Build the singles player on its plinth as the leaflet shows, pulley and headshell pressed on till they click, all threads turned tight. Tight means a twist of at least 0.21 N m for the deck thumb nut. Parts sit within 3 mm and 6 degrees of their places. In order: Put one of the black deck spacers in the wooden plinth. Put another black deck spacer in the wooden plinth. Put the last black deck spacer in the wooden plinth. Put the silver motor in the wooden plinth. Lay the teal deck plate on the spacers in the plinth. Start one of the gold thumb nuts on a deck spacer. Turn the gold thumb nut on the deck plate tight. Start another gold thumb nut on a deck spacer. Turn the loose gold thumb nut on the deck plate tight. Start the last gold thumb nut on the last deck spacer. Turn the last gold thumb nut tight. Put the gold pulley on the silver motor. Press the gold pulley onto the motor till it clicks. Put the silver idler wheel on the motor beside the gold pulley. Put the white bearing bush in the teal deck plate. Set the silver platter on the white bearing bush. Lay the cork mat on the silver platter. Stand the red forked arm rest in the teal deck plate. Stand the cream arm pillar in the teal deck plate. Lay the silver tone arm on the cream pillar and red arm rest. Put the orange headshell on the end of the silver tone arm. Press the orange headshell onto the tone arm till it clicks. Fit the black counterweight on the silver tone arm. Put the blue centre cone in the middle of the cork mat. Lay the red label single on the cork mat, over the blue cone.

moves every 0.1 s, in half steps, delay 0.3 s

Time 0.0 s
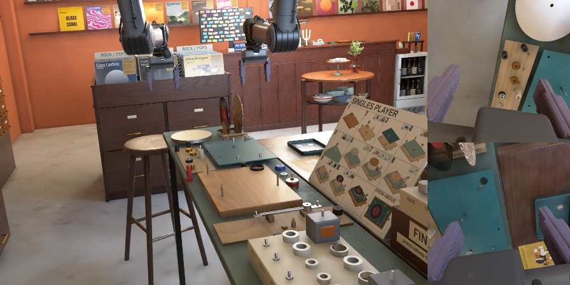C516 R537568707500600500597500523094e554520619 L445568697500600500597500523094e440514606

hold
B498502497
B492509490
B485518479
B479527469
B473535461
B468541454
B464546449
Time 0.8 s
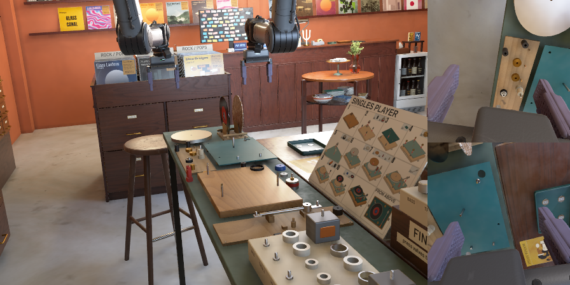C516 R539568700500600500598500518094e552520613 L446568694500600500598500518094e438514604

B462549445
B462550444
B462550444
B464548446
B467544451
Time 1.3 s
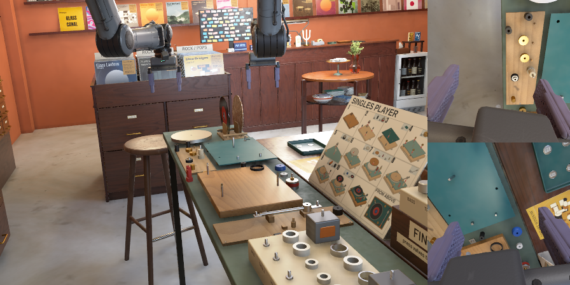C516 R542568667500600500600500499094e539520580 L449568678500600500600500499094e425514593

B471538457
B475531464
B481523473
B488515483
B495506493
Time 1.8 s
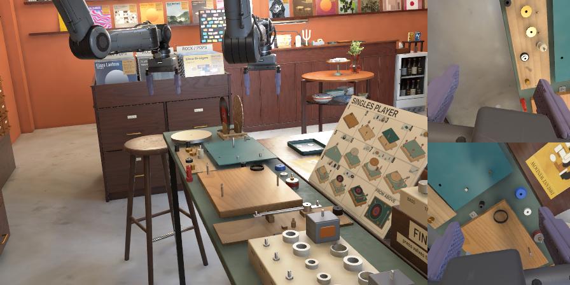C516 R538568635500600500598500480094e518520549 L449568663500600500598500480094e409514584

B499501495
B499499489
B498500480
B496500471
B495501462
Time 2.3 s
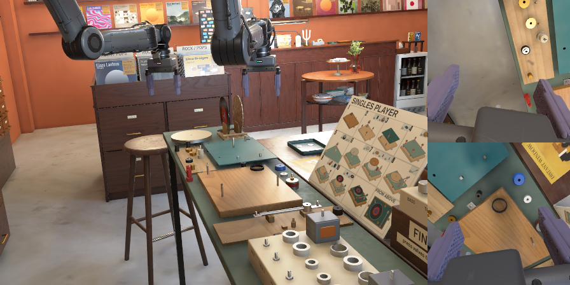C516 R537568627500600500597500475094e511520540 L451568660500600500597500475094e404514582

B494501454
B493501447
B492501441
B492501435
B492501431
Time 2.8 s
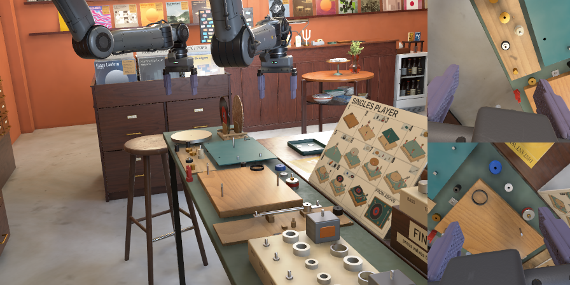C516 R550568610500600500592500462094e512520530 L469568655500600500592500462094e411514584

B491502427
B491502424
B490501422
B490501421
B490502420
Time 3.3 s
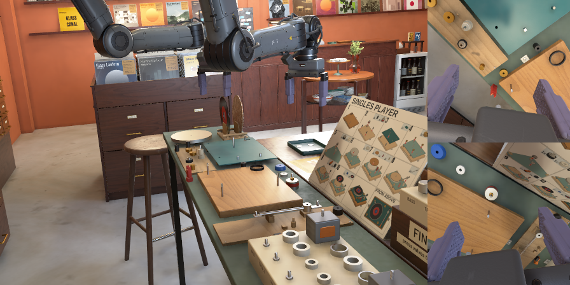C516 R567568574500600500579500439094e509520508 L500568640500600500579500439094e425514586

B491502421
B491501424
B491501428
B492501432
B492501436
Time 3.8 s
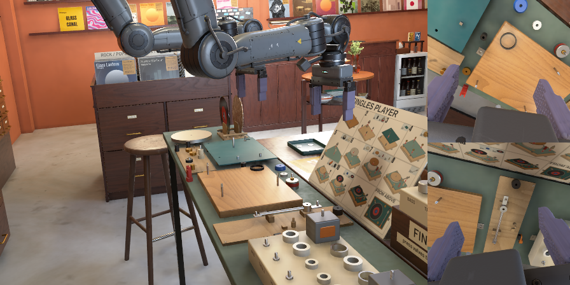C516 R573568530500600500557500418094e498520484 L530568612500600500557500417094e442514584

B493501441
B494501448
B494501455
B495501463
B496501471
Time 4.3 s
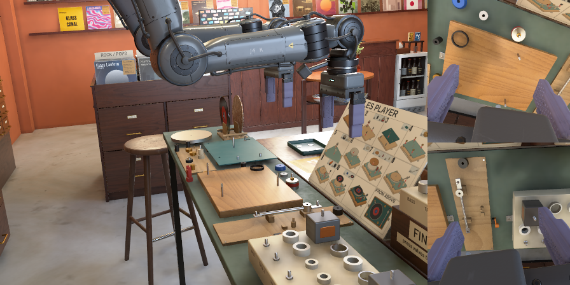C516 R568568493500600500534500406094e484520467 L547568583500600500534500406094e456514578

B498500480
B499500489
hold
hold
hold
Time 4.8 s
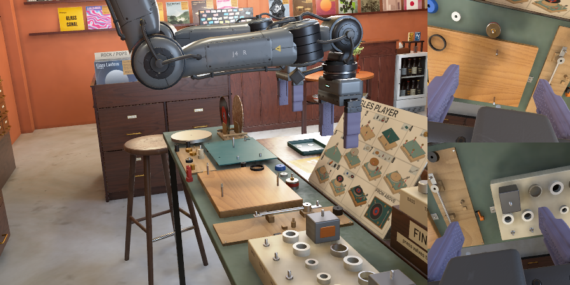C516 R563568476500600500523500403094e474520460 L552568569500600500523500403094e461514573

hold
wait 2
R500506500e500506500 L500506500e500506500
R500520500e500520500 L500520500e500520500
R500536500e500534500 L500536500e500534500
R500548500e500540500 L500548500e500540500
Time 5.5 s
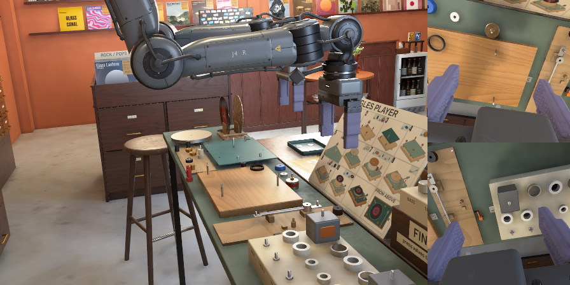C516 R563568476500600500523500403094e474520459 L552568569500600500523500403094e462514573

R500548500e500540500 L500548500e500540500
R500542500e498540501 L500542500e500540500
R500540500e500540500 L500540500e500540500
R500538500e500540500 L500538500e500540500
R500538500e500540500 L500538500e500540500
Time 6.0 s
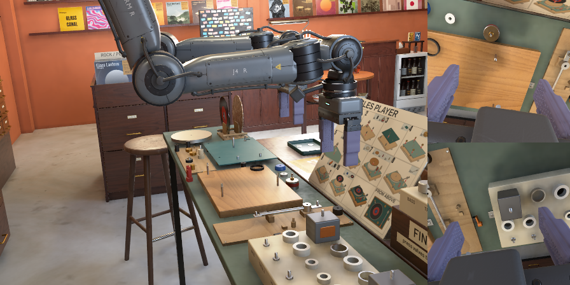C516 R563578476500600500523500403094e474528459 L552578569500600500523500403094e462522573

R500536500e500540500 L500536500e500540500
R500524500e500538500 L500526500e500538500
R500510500
hold
hold
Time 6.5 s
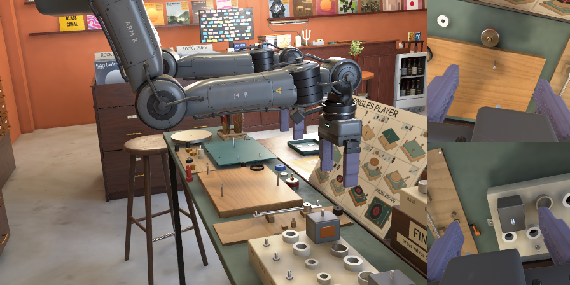C516 R563589476500600500523500403094e474539459 L552589569500600500523500403094e462534573

hold
hold
R490494480501500497500 L486504521500498500460
R479488457502500495500 L468510545500494500460
R465486437503500492500 L451516564500492500460
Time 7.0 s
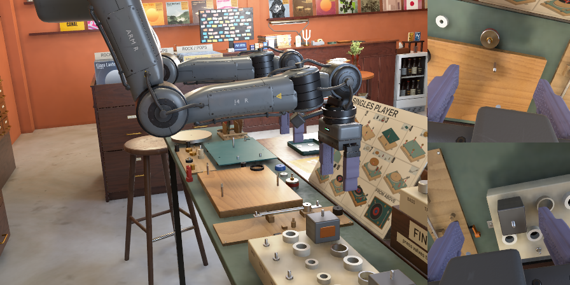C516 R563590476500600500523500403094e474542459 L552590569500600500523500403094e462536573

R461482426502500490500 L445516578500492500500
R461480421501500488500 L443516584500490500500
R463480425502500490500 L442518586500490500460
R468484435503500492500 L442518586501490502464
R475488450501500493500 L442518586501490502500
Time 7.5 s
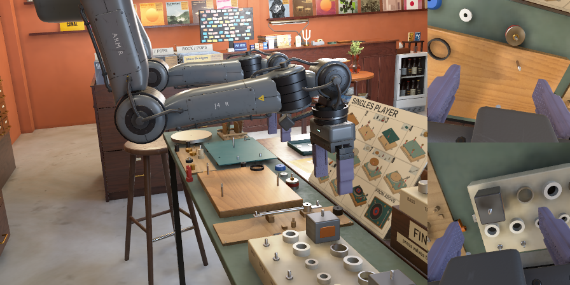C516 R556587463506600502523500403094e463544457 L543593582500600500528500404084e452540577

R483492466500500496500 L442516586500490500500
R489494478 L441518585500490500500
R495498489 L443518584502490499500
L443516584502490499500
L441516585501490502500
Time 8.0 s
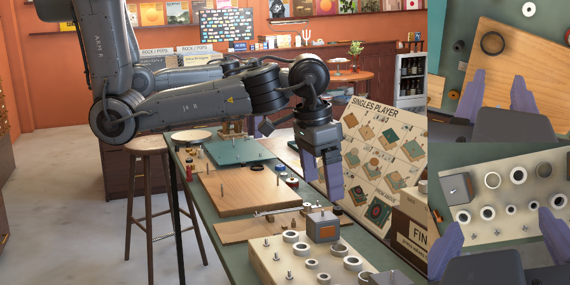C516 R549583447514599504523500403094e453545461 L526598606500600499537499407034e440543579

L444518586501490502500
L444518586500490500500
L441516585500490500500
L441516585502490499500
L442516586502490499500
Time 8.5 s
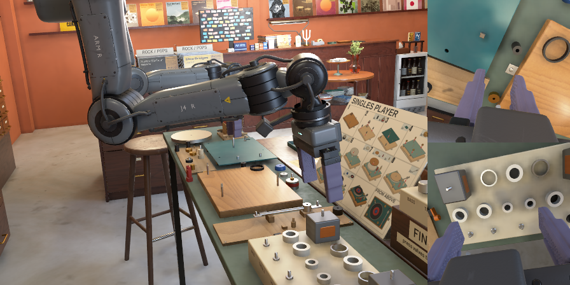C516 R548582446514599504523500403094e453545461 L510602630500600500546500411034e434544581

L441518585501490502500
L444516586501490502500
L441516585500490500500
L441516585500490500500
L441516585503490501500
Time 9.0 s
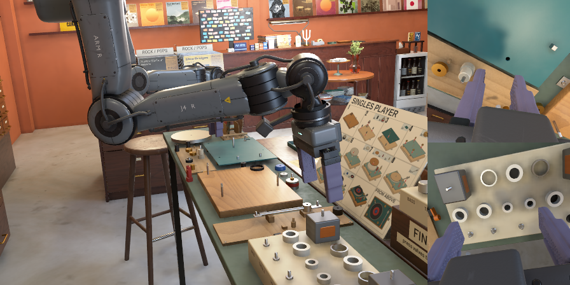C516 R548582446514599504523500403094e453545461 L494607654500600500555500416034e434544586

L442516586503490501500
L443516584500490500500
L446514580500490500500
L455512567500492500500
L464510553500492500500
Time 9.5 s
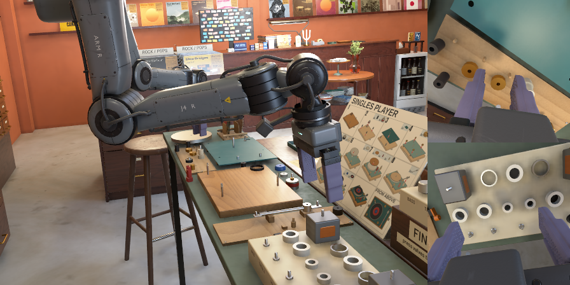C516 R548582446514599504523500403094e453545461 L477612678500600500562500422034e435541600

R500500500499500498500 L476508537
L484504521503498501500
L491502509
hold
L501500502500500500500
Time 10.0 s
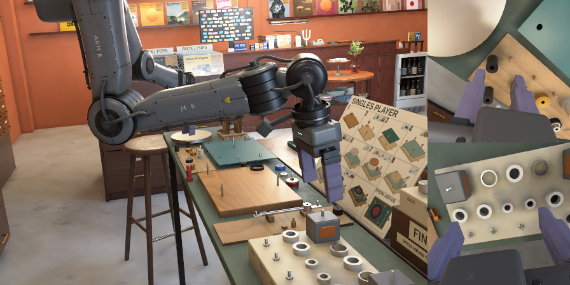C516 R548582446514599503523500403094e453545461 L466615695500600499568499427034e435535614

hold
hold
L500518500
L500536500
L502544499
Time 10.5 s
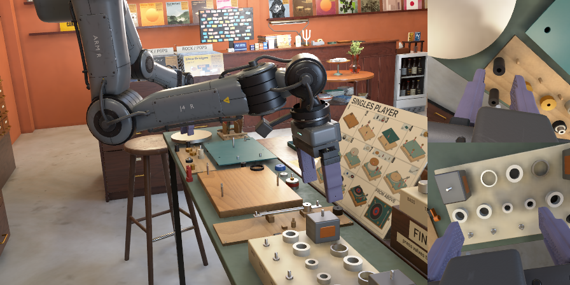C516 R548582446515599503523500403094e452545461 L465616696500600500568500427034e435534615

L502542499
L500530500
L500518500
L500508500
hold
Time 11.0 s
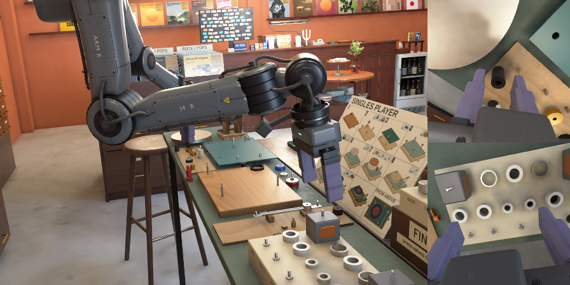C516 R548582446515599503523500403094e452545461 L465625696500600500568500427034e437531619

hold
L499500498500500500466
L500500500
hold
hold
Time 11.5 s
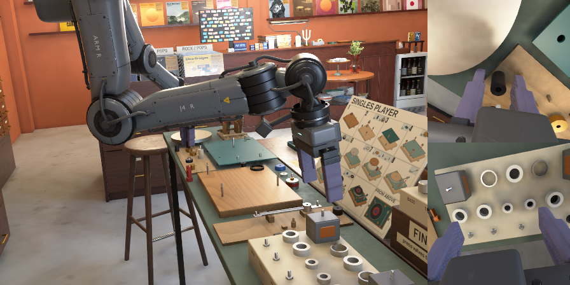C516 R548582446515599503523500403094e452545461 L465627696500600500568500427034e437530621

hold
hold
hold
hold
hold
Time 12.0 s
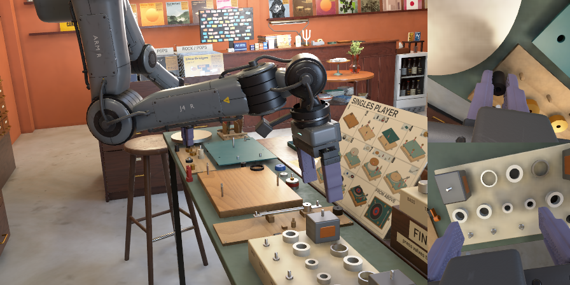C516 R548582446515599503523500403094e452545461 L465627696500600500568500427017e437530621

hold
L501478497
L503458492500498500500
L509452464500494500500
L515454435500488500500
L520458414498486501500
L522460409498486501500
L523466406500484500500
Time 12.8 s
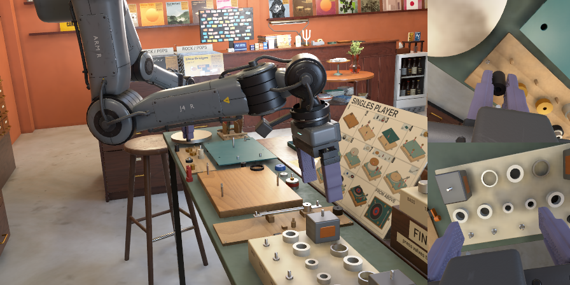C516 R548582446515599503523500403094e452545461 L466618691500600501571500429017e435535613

L523472402500484500500
L526480398498484501500
L526488400497484499500
L525494401499484498500
L524500399500484500500
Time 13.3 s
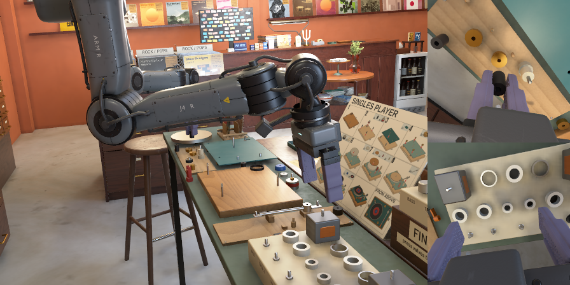C516 R548582446515599503523500403094e452545461 L472608665500600501580501440017e430544588

L524502399498484501500
L525500401500486500500
L525500401500486500500
L525502401497484499500
L525500403499484498500
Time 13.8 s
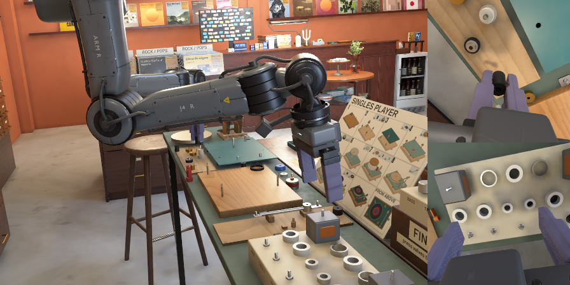C516 R548582446515599503523500403094e452545461 L479607637500600500589500454017e420545571

L524500408500486500500
L517500422498488501500
L515500439498492501500
L510500457500494500500
L505500475
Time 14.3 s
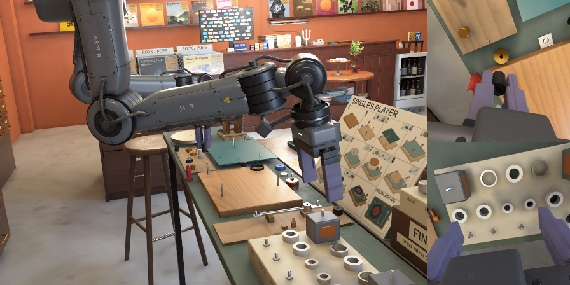C516 R548582446515599503523500403094e452545461 L486607610500600501594500467017e408543567

L504500489499498498500
hold
hold
hold
hold
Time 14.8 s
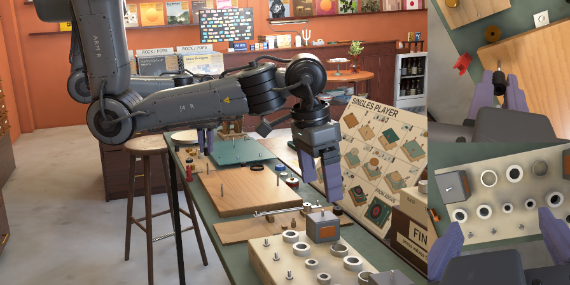C516 R548582446515599503523500403094e452545461 L488607602500600500596500471017e405543568

hold
L499514494
L499526489
L499526489
L500520496
L500516500
L500514500
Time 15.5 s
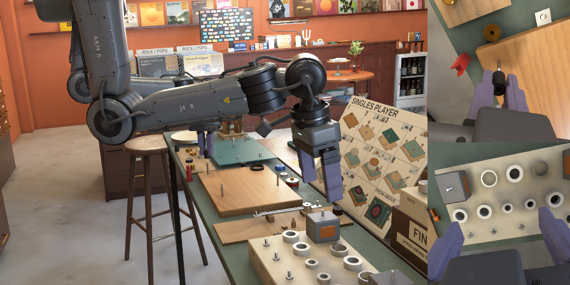C516 R548582446515599503523500403094e452545461 L488610601500600500596500471017e406543567

hold
hold
hold
L500514500
L500530500
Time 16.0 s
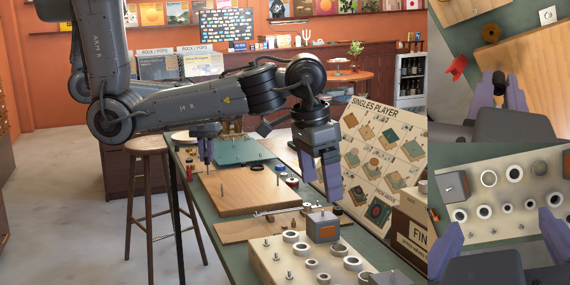C516 R548582446515599503523500403094e452545461 L488614600500600500596500471017e407543565

L502534499
L500532500
L500526500
L500516500500500500510
L500508500500500500509
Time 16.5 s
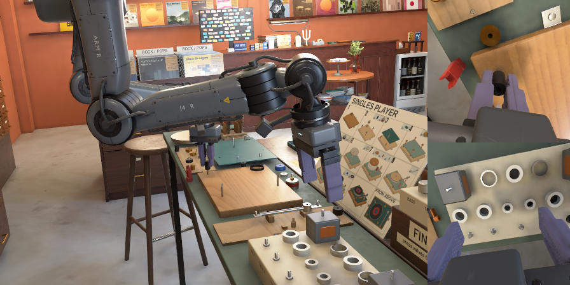C516 R548582446515599503523500403094e452545461 L488620600500600500596500471017e409543564

hold
hold
hold
hold
hold
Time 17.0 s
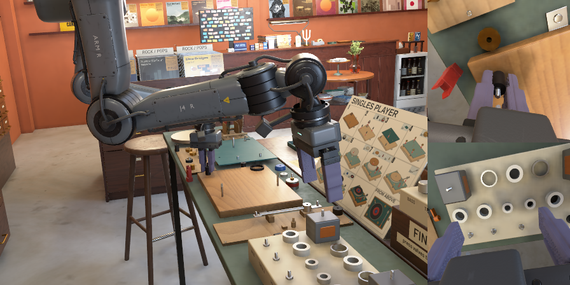C516 R548582446515599503523500403094e452545461 L488623600500600500596500471017e410543563

hold
L500476500
L499452503
L492444520
L483448537
L476468563
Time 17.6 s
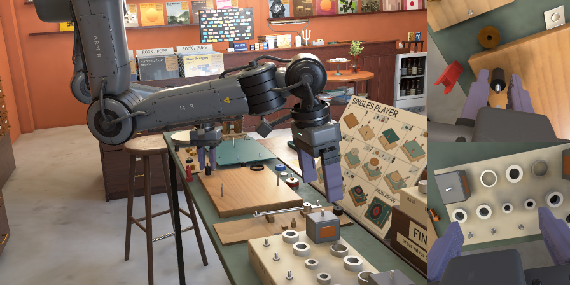C516 R548582446515599503523500403094e452545461 L488620600501600500596499471026e409543563

L468490585501500502508
L466498593
L464500594500500500500
L464500594
L464500594
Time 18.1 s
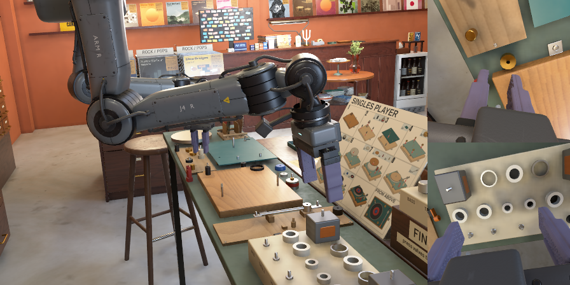C516 R548582446515599503523500403094e452545461 L482611616500600500596500471026e409543564

L462500595
L462500595
L464502594
L464504594
L464506594
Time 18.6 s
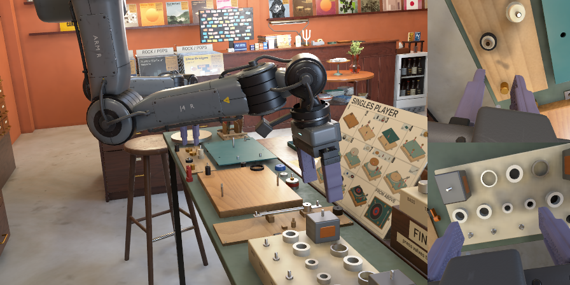C516 R548582446515599503523500403094e452545461 L471611643500600500596500471034e419544568

L464508594
L466510588
L466512584
L471512572
L479508557
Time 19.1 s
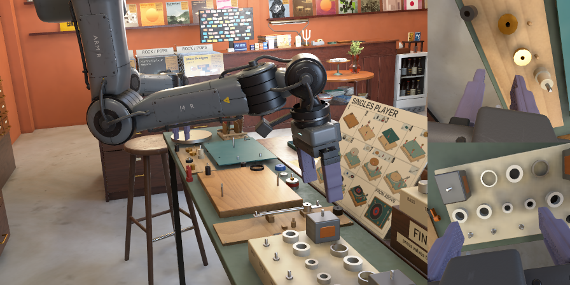C516 R548582446515599503523500403094e452545461 L461613669500600500596500471034e428544583

L486506538
L491504522
L495502509
hold
hold
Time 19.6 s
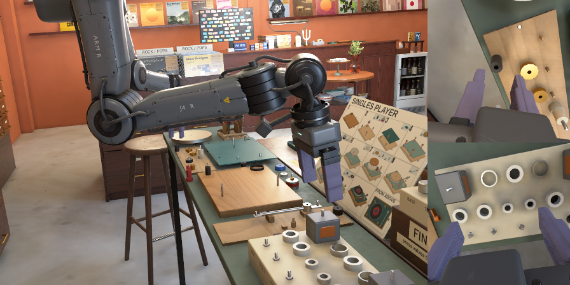C516 R548582446515599503523500403094e452545461 L455616685500600500596500471034e431541599

L500520500
L500538500
L500542500
L500540500
L500530500
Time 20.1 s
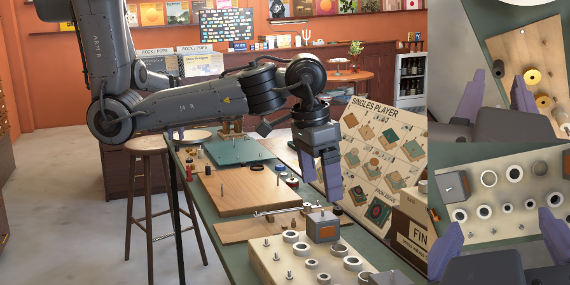C516 R548582446515599503523500403094e452545461 L454619685500600500596500471034e431541601

L500518500
L500508500
hold
hold
L500500500500500500466
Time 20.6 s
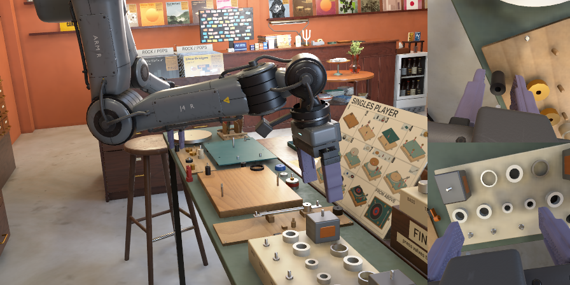C516 R548582446515599503523500403094e452545461 L454627685500600500596500471034e432540604

hold
hold
hold
hold
hold
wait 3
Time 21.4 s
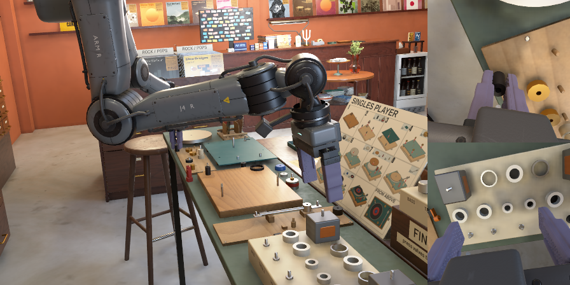C516 R548582446515599503523500403094e452545461 L454627685500600500596500471016e432540604

hold
L501478497
L506456490500502500500
L525456465498510501500
L544464440498516501500
L557470425500520500500
L560470419500520500500
L560470419500520500500
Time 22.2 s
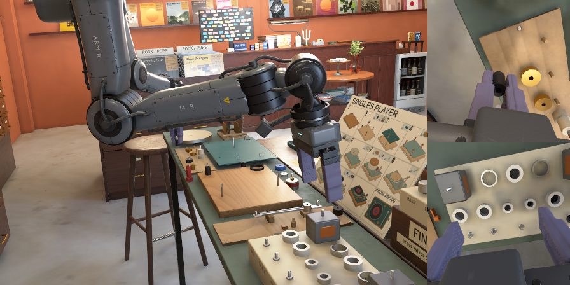C516 R548582446515599503523500403094e452545461 L457620682500600500595500468016e431541598

L560472419499522498500
L562476418497522499500
L562480418498522501500
L563486420500522500500
L561490416500520500500
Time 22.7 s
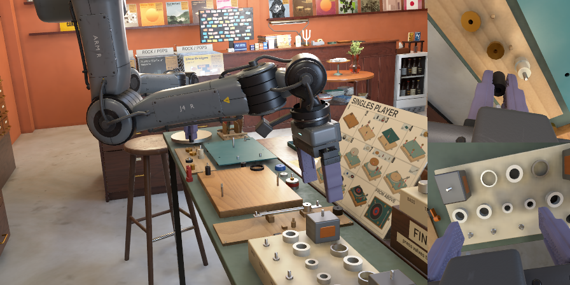C516 R548582446515599503523500403094e452545461 L473611660500600501587500450016e428545582

L563494415499520498500
L562498418499522498500
L562500418498522501500
L562500418498520501500
L564500417499520498500
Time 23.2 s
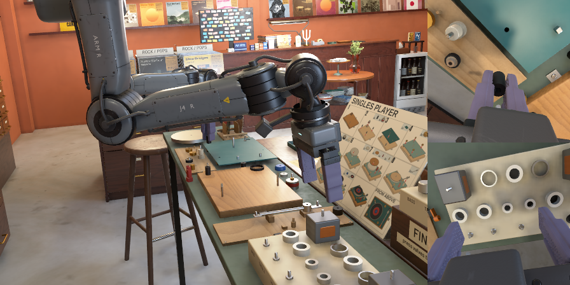C516 R548582446515599503523500403094e452545461 L491607637500600501575500433016e424545576

L563500415499522498500
L563500415500522500500
L564500417500520500500
L562500418500520500500
L564498417499522498500
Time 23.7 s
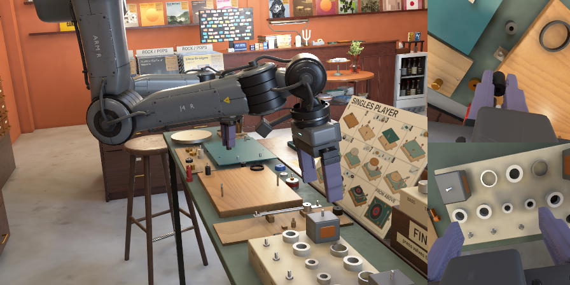C516 R548582446515599503523500403094e452545461 L508607613500600500559500419016e426545576

L564500417497522499500
L563500415498520501500
L562498418500520500500
L558500424499520498500
L550500433499516498500
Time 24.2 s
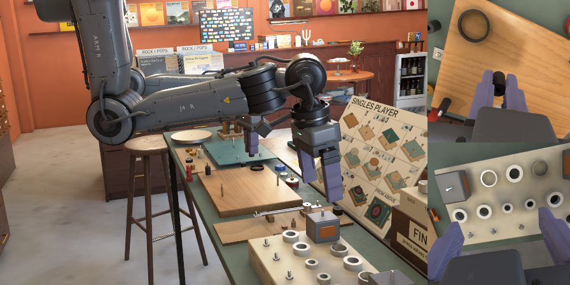C516 R548582446515599503523500403094e452545461 L526607590500600500541500409016e437544577

L540498445500514500500
L527500464500510500500
L516500479
L506500490500502500500
hold
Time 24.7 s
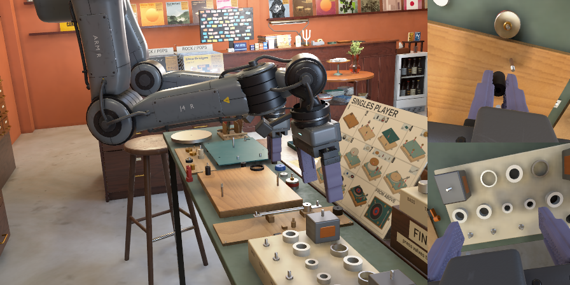C516 R548582446515599503523500403094e452545461 L541607570500600501525501403016e451541574

hold
hold
hold
hold
L495514498
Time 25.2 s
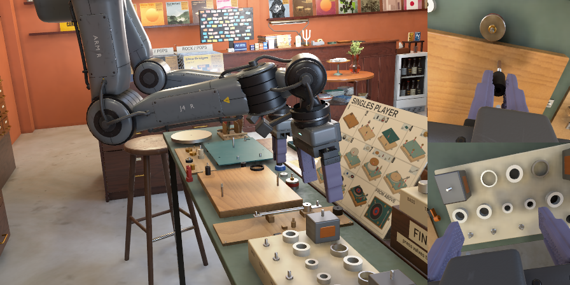C516 R548582446515599503523500403094e452545461 L543607567500600500523500403016e454540573

L490528494
L493528495
L496520497499500498500
L500514500
L500512500
L502508499
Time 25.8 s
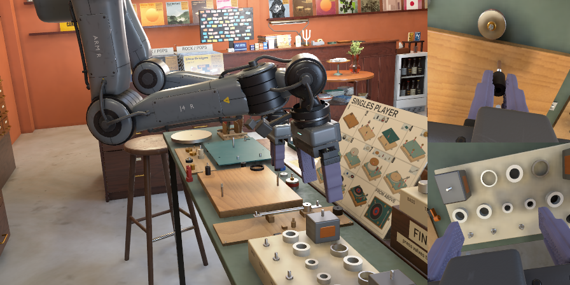C516 R548582446515599503523500403094e452545461 L542612567500600501523501403016e453540573

L500502500
hold
hold
L500514500
L500528500
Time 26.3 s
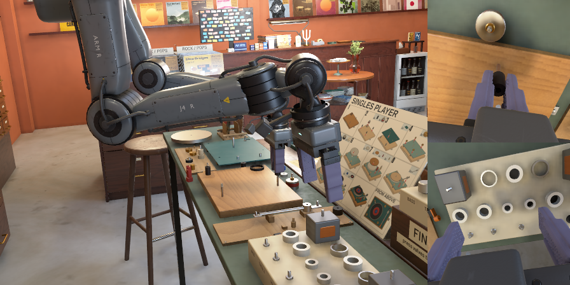C516 R548582446515599503523500403094e452545461 L542614567501600500523500403016e453540573

L500534500
L500534500
L500526500
L500516500500500500510
hold
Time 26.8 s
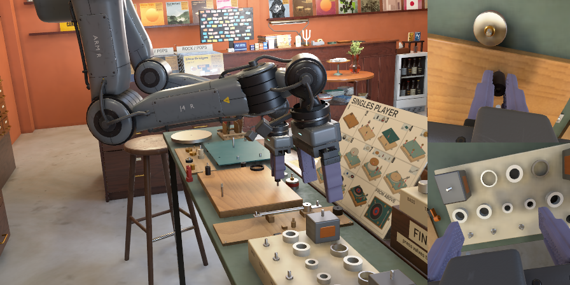C516 R548582446515599503523500403094e452545461 L542621567500600500523500403016e455539572

L500502500
hold
hold
hold
hold
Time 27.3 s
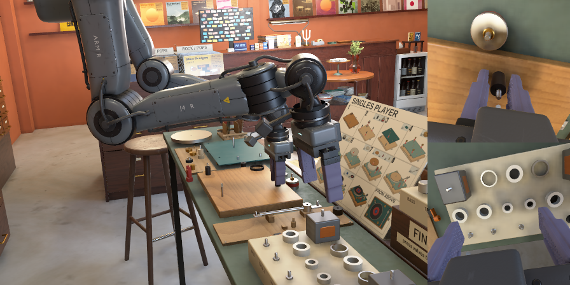C516 R548582446515599503523500403094e452545461 L542624567500600500523500403026e456539572

hold
L500476500
L499450503500498500500
L492444520500486500500
L481450543500472500500
L472470570501456502500
L464490589501442502508
L460500596500436500500
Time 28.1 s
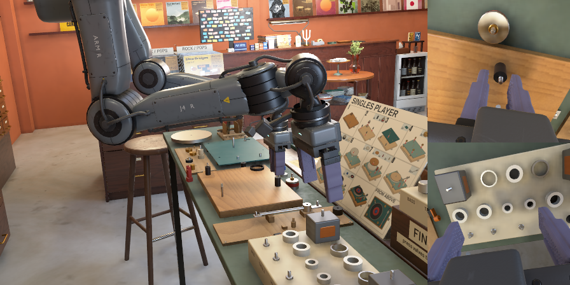C516 R548582446515599503523500403094e452545461 L541615568501600500527500404026e452540573

L458502596500436500500
L460506596500436500500
L462510595500436500500
L463516592500438500500
L463520587501442502500
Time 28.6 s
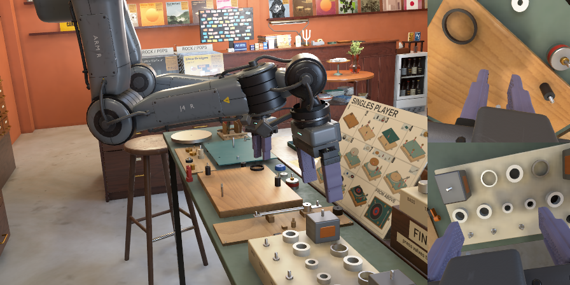C516 R548582446515599503523500403094e452545461 L531611592500600500573500431033e443543576

L469522573501450502500
L477518558500460500500
L486514538500472500500
L489510523502482499500
L495504509
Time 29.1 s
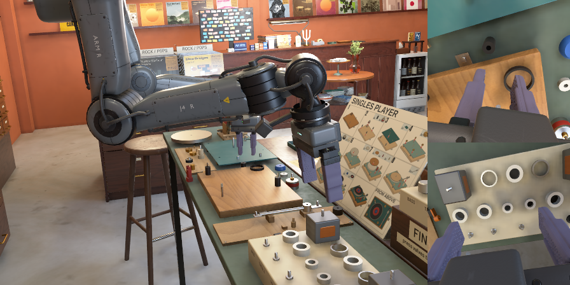C516 R548582446515599503523500403094e452545461 L521616616500600500598500482034e442543578

hold
L501500502501500502500
hold
hold
L499518498
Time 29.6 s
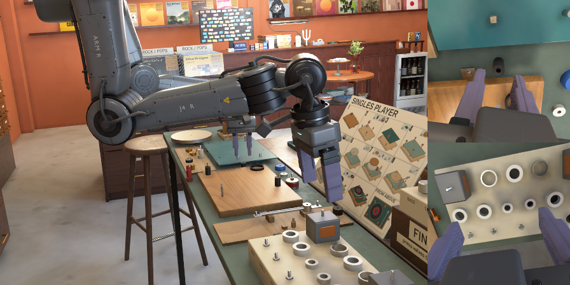C516 R548582446515599503523500403094e452545461 L518618622500600500600500497034e443543578

L499536498
L501542497
L500540500
L498530501
L500518500
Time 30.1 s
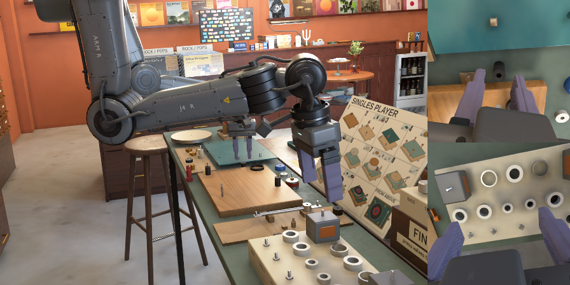C516 R548582446515599503523500403094e452545461 L518622622500600500600500497034e445542578

L502508499
hold
hold
L498500501500500500466
hold
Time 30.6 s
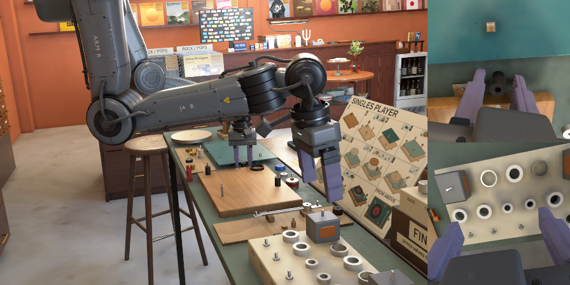C516 R548582446515599503523500403094e452545461 L519629622500600500600500497034e448542578

hold
hold
hold
hold
hold
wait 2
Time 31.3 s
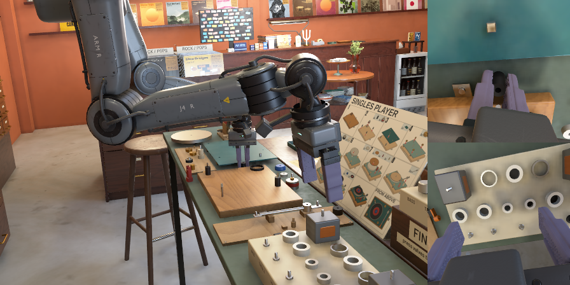C516 R548582446515599503523500403094e452545461 L518629622500600500600500497016e448542578

hold
L499478498
L498456492500502500500
L494446470500508500500
L486444444500514500500
L479444426500518500500
L476448416498520501500
L475458410498522501500
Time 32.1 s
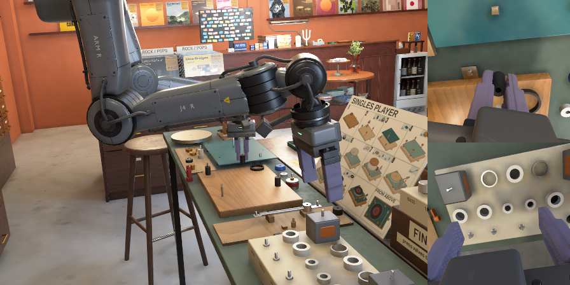C516 R548582446515599503523500403094e452545461 L517619618500600500600500493016e443543577

L475470405500522500500
L475484403500520500500
L475494401498520501500
L475498401498520501500
L474500401498520501500
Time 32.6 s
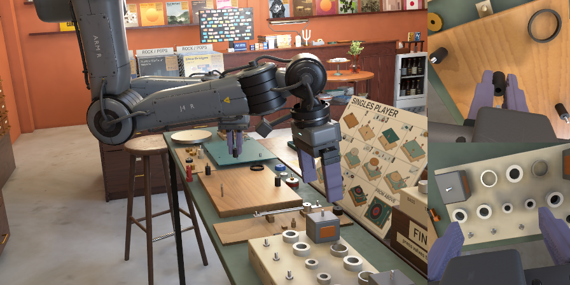C516 R548582446515599503523500403094e452545461 L511608593500600501596500473016e425545575

L473500404500520500500
L476500407500518500500
L480500423498516501500
L485500438498514501500
L490500458500508500500
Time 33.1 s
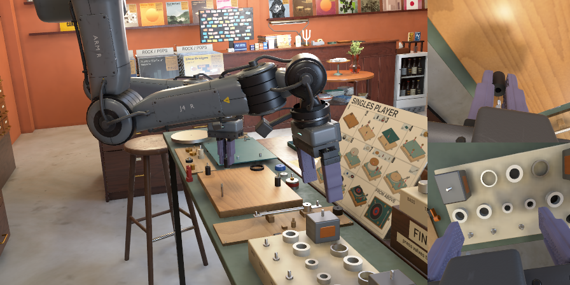C516 R548582446515599503523500403094e452545461 L503607566500600501590500455016e417545577

L494500474500504500500
hold
L498500496
hold
hold
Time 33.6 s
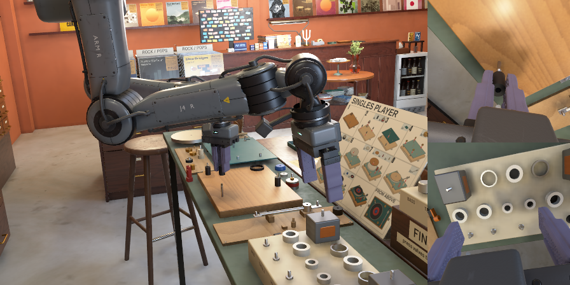C516 R548582446515599503523500403094e452545461 L500607553500600500585500448016e417545579

L500514496
L498528492
L496526491
L497520495
L500516500
L503512501499500498500
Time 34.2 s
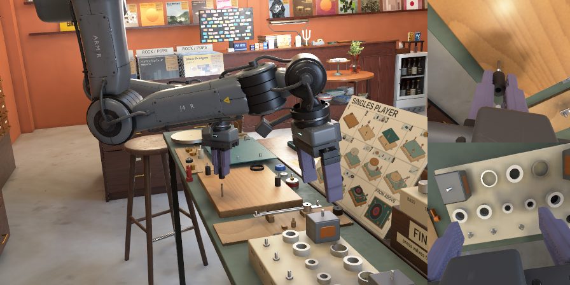C516 R548582446515599503523500403094e452545461 L500610552499600500585501448016e416545577

L500508500
hold
L500500500
hold
L500502500
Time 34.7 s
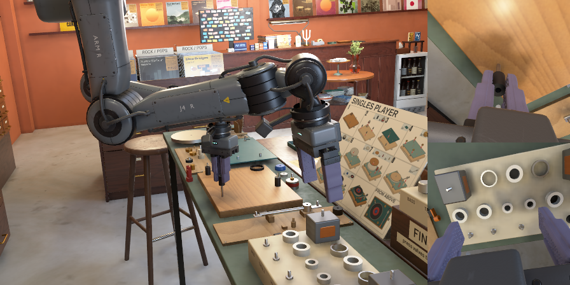C516 R548582446515599503523500403094e452545461 L500615551500600500585500448016e416544574

L500514500
L500526500
L500534500
L500532500
L500526500
L500516500500500500510
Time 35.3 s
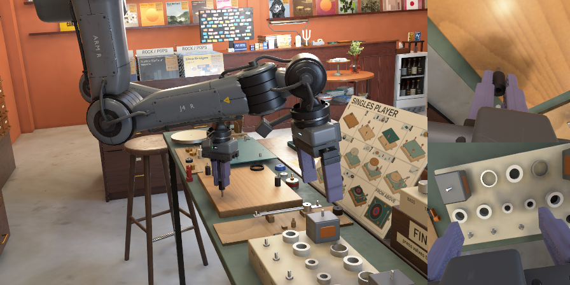C516 R548582446515599503523500403094e452545461 L500619551500600500585500448016e416544572

L500508500
L500502500
hold
hold
hold
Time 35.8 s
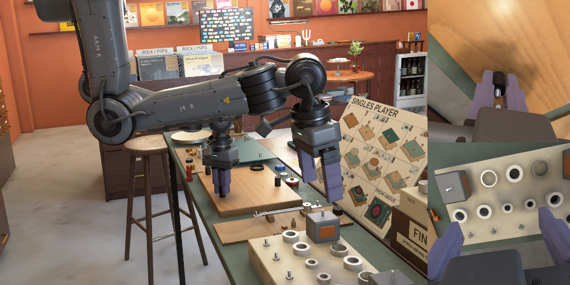C516 R548582446515599503523500403094e452545461 L500624551500600500585500447020e416544568

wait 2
L500476500
L504452503500502500500
L529456514500512500500
L557472525500522500500
L576488532500530500500
L585500536500536500530
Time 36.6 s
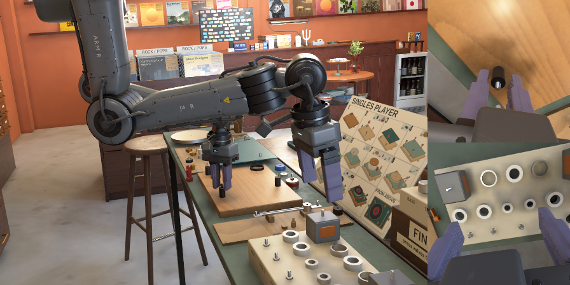C516 R548582446515599503523500403094e452545461 L500618551500600500585500447026e416544571

L587504537500538500500
L588504539500536500500
L587504540500536500500
L587504540500536500500
L585504536500536500500
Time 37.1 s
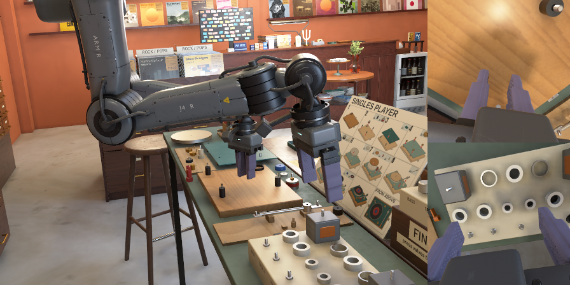C516 R548582446515599503523500403094e452545461 L520615560500600500566500425026e433544571

L582504535501534497500
L569502531501530497500
L554502524500524500500
L537502517500516500500
L523500511500508500500
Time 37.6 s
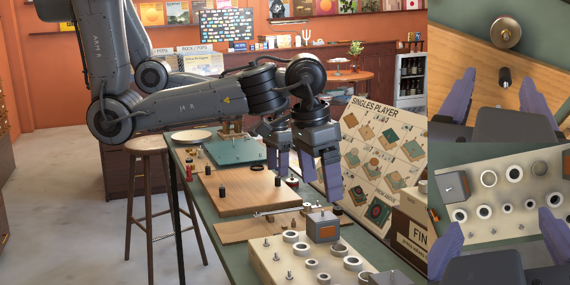C516 R548582446515599503523500403094e452545461 L544617571500600500536500407056e457538573

L509500505500504500500
hold
hold
hold
L500520500
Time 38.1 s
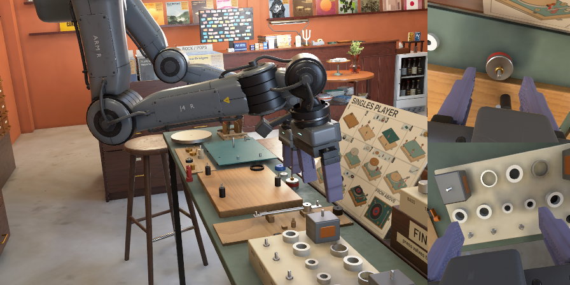C516 R548582446515599503523500403094e452545461 L554617575500600500523500403056e468533575

L500540500
L499546498
L502544499
L500534500
L500518500
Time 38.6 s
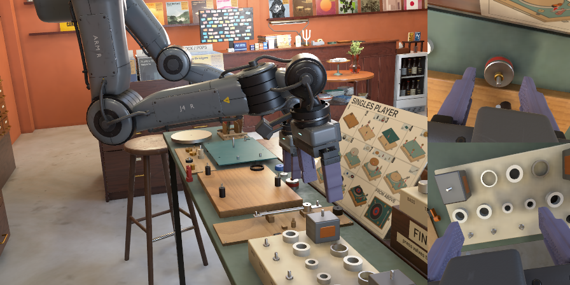C516 R548582446515599503523500403094e452545461 L554623575500600500522500403056e470531575

L498510501
L500502500
hold
L500500500500500500460
L500500500500500500460
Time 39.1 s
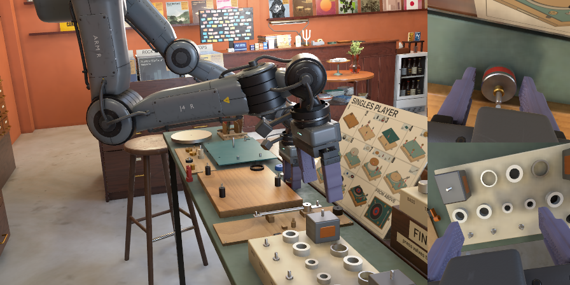C516 R548582446515599503523500403094e452545461 L553630575500600500523500403056e476527575

L500500500500500500460
hold
L500500500500500500460
L500500500500500500460
hold
hold
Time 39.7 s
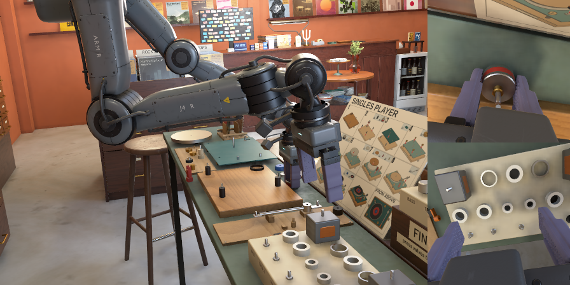C516 R548582446515599503523500403094e452545461 L554629575500600500523500403039e476527575

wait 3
L500478500
L498456505
L485444523
L472440543
L459448562
L454462574
L451480578
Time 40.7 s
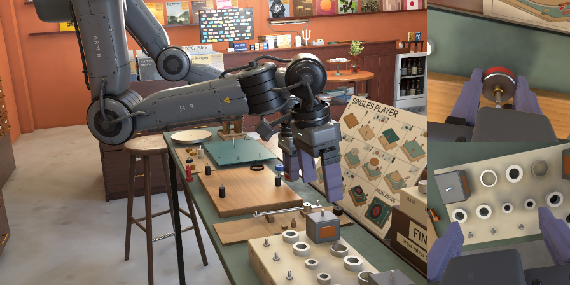C516 R548582446515599503523500403094e452545461 L552621577500600500523500403039e468533576

L451494578
L457500566
L468500552
L479500535
L488500521
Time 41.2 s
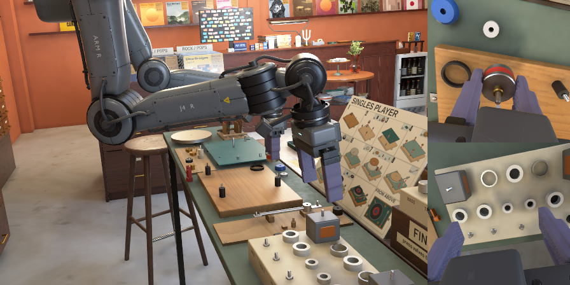C516 R548582446515599503523500403094e452545461 L540613596500600500523500403039e452540581

L495498509
L499498503
hold
hold
L490516507
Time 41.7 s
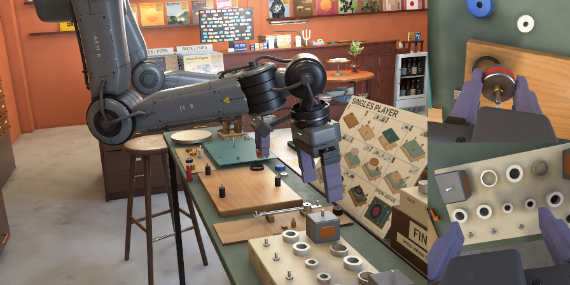C516 R548582446515599503523500403094e452545461 L534613605500600500522500403039e448541583

L479532512
L476536514
L482532509
L492524506
L497518504
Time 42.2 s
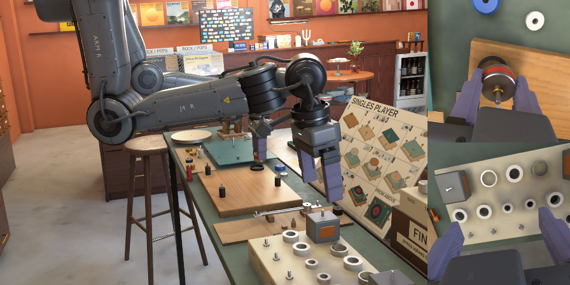C516 R548582446515599503523500403094e452545461 L531617607500600500523500403039e447541584

L501514502
L500512500
L500508500
hold
hold
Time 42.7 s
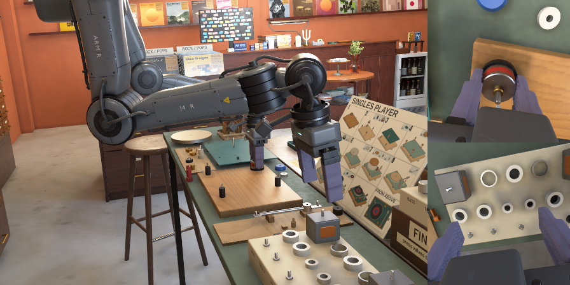C516 R548582446515599503523500403094e452545461 L529623608500600500523500403039e446541585

hold
L500498500
hold
hold
hold
L500500500500500500510
L500500500500500500509
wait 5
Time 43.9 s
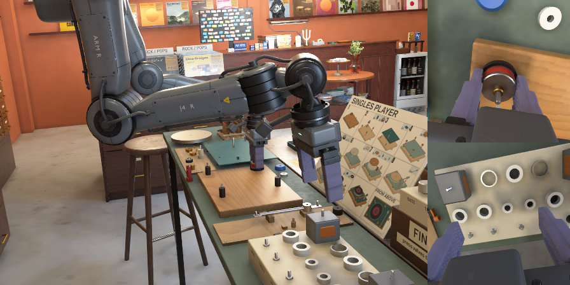C516 R548582446515599503523500403094e452545461 L529624608500600500523500403044e446541585

hold
R489502523501496502500 L500476500
R477506547499492503500 L498454505
R463510570499488503500 L490446525501500497500
R454512583499484503500 L483450546500500496500
R450514594497484504500 L475464571502500495500
R450514594497484504500 L473480589503500492475
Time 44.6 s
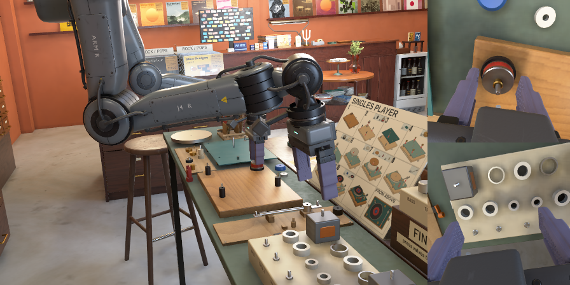C516 R545583451514599503526500403094e450545461 L529619608500600500523500403048e445542584

R451512591500484504500 L470488597502500490500
R451512591500484504500 L466488599502500490500
R452512593499484503500 L468486598504500489500
R452514593499482503500 L469486596504500489500
R452514593498482505500 L467486596502500490500
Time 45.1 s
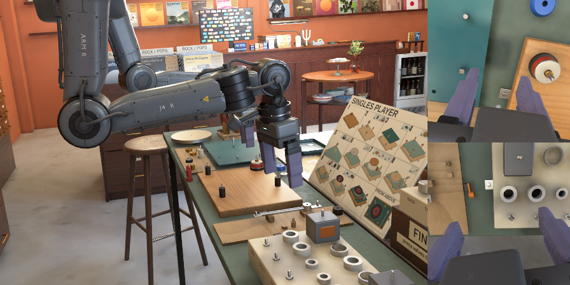C516 R532586476510599503540499408094e439544454 L522610629507600501523500403048e440543586

R452512593498484505500 L468486598502500490500
R452512593500484504500 L469486596504500489500
R451512591500484504500 L470488588505498491500
R452512593500484504500 L475490575503498492500
R454512592499484503500 L479492562502500495500
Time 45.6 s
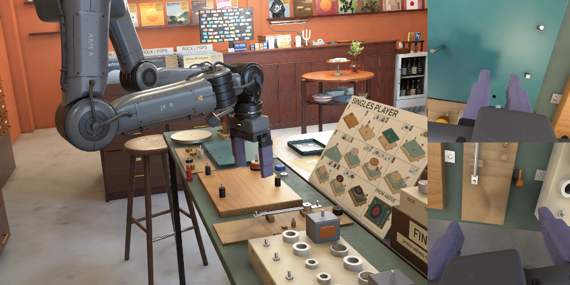C516 R518590502506600502554498416094e442544448 L513606656517599503522499403023e441542591

R453512590497484504500 L487494542501500497500
R455510585498484505500 L492496524501500497500
R462508572500486504500 L496498511
R468508558501490502500
R479506539501492502500
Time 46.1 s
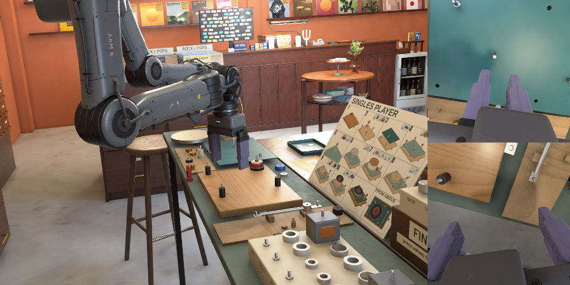C516 R504594527502600500567499426094e451545453 L507603675523597505523500403023e444539600

R487502524
R494502510
hold
hold
hold
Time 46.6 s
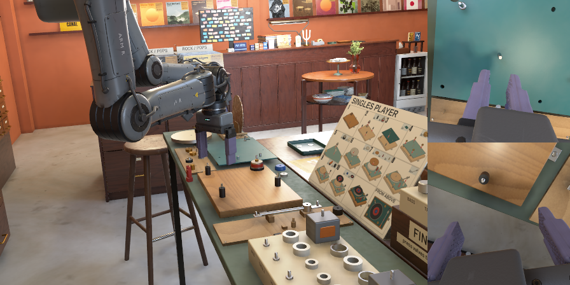C516 R497596541500600500573500432094e454545461 L506603677524597506523500403023e444539601

L507524501
L513548503
L515558504
L515562504
L514562502
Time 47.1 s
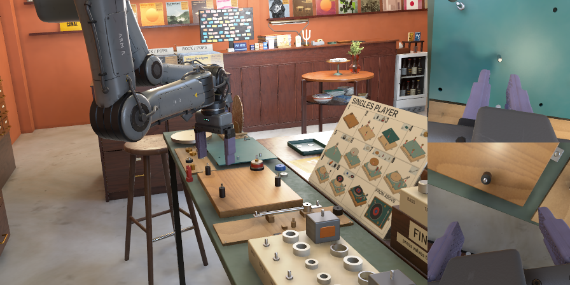C516 R497596541500600501573500432094e454545461 L507607677524597506523500403023e443538602

L513556503
L511540504
L507526501
L503512501
hold
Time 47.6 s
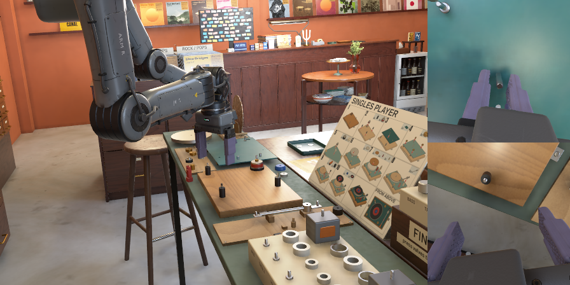C516 R497596541500600501573500432094e454545461 L511623678524597505523500403023e446534610

hold
L499500498500498500477
hold
hold
L501500502
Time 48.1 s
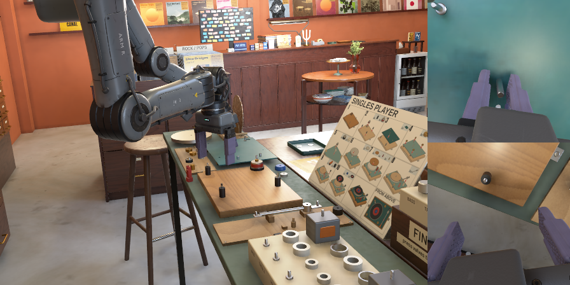C516 R497596541500600501573500432094e454545461 L512626678524597506523500403023e448533612

hold
hold
hold
hold
L501500502500500500513
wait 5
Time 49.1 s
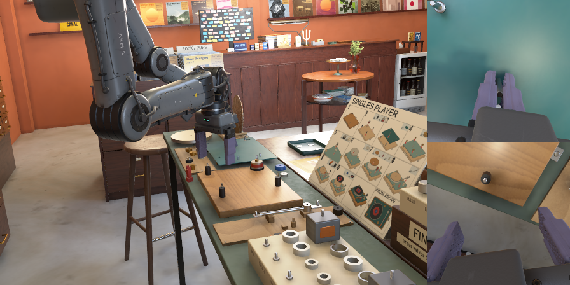C516 R497596541500600501573500432094e454545461 L512626678524597506523500403010e448533612

L497488499
L494468496
L487448495
L482432495
L480430496
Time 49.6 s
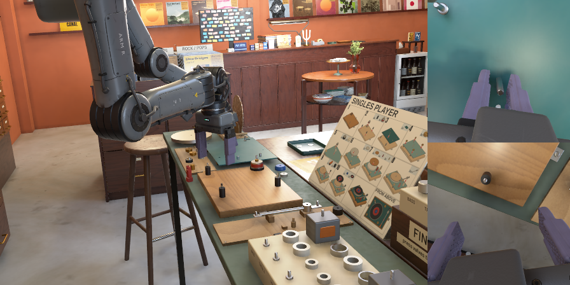C516 R497596541500600501573500432094e454545461 L511623678524597506524500403023e447533611

L485438496
L489454496
L493472499
L496486500
hold
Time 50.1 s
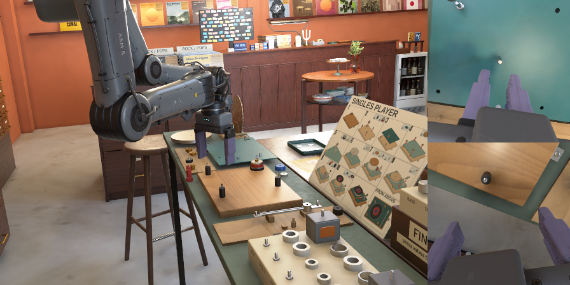C516 R497596541500600500573500432094e454545461 L507606677524597506524500403023e443538603

hold
hold
hold
L507522501
L513546503
L514560502
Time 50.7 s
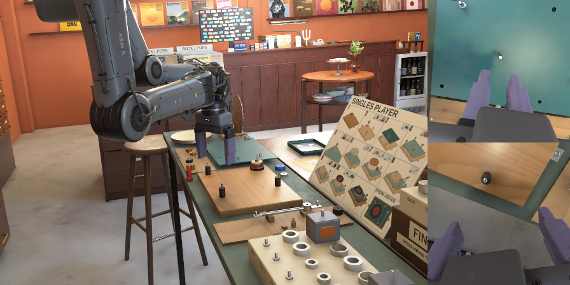C516 R497596541500600501573500432094e454545461 L506603677524597506524500403023e443539601

L515562504500502500500
L515560504
L513554505
L510542502
L507526501
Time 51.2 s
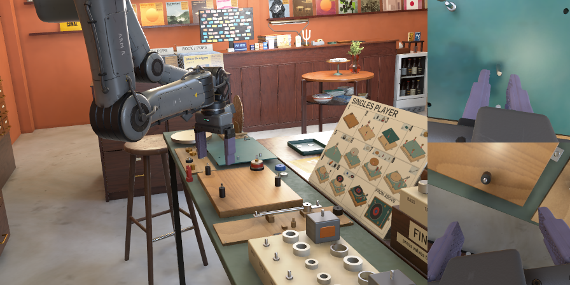C516 R497596541500600501573500432094e454545461 L510617677524597505523500403023e444536607

L503512501
hold
hold
L502500499500500500477
hold
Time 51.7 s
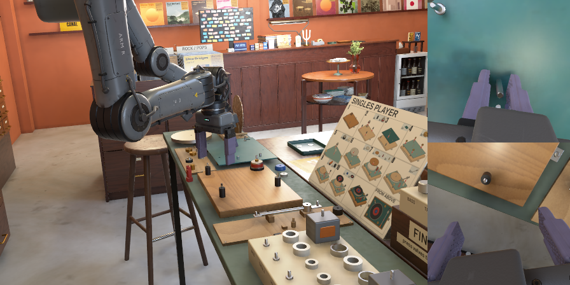C516 R497596541500600501573500432094e454545461 L512626678524597505523500403023e448532613

hold
hold
hold
hold
hold
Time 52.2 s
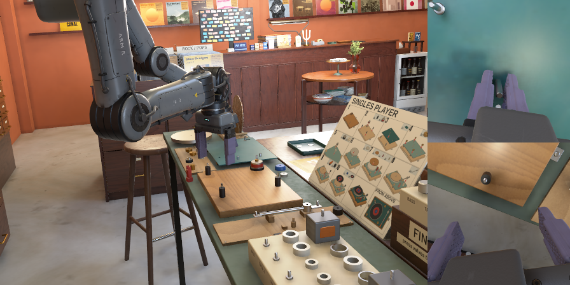C516 R497596541500600501573500432094e454545461 L512626678524597505523500403010e448532613

hold
L501480497
L499460489
L500450469
L503446447
L503442429
L504444422
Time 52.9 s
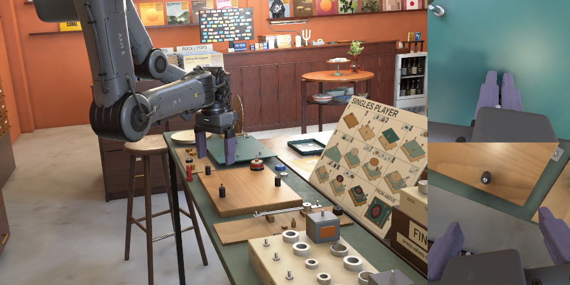C516 R497596541500600500573500432094e454545461 L512622676523597506523500403007e446535610

R501500502 L504452418
L505460415
L505472411
L504482409
L503490407
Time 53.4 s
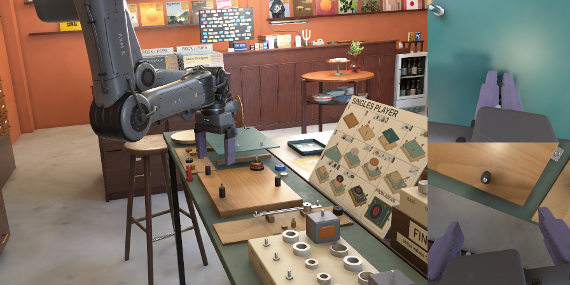C516 R497596541500600500573500432094e454545462 L512608657523597506523501403007e438542590

L504494409
L505496406
L505496406
L503498407
L504498409
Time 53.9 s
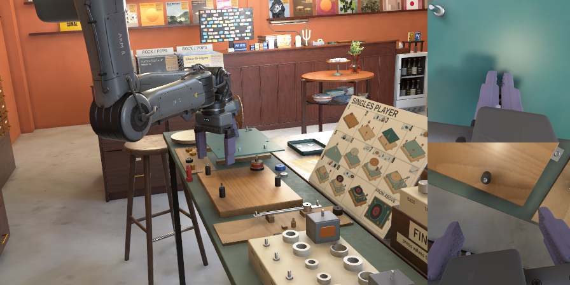C516 R497596541500600500573500432094e454545462 L513604631523597506523501403007e428545575

L504500409
L503502407e470496502
L503506407e477496507
L502510410e485498514
L504510422
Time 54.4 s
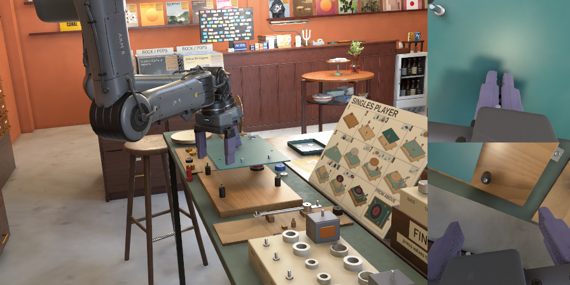C516 R497596541500600500573500432094e454545462 L513605605523597506523501403007e415544574

L501512439
L503514465
L502514486
L501506497
hold
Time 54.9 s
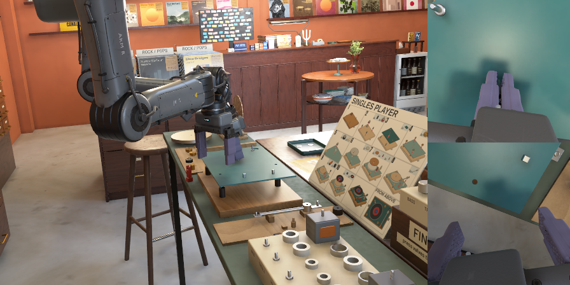C516 R497596541500600500573500432094e454545462 L514609583523597506523501403007e411544580

hold
hold
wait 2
L503494501497500499500
hold
hold
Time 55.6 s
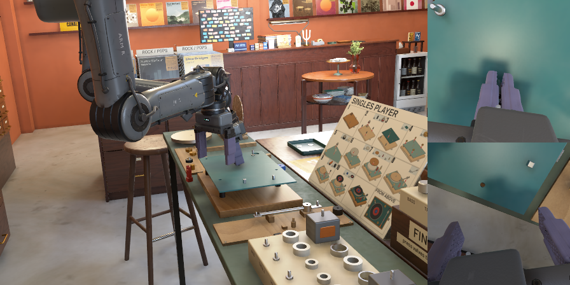C516 R497596541500600500573500432094e454545462 L514612581524597506523501403007e411544580

hold
L504500498
L505504497499498498500
L504506496
L501508497497500499500
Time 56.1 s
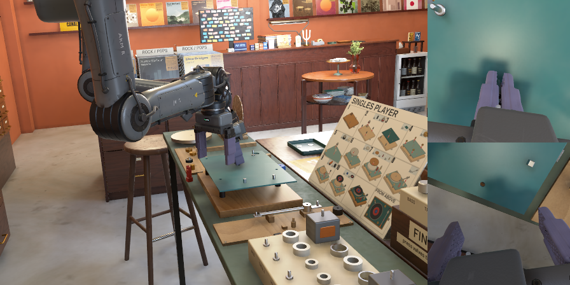C516 R497596541500600501573500432094e454545462 L514612581523597506523500403007e412544579

L500508500
L500506500
hold
hold
hold
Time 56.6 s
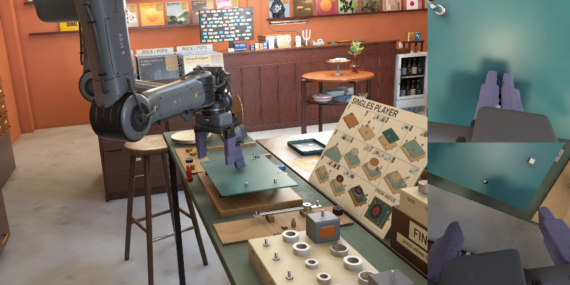C516 R497596541500600500573500432094e454545462 L515615581524597506524500403007e413544579

L501502497
L502506499
L500506500
L500504500
hold
hold
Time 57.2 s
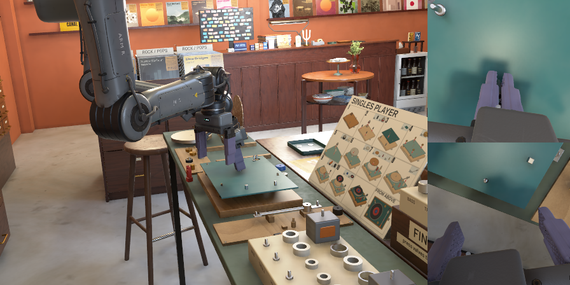C516 R497596541500600501573500432094e454545462 L515616581524597506523500403007e413544578

L496504502
L496504504498498501500
L495504503
L496504500
L501500497
L503500496
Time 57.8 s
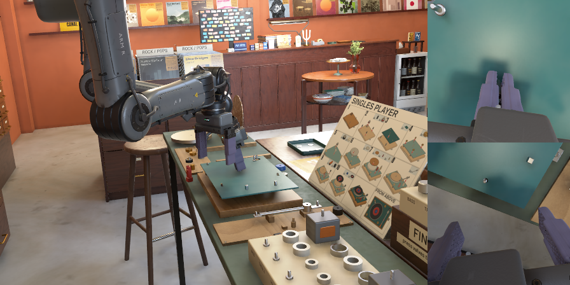C516 R497596541500600500573500432094e454545462 L515616581524597506524500403007e413544579

L504500498
L504500500
hold
L502500504
L501500502
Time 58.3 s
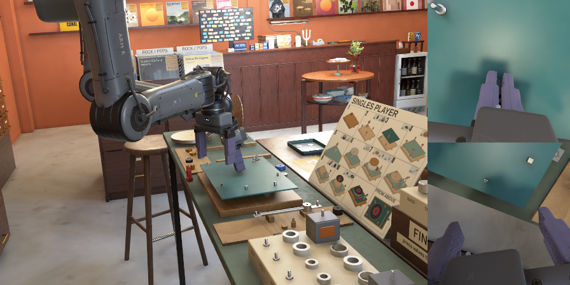C516 R497596542500600501573500432094e454545462 L514617581524597506524500403007e413544578

L498500501
hold
hold
hold
L496502497
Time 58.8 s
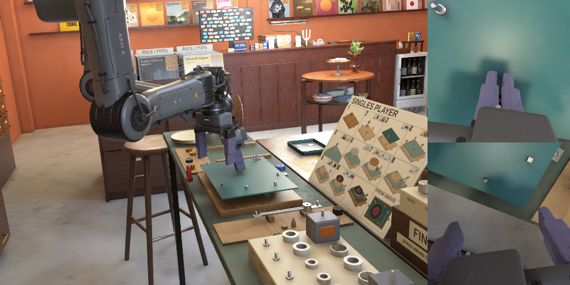C516 R497596541500600501573500432094e454545461 L515617581524597506524500403007e413544578

L496504496
L497504495
L500506496
L501506497
L504506498
L503506501
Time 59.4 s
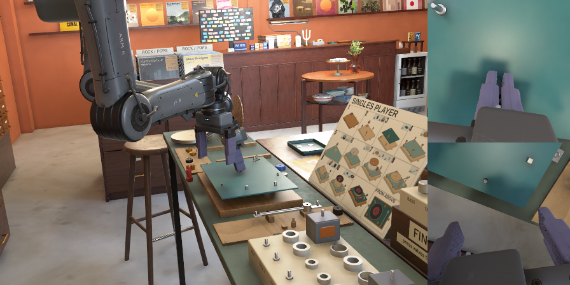C516 R497596542500600501573500432094e454545462 L515617581524597506524500403007e413544578

L499506503
L497506504
L495506503
L496506500
L497506499
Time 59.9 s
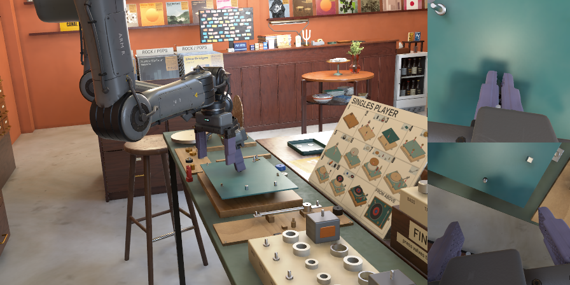C516 R497596541500600500573500432094e454545461 L515617581524597506524500403007e413544578

hold
hold
L500496500
hold
L500496500
hold
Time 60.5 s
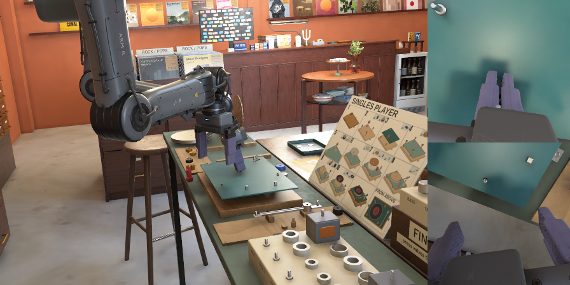C516 R497596542500600501573500432094e454545462 L515617581524597506524500403007e413544578

hold
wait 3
L500496500497500499513
L500500500500500500500
hold
hold
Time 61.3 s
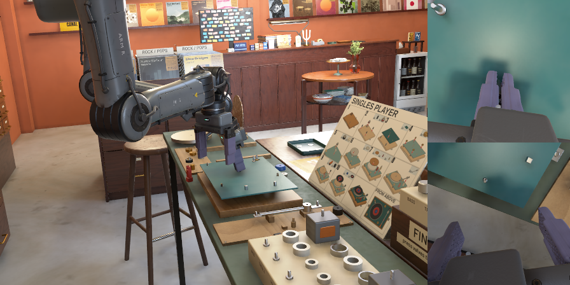C516 R497596541500600501573500432094e454545462 L514617581524597506524500403007e413544578

hold
hold
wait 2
L500500500
hold
L498502501
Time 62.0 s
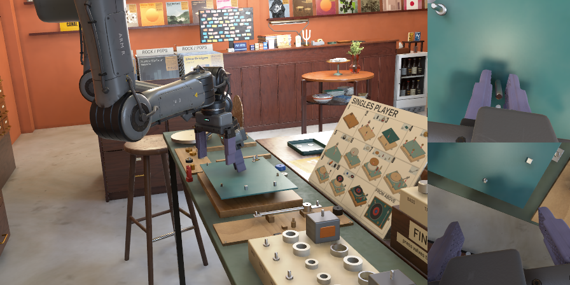C516 R497596542500600501573500432094e454545462 L514617581524597506524500403020e413544578

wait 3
R512496479500504500500 L501478497
R526492454499508498500 L498456501
R537490430501512497500 L488452521501500502500
R545490415503514496500 L477456549500500504500
R547488410503516496500 L467472577498500505500
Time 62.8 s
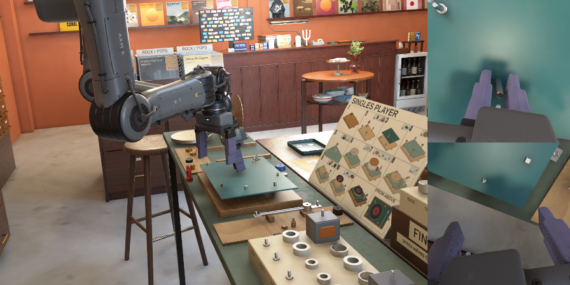C516 R498595540500600501573500431094e454545461 L514615581524597506524500403020e412544578

R547488414503516496500 L452488615501498506520
R545488415503516496500 L450500607501500506500
R551488404500516496500 L456502591499500507500
R551488408500516496500 L458500595499500507500
R550488411500518496500 L453500599499500507500
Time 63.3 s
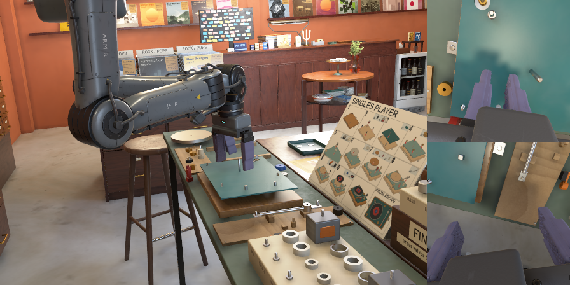C516 R510592518503600503563500422094e446545450 L507606597521598505524500403020e408543571

R549486409500518496500 L454500596499500507500
R549486409503516496500 L455502594499500507500
R550488411503516496500 L455502598500500509500
R550488411500516496500 L455502598499500507500
R551486408500516496500 L456506595501500506500
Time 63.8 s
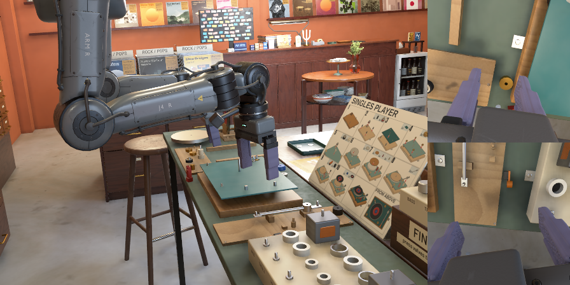C516 R524589491507600503549499413094e439544450 L494606623514599503523499403044e417544564

R551486408501516497500 L455514594499500507500
R548488412501516497500 L453520595499500507500
R548488416500516496500 L458524595499500507500
R540490427500514496500 L458532590499500507500
R532492442501512497500 L459534585501500506500
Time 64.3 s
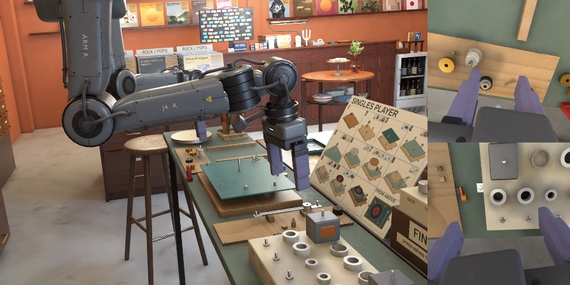C516 R537585465511599504535500406094e442544459 L481608650508600501523500403044e428545575

R522494463 L465528573501500506500
R513496476499504498500 L472524556500500504500
R505498488 L481516538
L488510521501500502500
L496504511
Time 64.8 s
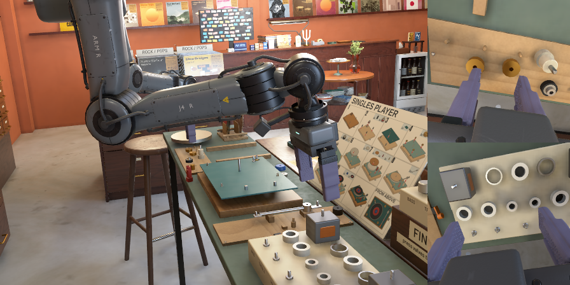C516 R547582447514599504524501403094e452545461 L470617674501600500523500403044e428542597

hold
L498500501
hold
L499504498
L500516500
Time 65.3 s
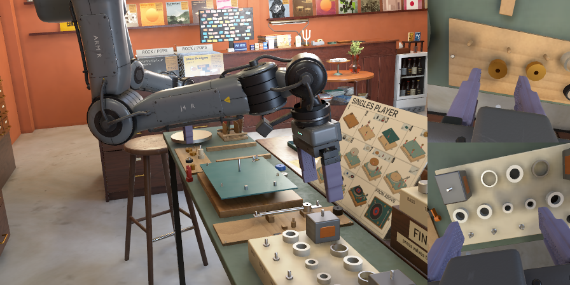C516 R548582446515599504523500403094e453545461 L467619680500600500523500403044e428540603

L498532501498500501500
L499538503
L501536502
L500526500
L500516500
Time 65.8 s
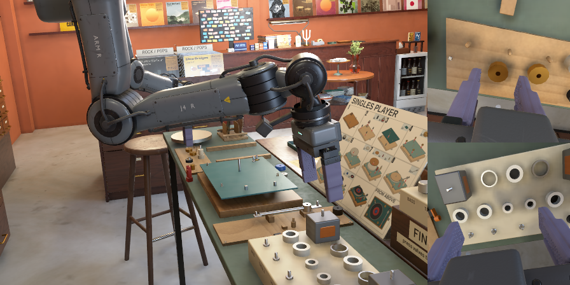C516 R548582446515599503523500403094e453545461 L466623680500600500523500403044e428539605

L500508500
hold
hold
L500500500500500500460
L500500500500500500460
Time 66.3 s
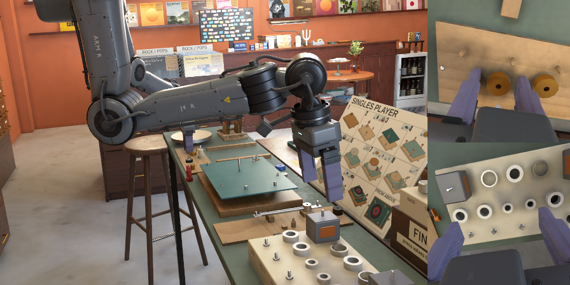C516 R548582446515599503523500403094e453545461 L466629680500600500523500403044e429538608

L500500500500500500460
L500500500500500500462
hold
hold
hold
hold
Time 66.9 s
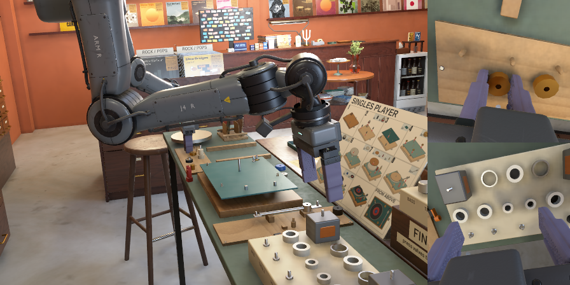C516 R548582446515599503523500403094e453545461 L466630680500600500523500403027e429538608

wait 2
L502478499500498500500
L503458492500494500500
L508450467500478500500
L515452441500458500500
L519456421500446500500
L523458415498438501500
R500500500 L523464411498436501500
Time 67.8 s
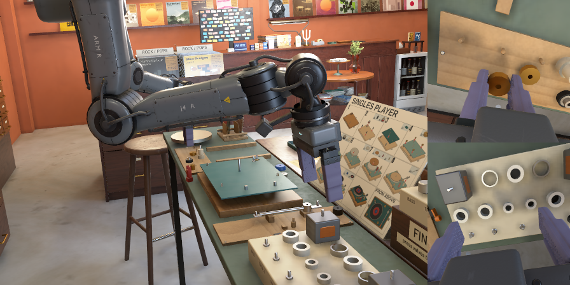C516 R548582446515599504523500403094e453545461 L468620675500600500535500406027e428541601

L525472407500436500500
L525484403500436500500
L525492403498438501500
L525496405498438501500
L525498405500438500500
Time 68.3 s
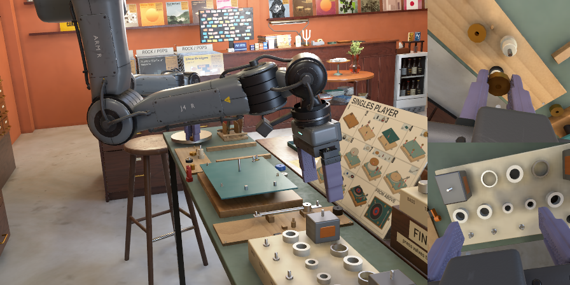C516 R548582446515599503523500403094e453545461 L474610651500600500582500442027e425545578

L525500403500438500500
L524502404499438498500
L524500408499440498500
L524500412500444500500
L520500428500454500500
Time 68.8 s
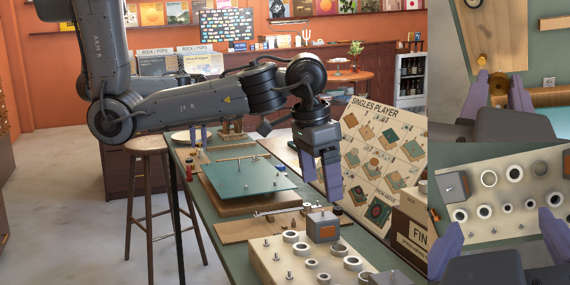C516 R548582446514599503523500403094e453545461 L481610624500600500600500499027e414544566

L515500444498462501500
L510500462498474501500
L506500477500484500500
L503500487
hold
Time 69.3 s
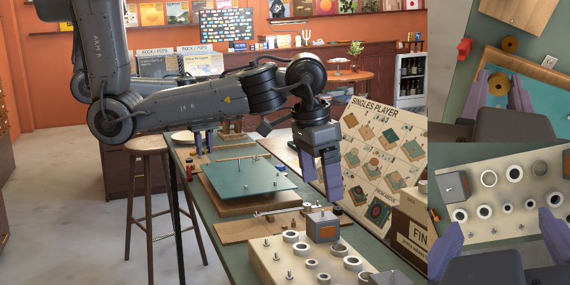C516 R548582446514599503523500403094e453545461 L486610603500600500590500543027e408543567

hold
hold
hold
L504514496
L507528492
L505526493
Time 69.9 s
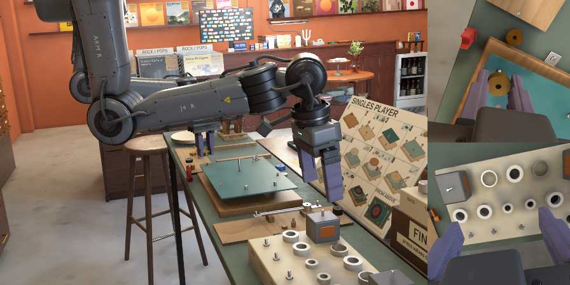C516 R548582446515599503523500403094e453545461 L487610601500600500588500547027e408543567

L504520498
L500516500
L502514499
L500508500
hold
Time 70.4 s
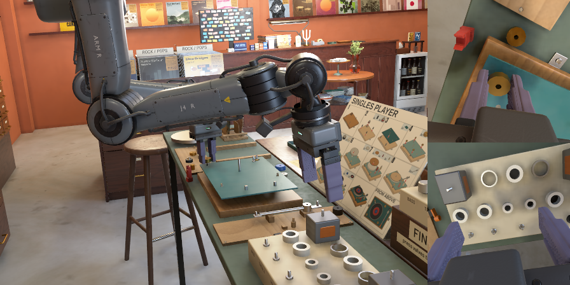C516 R548582446515599503523500403094e453545461 L488616600500600500588500547027e411543564

hold
L500502500500546500500
L500502500500592500500
L500502500500606500500
L501502502500608500500
L503502501500610500500
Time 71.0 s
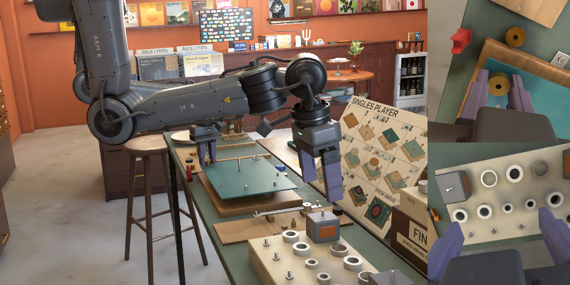C516 R548582446514599503523500403094e453545461 L488617600500600500594500534027e411543563

L503502501500610500500
L503502501499608498500
L503502501499608498500
L504502500499610498500
L504502500499610498500
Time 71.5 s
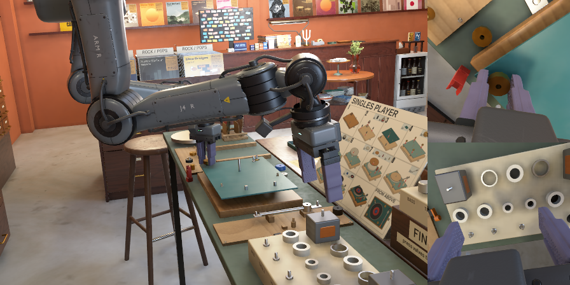C516 R548582446514599504523500403094e453545461 L488617600500600500578500437027e406543567

L504502498499608498500
L504502498499608498500
L504502498499610498500
L504502498499610498500
L504502498500608500500
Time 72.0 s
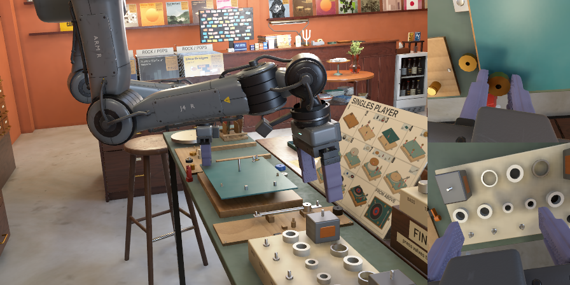C516 R548582446514599504523500403094e453545461 L488617600500600500486500401027e406543571

L503502496500608500500
L503502496499610498500
L503502496499610498500
L503502496500610500500
L503502496501608497500
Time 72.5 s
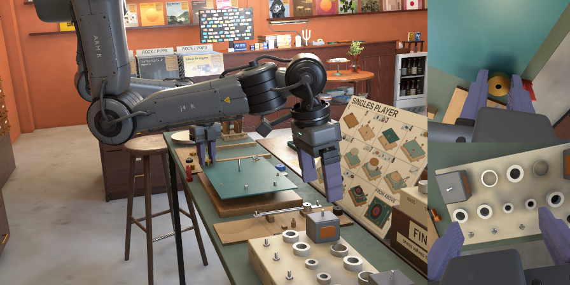C516 R548582446514599504523500403094e453545461 L488617600500600500408500461027e408543581

L503502496499608498500
L501502497500610500500e514476582
L501502497500608500500
L501502497500608500500
L501502497499608498500e517470561
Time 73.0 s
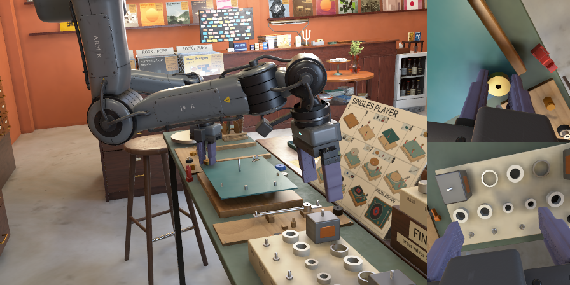C516 R548582446514599504523500403094e453545461 L488617600500600500420500560027e412540602

L499502498500608500510
L499502498500608500507
L499502498500600500500e518474540
L500500500500560500500
L500500500500520500500
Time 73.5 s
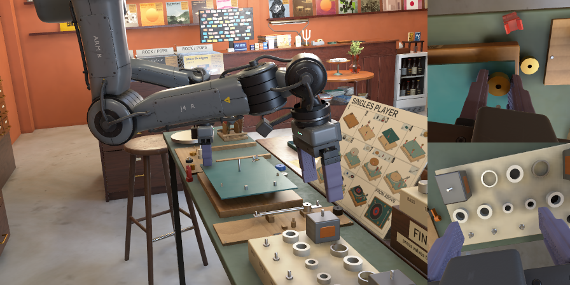C516 R548582446515599503523500403094e453545461 L488617600500600500511500599027e417532620

L501500502
hold
hold
hold
L500500500500456500500
L500500500499410498500e478522464
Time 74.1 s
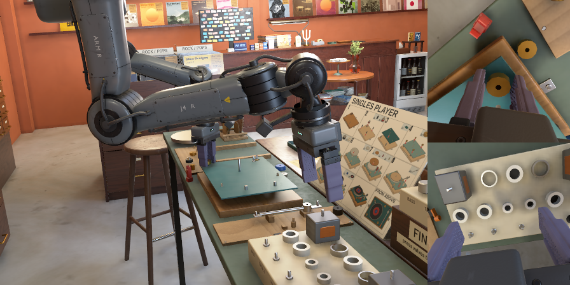C516 R548582446515599503523500403094e453545461 L488618600500600500556500583034e420528626

L499500498499398498500
L499500498500398500500e480528450
L501500502500398500500
L500502500500396500500e481528440
L500500500500396500500
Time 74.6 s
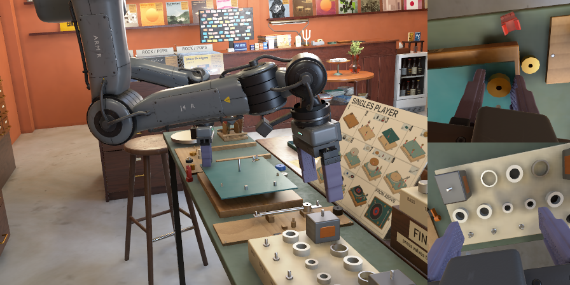C516 R548582446514599503523500403094e453545461 L488617600501600500496500600034e416532620

L499500498500398500500e486526427
L500500500500398500500
L500500500500398500500
L501500502501398502500
L500500500501398502500
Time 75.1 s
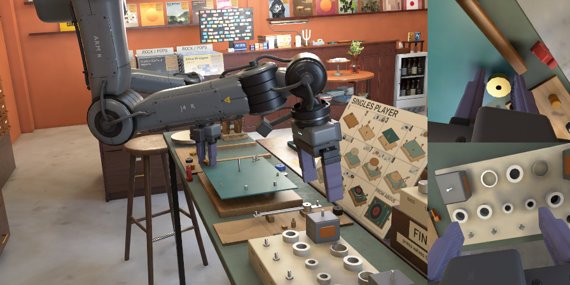C516 R548582446515599503523500403094e453545461 L488618600501600499414501551034e411540602

L499500498500398500500
L500500500502398499500
L501500502503398501500
L503498501500398500500
L500498500500400500500
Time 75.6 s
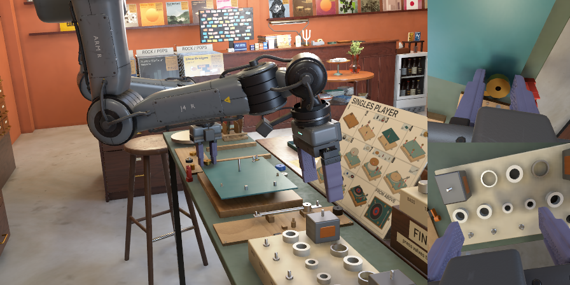C516 R548582446515599503523500403094e453545461 L488618600500600499411500455034e409543583

L500500500500400500500
L500500500502398499500
L500500500503398501500
L498500501501398502500
L500500500500398500500
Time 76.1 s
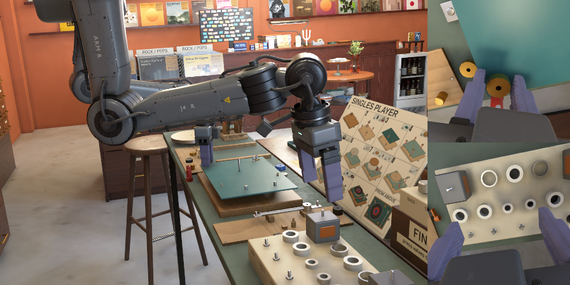C516 R548582446515599503523500403094e453545461 L488617600500600499489499401034e406543572

L502500499500398500500
L501500502500398500500
L501500502502398499500
L500500500502398499466
L500500500500398500500
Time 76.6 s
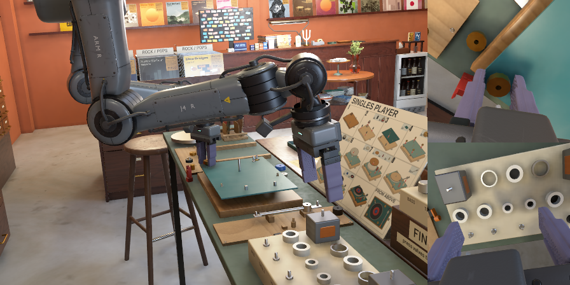C516 R548582446515599503523500403094e453545461 L488618600500600499578500437034e406543567

L500500500500406500500
L500500500501442502500
hold
hold
hold
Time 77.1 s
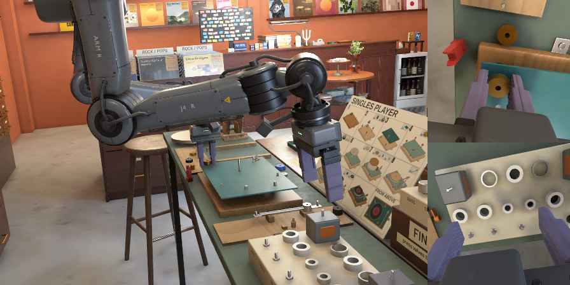C516 R548582446515599503523500403094e453545461 L488617600501600500597500524027e409543563

hold
L500500500500546500500
L500500500500592500500
L500500500500606500500
L500500500500608500500
L500500500500608500500
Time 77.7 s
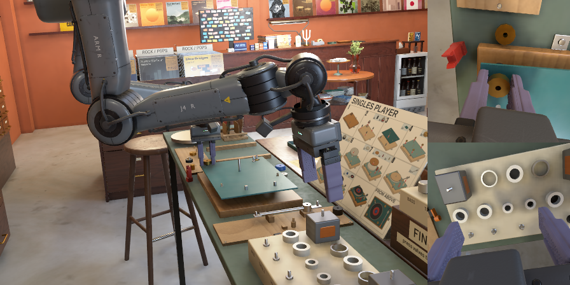C516 R548582446514599503523500403094e453545461 L488617600500600500600500503027e409543564

L500500500500606500500
L500500500500606500500
L500500500500606500500
L500500500500606500500
L500500500500606500500
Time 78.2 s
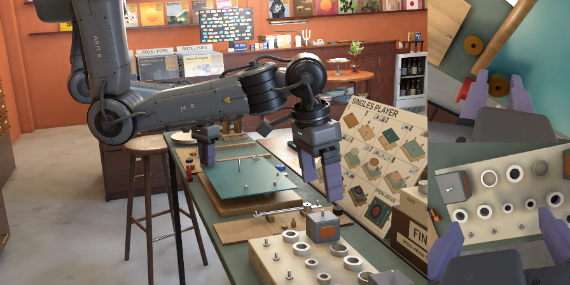C516 R548582446514599504523500403094e453545461 L488618600500600500553500415027e406543568

L500500500500606500500
L500500500500606500500
L499500503500608500500
L501500502500606500500
L501500502500606500500
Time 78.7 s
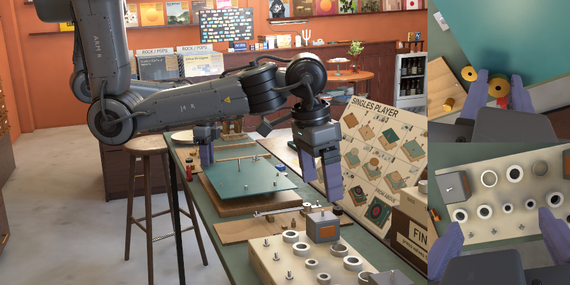C516 R548582446515599504523500403094e453545461 L488618600500600500455500411027e406543574

L501500502500606500500
L501500502502606499500
L501500502502606499500
L501500502500606500500
L501500502500606500500
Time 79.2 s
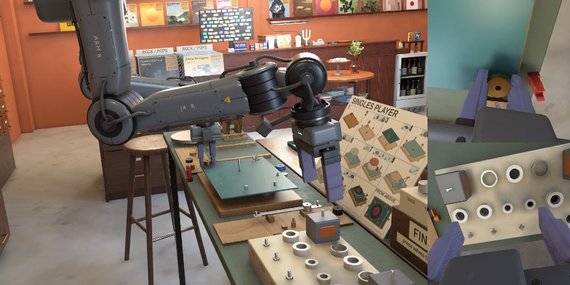C516 R548582446514599503523500403094e453545461 L488618600500600500400500494027e409543585

L501500502500606500500e512472579
L501500502499606498500
L501500502499606498500e517472565
L501500502500606500500
L501500502500606500500
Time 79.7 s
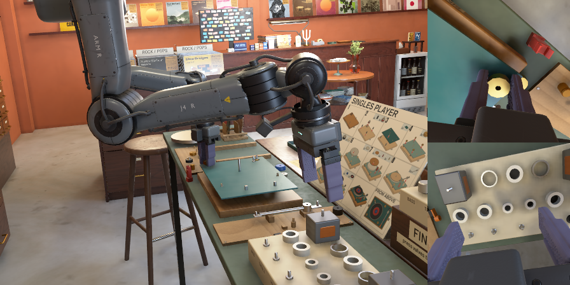C516 R548582446515599503523500403094e453545461 L488618600500600500444500583027e412538607

L501500502499606498510e519470548
L501500502500608500507
L501500502500600500500
L501500502500560500500
hold
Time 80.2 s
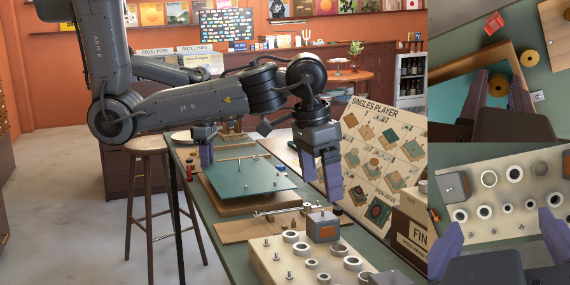C516 R548582446515599503523500403094e453545461 L488618600500600500542500591027e418530623

L501500497499502498500
hold
hold
hold
L500500500500456500500e489516478
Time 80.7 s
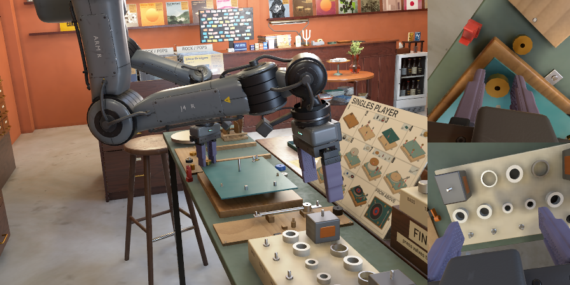C516 R548582446515599503523500403094e453545461 L488618600501600500573500568034e421526629

L500500500500412500500
L498502496500400500500
L500500500500400500500e481526456
L500500500500398500500
L500502500500398500500
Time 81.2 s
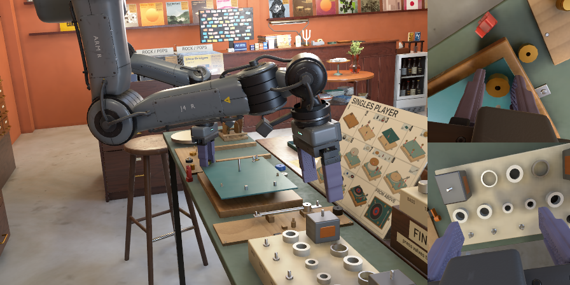C516 R548582446514599503523500403094e453545461 L488618600501600500537500593034e419528625

L500500500500400500500e483528444
L500500500500400500500
L499500498500400500500e484526432
L501500502500400500500
L502500499500398500500e489522423
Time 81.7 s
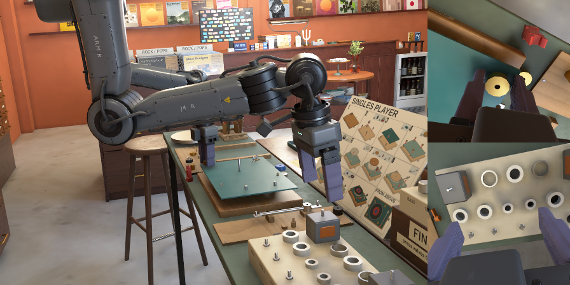C516 R548582446515599504523500403094e453545461 L488618600500600500444501583034e413536612

L500500500501398502500
L499500498501400502500
L500500500502400499500
L501500502502400499500
L500498500500400500500
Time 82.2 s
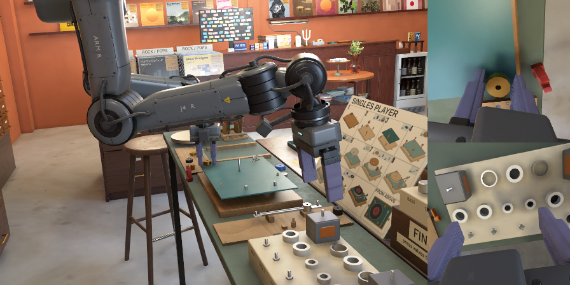C516 R548582446515599503523500403094e453545461 L488618600500600499400500499034e410542592

L502498499500400500500
L502500499500402500500
L500500500500402500500
L500500500502400499500
L500500500503400501500
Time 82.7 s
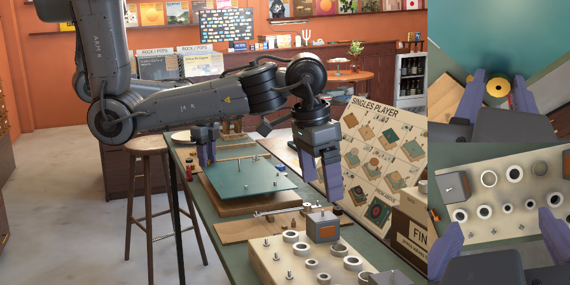C516 R548582446515599503523500403094e453545461 L488618600500600499445500416034e407543577

L500500500500400500500
L502500499500400500500
L500500500500400500500
L501500502500400500500
L500500500500400500466
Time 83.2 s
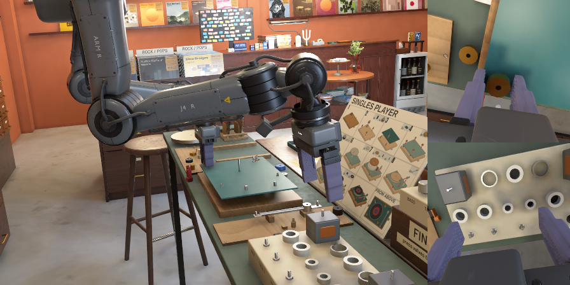C516 R548582446515599503523500403094e453545461 L488618600500600500539499408034e405543570

L502500499500400500500
L500500500501406502500
L500500500501444502500
L500500500500482500500
hold
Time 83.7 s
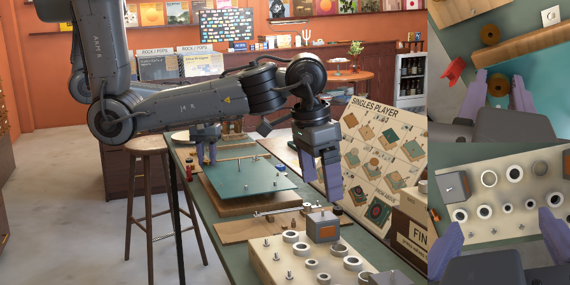C516 R548582446515599503523500403094e453545461 L488618600500600499598499480027e407543565

hold
hold
hold
L500500500500546500500
L500500500500592500500
L500500500500606500500
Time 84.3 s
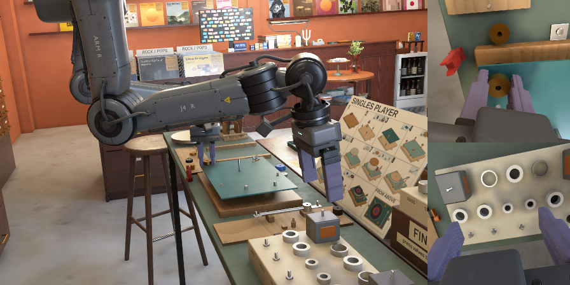C516 R548582446515599503523500403094e453545461 L488618600500600500600500496027e408543564

L500500500502608499500
L500500500502608499500
L500500500500606500500
L500500500500606500500
L501500502500606500500
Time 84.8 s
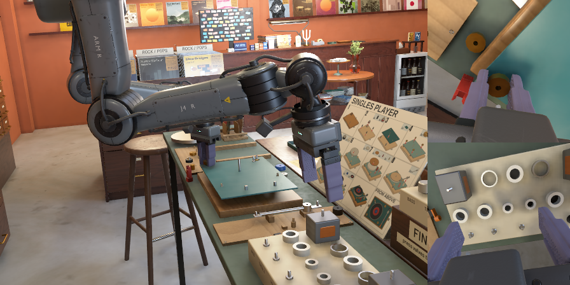C516 R548582446514599504523500403094e453545461 L488618600500600500562500421027e406543567

L501500502500606500500
L501500502500606500500
L500500500500608500500
L500500500500606500500
L501500502500606500500
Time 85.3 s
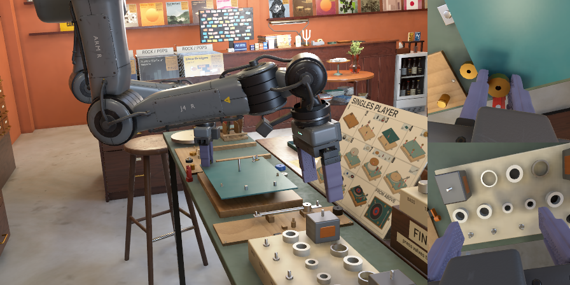C516 R548582446514599503523500403094e453545461 L488618600500600500464500407027e406543573

L501500502500606500500
L501500502502606499500
L501500502502606499500
L501500502500606500500
L501500502500606500500
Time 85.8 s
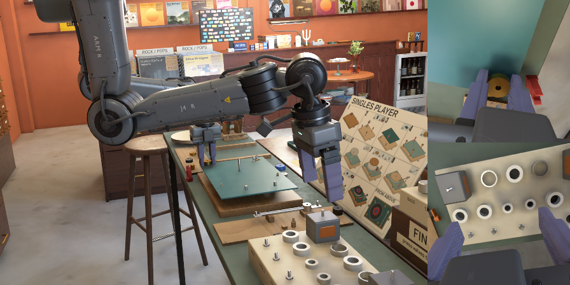C516 R548582446515599503523500403094e453545461 L488618600500600500401500484027e409543584

L501500502499608498500e511472581
L501500502499608498500
L501500502502606499500
L501500502502604499500e517472561
L501500502500606500500
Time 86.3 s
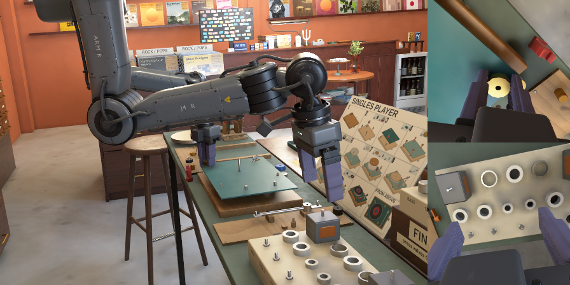C516 R548582446515599503523500403094e453545461 L488618600500600499436500577027e412538606

L501500502500606500500e520472550
L501500502499606498500
L501500502499606498510e521472539
L501500502500606500507
L501500502500600500500
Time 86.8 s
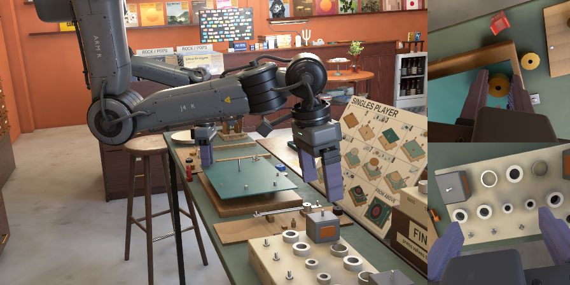C516 R548582446515599503523500403094e453545461 L488618600500600500533500594027e418530623

L500500500500562500500
hold
hold
hold
hold
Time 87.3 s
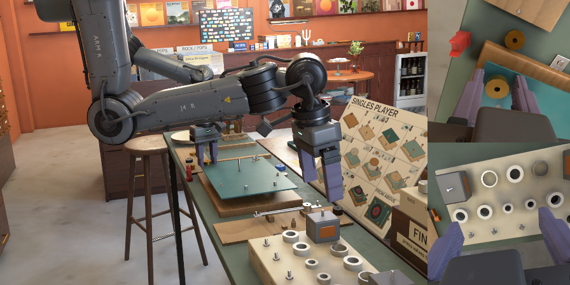C516 R548582446515599503523500403094e453545461 L488618600500600500590500543034e424523631

hold
L500500500500456500500e486514485
L500500500500410500500
L499500498500396500500
L502500499500396500500e475526463
L501500502500394500500
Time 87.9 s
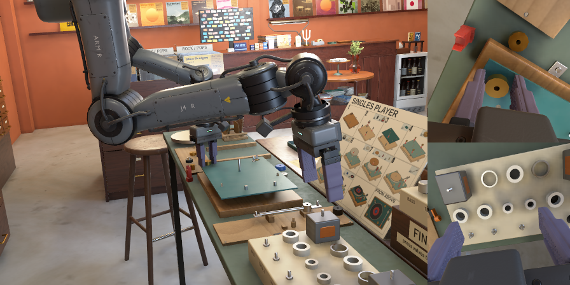C516 R548582446515599504523500403094e453545461 L488618600500600500577500563034e423525630

L497500499500394500500e476528456
L500500500502396499500
L502500499500396500500e479528444
L502500499500396500500
L500500500501394502500e482528433
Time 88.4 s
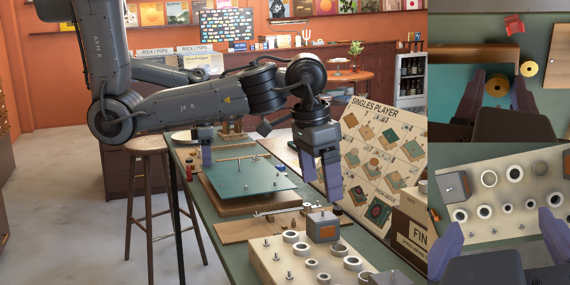C516 R548582446515599504523500403094e453545461 L488618600500600499486501599034e416532620

L500500500501394502500
L500500500500396500500e484524423
L500500500502396499500
L499500498501396502500
L500500500500396500500
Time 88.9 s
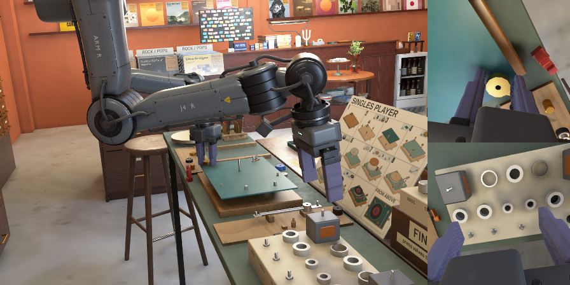C516 R548582446515599503523500403094e453545461 L488618600500600499408500540034e411540602

L503500501502396499500
L500500500501396502500
L500498500500396500500
L502498499502396499500
L498500501503396501500
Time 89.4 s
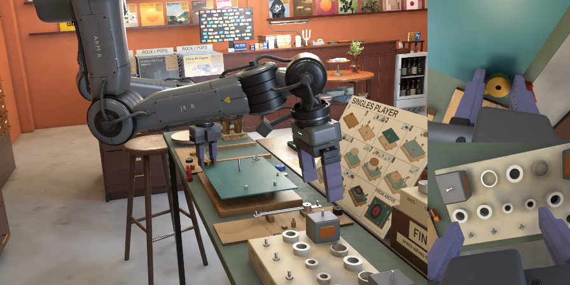C516 R548582446515599503523500403094e453545461 L488618600500600500418500443034e408543583

L500500500500396500500
L502500499500396500500
L500500500500396500500
L501500502502396499466
L500500500500396500500
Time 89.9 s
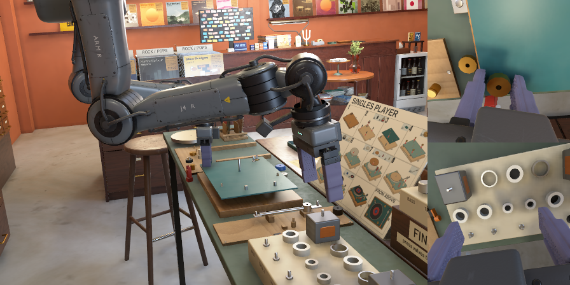C516 R548582446515599503523500403094e453545461 L488618600500600499505499400034e406543572

L500500500500404500500
L502500499501442502500
L500500500501482502500
L501500502500498500500
hold
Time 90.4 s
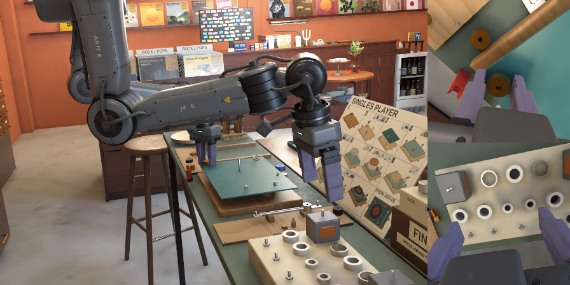C516 R548582446515599503523500403094e453545461 L488618600500600499584499446028e406543566

hold
hold
L501500502500544500500
L501500502502588499500
L501500502502604499500
L501500502500606500500
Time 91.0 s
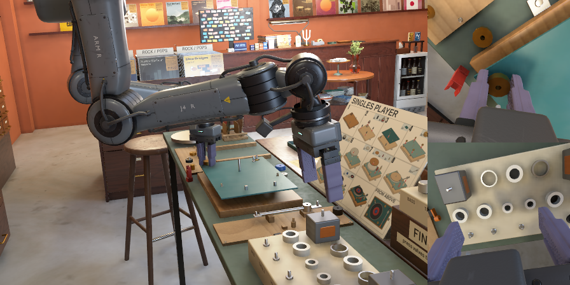C516 R548582446514599503523500403094e453545461 L488618600500600499583500444027e407543566

L501500502500606500500
L501500502500606500500
L501500502500606500500
L501500502500606500500
L501500502499604498500
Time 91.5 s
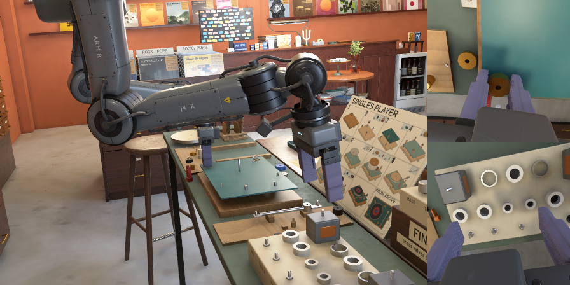C516 R548582446514599503523500403094e453545461 L488618600500600500500500400027e406543571

L501500502499604498500
L500500500500606500500
L500500500502606499500
L500500500502606499500
L500500500502606499500
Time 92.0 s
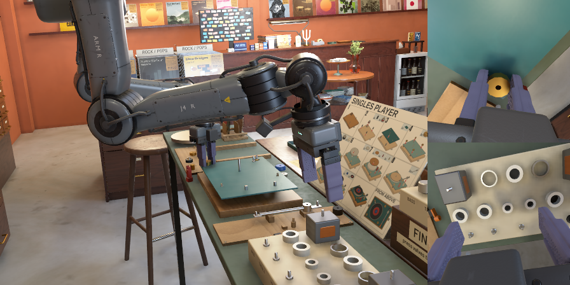C516 R548582446514599503523500403094e453545461 L488618600500600499416500446027e407543579

L500500500500606500500
L500500500500606500500e512478579
L500500500499606498500
L500500500499604498500e513474572
L500500500500604500500
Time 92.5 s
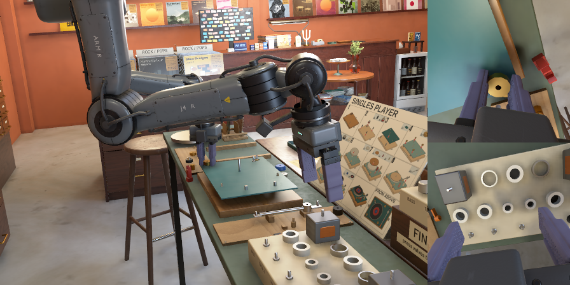C516 R548582446514599504523500403094e453545461 L488618600500600500409500542027e411541598

L500500500500604500500
L500500500500604500500e517470552
L498500501500604500500
L498500501500604500500
L498500501500604500510e519476538
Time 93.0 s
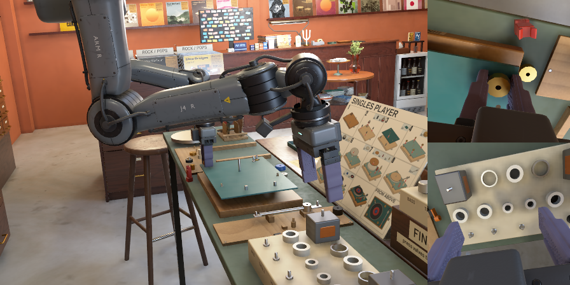C516 R548582446515599503523500403094e453545461 L488618600500600500486500599027e416533617

L499500503500604500507
L499500503500596500500
L499500503500558500500
L500500500500520500500
hold
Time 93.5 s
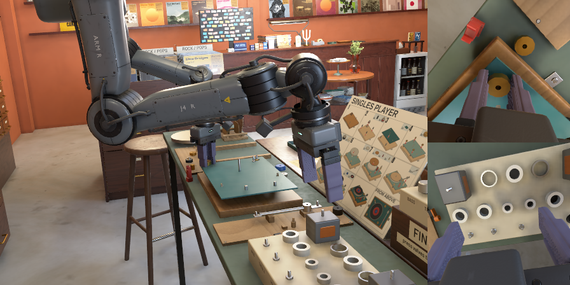C516 R548582446514599503523500403094e453545461 L488618600500600500576500565028e422526629

hold
hold
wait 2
L500500500500454500500e486514485
L500500500500408500500
L499500498500394500500
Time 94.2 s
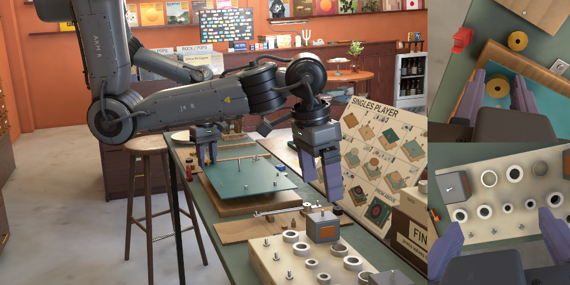C516 R548582446515599503523500403094e453545461 L488618600500600500586500551034e424524631

L500498500500396500500e474526461
L501500502500396500500
L500502500500394500500
L500500500502394499500e477530449
L500500500500394500500
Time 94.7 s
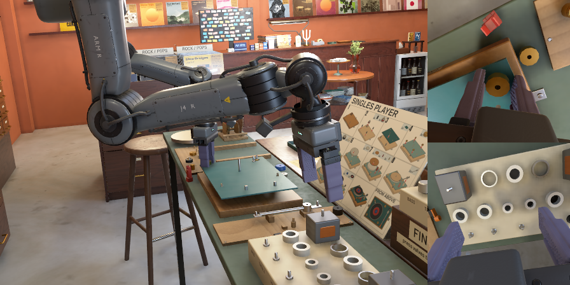C516 R548582446515599504523500403094e453545461 L488618600500600499528501596034e419529624

L499500498500394500500e481528434
L500500500501394502500
L499500498500394500500
L500500500502396499500e484522423
L501500502501396502500
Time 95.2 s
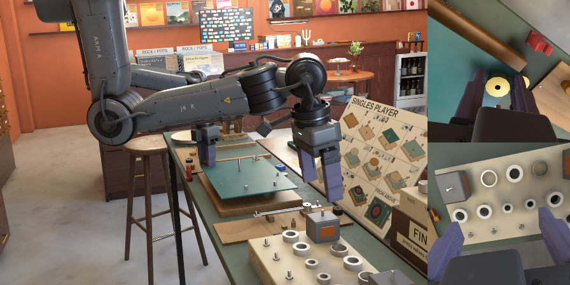C516 R548582446515599503523500403094e453545461 L488618600500600499432501573034e412537609

L502500499500396500500
L502500499502396499500
L498500501501394502500
L500500500500394500500
L502498499502396499500
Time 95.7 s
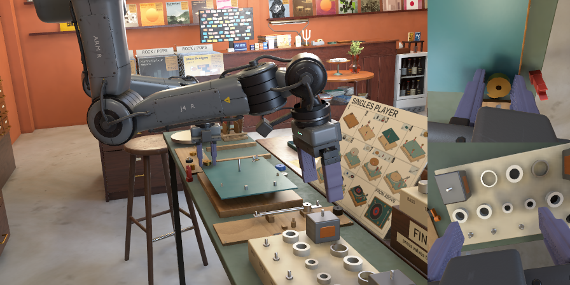C516 R548582446515599503523500403094e453545461 L488618600500600499402500480034e409543588

L500498500503396501500
L500500500500396500500
L502500499500396500500
L500500500500396500500
L501500502502396499500
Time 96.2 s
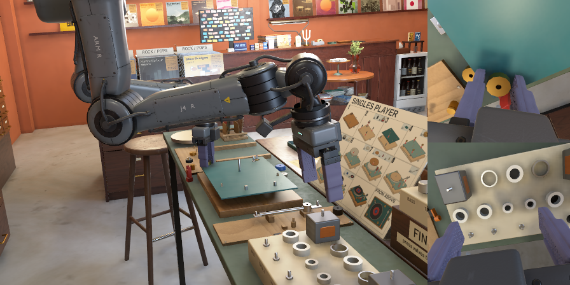C516 R548582446514599503523500403094e453545461 L488618600500600500466500406034e406543575

L500500500503396501466
L500500500500396500500
L500500500500402500500
L500500500500440500500
hold
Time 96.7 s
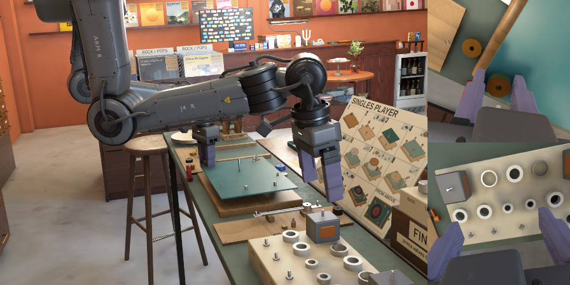C516 R548582446515599503523500403094e453545461 L488618600500600500563500422034e406543569

L501500502500498500500
hold
hold
hold
L501500502500546500500
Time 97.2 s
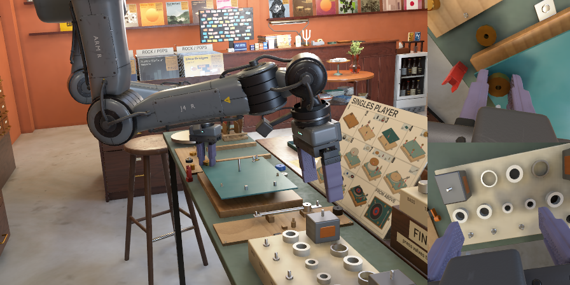C516 R548582446515599503523500403094e453545461 L488618600500600499591500459027e407543566

L501500502500590500500
L501500502502604499500
L501500502502606499500
L501500502500606500500
L501500502500606500500
L501500502500608500500
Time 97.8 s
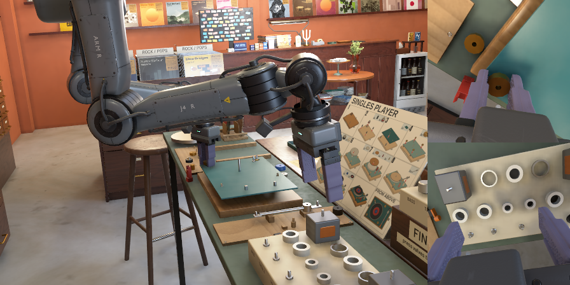C516 R548582446514599503523500403094e453545461 L488618600500600499558500418027e406543568

L501500502500608500500
L501500502500606500500
L501500502499606498500
L501500502499608498500
L500500500502606499500
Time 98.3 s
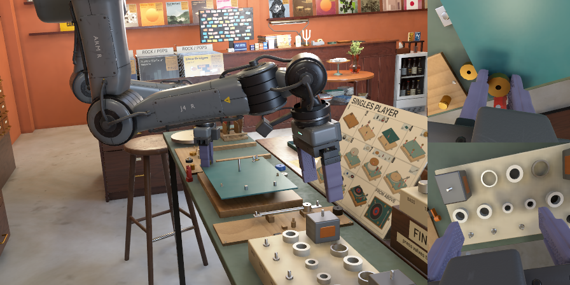C516 R548582446514599503523500403094e453545461 L488618600500600500461500408027e406543575

L500500500502606499500
L500500500500608500500
L500500500500608500500
L500500500499606498500
L500500500499606498500
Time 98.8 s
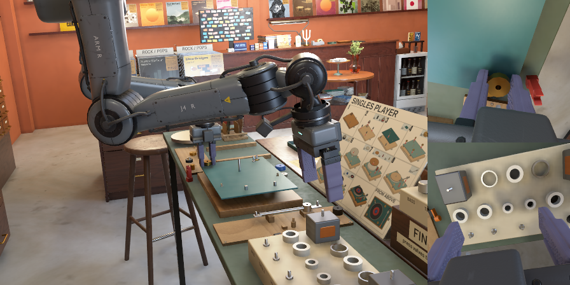C516 R548582446514599504523500403094e453545461 L488618600500600500401500483027e409543588

L500500500502606499500e514472573
L500500500502606499500
L500500500500606500500e517470561
L498498501498606501500
L498498501500600500500e520474546
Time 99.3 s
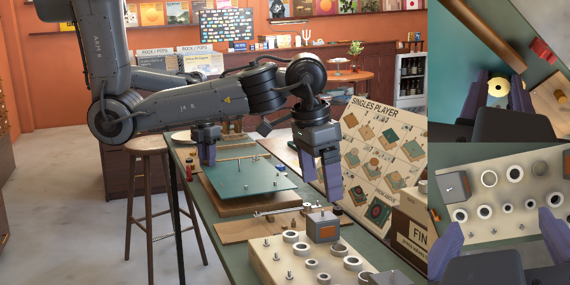C516 R548582446515599504523500403094e453545461 L488618600500600500434500575027e413537610

L498498501500564500500
L498498501500524500500
hold
hold
hold
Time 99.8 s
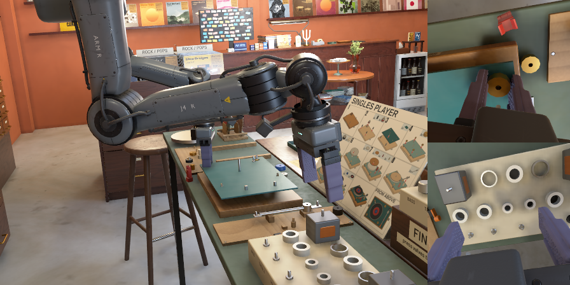C516 R548582446514599503523500403094e453545461 L488618600500600500513500599027e418530623

hold
L501498502
hold
L501496502
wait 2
L501496502500530500500
L501496502500554500500
L501498502500538500500
L499498503500514500500
hold
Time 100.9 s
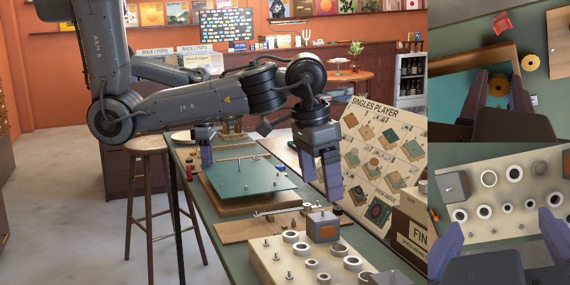C516 R548582446514599503523500403094e453545461 L488618600500600500524500597027e418529624

hold
L499498503500502500510
L499498503500502500509
hold
hold
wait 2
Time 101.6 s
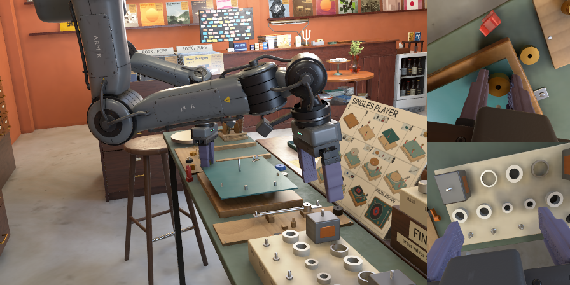C516 R548582446515599503523500403094e453545461 L488618600500600499540501592026e420528626

hold
hold
L500500500
hold
hold
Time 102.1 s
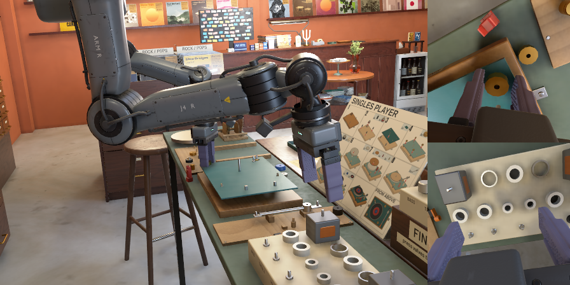C516 R548582446515599503523500403094e453545461 L488618600500600499541500591035e419528626

hold
hold
L499502498
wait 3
L497480508501488502500
L495462518501474502500e493500499
L494472537501450502500e486502498
L488490548502428504508e487496504
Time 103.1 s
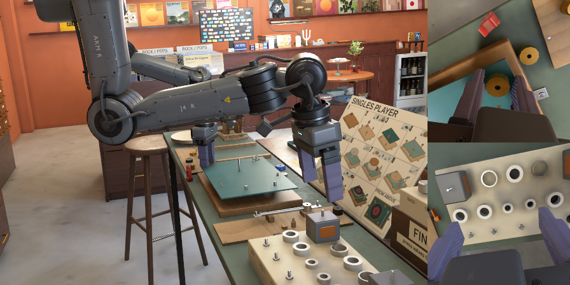C516 R548582446515599503523500403094e453545461 L488618600500600499539501592035e420528626

L485498554500418504500e493482521
L485500556502416504500e493478526
L486500558502416504500e493476526
L486500554502416504500e490484516
L487498555504416503500
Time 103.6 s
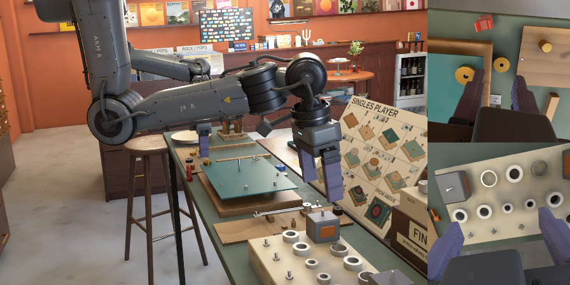C516 R548582446515599504523500403094e453545461 L485613612498600499480500598036e417526628

L486500554504416503500e487486513
L486500554503416501500e489484514
L487498555503416501500e487494504
L486498554503418501500e487502497
L486500554503418501500e488504495
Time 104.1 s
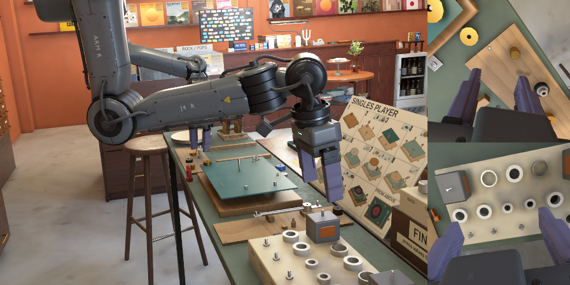C516 R548582446514599503523500403094e453545461 L481612627496600499415497553043e414521633

L487500555504416500500e489504492
L486500554504416500500e491506491
L486498554503418501500e496508491
L487498555503418501500
L487500555504416500500
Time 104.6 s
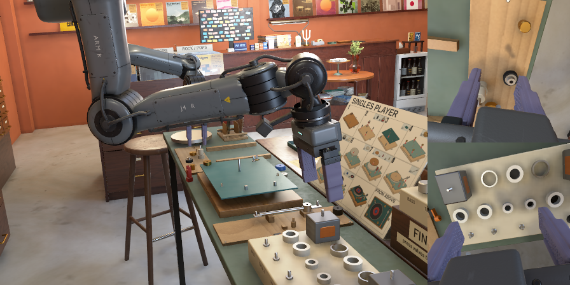C516 R548582446515599504523500403094e453545461 L477612643497600498403496474043e410521632

L487500555504416498500
L487500555504418498500
L488502553504422498500
L490512543504436498500
L494524532502452499500
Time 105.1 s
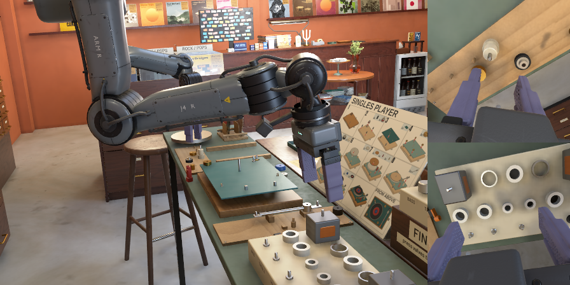C516 R548582446515599504523500403094e453545461 L474612658498600499452498412043e410523630

L497528517502472499500
L498524505502490499500
L498514501
hold
hold
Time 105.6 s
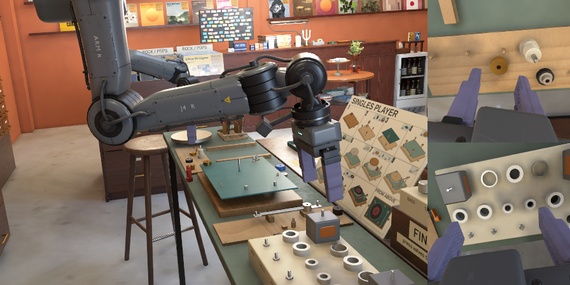C516 R548582446515599503523500403094e453545461 L472617667500600500497500400043e412525629

hold
L499518498
L500536500
L502542499
L502540499
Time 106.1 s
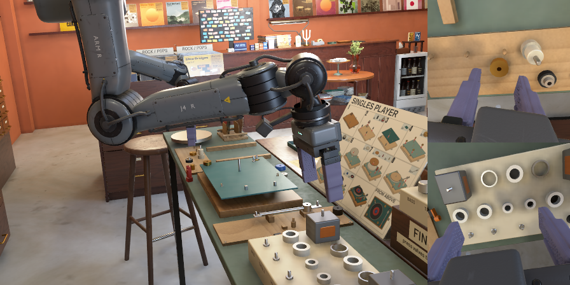C516 R548582446515599503523500403094e453545461 L472618667500600500497500400043e412525628

L500530500
L500520500
hold
hold
hold
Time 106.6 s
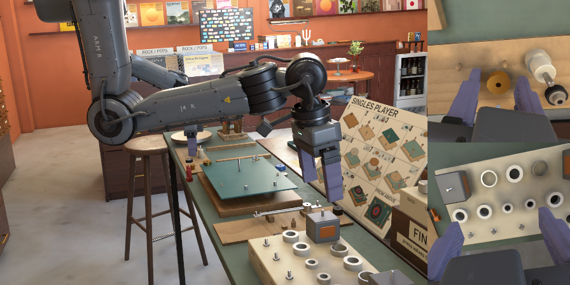C516 R548582446515599503523500403094e453545461 L472629667500600500497500400043e416527627

L500500500500500500460
L500500500500500500460
L500500500500500500460
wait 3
L500500500500500500471
hold
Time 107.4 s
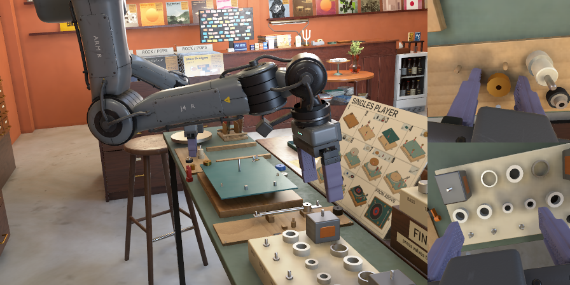C516 R548582446515599503523500403094e453545461 L472629667500600500497500400036e416527627

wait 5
L503476496497506499500
L509450491497516499500e486494503
L522440482494542496500e492490511
L537442466490566494500
L543442461489578492500
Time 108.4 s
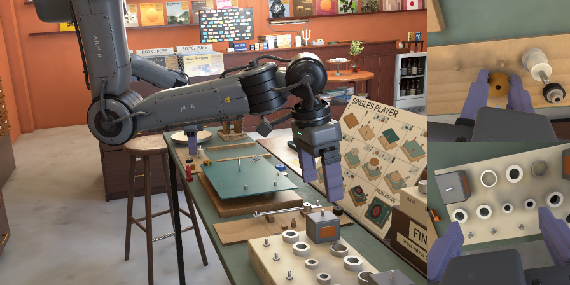C516 R548582446515599503523500403094e453545461 L472625667500600499493500400026e415526628

L545446460489582492500e521472534
L546450457491584491500e523456547
L545454455491584491500e525442555
L543458452493584490500e529440555
L545462447494582487500e533442548
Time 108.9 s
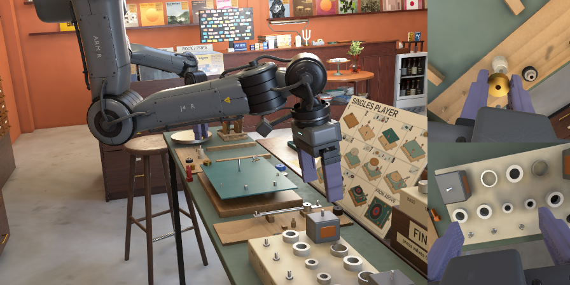C516 R548582446515599503523500403094e453545461 L483610657504599490433495426026e416521633

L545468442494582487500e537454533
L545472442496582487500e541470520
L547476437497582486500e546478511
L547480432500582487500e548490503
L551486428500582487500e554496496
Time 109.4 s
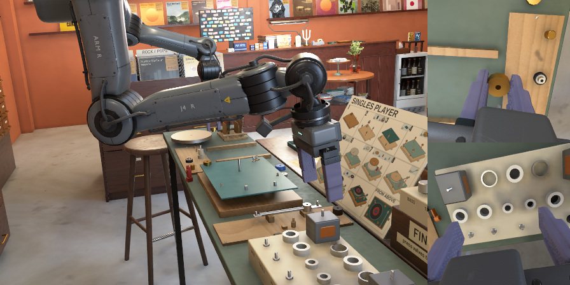C516 R548582446515599503523500403094e453545461 L495599642503598482400503498026e424507646

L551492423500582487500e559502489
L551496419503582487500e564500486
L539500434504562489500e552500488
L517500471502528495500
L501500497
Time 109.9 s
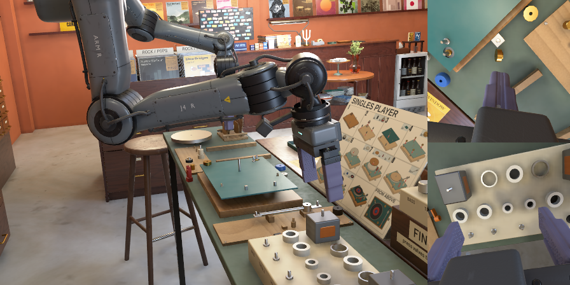C516 R548582446515599503523500403094e453545461 L509595623501598481430514570000e438504646

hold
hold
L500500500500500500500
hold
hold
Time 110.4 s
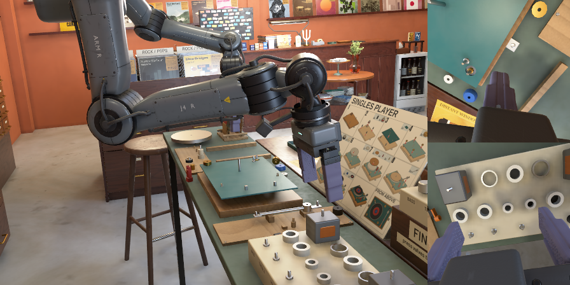C516 R548582446515599503523500403094e453545461 L512595616500598482446515583000e445504645

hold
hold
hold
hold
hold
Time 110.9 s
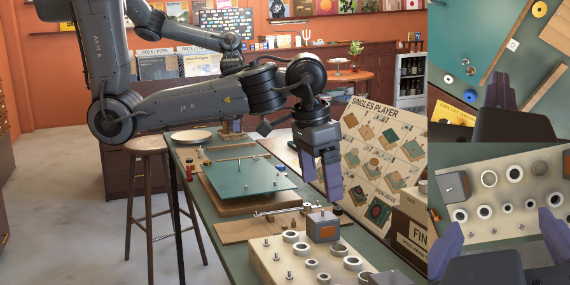C516 R548582446515599503523500403094e453545461 L512595616500598482447515583000e445504645

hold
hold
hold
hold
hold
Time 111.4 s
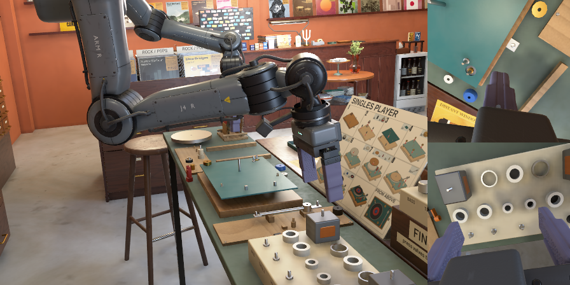C516 R548582446515599503523500403094e453545461 L512595616500598482447515583000e445504645

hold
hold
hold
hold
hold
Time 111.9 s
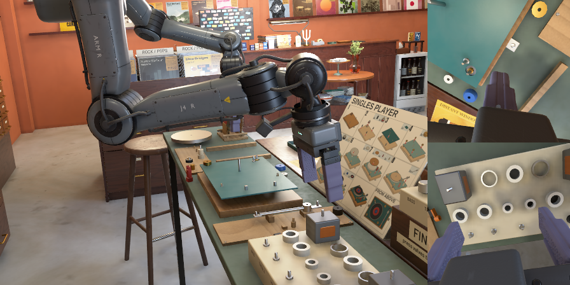C516 R548582446515599503523500403094e453545461 L512595616500598482447515583000e445504645

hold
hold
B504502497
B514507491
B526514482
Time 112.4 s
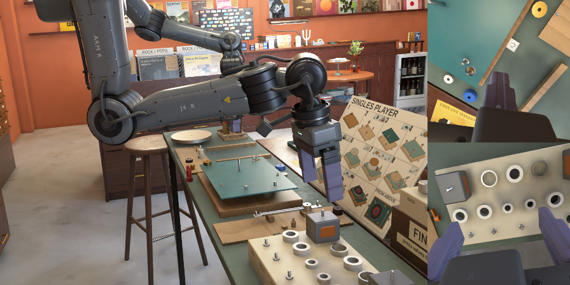C516 R548582446515599503523500403094e453545461 L512595616500598482447515583000e445504645

B538520474
B546524468
B550526465
B551526465
B548524468
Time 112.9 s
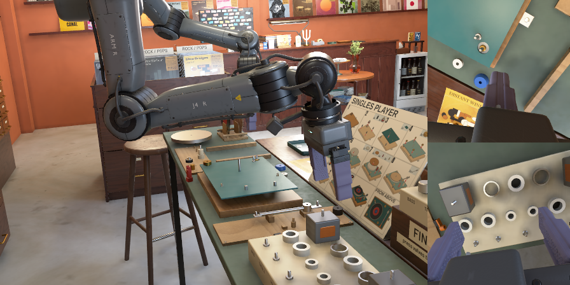C516 R555582448515599503517500401094e459545468 L530595620499598482452515586000e461504651

B540520472
B529515479
B517509488
hold
hold
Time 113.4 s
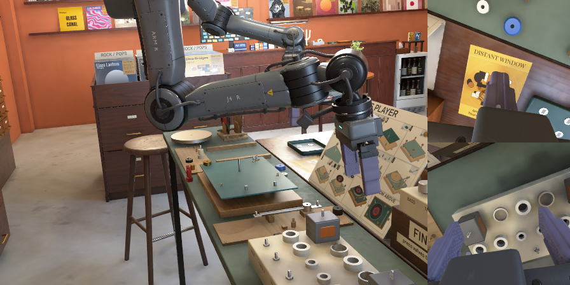C516 R569582451515599501504500400094e476545483 L566595625497598483463515592000e502504664

hold
hold
hold
hold
L515516504501482497540
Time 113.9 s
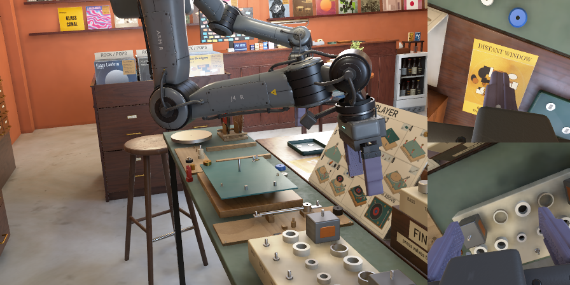C516 R570582451515599500503500400094e479545485 L569595625497598483464515592000e508504666

L533532508499464494540
L547548510498446492540
L560558513499432489540
L561560515501430488533
L559558515501432488500
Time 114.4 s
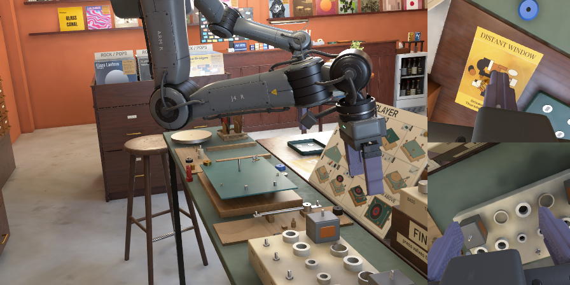C516 R570582451515599501503500400094e479545485 L574600626503598482448517584003e508506665

L550550515501442488500
L539538512500454491500
L527526509501468493500
L516516505500482496500
L507506501501492497500
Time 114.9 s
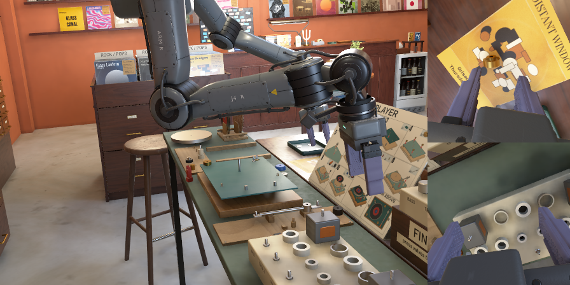C516 R570582451515599500503500400094e479545485 L589616630521597489411524539043e509515657

hold
L500500500500500500500
hold
L500500500500498500500
L501502497500494500500
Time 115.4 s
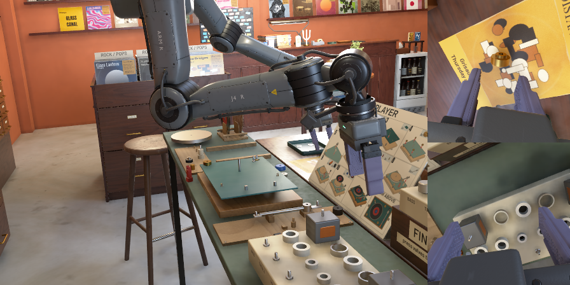C516 R570582451515599501503500400094e479545485 L592619631525597493407526528043e509518654

L501508493500490500500
L503520492500488500500
L505532493500488500500
L507536496
L510536497
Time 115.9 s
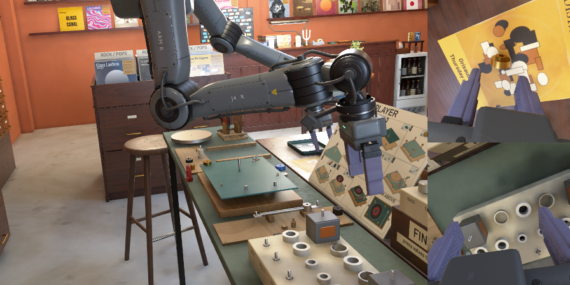C516 R570582451515599501503500400094e479545485 L592620630525597494406526522043e509519653

L508528498
L505516497
L502508499
hold
hold
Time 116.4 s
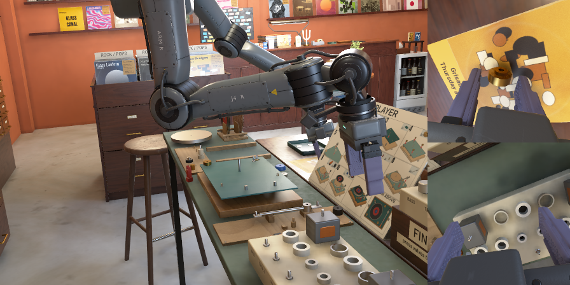C516 R570582451515599500503500400094e479545485 L594629629525597495405526518043e513522646

L498498501500498500460
L498500501500498500460
L500500500500500500460
hold
L500500500500500500471
hold
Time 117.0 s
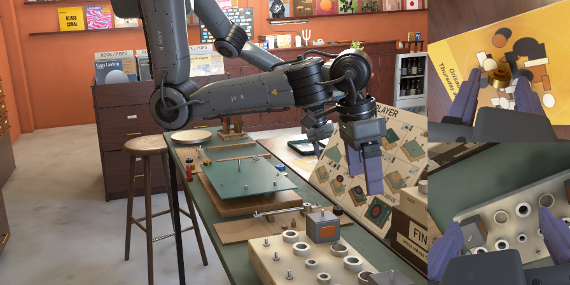C516 R570582451515599501503500400094e479545485 L594629630525597495405526518043e513522645

hold
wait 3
L499476498501502497500
L496454496504504494500
L482450487513510480500
L469454469520520468500
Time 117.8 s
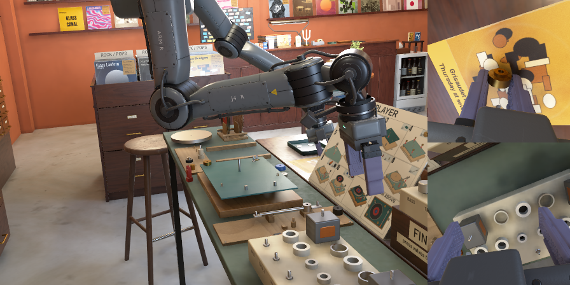C516 R570582451515599501503500400094e479545485 L594629629525597495405526518027e513522645

L455456455524524459500
L454454451525526456500
L452454452526524458500
L455456455526522458500
L456458457529520459500e471520490
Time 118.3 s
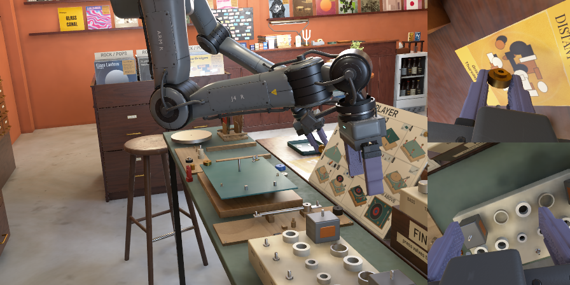C516 R570582451515599501503500400094e479545485 L587615622550587505419545538027e498519659

L458458460532516462500e461544466
L455456460535512463500e456556448
L452452457538512459500e465556437
L448450454541512457500e464556431
L447448452543510456500e446558422
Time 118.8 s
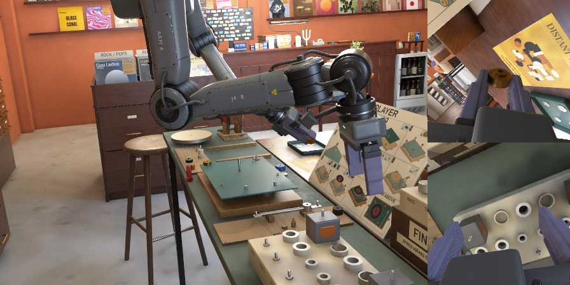C516 R570582451515599501503500400094e479545485 L574603610579560512448555565027e487521660

L446446453546506457500e430554416
L443446452547500459500e423546407
L443446452547498459500e414536398
L443446452545496460500e410524395
L445452456542494464500e421514399
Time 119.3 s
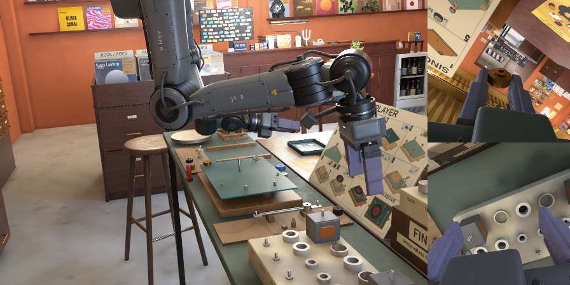C516 R570582451515599501503500400094e479545485 L560589597596519520473540588027e473535642

L452460461538496468500e441508413
L464468469531496476500e460502433
L477478480519498484500e476500456
L488488488509500491500e488498475
L493496495504500496500e496500488
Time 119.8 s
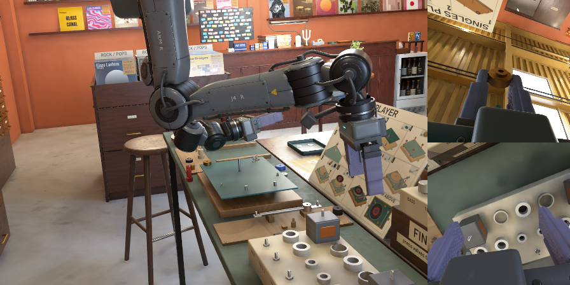C516 R570582451515599500503500400094e479545485 L546576586595479524478511597027e452541616

hold
hold
hold
B498498501
B493492505
L499500498 B485483512
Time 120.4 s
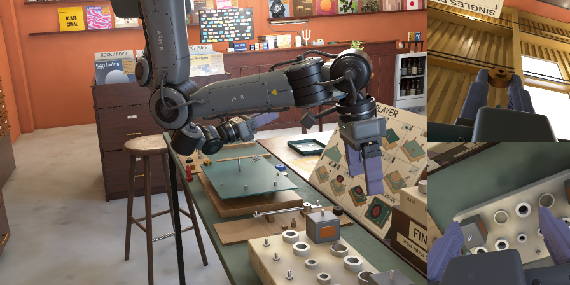C516 R570582451515599501503500400094e479545485 L543573583593471523478506597027e448541610

B476473518
B469464523
B464458527
B461455530
B461455531
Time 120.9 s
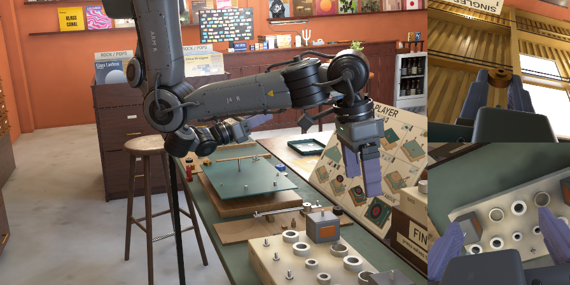C516 R567582448515599501506500400094e475545478 L536573579592471526475506597027e440541602

B462456529
B466460526
B472467522
B479476517
B487486510
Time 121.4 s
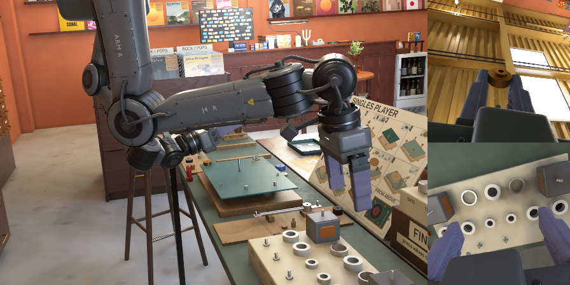C516 R557582433515599503518500402094e463545454 L511573560589471536464506593027e414541573

B495495504
hold
hold
hold
hold
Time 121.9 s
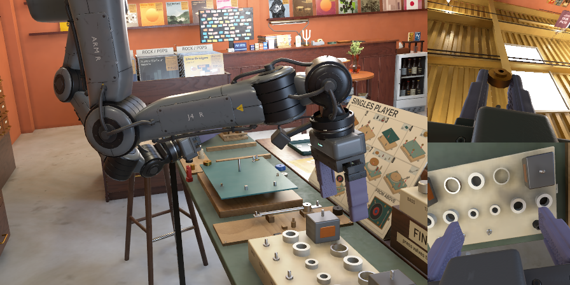C516 R553582426514599503523500403094e457545441 L500573550587471541459506591027e402541558

hold
L500504500
L500522500498500505500e496498487
L500544500497500513500e489496474
L500570500495500518500e489496461
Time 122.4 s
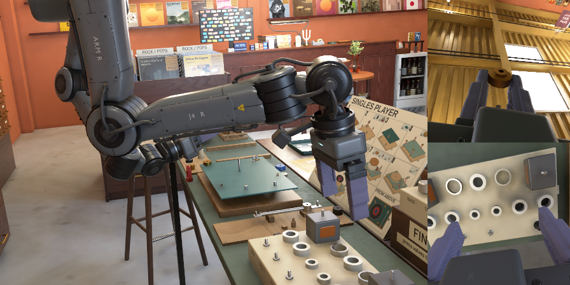C516 R553582427515599504523500403094e458545442 L500573551587471541459506591027e403541558

L500588500495500522500e493496454
L500592500495500522500e506500462
L498588501494500523500
L499572503494500519500
L498556501496500515500
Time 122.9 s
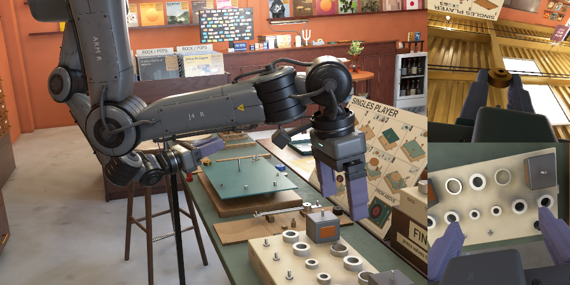C516 R553582427515599503523500403094e458545442 L501588551589483542458503591027e401540549

L500538500498500510500
L502522499498500505500
L500510500
L498504501501500502500
L500500500
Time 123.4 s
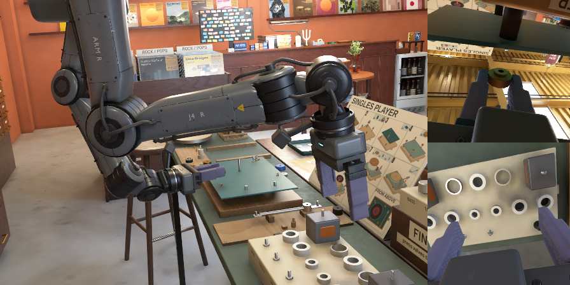C516 R553582427515599503523500403094e458545442 L500606551591499542458500591027e406541544

hold
L500500500
L501510502
L503520501
L502520499499500498500
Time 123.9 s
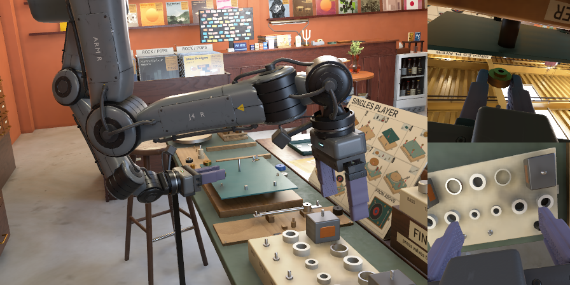C516 R553582427515599503523500403094e458545442 L500608551591500542458500591027e407541544

L499516498
L499514498
L500512500
hold
L500502500
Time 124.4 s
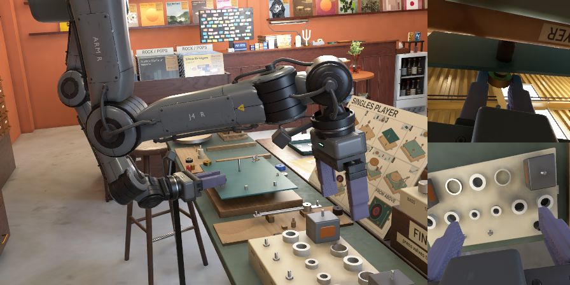C516 R553582427515599503523500403094e458545442 L500612551591500542458500591027e412542540

hold
hold
L502500499500500500510
L502500499500500500509
hold
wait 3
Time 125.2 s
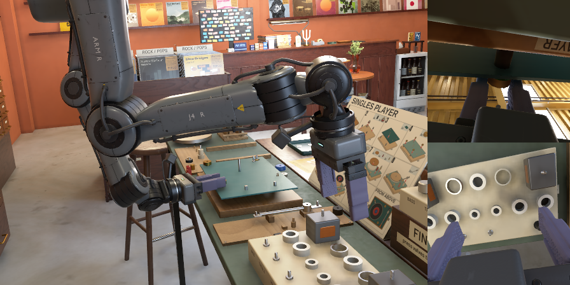C516 R553582427514599504523500403094e458545442 L500613551591500542458500591027e414542539

hold
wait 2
L499476503
L499448503
L489430501492498502500
L482426495481494503500
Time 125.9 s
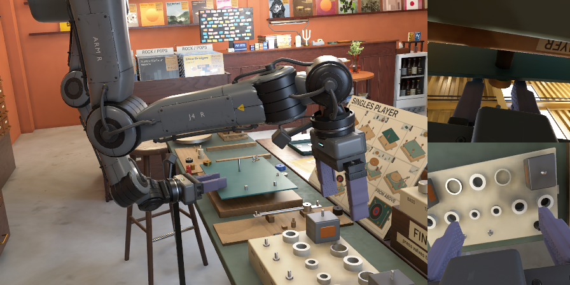C516 R553582427515599503523500403094e458545442 L501613551591500542458500591036e414542539

L470446493466490503500
L461472493453486505504
L455486491449484505500
L455488491447484506500
L455488491447484506500
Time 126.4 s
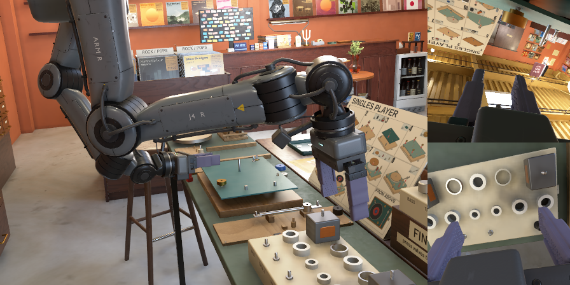C516 R553582427514599504523500403094e458545442 L495597550588511546453517586036e394538552

L454488492449484505500
L454488487447484506500
L454488487447482506500
L454488487447482506500
L459488489449484505500
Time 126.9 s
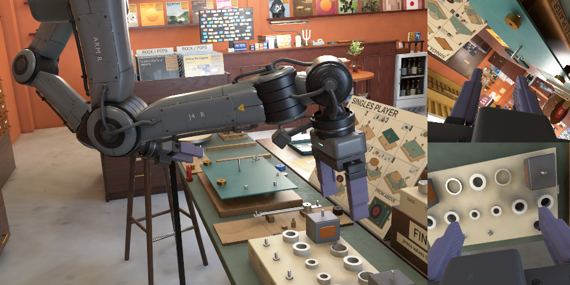C516 R553582427514599504523500403094e458545442 L482593547579541546439552560040e378528553

L479492497450480507500
L502500504453474510500
L523512506457468512500
L532522506461464515500
L535526507463462516500
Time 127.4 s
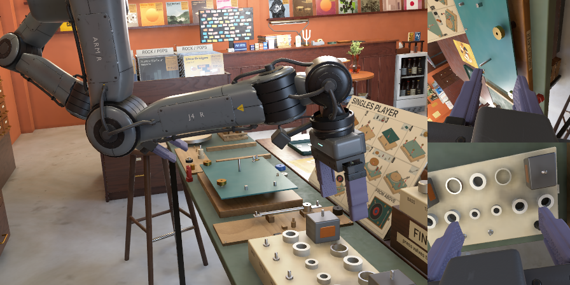C516 R553582427514599504523500403094e458545442 L473591545568566533428567516040e367518558

L535530507463462516500
L535530507463462516500
L535528507466460517500
L535528507469458518500
L535528507471458519500
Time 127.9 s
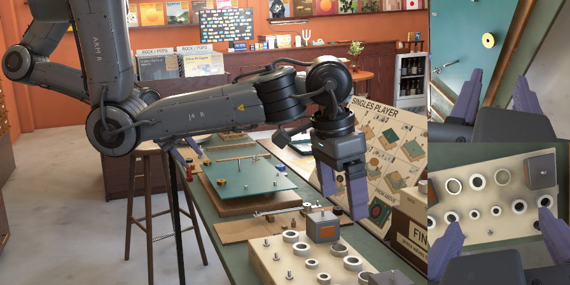C516 R553582427515599503523500403094e458545442 L482597547547585525423553465040e375525548

L533528508475456521500
L532526506478454522500e607540481
L534524506480456523500e609540513
L530524507480458523500e608534525
L528520506483462520500e591526531
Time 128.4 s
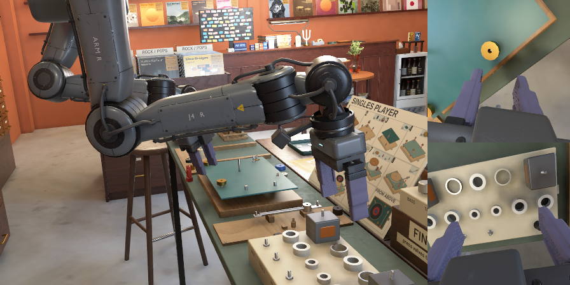C516 R553582427515599503523500403094e458545442 L491605549522597513440524424040e395535535

L521516503487470515500e569518540
L513512505492480511500e542512535
L508506503495488507500e525506523
hold
L502502499
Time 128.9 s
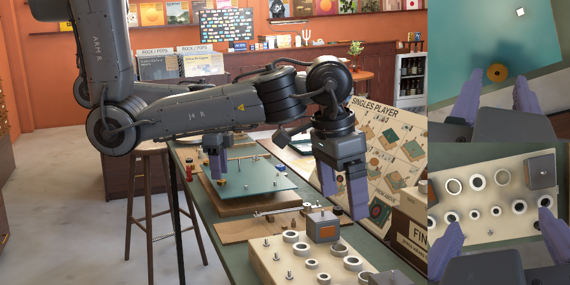C516 R553582427515599503523500403094e458545442 L499611551502600502468503405040e421543541

hold
L500500500
hold
hold
hold
L499500503
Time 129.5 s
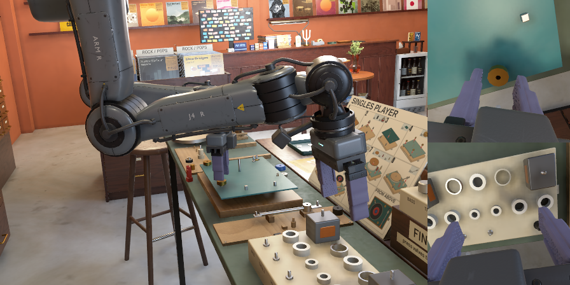C516 R553582427515599503523500403094e458545442 L500611551500600500471500404040e424544544

hold
hold
hold
L500514500e492498479
L500528500e489494463
L499526498e492494466
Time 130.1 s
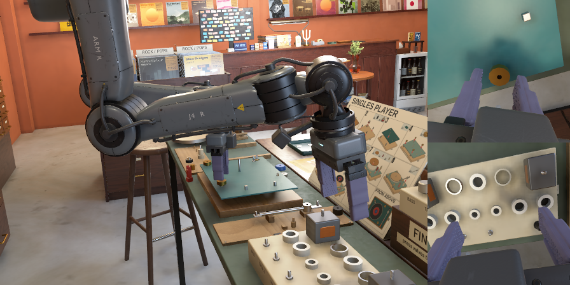C516 R553582427515599504523500403094e458545442 L500611551500600500471500404040e424544544

L502518499e497494475
hold
hold
hold
L500500500500500500460
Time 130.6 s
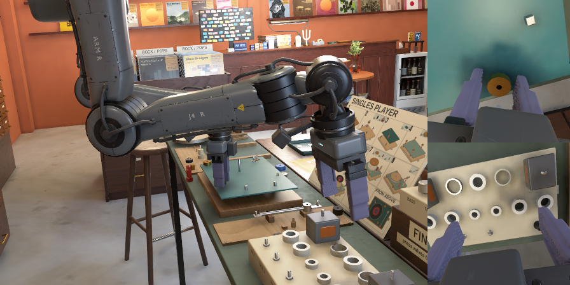C516 R553582427515599503523500403094e458545442 L500617551500600500471500404040e423543537

hold
hold
hold
hold
hold
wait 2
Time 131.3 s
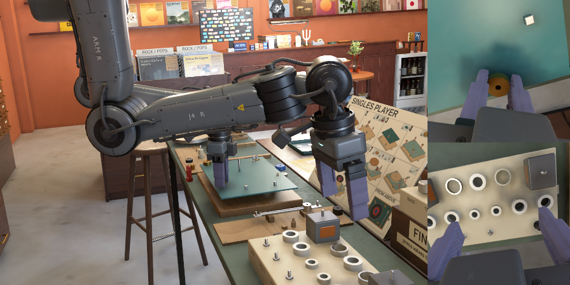C516 R553582427514599503523500403094e458545442 L500617551500600500471500404026e422542537

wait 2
L501500502500544500500
L501500502500588500500
L501500502500602500500
L499500503500604500500
L499500503500606500500
L499500503500606500500
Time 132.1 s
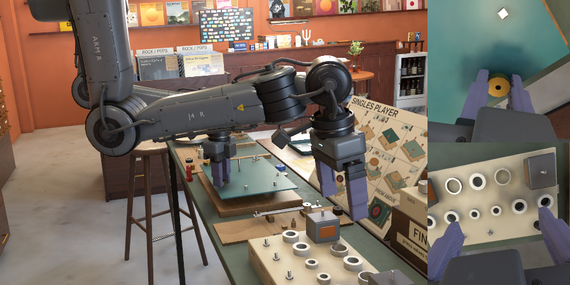C516 R553582427514599503523500403094e458545442 L500617551500600500434500425026e420543542

L501500502500604500500
L501500502502604499500
L502500504502606499500
L502500504500604500510
L502500504500604500508
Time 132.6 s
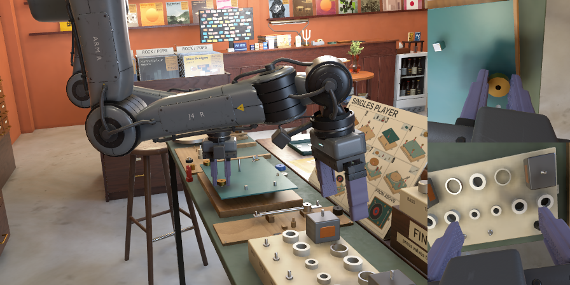C516 R553582427514599504523500403094e458545442 L500617551500600500401500515026e413543551

L502500504502598499500
L502500504502560499500
L500500500500520500500
hold
hold
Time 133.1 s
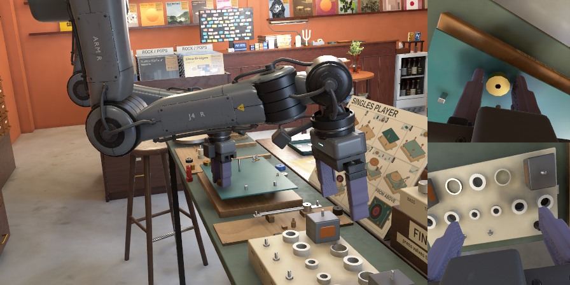C516 R553582427515599504523500403094e458545442 L500617551500600500453499588036e411543557

L500500500500500500500
hold
hold
L500500500500460500500
L500500500500418500500
L499500498500404500500e503502479
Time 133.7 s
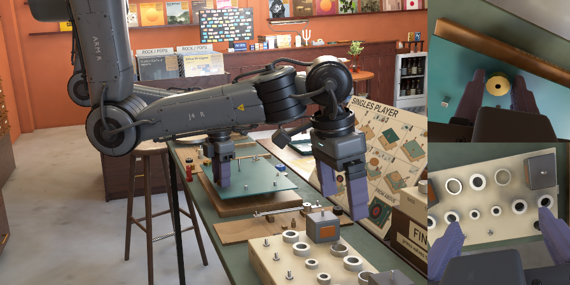C516 R553582427515599503523500403094e458545442 L500617551500600500457500590034e411543558

L500500500500404500500
L500500500500404500500
L501500502502406499500
L500500500503406501500
L499500498501404502500
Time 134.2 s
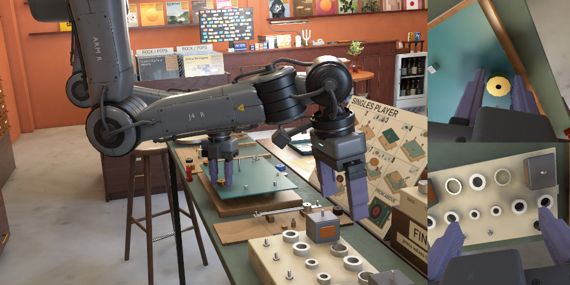C516 R553582427515599503523500403094e458545442 L500617551500600499406500534034e412543553

L500500500500404500500e521500470
L500500500500406500500
L502500499500406500500
L501500502500406500466
L500500500501406502500e529496455
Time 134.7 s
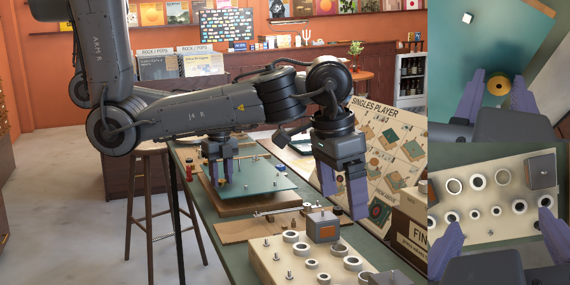C516 R553582427515599503523500403094e458545442 L500617551500600500417500445034e416543548

L499500498501412502500e525496465
L500500500501448502500
L499502503500484500500
hold
hold
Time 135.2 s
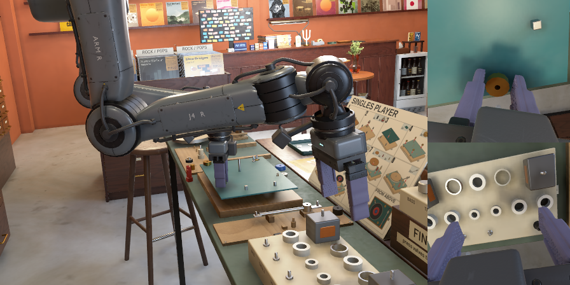C516 R553582427515599503523500403094e458545442 L500617551500600500487500401029e422542537

hold
hold
L500500500500546500500
L500500500500590500500
L499500503500604500500
L499500503500606500500
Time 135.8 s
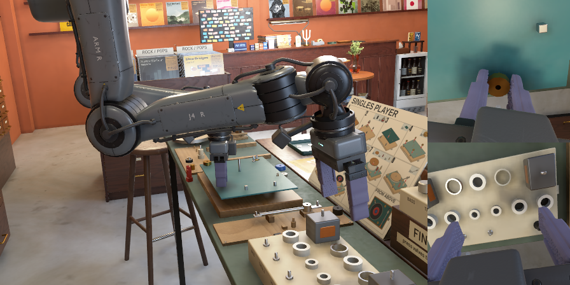C516 R553582427515599503523500403094e458545442 L500617551500600500486500401027e423542536

L499500503500606500500
L499500503502606499500
L499500503502606499500
L501502502502606499500
L501500502502606499500
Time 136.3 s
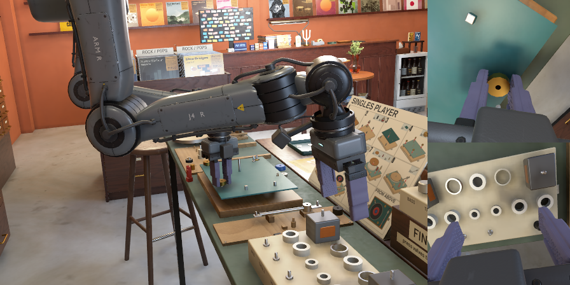C516 R553582427514599503523500403094e458545442 L500617551500600499410500456027e415543548

L501500502502608499500
L502500504502608499500
L502500504500606500510
L502500504500606500507
L502500504501598497500
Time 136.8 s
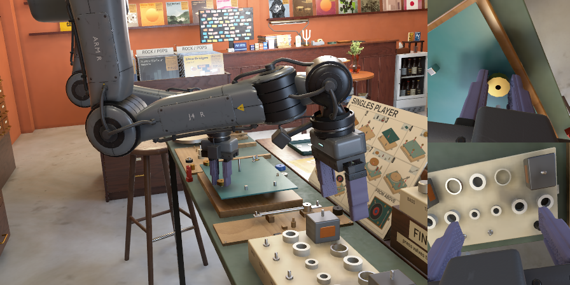C516 R553582427514599503523500403094e458545442 L499617551500600500415500553027e411543555

L501500502501562497500
L499502498500522500500
hold
L500500500
hold
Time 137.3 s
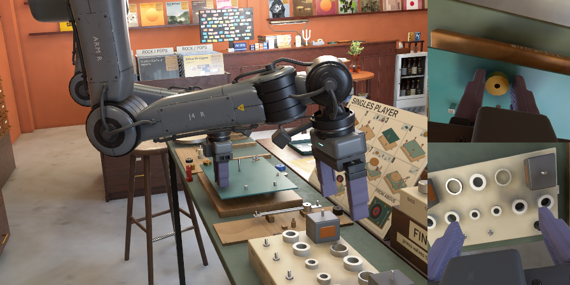C516 R553582427514599504523500403094e458545442 L500617551500600500476500597034e412543560

hold
hold
L500500500500456500500
L500500500500410500500
L499500498500398500500
L500500500500398500500
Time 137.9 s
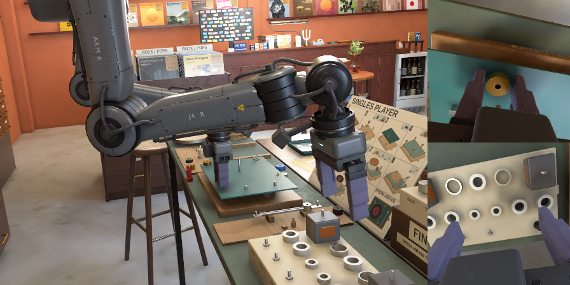C516 R553582427515599503523500403094e458545442 L500617551500600500476500597034e412543559

L500500500500396500500
L500500500500396500500e506502481
L502500499500398500500
L502500499501398502500
L500500500503398501500
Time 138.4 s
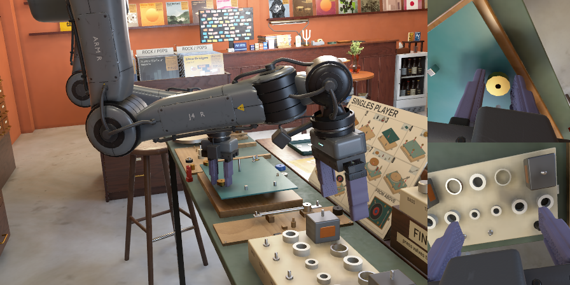C516 R553582427515599504523500403094e458545442 L500617551500600500407500538034e411543555

L500500500502396499500e519500475
L498500501500396500500
L500500500500398500466
L501500502501398502500
L500500500501406502500e529498459
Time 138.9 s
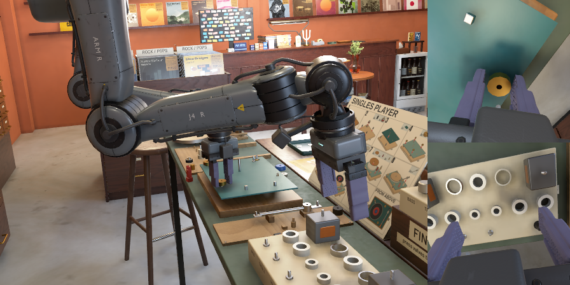C516 R553582427515599504523500403094e458545442 L500617551500600500418500442034e415543549

L502500499500442500500
L501500502500480500500
hold
hold
hold
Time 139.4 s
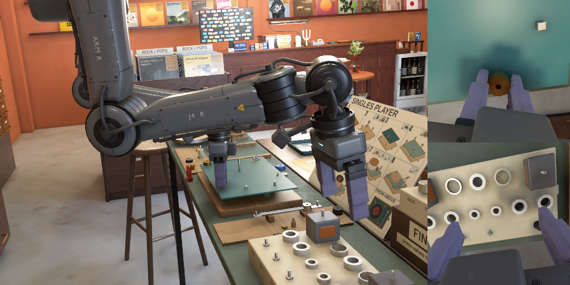C516 R553582427515599503523500403094e458545442 L499617551500600500490500400026e421543539

hold
L503500501500544500500
L503500501500584500500
L501500502500596500500
L501500502500598500500
L501500502500600500500
L500500500500600500500
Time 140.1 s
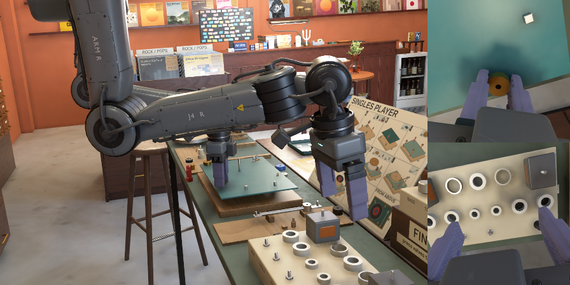C516 R553582427514599504523500403094e458545442 L499617551500600500461500408026e418543543

L500500500500598500500
L500500500500598500500
L500500500502600499500
L500500500502600499500
L500500500500598500500
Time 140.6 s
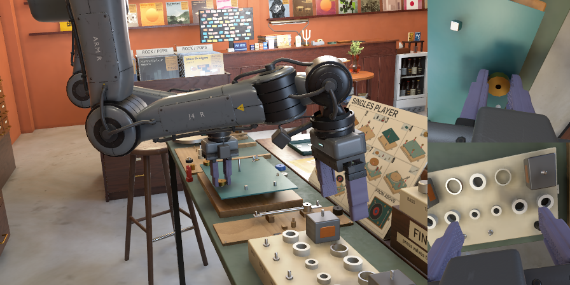C516 R553582427514599504523500403094e458545442 L500617551500600500403500477026e413543552

L500500500500598500500
L500500500500596500500
L500500500500596500510e501500506
L500500500500596500508
L500500500500590500500e512502519
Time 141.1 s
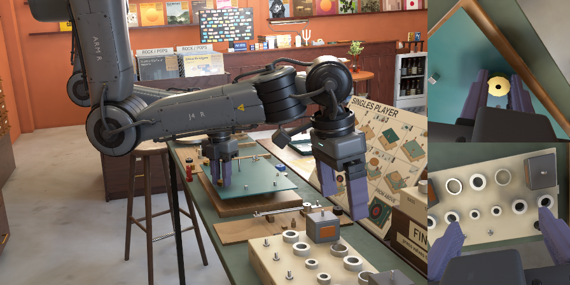C516 R553582427515599504523500403094e458545442 L500617551500600500425500566026e411543557

L500500500500556500500
hold
hold
hold
hold
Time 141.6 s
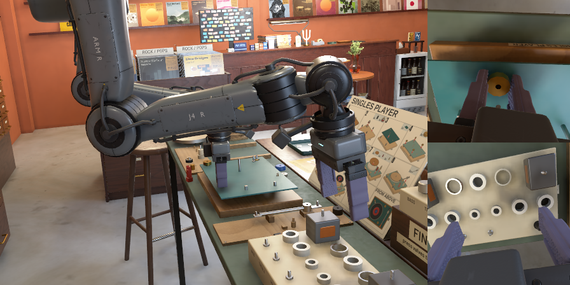C516 R553582427515599504523500403094e458545442 L500617551500600500495500600034e413543561

L500500500500456500500
L500500500500414500500
L499500498500402500500
L500500500500400500500
L500500500500400500500
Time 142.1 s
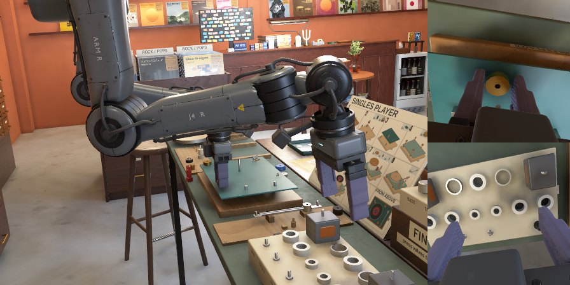C516 R553582427515599504523500403094e458545442 L500617551500600500472500596034e413543560

L500500500500400500500
L500500500502400499500
L500500500502400499500
L501500502500400500500
L500500500500400500500e513502476
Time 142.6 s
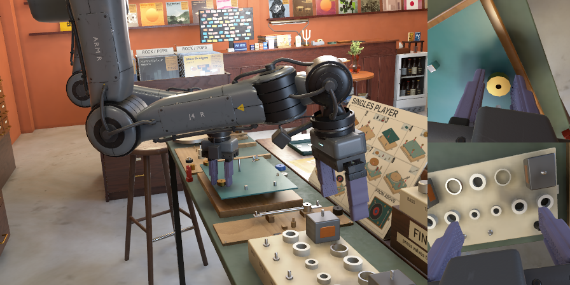C516 R553582427515599503523500403094e458545442 L500617551500600500405500531034e411543556

L500500500500402500500
L500500500501402502500
L500500500501400502500
L502500499500400500466
L500500500500400500500
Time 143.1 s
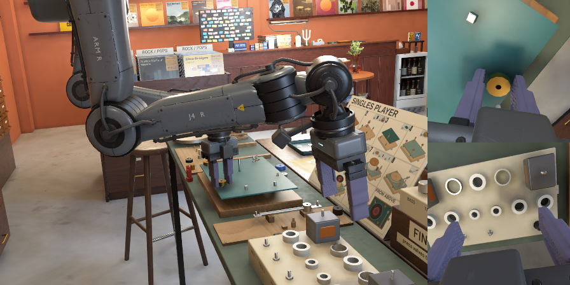C516 R553582427515599503523500403094e458545442 L500617551500600500421500439034e413543550

L500500500501408502500e526498463
L500500500501444502500
hold
hold
hold
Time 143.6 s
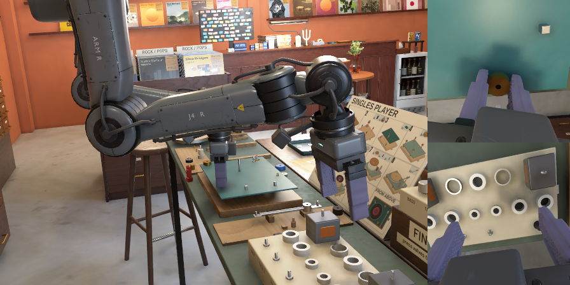C516 R553582427515599503523500403094e458545442 L500617551500600500499500400027e419543542

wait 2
L501500502500544500500
L501500502500588500500
L501500502502604499500
L501500502500606500500
L501500502500604500500
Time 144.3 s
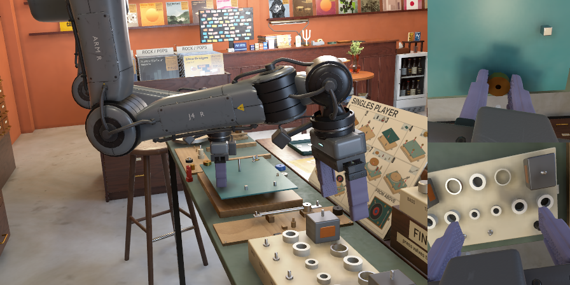C516 R553582427514599503523500403094e458545442 L500617551500600500488500401027e419543543

L501500502500604500500
L501500502500606500500
L501500502500606500500
L501500502500604500500
L501500502500604500500
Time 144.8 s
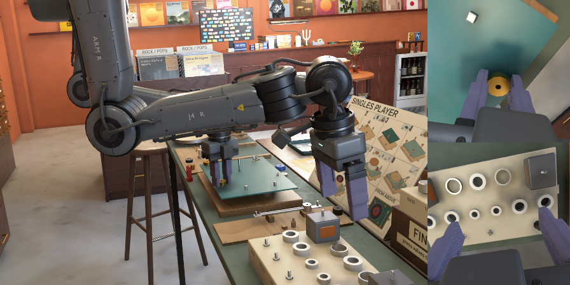C516 R553582427514599504523500403094e458545442 L500617551500600500411499455027e413543552

L501500502500606500500
L501500502500606500500
L501500502500604500500e502502513
L501500502499604498510
L501500502499606498507
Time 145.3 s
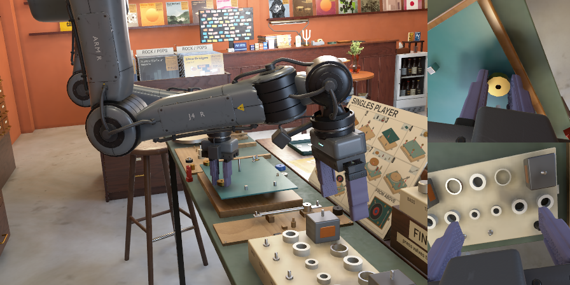C516 R553582427514599503523500403094e458545442 L500617551499600500414500551027e412543557

L501500502500598500500
L501500502500560500500
hold
L499502498500502500500
hold
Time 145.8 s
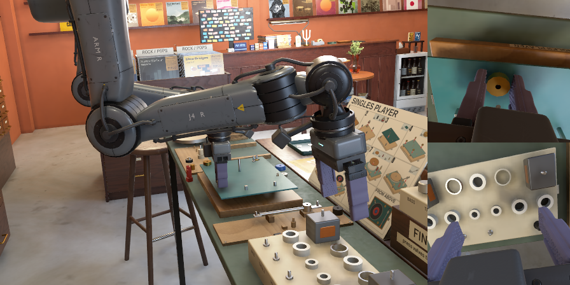C516 R553582427515599503523500403094e458545442 L500617551500600500495500600037e413543561

hold
hold
L500500500500458500500
L500500500500414500500
L499500498500400500500
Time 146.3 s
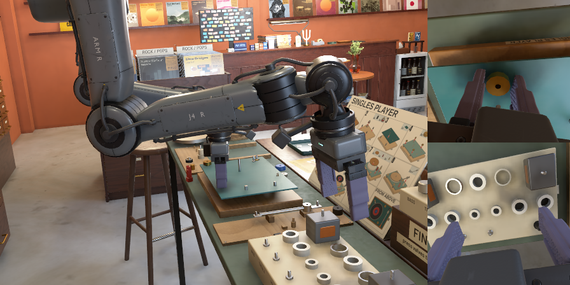C516 R553582427515599503523500403094e458545442 L500617551500600500504500600034e414543562

L500500500500400500500
L500500500500402500500
L499500498502402499500
L500498500502402499500
L501500502500402500500
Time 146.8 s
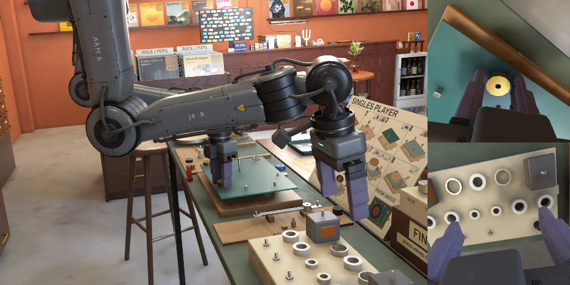C516 R553582427515599503523500403094e458545442 L500617551500600500430500571034e412543558

L500500500500400500500
L500500500500402500500e508500480
L500500500500402500500
L501500497500402500500
L500500500503402501500
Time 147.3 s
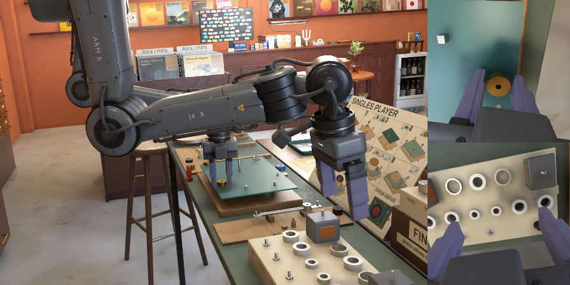C516 R553582427515599503523500403094e458545442 L500617551500600500401500483034e411543554

L501500502501400502466e522502478
L500500500500400500500
L499500498500408500500
L498500501501444502500
L501500502
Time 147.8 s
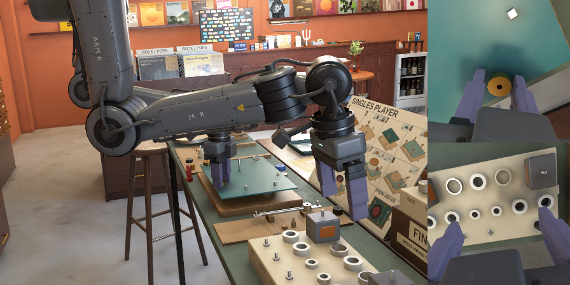C516 R553582427515599504523500403094e458545442 L500617551500600500458500409034e415543548

hold
hold
hold
hold
L501500502500542500500
L501500502500584500500
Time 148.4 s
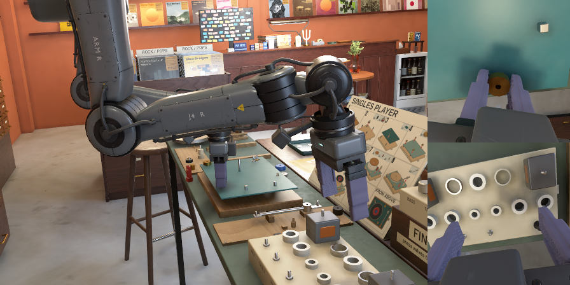C516 R553582427514599503523500403094e458545442 L499617551500600500491500400026e418543544

L501500502500598500500
L500500500500600500500
L500500500500600500500
L500500500500600500500
L500500500500600500500
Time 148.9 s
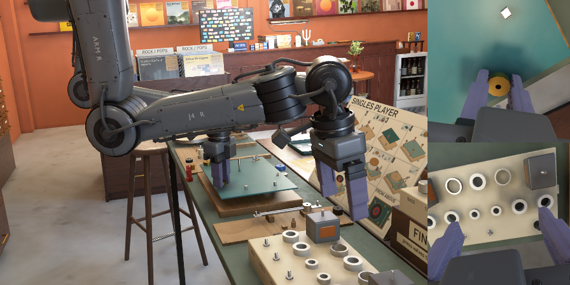C516 R553582427514599504523500403094e458545442 L500617551500600500437500423026e415543549

L500500500500600500500
L500500500500598500500
L500500500500598500500
L500500500500600500500
L500500500500598500500e502500508
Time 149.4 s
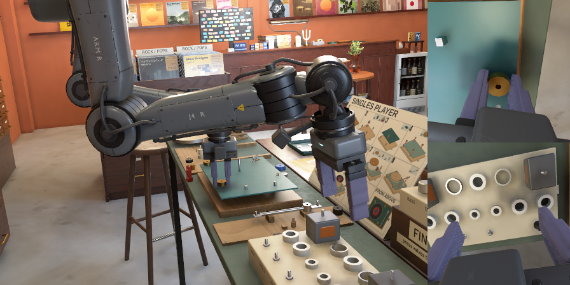C516 R553582427514599504523500403094e458545442 L500617551500600500400500506026e411543555

L500500500500598500500
L500500500500598500500
L500500500500598500500
L500500500500596500510
L500500500500596500508
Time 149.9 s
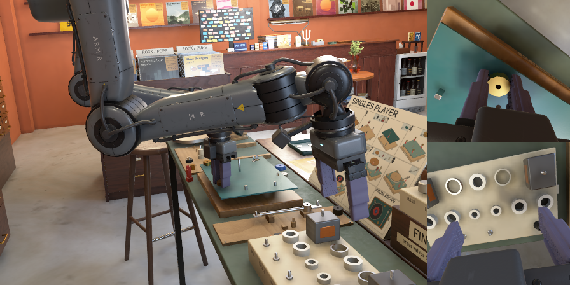C516 R553582427515599503523500403094e458545442 L500617551500600500447500585026e412543559

L501500502500590500500e532502533
L501500502500556500500
L501500502500518500500
hold
hold
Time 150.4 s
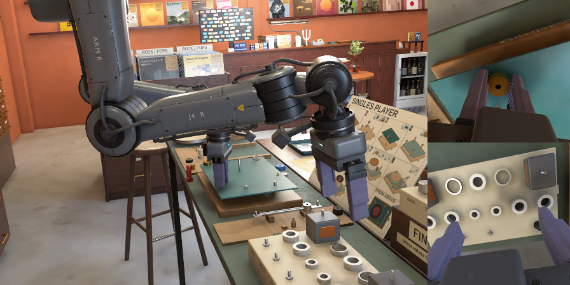C516 R553582427515599503523500403094e458545442 L500617551500600500531500595034e417544565

hold
hold
hold
L500500500500456500500
L500500500500410500500
L499500498500396500500
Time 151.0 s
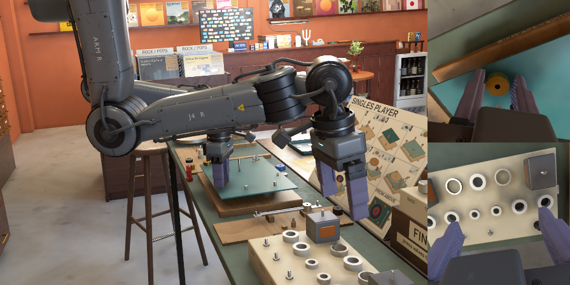C516 R553582427515599503523500403094e458545442 L500617551500600500534500594034e418544566

L499500498500396500500
L500500500500394500500
L500500500502396499500
L500500500502396499500
L500500500500396500500
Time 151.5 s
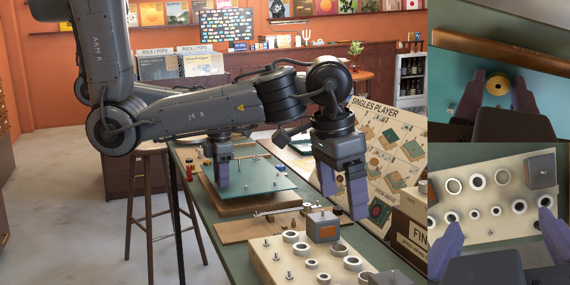C516 R553582427515599503523500403094e458545442 L500617551500600500461500592034e414543561

L499500498500396500500
L500500500502396499500
L501500502502396499500
L500500500500396500500
L500500500500396500500e511502477
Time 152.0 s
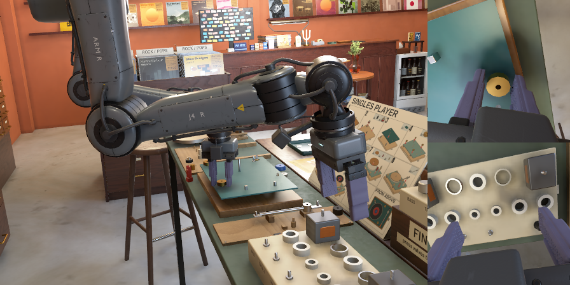C516 R553582427515599503523500403094e458545442 L500617551500600499401500515034e411543557

L500500500500396500500
L502500499500396500500
L501500502501396502466
L500500500501396502500
L500500500500404500500
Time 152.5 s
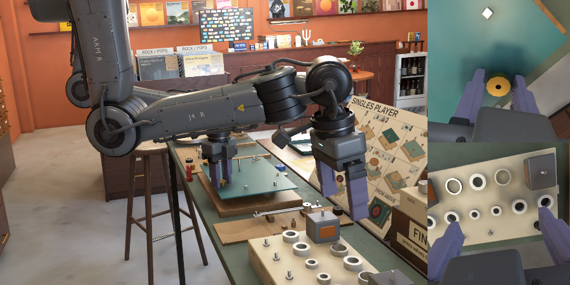C516 R553582427515599503523500403094e458545442 L500617551500600500435500424034e413543551

L500500500500442500500
L500500500501480502500
hold
hold
hold
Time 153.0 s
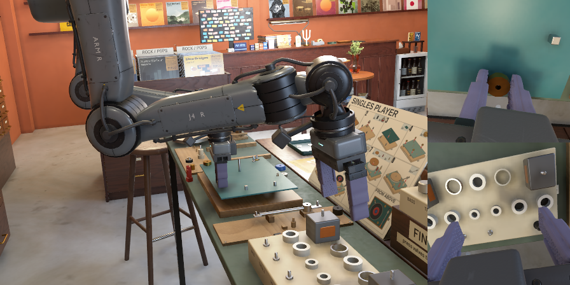C516 R553582427515599503523500403094e458545442 L500617551500600500516500401027e417543544

hold
L500500500502546499500
L500500500500590500500
L500500500500602500500
L500500500500604500500
L500500500500606500500
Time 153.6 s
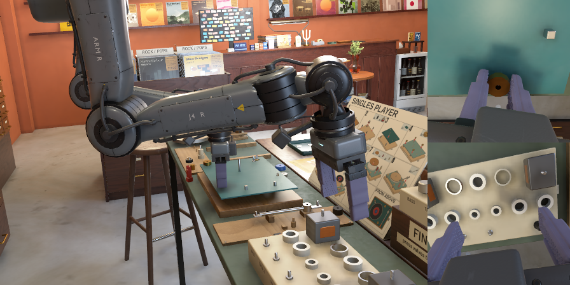C516 R553582427514599504523500403094e458545442 L500617551500600500493500400027e416544546

L500500500500606500500
L501500502500604500500
L501500502500604500500
L501500502500604500500
L501500502500604500500
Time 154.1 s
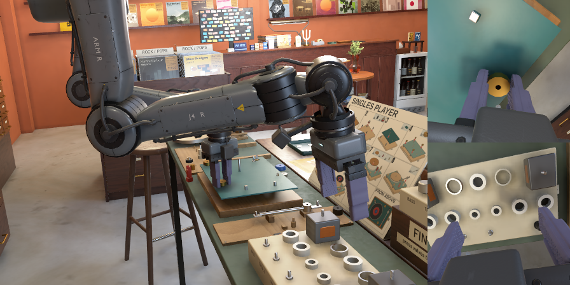C516 R553582427514599504523500403094e458545442 L500617551500600500412500452027e412543553

L501500502500604500500
L501500502500604500500e504500512
L501500502500604500500
L501500502500604500500
L501500502500602500500
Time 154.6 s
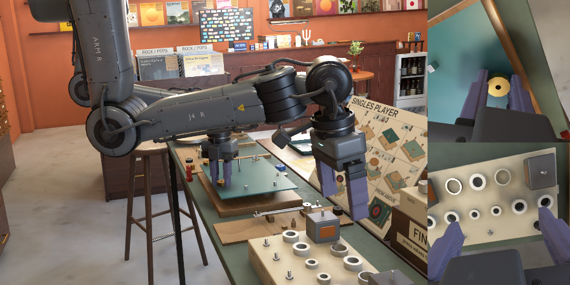C516 R553582427514599503523500403094e458545442 L500617551500600500412500548027e412543558

L501500502500602500500
L501500502500604500500
L501500502500604500510
L503500501500602500507
L503500501500596500500e541494551
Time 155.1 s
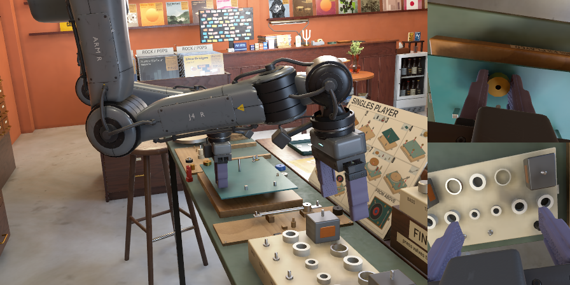C516 R553582427514599503523500403094e458545442 L499618551500600500493500600027e415544563

L501500502500560500500
hold
hold
hold
hold
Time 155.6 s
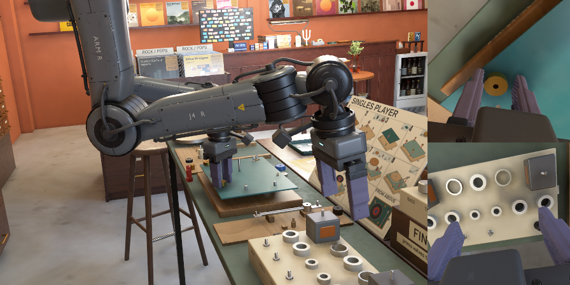C516 R553582427515599504523500403094e458545442 L500617551500600501564499577037e423543574

hold
hold
hold
L502500499500458500500
L502500499500414500500
L496500497500400500500
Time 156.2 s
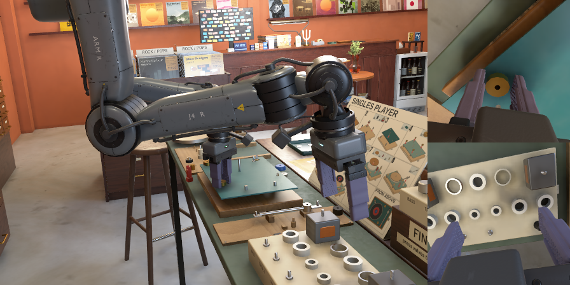C516 R553582427515599503523500403094e458545442 L500618551500600500563500577034e423543573

L498500501500398500500
L501500502500398500500
L500500500502400499500
L499500498502400499500
L500500500502400499500
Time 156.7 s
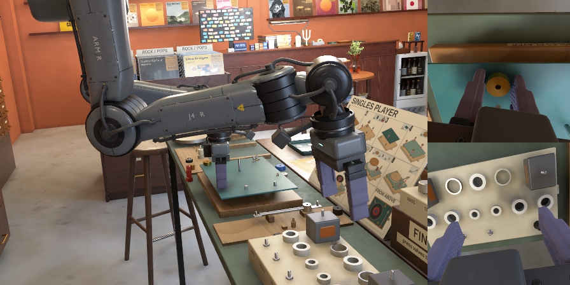C516 R553582427514599504523500403094e458545442 L500618551499600500486500599034e418543565

L500500500502400499500
L500500500500400500500
L500500500500400500500
L500500500502400499500
L502498499502400499500
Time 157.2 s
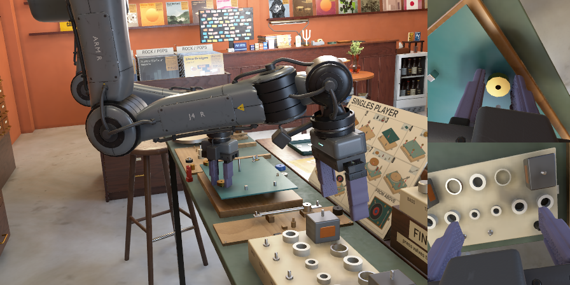C516 R553582427515599504523500403094e458545442 L500618551500600500410500544034e413543560

L503498501500400500500
L500500500500400500500
L500500500502400499466e506502481
L500500500502400499500
L500500500500408500500
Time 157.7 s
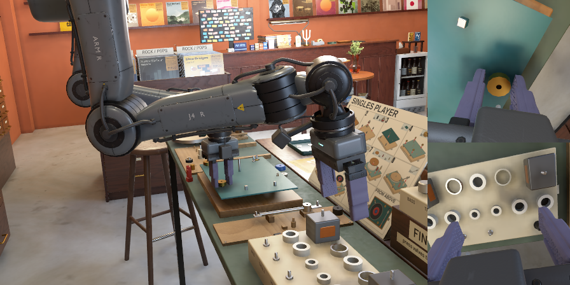C516 R553582427515599503523500403094e458545442 L500617551500600500413500450034e411543556

L501500502500444500500
L500500500501482502500
hold
hold
hold
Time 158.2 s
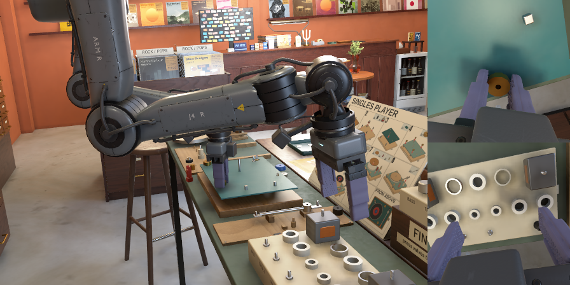C516 R553582427515599503523500403094e458545442 L500617551500600500470500405027e413543550

L500500500500500500500
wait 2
L500500500500542500500
L500500500500584500500
L500500500500598500500
L500500500500600500500
L500500500500600500500
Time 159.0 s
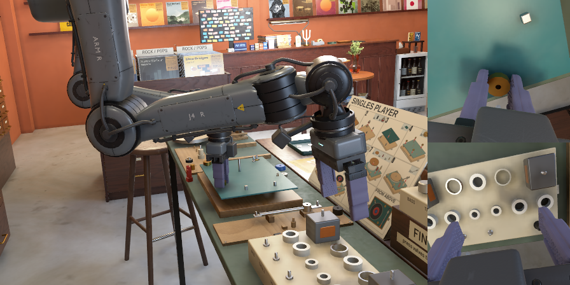C516 R553582427514599504523500403094e458545442 L500617551500600500458500409027e413543552

L500500500500598500500
L501500502500598500500
L501500502500598500500
L501500502500598500500
L501500502500598500500
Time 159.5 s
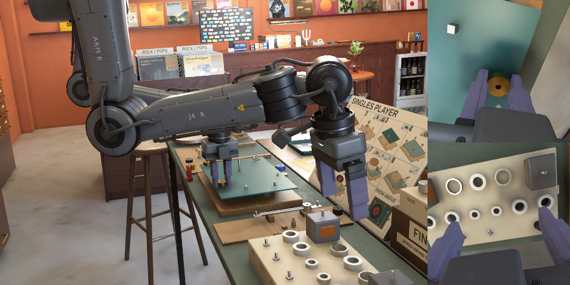C516 R553582427514599504523500403094e458545442 L500617551500600500402500482027e411543557

L501500502500598500500
L501500502500598500500
L501500502500596500500e514502515
L501500502500596500500
L501500502500598500500
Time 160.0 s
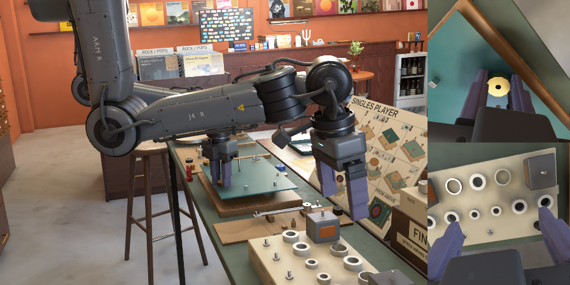C516 R553582427515599503523500403094e458545442 L500618551500600500428500570027e413543561

L501500502500598500500
L503500501500598500500e527498531
L503500501500598500510
L502500499500598500507
L503500501500590500500e546486566
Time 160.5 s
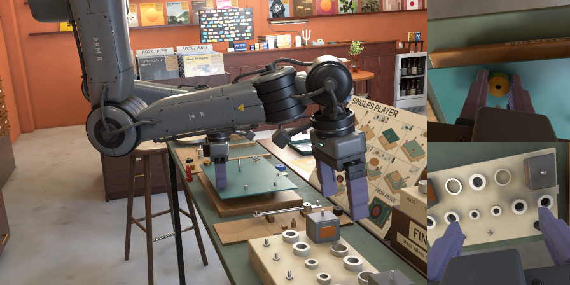C516 R553582427515599503523500403094e458545442 L499618551500600500514500599027e419544568

L501500502500554500500
L499502503500518500500
L498502496
hold
hold
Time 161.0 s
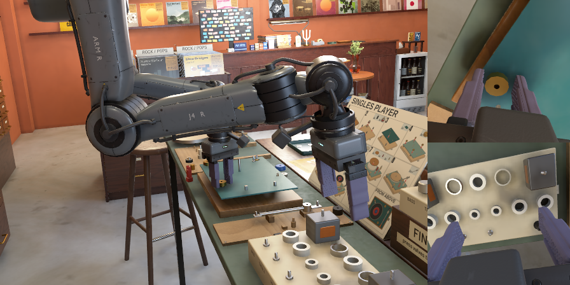C516 R553582427515599504523500403094e458545442 L500617551500600500582500558037e428541581

hold
hold
L500500500500458500500
L500500500500416500500
L499500498500404500500e464512444
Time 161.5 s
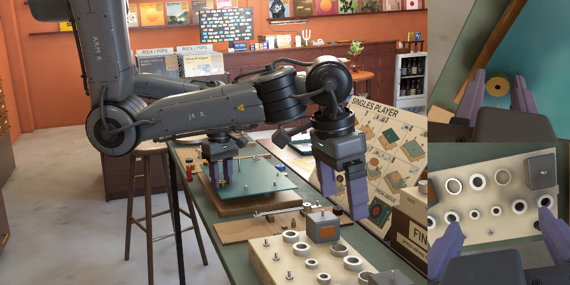C516 R553582427514599503523500403094e458545442 L500618551500600500582500557034e428541581

L500500500500404500500
L500500500500404500500
L500500500502404499500
L500500500502406499500
L500498500500406500500
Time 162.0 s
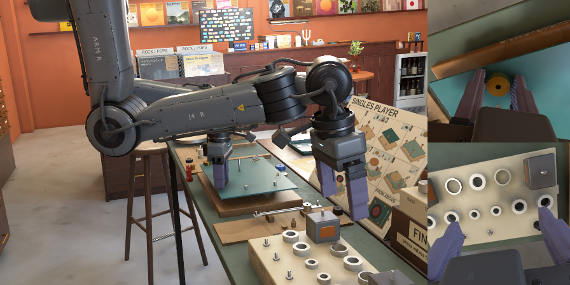C516 R553582427514599503523500403094e458545442 L500618551500600499518501598034e421543570

L500498500500404500500
L500500500502404499500
L500500500502406499500
L500500500500406500500
L502500499500404500500
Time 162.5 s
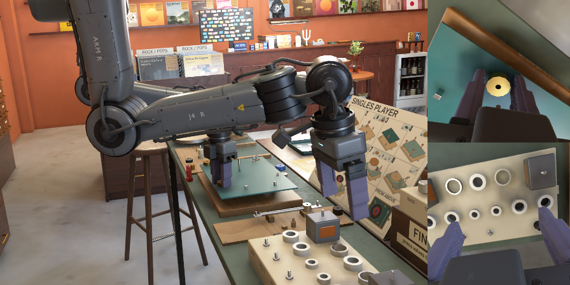C516 R553582427515599503523500403094e458545442 L500618551500600499431500573034e415543562

L500500500502404499500
L500500500502406499500
L500500500500406500466
L502500499500404500500
L500500500500412500500e505500482
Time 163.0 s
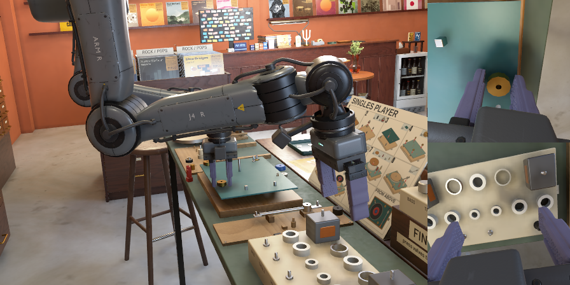C516 R553582427515599504523500403094e458545442 L500618551500600500401500488034e412543558

L501500502500446500500
hold
hold
hold
hold
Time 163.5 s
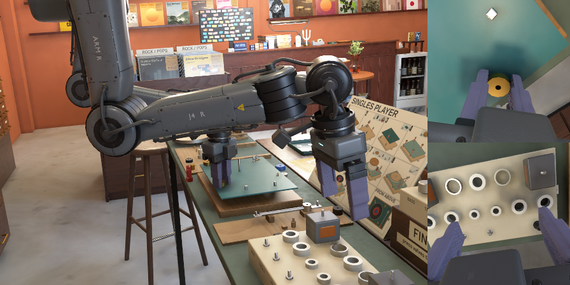C516 R553582427515599503523500403094e458545442 L500618551500600500432500427027e412543554

hold
L500500500500542500500
L500500500500584500500
L501500502500596500500
L501500502500598500500
L501500502500600500500
L501500502500600500500
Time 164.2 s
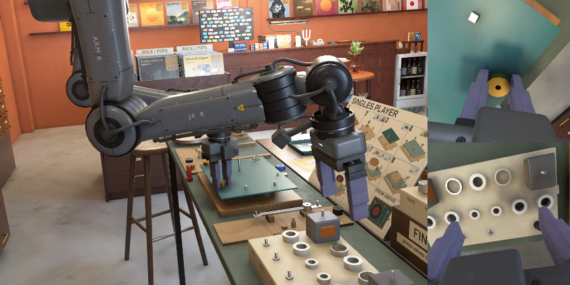C516 R553582427514599504523500403094e458545442 L500618551500600500413500452027e411543556

L501500502502598499500
L501500502502598499500e508502516
L501500502500600500500
L501500502500600500500
L503500501500598500500
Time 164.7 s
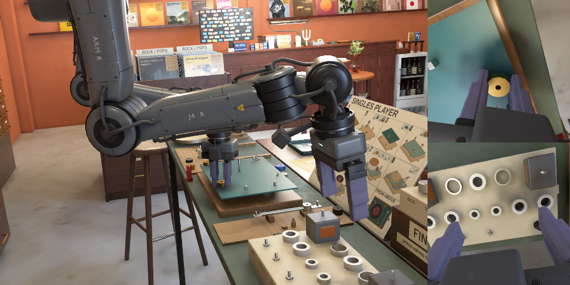C516 R553582427514599503523500403094e458545442 L499618551500600500409500542027e413543560

L503500501500598500500
L503500501500600500500
L503500501500598500500
L503500501499598498500
L503500501499598498510e533492548
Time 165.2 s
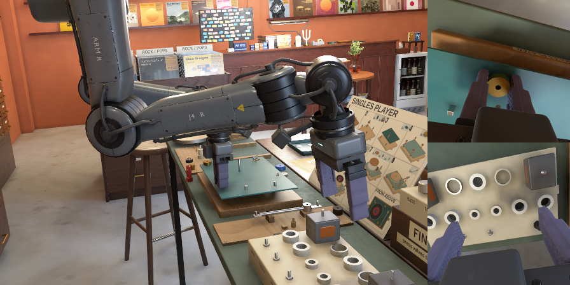C516 R553582427514599503523500403094e458545442 L499618551500600500481500598027e417544565

L503500501500598500507
L502500499500592500500
L501500502500558500500
hold
hold
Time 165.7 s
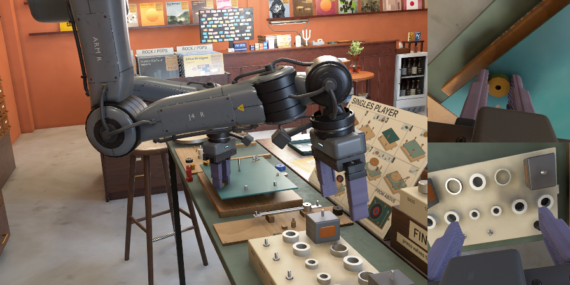C516 R553582427514599503523500403094e458545442 L499618551500600500568500573032e426542577

hold
L502500499500500500500
hold
hold
hold
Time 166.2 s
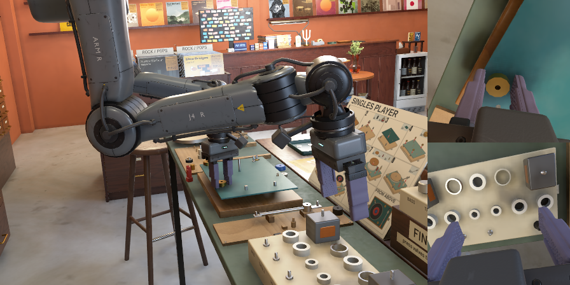C516 R553582427515599503523500403094e458545442 L500618551500600500584500554034e430541583

L500500500500456500500e476508469
L500500500500410500500
L496500497500396500500e456512443
L500500500502394499500
L500500500502396499500
L500500500500396500500
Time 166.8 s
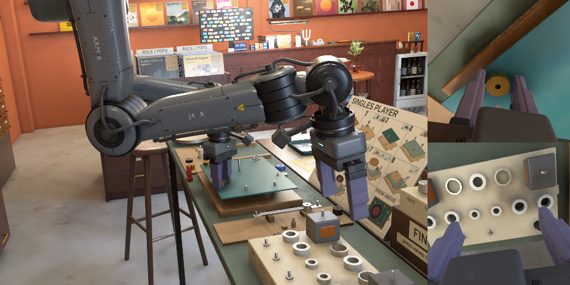C516 R553582427514599503523500403094e458545442 L500618551499600500554501584034e426542576

L500500500500396500500
L500498500502396499500
L500498500502398499500
L500500500502398499500
L500500500502396499500
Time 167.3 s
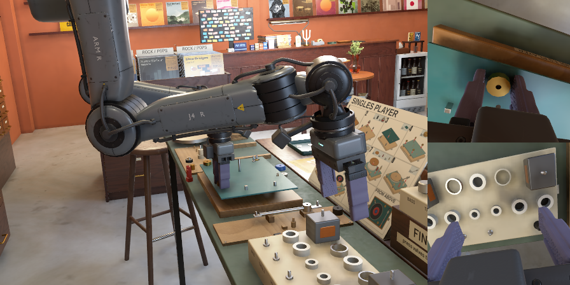C516 R553582427514599503523500403094e458545442 L500618551499600499456500590034e417544564

L500500500500396500500
L500500500500396500500
L500500500502398499466
L500500500502398499500
L500500500500404500500
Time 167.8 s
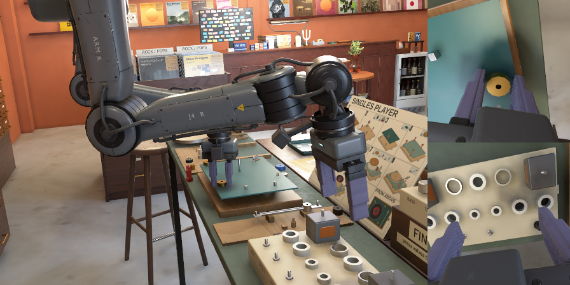C516 R553582427514599504523500403094e458545442 L500618551500600499401500510034e412543559

L502500499500440500500
L500500500
hold
hold
hold
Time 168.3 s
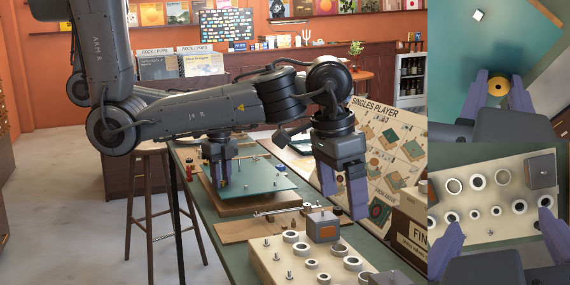C516 R553582427515599503523500403094e458545442 L500618551500600500421500438027e411543556

L500500500500500500500
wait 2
L500500500500544500500
L500500500500588500500e500500509
L500500500500602500500
L500500500500602500500
L500500500500602500500
L500500500500602500500
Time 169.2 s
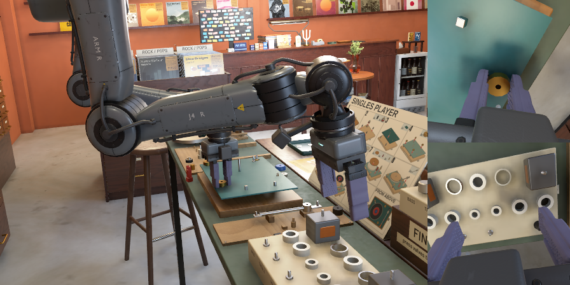C516 R553582427515599504523500403094e458545442 L500618551500600500405500468027e411543557

L500500500500600500500
L500500500500600500500
L500500500500602500500e513502518
L501500502500604500500
L500500500500602500500
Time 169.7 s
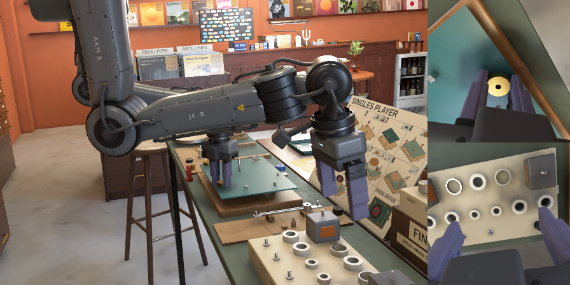C516 R553582427515599504523500403094e458545442 L500618551500600500421500561027e414543562

L500500500500596500500
L500500500500562500500
hold
hold
hold
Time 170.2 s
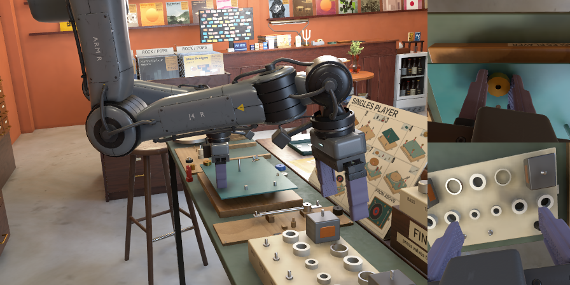C516 R553582427515599504523500403094e458545442 L500618551501600500505500600028e419543569

L500500500500528500500
L500500500501552502500e516498514
L500500500501540502500
hold
hold
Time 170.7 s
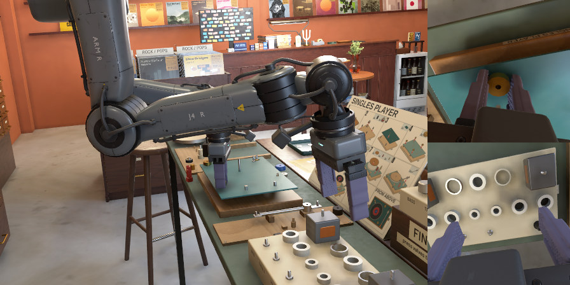C516 R553582427514599503523500403094e458545442 L499618551501600500522500598027e421543571

L500500500500502500510
L500500500500502500509
hold
hold
hold
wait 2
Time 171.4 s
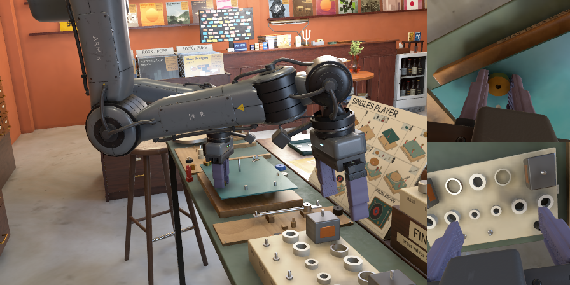C516 R553582427514599503523500403094e458545442 L500618551500600500538500593027e422543572

hold
L501478502
L501458506500496500500
L497454517500482500500
L493458535500468500500
L485472559500448500500
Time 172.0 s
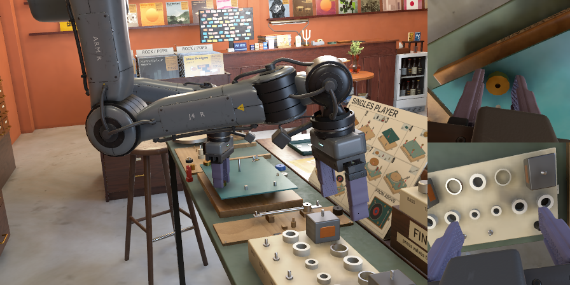C516 R553582427515599504523500403094e458545442 L500616551500600500539500592036e422543570

L481488579500430500508
L481496588501422502500
L484498586501422502500
L484500584500422500500
L483500587502422499500
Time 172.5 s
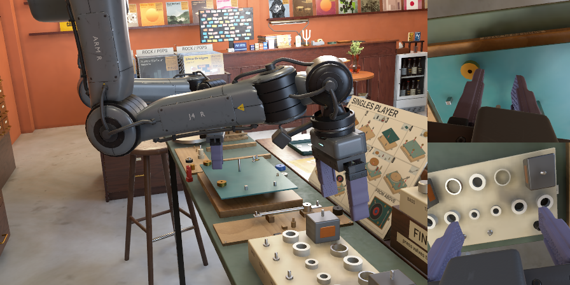C516 R553582427515599504523500403094e458545442 L497607564500600500499500600036e418544551

L483500588502422499500
L484502586502422499500
L484508580502422499500
L485518574501422502500
L488530566501424502500
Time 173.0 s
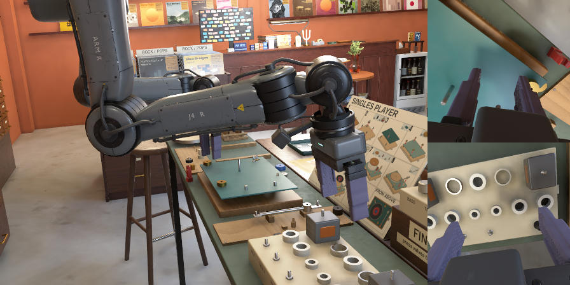C516 R553582427515599504523500403094e458545442 L492607588500600499430501572044e420544547

L490538556502430499500e491502527
L489540541502440499500e492500520
L494538528502452499500
L499528516502468499500
L498518510501480502500
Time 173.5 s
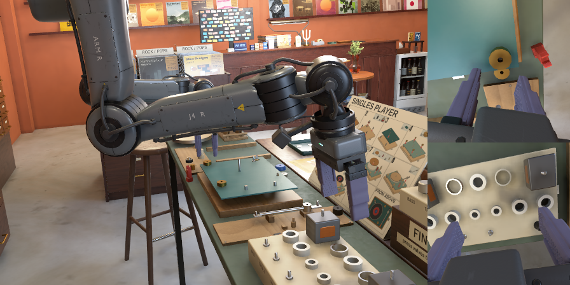C516 R553582427515599504523500403094e458545442 L488613608500600499400500506044e421544552

L498508505
L501502502
hold
hold
hold
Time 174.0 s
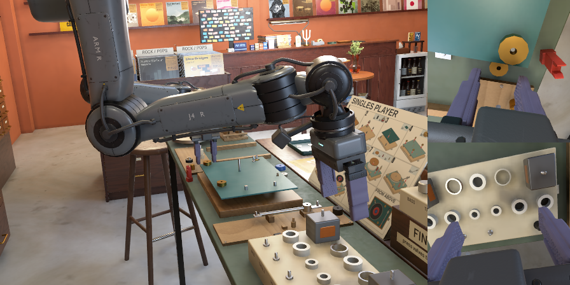C516 R553582427515599504523500403094e458545442 L486620612500600500403500477044e421544556

hold
L499518498
L499536498
L498542501
L500540500
L500530500
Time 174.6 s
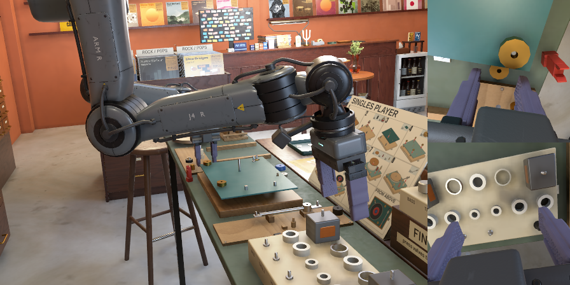C516 R553582427515599503523500403094e458545442 L487623612500600500402500478044e421544557

L500518500
L500508500
hold
L500500500
L500500500500498500460
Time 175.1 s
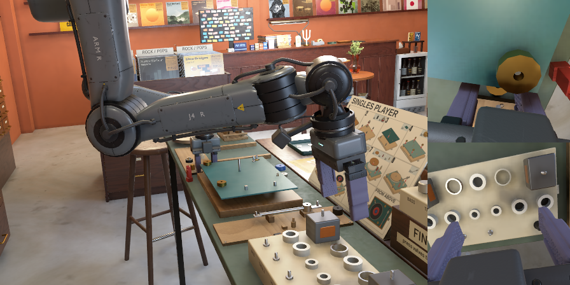C516 R553582427515599503523500403094e458545442 L486631612500600500402500478044e420544561

L500500500500498500460
L500500500499500498460
hold
L500500500500500500463
hold
hold
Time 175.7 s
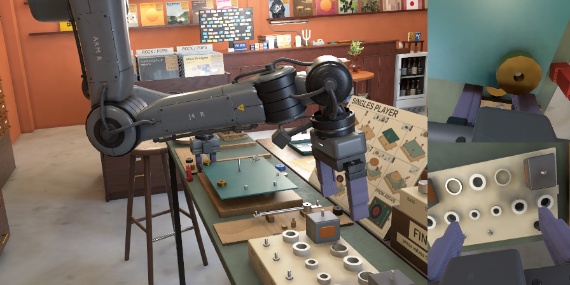C516 R553582427515599503523500403094e458545442 L486631612500600500403500477030e420544561

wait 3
L502478499
L502454499500498500500
L500440500500492500500
L498432501500484500500
L502418499500466500500
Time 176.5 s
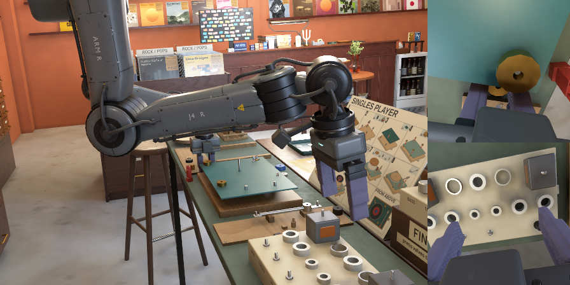C516 R553582427514599503523500403094e458545442 L486629612500600500403500477027e420544560

L510412493500446500500
L532428475501434502500
L555450457499428503500
L571476445498430501500
L579494439500434500500
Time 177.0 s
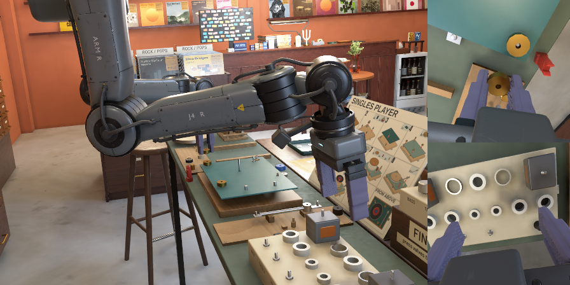C516 R553582427515599503523500403094e458545442 L487609611501600500412501452027e423544549

L580500436500436500500
L583500437499434498500
L584500436499434498500
L582500435500436500500
L580498436500436500500
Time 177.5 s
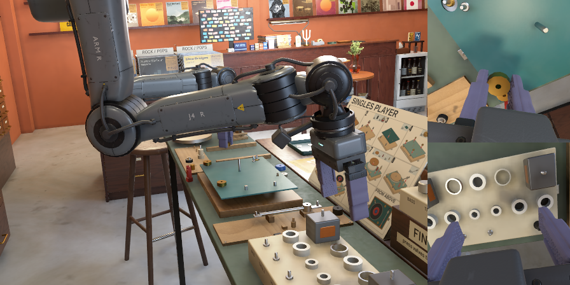C516 R553582427514599503523500403094e458545442 L506602596499600500460500408027e426545554

L582500435500436500500
L581502438499436498500
L575504443499438498500
L552518456500444500500
L533532472502452499500
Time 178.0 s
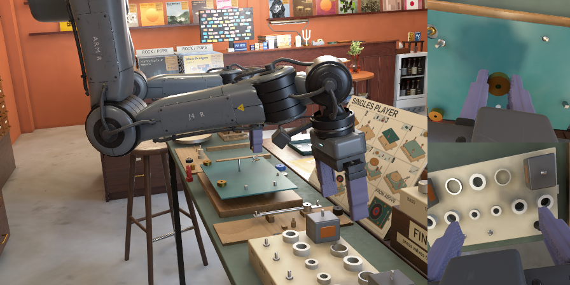C516 R553582427515599503523500403094e458545442 L529602578499600500522500402027e442544559

L516532488500466500500
L504524496500480500500
hold
L498504501
hold
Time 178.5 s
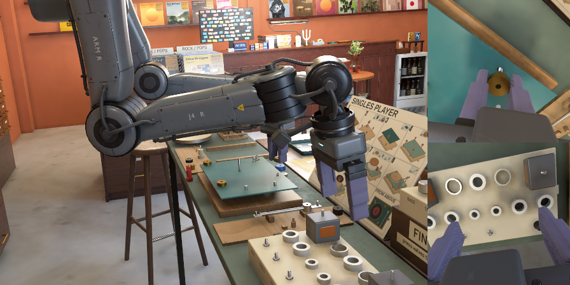C516 R553582427515599503523500403094e458545442 L542608568499600500566501424027e456540555

hold
L497512495
L493526490
L493528490
L497522495e505498484
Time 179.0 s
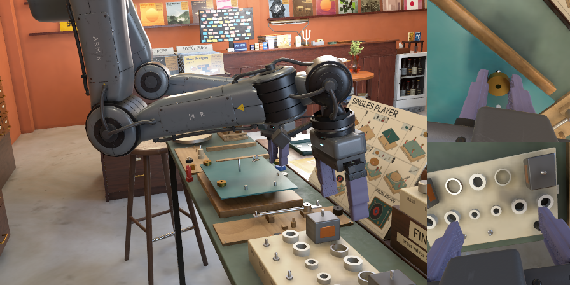C516 R553582427515599503523500403094e458545442 L543610568500600500568500427027e457540554

L500516500
L500512500
L500508500
hold
hold
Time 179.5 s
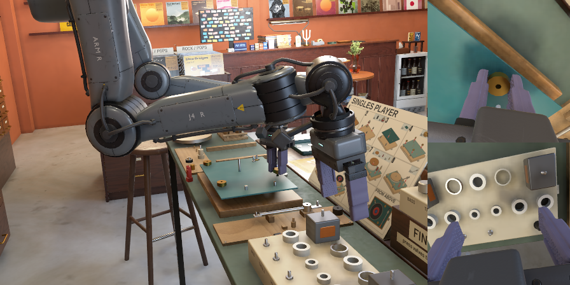C516 R553582427515599503523500403094e458545442 L541616566500600500568500427027e457540551

L500502500500544500500
L500502500500588500500
L500502500500604500500
L500502500500606500500
L500502500500606500500
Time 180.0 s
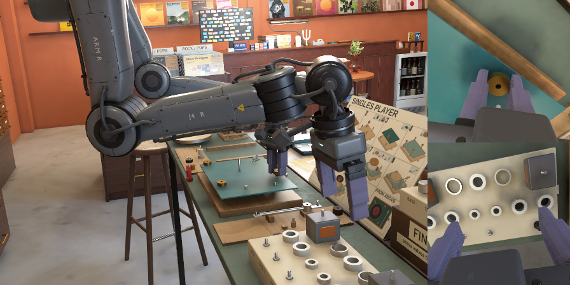C516 R553582427515599503523500403094e458545442 L541617566500600500558501418027e457540552

L500502500500604500500
L500502500500604500500
L500502500500604500500
L499502498500604500500
L499502498501604502500
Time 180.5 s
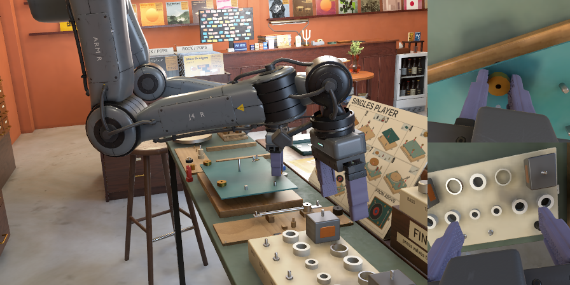C516 R553582427514599504523500403094e458545442 L541617567500600500463501407027e453541558

L499502498501604502500
L499502498500604500500
L499502498500604500500
L499502498501602502500
L499502498501602502500e522486531
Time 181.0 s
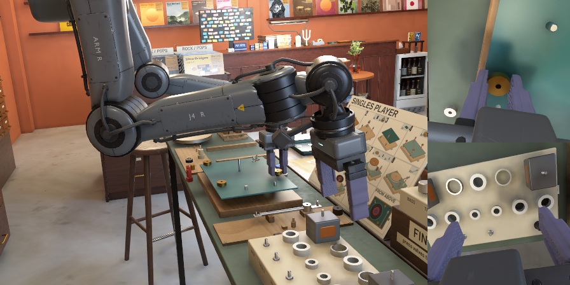C516 R553582427515599504523500403094e458545442 L542617567501600500402501482027e455540565

L499502498500602500500
L499502498500602500500
L499502498501604502500
L497502499500604500500
L497502499500602500500e522478531
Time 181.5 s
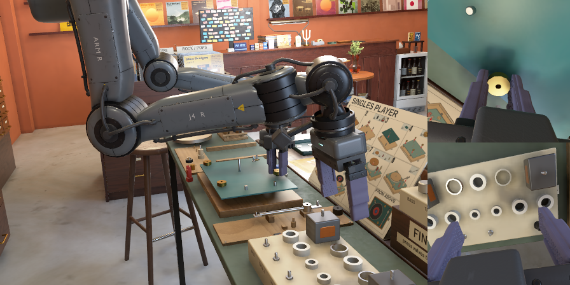C516 R553582427515599504523500403094e458545442 L542617567501600500432501573027e461537574

L497502499502602499500
L497502499500602500510
L498502501501602502507
L498502501503596501500e518480518
L498502501500558500500
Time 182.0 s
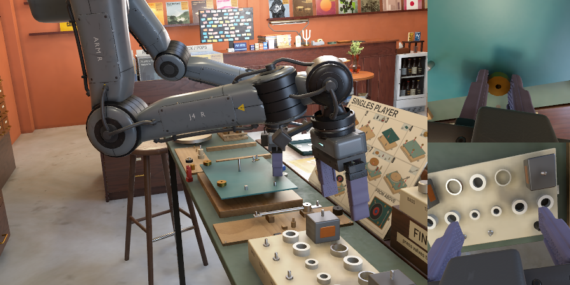C516 R553582427515599504523500403094e458545442 L542617566501600500525500597027e468530584

L500500500500518500500
hold
hold
hold
hold
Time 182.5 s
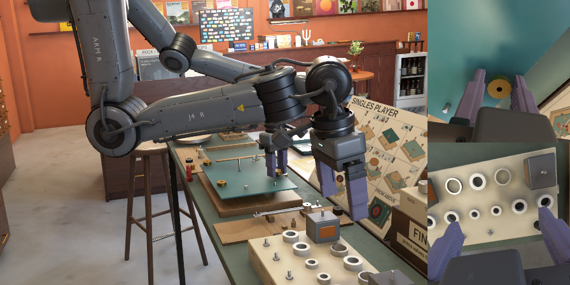C516 R553582427514599503523500403094e458545442 L541617567500600500579500561034e472525589

hold
hold
L502500499
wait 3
L500498500500456500500
L500498500500412500500
L499502498500400500500e476524474
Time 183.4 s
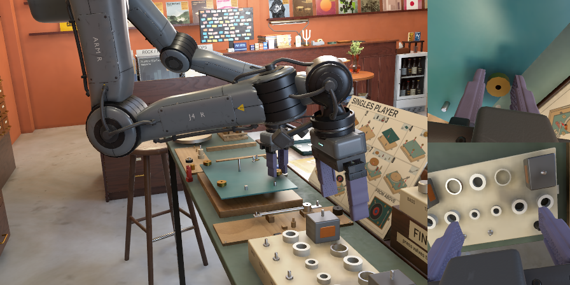C516 R553582427515599503523500403094e458545442 L542617566500600500579500562034e473525588

L500502500500400500500
L500502500500398500500
L500500500502398499500
L499500498502398499500e469528464
L500500500500398500500
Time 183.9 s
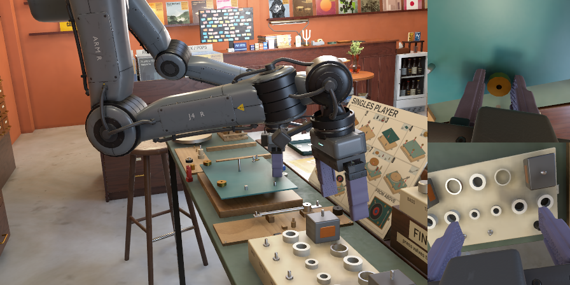C516 R553582427514599503523500403094e458545442 L542617566500600500508500600034e469530583

L498500501500398500500
L501500502502398499500
L500500500502400499500
L500500500500400500500
L502500499500398500500
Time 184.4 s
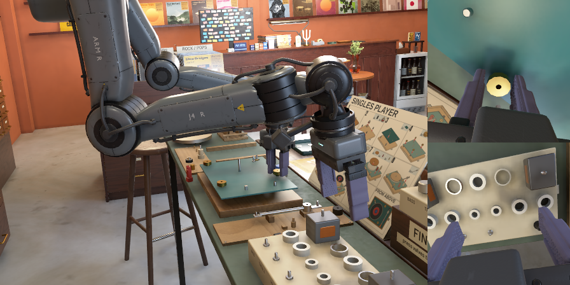C516 R553582427515599504523500403094e458545442 L542617566500600500421500561034e461536574

L502500499502400499500
L500500500502400499500
L500500500500398500500
L500500500500398500500
L500500500502400499500
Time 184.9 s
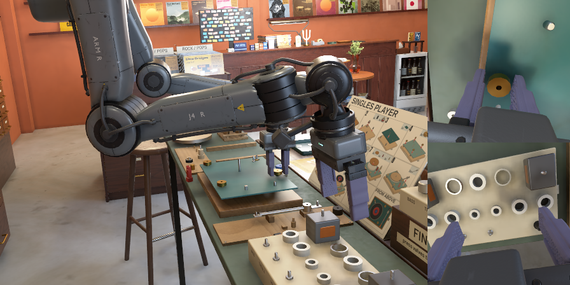C516 R553582427515599503523500403094e458545442 L542617566500600500405500468034e456540565

L500500500502400499500
L502500499500400500500
L502500499500400500500
L500500500500398500466
L500500500501398502500e515494472
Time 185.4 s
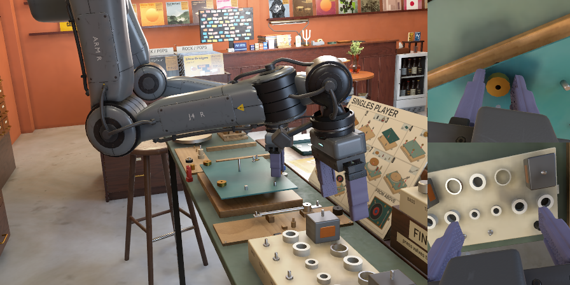C516 R553582427514599503523500403094e458545442 L542617566500600500475500403034e454541558

L500500500501406502500
L502498499502444499500
L499500503502482499500
L502500499500498500500
hold
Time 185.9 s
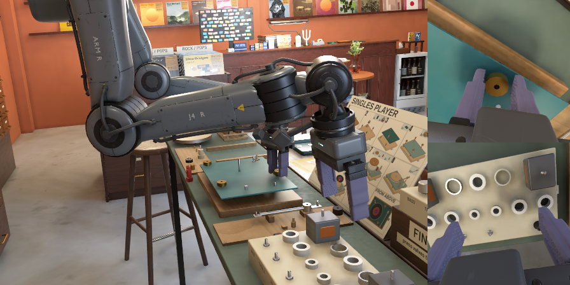C516 R553582427515599503523500403094e458545442 L542617566500600500562500421031e457540552

hold
hold
L502500499500546500500
L502500499500590500500
L502500499500602500500
L500500500500604500500
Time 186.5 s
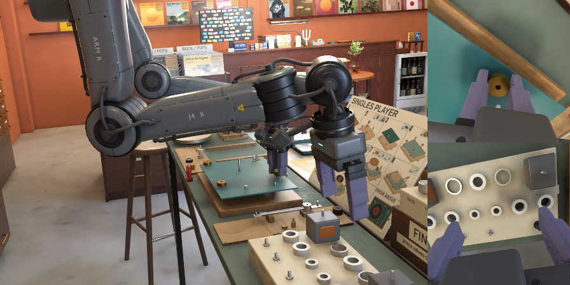C516 R553582427514599504523500403094e458545442 L542617567500600500564500423027e457540551

L500500500500604500500
L500500500500604500500
L500500500500604500500
L500500500500604500500
L500500500500602500500
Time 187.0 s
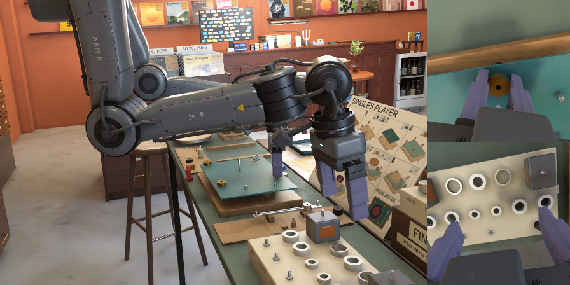C516 R553582427514599504523500403094e458545442 L542617566500600500476500403027e454541557

L502500499500602500500
L502500499500602500500
L503500501500604500500
L503500501500602500500e517490530
L503500501502602499500
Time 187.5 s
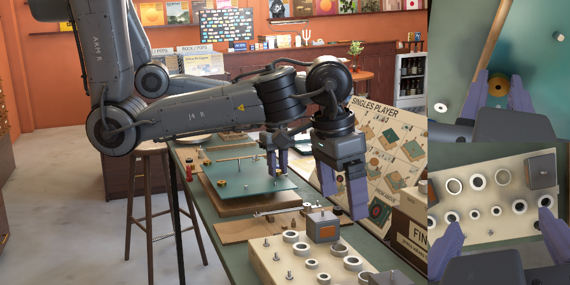C516 R553582427514599504523500403094e458545442 L542617566500600500405500468027e455540564

L503500501502602499500
L503500501500604500500
L503500501500602500500
L503500501500602500500e526478534
L503500501500602500500
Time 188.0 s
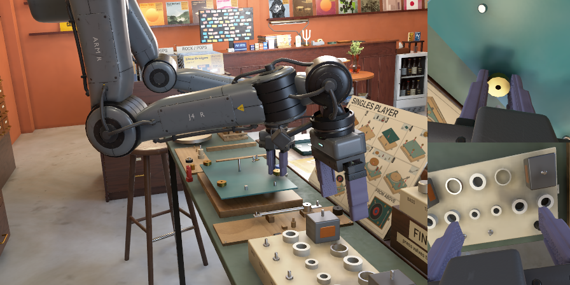C516 R553582427514599504523500403094e458545442 L542617566500600500422500562027e461537573

L503500501502602499500
L503500501500602500500
L503500501500602500510e523476524
L502500499500602500507
L502500499500596500500
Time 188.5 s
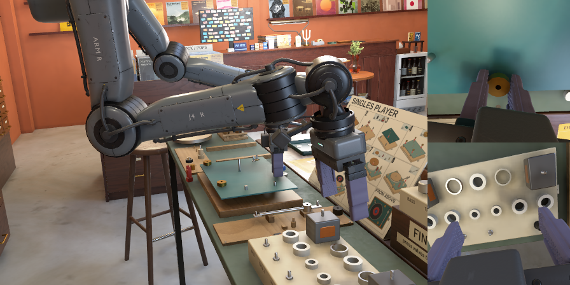C516 R553582427515599504523500403094e458545442 L541617566500600500510500599027e468530583

L502500499499560498500
hold
hold
hold
hold
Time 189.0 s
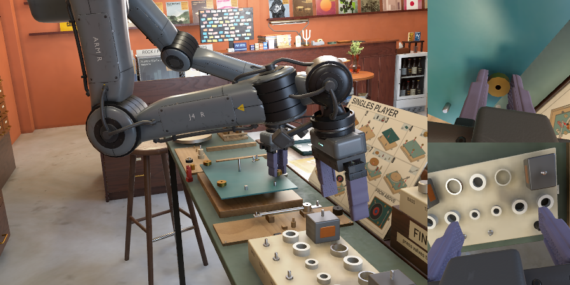C516 R553582427515599503523500403094e458545442 L542617566500600500582500558033e473524589

hold
L500500500500456500500
L500500500500414500500e482522478
L500502500500400500500
L500502500500398500500
L501500502500398500500
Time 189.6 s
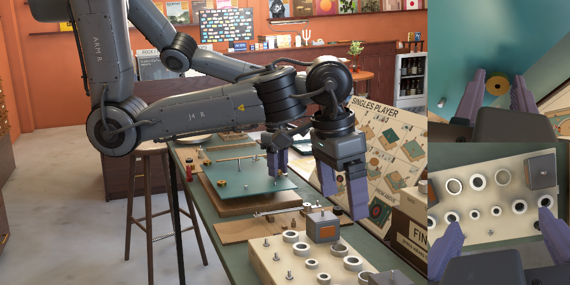C516 R553582427515599504523500403094e458545442 L542617566500600500567500574034e473525589

L500500500500398500500e475526468
L499500498502400499500
L499500498502400499500
L500500500500400500500
L500500500500400500500e473522460
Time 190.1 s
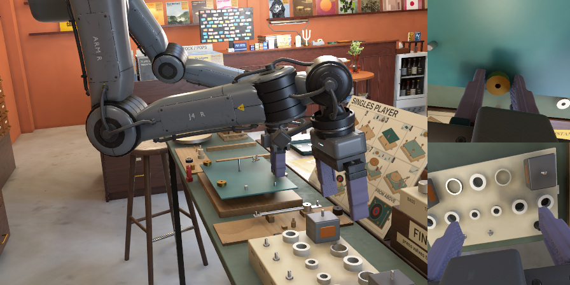C516 R553582427515599504523500403094e458545442 L542617567500600499475501597034e466532581

L500500500500398500500
L500500500500398500500
L503500501502400499500
L502500499502400499500
L499500498500400500500
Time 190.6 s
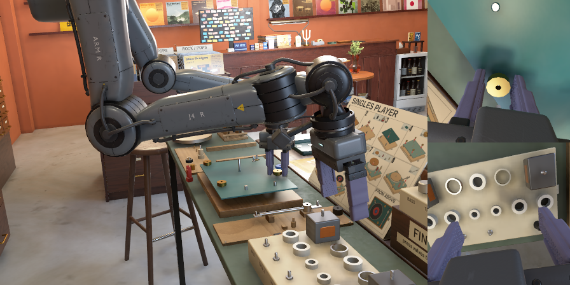C516 R553582427514599503523500403094e458545442 L542617566500600499405500532034e459538571

L499500498500400500500
L501500502502400499500
L500500500502400499500
L500500500500400500500
L502500499500400500500
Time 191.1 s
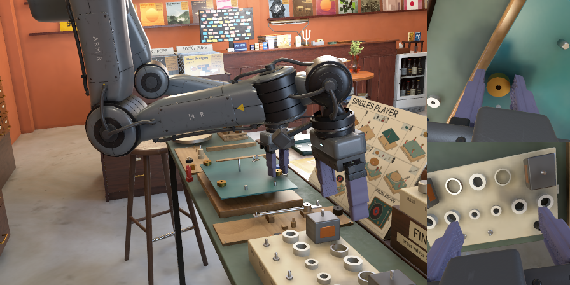C516 R553582427515599503523500403094e458545442 L542617566500600500420500439034e455541563

L500500500500400500500
L500500500500400500466
L500500500501400502500
L502500499501406502500
L502500499502442499500
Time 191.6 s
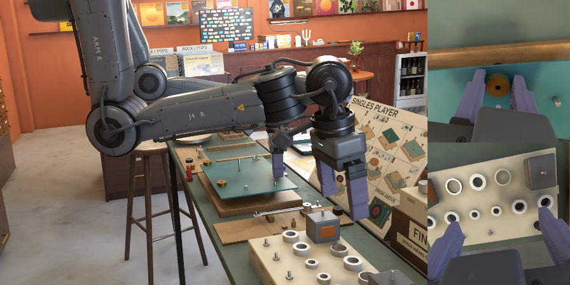C516 R553582427515599503523500403094e458545442 L542617566500600500506499400034e454541556

L500500500
hold
L499500498500502500500
hold
hold
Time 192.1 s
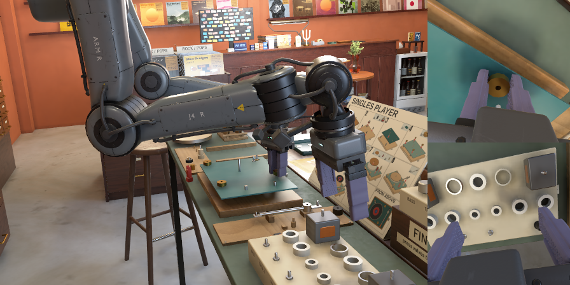C516 R553582427514599504523500403094e458545442 L542617567500600500558500418026e456540552

L499500498500546500500
L499500498500590500500
L500500500500604500500
L500500500500604500500
L500500500500604500500
L500500500500606500500
L500500500500606500500
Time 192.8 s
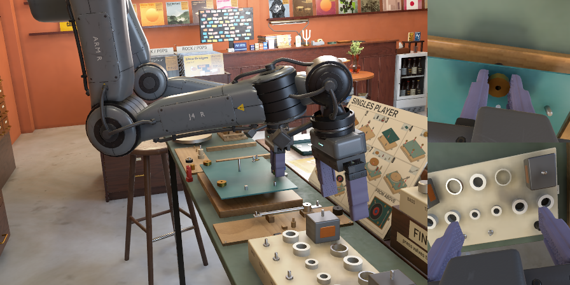C516 R553582427514599504523500403094e458545442 L542617567500600500508500400026e454541556

L500500500500604500500
L500500500500604500500e508496521
L501500502500604500500
L501500502500604500500
L501500502500604500500
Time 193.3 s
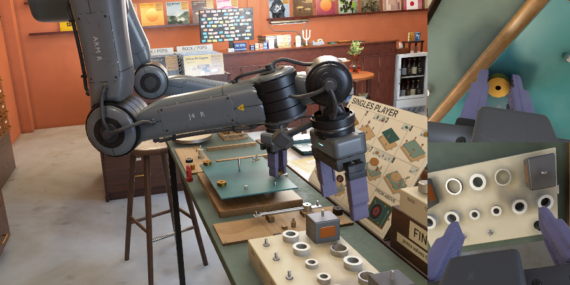C516 R553582427514599504523500403094e458545442 L542617566500600500420500440026e454541562

L501500502500604500500
L501500502502604499500
L503500501502604499500e524482535
L503500501500604500500
L503500501500604500500
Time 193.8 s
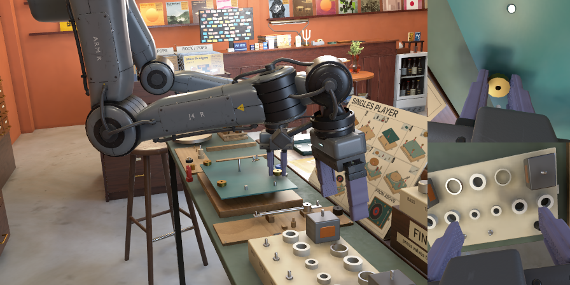C516 R553582427514599504523500403094e458545442 L541617566500600499406500535026e459538570

L503500501502604499500
L503500501502602499500e525476532
L503500501500602500500
L503500501500604500500
L503500501500604500510e523478524
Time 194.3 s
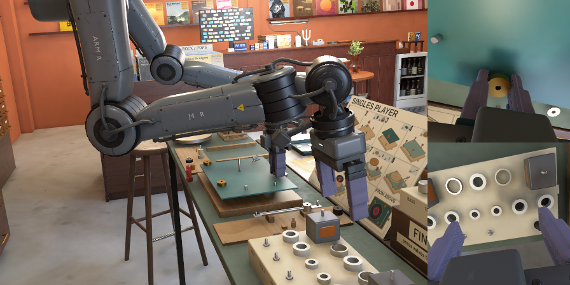C516 R553582427514599504523500403094e458545442 L541617566500600500479500598026e466532581

L502500499500604500508
L502500499500596500500
L502500499500560500500
hold
L500500500500502500500
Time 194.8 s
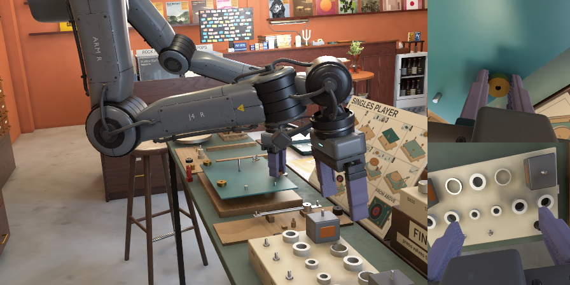C516 R553582427514599504523500403094e458545442 L541618567500600500571500571026e472526588

hold
hold
hold
L500500500500456500500
L500500500500414500500e480522483
L500500500500402500500
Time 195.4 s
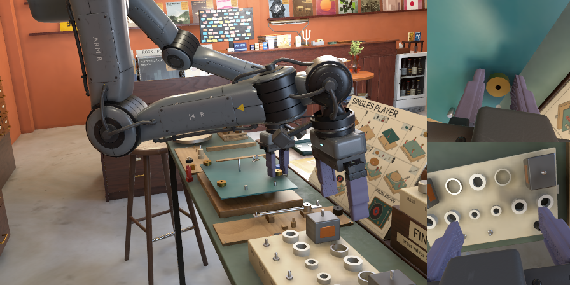C516 R553582427515599503523500403094e458545442 L542618566500600500587500550034e474524589

L500500500500400500500
L502500499502400499500e476524474
L499502498502400499500
L497502499500400500500
L501500502500400500500e472524467
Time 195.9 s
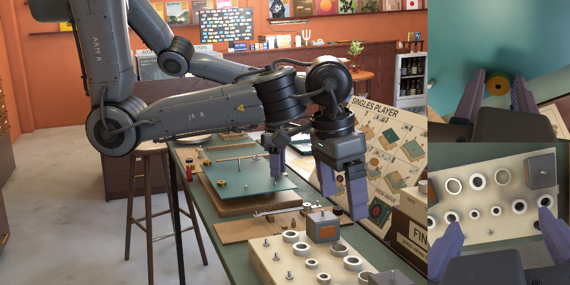C516 R553582427515599503523500403094e458545442 L542617567500600500533500594034e470528585

L501500502500400500500
L499500498500400500500
L500500500502400499500
L500500500502400499500
L500500500502400499500
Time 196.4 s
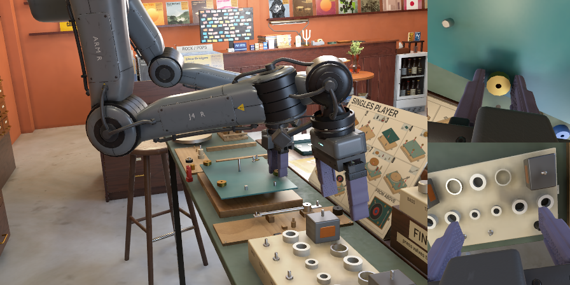C516 R553582427515599503523500403094e458545442 L542618567500600499440500580034e463535576

L502500499500402500500
L501500497500402500500
L500500500502400499500
L500500500502400499500
L500500500500402500500
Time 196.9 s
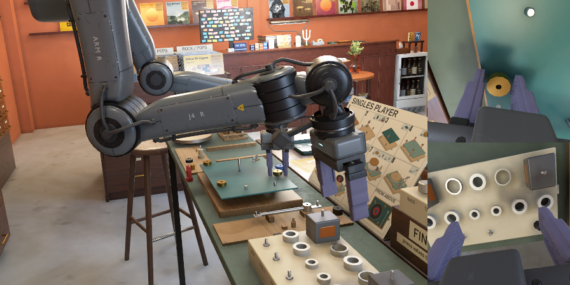C516 R553582427514599503523500403094e458545442 L542618566500600500400500496034e457539567

L500500500500402500500
L500500500502400499500
L502500499502400499500
L502500499500402500466
L500500500500402500500
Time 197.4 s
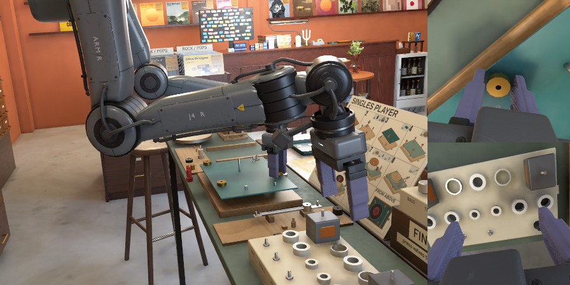C516 R553582427515599503523500403094e458545442 L542618567500600500447500415034e454541560

L501500502500408500500
L500500500500444500500
L500498500500482500500
hold
hold
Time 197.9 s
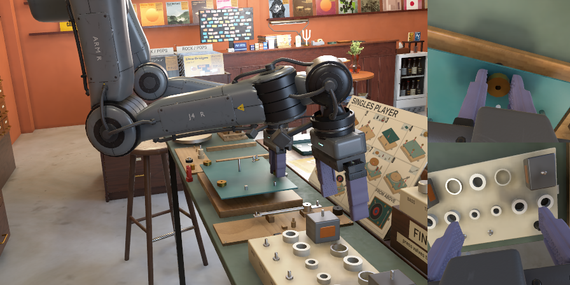C516 R553582427515599503523500403094e458545442 L542618567500600500538500408027e455541554

hold
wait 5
L500498500500542500500
L500498500500584500500
L500498500500598500500
L500498500500600500500
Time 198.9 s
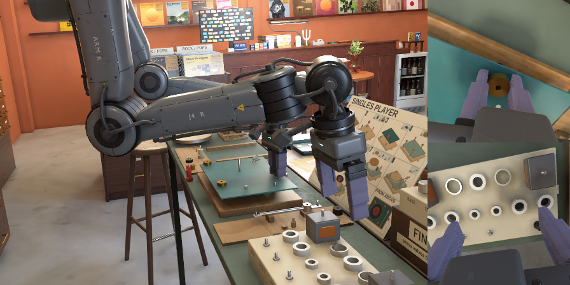C516 R553582427515599504523500403094e458545442 L542618567500600500545500411027e456541553

L500498500502600499500
L500498500502600499500
L500498500500600500500e502500517
L500498500500600500500
L500498500500600500500
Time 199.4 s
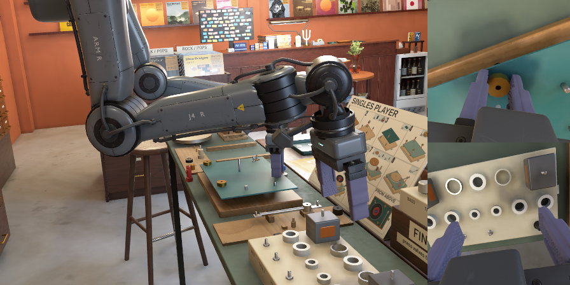C516 R553582427515599504523500403094e458545442 L542618566500600500460500409027e454541559

L500498500500600500500
L500498500502600499500
L500498500502598499500
L501498502500598500500
L501498502500598500500
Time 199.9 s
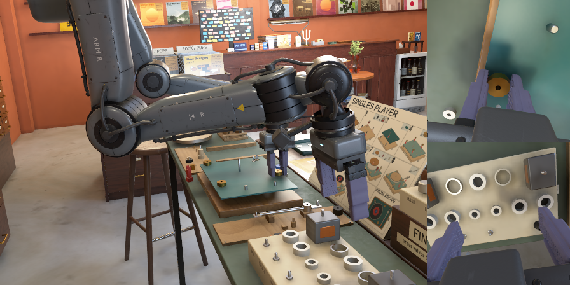C516 R553582427515599504523500403094e458545442 L542618566500600500402500482027e456540565

L501498502500598500500
L501498502500598500500e522480531
L503498501500598500500
L503498501500598500500
L502498499500598500500
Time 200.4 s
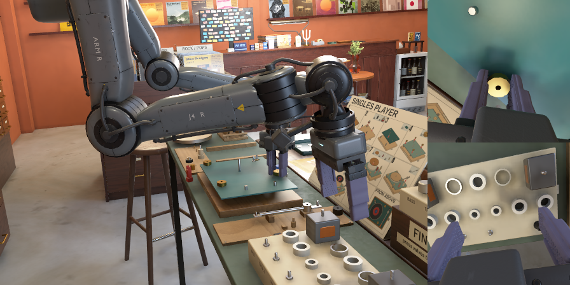C516 R553582427515599504523500403094e458545442 L541618566500600500429500570027e462536575

L502498499500598500500e520480528
L502498499500598500500
L502498499500598500510
L502498499500598500507
L500498500500592500500
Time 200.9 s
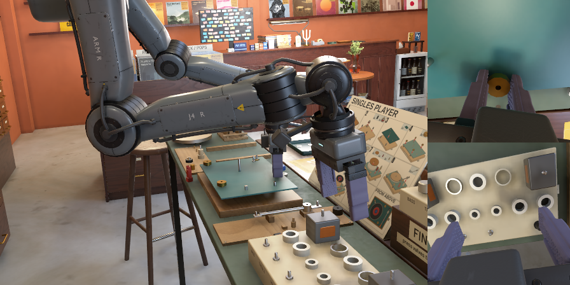C516 R553582427514599504523500403094e458545442 L541618566500600500516500599027e469530584

L501498502500556500500
L499500503500518500500
hold
hold
hold
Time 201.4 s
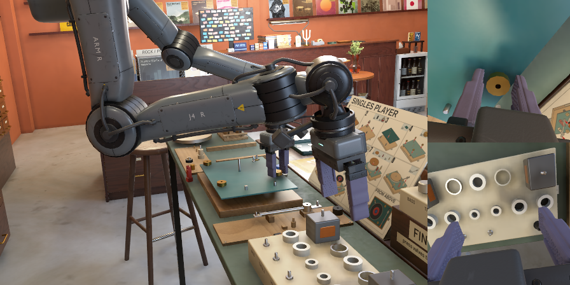C516 R553582427515599503523500403094e458545442 L542617567500600500583500556034e474524590

hold
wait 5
L502502499500456500500e488514486
L502502499500414500500
L497502499500402500500
L500500500500400500500
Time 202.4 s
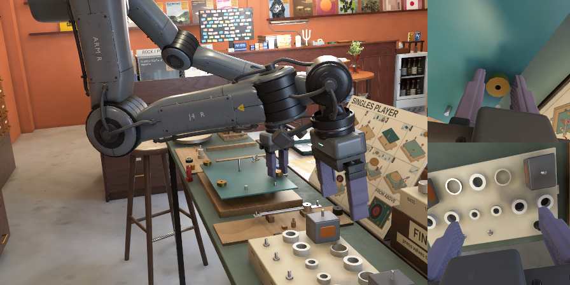C516 R553582427515599504523500403094e458545442 L542617567500600500581500559034e474524590

L500500500500400500500e473526473
L499500498500400500500
L498500501500400500500
L501500502502400499500
L500500500502400499500e471526463
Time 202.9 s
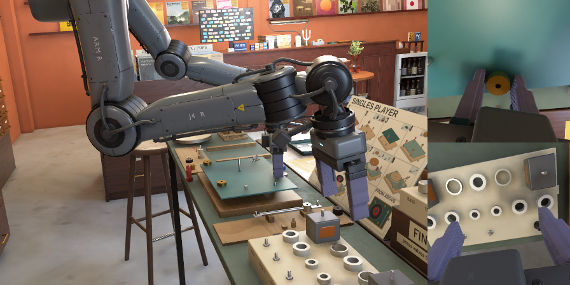C516 R553582427515599503523500403094e458545442 L542618566500600500498500600034e468530583

L499500498500400500500
L499500498500402500500
L501500502502402499500
L500500500502400499500
L500500500500400500500
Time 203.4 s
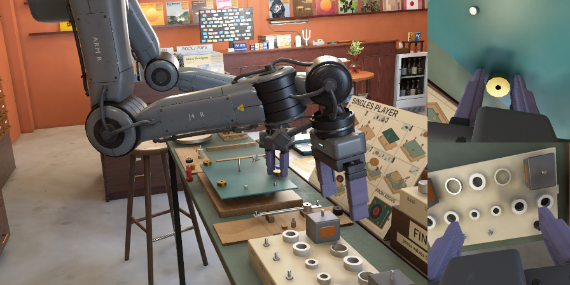C516 R553582427514599503523500403094e458545442 L541618566500600499416500554034e461537574

L502500499500402500500
L502500499502402499500
L500500500502400499500
L500500500500400500500
L500500500500402500500
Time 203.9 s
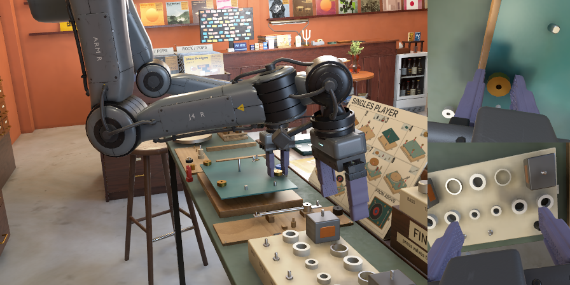C516 R553582427515599503523500403094e458545442 L542618567500600500408500461034e456540565

L500500500500402500500
L500500500500400500500
L500500500502400499466
L502500499503402501500
L500500500501410502500
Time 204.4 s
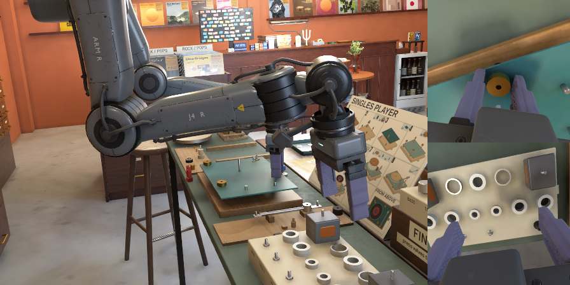C516 R553582427515599503523500403094e458545442 L541618567500600499480499402034e454541558

L502498499500444500500
L500500500500482500500
hold
hold
hold
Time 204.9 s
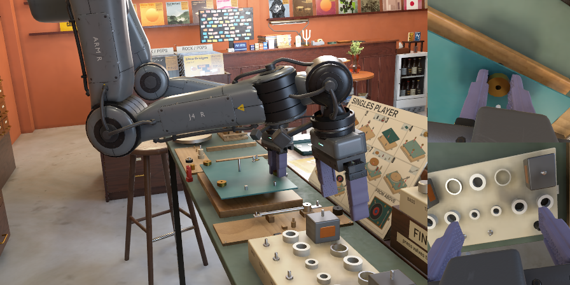C516 R553582427515599503523500403094e458545442 L542618567500600500551500414027e456541553

hold
L500500500500542500500
L500500500500584500500
L500500500500598500500
L500500500500600500500
L500500500500602500500
L500500500500600500500
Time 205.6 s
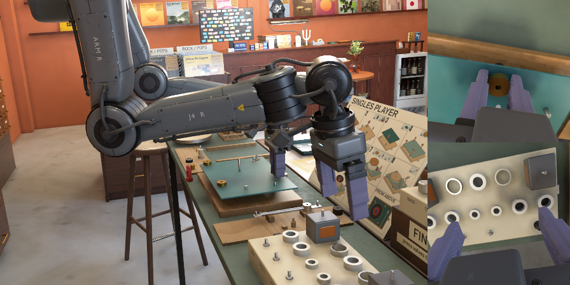C516 R553582427514599504523500403094e458545442 L542618567500600500512500401027e455541555

L500500500500600500500
L500500500500600500500e504496518
L500500500500600500500
L500500500500598500500
L500500500500598500500
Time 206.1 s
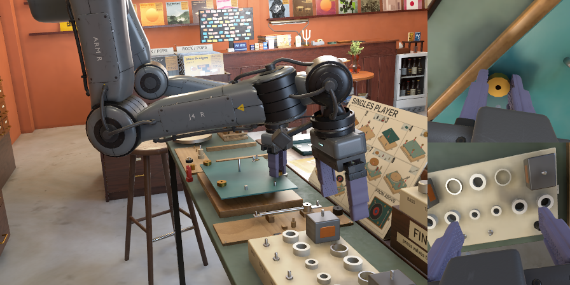C516 R553582427515599504523500403094e458545442 L542618566500600500425500433027e454541562

L500500500500600500500
L501500502500600500500
L501500502500598500500
L501500502500598500500
L501500502500598500500e525482532
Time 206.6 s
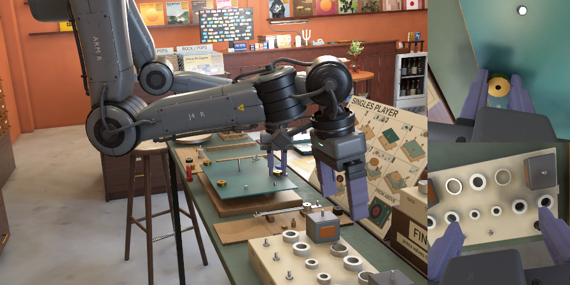C516 R553582427514599504523500403094e458545442 L542618566500600500403500523027e457539569

L501500502500598500500
L501500502500598500500
L501500502500598500500
L501500502500598500500
L501500502500598500500e520478523
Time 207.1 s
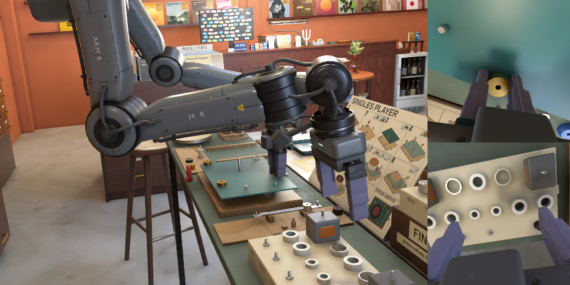C516 R553582427514599504523500403094e458545442 L541618566500600500463500593027e464534578

L500500500500600500510
L500500500500600500507
L500500500500590500500
L500500500500554500500
L501500502500518500500
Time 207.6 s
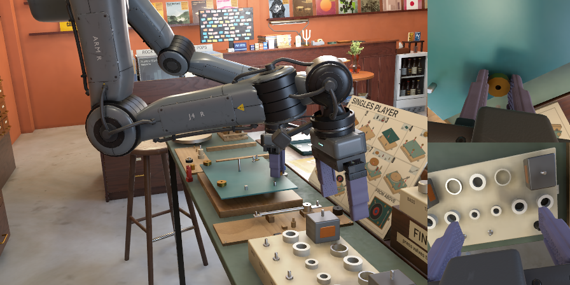C516 R553582427515599504523500403094e458545442 L541618566500600500555500583027e471527586

hold
hold
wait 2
L502500499500458500500
L502500499500414500500e480524481
L499500498500400500500
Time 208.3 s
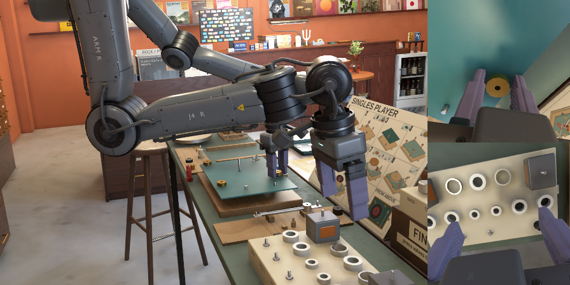C516 R553582427515599503523500403094e458545442 L541618567500600500580500560034e474524589

L497500499500400500500
L500500500502400499500
L502500499502400499500e473526469
L500500500500400500500
L499502498500402500500
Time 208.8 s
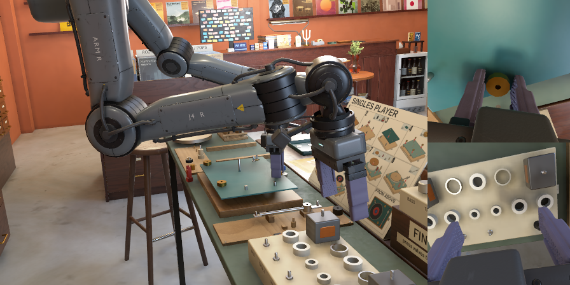C516 R553582427514599503523500403094e458545442 L542618567500600499521501598034e470529585

L502500499502402499500
L500500500500400500500
L500500500500400500500e470522461
L500500500502402499500
L499500498502402499500
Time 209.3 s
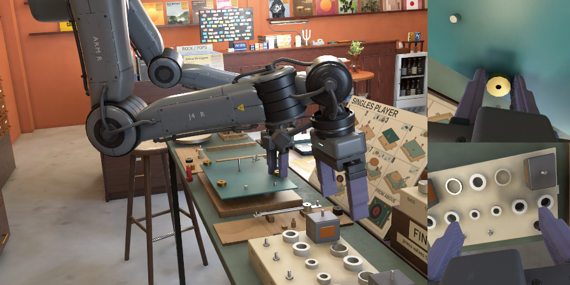C516 R553582427515599504523500403094e458545442 L542618566500600500431500572034e463535576

L500500500500400500500
L500500500500400500500
L500500500502402499500
L502500499502402499500
L502500499500402500500
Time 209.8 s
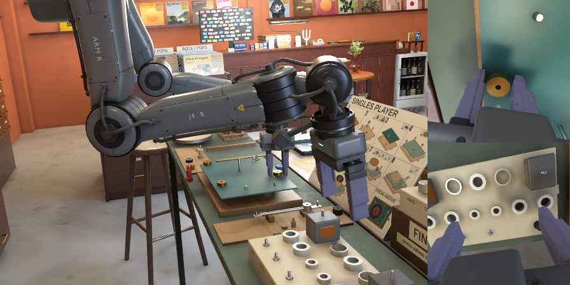C516 R553582427514599503523500403094e458545442 L542618567500600499401500484034e456540566

L500500500500402500500
L500500500500402500500
L500500500500400500500
L502500499503400501466
L500500500503402501500
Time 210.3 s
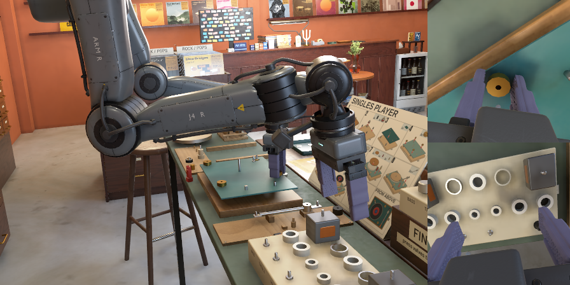C516 R553582427515599503523500403094e458545442 L542618566500600499457500410034e454541559

L500498500500408500500
L500500500500444500500
L500500500500482500500
hold
hold
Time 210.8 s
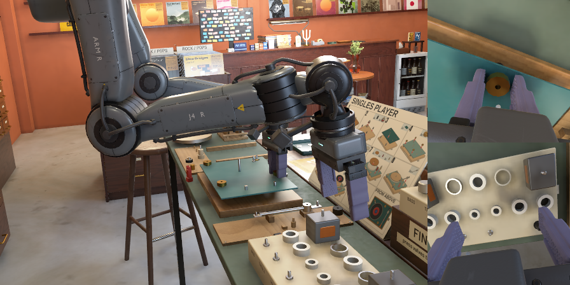C516 R553582427515599503523500403094e458545442 L541618566500600500548500413034e456541553

hold
hold
L502500499500542500500
L502500499500584500500
L500500500500598500500
L500500500500600500500
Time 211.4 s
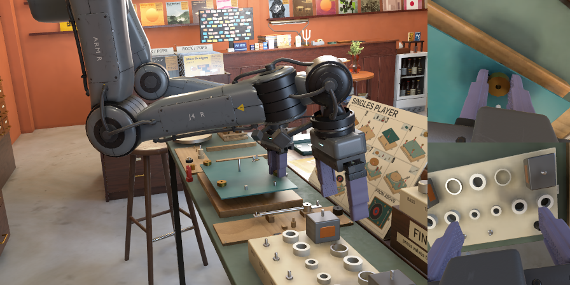C516 R553582427515599503523500403094e458545442 L541618566500600500555500417027e456541553

L502500499500598500500
L502500499500598500500
L502500499500598500500
L502500499500598500500
L502500499500596500500
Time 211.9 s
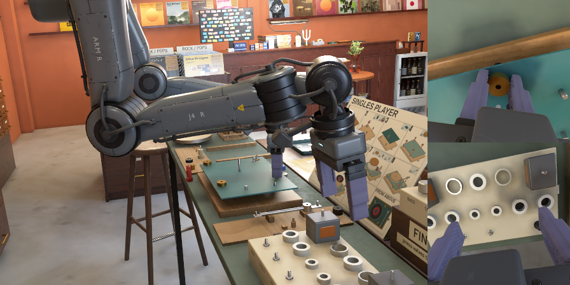C516 R553582427514599504523500403094e458545442 L541618567500600500471500404027e454541558

L502500499500596500500
L502500499500598500500e511494522
L502500499500596500500
L502500499500596500500
L501500502500598500500
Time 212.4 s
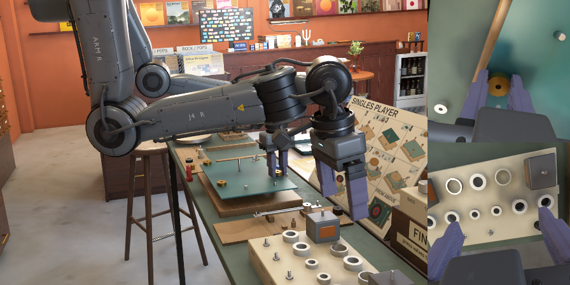C516 R553582427514599504523500403094e458545442 L542618567500600500405500468027e456540566

L501500502500598500500
L501500502500598500500
L503500501500600500500
L503500501498600501500e527478531
L500498500498598501500
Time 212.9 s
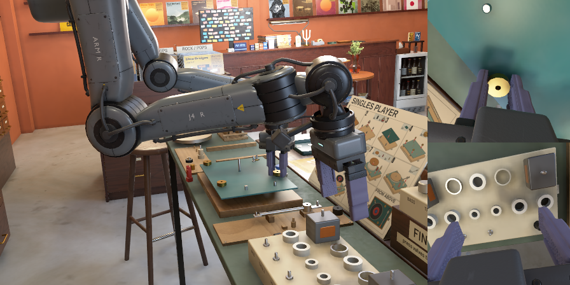C516 R553582427514599504523500403094e458545442 L541618566500600500418500557027e461537574

L497498499501592502500
L500498500500556500500
L503498501500518500500
hold
hold
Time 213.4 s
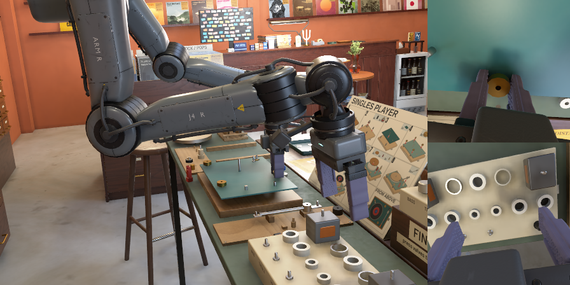C516 R553582427514599503523500403094e458545442 L541618566500600500497500600027e468531583

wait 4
L503496501
hold
hold
L503496501500532500500
L503496501500556500500
L501498502500540500500
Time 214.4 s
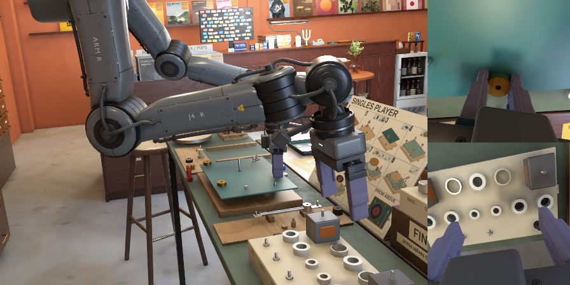C516 R553582427514599503523500403094e458545442 L541618566500600500505500600026e469530583

hold
hold
hold
L499498503500502500510
L499498503500502500509
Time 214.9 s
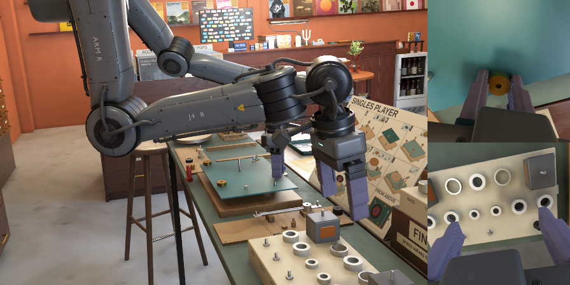C516 R553582427515599503523500403094e458545442 L542618566500600500530500595027e471528586

hold
hold
hold
hold
hold
hold
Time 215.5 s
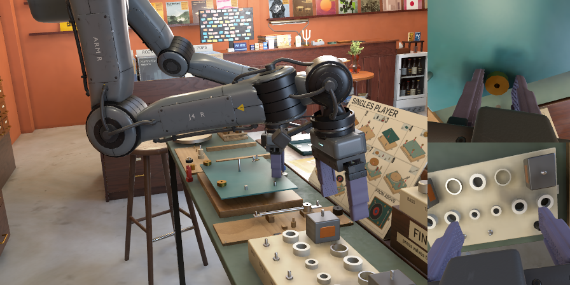C516 R553582427515599504523500403094e458545442 L542618567500600500531500595036e471528586

hold
hold
L499502498
hold
hold
L499500498
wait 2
L498480501500498500500
L494458505500492500500
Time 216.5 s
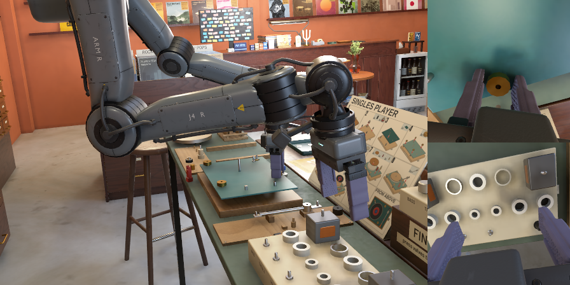C516 R553582427515599503523500403094e458545442 L542618566500600500531500595036e471528586

L481452520500474500500e472512507
L465458533500456500500
L452472542501444502500
L449484545501438502500
L444492550500432500496e451494551
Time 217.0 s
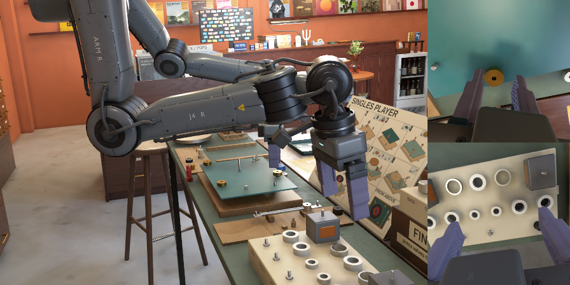C516 R553582427515599504523500403094e458545442 L539609569500600500518500598036e467529587

L436498556500426500500e448480575
L431500563500422500500e442480567
L428502558498422501500e439476566
L430502557498422501500e442462571
L434500561500420500500e445450574
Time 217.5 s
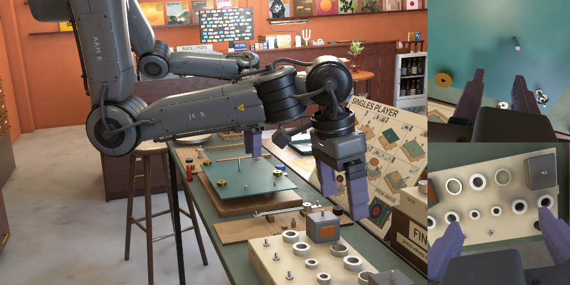C516 R553582427514599504523500403094e458545442 L523606583501600500455500589036e453530597

L434500560500420500500e446446567
L431500559498420501500e439458548
L433500558498420501500
L433502558500422500500
L434508557500422500500
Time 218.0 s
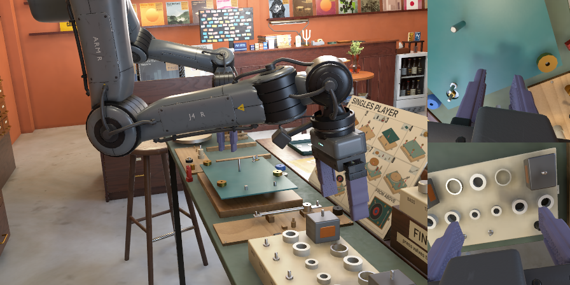C516 R553582427514599504523500403094e458545442 L503606600500600500406500533032e436519616

L436516556500420500500
L441524552500422500500
L443530548500426500500
L452534542500432500500
L461534535500444500500
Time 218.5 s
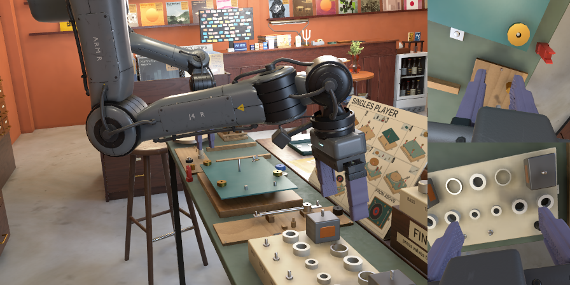C516 R553582427514599504523500403094e458545442 L485609615500600500409500458032e418512622

L474528524500460500500
L483518515503474501500
L490510507503486501500
L496506502500494500500
hold
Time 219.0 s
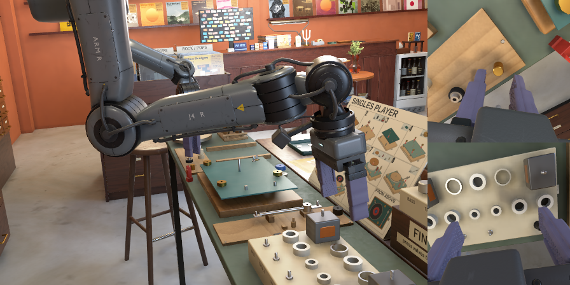C516 R553582427514599504523500403094e458545442 L474617625500600500443500418032e409511621

hold
hold
hold
L500516500
L501536497
L500544496
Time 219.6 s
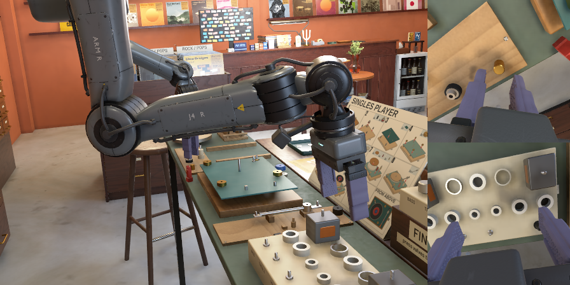C516 R553582427515599503523500403094e458545442 L473618625500600500447500415032e408512620

L501540497
L499530503
L500518500
L500508500
hold
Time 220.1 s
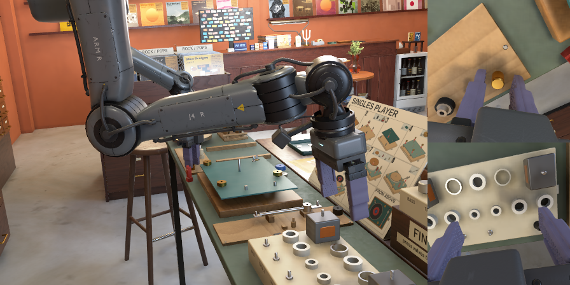C516 R553582427515599503523500403094e458545442 L473627625500600500447500415032e411516617

hold
L500500500500500500468
hold
hold
hold
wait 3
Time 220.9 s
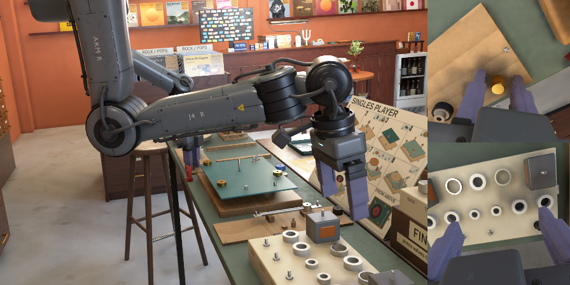C516 R553582427515599503523500403094e458545442 L473629625500600500447500415032e412517616

hold
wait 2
L504478498500496500500
L512456496502490499500
L539452494504466496500
L570460483507442492500e516532474
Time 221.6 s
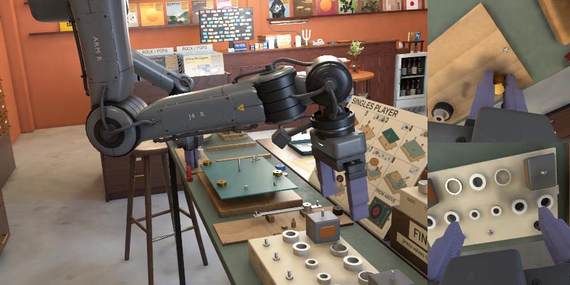C516 R553582427515599503523500403094e458545442 L474629625500600500448500415015e412517616

L587466477507428492500
L591468477505424493500
L593466476502422495500
L594468474497422495500
L594468474496424496500
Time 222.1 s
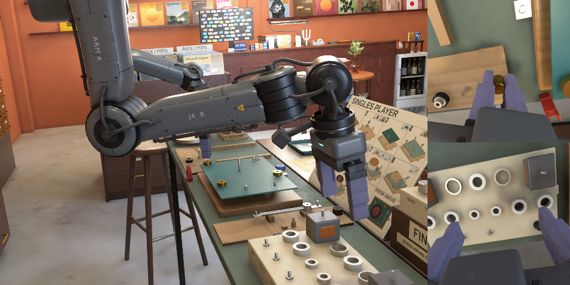C516 R553582427515599503523500403094e458545442 L490617621504600506492506401015e414522612

L592468474495426498500
L590468474494430501500
L585472474492438502500
L569484477492450502500
L550500484494464501500
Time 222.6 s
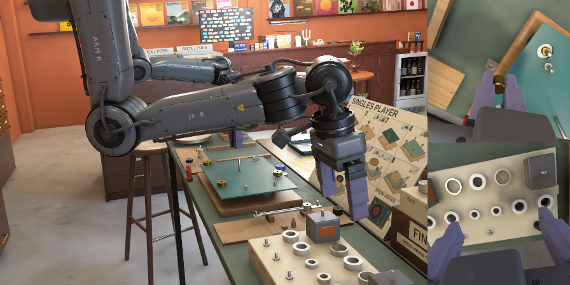C516 R553582427515599503523500403094e458545442 L516608614503600505561503421015e437533599

L527512491496480502500
L508518498
L501512502
hold
L500500500499500498500
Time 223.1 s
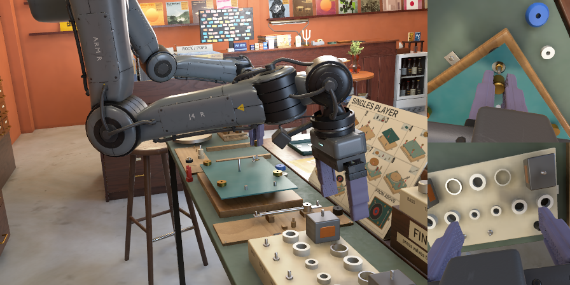C516 R553582427515599503523500403094e458545442 L530606609499600500585500447015e456532591

hold
hold
L497514495
L497526490
L496526491
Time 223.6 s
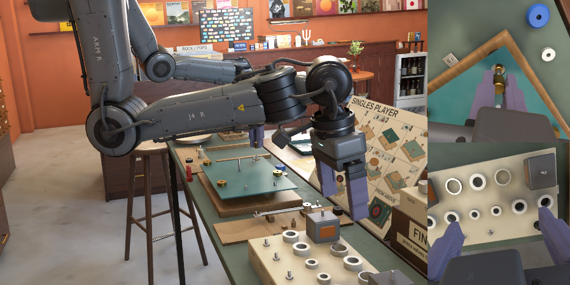C516 R553582427514599504523500403094e458545442 L530608610500600500585500447015e455532592

L498520496
L500516500
L500514500
L500508500
hold
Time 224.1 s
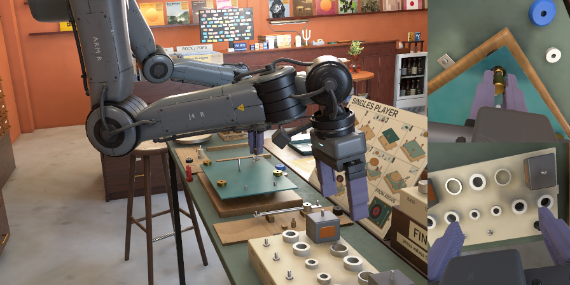C516 R553582427515599504523500403094e458545442 L529613608500600500585500447015e454533592

hold
L500510500
L500520500
L500520500
L498518501
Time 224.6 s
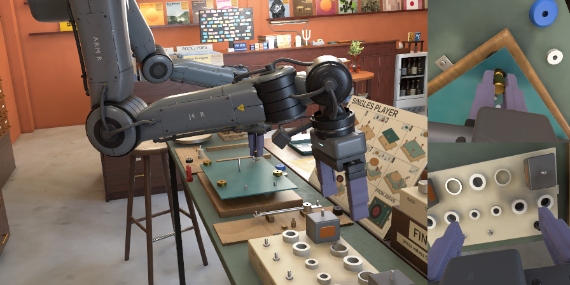C516 R553582427515599503523500403094e458545442 L529615608500600500585500447015e454533592

hold
hold
L497510499
L497504499
L497502499
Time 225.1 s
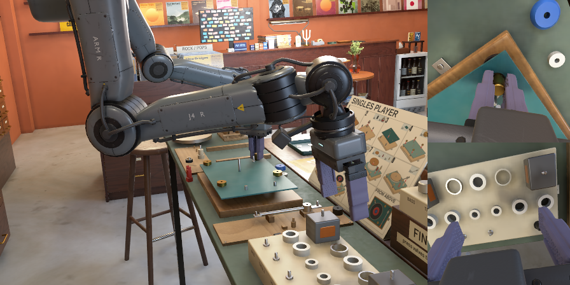C516 R553582427515599504523500403094e458545442 L530617608500600500585500447015e454532592

hold
hold
L497502499501500502510
hold
L499502498500500500500
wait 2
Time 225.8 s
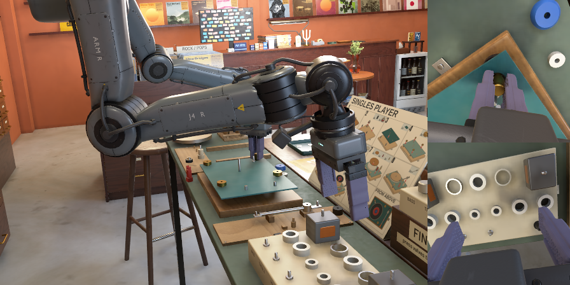C516 R553582427515599504523500403094e458545442 L529617608500600500585500447015e454532592

hold
hold
hold
L500486500
L500472500
L500474500
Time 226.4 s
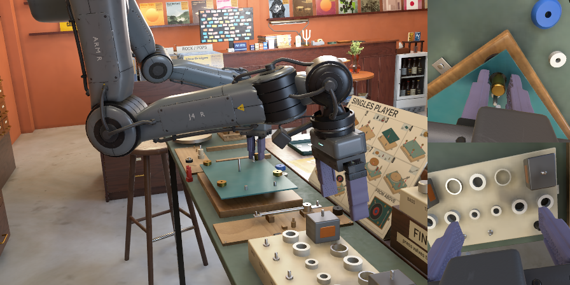C516 R553582427515599503523500403094e458545442 L529618608500600500585500447025e454533592

L500482500
hold
hold
L500500500
L500500500500500500475
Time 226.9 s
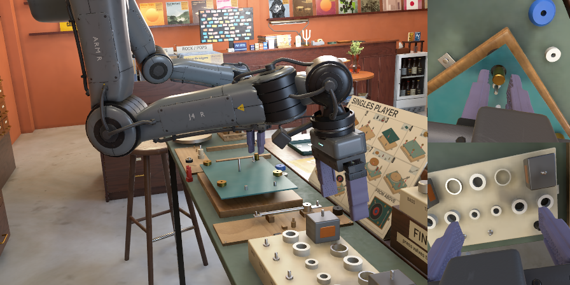C516 R553582427515599503523500403094e458545442 L529612608500600500585500447025e454533592

hold
L500500500
hold
hold
hold
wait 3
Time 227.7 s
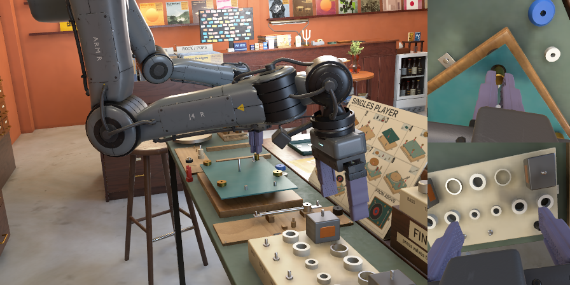C516 R553582427515599503523500403094e458545442 L529612608500600500585500447002e454533591

hold
L500508500
L500516500
L500516500
L499520498
hold
L498520501
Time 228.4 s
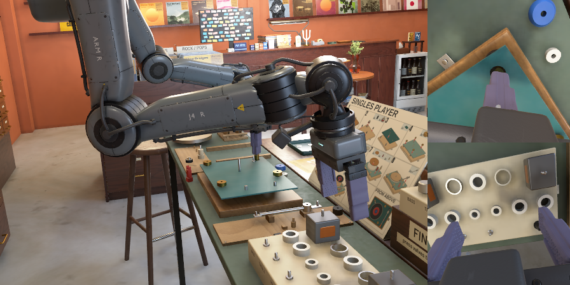C516 R553582427515599504523500403094e458545442 L529613608500600500585500447000e454533592

hold
L497520499
L497516499
L494500501
L487484506
L463478525
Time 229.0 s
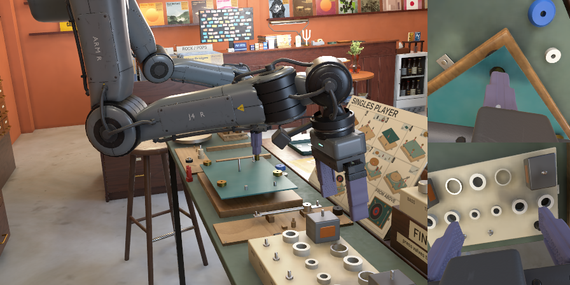C516 R553582427514599504523500403094e458545442 L530613608500600500585500447000e454533592

L439486544500500500540
L423496552500500500540
L418500551500500500540
L417500554500500500540
L417500554500500500526
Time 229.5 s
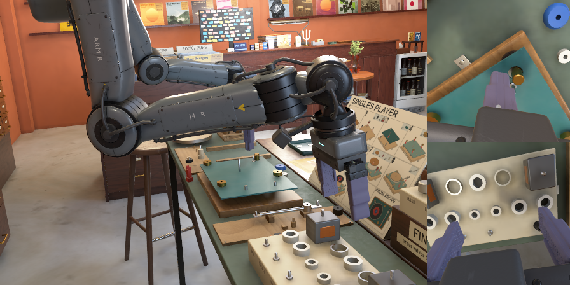C516 R553582427515599504523500403094e458545442 L522610613500600500585500447000e448534593

L419502553
L419506553
L419512553
L421516552
L425520551
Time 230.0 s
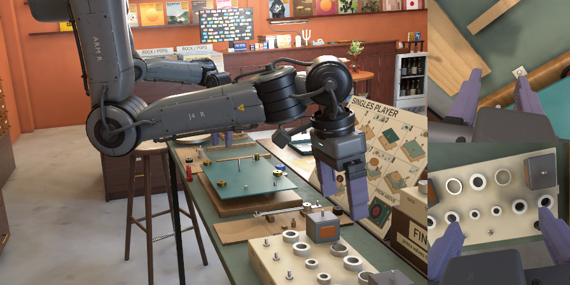C516 R553582427514599504523500403094e458545442 L499610628500600500585500447042e430533599

L430522548
L441522538
L452518530
L469514520
L482508513
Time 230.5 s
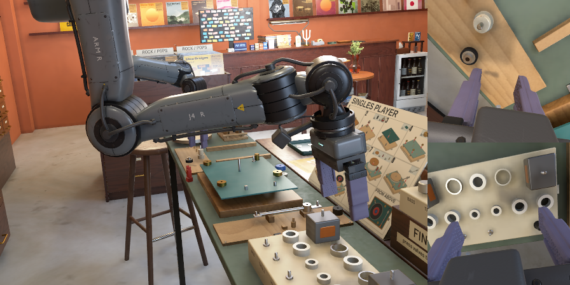C516 R553582427514599504523500403094e458545442 L477615642500600500585500447042e415529603

L492504506
hold
hold
hold
L500500500500486500500
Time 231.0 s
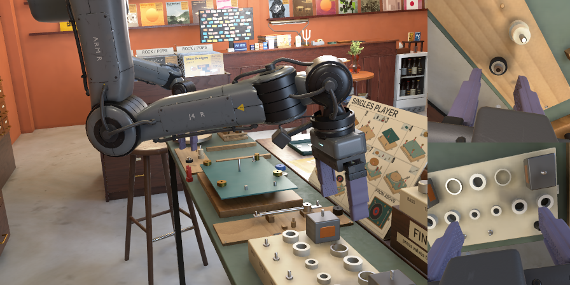C516 R553582427514599504523500403094e458545442 L469618648500600500585500447042e411527605

L500500500500468500500
L500500500500456500500
L502500499500450500500
L500500500500456500500
L499502498500464500500
L498500501500474500500
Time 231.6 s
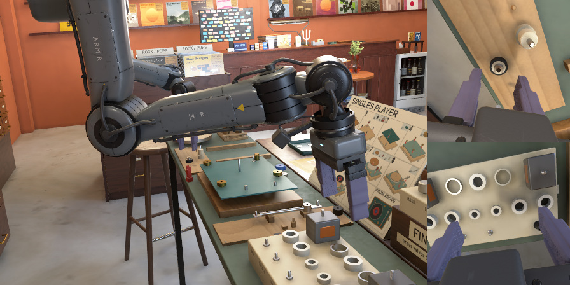C516 R553582427515599503523500403094e458545442 L469618648500600500594500466042e412529602

L500500500500486500500
L500500500500494500500
hold
hold
L501518502
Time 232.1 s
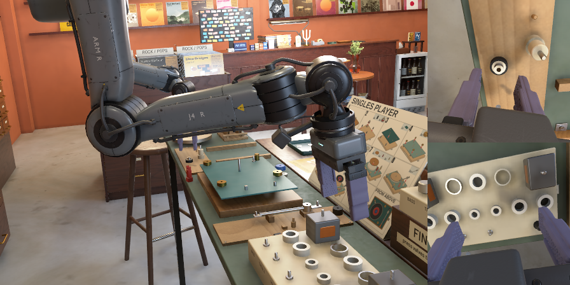C516 R553582427515599503523500403094e458545442 L469618648500600500600500496042e413531599

L501536502
L500542500
L500540500
L500530500
L500518500
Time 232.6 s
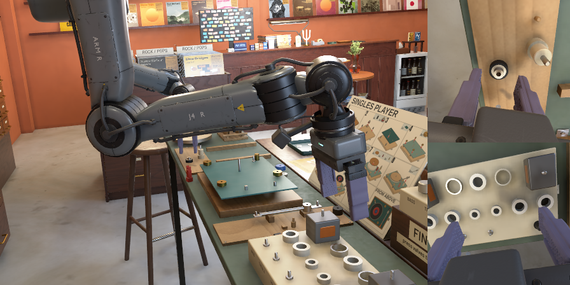C516 R553582427515599503523500403094e458545442 L469622648500600500600500497042e414532599

L500508500
hold
hold
L500500500500500500460
L500500500501500502460
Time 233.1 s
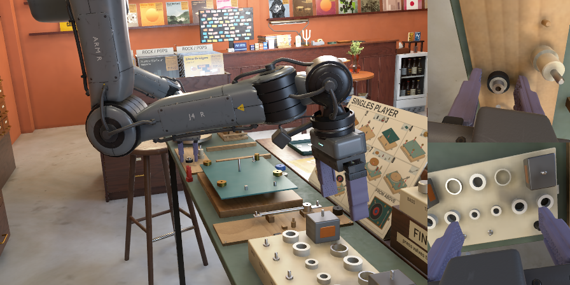C516 R553582427515599503523500403094e458545442 L469629648500600500600500497042e416532599

L500500500500500500460
hold
hold
L500500500500500500465
hold
hold
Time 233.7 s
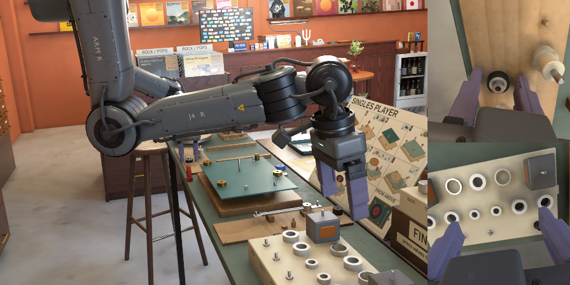C516 R553582427515599503523500403094e458545442 L469629648500600500600500497035e416532599

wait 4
L502480499
L508460494
L531460478501504502500
L556468459500508500500
L572474447498510501500
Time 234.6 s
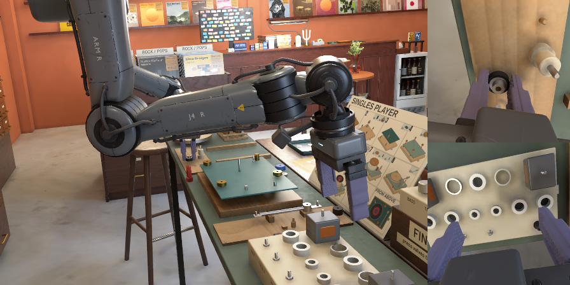C516 R553582427514599503523500403094e458545442 L470626647500600500600500497026e415532599

L575478443498510501500
L578478441500510500500
L578478441500510500500
L579478443500510500500
L579478443500510500500e555506484
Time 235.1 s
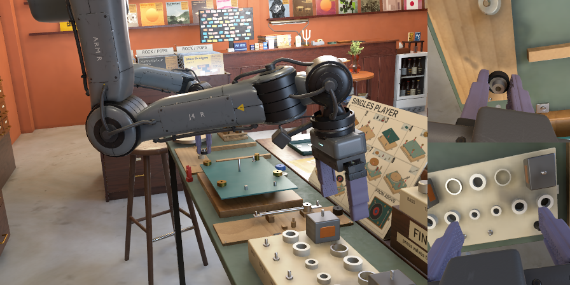C516 R553582427515599503523500403094e458545442 L486618635500600500599500489025e422535595

L576478442500510500500
L576480442498510501500
L575480443498510501500e559504471
L573480448500510500500e552506456
L558484456500508500500e541506457
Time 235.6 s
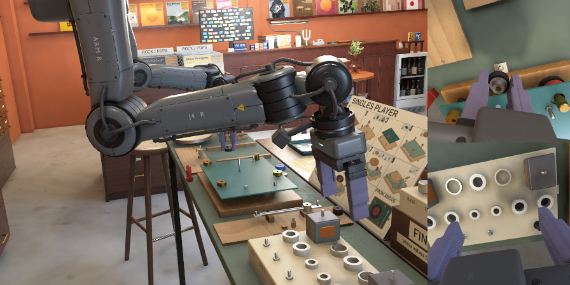C516 R553582427515599503523500403094e458545442 L508612619500600500598500479025e436538589

L547486464500506500500
L531490478
L519494488499502498500
L507498492499502498500
L503500496
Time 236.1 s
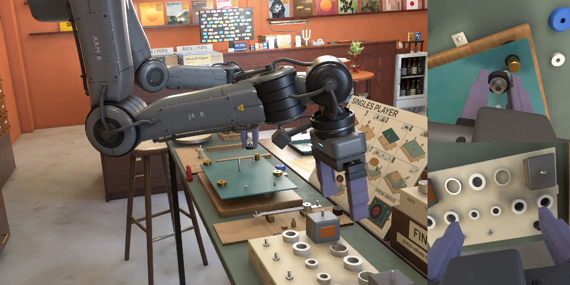C516 R553582427514599503523500403094e458545442 L525607606499600500596501472025e450539580

hold
hold
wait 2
L500514496
L499526489
L497526490
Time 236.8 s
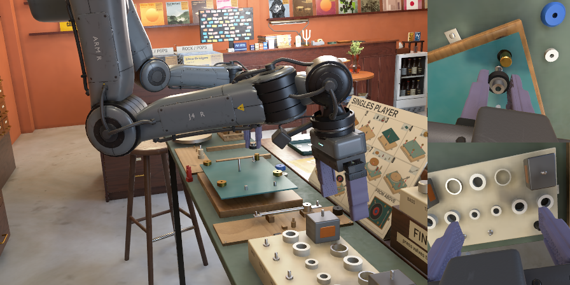C516 R553582427515599503523500403094e458545442 L527607605500600500596500471025e451538579

L498522496
L499518498
L498514501
hold
L500502500
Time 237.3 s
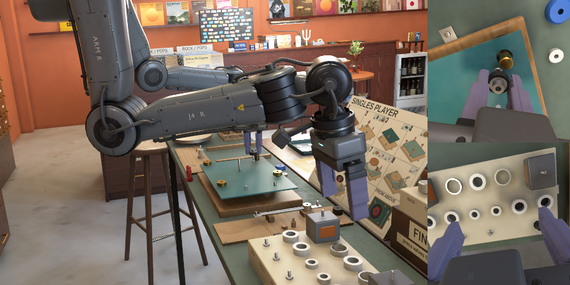C516 R553582427515599504523500403094e458545442 L527612603500600500596500471025e449538582

hold
hold
L500508500
L500516500
L500514500
L500508500500500500510
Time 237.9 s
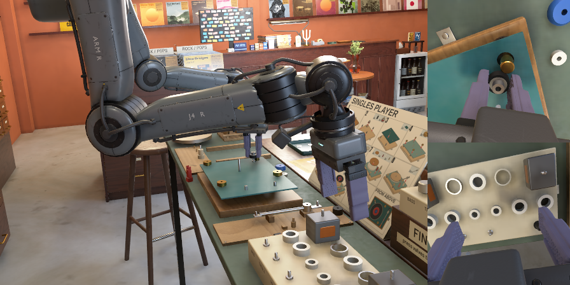C516 R553582427515599503523500403094e458545442 L526614603500600500596500471025e449538583

L500504500500500500509
hold
hold
hold
hold
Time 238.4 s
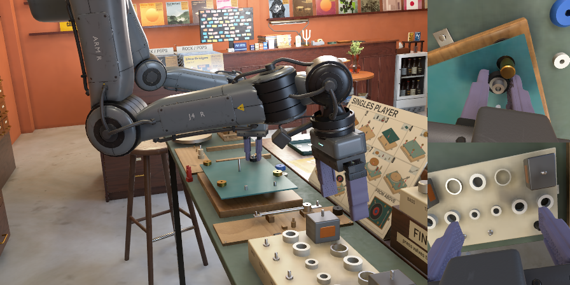C516 R553582427515599503523500403094e458545442 L526617603500600500596500471025e449537584

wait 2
L502478499
L504456498500496500500
L513448500500484500500
L526450498501468502500
L543466497501448502500
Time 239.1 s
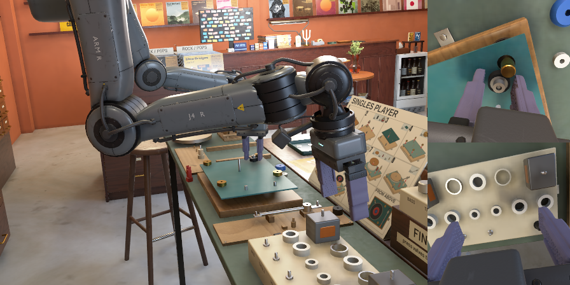C516 R553582427514599504523500403094e458545442 L526615603500600500596500471034e449538583

L558486496500432500506
L559500498500424500500
L555508498502422499500e535486507
L547520497502422499500e531486509
L539528498502422499500e528486502
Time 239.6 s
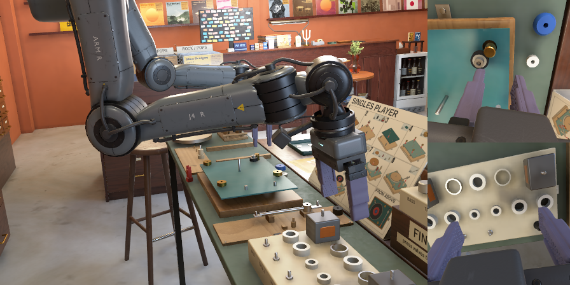C516 R553582427515599503523500403094e458545442 L536605603500600500600500510034e457537576

L529538499500424500500e523488497
L520546499500428500500e522490496
L513544498502440499500e518494491
L508536498501452497500e514496484
L504526498501466497500e511496486
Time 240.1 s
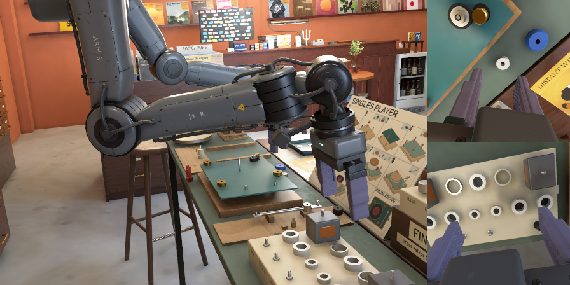C516 R553582427515599503523500403094e458545442 L548611602499600499566501575040e466533577

L500516500502480499500e507498492
L501508502e504500496
hold
L500500500500500500500
hold
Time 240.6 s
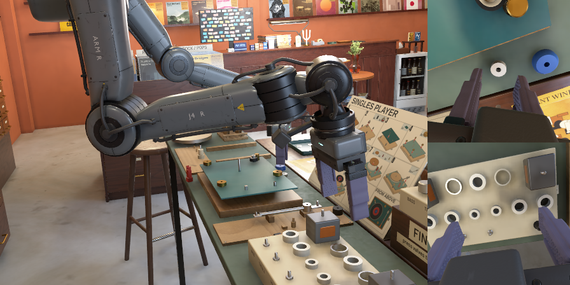C516 R553582427515599503523500403094e458545442 L550620602500600500529500596040e470532574

L500502500
L504516498
L507532496
L505540497
L503540501
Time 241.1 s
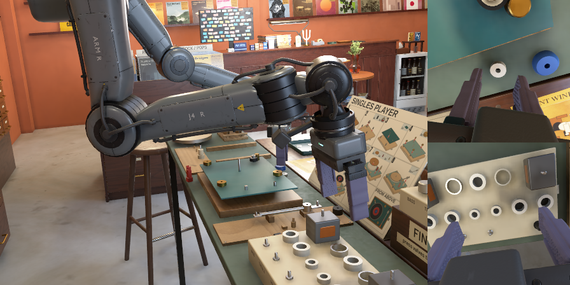C516 R553582427515599503523500403094e458545442 L550621602500600500529500596040e471532574

L501530502
L502518499
hold
L500502500
hold
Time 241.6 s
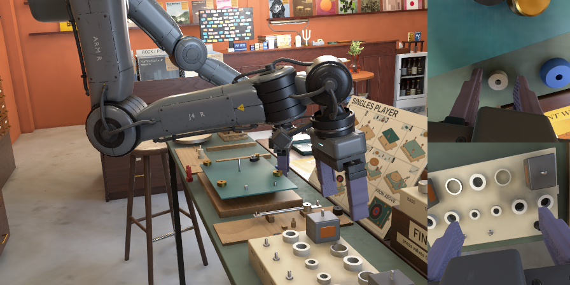C516 R553582427515599503523500403094e458545442 L551630602500600500529500596040e480525576

L500500500500500500460
hold
hold
hold
hold
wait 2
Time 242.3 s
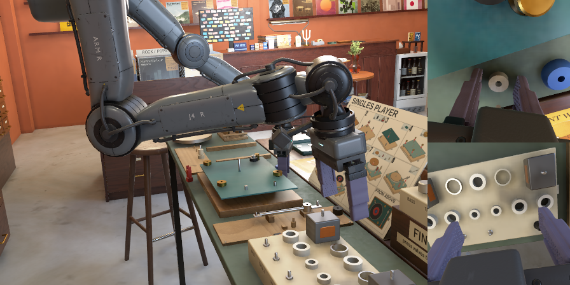C516 R553582427515599503523500403094e458545442 L551631602500600500529500596040e482523577

hold
L500476500
L497452499500502500500
L488438495500510500500
L482426491500518500500
L471420486500528500500
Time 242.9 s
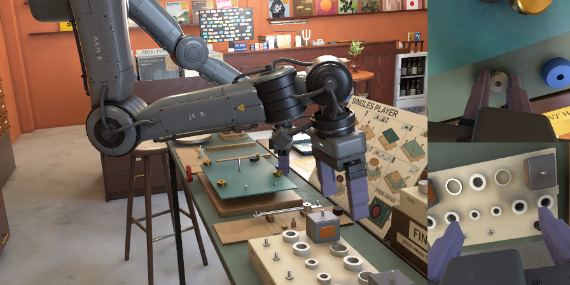C516 R553582427515599504523500403094e458545442 L551629602500600500529500596023e479526576

L461424479499536503500
L452438475499538503500
L446450471500538500500
L433468468500538500500
L424484464499538503500
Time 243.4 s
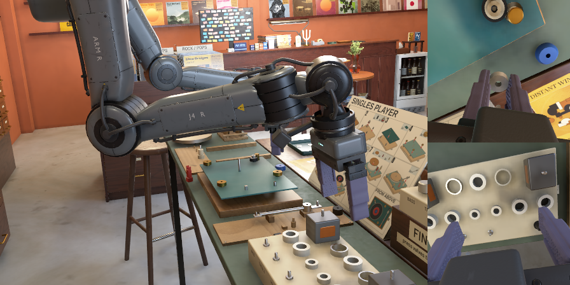C516 R553582427514599504523500403094e458545442 L545609598500600500548500588023e460538569

L422494460499538503500
L422500460498536501500
L432502467500530500500
L446500473500524500500
L464500482500518500500
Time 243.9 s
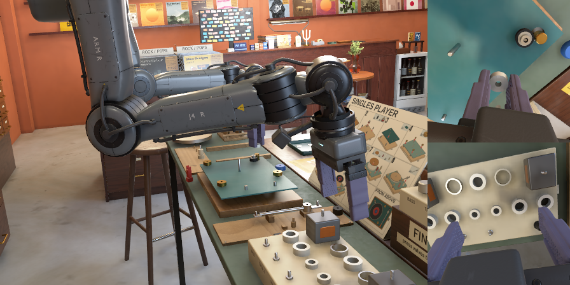C516 R553582427514599504523500403094e458545442 L526601589500600500576500565023e442544559

L479500488499510503500
L490500494
L497500499500500500500
hold
hold
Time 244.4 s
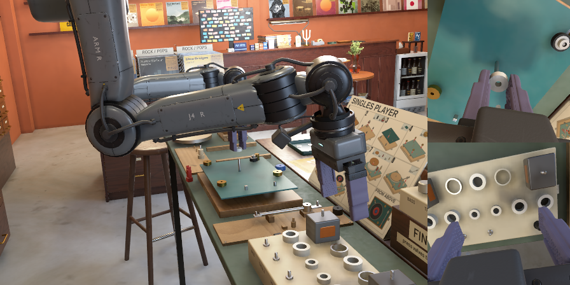C516 R553582427514599504523500403094e458545442 L513601582500600500588500547023e429545552

L504514496
L507528492
L505528493
L503520496
L502516499
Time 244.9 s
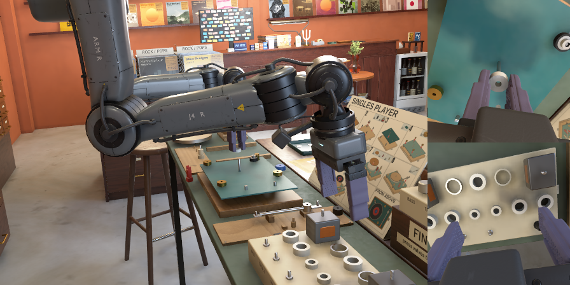C516 R553582427515599503523500403094e458545442 L513602582500600500588500547023e429545553

L502514499
hold
L500502500
hold
hold
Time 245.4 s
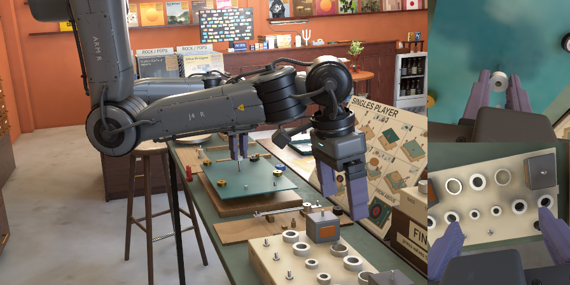C516 R553582427515599503523500403094e458545442 L514608581500600500588500547023e429545556

L500514500
L500528500
L500534500
L500534500
L500526500
L500516500500500500510
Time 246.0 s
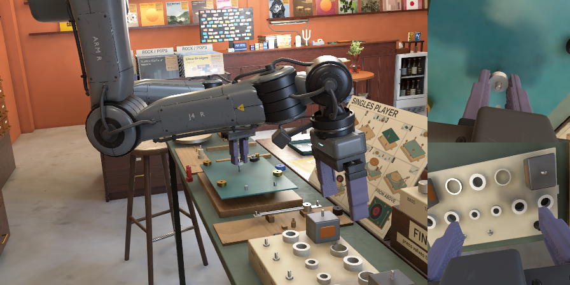C516 R553582427515599503523500403094e458545442 L514612581500600500588500548023e429545557

L500508500500500500509
hold
hold
hold
hold
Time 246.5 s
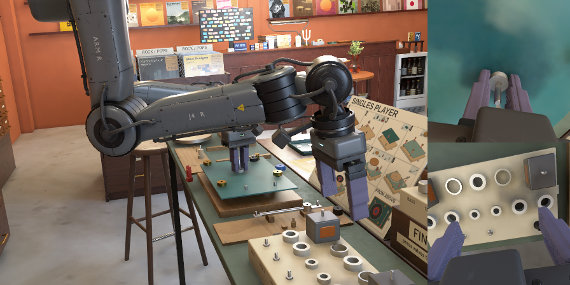C516 R553582427515599503523500403094e458545442 L514618581500600500588500548027e429545560

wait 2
R495500480503512501500 L500474500
R489500454504528500500 L500446500
R484500432505542502500 L501428497
R481500416506550504500 L499416498
R481500411507552501500 L500420500
R480500419507550501500 L500434500500500500487e516498470
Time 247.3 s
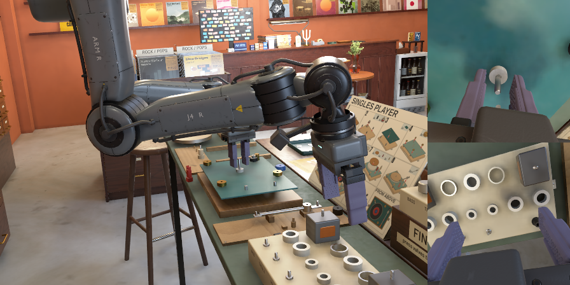C516 R552582422515599504513502401094e458545442 L514612581500600500588500547032e428545557

R482500433505542502500 L501454502
R489500445504534503500 L501472502
R492500462503522501500 L500486500
R494500479500512500500
R496500491500506500500
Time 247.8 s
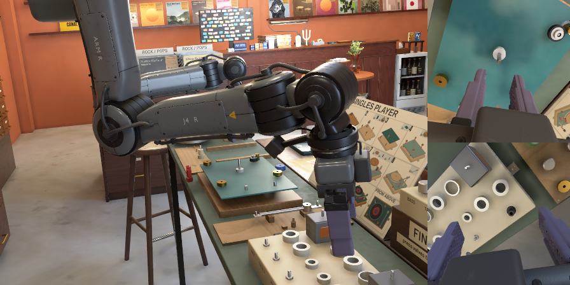C516 R547582400515599504467509406094e461545442 L514592581500600500588500548032e431545549

hold
hold
hold
hold
hold
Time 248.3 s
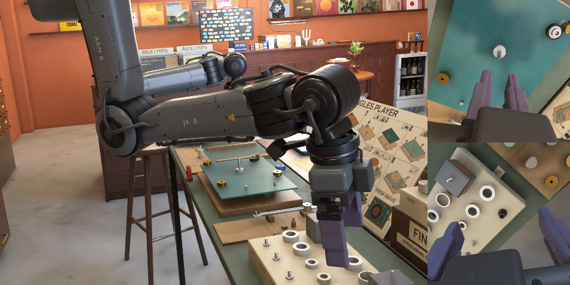C516 R545582394515599504456510411094e463545440 L514591581500600500588500548019e432544548

B501503502
B502511508
B502522516
B503533524
B505542530
B505550536
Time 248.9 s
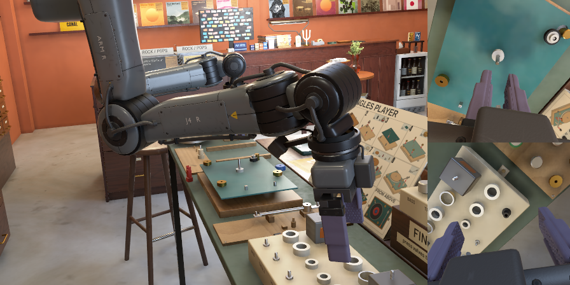C516 R547582398515599504457510410094e463545443 L512591584500600500587500549019e431544550

B505557541
B505562545
R499502503 B506563547
B506563547
B505561545
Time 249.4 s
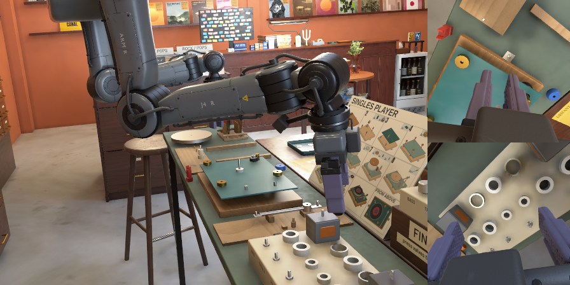C516 R554582442514599506470510405094e465545471 L494591621500600500580500560019e420544574

B505557542
B505551537
B504544532
B503535525
B503524518
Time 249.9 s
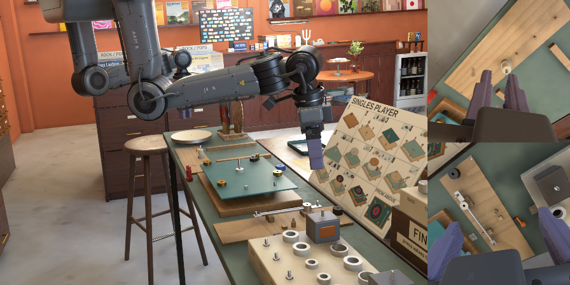C516 R555582497513599508487510401094e462545511 L465591664500600500568500573019e399544604

B502512510
hold
hold
hold
hold
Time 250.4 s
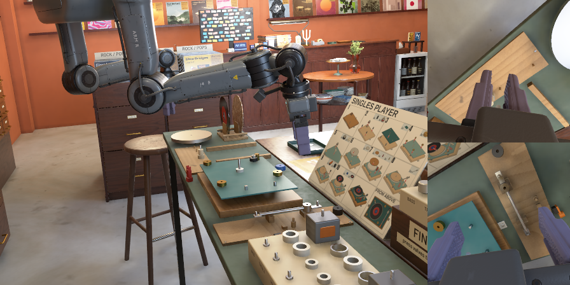C516 R552582521512599509494510401094e458545530 L450591680500600500562500578019e387544618

hold
hold
hold
R500506500e500506500 L500506500e500506500
R500518500e500520500 L500518500e500520500
R500532500e500534500 L500532500e500534500
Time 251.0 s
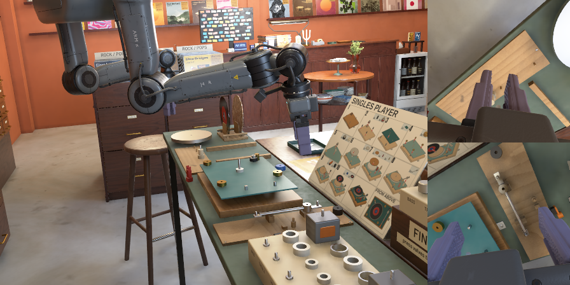C516 R552582520512599509494510401094e458545530 L451591679500600500563500578019e388544617

R500544500e500540500 L500544500e498540501
R500552500e499540503 L500552500e495540503
R500548500e499540503 L500548500e496540502
R500540500e500540500 L500540500e500540500
R500536500e499540498 L500538500e502540499
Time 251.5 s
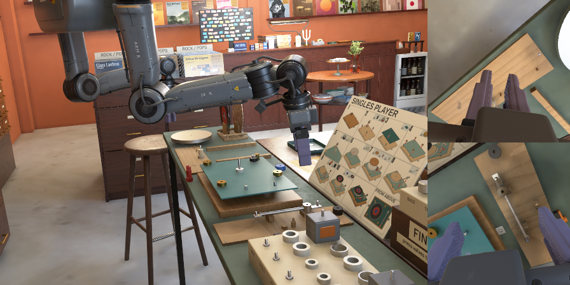C516 R552591520512599509494510401094e458551530 L451599679500600500563500578019e387551618

R500540500e500540500 L500540500e500540500
R500542500e500540500 L500540500e500540500
R500540500e500540500 L500540500e500540500
R500536500e500540500 L500538500e502540499
R499538498e500540500 L500538500e500540500
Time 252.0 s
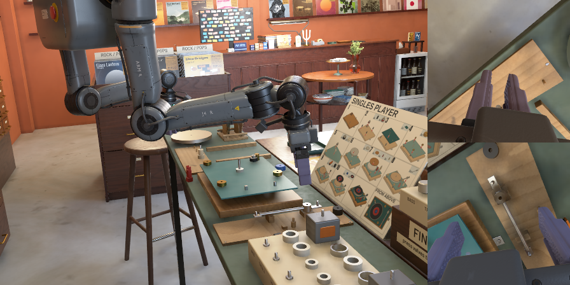C516 R552603520512599509494510401094e458562531 L451611679500600500563500578019e387562618

R500538500e500540500 L500536500e502540499
R500528500e501540497 L500528500e504540496
R500514500e503526496 L500514500e505526497
hold
hold
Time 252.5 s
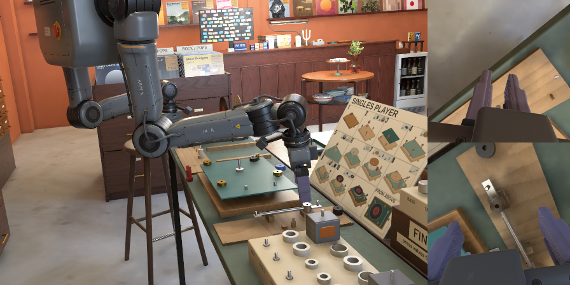C516 R552614520512599509494510401094e458573531 L450622679500600500563500578019e387573618

hold
L500502500
hold
L499500503504508498500
L498498510508520498500
L495496516513532498500
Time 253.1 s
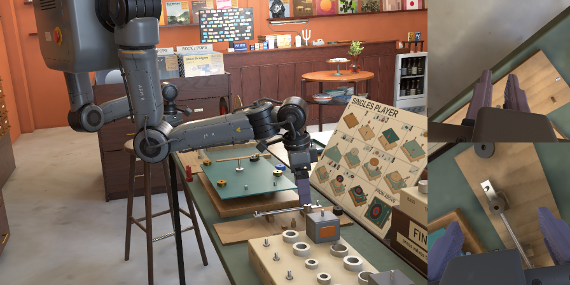C516 R552614520512599509494510401094e458577530 L451623679500600500563500578019e388577617

L494494523518544496500
L493494526520550495500
L493494526520552495500
L495492525521552494500
L494492523521552494500
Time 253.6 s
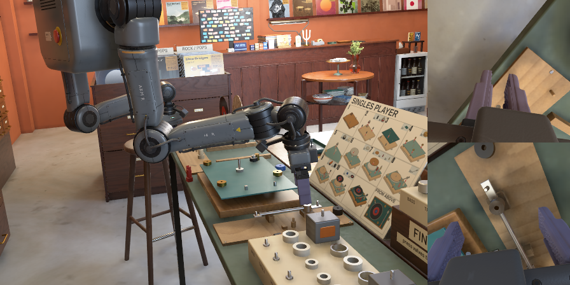C516 R552614520512599509494510401094e458577530 L450622683503599510579492560019e382577620

L494492523520552495500
L496492524519550493500
L496492524519550493500e439484548
L494492523520552495500e428476562
L495490522521552494500e426470563
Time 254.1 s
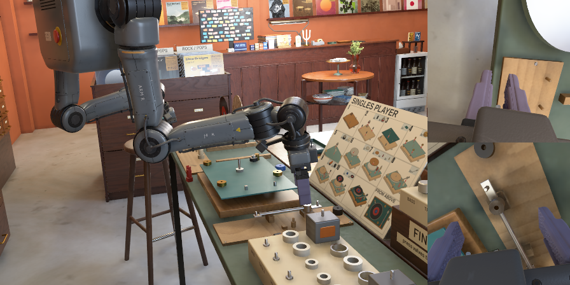C516 R552615520512599509494510401094e458577530 L448620690517595524597480511019e369576626

L496492520521550494500e430466557
L495492518520550495500e438462551
L496490520520552495500
L495492522521552494500
L495492521522550496500
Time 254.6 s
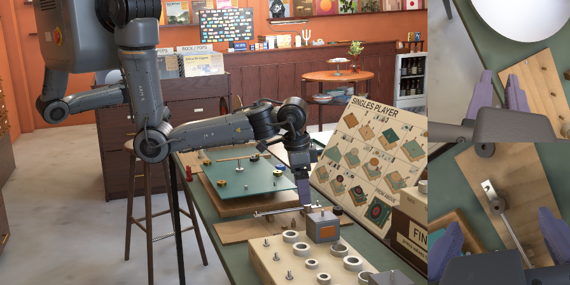C516 R552615520512599509494510401094e458577530 L447617696536588530589478459019e350569641

L493490521529546499500
L494490523536540500500
L494492523539536503500
L492490524545534505500
L492490524547532506500
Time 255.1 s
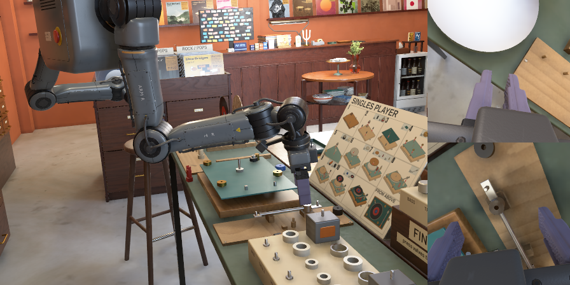C516 R552615520512599509494510401094e458577530 L445615702553581527558490419019e337558652

L492490524546530506500
L494490523545532505500
L492488524546532504500
L491490522547530506500
L493488521547530506500
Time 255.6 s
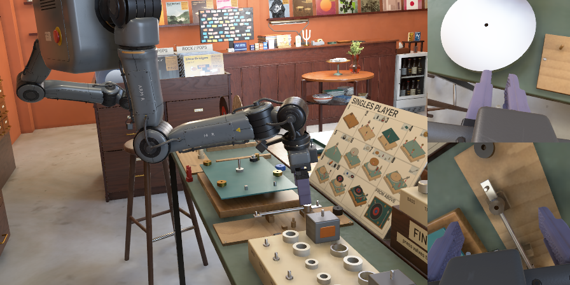C516 R552615520512599509494510401094e458577530 L443612708560569540528529408019e329551654

L495488521545532505500
L493490521546532506500
L495490521547532506500
L495488518546532504500
L494488519545530505500
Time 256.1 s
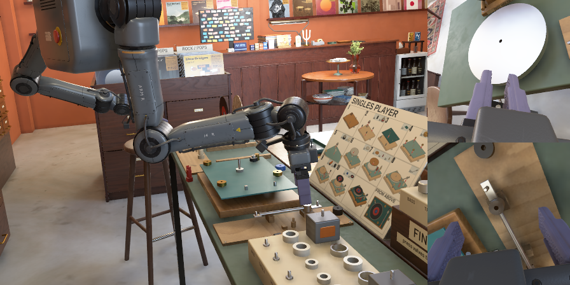C516 R552614520512599509494510401094e458577530 L441609715571552547500567426019e325545657

L494490519543530506500
L495492516540526505500
L495492513533522504500
L497494508523516502500
L498496505514510502500
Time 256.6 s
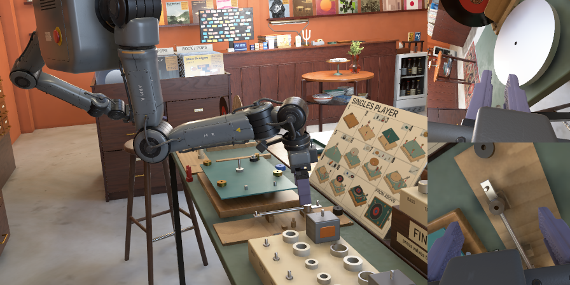C516 R552615520512599509494510401094e458577530 L439606720583536543478591465019e324540663

L499498503507506501500
hold
hold
L501504497499498498500
L506522490504494494500
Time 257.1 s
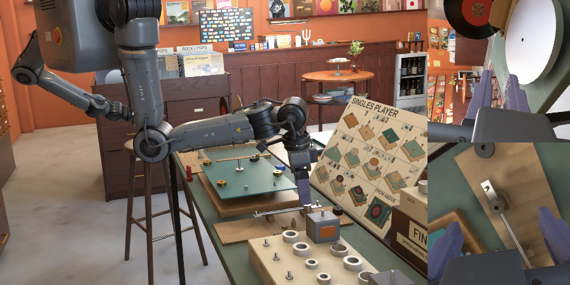C516 R552615520512599509494510401094e458577530 L439604722588530538473595488019e324537666

L510542479507488488500
L514560466509482482500
L518572460512478479500
L518566464511480481500
L516554470510484484500
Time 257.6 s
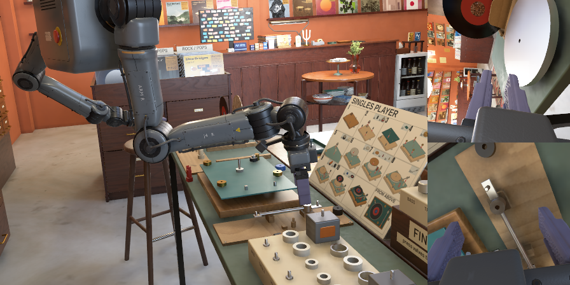C516 R552615520512599509494510401094e458577530 L440609720587524543478597490019e327545661

L509536482507488488500
L505522488504494494500
L500510496
hold
hold
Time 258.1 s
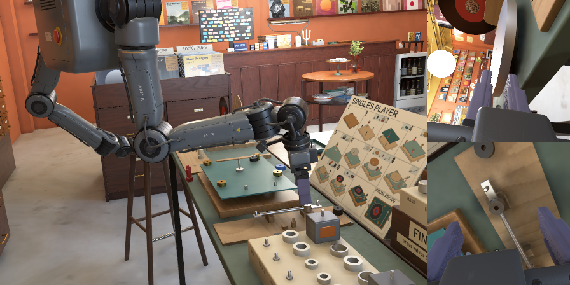C516 R552614520512599509494510401094e458577530 L444625711581505558496600497019e342565642

hold
L510498506
L518498513
L525498519
L527498518
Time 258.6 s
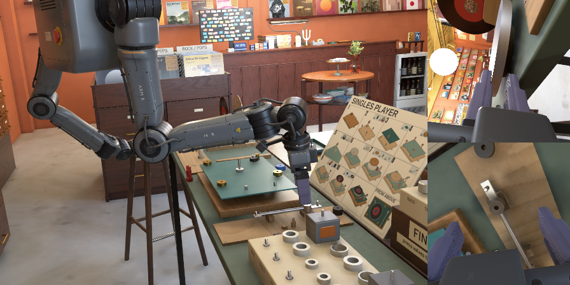C516 R552615520512599509494510401094e458577530 L444626711581504559497600498019e344566641

L525500519
L525502519
L521500516
L516500510500498500481
L507498505
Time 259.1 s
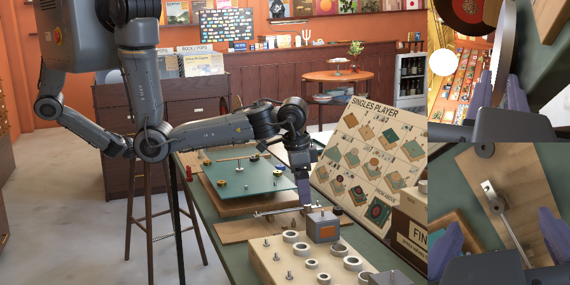C516 R552615520512599509494510401094e458577530 L450626715581504559497600498019e349567644

hold
L500496500
hold
hold
hold
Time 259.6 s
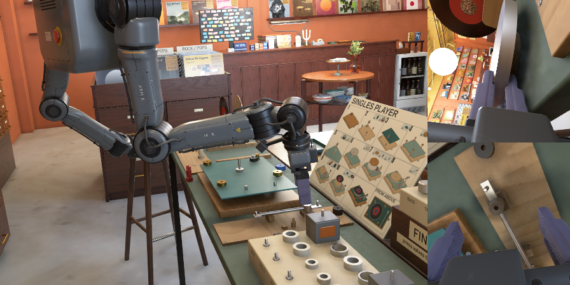C516 R552615520512599509494510401094e458577530 L454626718580504559497600498014e352569645

hold
L500480500
L499460494
L497450470503502496500
L497452444
L499460420
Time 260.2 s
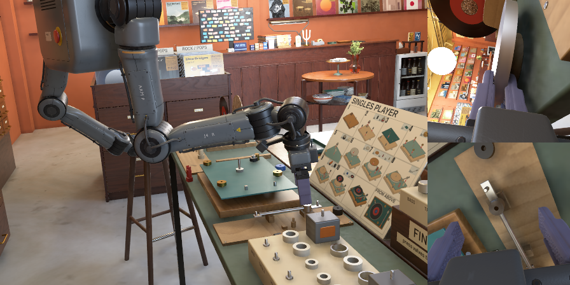C516 R552614520512599509494510401094e458577530 L454624717580507560494600495014e351568645

L496468411
L493472410
L495474413505500493500
L497478421
L497482435
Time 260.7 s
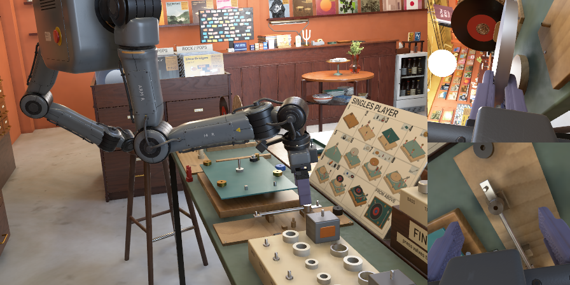C516 R552614519512599509494510401094e458577530 L452615698580507559495600496014e339564638

L498484456504502494500
L499488476
L500492491
L502494499
L503494501505500493500
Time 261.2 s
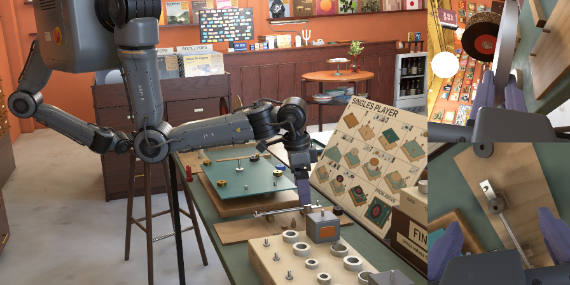C516 R552615520512599509494510401094e458577530 L451611679581505559496600497014e334562629

L501494502507500492500
L501496502505500493500
hold
R501498502 L502492504504500494500
R501492502e500492500 L501486502e500492500
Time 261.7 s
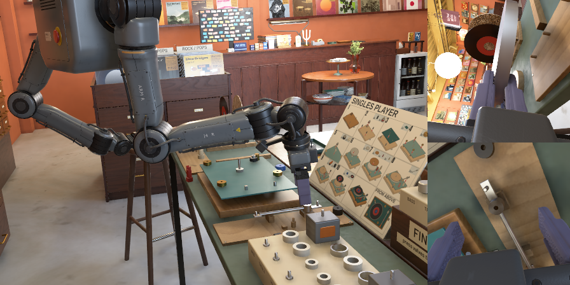C516 R552614520512599509494510401094e458577530 L451611679581503559497600498014e334562628

R501480502e500478500 L501474502e500478500
R501466502e500464500 L501460502e501466497
R501454502e500460500 L501448502e499458498
R501448502e502460499 L501444502e495456498
R500454500e502460499 L501450502e499460498
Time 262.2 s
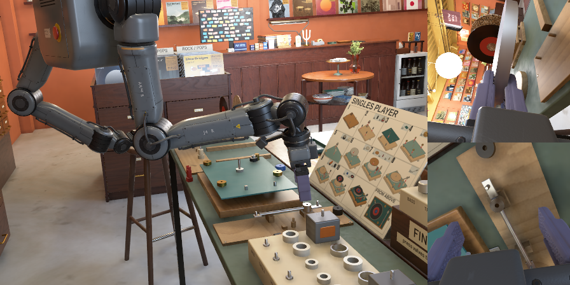C516 R552611520512599509494510401094e458575530 L451607679581503559498600498014e334560628

R500458500e500460500 L501452502e501460497
R501462502e500460500 L503454501e501460497
R501464502e500460500 L501456502e503462496
R501462502e500460500 L501456502e501462497
R500458500e500460500 L501454502e501460497
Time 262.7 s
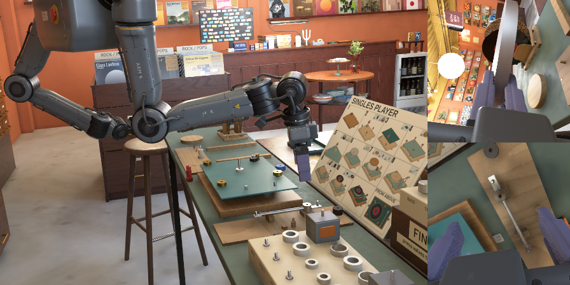C516 R552598520512599509494510401094e458563530 L451594679581503559498600498014e333548628

R501458502e500460500 L501454502e501460497
R501464502e500460500 L501458502e503462496
R501474502e497460504 L501468502e506466495
R500488500e497476504 Le508482494
hold
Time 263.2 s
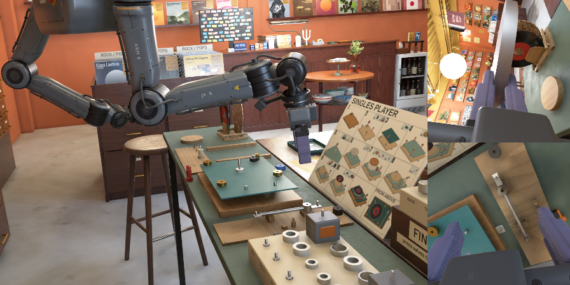C516 R552587520512599509494510401094e458552530 L451583679581503559498600498014e333537628

L501494502
hold
hold
B500499500
B500494493
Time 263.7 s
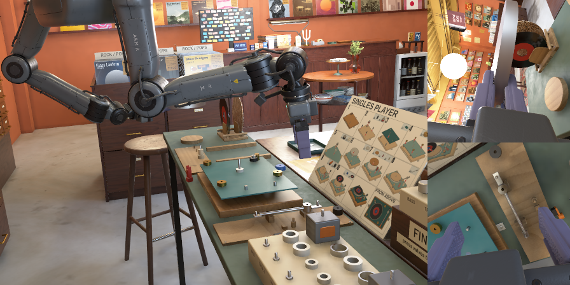C516 R552585520512599509494510401094e458547530 L451581679581503559498600498014e334532628

B501483480
L505494497504500494500 B503469464
B503456450
L506494495504500494500 B503447440
B503443435
R500500500 B503443434
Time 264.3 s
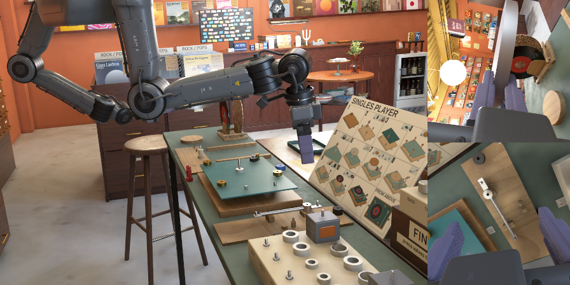C516 R553585506513599508488510401094e460547522 L461581671584503554498600498014e343532627

B502446438
B502453446
B502464458
L499494507504500496500 B502477472
B501491488
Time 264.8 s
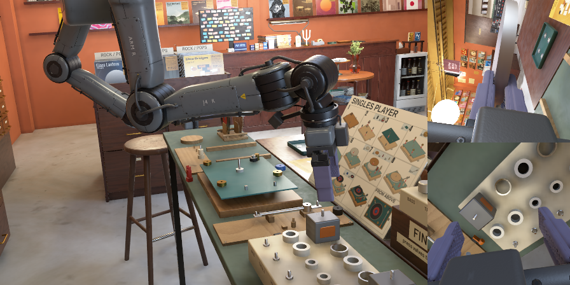C516 R553584448515599505465510407094e466547486 L503581630595502532498600499014e377532616

hold
hold
hold
hold
L502494499501500493500
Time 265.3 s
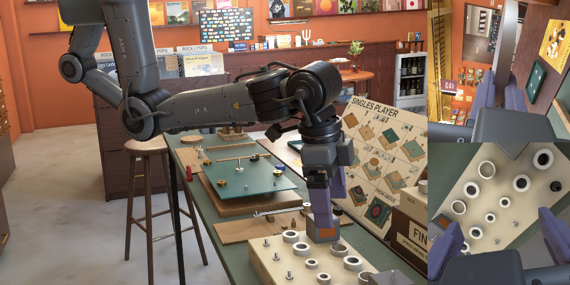C516 R548584427515599504456510411094e465547473 L516581613597503523497600500014e389532611

hold
hold
R495496525500492500500 L487496487
R484490553499484498500 L472496469
R473486576499478498500 L456496451
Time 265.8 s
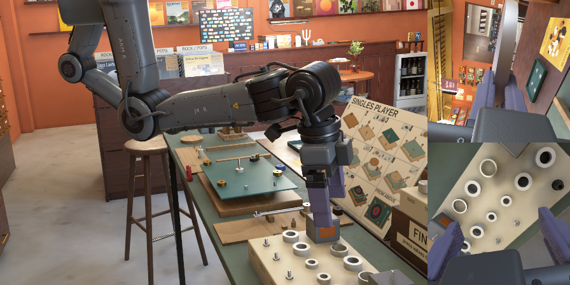C516 R548584427515599504456510411094e465547473 L515581613597502523498600500014e389532611

R470484593499472498500 L450494440501500493500
R471482599499468498500 L451494428
R469482600499468498500 L453498423
R469484600499470498500e435492490 L463510420501502493500
R470486602499470498500e437492477 L472526425
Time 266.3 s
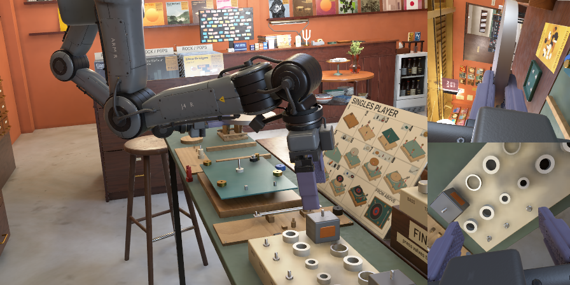C516 R543582443515599505472509404094e455546479 L506581603597502523498600500014e383530605

R470488602499468498500e448490481 L488548439
R470492602499468498500e456490479 L501566457502500495500
R470496602499470498500 L507566470
R470498602501470497500 L508556476
R470498602501468497500 L505538488501500493500
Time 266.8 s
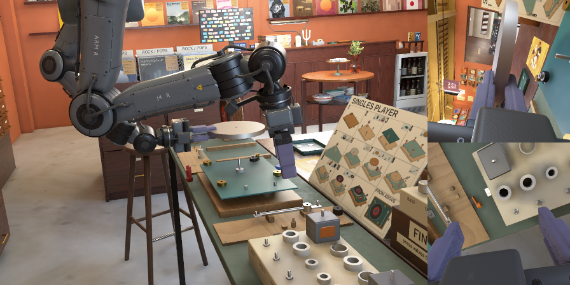C516 R533577471515599508502507400094e438544476 L497588582597500523500600500014e382531592

R471500604499468498500 L504520498
R471500604498470496500 L503506501502500495500
R470500602501470497500
R468502603501468497500
R469500605499468498500
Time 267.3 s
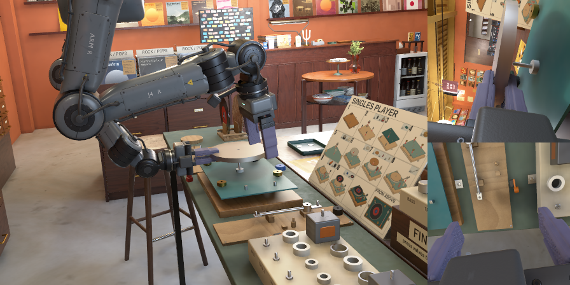C516 R524577499514598511531506405094e433543464 L498603577597499523501600500014e391537583

R472500601499470498500
R473500603501470497500 L501494502
R470502602499468498500
R470500602499468498500
R472500601499470498500
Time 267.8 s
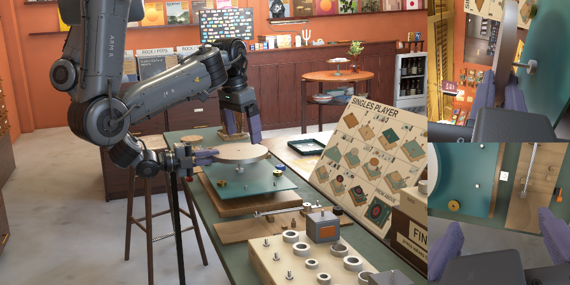C516 R515576528513598514558503418094e445545459 L498603577597500523500600500014e391537583

R472500596499472498500
R474500582501476497500
R481500565501480497500
R486500545500486500500
R494498528500492500500
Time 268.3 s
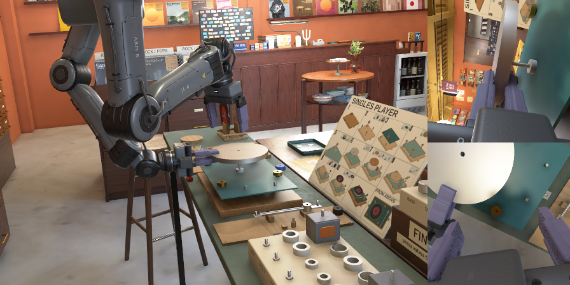C516 R506577556511598516579501439094e458547471 L498603577597500523500600500014e391537583

R497500513500496500500
hold
hold
hold
L503500501
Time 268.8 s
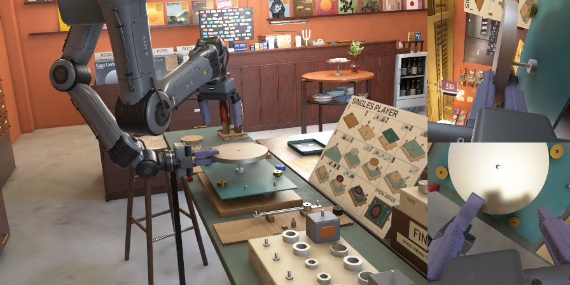C516 R502577567510598517586500448094e462546478 L498603577597500523500600500014e391537583

L503508501
L503510501
L503508501
L501506502
L501504502
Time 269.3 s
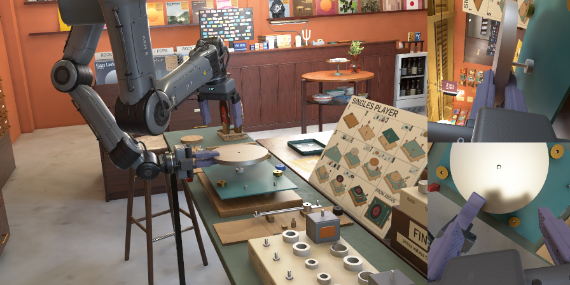C516 R502577567510598517586500448094e462546478 L498605577597500523500600500014e393538582

L503500501
hold
hold
hold
R500498500
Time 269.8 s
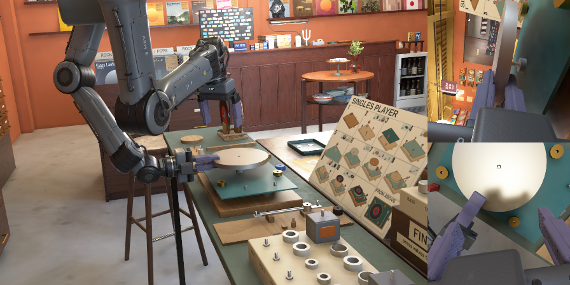C516 R502577567510598517586500448094e462546478 L498607577597500523500600500014e395539581

L501492502
L502490504
hold
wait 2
L503504501501500497500
L504512503500500500500
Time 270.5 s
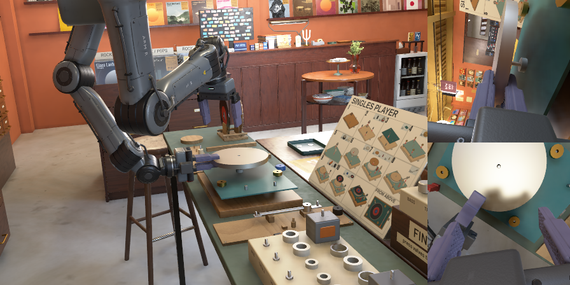C516 R502577567510598517586500448094e462547478 L498607577597500522500600500014e394538581

L504512503500498500500
L504510503500498504510
L504504503499500503505
hold
hold
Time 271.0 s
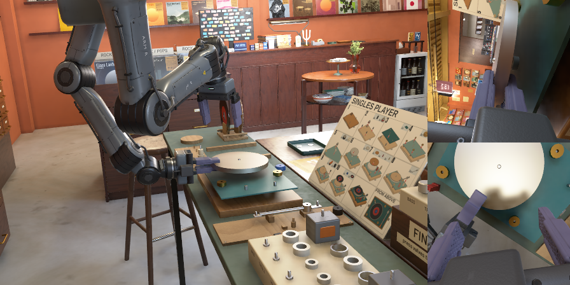C516 R502577567510598517586500448094e462546478 L498610577597504523496600499014e395539581

hold
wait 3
L496502500
L490504498
L483508497
L479510495
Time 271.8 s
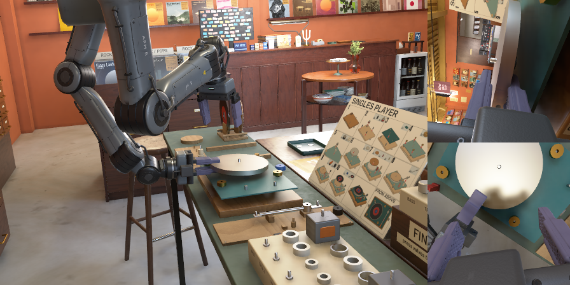C516 R502577567510598517586500448094e462546478 L498611577597505522495600499020e395539581

L477508494
L475504495
L475504495
L480502496
L490500498
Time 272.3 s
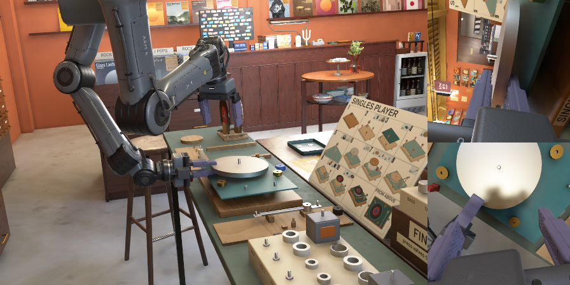C516 R503577567510598517586500448094e462546478 L495612576597504522496600499019e395538580

L496500500
hold
hold
hold
hold
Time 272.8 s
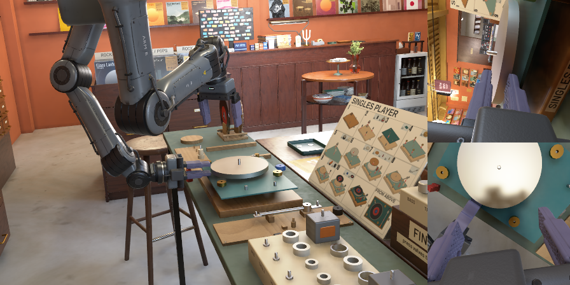C516 R502577567510598517586500448094e462546478 L491613576597504522496600499019e393537579

L499504498
hold
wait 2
L488486508494496501500
L480470519486492503500
L488454544473484504500
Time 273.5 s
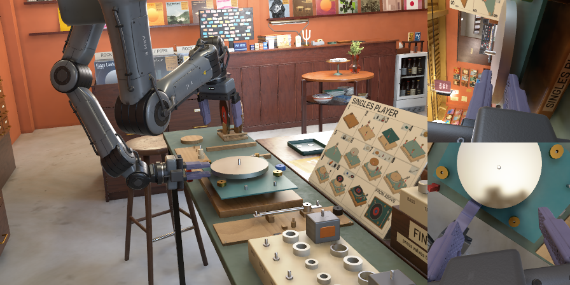C516 R502577567510598517586500448094e462546478 L491613575597505522496600499019e393538578

L507442568460476504505
L517436579453474505500
L514434578451474504500
L512434579451472504500
L514434578453472505500
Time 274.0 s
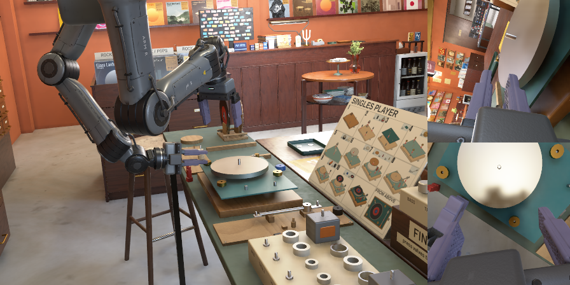C516 R502577567510598517586500448094e462546478 L489604585594513532494597478019e382531582

L516436577453472505500
L514438578453472505500
L514446582454470502500
L514458587456466502500
L517470592459462502500
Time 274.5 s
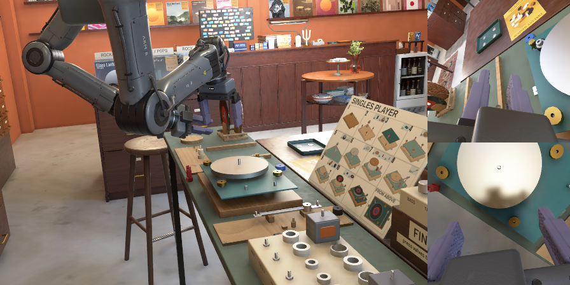C516 R502577567510598517586500448094e462546478 L493586607582536544501576435024e371523586

L518480596462460501500
L517492598464458500500
L516502604467454501500
L516504604469454500500
L518504600468454498500
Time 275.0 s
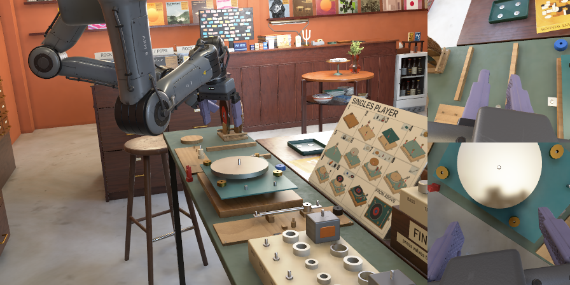C516 R502577567510598517586500448094e462547478 L497575631566557550527544415024e376527589

L517504601469454500500
L517504601471454501500
L516502599475452499500
L516502599481450498500
L516502604486448498500
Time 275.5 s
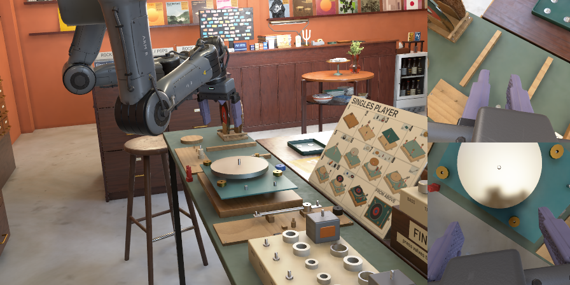C516 R502577567510598517586500448094e462547478 L502576660543573554564518425024e397540594

L516500604488446499500
L517500601491444500500
L515500602491446500500
L513500598491448500500
L514500591491450500500
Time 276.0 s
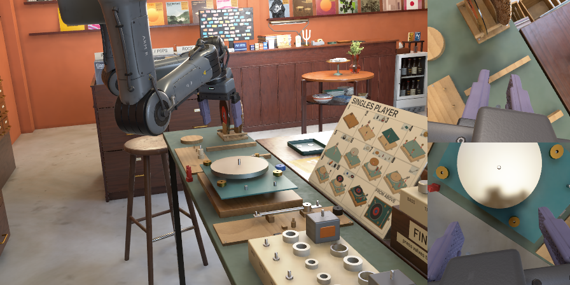C516 R502577567510598517586500448094e462547478 L506577689518582554592505462024e424544611

L511500577493456499500
L510500560495466498500
L506502539496478500500
L505502524497486499500
L503502510
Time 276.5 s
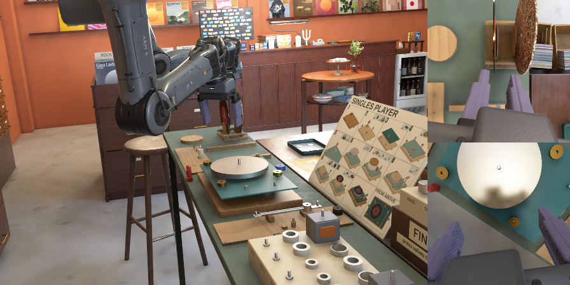C516 R503576567510598517586500448094e462547478 L510576715492587549599503510024e449533632

L501502502500498500500
hold
hold
L518510509
L537522520
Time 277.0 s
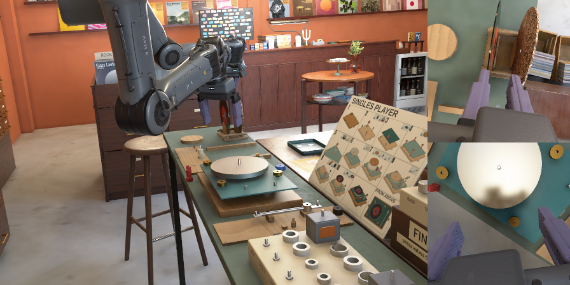C516 R502577567510598517586500448094e462546478 L511577721486588546597503523024e457527636

L547530528
L545534532
L528538529
L510540524
L500534518
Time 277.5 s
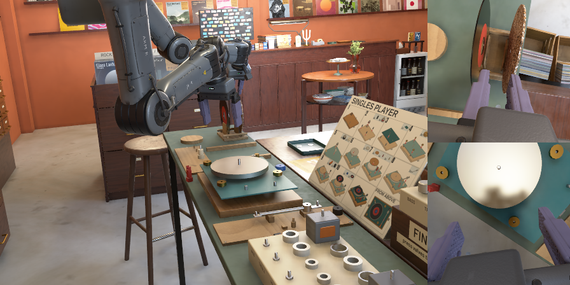C516 R503577567510598517586500448094e462546478 L518581725486588546597503523024e467522637

L496522511
L498510505
hold
hold
L500498500500500500476
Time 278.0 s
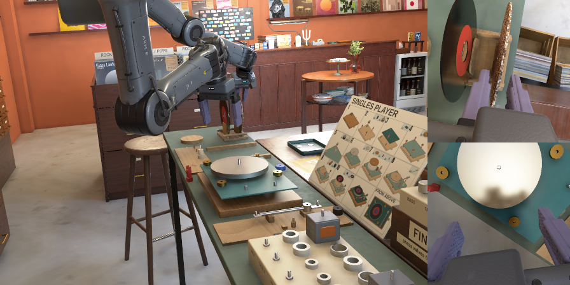C516 R502577567510598517586500448094e462546478 L522590731486588546597503523024e477510641

L500500500
hold
hold
hold
hold
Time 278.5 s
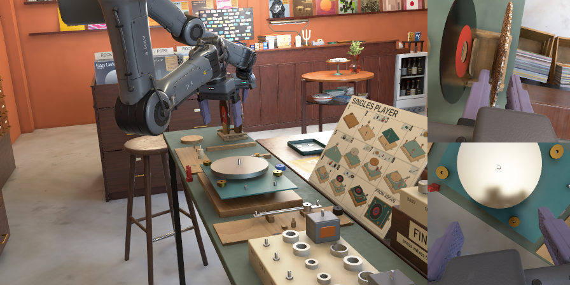C516 R502577567510598517586500448094e462546478 L521591731486588546597503523024e477510641

hold
hold
R504500498500490500500 L500474500
R506500495500482500500 L500446500
R508500494500478500500 L499424498500502500500
R508502494500478500500 L498414492501504502500
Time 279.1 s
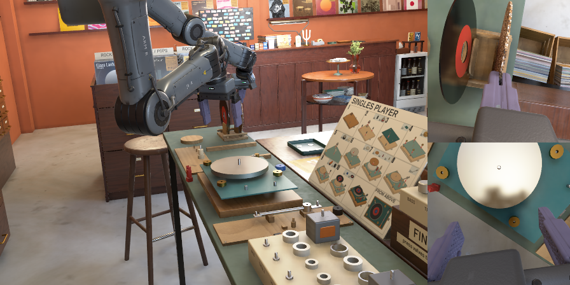C516 R503577567510598517586500449094e462546478 L521590731486588546597503523002e477510641

R506500495502484499500 L495438467505518502500
R503500496500492500500 L490472436508532503500e427576460
R499502494500496500500 L483496412511542504500
R502500499500498500500 L485498407511548504500
L483500402511550504500
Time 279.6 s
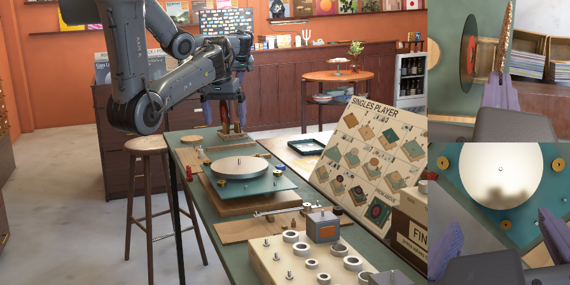C516 R505576566507598519594500465094e457546480 L521571726491586550599503513002e467521638

L484502401513550503500
L485502398513550503500
L484502396513550503500
L483500399514550502500
L483498399517548503500
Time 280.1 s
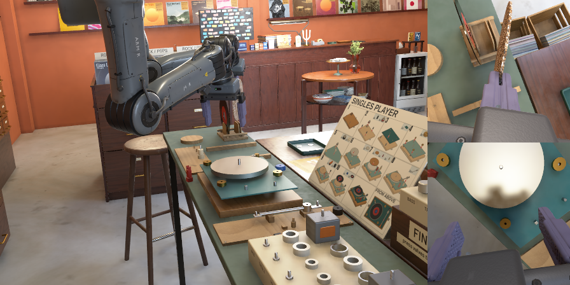C516 R505577565506598519594500467094e456546481 L517570699514581557594506468002e440539623

L484498401520546504500
L484498401524544504500e407488457
L484498401529542504500e408480472
L485496398532540502500
L484496401532540502500
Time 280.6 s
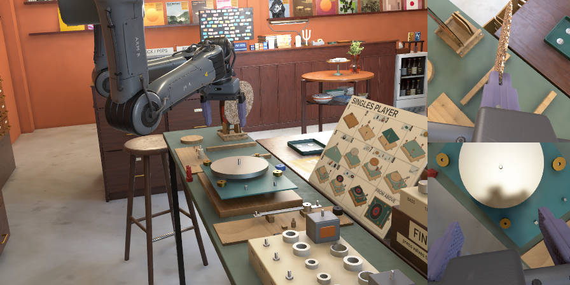C516 R505577565506598519594500467094e456546481 L512570671538572558570518431002e414544604

L483498399531540505500
L485500398533540504500
L485502398535538503500
L483510399537536502500
L484520401538536501500
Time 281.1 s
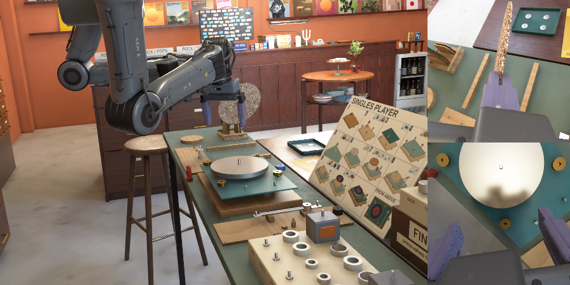C516 R505577565506598519594500467094e456546481 L508569642560555558538544419002e391537598

L483532408541532502500
L485542411543528501500
L486550413544526498500
L485552416546524498500
L486554418547524499500
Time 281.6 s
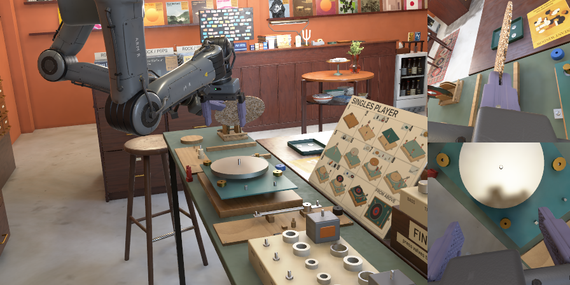C516 R505577565506598519594500467094e456546481 L503574615577536553511573433002e379529594

L488556417546522498500
L487554419546522498500
L487554419544522498500
L487550428539520498500
L490540440533516499500
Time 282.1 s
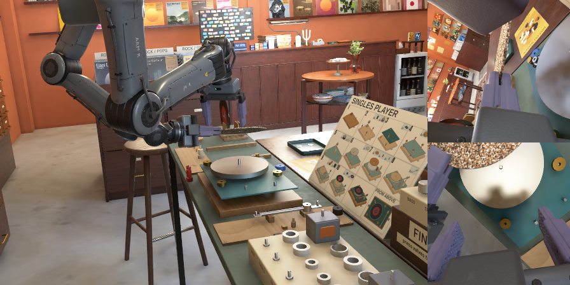C516 R505577565506598519594500467094e457546481 L499590591589513545501595470002e383533587

L494532461521510501500
L497524481509506500500
L500516496
L500506500
hold
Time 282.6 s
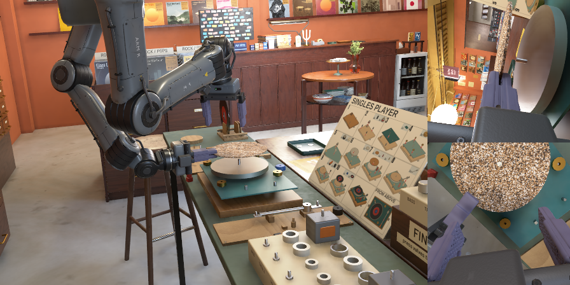C516 R505577565506598519594500466094e457546481 L496601575594501533500600499002e393538580

hold
L500502500
L501514502
L501524502
L500522500
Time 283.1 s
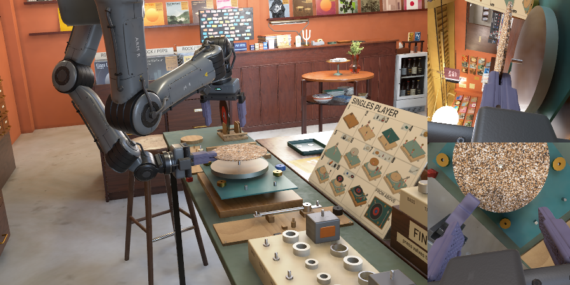C516 R505577565506598519594500467094e456546481 L496602575595500532500600500002e394538579

L500518500
L500516500
L500512500
L500506500
hold
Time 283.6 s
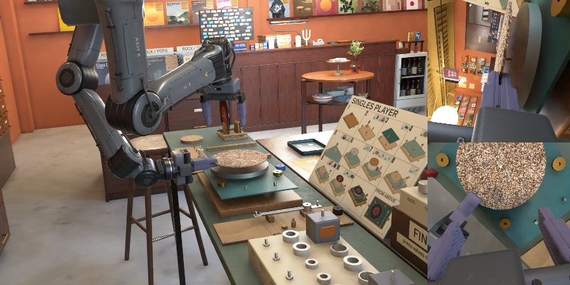C516 R505577565506598519594500467094e456546481 L496608575595500532500600500002e398540576

hold
L501498502499500503500
L501498502499500507500
L501498502499500507500
L501496502497500508500
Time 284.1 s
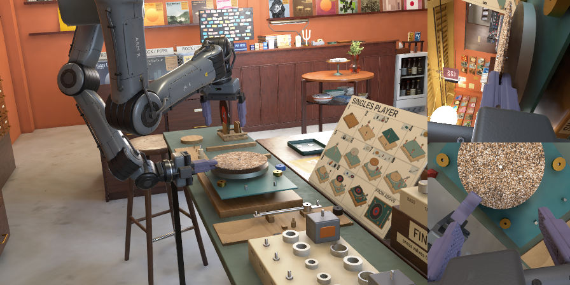C516 R505577565506598519594500467094e456546481 L496609575595501532499600500002e399540575

hold
L500498500498500505511
hold
hold
hold
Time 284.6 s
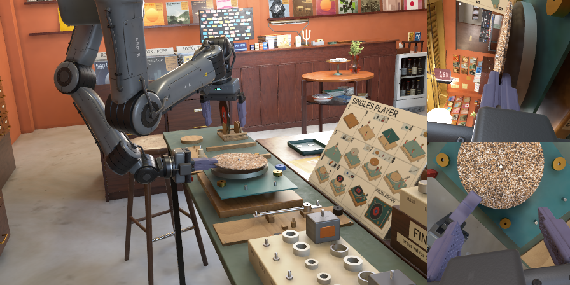C516 R505577565506598519594500467094e456546481 L496608575595507532493600498002e396539579

hold
hold
L487500497
L476500492
L473500491
L481500494
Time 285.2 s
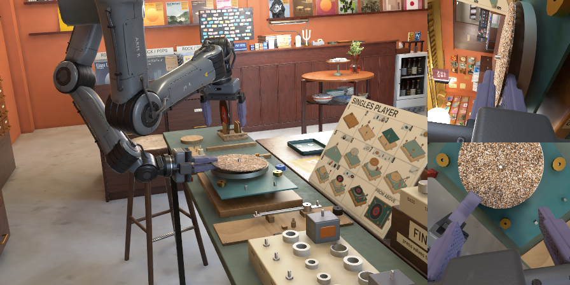C516 R505577565506598519594500467094e456546481 L496608575594509532492600498013e395539579

L490498498
L497500499
hold
L500500500
R501500497500502500500 L497500499
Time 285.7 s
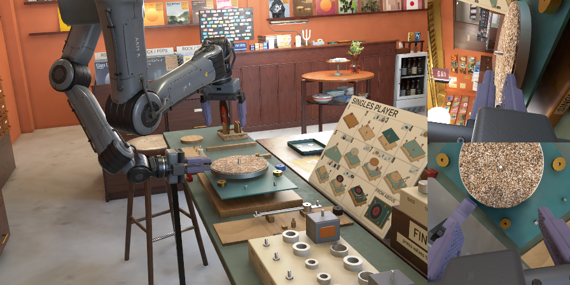C516 R505577565506598519594500467094e456546481 L491608573594509532492600498013e392537578

R510500479500510500500 L485496501493498504500
R520502459501518502500 L474494502483494506500
R530506438501528502500 L477500512468490511500
R536506424501536502500 L486506522455488518521
R540506418502538504500 L492508529451486522500
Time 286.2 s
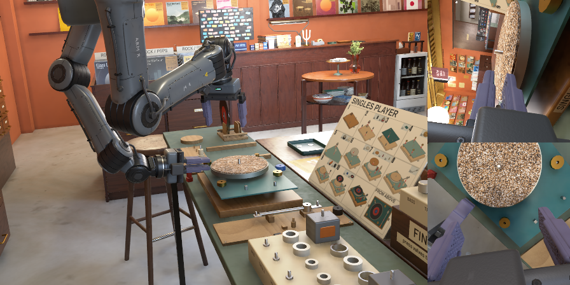C516 R506577563507598519593500463094e456546479 L490608573594510532491599495013e391536579

R540508418502536504500 L489510528449486523500
R540508418501538502500 L488510526450484520500
R540506418501538502500 L490508525450482520500
R542506417501538502500 L488508526453478523500
R540506418501538502500 L486508527456474524500
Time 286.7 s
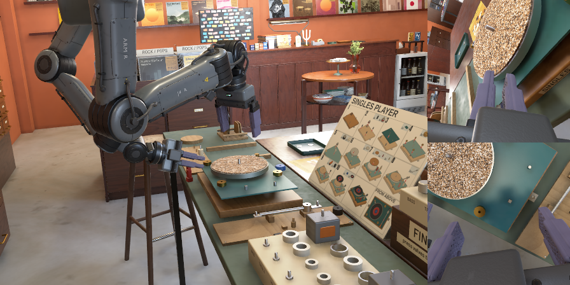C516 R516578543510598518577504436094e450547470 L485609579586540533478586455013e379530585

R542506417499538503500e480496505 L486508525459470525500
R542506417499538503500e486496512 L486506527461468526500
R540506418502538504500e491498509 L486506527461466526500
R540506418502536504500e497500508 L485508523461466526500
R540506418501536502500e505502511 L485506523464464527500
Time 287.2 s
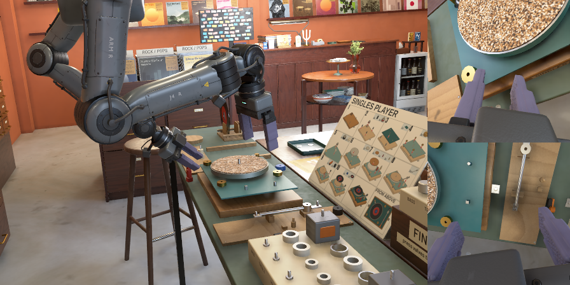C516 R527580520514598514548506412094e443545468 L482611586567570526478552417034e374525589

R540506418499538503500e512502512 L486504527469462527500e514512493
R540504418499538503500 L486504525472460529500
R540506418501538502500 L484504526476458532500
R539506416501538502500 L485502523477458531500
R539506416499538503500 L484502521479460530500
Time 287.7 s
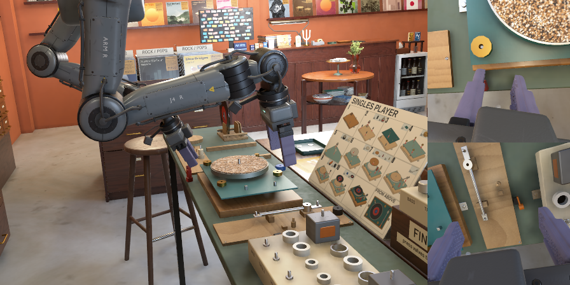C516 R538582496515598511513509401094e443545472 L478613593539591516502517401034e375526587

R540506418499538503500 L487502518484466526500
R537506421501536502500 L489502514486474521500
R532504433501530502500 L492500511489482514500
R525504447501524502500 L496500506494488510500
R517502463499518503500
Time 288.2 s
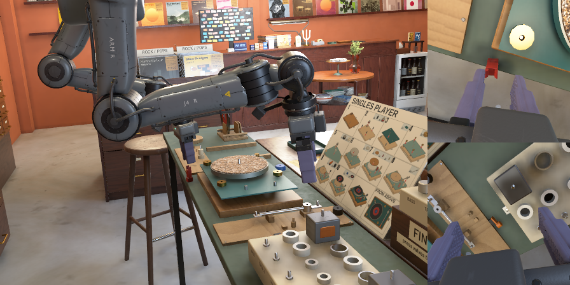C516 R549584473515599506476510403094e452546474 L473614600508600505537502407034e385533576

R509502478498510501500
R505500488500504500500
R501500497
L500500500
hold
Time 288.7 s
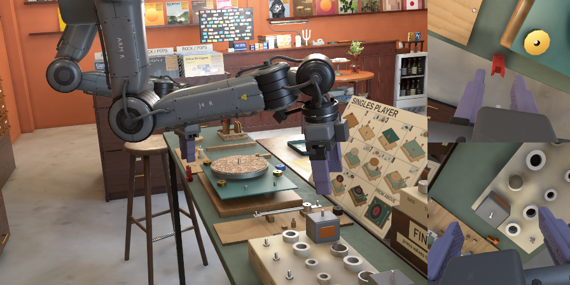C516 R555584460515599504457510410094e459547472 L472614601500600500546500411034e391535572

hold
hold
hold
R501500502
hold
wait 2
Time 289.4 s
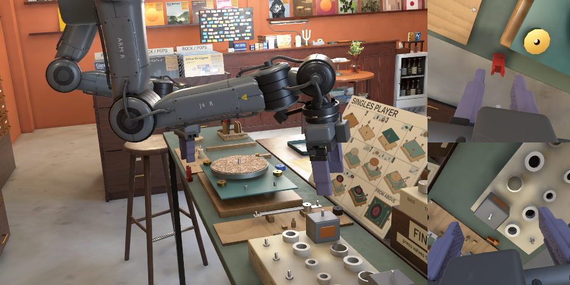C516 R556584460514599504456510411094e460547472 L472614601500600500546500411034e390535572

L501518502500498500500
L499536503
L500542500
L500542500
L500532500
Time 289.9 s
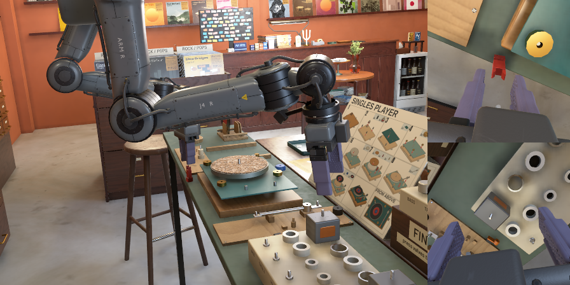C516 R556584460514599504456510411094e460547472 L472616602500600500547500411034e391535572

L499518498
L500508500
L500502500500498500500
hold
L500500500500500500466
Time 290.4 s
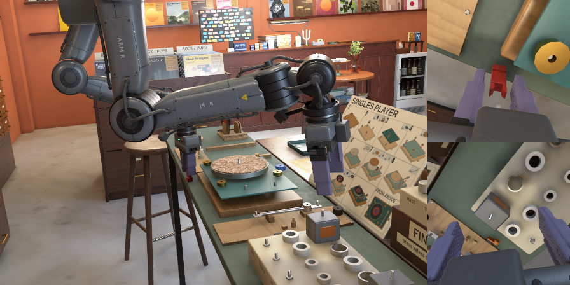C516 R556584460514599504456510411094e460547472 L472625601500600500547500411034e395536569

hold
hold
hold
hold
hold
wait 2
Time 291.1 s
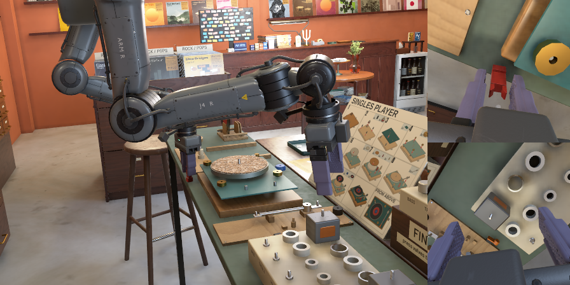C516 R556584460514599504456510411094e460547472 L472625601500600500547500412024e395537569

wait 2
L502476499
L504450494
L518436478500504500500
L535430458500508500500
L546428444500510500500
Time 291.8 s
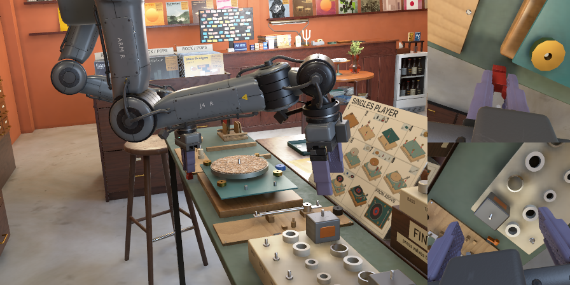C516 R556584460514599504456510411094e460547472 L473621601500600500547500412017e394536569

L550432435500510500500
L555446426498510501500
L563462420498510501500
L567480415498510501500
L567494415498510501500
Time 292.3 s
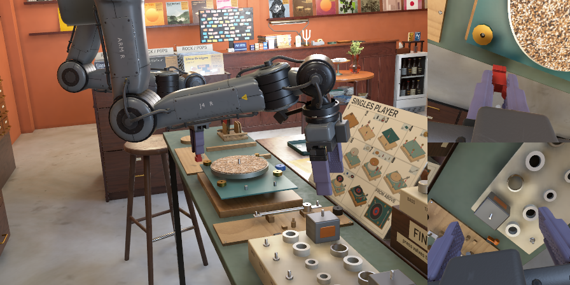C516 R556584460514599504456510411094e460547472 L483602587500600501540501408017e393538593

L568500413498510501500
L568504413499510498500
L567508414499510498500
L564510417500510500500
L555510430500508500500
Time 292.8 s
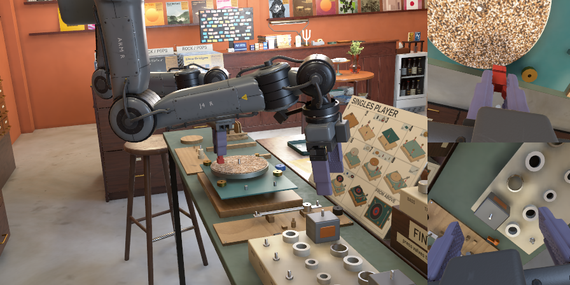C516 R556584460515599504456510411094e460547472 L501599564499600500531501405017e417545599

L544510445499506498500
L528508462497504499500
L518504478497504499500
L509502491500502500500
L502502499
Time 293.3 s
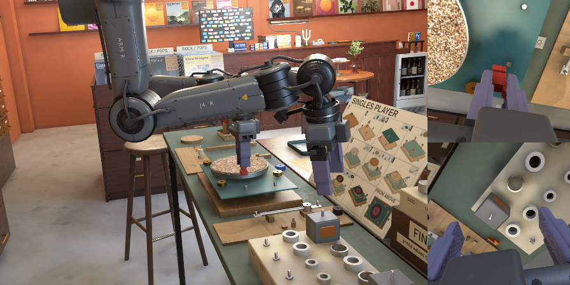C516 R556584460515599504456510411094e460547472 L516602544500600500524501403017e437547588

hold
hold
L495514498
L491526495
L493526495
L496520497
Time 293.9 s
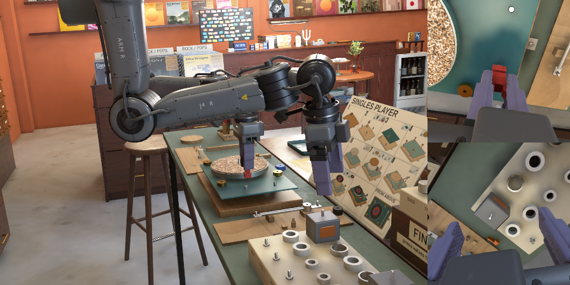C516 R556584460514599504456510411094e460547472 L518602542500600500523500403017e440546585

L497518499
L500514500
L500508500
hold
hold
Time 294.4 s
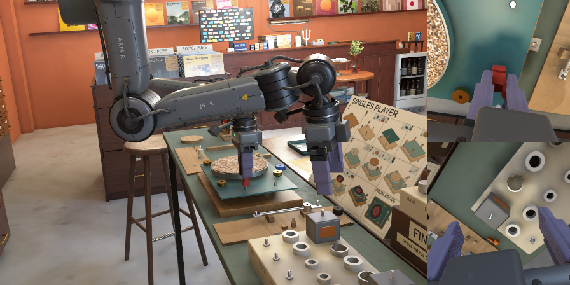C516 R556584460514599504456510411094e460547472 L517609542500600500523500403017e438547584

hold
L500506500
L500514500500500500510
L500510500500500500509
hold
hold
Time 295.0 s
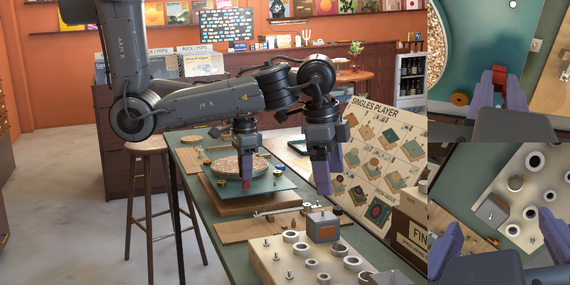C516 R556584460514599504456510411094e460547472 L517610542500600500523500403017e438547584

hold
hold
hold
hold
L500476500
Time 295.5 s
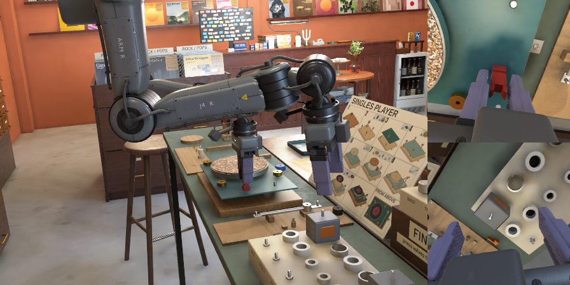C516 R556584460514599504456510411094e460547472 L517612542500600500523500403026e438547583

L498452505
L493446526
L485454550
L475476577
L471494595500500500510
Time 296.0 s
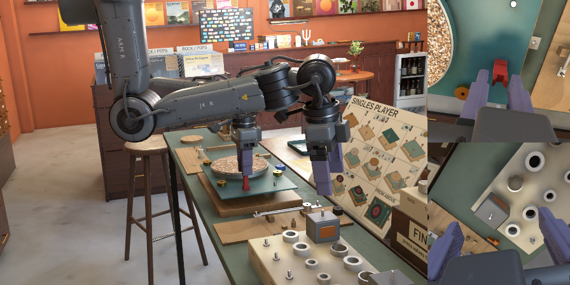C516 R556584460514599504456510411094e460547472 L516605543500600500522500403026e438547585

L467500601
L468500603
L468500603
L467502601
L467502601
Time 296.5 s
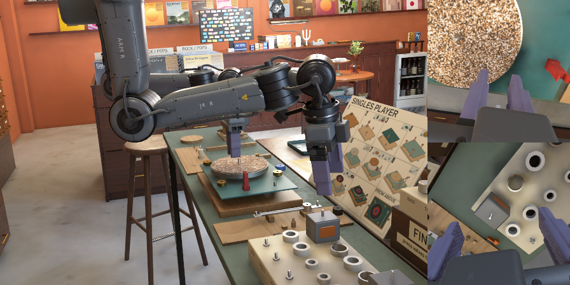C516 R556584460514599504456510411094e460547472 L509600566500600500523500403026e425547594

L469500600
L470500602
L470500602
L471502599
L471506599
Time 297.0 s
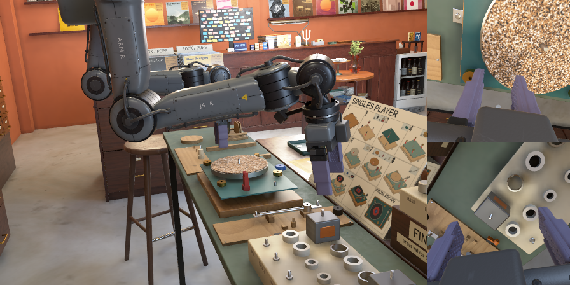C516 R556584460514599504456510411094e460547472 L500600595500600500523500403036e411544591

L469512600
L471518599
L473524598
L472530596
L473534594
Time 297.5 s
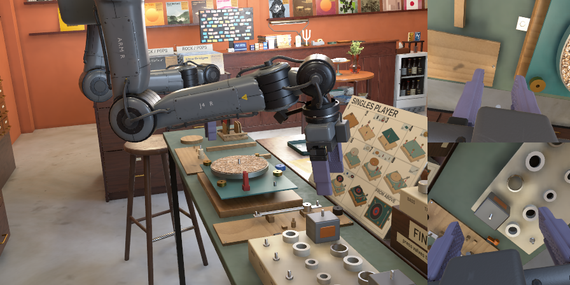C516 R556584460514599504456510411094e460547472 L490602623500600500523500403036e411544580

L475536588
L479532575
L484524562
L490516543
L493510526
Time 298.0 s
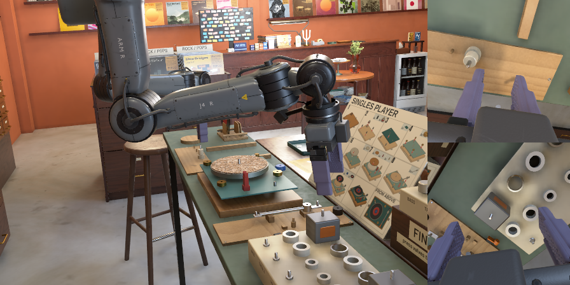C516 R556584460515599504456510411094e460547472 L482611649500600500523500403036e423546580

L496504511
hold
hold
L500518500
L498538501
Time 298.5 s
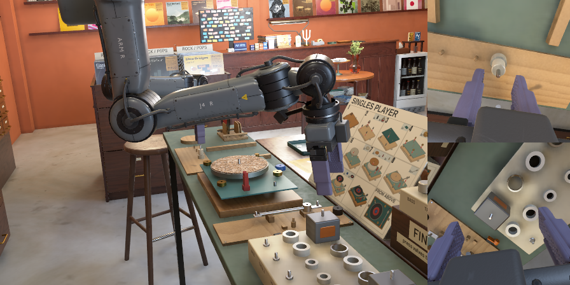C516 R556584460514599504456510411094e460547472 L480614657500600500523500403036e428547584

L500544500
L500542500
L500530500
L500518500
L500510500
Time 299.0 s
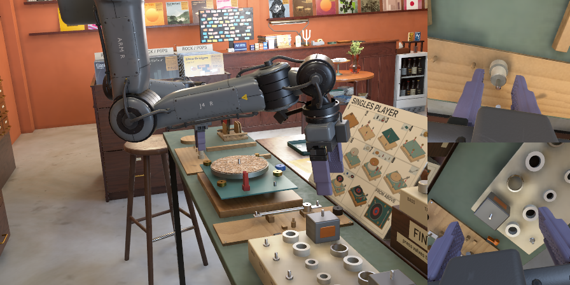C516 R556584460514599504456510411094e460547472 L480622657500600500523500403036e429547585

hold
hold
L500498500500500500464
hold
L500500500
hold
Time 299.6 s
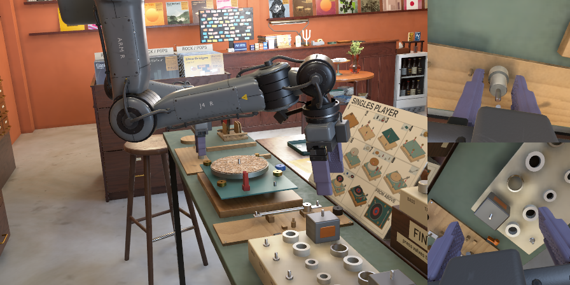C516 R556584460514599504456510411094e460547472 L480626658500600500523500403036e430547586

hold
hold
hold
hold
hold
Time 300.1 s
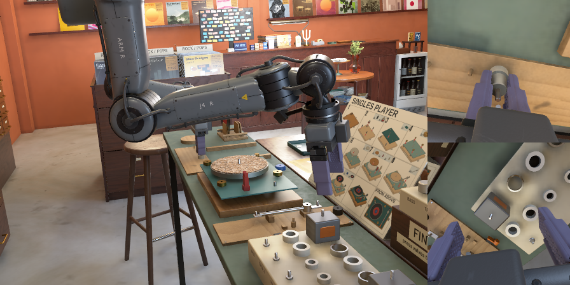C516 R556584460514599504456510411094e460547472 L480625658500600500523500403019e430547586

hold
L502476499
L503452496500502500500
L510442479500508500500
L519438462500514500500
L528436444500522500500
L536436433498528501500
L541442424498530501500
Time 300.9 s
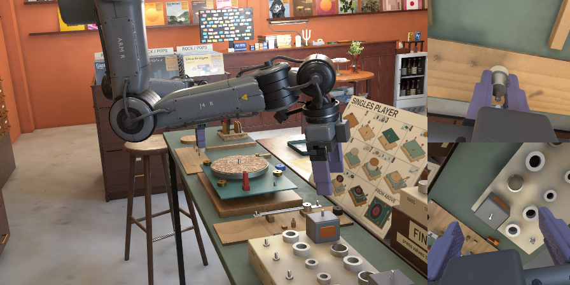C516 R556584460514599504456510411094e460547472 L481617656500600500520500402018e428547584

L542450419499530498500
L544462413499530498500
L547474410498530501500
L549486409498530501500
L551494408500530500500
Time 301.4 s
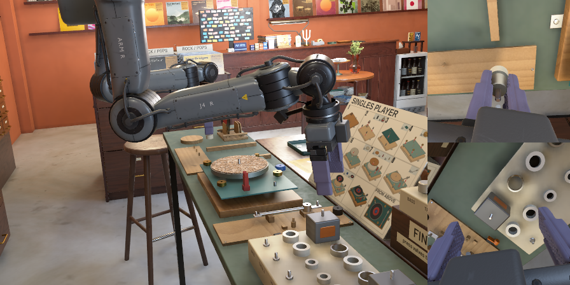C516 R556584460514599504456510411094e460547472 L491600636500600501494501400018e420546580

L550498406500530500500
L550500406497528499500
L551500405497528499500
L550500406500530500500
L548500407500530500500
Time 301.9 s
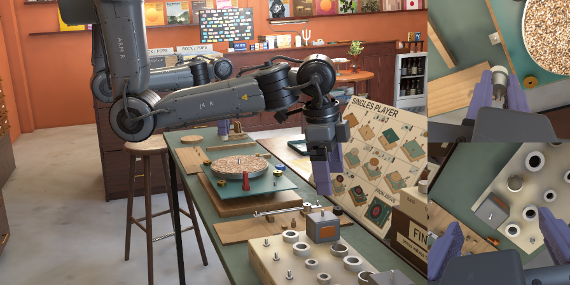C516 R556584460514599504456510411094e460547472 L504596611499600501466501406018e418546584

L550500406499530498500
L551502405497528499500
L550506406498528501500
L548510407500530500500
L549514409499530498500
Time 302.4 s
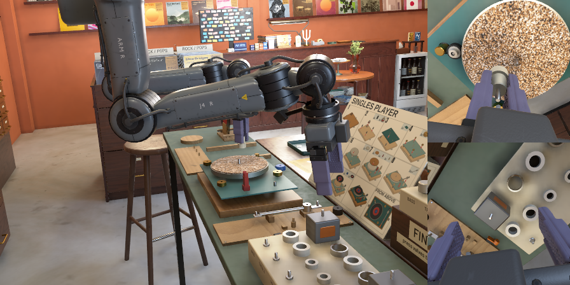C516 R556584460514599504456510411094e460547472 L518596584500600501441501419018e428547587

L547520410499528498500
L545524415500526500500
L536524429498524501500
L530520443497520499500
L519514462499512498500
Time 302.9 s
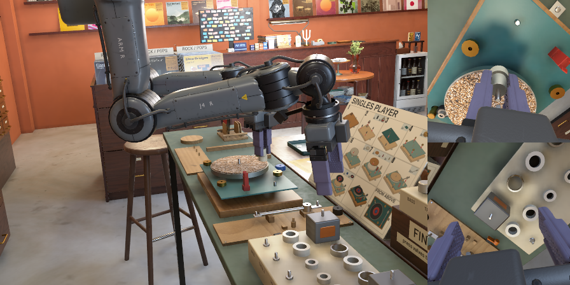C516 R556584460515599504456510411094e460547472 L532600558500600501421500439018e445546584

L512508479500508500500
L506504490
L503500496
hold
hold
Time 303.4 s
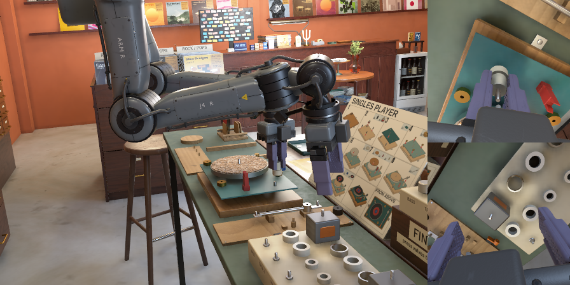C516 R556584460515599504456510411094e460547472 L539605545500600500412500453018e456543579

L493514508
L487526515
L488526512
L495520507
L499516503
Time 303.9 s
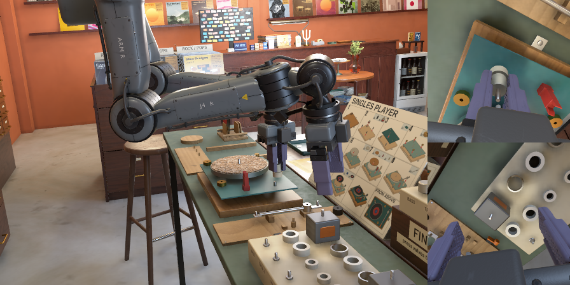C516 R556584460515599504456510411094e460547472 L538607545500600500412500453018e456543579

L501514502
L500508500
hold
hold
L500508500
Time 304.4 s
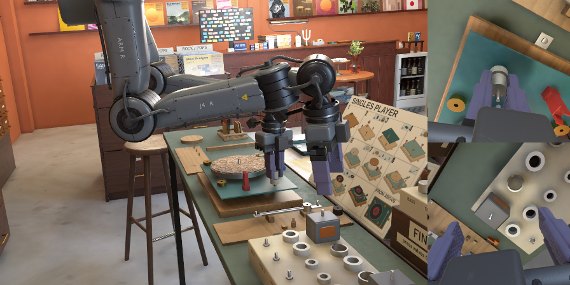C516 R556584460514599504456510411094e460547472 L537612547500600500412500453018e455543581

L500514500500500500510
L500510500
hold
hold
hold
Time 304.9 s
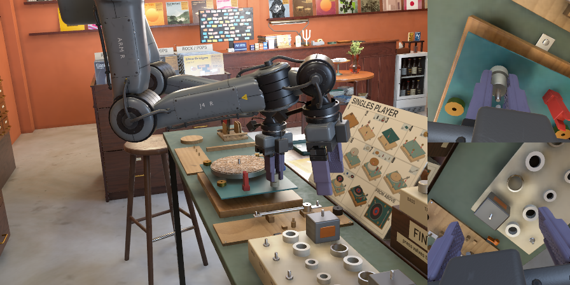C516 R556584460514599504456510411094e460547472 L537614546500600500412500453018e455543581

hold
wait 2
R499510521498494501460 L500474500
R500522545496486502460 L500450504
R499534565497480504460 L495446525499490498500
R500540580498474505500 L487452546499480498500
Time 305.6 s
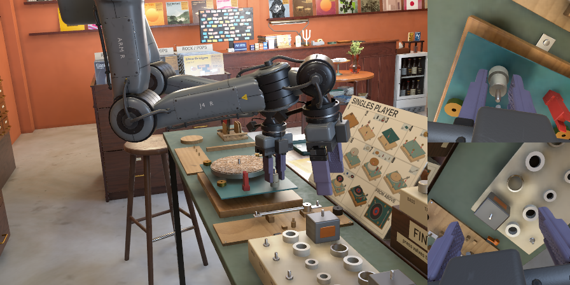C516 R556585460514599504457510410094e460547472 L537613546500600500412500453028e455543581

R499544588498472505460 L479464571499472498500
R499542588497472504464 L478476582498466496500
R497542589497472504500 L476484588498464496500
R499542588496470506500 L476484588498464496500
R501542589496470506500 L477482589498464496500
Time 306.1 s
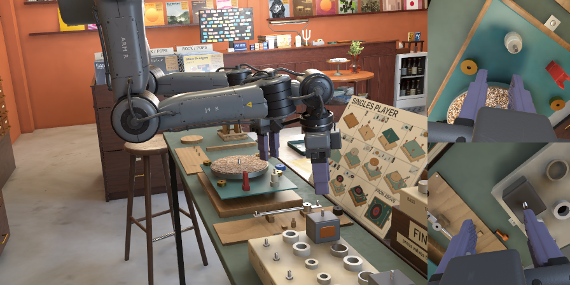C516 R556595481509600503478505403052e460547470 L534600559502600499421501439028e447545583

R501542589498472505500 L477482589498464496500
R500542585498474505500 L476484588500464496500
R500538580497474504500 L476484588500464496500
R500532567499478503500 L477482589498464496500
R499526552499482503500 L476482588498464496500e481500503
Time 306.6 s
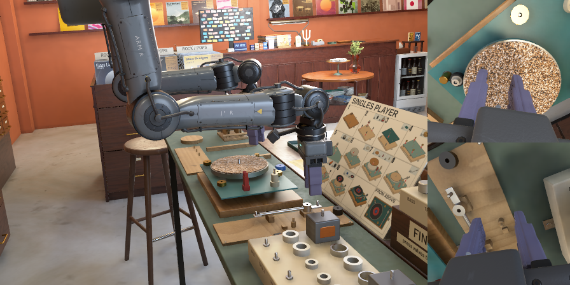C516 R555607505503600501505501400038e468547472 L527596583506600498447502415028e435547586

R499516534499488503500 L478482587498466496500
R499510521501494502500 L477482589500466496500
R501504511500496500500 L478482587500464496500
L476484588499464498500
L478484587499464498500
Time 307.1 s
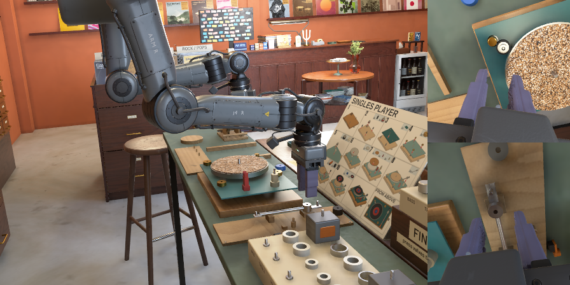C516 R555614520500600500522500402038e476545477 L521591608511599499479502402028e428547585

L481482583498466496500
L482486571498472496500
L485490556501478497500
L490492538502484499500
L494494523500490500500
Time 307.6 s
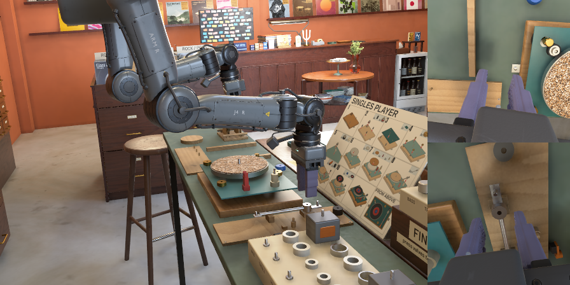C516 R555615521500600500523500403038e477545478 L514586632514599502513500401028e430547585

hold
L500500500
hold
hold
R500518500 L500500500
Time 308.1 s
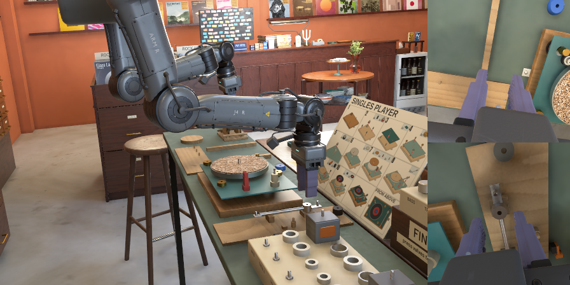C516 R555615521500600500523500403038e477545478 L512584640515599503523500403028e432547586

R499538498500502500500
R498544501
R500540500
R500530500
R500518500
R500508500
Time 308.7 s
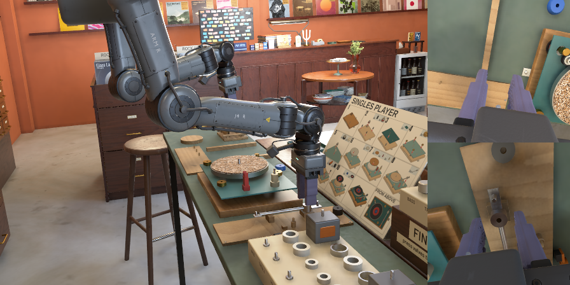C516 R555622521500600500522500403038e478544478 L512584640514599503523500403028e432547586

hold
hold
R500500500500500500462
hold
hold
hold
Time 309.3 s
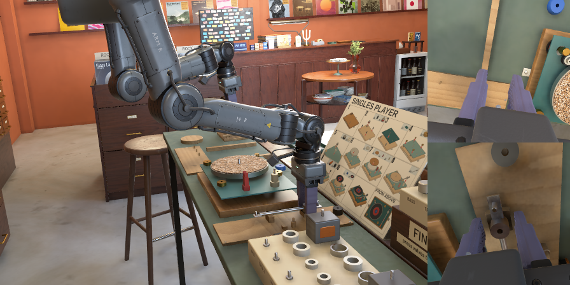C516 R555626521500600500522500403038e479544479 L512584640514599503523500403028e432547586

hold
hold
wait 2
R500482500
R497462504
R486450521
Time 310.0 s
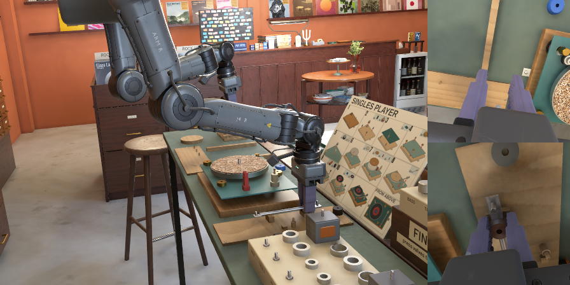C516 R555626521500600500522500403021e479544479 L512584640514599503523500403028e432547586

R474446537
R466444553
R461444557
R463446556
R466452553
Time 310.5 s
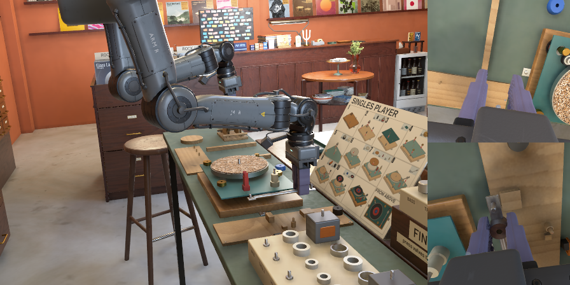C516 R551614527501600500522500402021e476545478 L512584640514599503523500403028e432547586

R471460545
R477468536
R485478523
R491486513
R496494506
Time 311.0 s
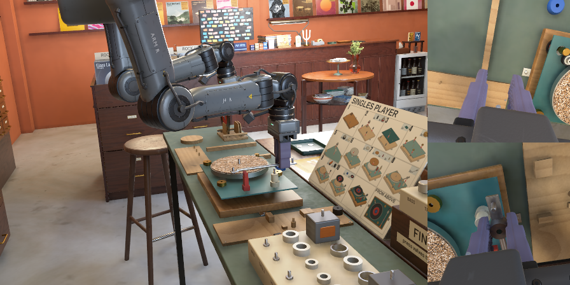C516 R541601541501600500522500403021e474545480 L512584640514599503523500403028e432547586

hold
hold
R493514508
R486526516
R487526515
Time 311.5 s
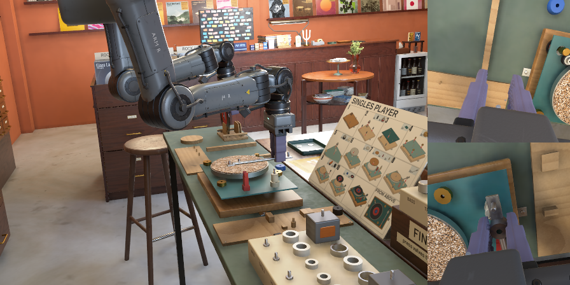C516 R540598544500600500522500403021e474545481 L512584640514599503523500403028e432547586

R493520508
R497518504
R498514501
R500508500
hold
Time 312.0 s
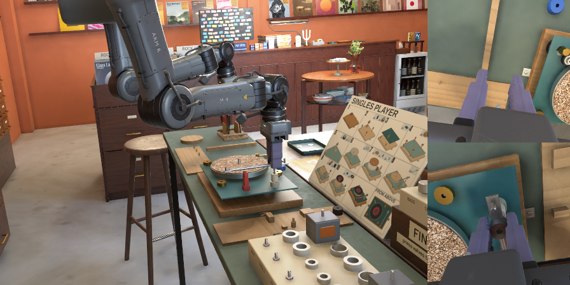C516 R537604546500600500522500403021e474545482 L512584640514599503523500403028e432547586

hold
hold
R500506500
R502514499
R502514499
R500510500500500500510
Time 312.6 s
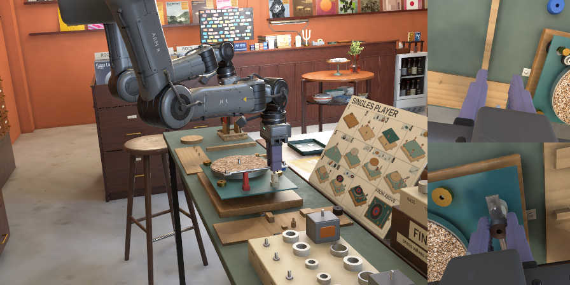C516 R537606547500600500522500403021e473545482 L512584640514599503523500403028e432547586

R500504500500500500509
R500500500
hold
hold
hold
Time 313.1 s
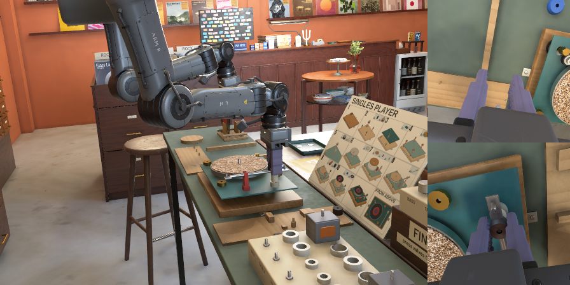C516 R537609547500600500522500403021e473545483 L512584640514599503523500403028e432547586

hold
hold
R499478498
R494458492
R479464466500502500500
R463482438501504502500
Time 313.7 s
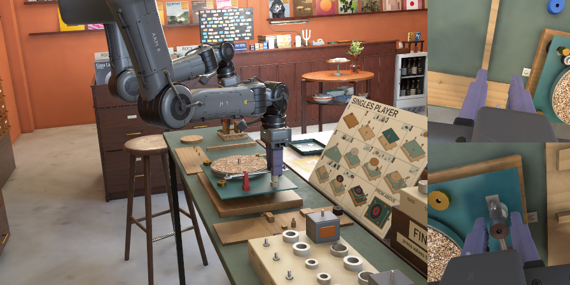C516 R537608546500600500522500403030e473545483 L512584640514599503523500403028e432547586

R452494421501504502500
R449498420500504500500
R456500430500504500500
R466502445
R478502464498502501500
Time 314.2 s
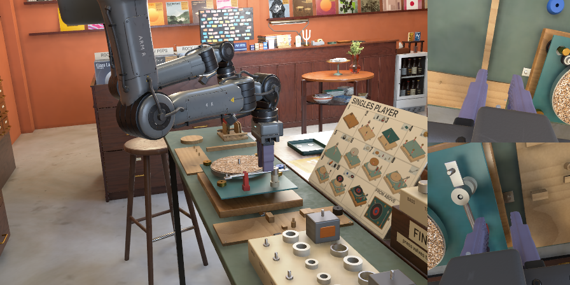C516 R528601532500600501520501402030e464547472 L512584640514599503523500403028e432547586

R487500478
R495500489
hold
hold
B501500501
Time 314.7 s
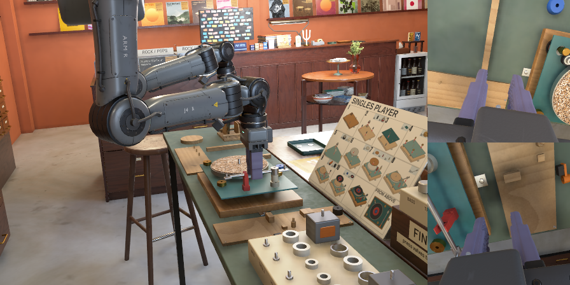C516 R521601521500600500518500402030e453546462 L512584640514599503523500403028e432547586

B506493509
B515481523
R504498496 B524470537
B530464546
B531463547
B528467541
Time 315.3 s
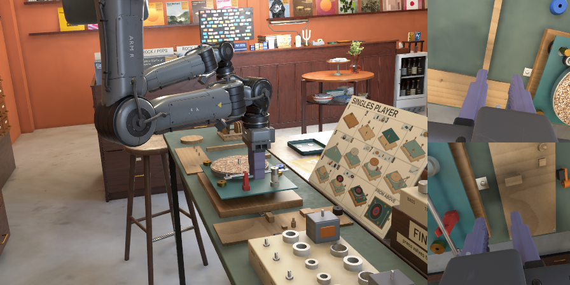C516 R524602521500600500521500402030e459546459 L512584640514599504526500404028e434547583

B520476530
B509489514
hold
hold
hold
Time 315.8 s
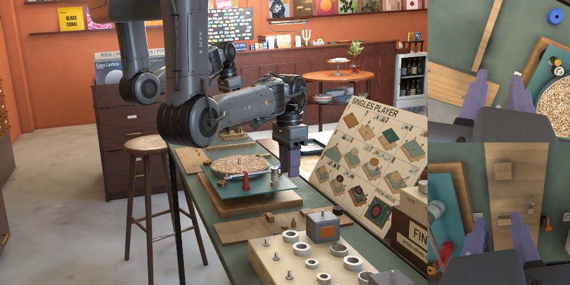C516 R545601521500600500536500407030e489546450 L514584636514599506541500409028e445547569

hold
hold
hold
R493510481
R485524461500502500500
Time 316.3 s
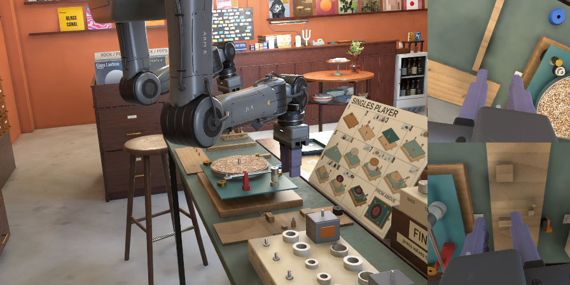C516 R545601522500600500537500407030e489546450 L513584637514599506542500409028e445547569

R476536438500504500500
R473542428500504500500
R472544425500504500500
R473544428500504500500
R476538438
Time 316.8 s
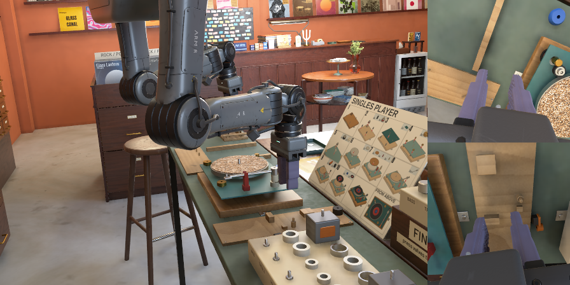C516 R541607512500600500535500406030e483545445 L513584637514599506542500409028e445547568

R481528452500502500500
R489518468
R493512481
R498506492
hold
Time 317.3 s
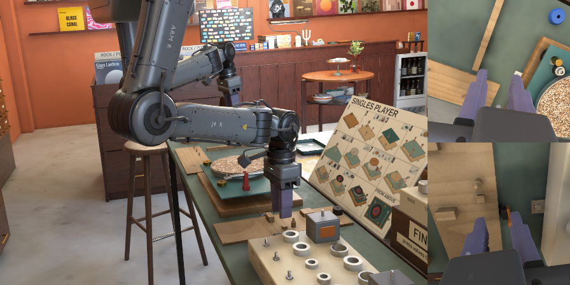C516 R535617495499600500532501405030e469540438 L513584637514599506542500409028e445547568

hold
R500518500499500498500
R497536499499498498500
R497542499
R499540503
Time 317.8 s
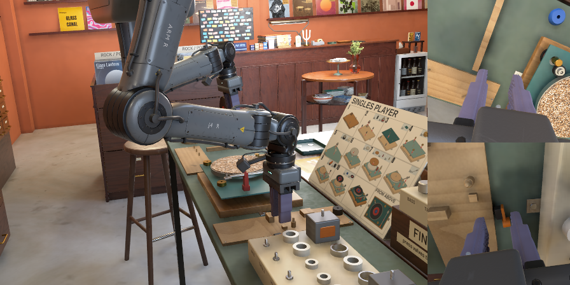C516 R534619493500600500532500405030e467540438 L513584637514599506542500409028e445547568

R501528502
R500518500
hold
hold
R500500500500500500470
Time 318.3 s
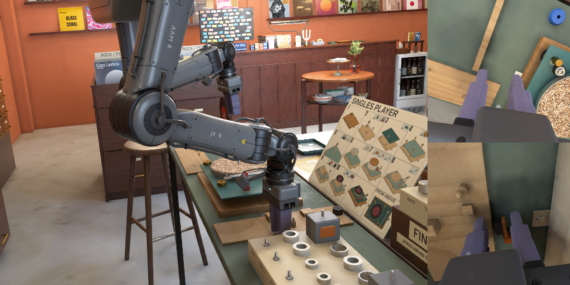C516 R534629493500600500533500406030e469541439 L513584637514599506542500409028e445547568

hold
hold
hold
hold
hold
hold
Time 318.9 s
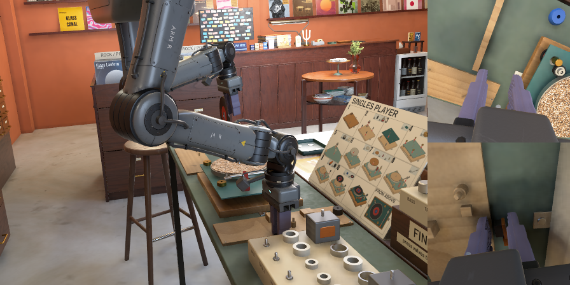C516 R534630493500600500533500406016e469541439 L513584637514599506542500409028e445547568

hold
R503476501501496497500 L513482485502502495500
R507452501503490492500 L528462466503504487500
R519450497505476484500 L540448447505508482500
R531458500508462476500 L548440434505508479500
R535462503511454472500 L553438427504508480500
R537464502512454470500 L553444422502508481500
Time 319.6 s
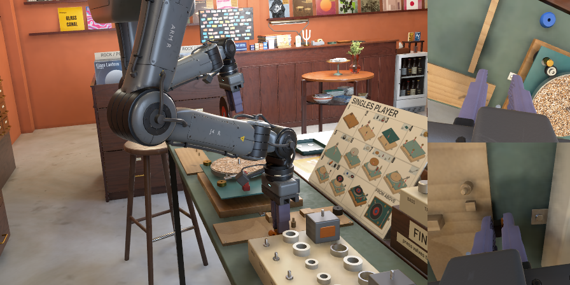C516 R534624493503600501536500407013e469540436 L516580633518598507540499408028e445547566

R536466505510454471500 L553448418500508482500
R534466506507454470500 L551452414499508485500
R533464508509454469500 L552456416500508487500
R530464507509454469500 L553460413498506487500
R529464510506454468500 L551462410496506488500
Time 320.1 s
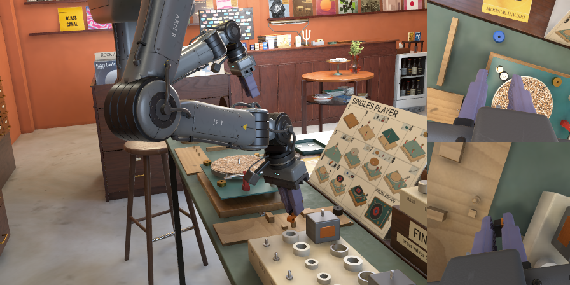C516 R544614494526595516570493429013e473534419 L530564612536593508532495406028e442546559

R530464512504454467500 L551462410496508488500
R529462513504454467500 L551464410497508490500
R527462514506456466500 L553466409497506490500
R527462518506456466500 L553466409497506490500
R523462520503456465500 L551468410496506491500
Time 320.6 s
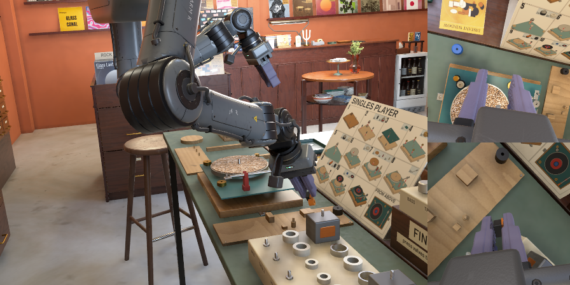C516 R552603496542583537589471465013e483527404 L545553588547588504525491404028e441547566

R524460522503456465500 L551468410496506493500
R520460523503458465500 L548470412496508493500
R520460526504458462500 L543474425496506493500
R516462528504458462500 L534480438496504496500
R516460532504458462500 L523486460498504496500
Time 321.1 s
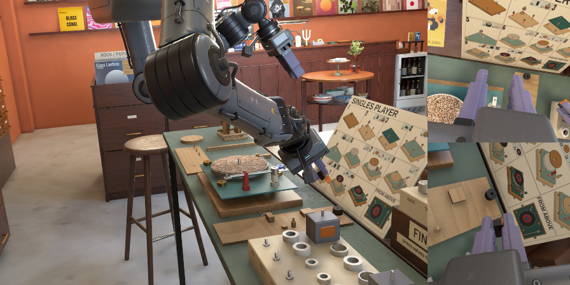C516 R559593501546567559582442502013e494520396 L559543562554584500519487403028e454546578

R515460535504458462500 L514492475
R512460539504460462500 L505496488
R512458539504460462500
R510458542505460460500
R509458545505462460500
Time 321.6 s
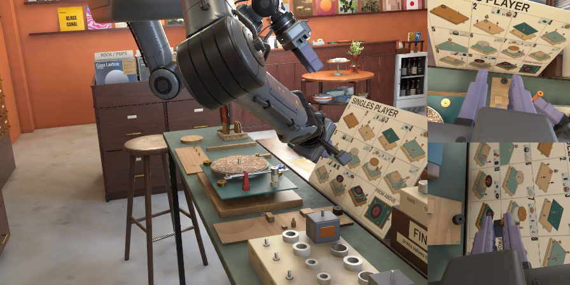C516 R564581510538549579549417527013e505516394 L567539547558582496515485402028e465544578

R506458548507462461500
R507458550507460461500
R504456554509462460500
R502456555509464460500
R502456557510464462500
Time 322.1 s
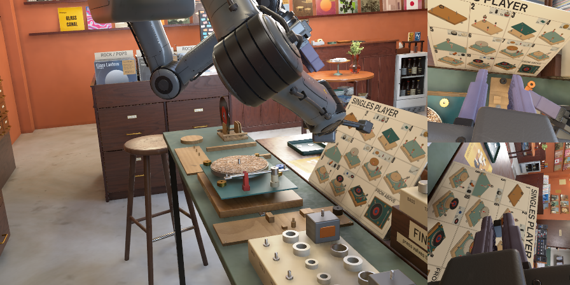C516 R567570522521532592502406533013e517516397 L567538547558582496515485402028e466544578

R503456556511464463500
R502462548511470468500
R500470540507476474500
R500482527505484482500
R501488515504490489500
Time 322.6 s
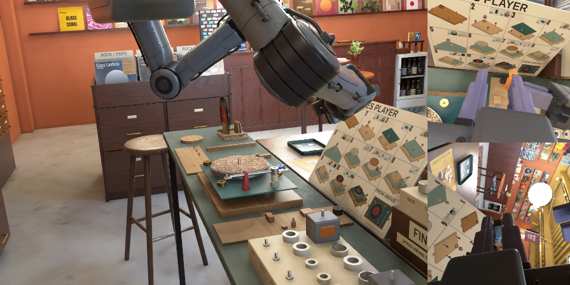C516 R567558537497520598457411516013e531519407 L567538547558582496515485402028e466544578

R499494507
hold
hold
hold
hold
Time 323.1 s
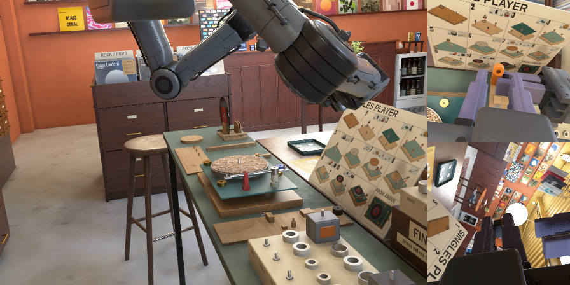C516 R567552544486516598442418505013e538519414 L567538547558582496515485402028e466544578

hold
R499502498
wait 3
L511516499498500501500
L521530498
L525534497498500501500
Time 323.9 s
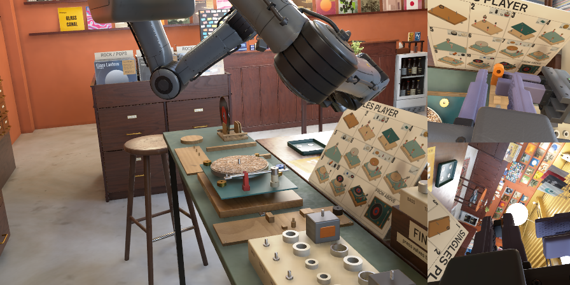C516 R567553544486516598443418505013e538519413 L567538547558582496515485402028e466544578

L523532497
L516524496
L511516499
L506510499
hold
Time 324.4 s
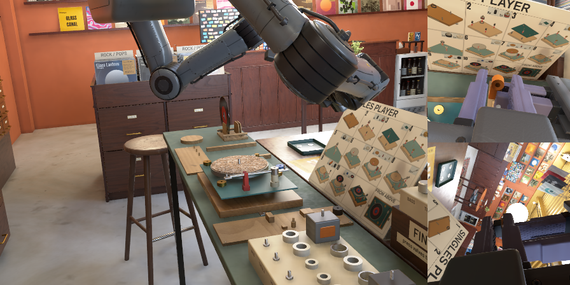C516 R567553544486516598443418505013e538519413 L573546546557582495515483402028e466544575

L500500500
L500500500500498500472
L500500500
hold
hold
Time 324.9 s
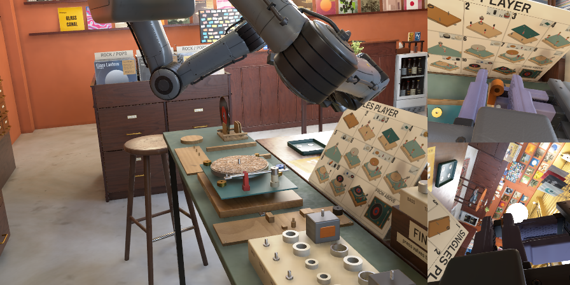C516 R567553544486516598443418505013e538519413 L574548546557582495515483403028e466544575

hold
hold
hold
hold
R500500500500500500513
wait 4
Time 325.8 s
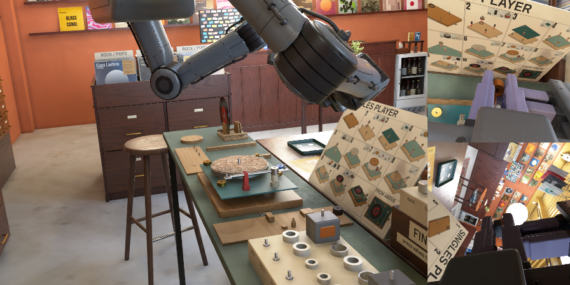C516 R567553544486516598443418505013e538519413 L574548546557582495516483403015e466544575

hold
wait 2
R504496476
R506494454499504503500 L496498502
R502508454496516511500 L480488501499500503500
R492524470492530520500 L460482504500500504500
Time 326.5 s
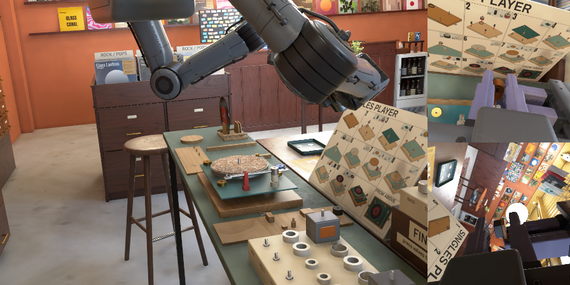C516 R567552544486516598443418505026e538519413 L574548546557582495515483403015e466544575

R484534490491540527500 L434510510501500511500
R483538502491546531474 L416542510501498520500
R480538505490546534500 L409560509501498524500
R483538506489544537500 L411564509501498524500
R483538506489542537500 L410566507503498523500
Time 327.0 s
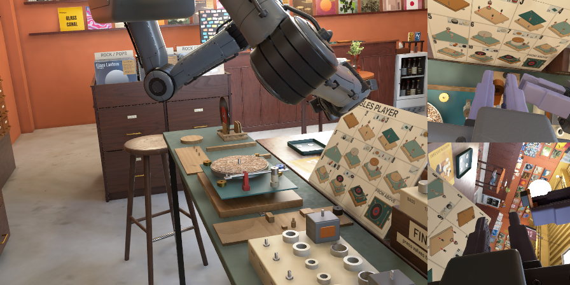C516 R566558535507522597461411523026e528518404 L563548548552585495517484403015e461545576

R481538507491542536500e436540525 L410566502503500523500
R479536508492542538500 L410568498501500524500
R478536509491540540500 L411568492502500526500
R478534511491538540500 L414566489503500525500
R478534511489538541500 L414566484503498525500
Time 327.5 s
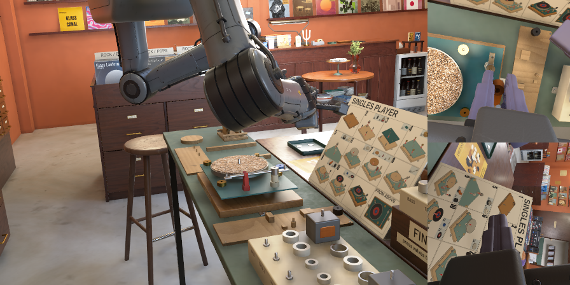C516 R561568537536539585507408539000e512527407 L537566549532595497521490403015e442546580

R474536511489538541500 L414566480501500524500
R473536513489538541500 L420564479501500524500
R473534513490536543500 L438560484503500519500
R471532514490536543500 L461552488502500513500
R471534514490534543500 L481538494
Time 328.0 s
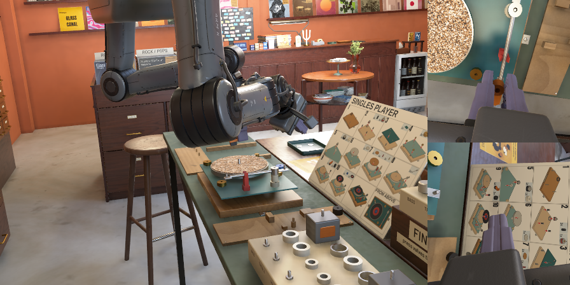C516 R554578540544562565555424535000e497537419 L513585545508600499523497403015e428545582

R468532516489534546500 L492526497
R469530518489534546500
R469530518488532544500 L500502500
R466530517486530545500
R466530517488528544500
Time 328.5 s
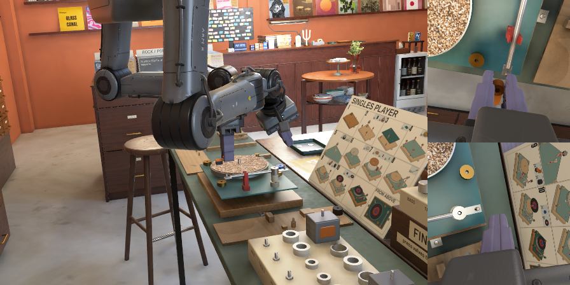C516 R546587544531584544590459515000e487544438 L505596542500600500523500403015e423544582

R473540513493522535500
R482550509494514523500
R490542503495506512500
R498526501497502504500
R500512500
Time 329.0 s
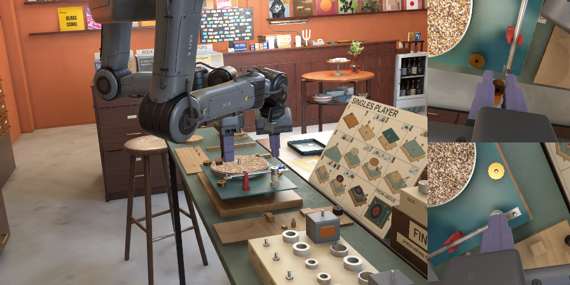C516 R537597548505595531600497493000e478545460 L505596542500600500523500403015e423544582

hold
hold
hold
L501514488
L501526479501500497500
L500526482
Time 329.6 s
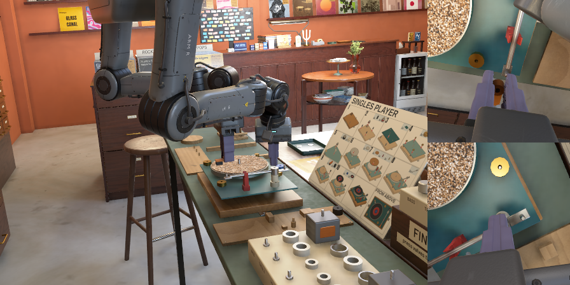C516 R537602549503596529600500491000e477545464 L505596542500600500523500403015e423544582

L500520491501500497500
L500518496
L499514498
L499508498
L500502500
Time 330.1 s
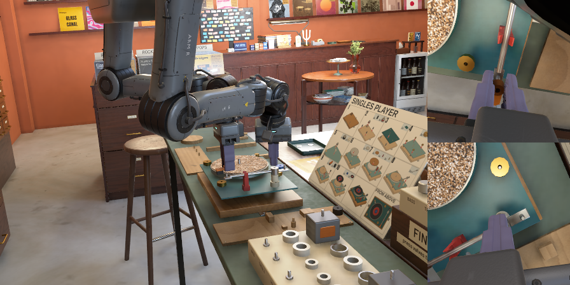C516 R537602549503596529600500491000e477545464 L505602539502600501523500403015e425544583

hold
hold
R500510500 L500508500
R500520500 L500516500
R500518500 L498518501
R499516498 L498524501
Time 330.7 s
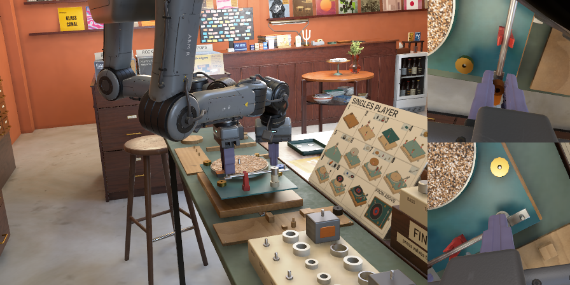C516 R537602549503596529600500491000e477545464 L505604539502600501523500403015e425544583

R499518498 L498530501
L496536502
hold
L496524502
L496514502
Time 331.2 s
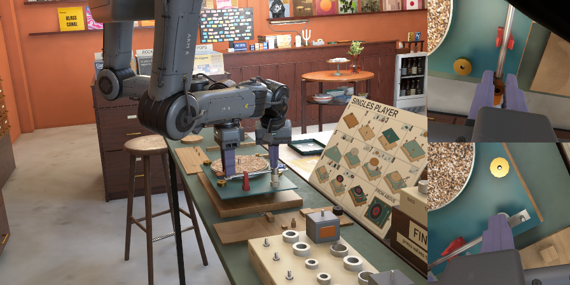C516 R537604549503596529600500491000e477545464 L505605538502600500523500403016e425544582

L496508502
L496506502
hold
hold
L498500501
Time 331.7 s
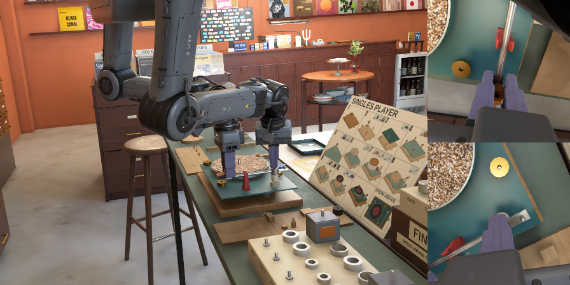C516 R537604549503596529600500491000e477545464 L505606538502600500523500403015e425544582

hold
L500500500
hold
hold
L500500500500500500510
L500500500500500500509
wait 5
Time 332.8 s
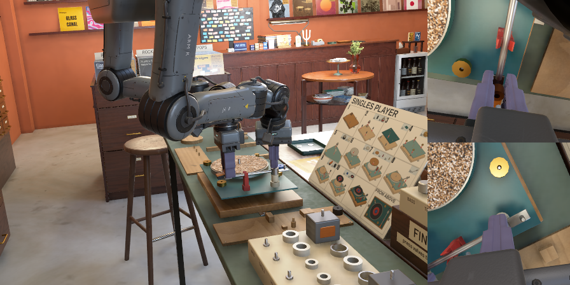C516 R537604549503596529600500491000e477545464 L505606538502600501523500403015e425544583

hold
R498520496
R499522498
hold
hold
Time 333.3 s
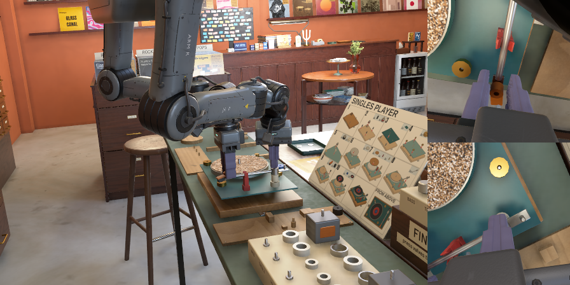C516 R537604549503596529600500491000e477545464 L505606538502600501523500403024e425544583

L496490502
L494480501
L489486501499500503500
L489496501498500505500
L493500499
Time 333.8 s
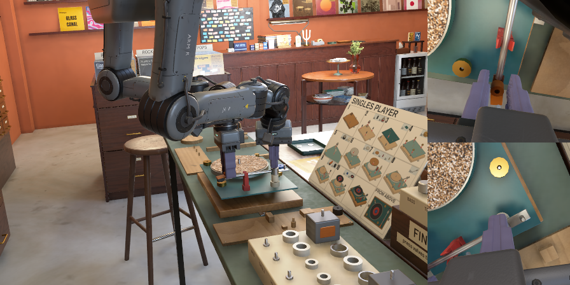C516 R537604549503596529600500491000e477545465 L505606538502600501523500403024e425544583

hold
L498500501500500500476
hold
hold
hold
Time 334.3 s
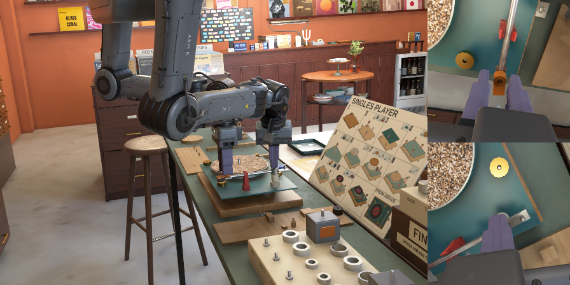C516 R537604549503596529600500491000e477545465 L503604538500600500523500403024e424544582

hold
hold
R496524497
hold
hold
L500506500
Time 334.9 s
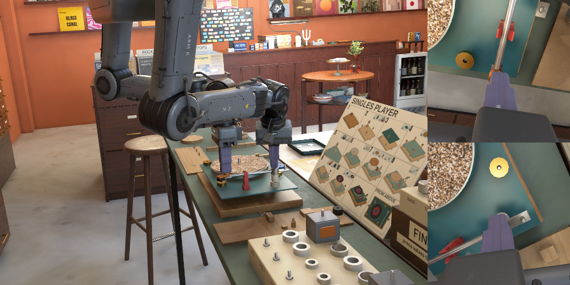C516 R537604549503596529600500491000e477545464 L503604538500600500523500403000e424544582

L500512500
L501516502
L501520502
hold
hold
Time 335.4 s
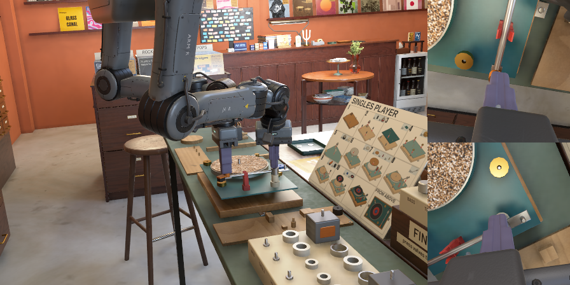C516 R537604549503596529600500491000e477545464 L503604538500600499523499403000e424544582

L501518506
hold
L501516506
L500502504
L500490504502496499500
L499486503502486499500
L496490497500476500528
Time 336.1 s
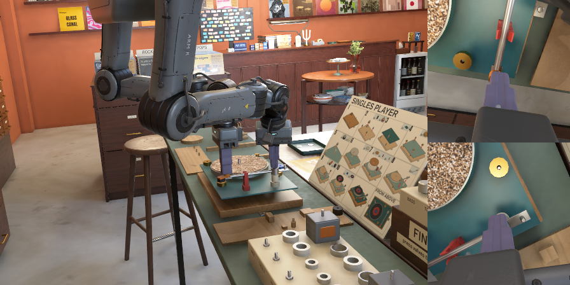C516 R537604549503596529600499491000e477545464 L503604538500600499523499403000e424544581

L494494496500472500500
L495496498500472500500
L496498500500472500500
L496498496500472500500
L496498497500478500500
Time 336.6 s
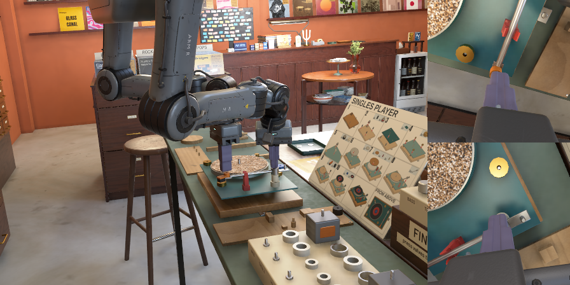C516 R537604549503596529600500491000e477545464 L503602538500600500538500408000e425544583

L497498499500486500500
L497500499500492500500
hold
hold
hold
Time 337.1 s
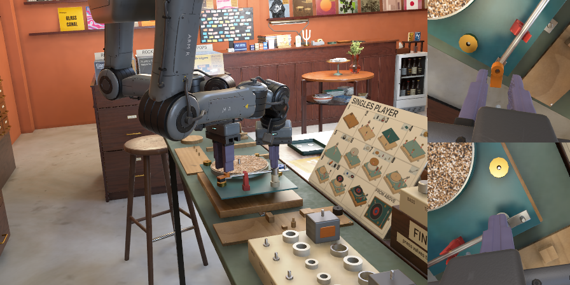C516 R537604549503596529600500491000e477545464 L502601537500600500558500418028e426544585

L498504501500496500500
L497512504500492500500
L497518504500492500500
L498522501501494502500
L497520499
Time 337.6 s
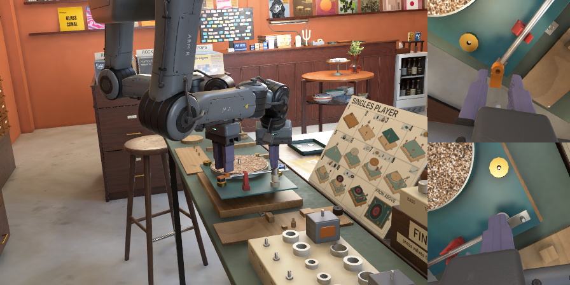C516 R537604549503596529600500491000e477545464 L502602537500600500561500420028e426544585

L498514501
hold
hold
L500500500499500498472
hold
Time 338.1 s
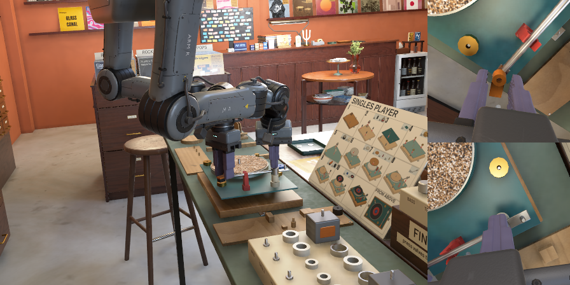C516 R537604549503596529600500491000e477545464 L502607538499600500563501423028e425544583

hold
L498500501
hold
hold
hold
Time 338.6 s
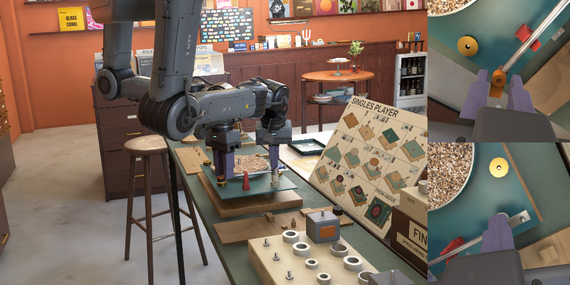C516 R537604549503596529600500491000e477545464 L502607538500600500563500423020e425544583

hold
L498500501501512502500
L498500501501524502500
L497500499500520500500
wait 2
L500502496500494500500
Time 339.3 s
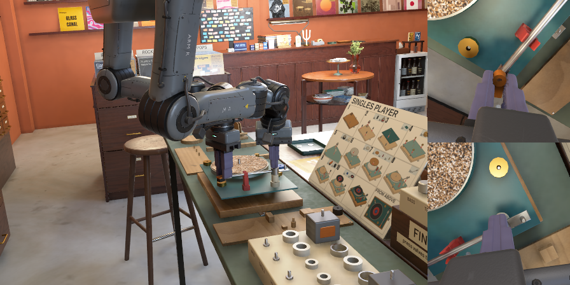C516 R537604549503596529600500491000e477545464 L502607538500600500558501419015e425544583

L499502494500484500512
L500500496500488500500
hold
L498500501
hold
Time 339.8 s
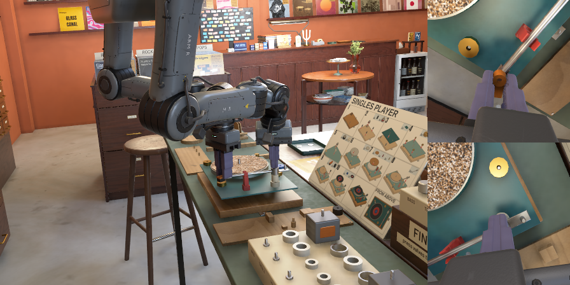C516 R537604549503596529600500491000e477545464 L502607538500600501562500422015e425544584

hold
L497480499497498495500
L495464498493496486500
L491478495487494473500
L488496490481492461500
L486504489477490453500e405458525
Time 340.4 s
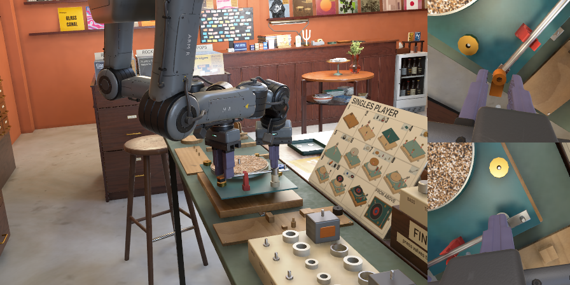C516 R537604549503596529600500491000e477545464 L502605538502600500564499423028e425544585

R496520497 L487506491476488452500e412452530
R496504497 L485504492476486452500
R494484496498498501500 L484502490474484452500
R481466494493492499500 L482502491474482452500
R468462489485484496500 L486502494474482452500
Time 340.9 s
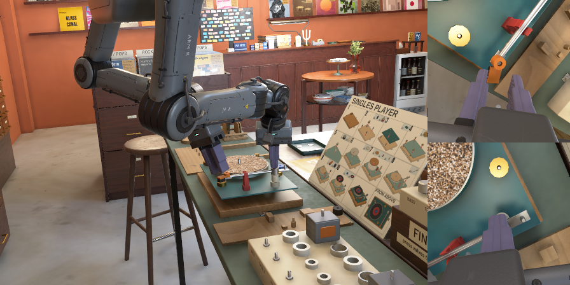C516 R537604549503596529600500491000e477545464 L499602535538591484563462432028e404535592

R455476482480480496500 L484502495473480455500
R448490481479478499540 L484500495474476457500
R445502483479478499540 L483500497475474459500
R449510483480480501540 L483500497475472459500
R463514485483482502540 L482500500475470459500
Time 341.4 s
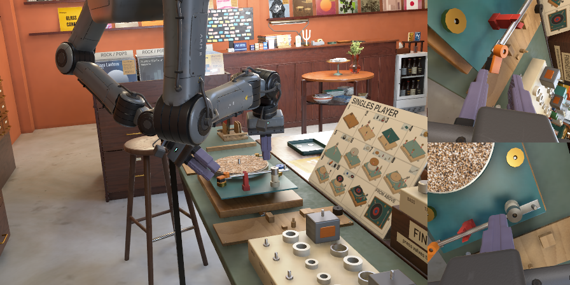C516 R530597546502598519600497502000e486547456 L495603533576560475547423456028e392525595

R472514489487486502540 L481500503479468461500
R479512493491490500538 L481500503480466465500
R487510495494494501500 L484500504483466466500
L497508504487470473500
L512516505490478480500
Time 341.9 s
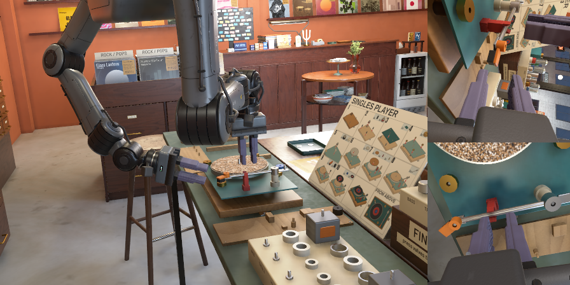C516 R518599542500600503598499520026e495547453 L490603533597522490521403486028e389527577

L518516505495488489500
L517512503
L508508503500498500500
hold
hold
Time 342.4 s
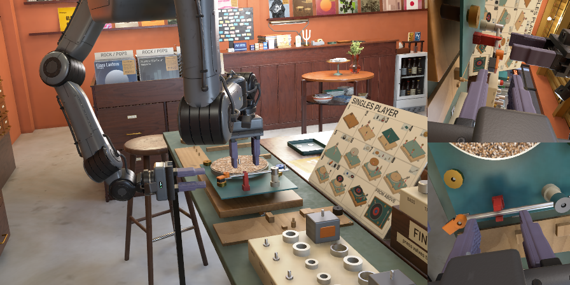C516 R517601541500600500597500523050e495547454 L490605534599500512500400500028e396531554

hold
R500516500 L514504502
R497530499 L529506504
R499530498 L531504505
R500522500 L526502503
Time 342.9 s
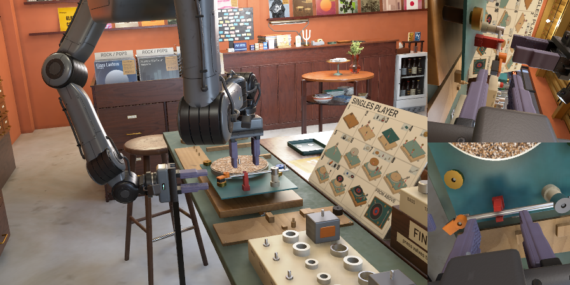C516 R516601542500600500597500523050e495547454 L491606535599500513500400500028e398532553

R498520501 L523502502
R500520500 L524502504
R499528498 L518502505
R499532498 L513500503
R499534498
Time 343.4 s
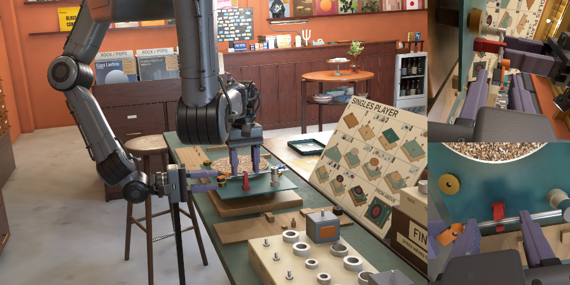C516 R516606542500600500597500522050e494547454 L498607535599500513500400500028e402534553

L502498504
L499500503500500500472
hold
hold
hold
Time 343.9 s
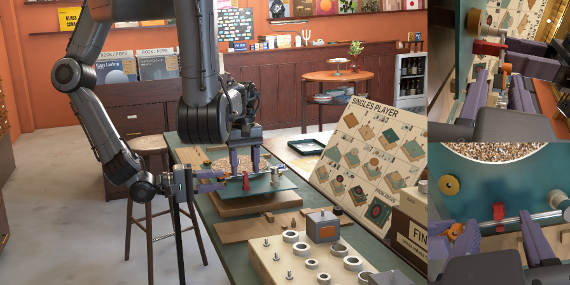C516 R516606542500600501597499523050e494547454 L501607536599500513500400500028e403535553

L497498504
hold
L497500504
hold
hold
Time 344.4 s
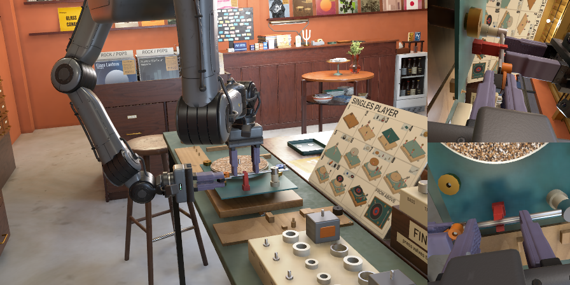C516 R516606542500600500597500523050e494547454 L501607535599500513500400501013e403535553

L497498504
L497496504
L497494504
L497492504502500499500
L497490504
hold
L498488501
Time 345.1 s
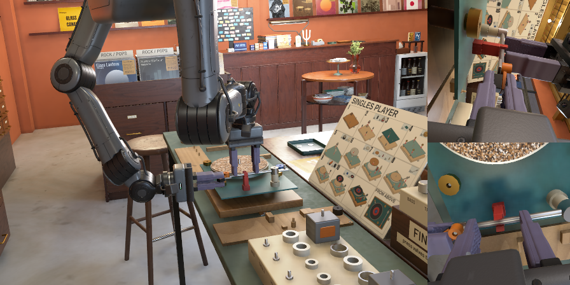C516 R516606542500600500597500522050e494547454 L501607536599501513501400501013e403535554

L498486501
hold
hold
hold
L496500502500512500500
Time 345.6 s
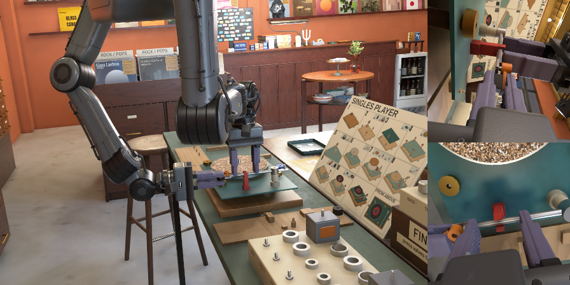C516 R516606542500600501598500522050e494547454 L501606536599500513500400500013e402535555

L495500503500522500500
L495500507500530500500e495508580
L496500504500532500500e500506589
L496500506500534500500
L496502504500534500500
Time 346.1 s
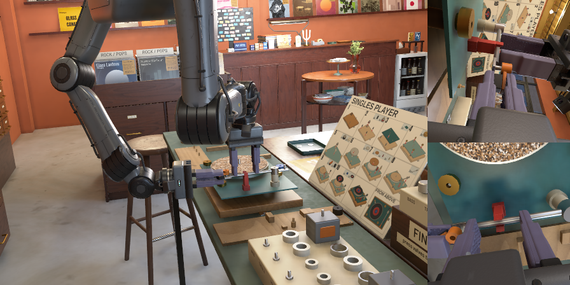C516 R516606542500600501597500522050e494547454 L501606536600500504500400500013e400535561

L496502504500528500500
L496502504500522500500
L497504504500514500500
L497504504500508500500
hold
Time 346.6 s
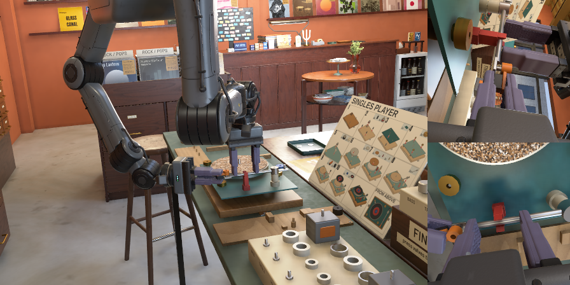C516 R516606542500600501597500522050e494547454 L500606537597500474500400500013e402536582

hold
hold
hold
hold
hold
L497500504
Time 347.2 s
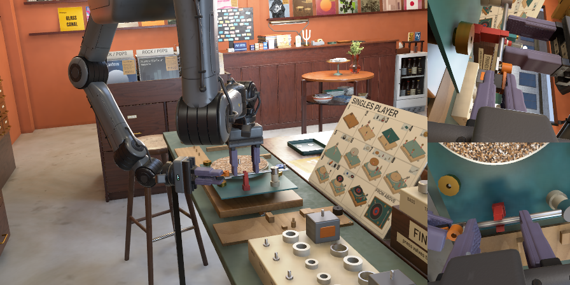C516 R516606542500600501597500522050e494547454 L500606537594500467500400500013e403536587

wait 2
R497516495
R502498495
R516484501 L497500504
R536476509
R558482514 L501500497
R570494515500500500460
R565498515500500500460 L502502495
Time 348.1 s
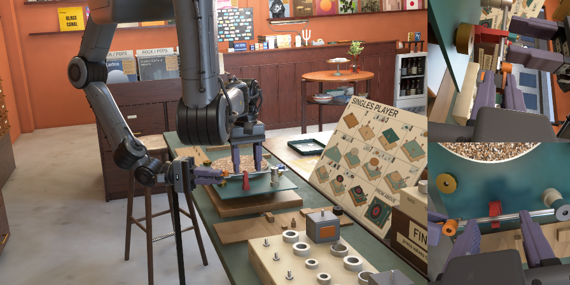C516 R519604542500600500597500522050e494547455 L500606537595500467500400500013e403536587

R554500514500500500460 L502502495500498500500
R538502508
R520504504499500498461
R510504502
hold
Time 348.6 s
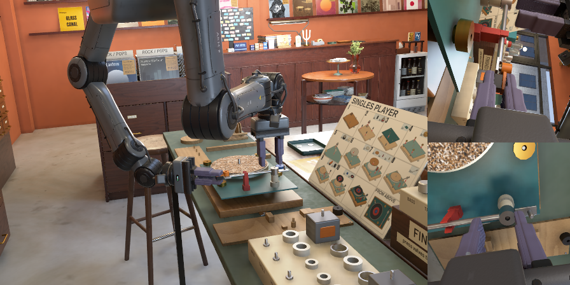C516 R535602546499600500597500522031e497547463 L500606536595500468500400500013e403536586

hold
hold
hold
hold
hold
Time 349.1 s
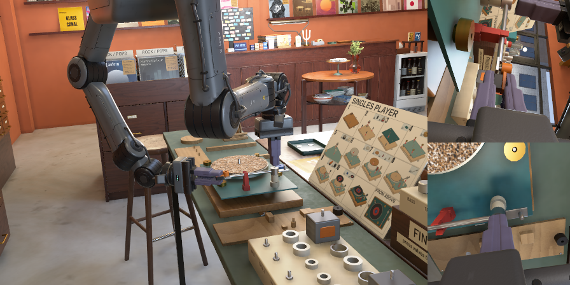C516 R537603546500600500597500523000e498547465 L500606536595500468500400500013e403536586

hold
L502500499
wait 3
R500514500
R499526498 L500502500
R499528498 L500504500
R499526498 L500506500
R499528498 L500508500
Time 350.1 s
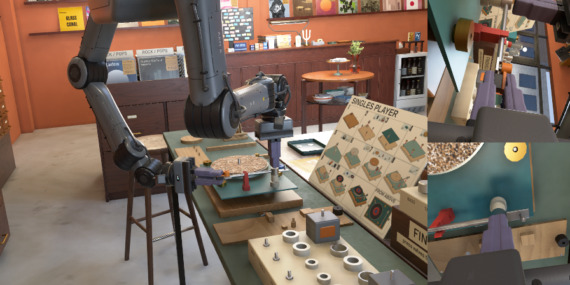C516 R537605546500600500597500523000e498547465 L500606536595500468500400500013e403536586

L500508500
L498510501
L498512501
hold
hold
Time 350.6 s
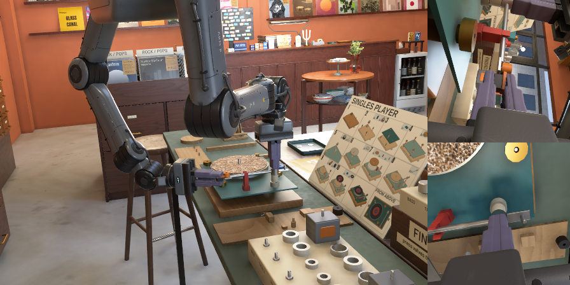C516 R537605546500600499597500523000e498547465 L500607536595498469498400500013e404536584

hold
L499512503
L499514503
hold
L499516503502500508500
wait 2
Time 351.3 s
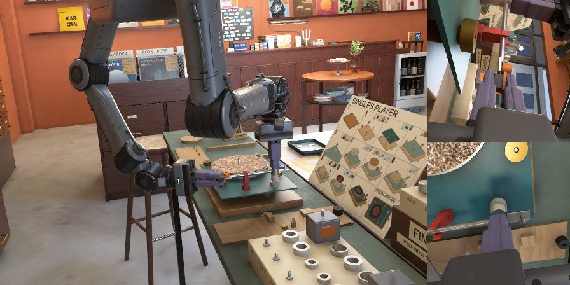C516 R537605546500600499597500523000e498547465 L500607536595497468497400501013e405537584

hold
L498518501
L498520501
L499522503
L499522503
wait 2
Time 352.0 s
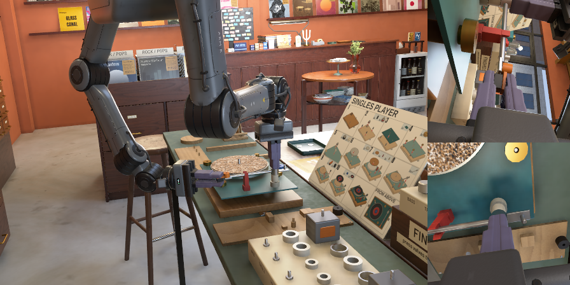C516 R537605547500600500597500523000e498547465 L500608536595496469496400500013e405537583

hold
L498516501
L498510501
L498504501
L498500501
hold
L500500500501500502513
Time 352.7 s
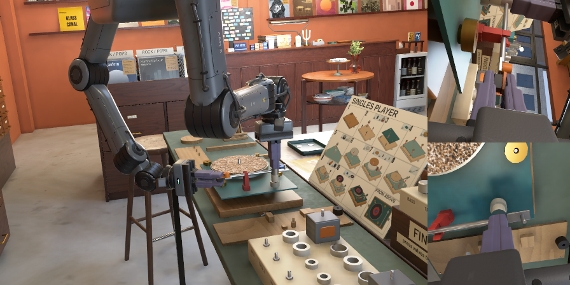C516 R537605547500600500597500523000e498547465 L500608536595497469497400500013e405537584

hold
hold
hold
hold
hold
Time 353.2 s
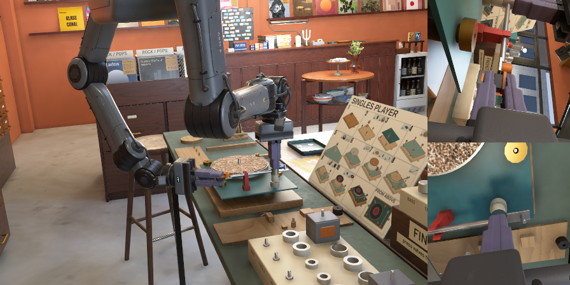C516 R537605547500600500597500523000e498547465 L500607536595500469500400500013e404536585

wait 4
L496502502
hold
hold
L498500501
hold
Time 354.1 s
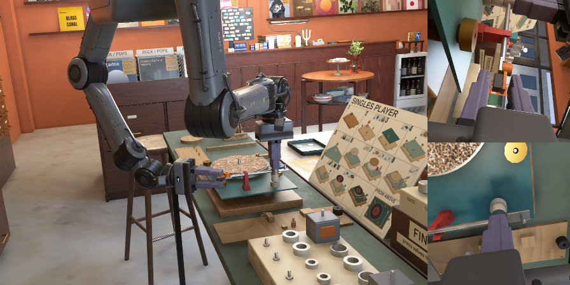C516 R537605547500600500597500523000e498547465 L500607536595500469500400500026e404536585

R497526495 L495500503
R501508493 L477500507
R508490489 L458498519
R532484475 L458486536502496508500
R561486461502500499500 L475472557502490517500
R575494449 L494460574503486523500e455446558
R580502445500500500540 L507452581503484528500
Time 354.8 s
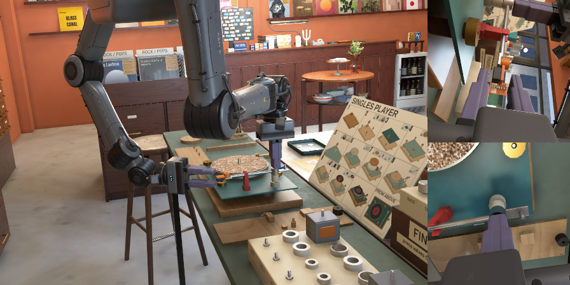C516 R539604545500600500597500523000e498547464 L494607539595502469502400500026e401534586

R581516447500500500540 L515454589503482530500
R577528448500500500540 L514460591503482530500
R570538452499500498540 L513470594503482528500
R560546459499500498540 L515480598503480528500
R548548467500500500530 L515490602503480530500
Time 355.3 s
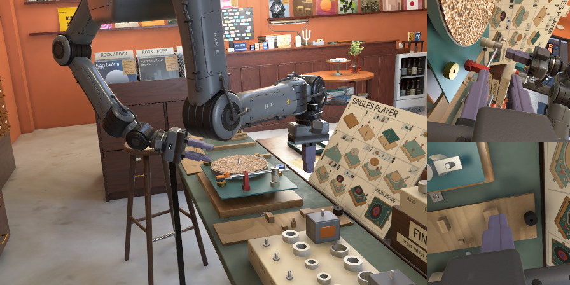C516 R560605530500600500597500523000e498547464 L494595561595527483527404499026e389519602

R535542476 L513500603505480529500
R522530487 L514506605505480529500e517474547
R513518489 L514506605504480527500e525474550
R506508495 L512506606504480527500
L511508604505480529500
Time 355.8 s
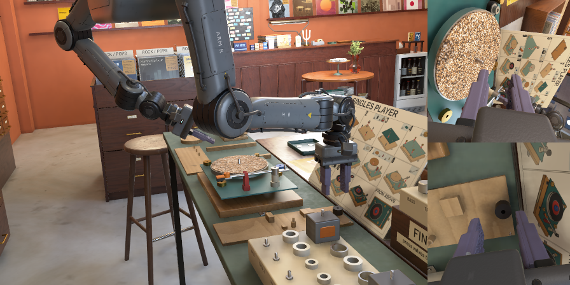C516 R574616521499600500597500523042e503546466 L498591589585552501552415503026e387507615

L510506602505482529500
L510504598504482527500
L508504583503484521500
L506504562502488517500
L502502541502492513500
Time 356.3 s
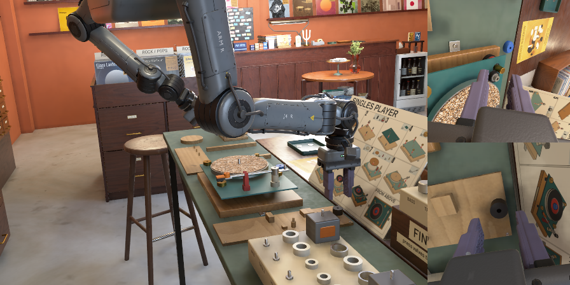C516 R575618520500600500597500523042e504546466 L501593618567572518572431511026e394500629

L503500528502494508500
L500502513
hold
hold
hold
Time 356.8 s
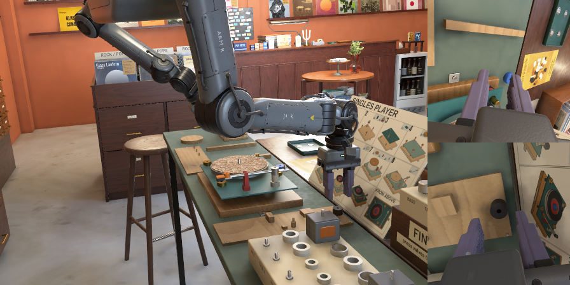C516 R575618520500600500597500523042e504546466 L502593632555580525578440517026e399497634

hold
hold
L503502496
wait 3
R501518502
R501538502
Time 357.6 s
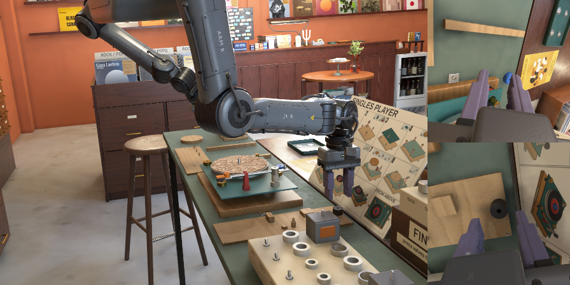C516 R575618520500600500597500523042e504546466 L503593632555580525578440517026e400498634

R498544501
R497540499
R500530500e502500508
R500520500e500500509
hold
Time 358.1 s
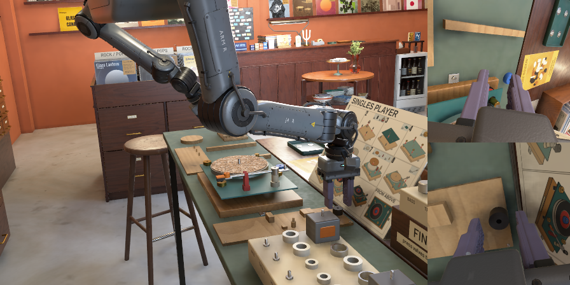C516 R575626520500600500597500523042e506546467 L503593632555580525578440517026e399498634

R502502499
hold
R500500500500500500460
R498500501500500500460
R500500500500500500460
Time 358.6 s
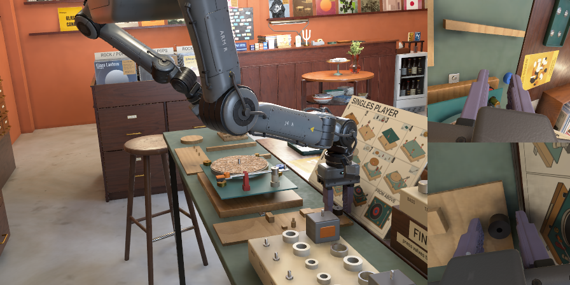C516 R575629520500600500597500523042e506546468 L503593632555580525578440517026e399498634

hold
R500500500500500500474
hold
hold
hold
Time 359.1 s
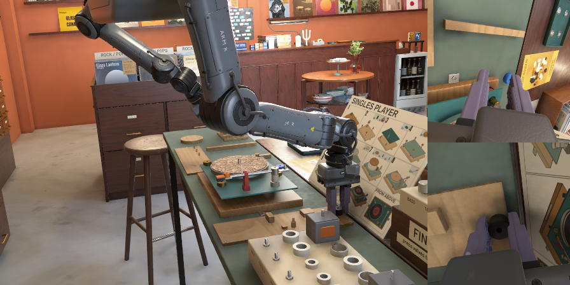C516 R575629520500600500597500523024e507546468 L503593632555580525578440517026e399498634

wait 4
R500476500500498500500
R496450502500492500500
R486432512500474500500
R475420521500452500500
R467412532500438500500
R458414536500430500500
R446428549500426500500
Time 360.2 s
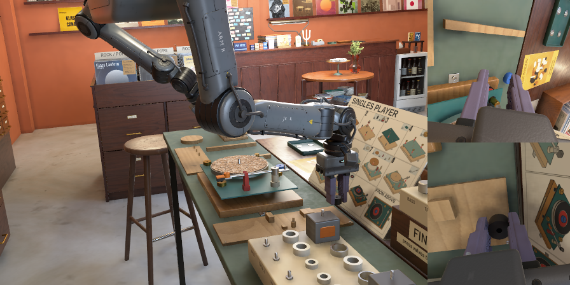C516 R573620522500600500595500532024e504546466 L503593632555580525578440517026e399498634

R434446557499424503500
R427468565499426503500
R425488566500432500500
R434498557500442500500
R449500545501456502500
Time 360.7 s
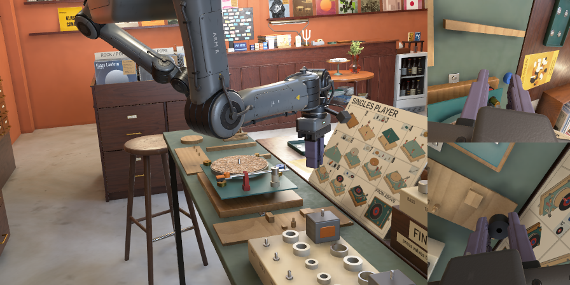C516 R560599533500600500554500584024e499546468 L503593632555580525578440517026e399498634

R466500530501470502500
R478500518501482502500
R491500509500492500500
R497500504500498500500
hold
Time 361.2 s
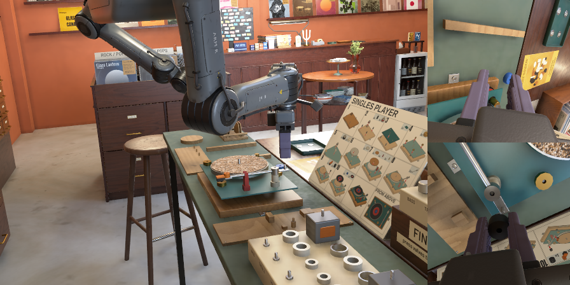C516 R544597547500600500507500600024e497546472 L503593632555580525578440517026e399498634

hold
R507514501
R513526500
R511526499
R504520498
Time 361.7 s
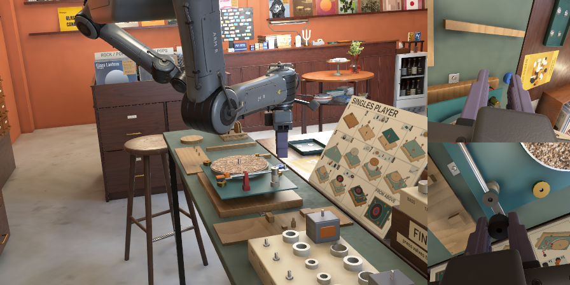C516 R543597548499600500503500600024e497546473 L503593632555580525578440517026e399498634

R502518499
R502514499
hold
hold
hold
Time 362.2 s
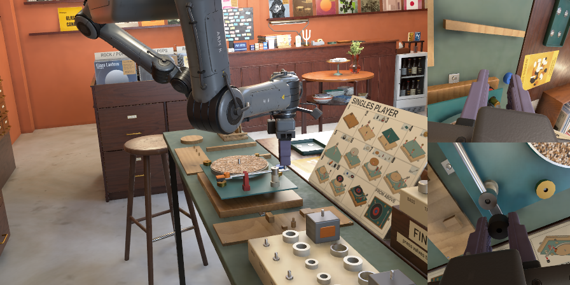C516 R544603548499600500503500600024e500546472 L502593632555580525578440517026e399498634

R500500500
R500502500
R500510500
R500516500500500500510
R500512500
hold
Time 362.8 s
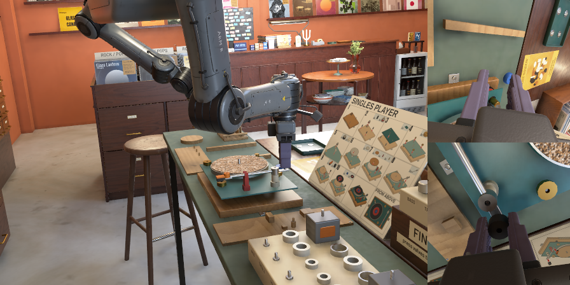C516 R545605548499600500503500600024e501546472 L503593632555580525578440517026e399498634

hold
hold
hold
hold
hold
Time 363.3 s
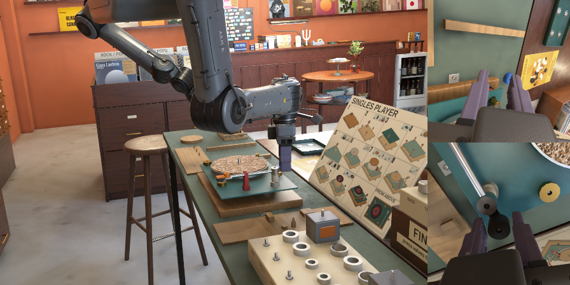C516 R545607548499600500503500600034e502546471 L503593632555580525578440517026e399498634

hold
L503498501503502501500
L507496505504502500500
L512494510507502501500
L515492513512504501500e499516489
L519488515514506502500e496524484
L520486519518508505500e497528481
L525482523521508505500e500532478
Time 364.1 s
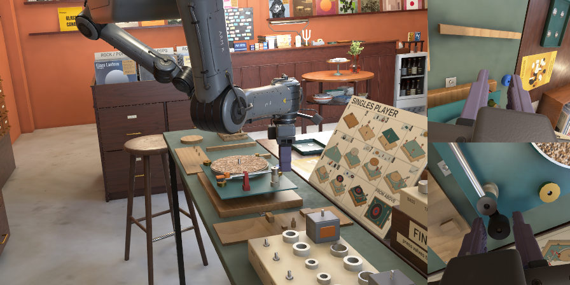C516 R545607548499600500503500600034e502546471 L504592633555579528579440513026e400499634

L525480528523508506500e501534475
L523482529524508508500e502536472
L522480531525510510500e505540469
L519478533525510514500e505544464
L514478533525508519500e508546462
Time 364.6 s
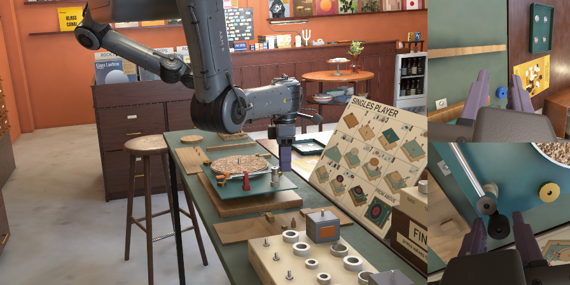C516 R545607548499600500503500600034e502546471 L511588640554575539582443496026e400507628

L511480532524508522500e513548458
L507482532522510522500e514548455
L502484530520510526500e517546454
L495486527517512530500e521546452
L491492522511512532500e524544450
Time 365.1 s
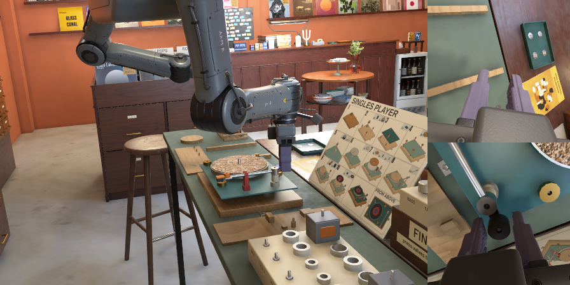C516 R545607548499600500503500600034e502546471 L515582649545573551589461476026e402519618

L487496518507514532500e529542450
L486498512505516533500e531538449
L482504504501518533500e533536450
L482508495494518534500e536534451
L479510490491520531500e536530451
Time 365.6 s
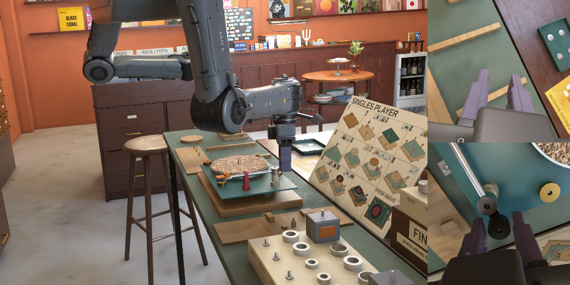C516 R545607548499600500503500600034e502546471 L513579655530578555592491462026e408532604

L483512484487524529500e536526451
L482516478486526527500e537522453
L484516472485526523500
L486516467481526520500
L488516466479526517500
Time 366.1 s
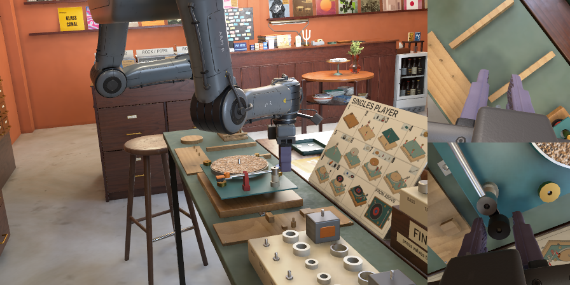C516 R545607548499600500503500600034e502546471 L507582653516589544581513444026e418541589

L491516464480526514500e535512463
L493514463481526512500e530508470
L496510464483524506500e528506471
L497510466484522504500e524504472
L497510468486520503500e522502476
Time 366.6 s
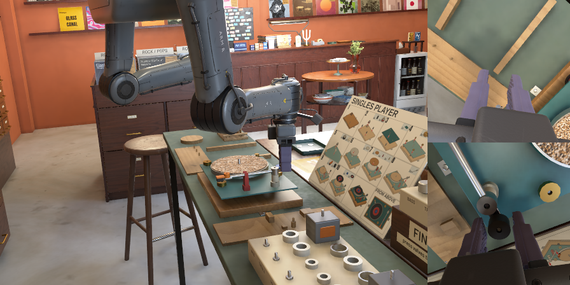C516 R545607548500600500503500600034e502546471 L504587643509597523562513422026e428546576

L500506473488516504500e519500480
L500504478490512503500e517500485
L501504484491510500500e513502489
L499504489494508501500e508502494
hold
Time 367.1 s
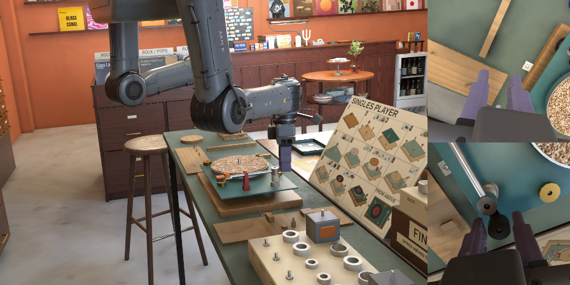C516 R545607548499600500503500600034e502546471 L504589634509599508546503411026e435547568

L499500498500500500500
hold
L500500500
hold
hold
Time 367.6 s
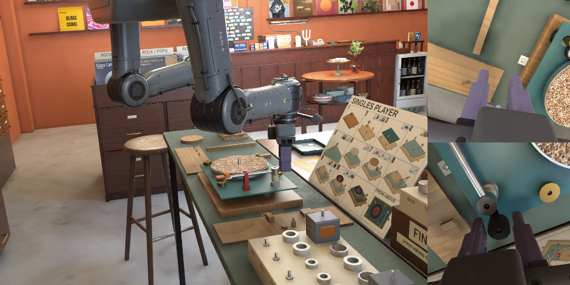C516 R545607548499600500503500600034e502546471 L504590632509600504542500409026e437547566

hold
L499500503
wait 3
R503480496500504500500 L519512493500500500527
R505460487502512499500 L539526488499498503500
R514464462502534499500 L559536484497498504500
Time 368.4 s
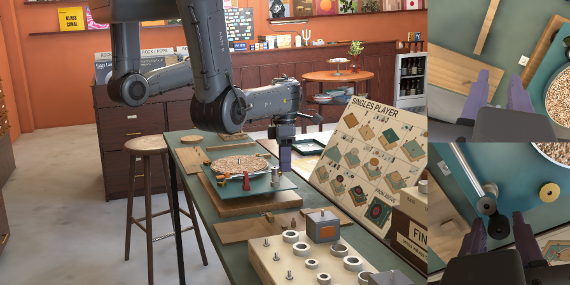C516 R545607548499600500503500600034e502546471 L503590632509600504542500409026e437547566

R524476432502560499500 L573546480497498504500
R532482415504574498500 L582552475497496504500
R533484412504578498500 L580552476497496504500
R531484413504578498500 L580550476499498503500
R533484412503578496500 L580550476499498503500
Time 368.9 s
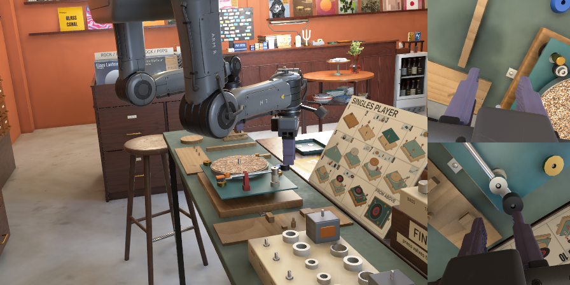C516 R548599540500600502530498596034e495547467 L516598629506600503543500410053e443547571

R534484412503578496500e479496452 L578548477497498504500
R533484412504578498500e479494461 L573544480497498504500
R531484413504578500500 L561538483499498503500
R533484412506576499500 L547532486499498503500
R533484412506576499500 L531522491
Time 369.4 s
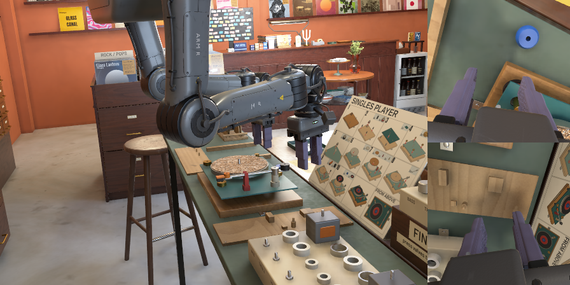C516 R557595515505600504587494548034e486547454 L538612622502600501546500411053e461545577

R532484415507578501500 L520512495
R531484413509578500500 L507504496
R533484412508576498500 L502500499
R532484415507576501500 L500500500
R532484420507572501500
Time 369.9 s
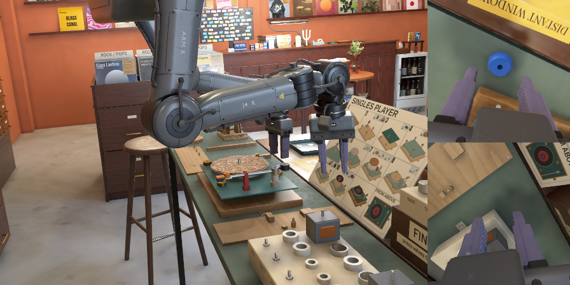C516 R566590491508600506596494474034e479545452 L550620619500600500547500412053e474541579

R527488433506560499500
R520490446504548500500
R513494462503534501500
R509496478502520499500
R504498489500508500500
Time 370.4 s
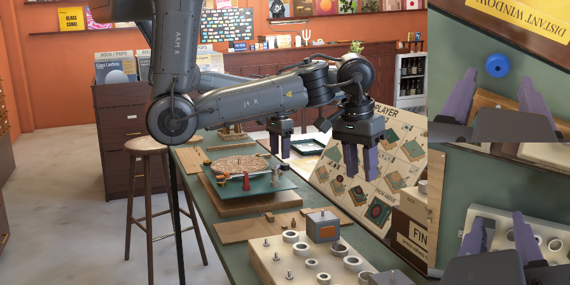C516 R574586468513599507557498418034e479546457 L550620619500600500547500412053e474541579

hold
hold
hold
L500518500
L501536502
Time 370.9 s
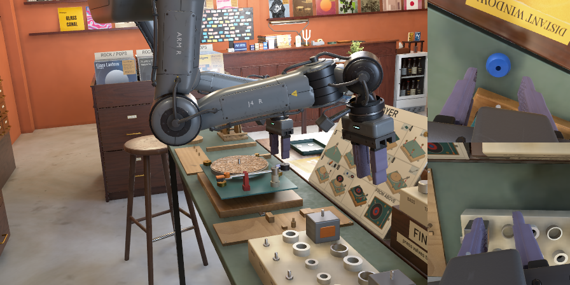C516 R577584462513599506542500409034e481546457 L550620619500600500547500412053e474541579

L500544500
L500540500
L500530500
L500518500
L500508500
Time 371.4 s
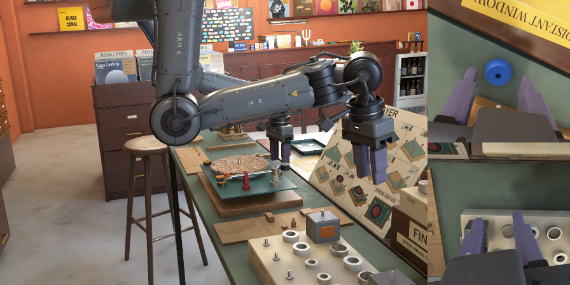C516 R576585462513599506542500409034e481546457 L550627619500600500547500412053e476540579

hold
hold
L500500500500500500460
L500500500500500500460
L500500500500500500460
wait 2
L500500500500500500460
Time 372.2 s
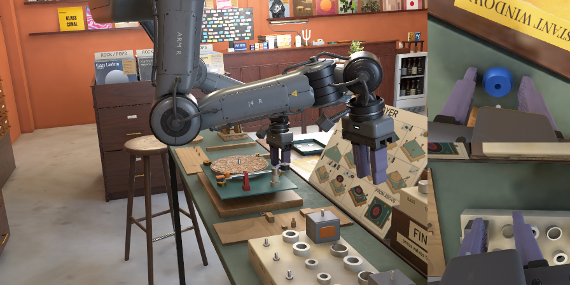C516 R576585462513599506542500409034e481546457 L550631619500600500547500412053e478539580

hold
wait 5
L500480500
L497456499
L488440488
L476430474
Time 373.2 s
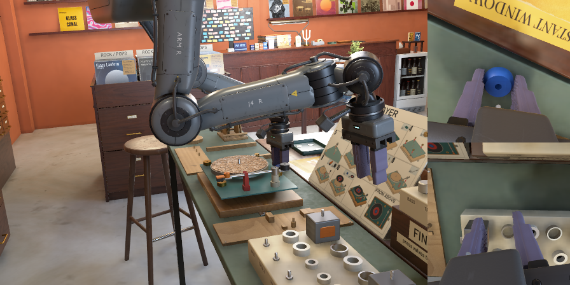C516 R576585462513599506542500409034e481546457 L550631619500600500547500412036e478539580

R500500500 L467424465
L460424460
L453432450
L446446440
L438468433
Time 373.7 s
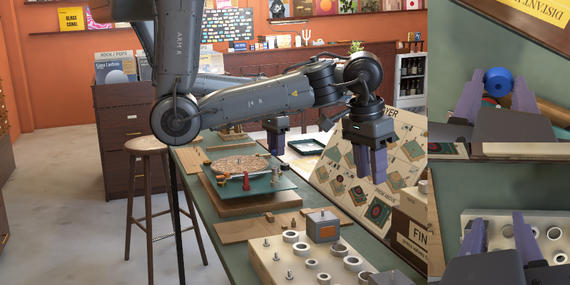C516 R577585462513599506542500409034e481546457 L546614614501600500547500412036e466544576

L434484430
L434494430
L437500435
L446502444
L460500455
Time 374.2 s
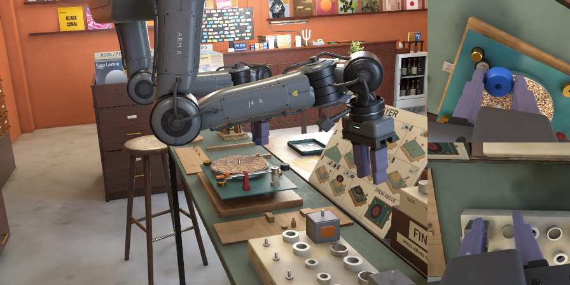C516 R577585462513599506542500409034e481546457 L530601598501600500547500412036e444547575

L474500470
L485500483
L492500493
hold
L500500500
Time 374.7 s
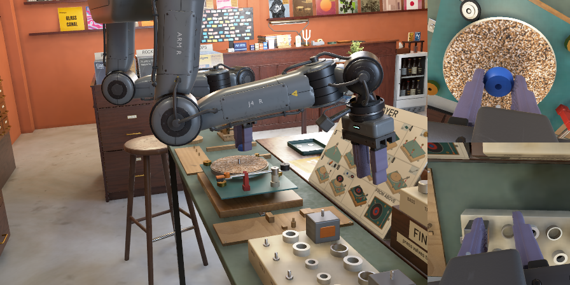C516 R577585462513599506542500409034e481546457 L517601584500600500547500412036e429546575

hold
L499502498
L493514495
L488524488
L488526490
L493522495
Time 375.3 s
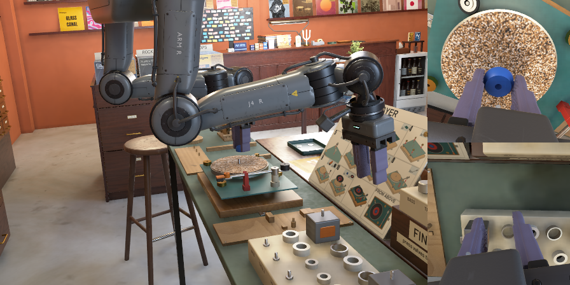C516 R577585462513599506542500409034e481546457 L516601583500600500547500412036e428546574

L497516499
L500514500
L500508500
hold
hold
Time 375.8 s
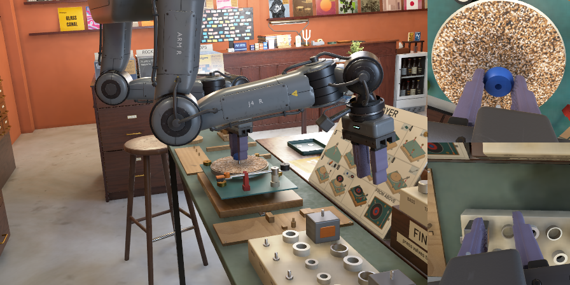C516 R577585462513599506542500409034e481546457 L514607581500600500547500412036e426545571

L500508500
L500514500501500502500
L500514500
L501510502500500500510
L500504500499500498509
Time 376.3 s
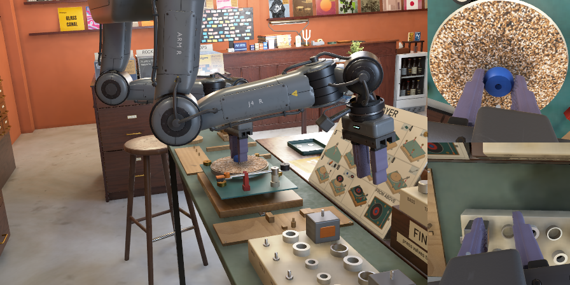C516 R577585462513599506542500409034e481546457 L514609581500600500547500412036e426545569

hold
hold
hold
hold
hold
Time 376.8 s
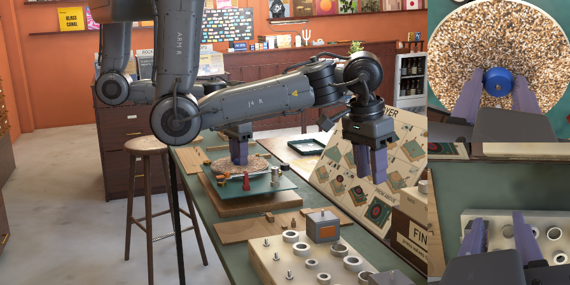C516 R577585462513599506542500409034e481546457 L514611581500600500547500412045e427545568

hold
L500480504503498501500
L499460516503494501500
L494462552508486498500
L490476583514476497479
L488482602519472497500
L488482606519470497500
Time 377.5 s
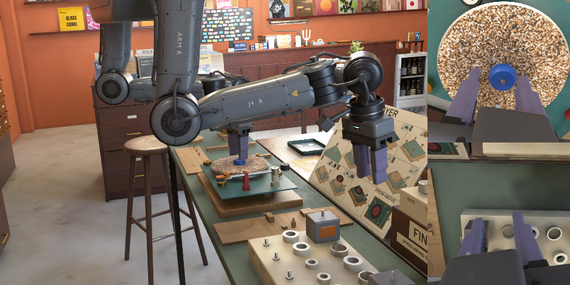C516 R577585462513599506542500409034e481546457 L513606584500600502550502413045e426545572

L488484606519468497500
L487484605519468497500
L486482607521470498500
L486482607521470498500
L486482607519468497500
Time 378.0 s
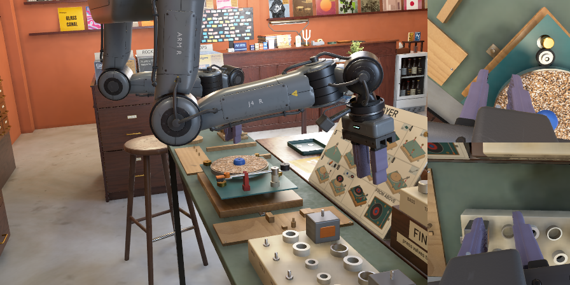C516 R577585462513599506542500409034e481546457 L510601612500598519572514432024e424543586

L485484605518468496500
L485482605520470495500
L486482607521472492500
L488480606522474487500e517498516
L487482605522474487500e520502508
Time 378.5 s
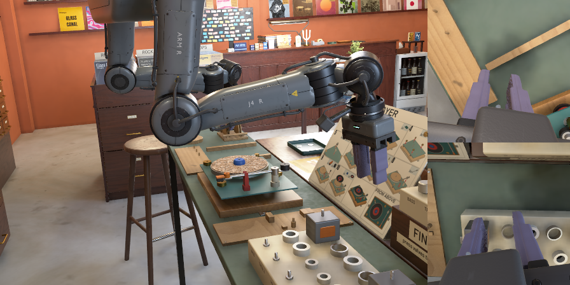C516 R577584462513599506542500409034e481546457 L506596642494593536590521461024e426540599

L487482605522474487500
L487480605522474487500
L487482605522474487500
L487482605522474485500
L488480602522476485500
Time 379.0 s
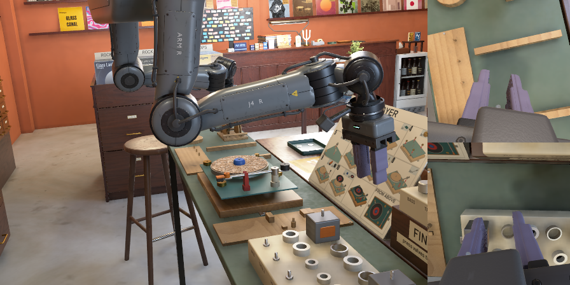C516 R577584462514599506542500409034e481546457 L502591672493585553598515490024e430540603

L487482596521476488500
L490484583517480489500
L493488566515484490500
L493492544511488495500
L497496526505494497500
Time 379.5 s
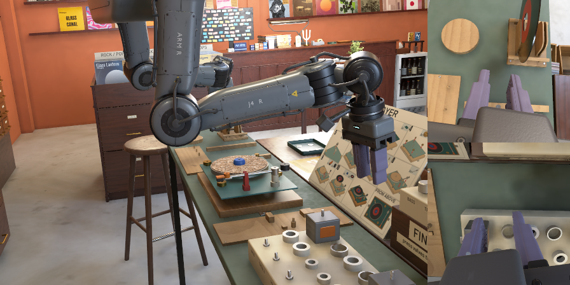C516 R577585462513599506542500409034e481546457 L498586700488574566599502516024e440539606

L500498513504498498500
hold
hold
hold
L520506513
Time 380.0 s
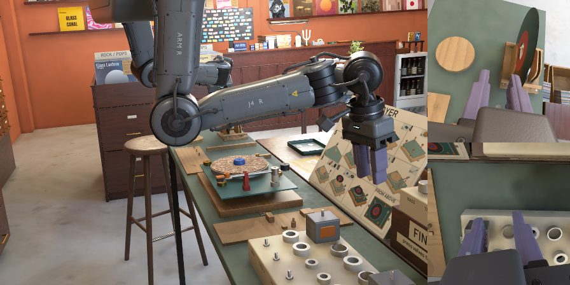C516 R577585462513599506542500409034e481546457 L497584710486570570597496523024e446538609

L537514526
L549520536
L545526538
L528530538
L511530535
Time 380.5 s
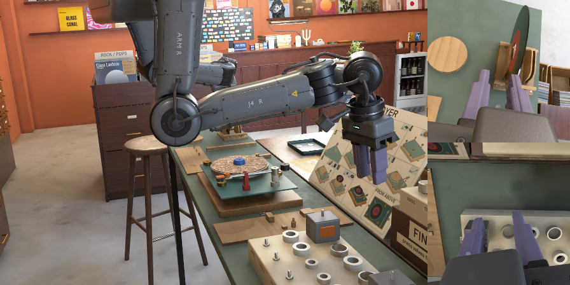C516 R577584462514599506542500409034e481546457 L502586713486570570597496523024e451537610

L499524525
L497518517
hold
hold
hold
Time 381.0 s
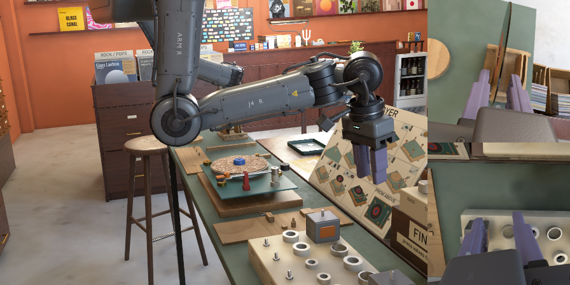C516 R577585462513599506542500409034e481546457 L507594722486570570597496523024e464531616

L500500500500500500476
hold
L500500500
hold
hold
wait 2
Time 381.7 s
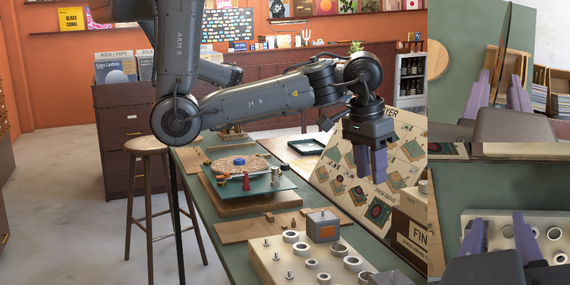C516 R577585462513599506542500409034e481546457 L507594723486570570597496523018e465530617

hold
R486500521500498500540 L500474500
R469498542502496499540 L500444500
R453496563502494499540 L497418499501502502500
R445494578499492498540 L499408489501508502500e452506506
R443494584499490498540 L497438453504524507500e416524484
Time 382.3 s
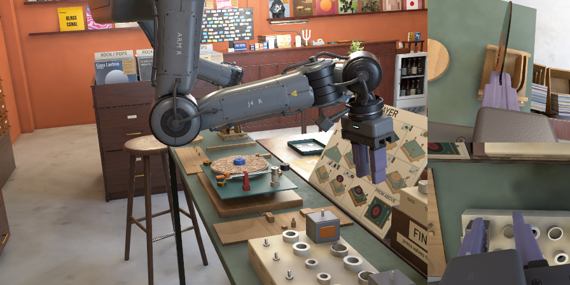C516 R576584464513599506543500409034e480546456 L507592723486570570597496523001e464531616

R441494583502490499540 L491476415509542513500
R438494582502490499540 L492498393510552515500
R440494586502490499527 L492500393510554515500
R441492589503490501500 L492500394510554515500
R441492587503492501500 L494500394512554514500
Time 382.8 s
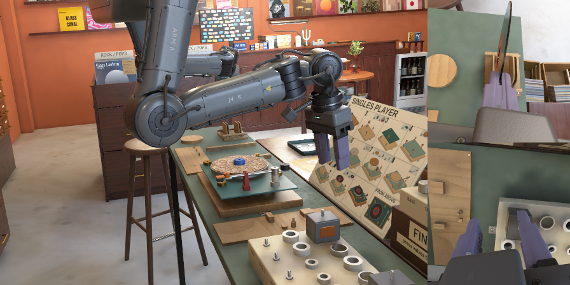C516 R561583485514599507549499413053e473543443 L506574713496567574600501505001e445536612

R441494587502492499500 L494500394512554516500e387478462
R442494586502490499500 L493500392514552515500e392466475
R441494587502490499500 L493500392521550514500
R440494586502490499500 L492500393524550513500
R441492585503490501500 L492498393529548513500
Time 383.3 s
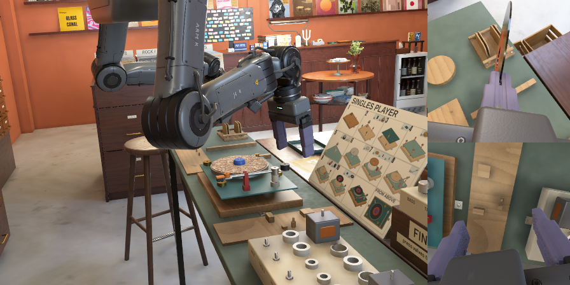C516 R543581508514599509556499417080e487541429 L504574683525561575588518456001e413537598

R441492589503490501500 L492496393530546512500
R442492586502490499500 L492498393532544511500
R442494586502490499500 L493498392532544511500
R440494586500490500500 L492502390534544510500
R440492586500492500500 L490510394536542509500
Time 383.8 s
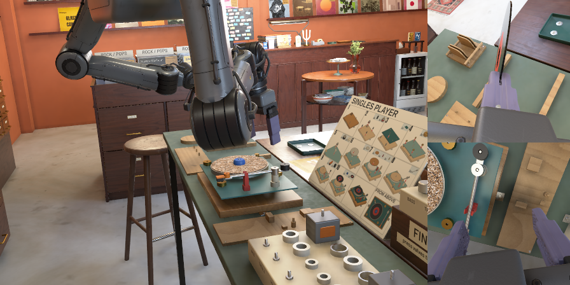C516 R527580532514598511564500423080e504544438 L502573652552548570556542429001e391525593

R443492584503492501500 L491522395539540507500
R445494578503492501500 L493532396543538506500
R452496566502492499500 L493542401546536504500
R463496552500494500500 L491550406547532501500
R476496537500496500500 L492556408547530499500
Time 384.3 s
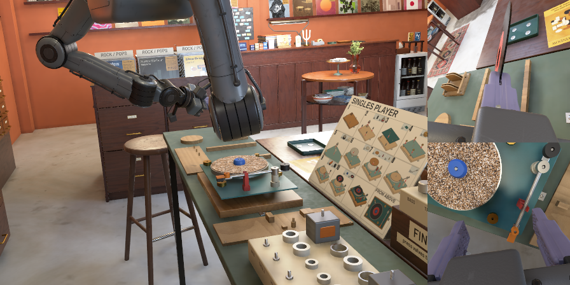C516 R510578556514598513570500429080e509546461 L500575622575532558521571433001e381518588

R484498521 L492556408547530499500
R494500510 L493556410547530499500
R499500503501498502500 L493554414545530500500
R500500500 L494548425538526499500
L494540443529520499500
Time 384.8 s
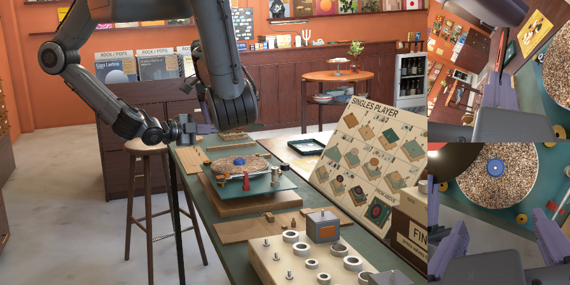C516 R501577569514598514573499432080e508545474 L497589595590511542504595467001e386524581

L497530466518512500500
L499522485509504500500
L500512496
hold
hold
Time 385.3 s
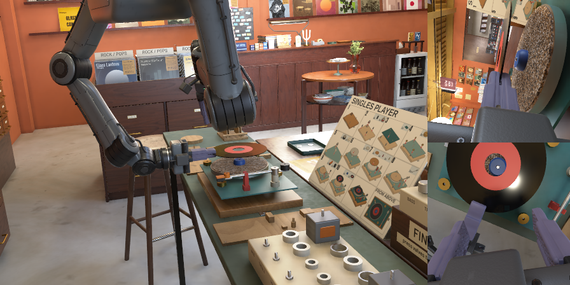C516 R500577569513598514574500433080e507545474 L495601577597500523500600499001e395532577

hold
L500510500
L500520500
L500518500499500503500
L500514500498500505500
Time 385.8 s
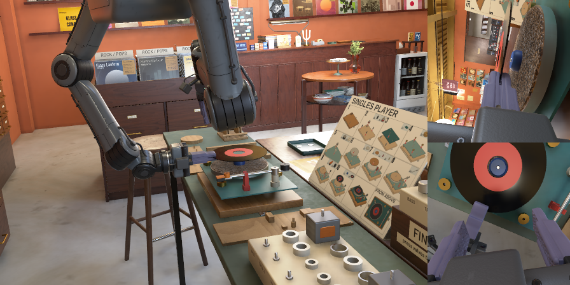C516 R500577569513598515574500433080e507545474 L495603577597500523500600500001e396533576

L498508501497500508500
L500504500498500510500
L500502500499500507500
L500500500498500505512
hold
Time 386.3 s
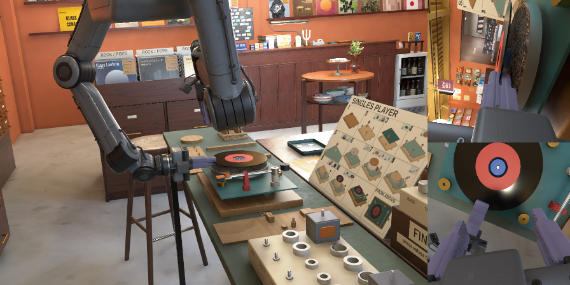C516 R500577569513598515574500433080e507545474 L495607577597504523497600499001e397533575

L500500500
hold
hold
hold
hold
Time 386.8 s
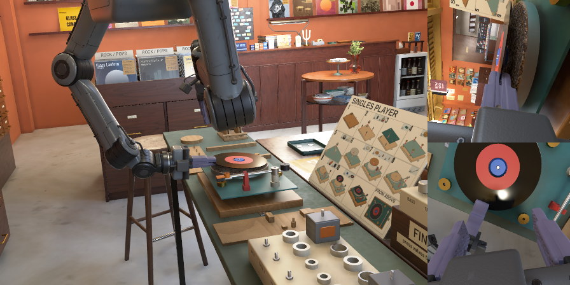C516 R500577569513598515574500433080e507545474 L495607577597508523492600498005e395532577

hold
L487500497
L475500495
L472500494
L480500496
L490500498
hold
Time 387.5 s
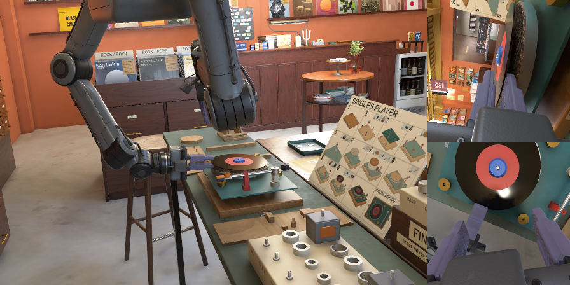C516 R500577569513598515574500433080e507545474 L493607576597508523492600498013e394531577

hold
R514500479500502500500 L482488495
R532502455500506500500 L462474492
R544506436500508500500 L448452485
R554506424498508501500 L444432485502500499527
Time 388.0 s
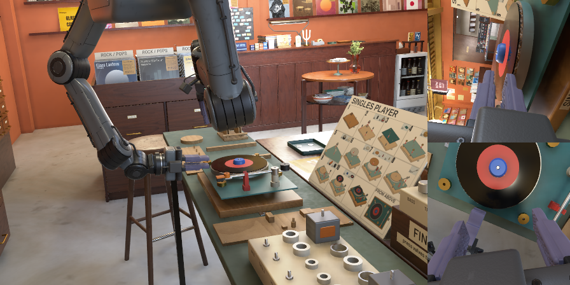C516 R500577569513598515574500433080e507545474 L490607575597508523492600498013e393531576

R559506417498508501500 L447432488
R560508414500510500500 L457444490500500500500
R560506414500510500500 L471460492
R559506417498508501500 L482476495
R559506417498508501500e477488431 L491488500
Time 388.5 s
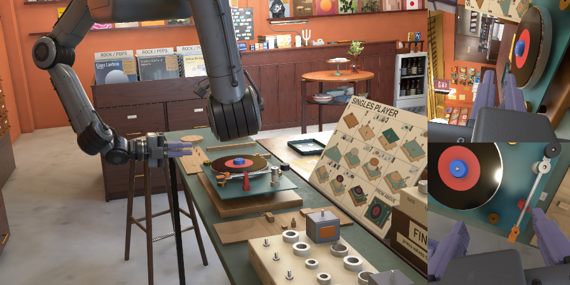C516 R513578551513598513569500428080e508546456 L477594572597508523492600498013e381519581

R561506416498510501500e471486436
R561506416497510499500e456488446
R559508417497510499500e442490459
R559506417500510500500e436492474
R561506416500510500500e433494491
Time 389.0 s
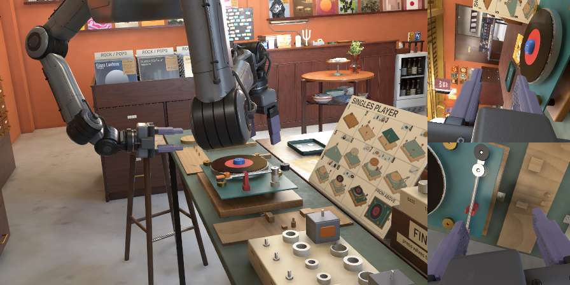C516 R530580527513598512563501422080e501543435 L472587571597509523492600498040e377514583

R561506416498508501500
R559506417498508501500 L500500500
R559506417497510499500
R561508416497510499500
R561508416498510501500
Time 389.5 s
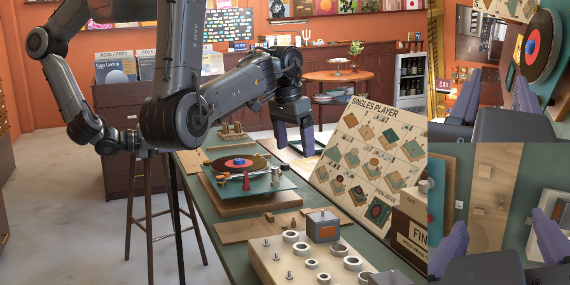C516 R547582504513599510556501417080e481542432 L472587571597508523492600498040e377514583

R560506419500510500500
R559506422500510500500
R557506425498508501500
R549506436498508501500
R538504450
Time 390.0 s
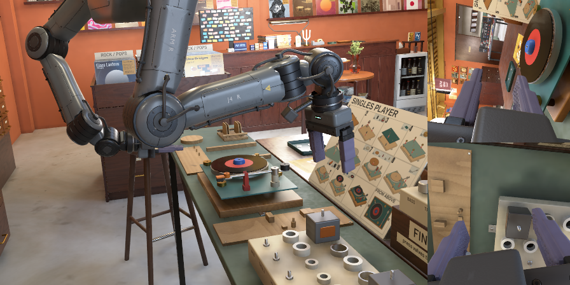C516 R564583480514599508548500412080e472544448 L472587571597508523492600498040e377514583

R526502467500504500500
R517502480
hold
R502500499
R500500500
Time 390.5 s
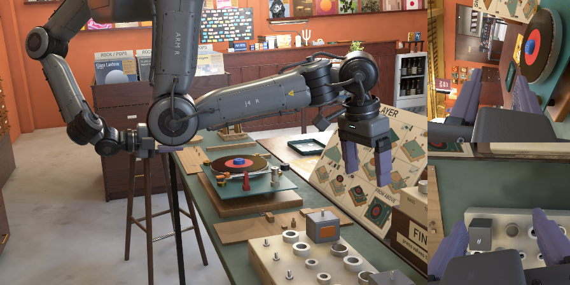C516 R575584463513599507542501409080e480546457 L472587571597508523492600498040e377514583

hold
hold
hold
hold
hold
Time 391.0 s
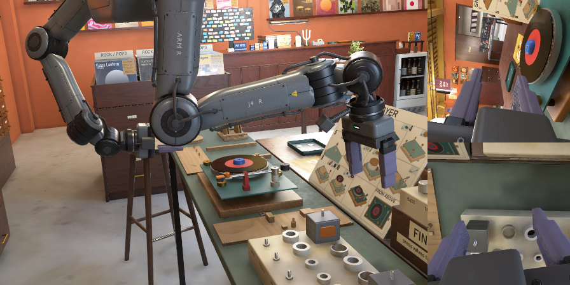C516 R577585462514599507542500409080e481546457 L472587571597508523492600498040e377514583

hold
hold
hold
hold
hold
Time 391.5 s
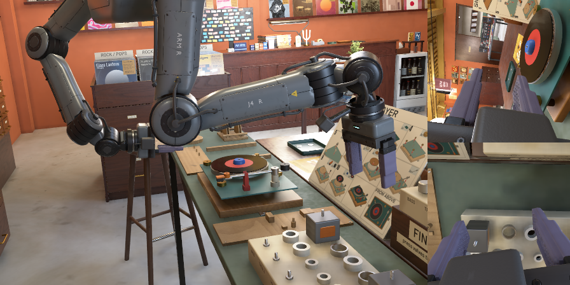C516 R577585462514599507542500409080e481546457 L472587571597508523492600498040e377514583

done
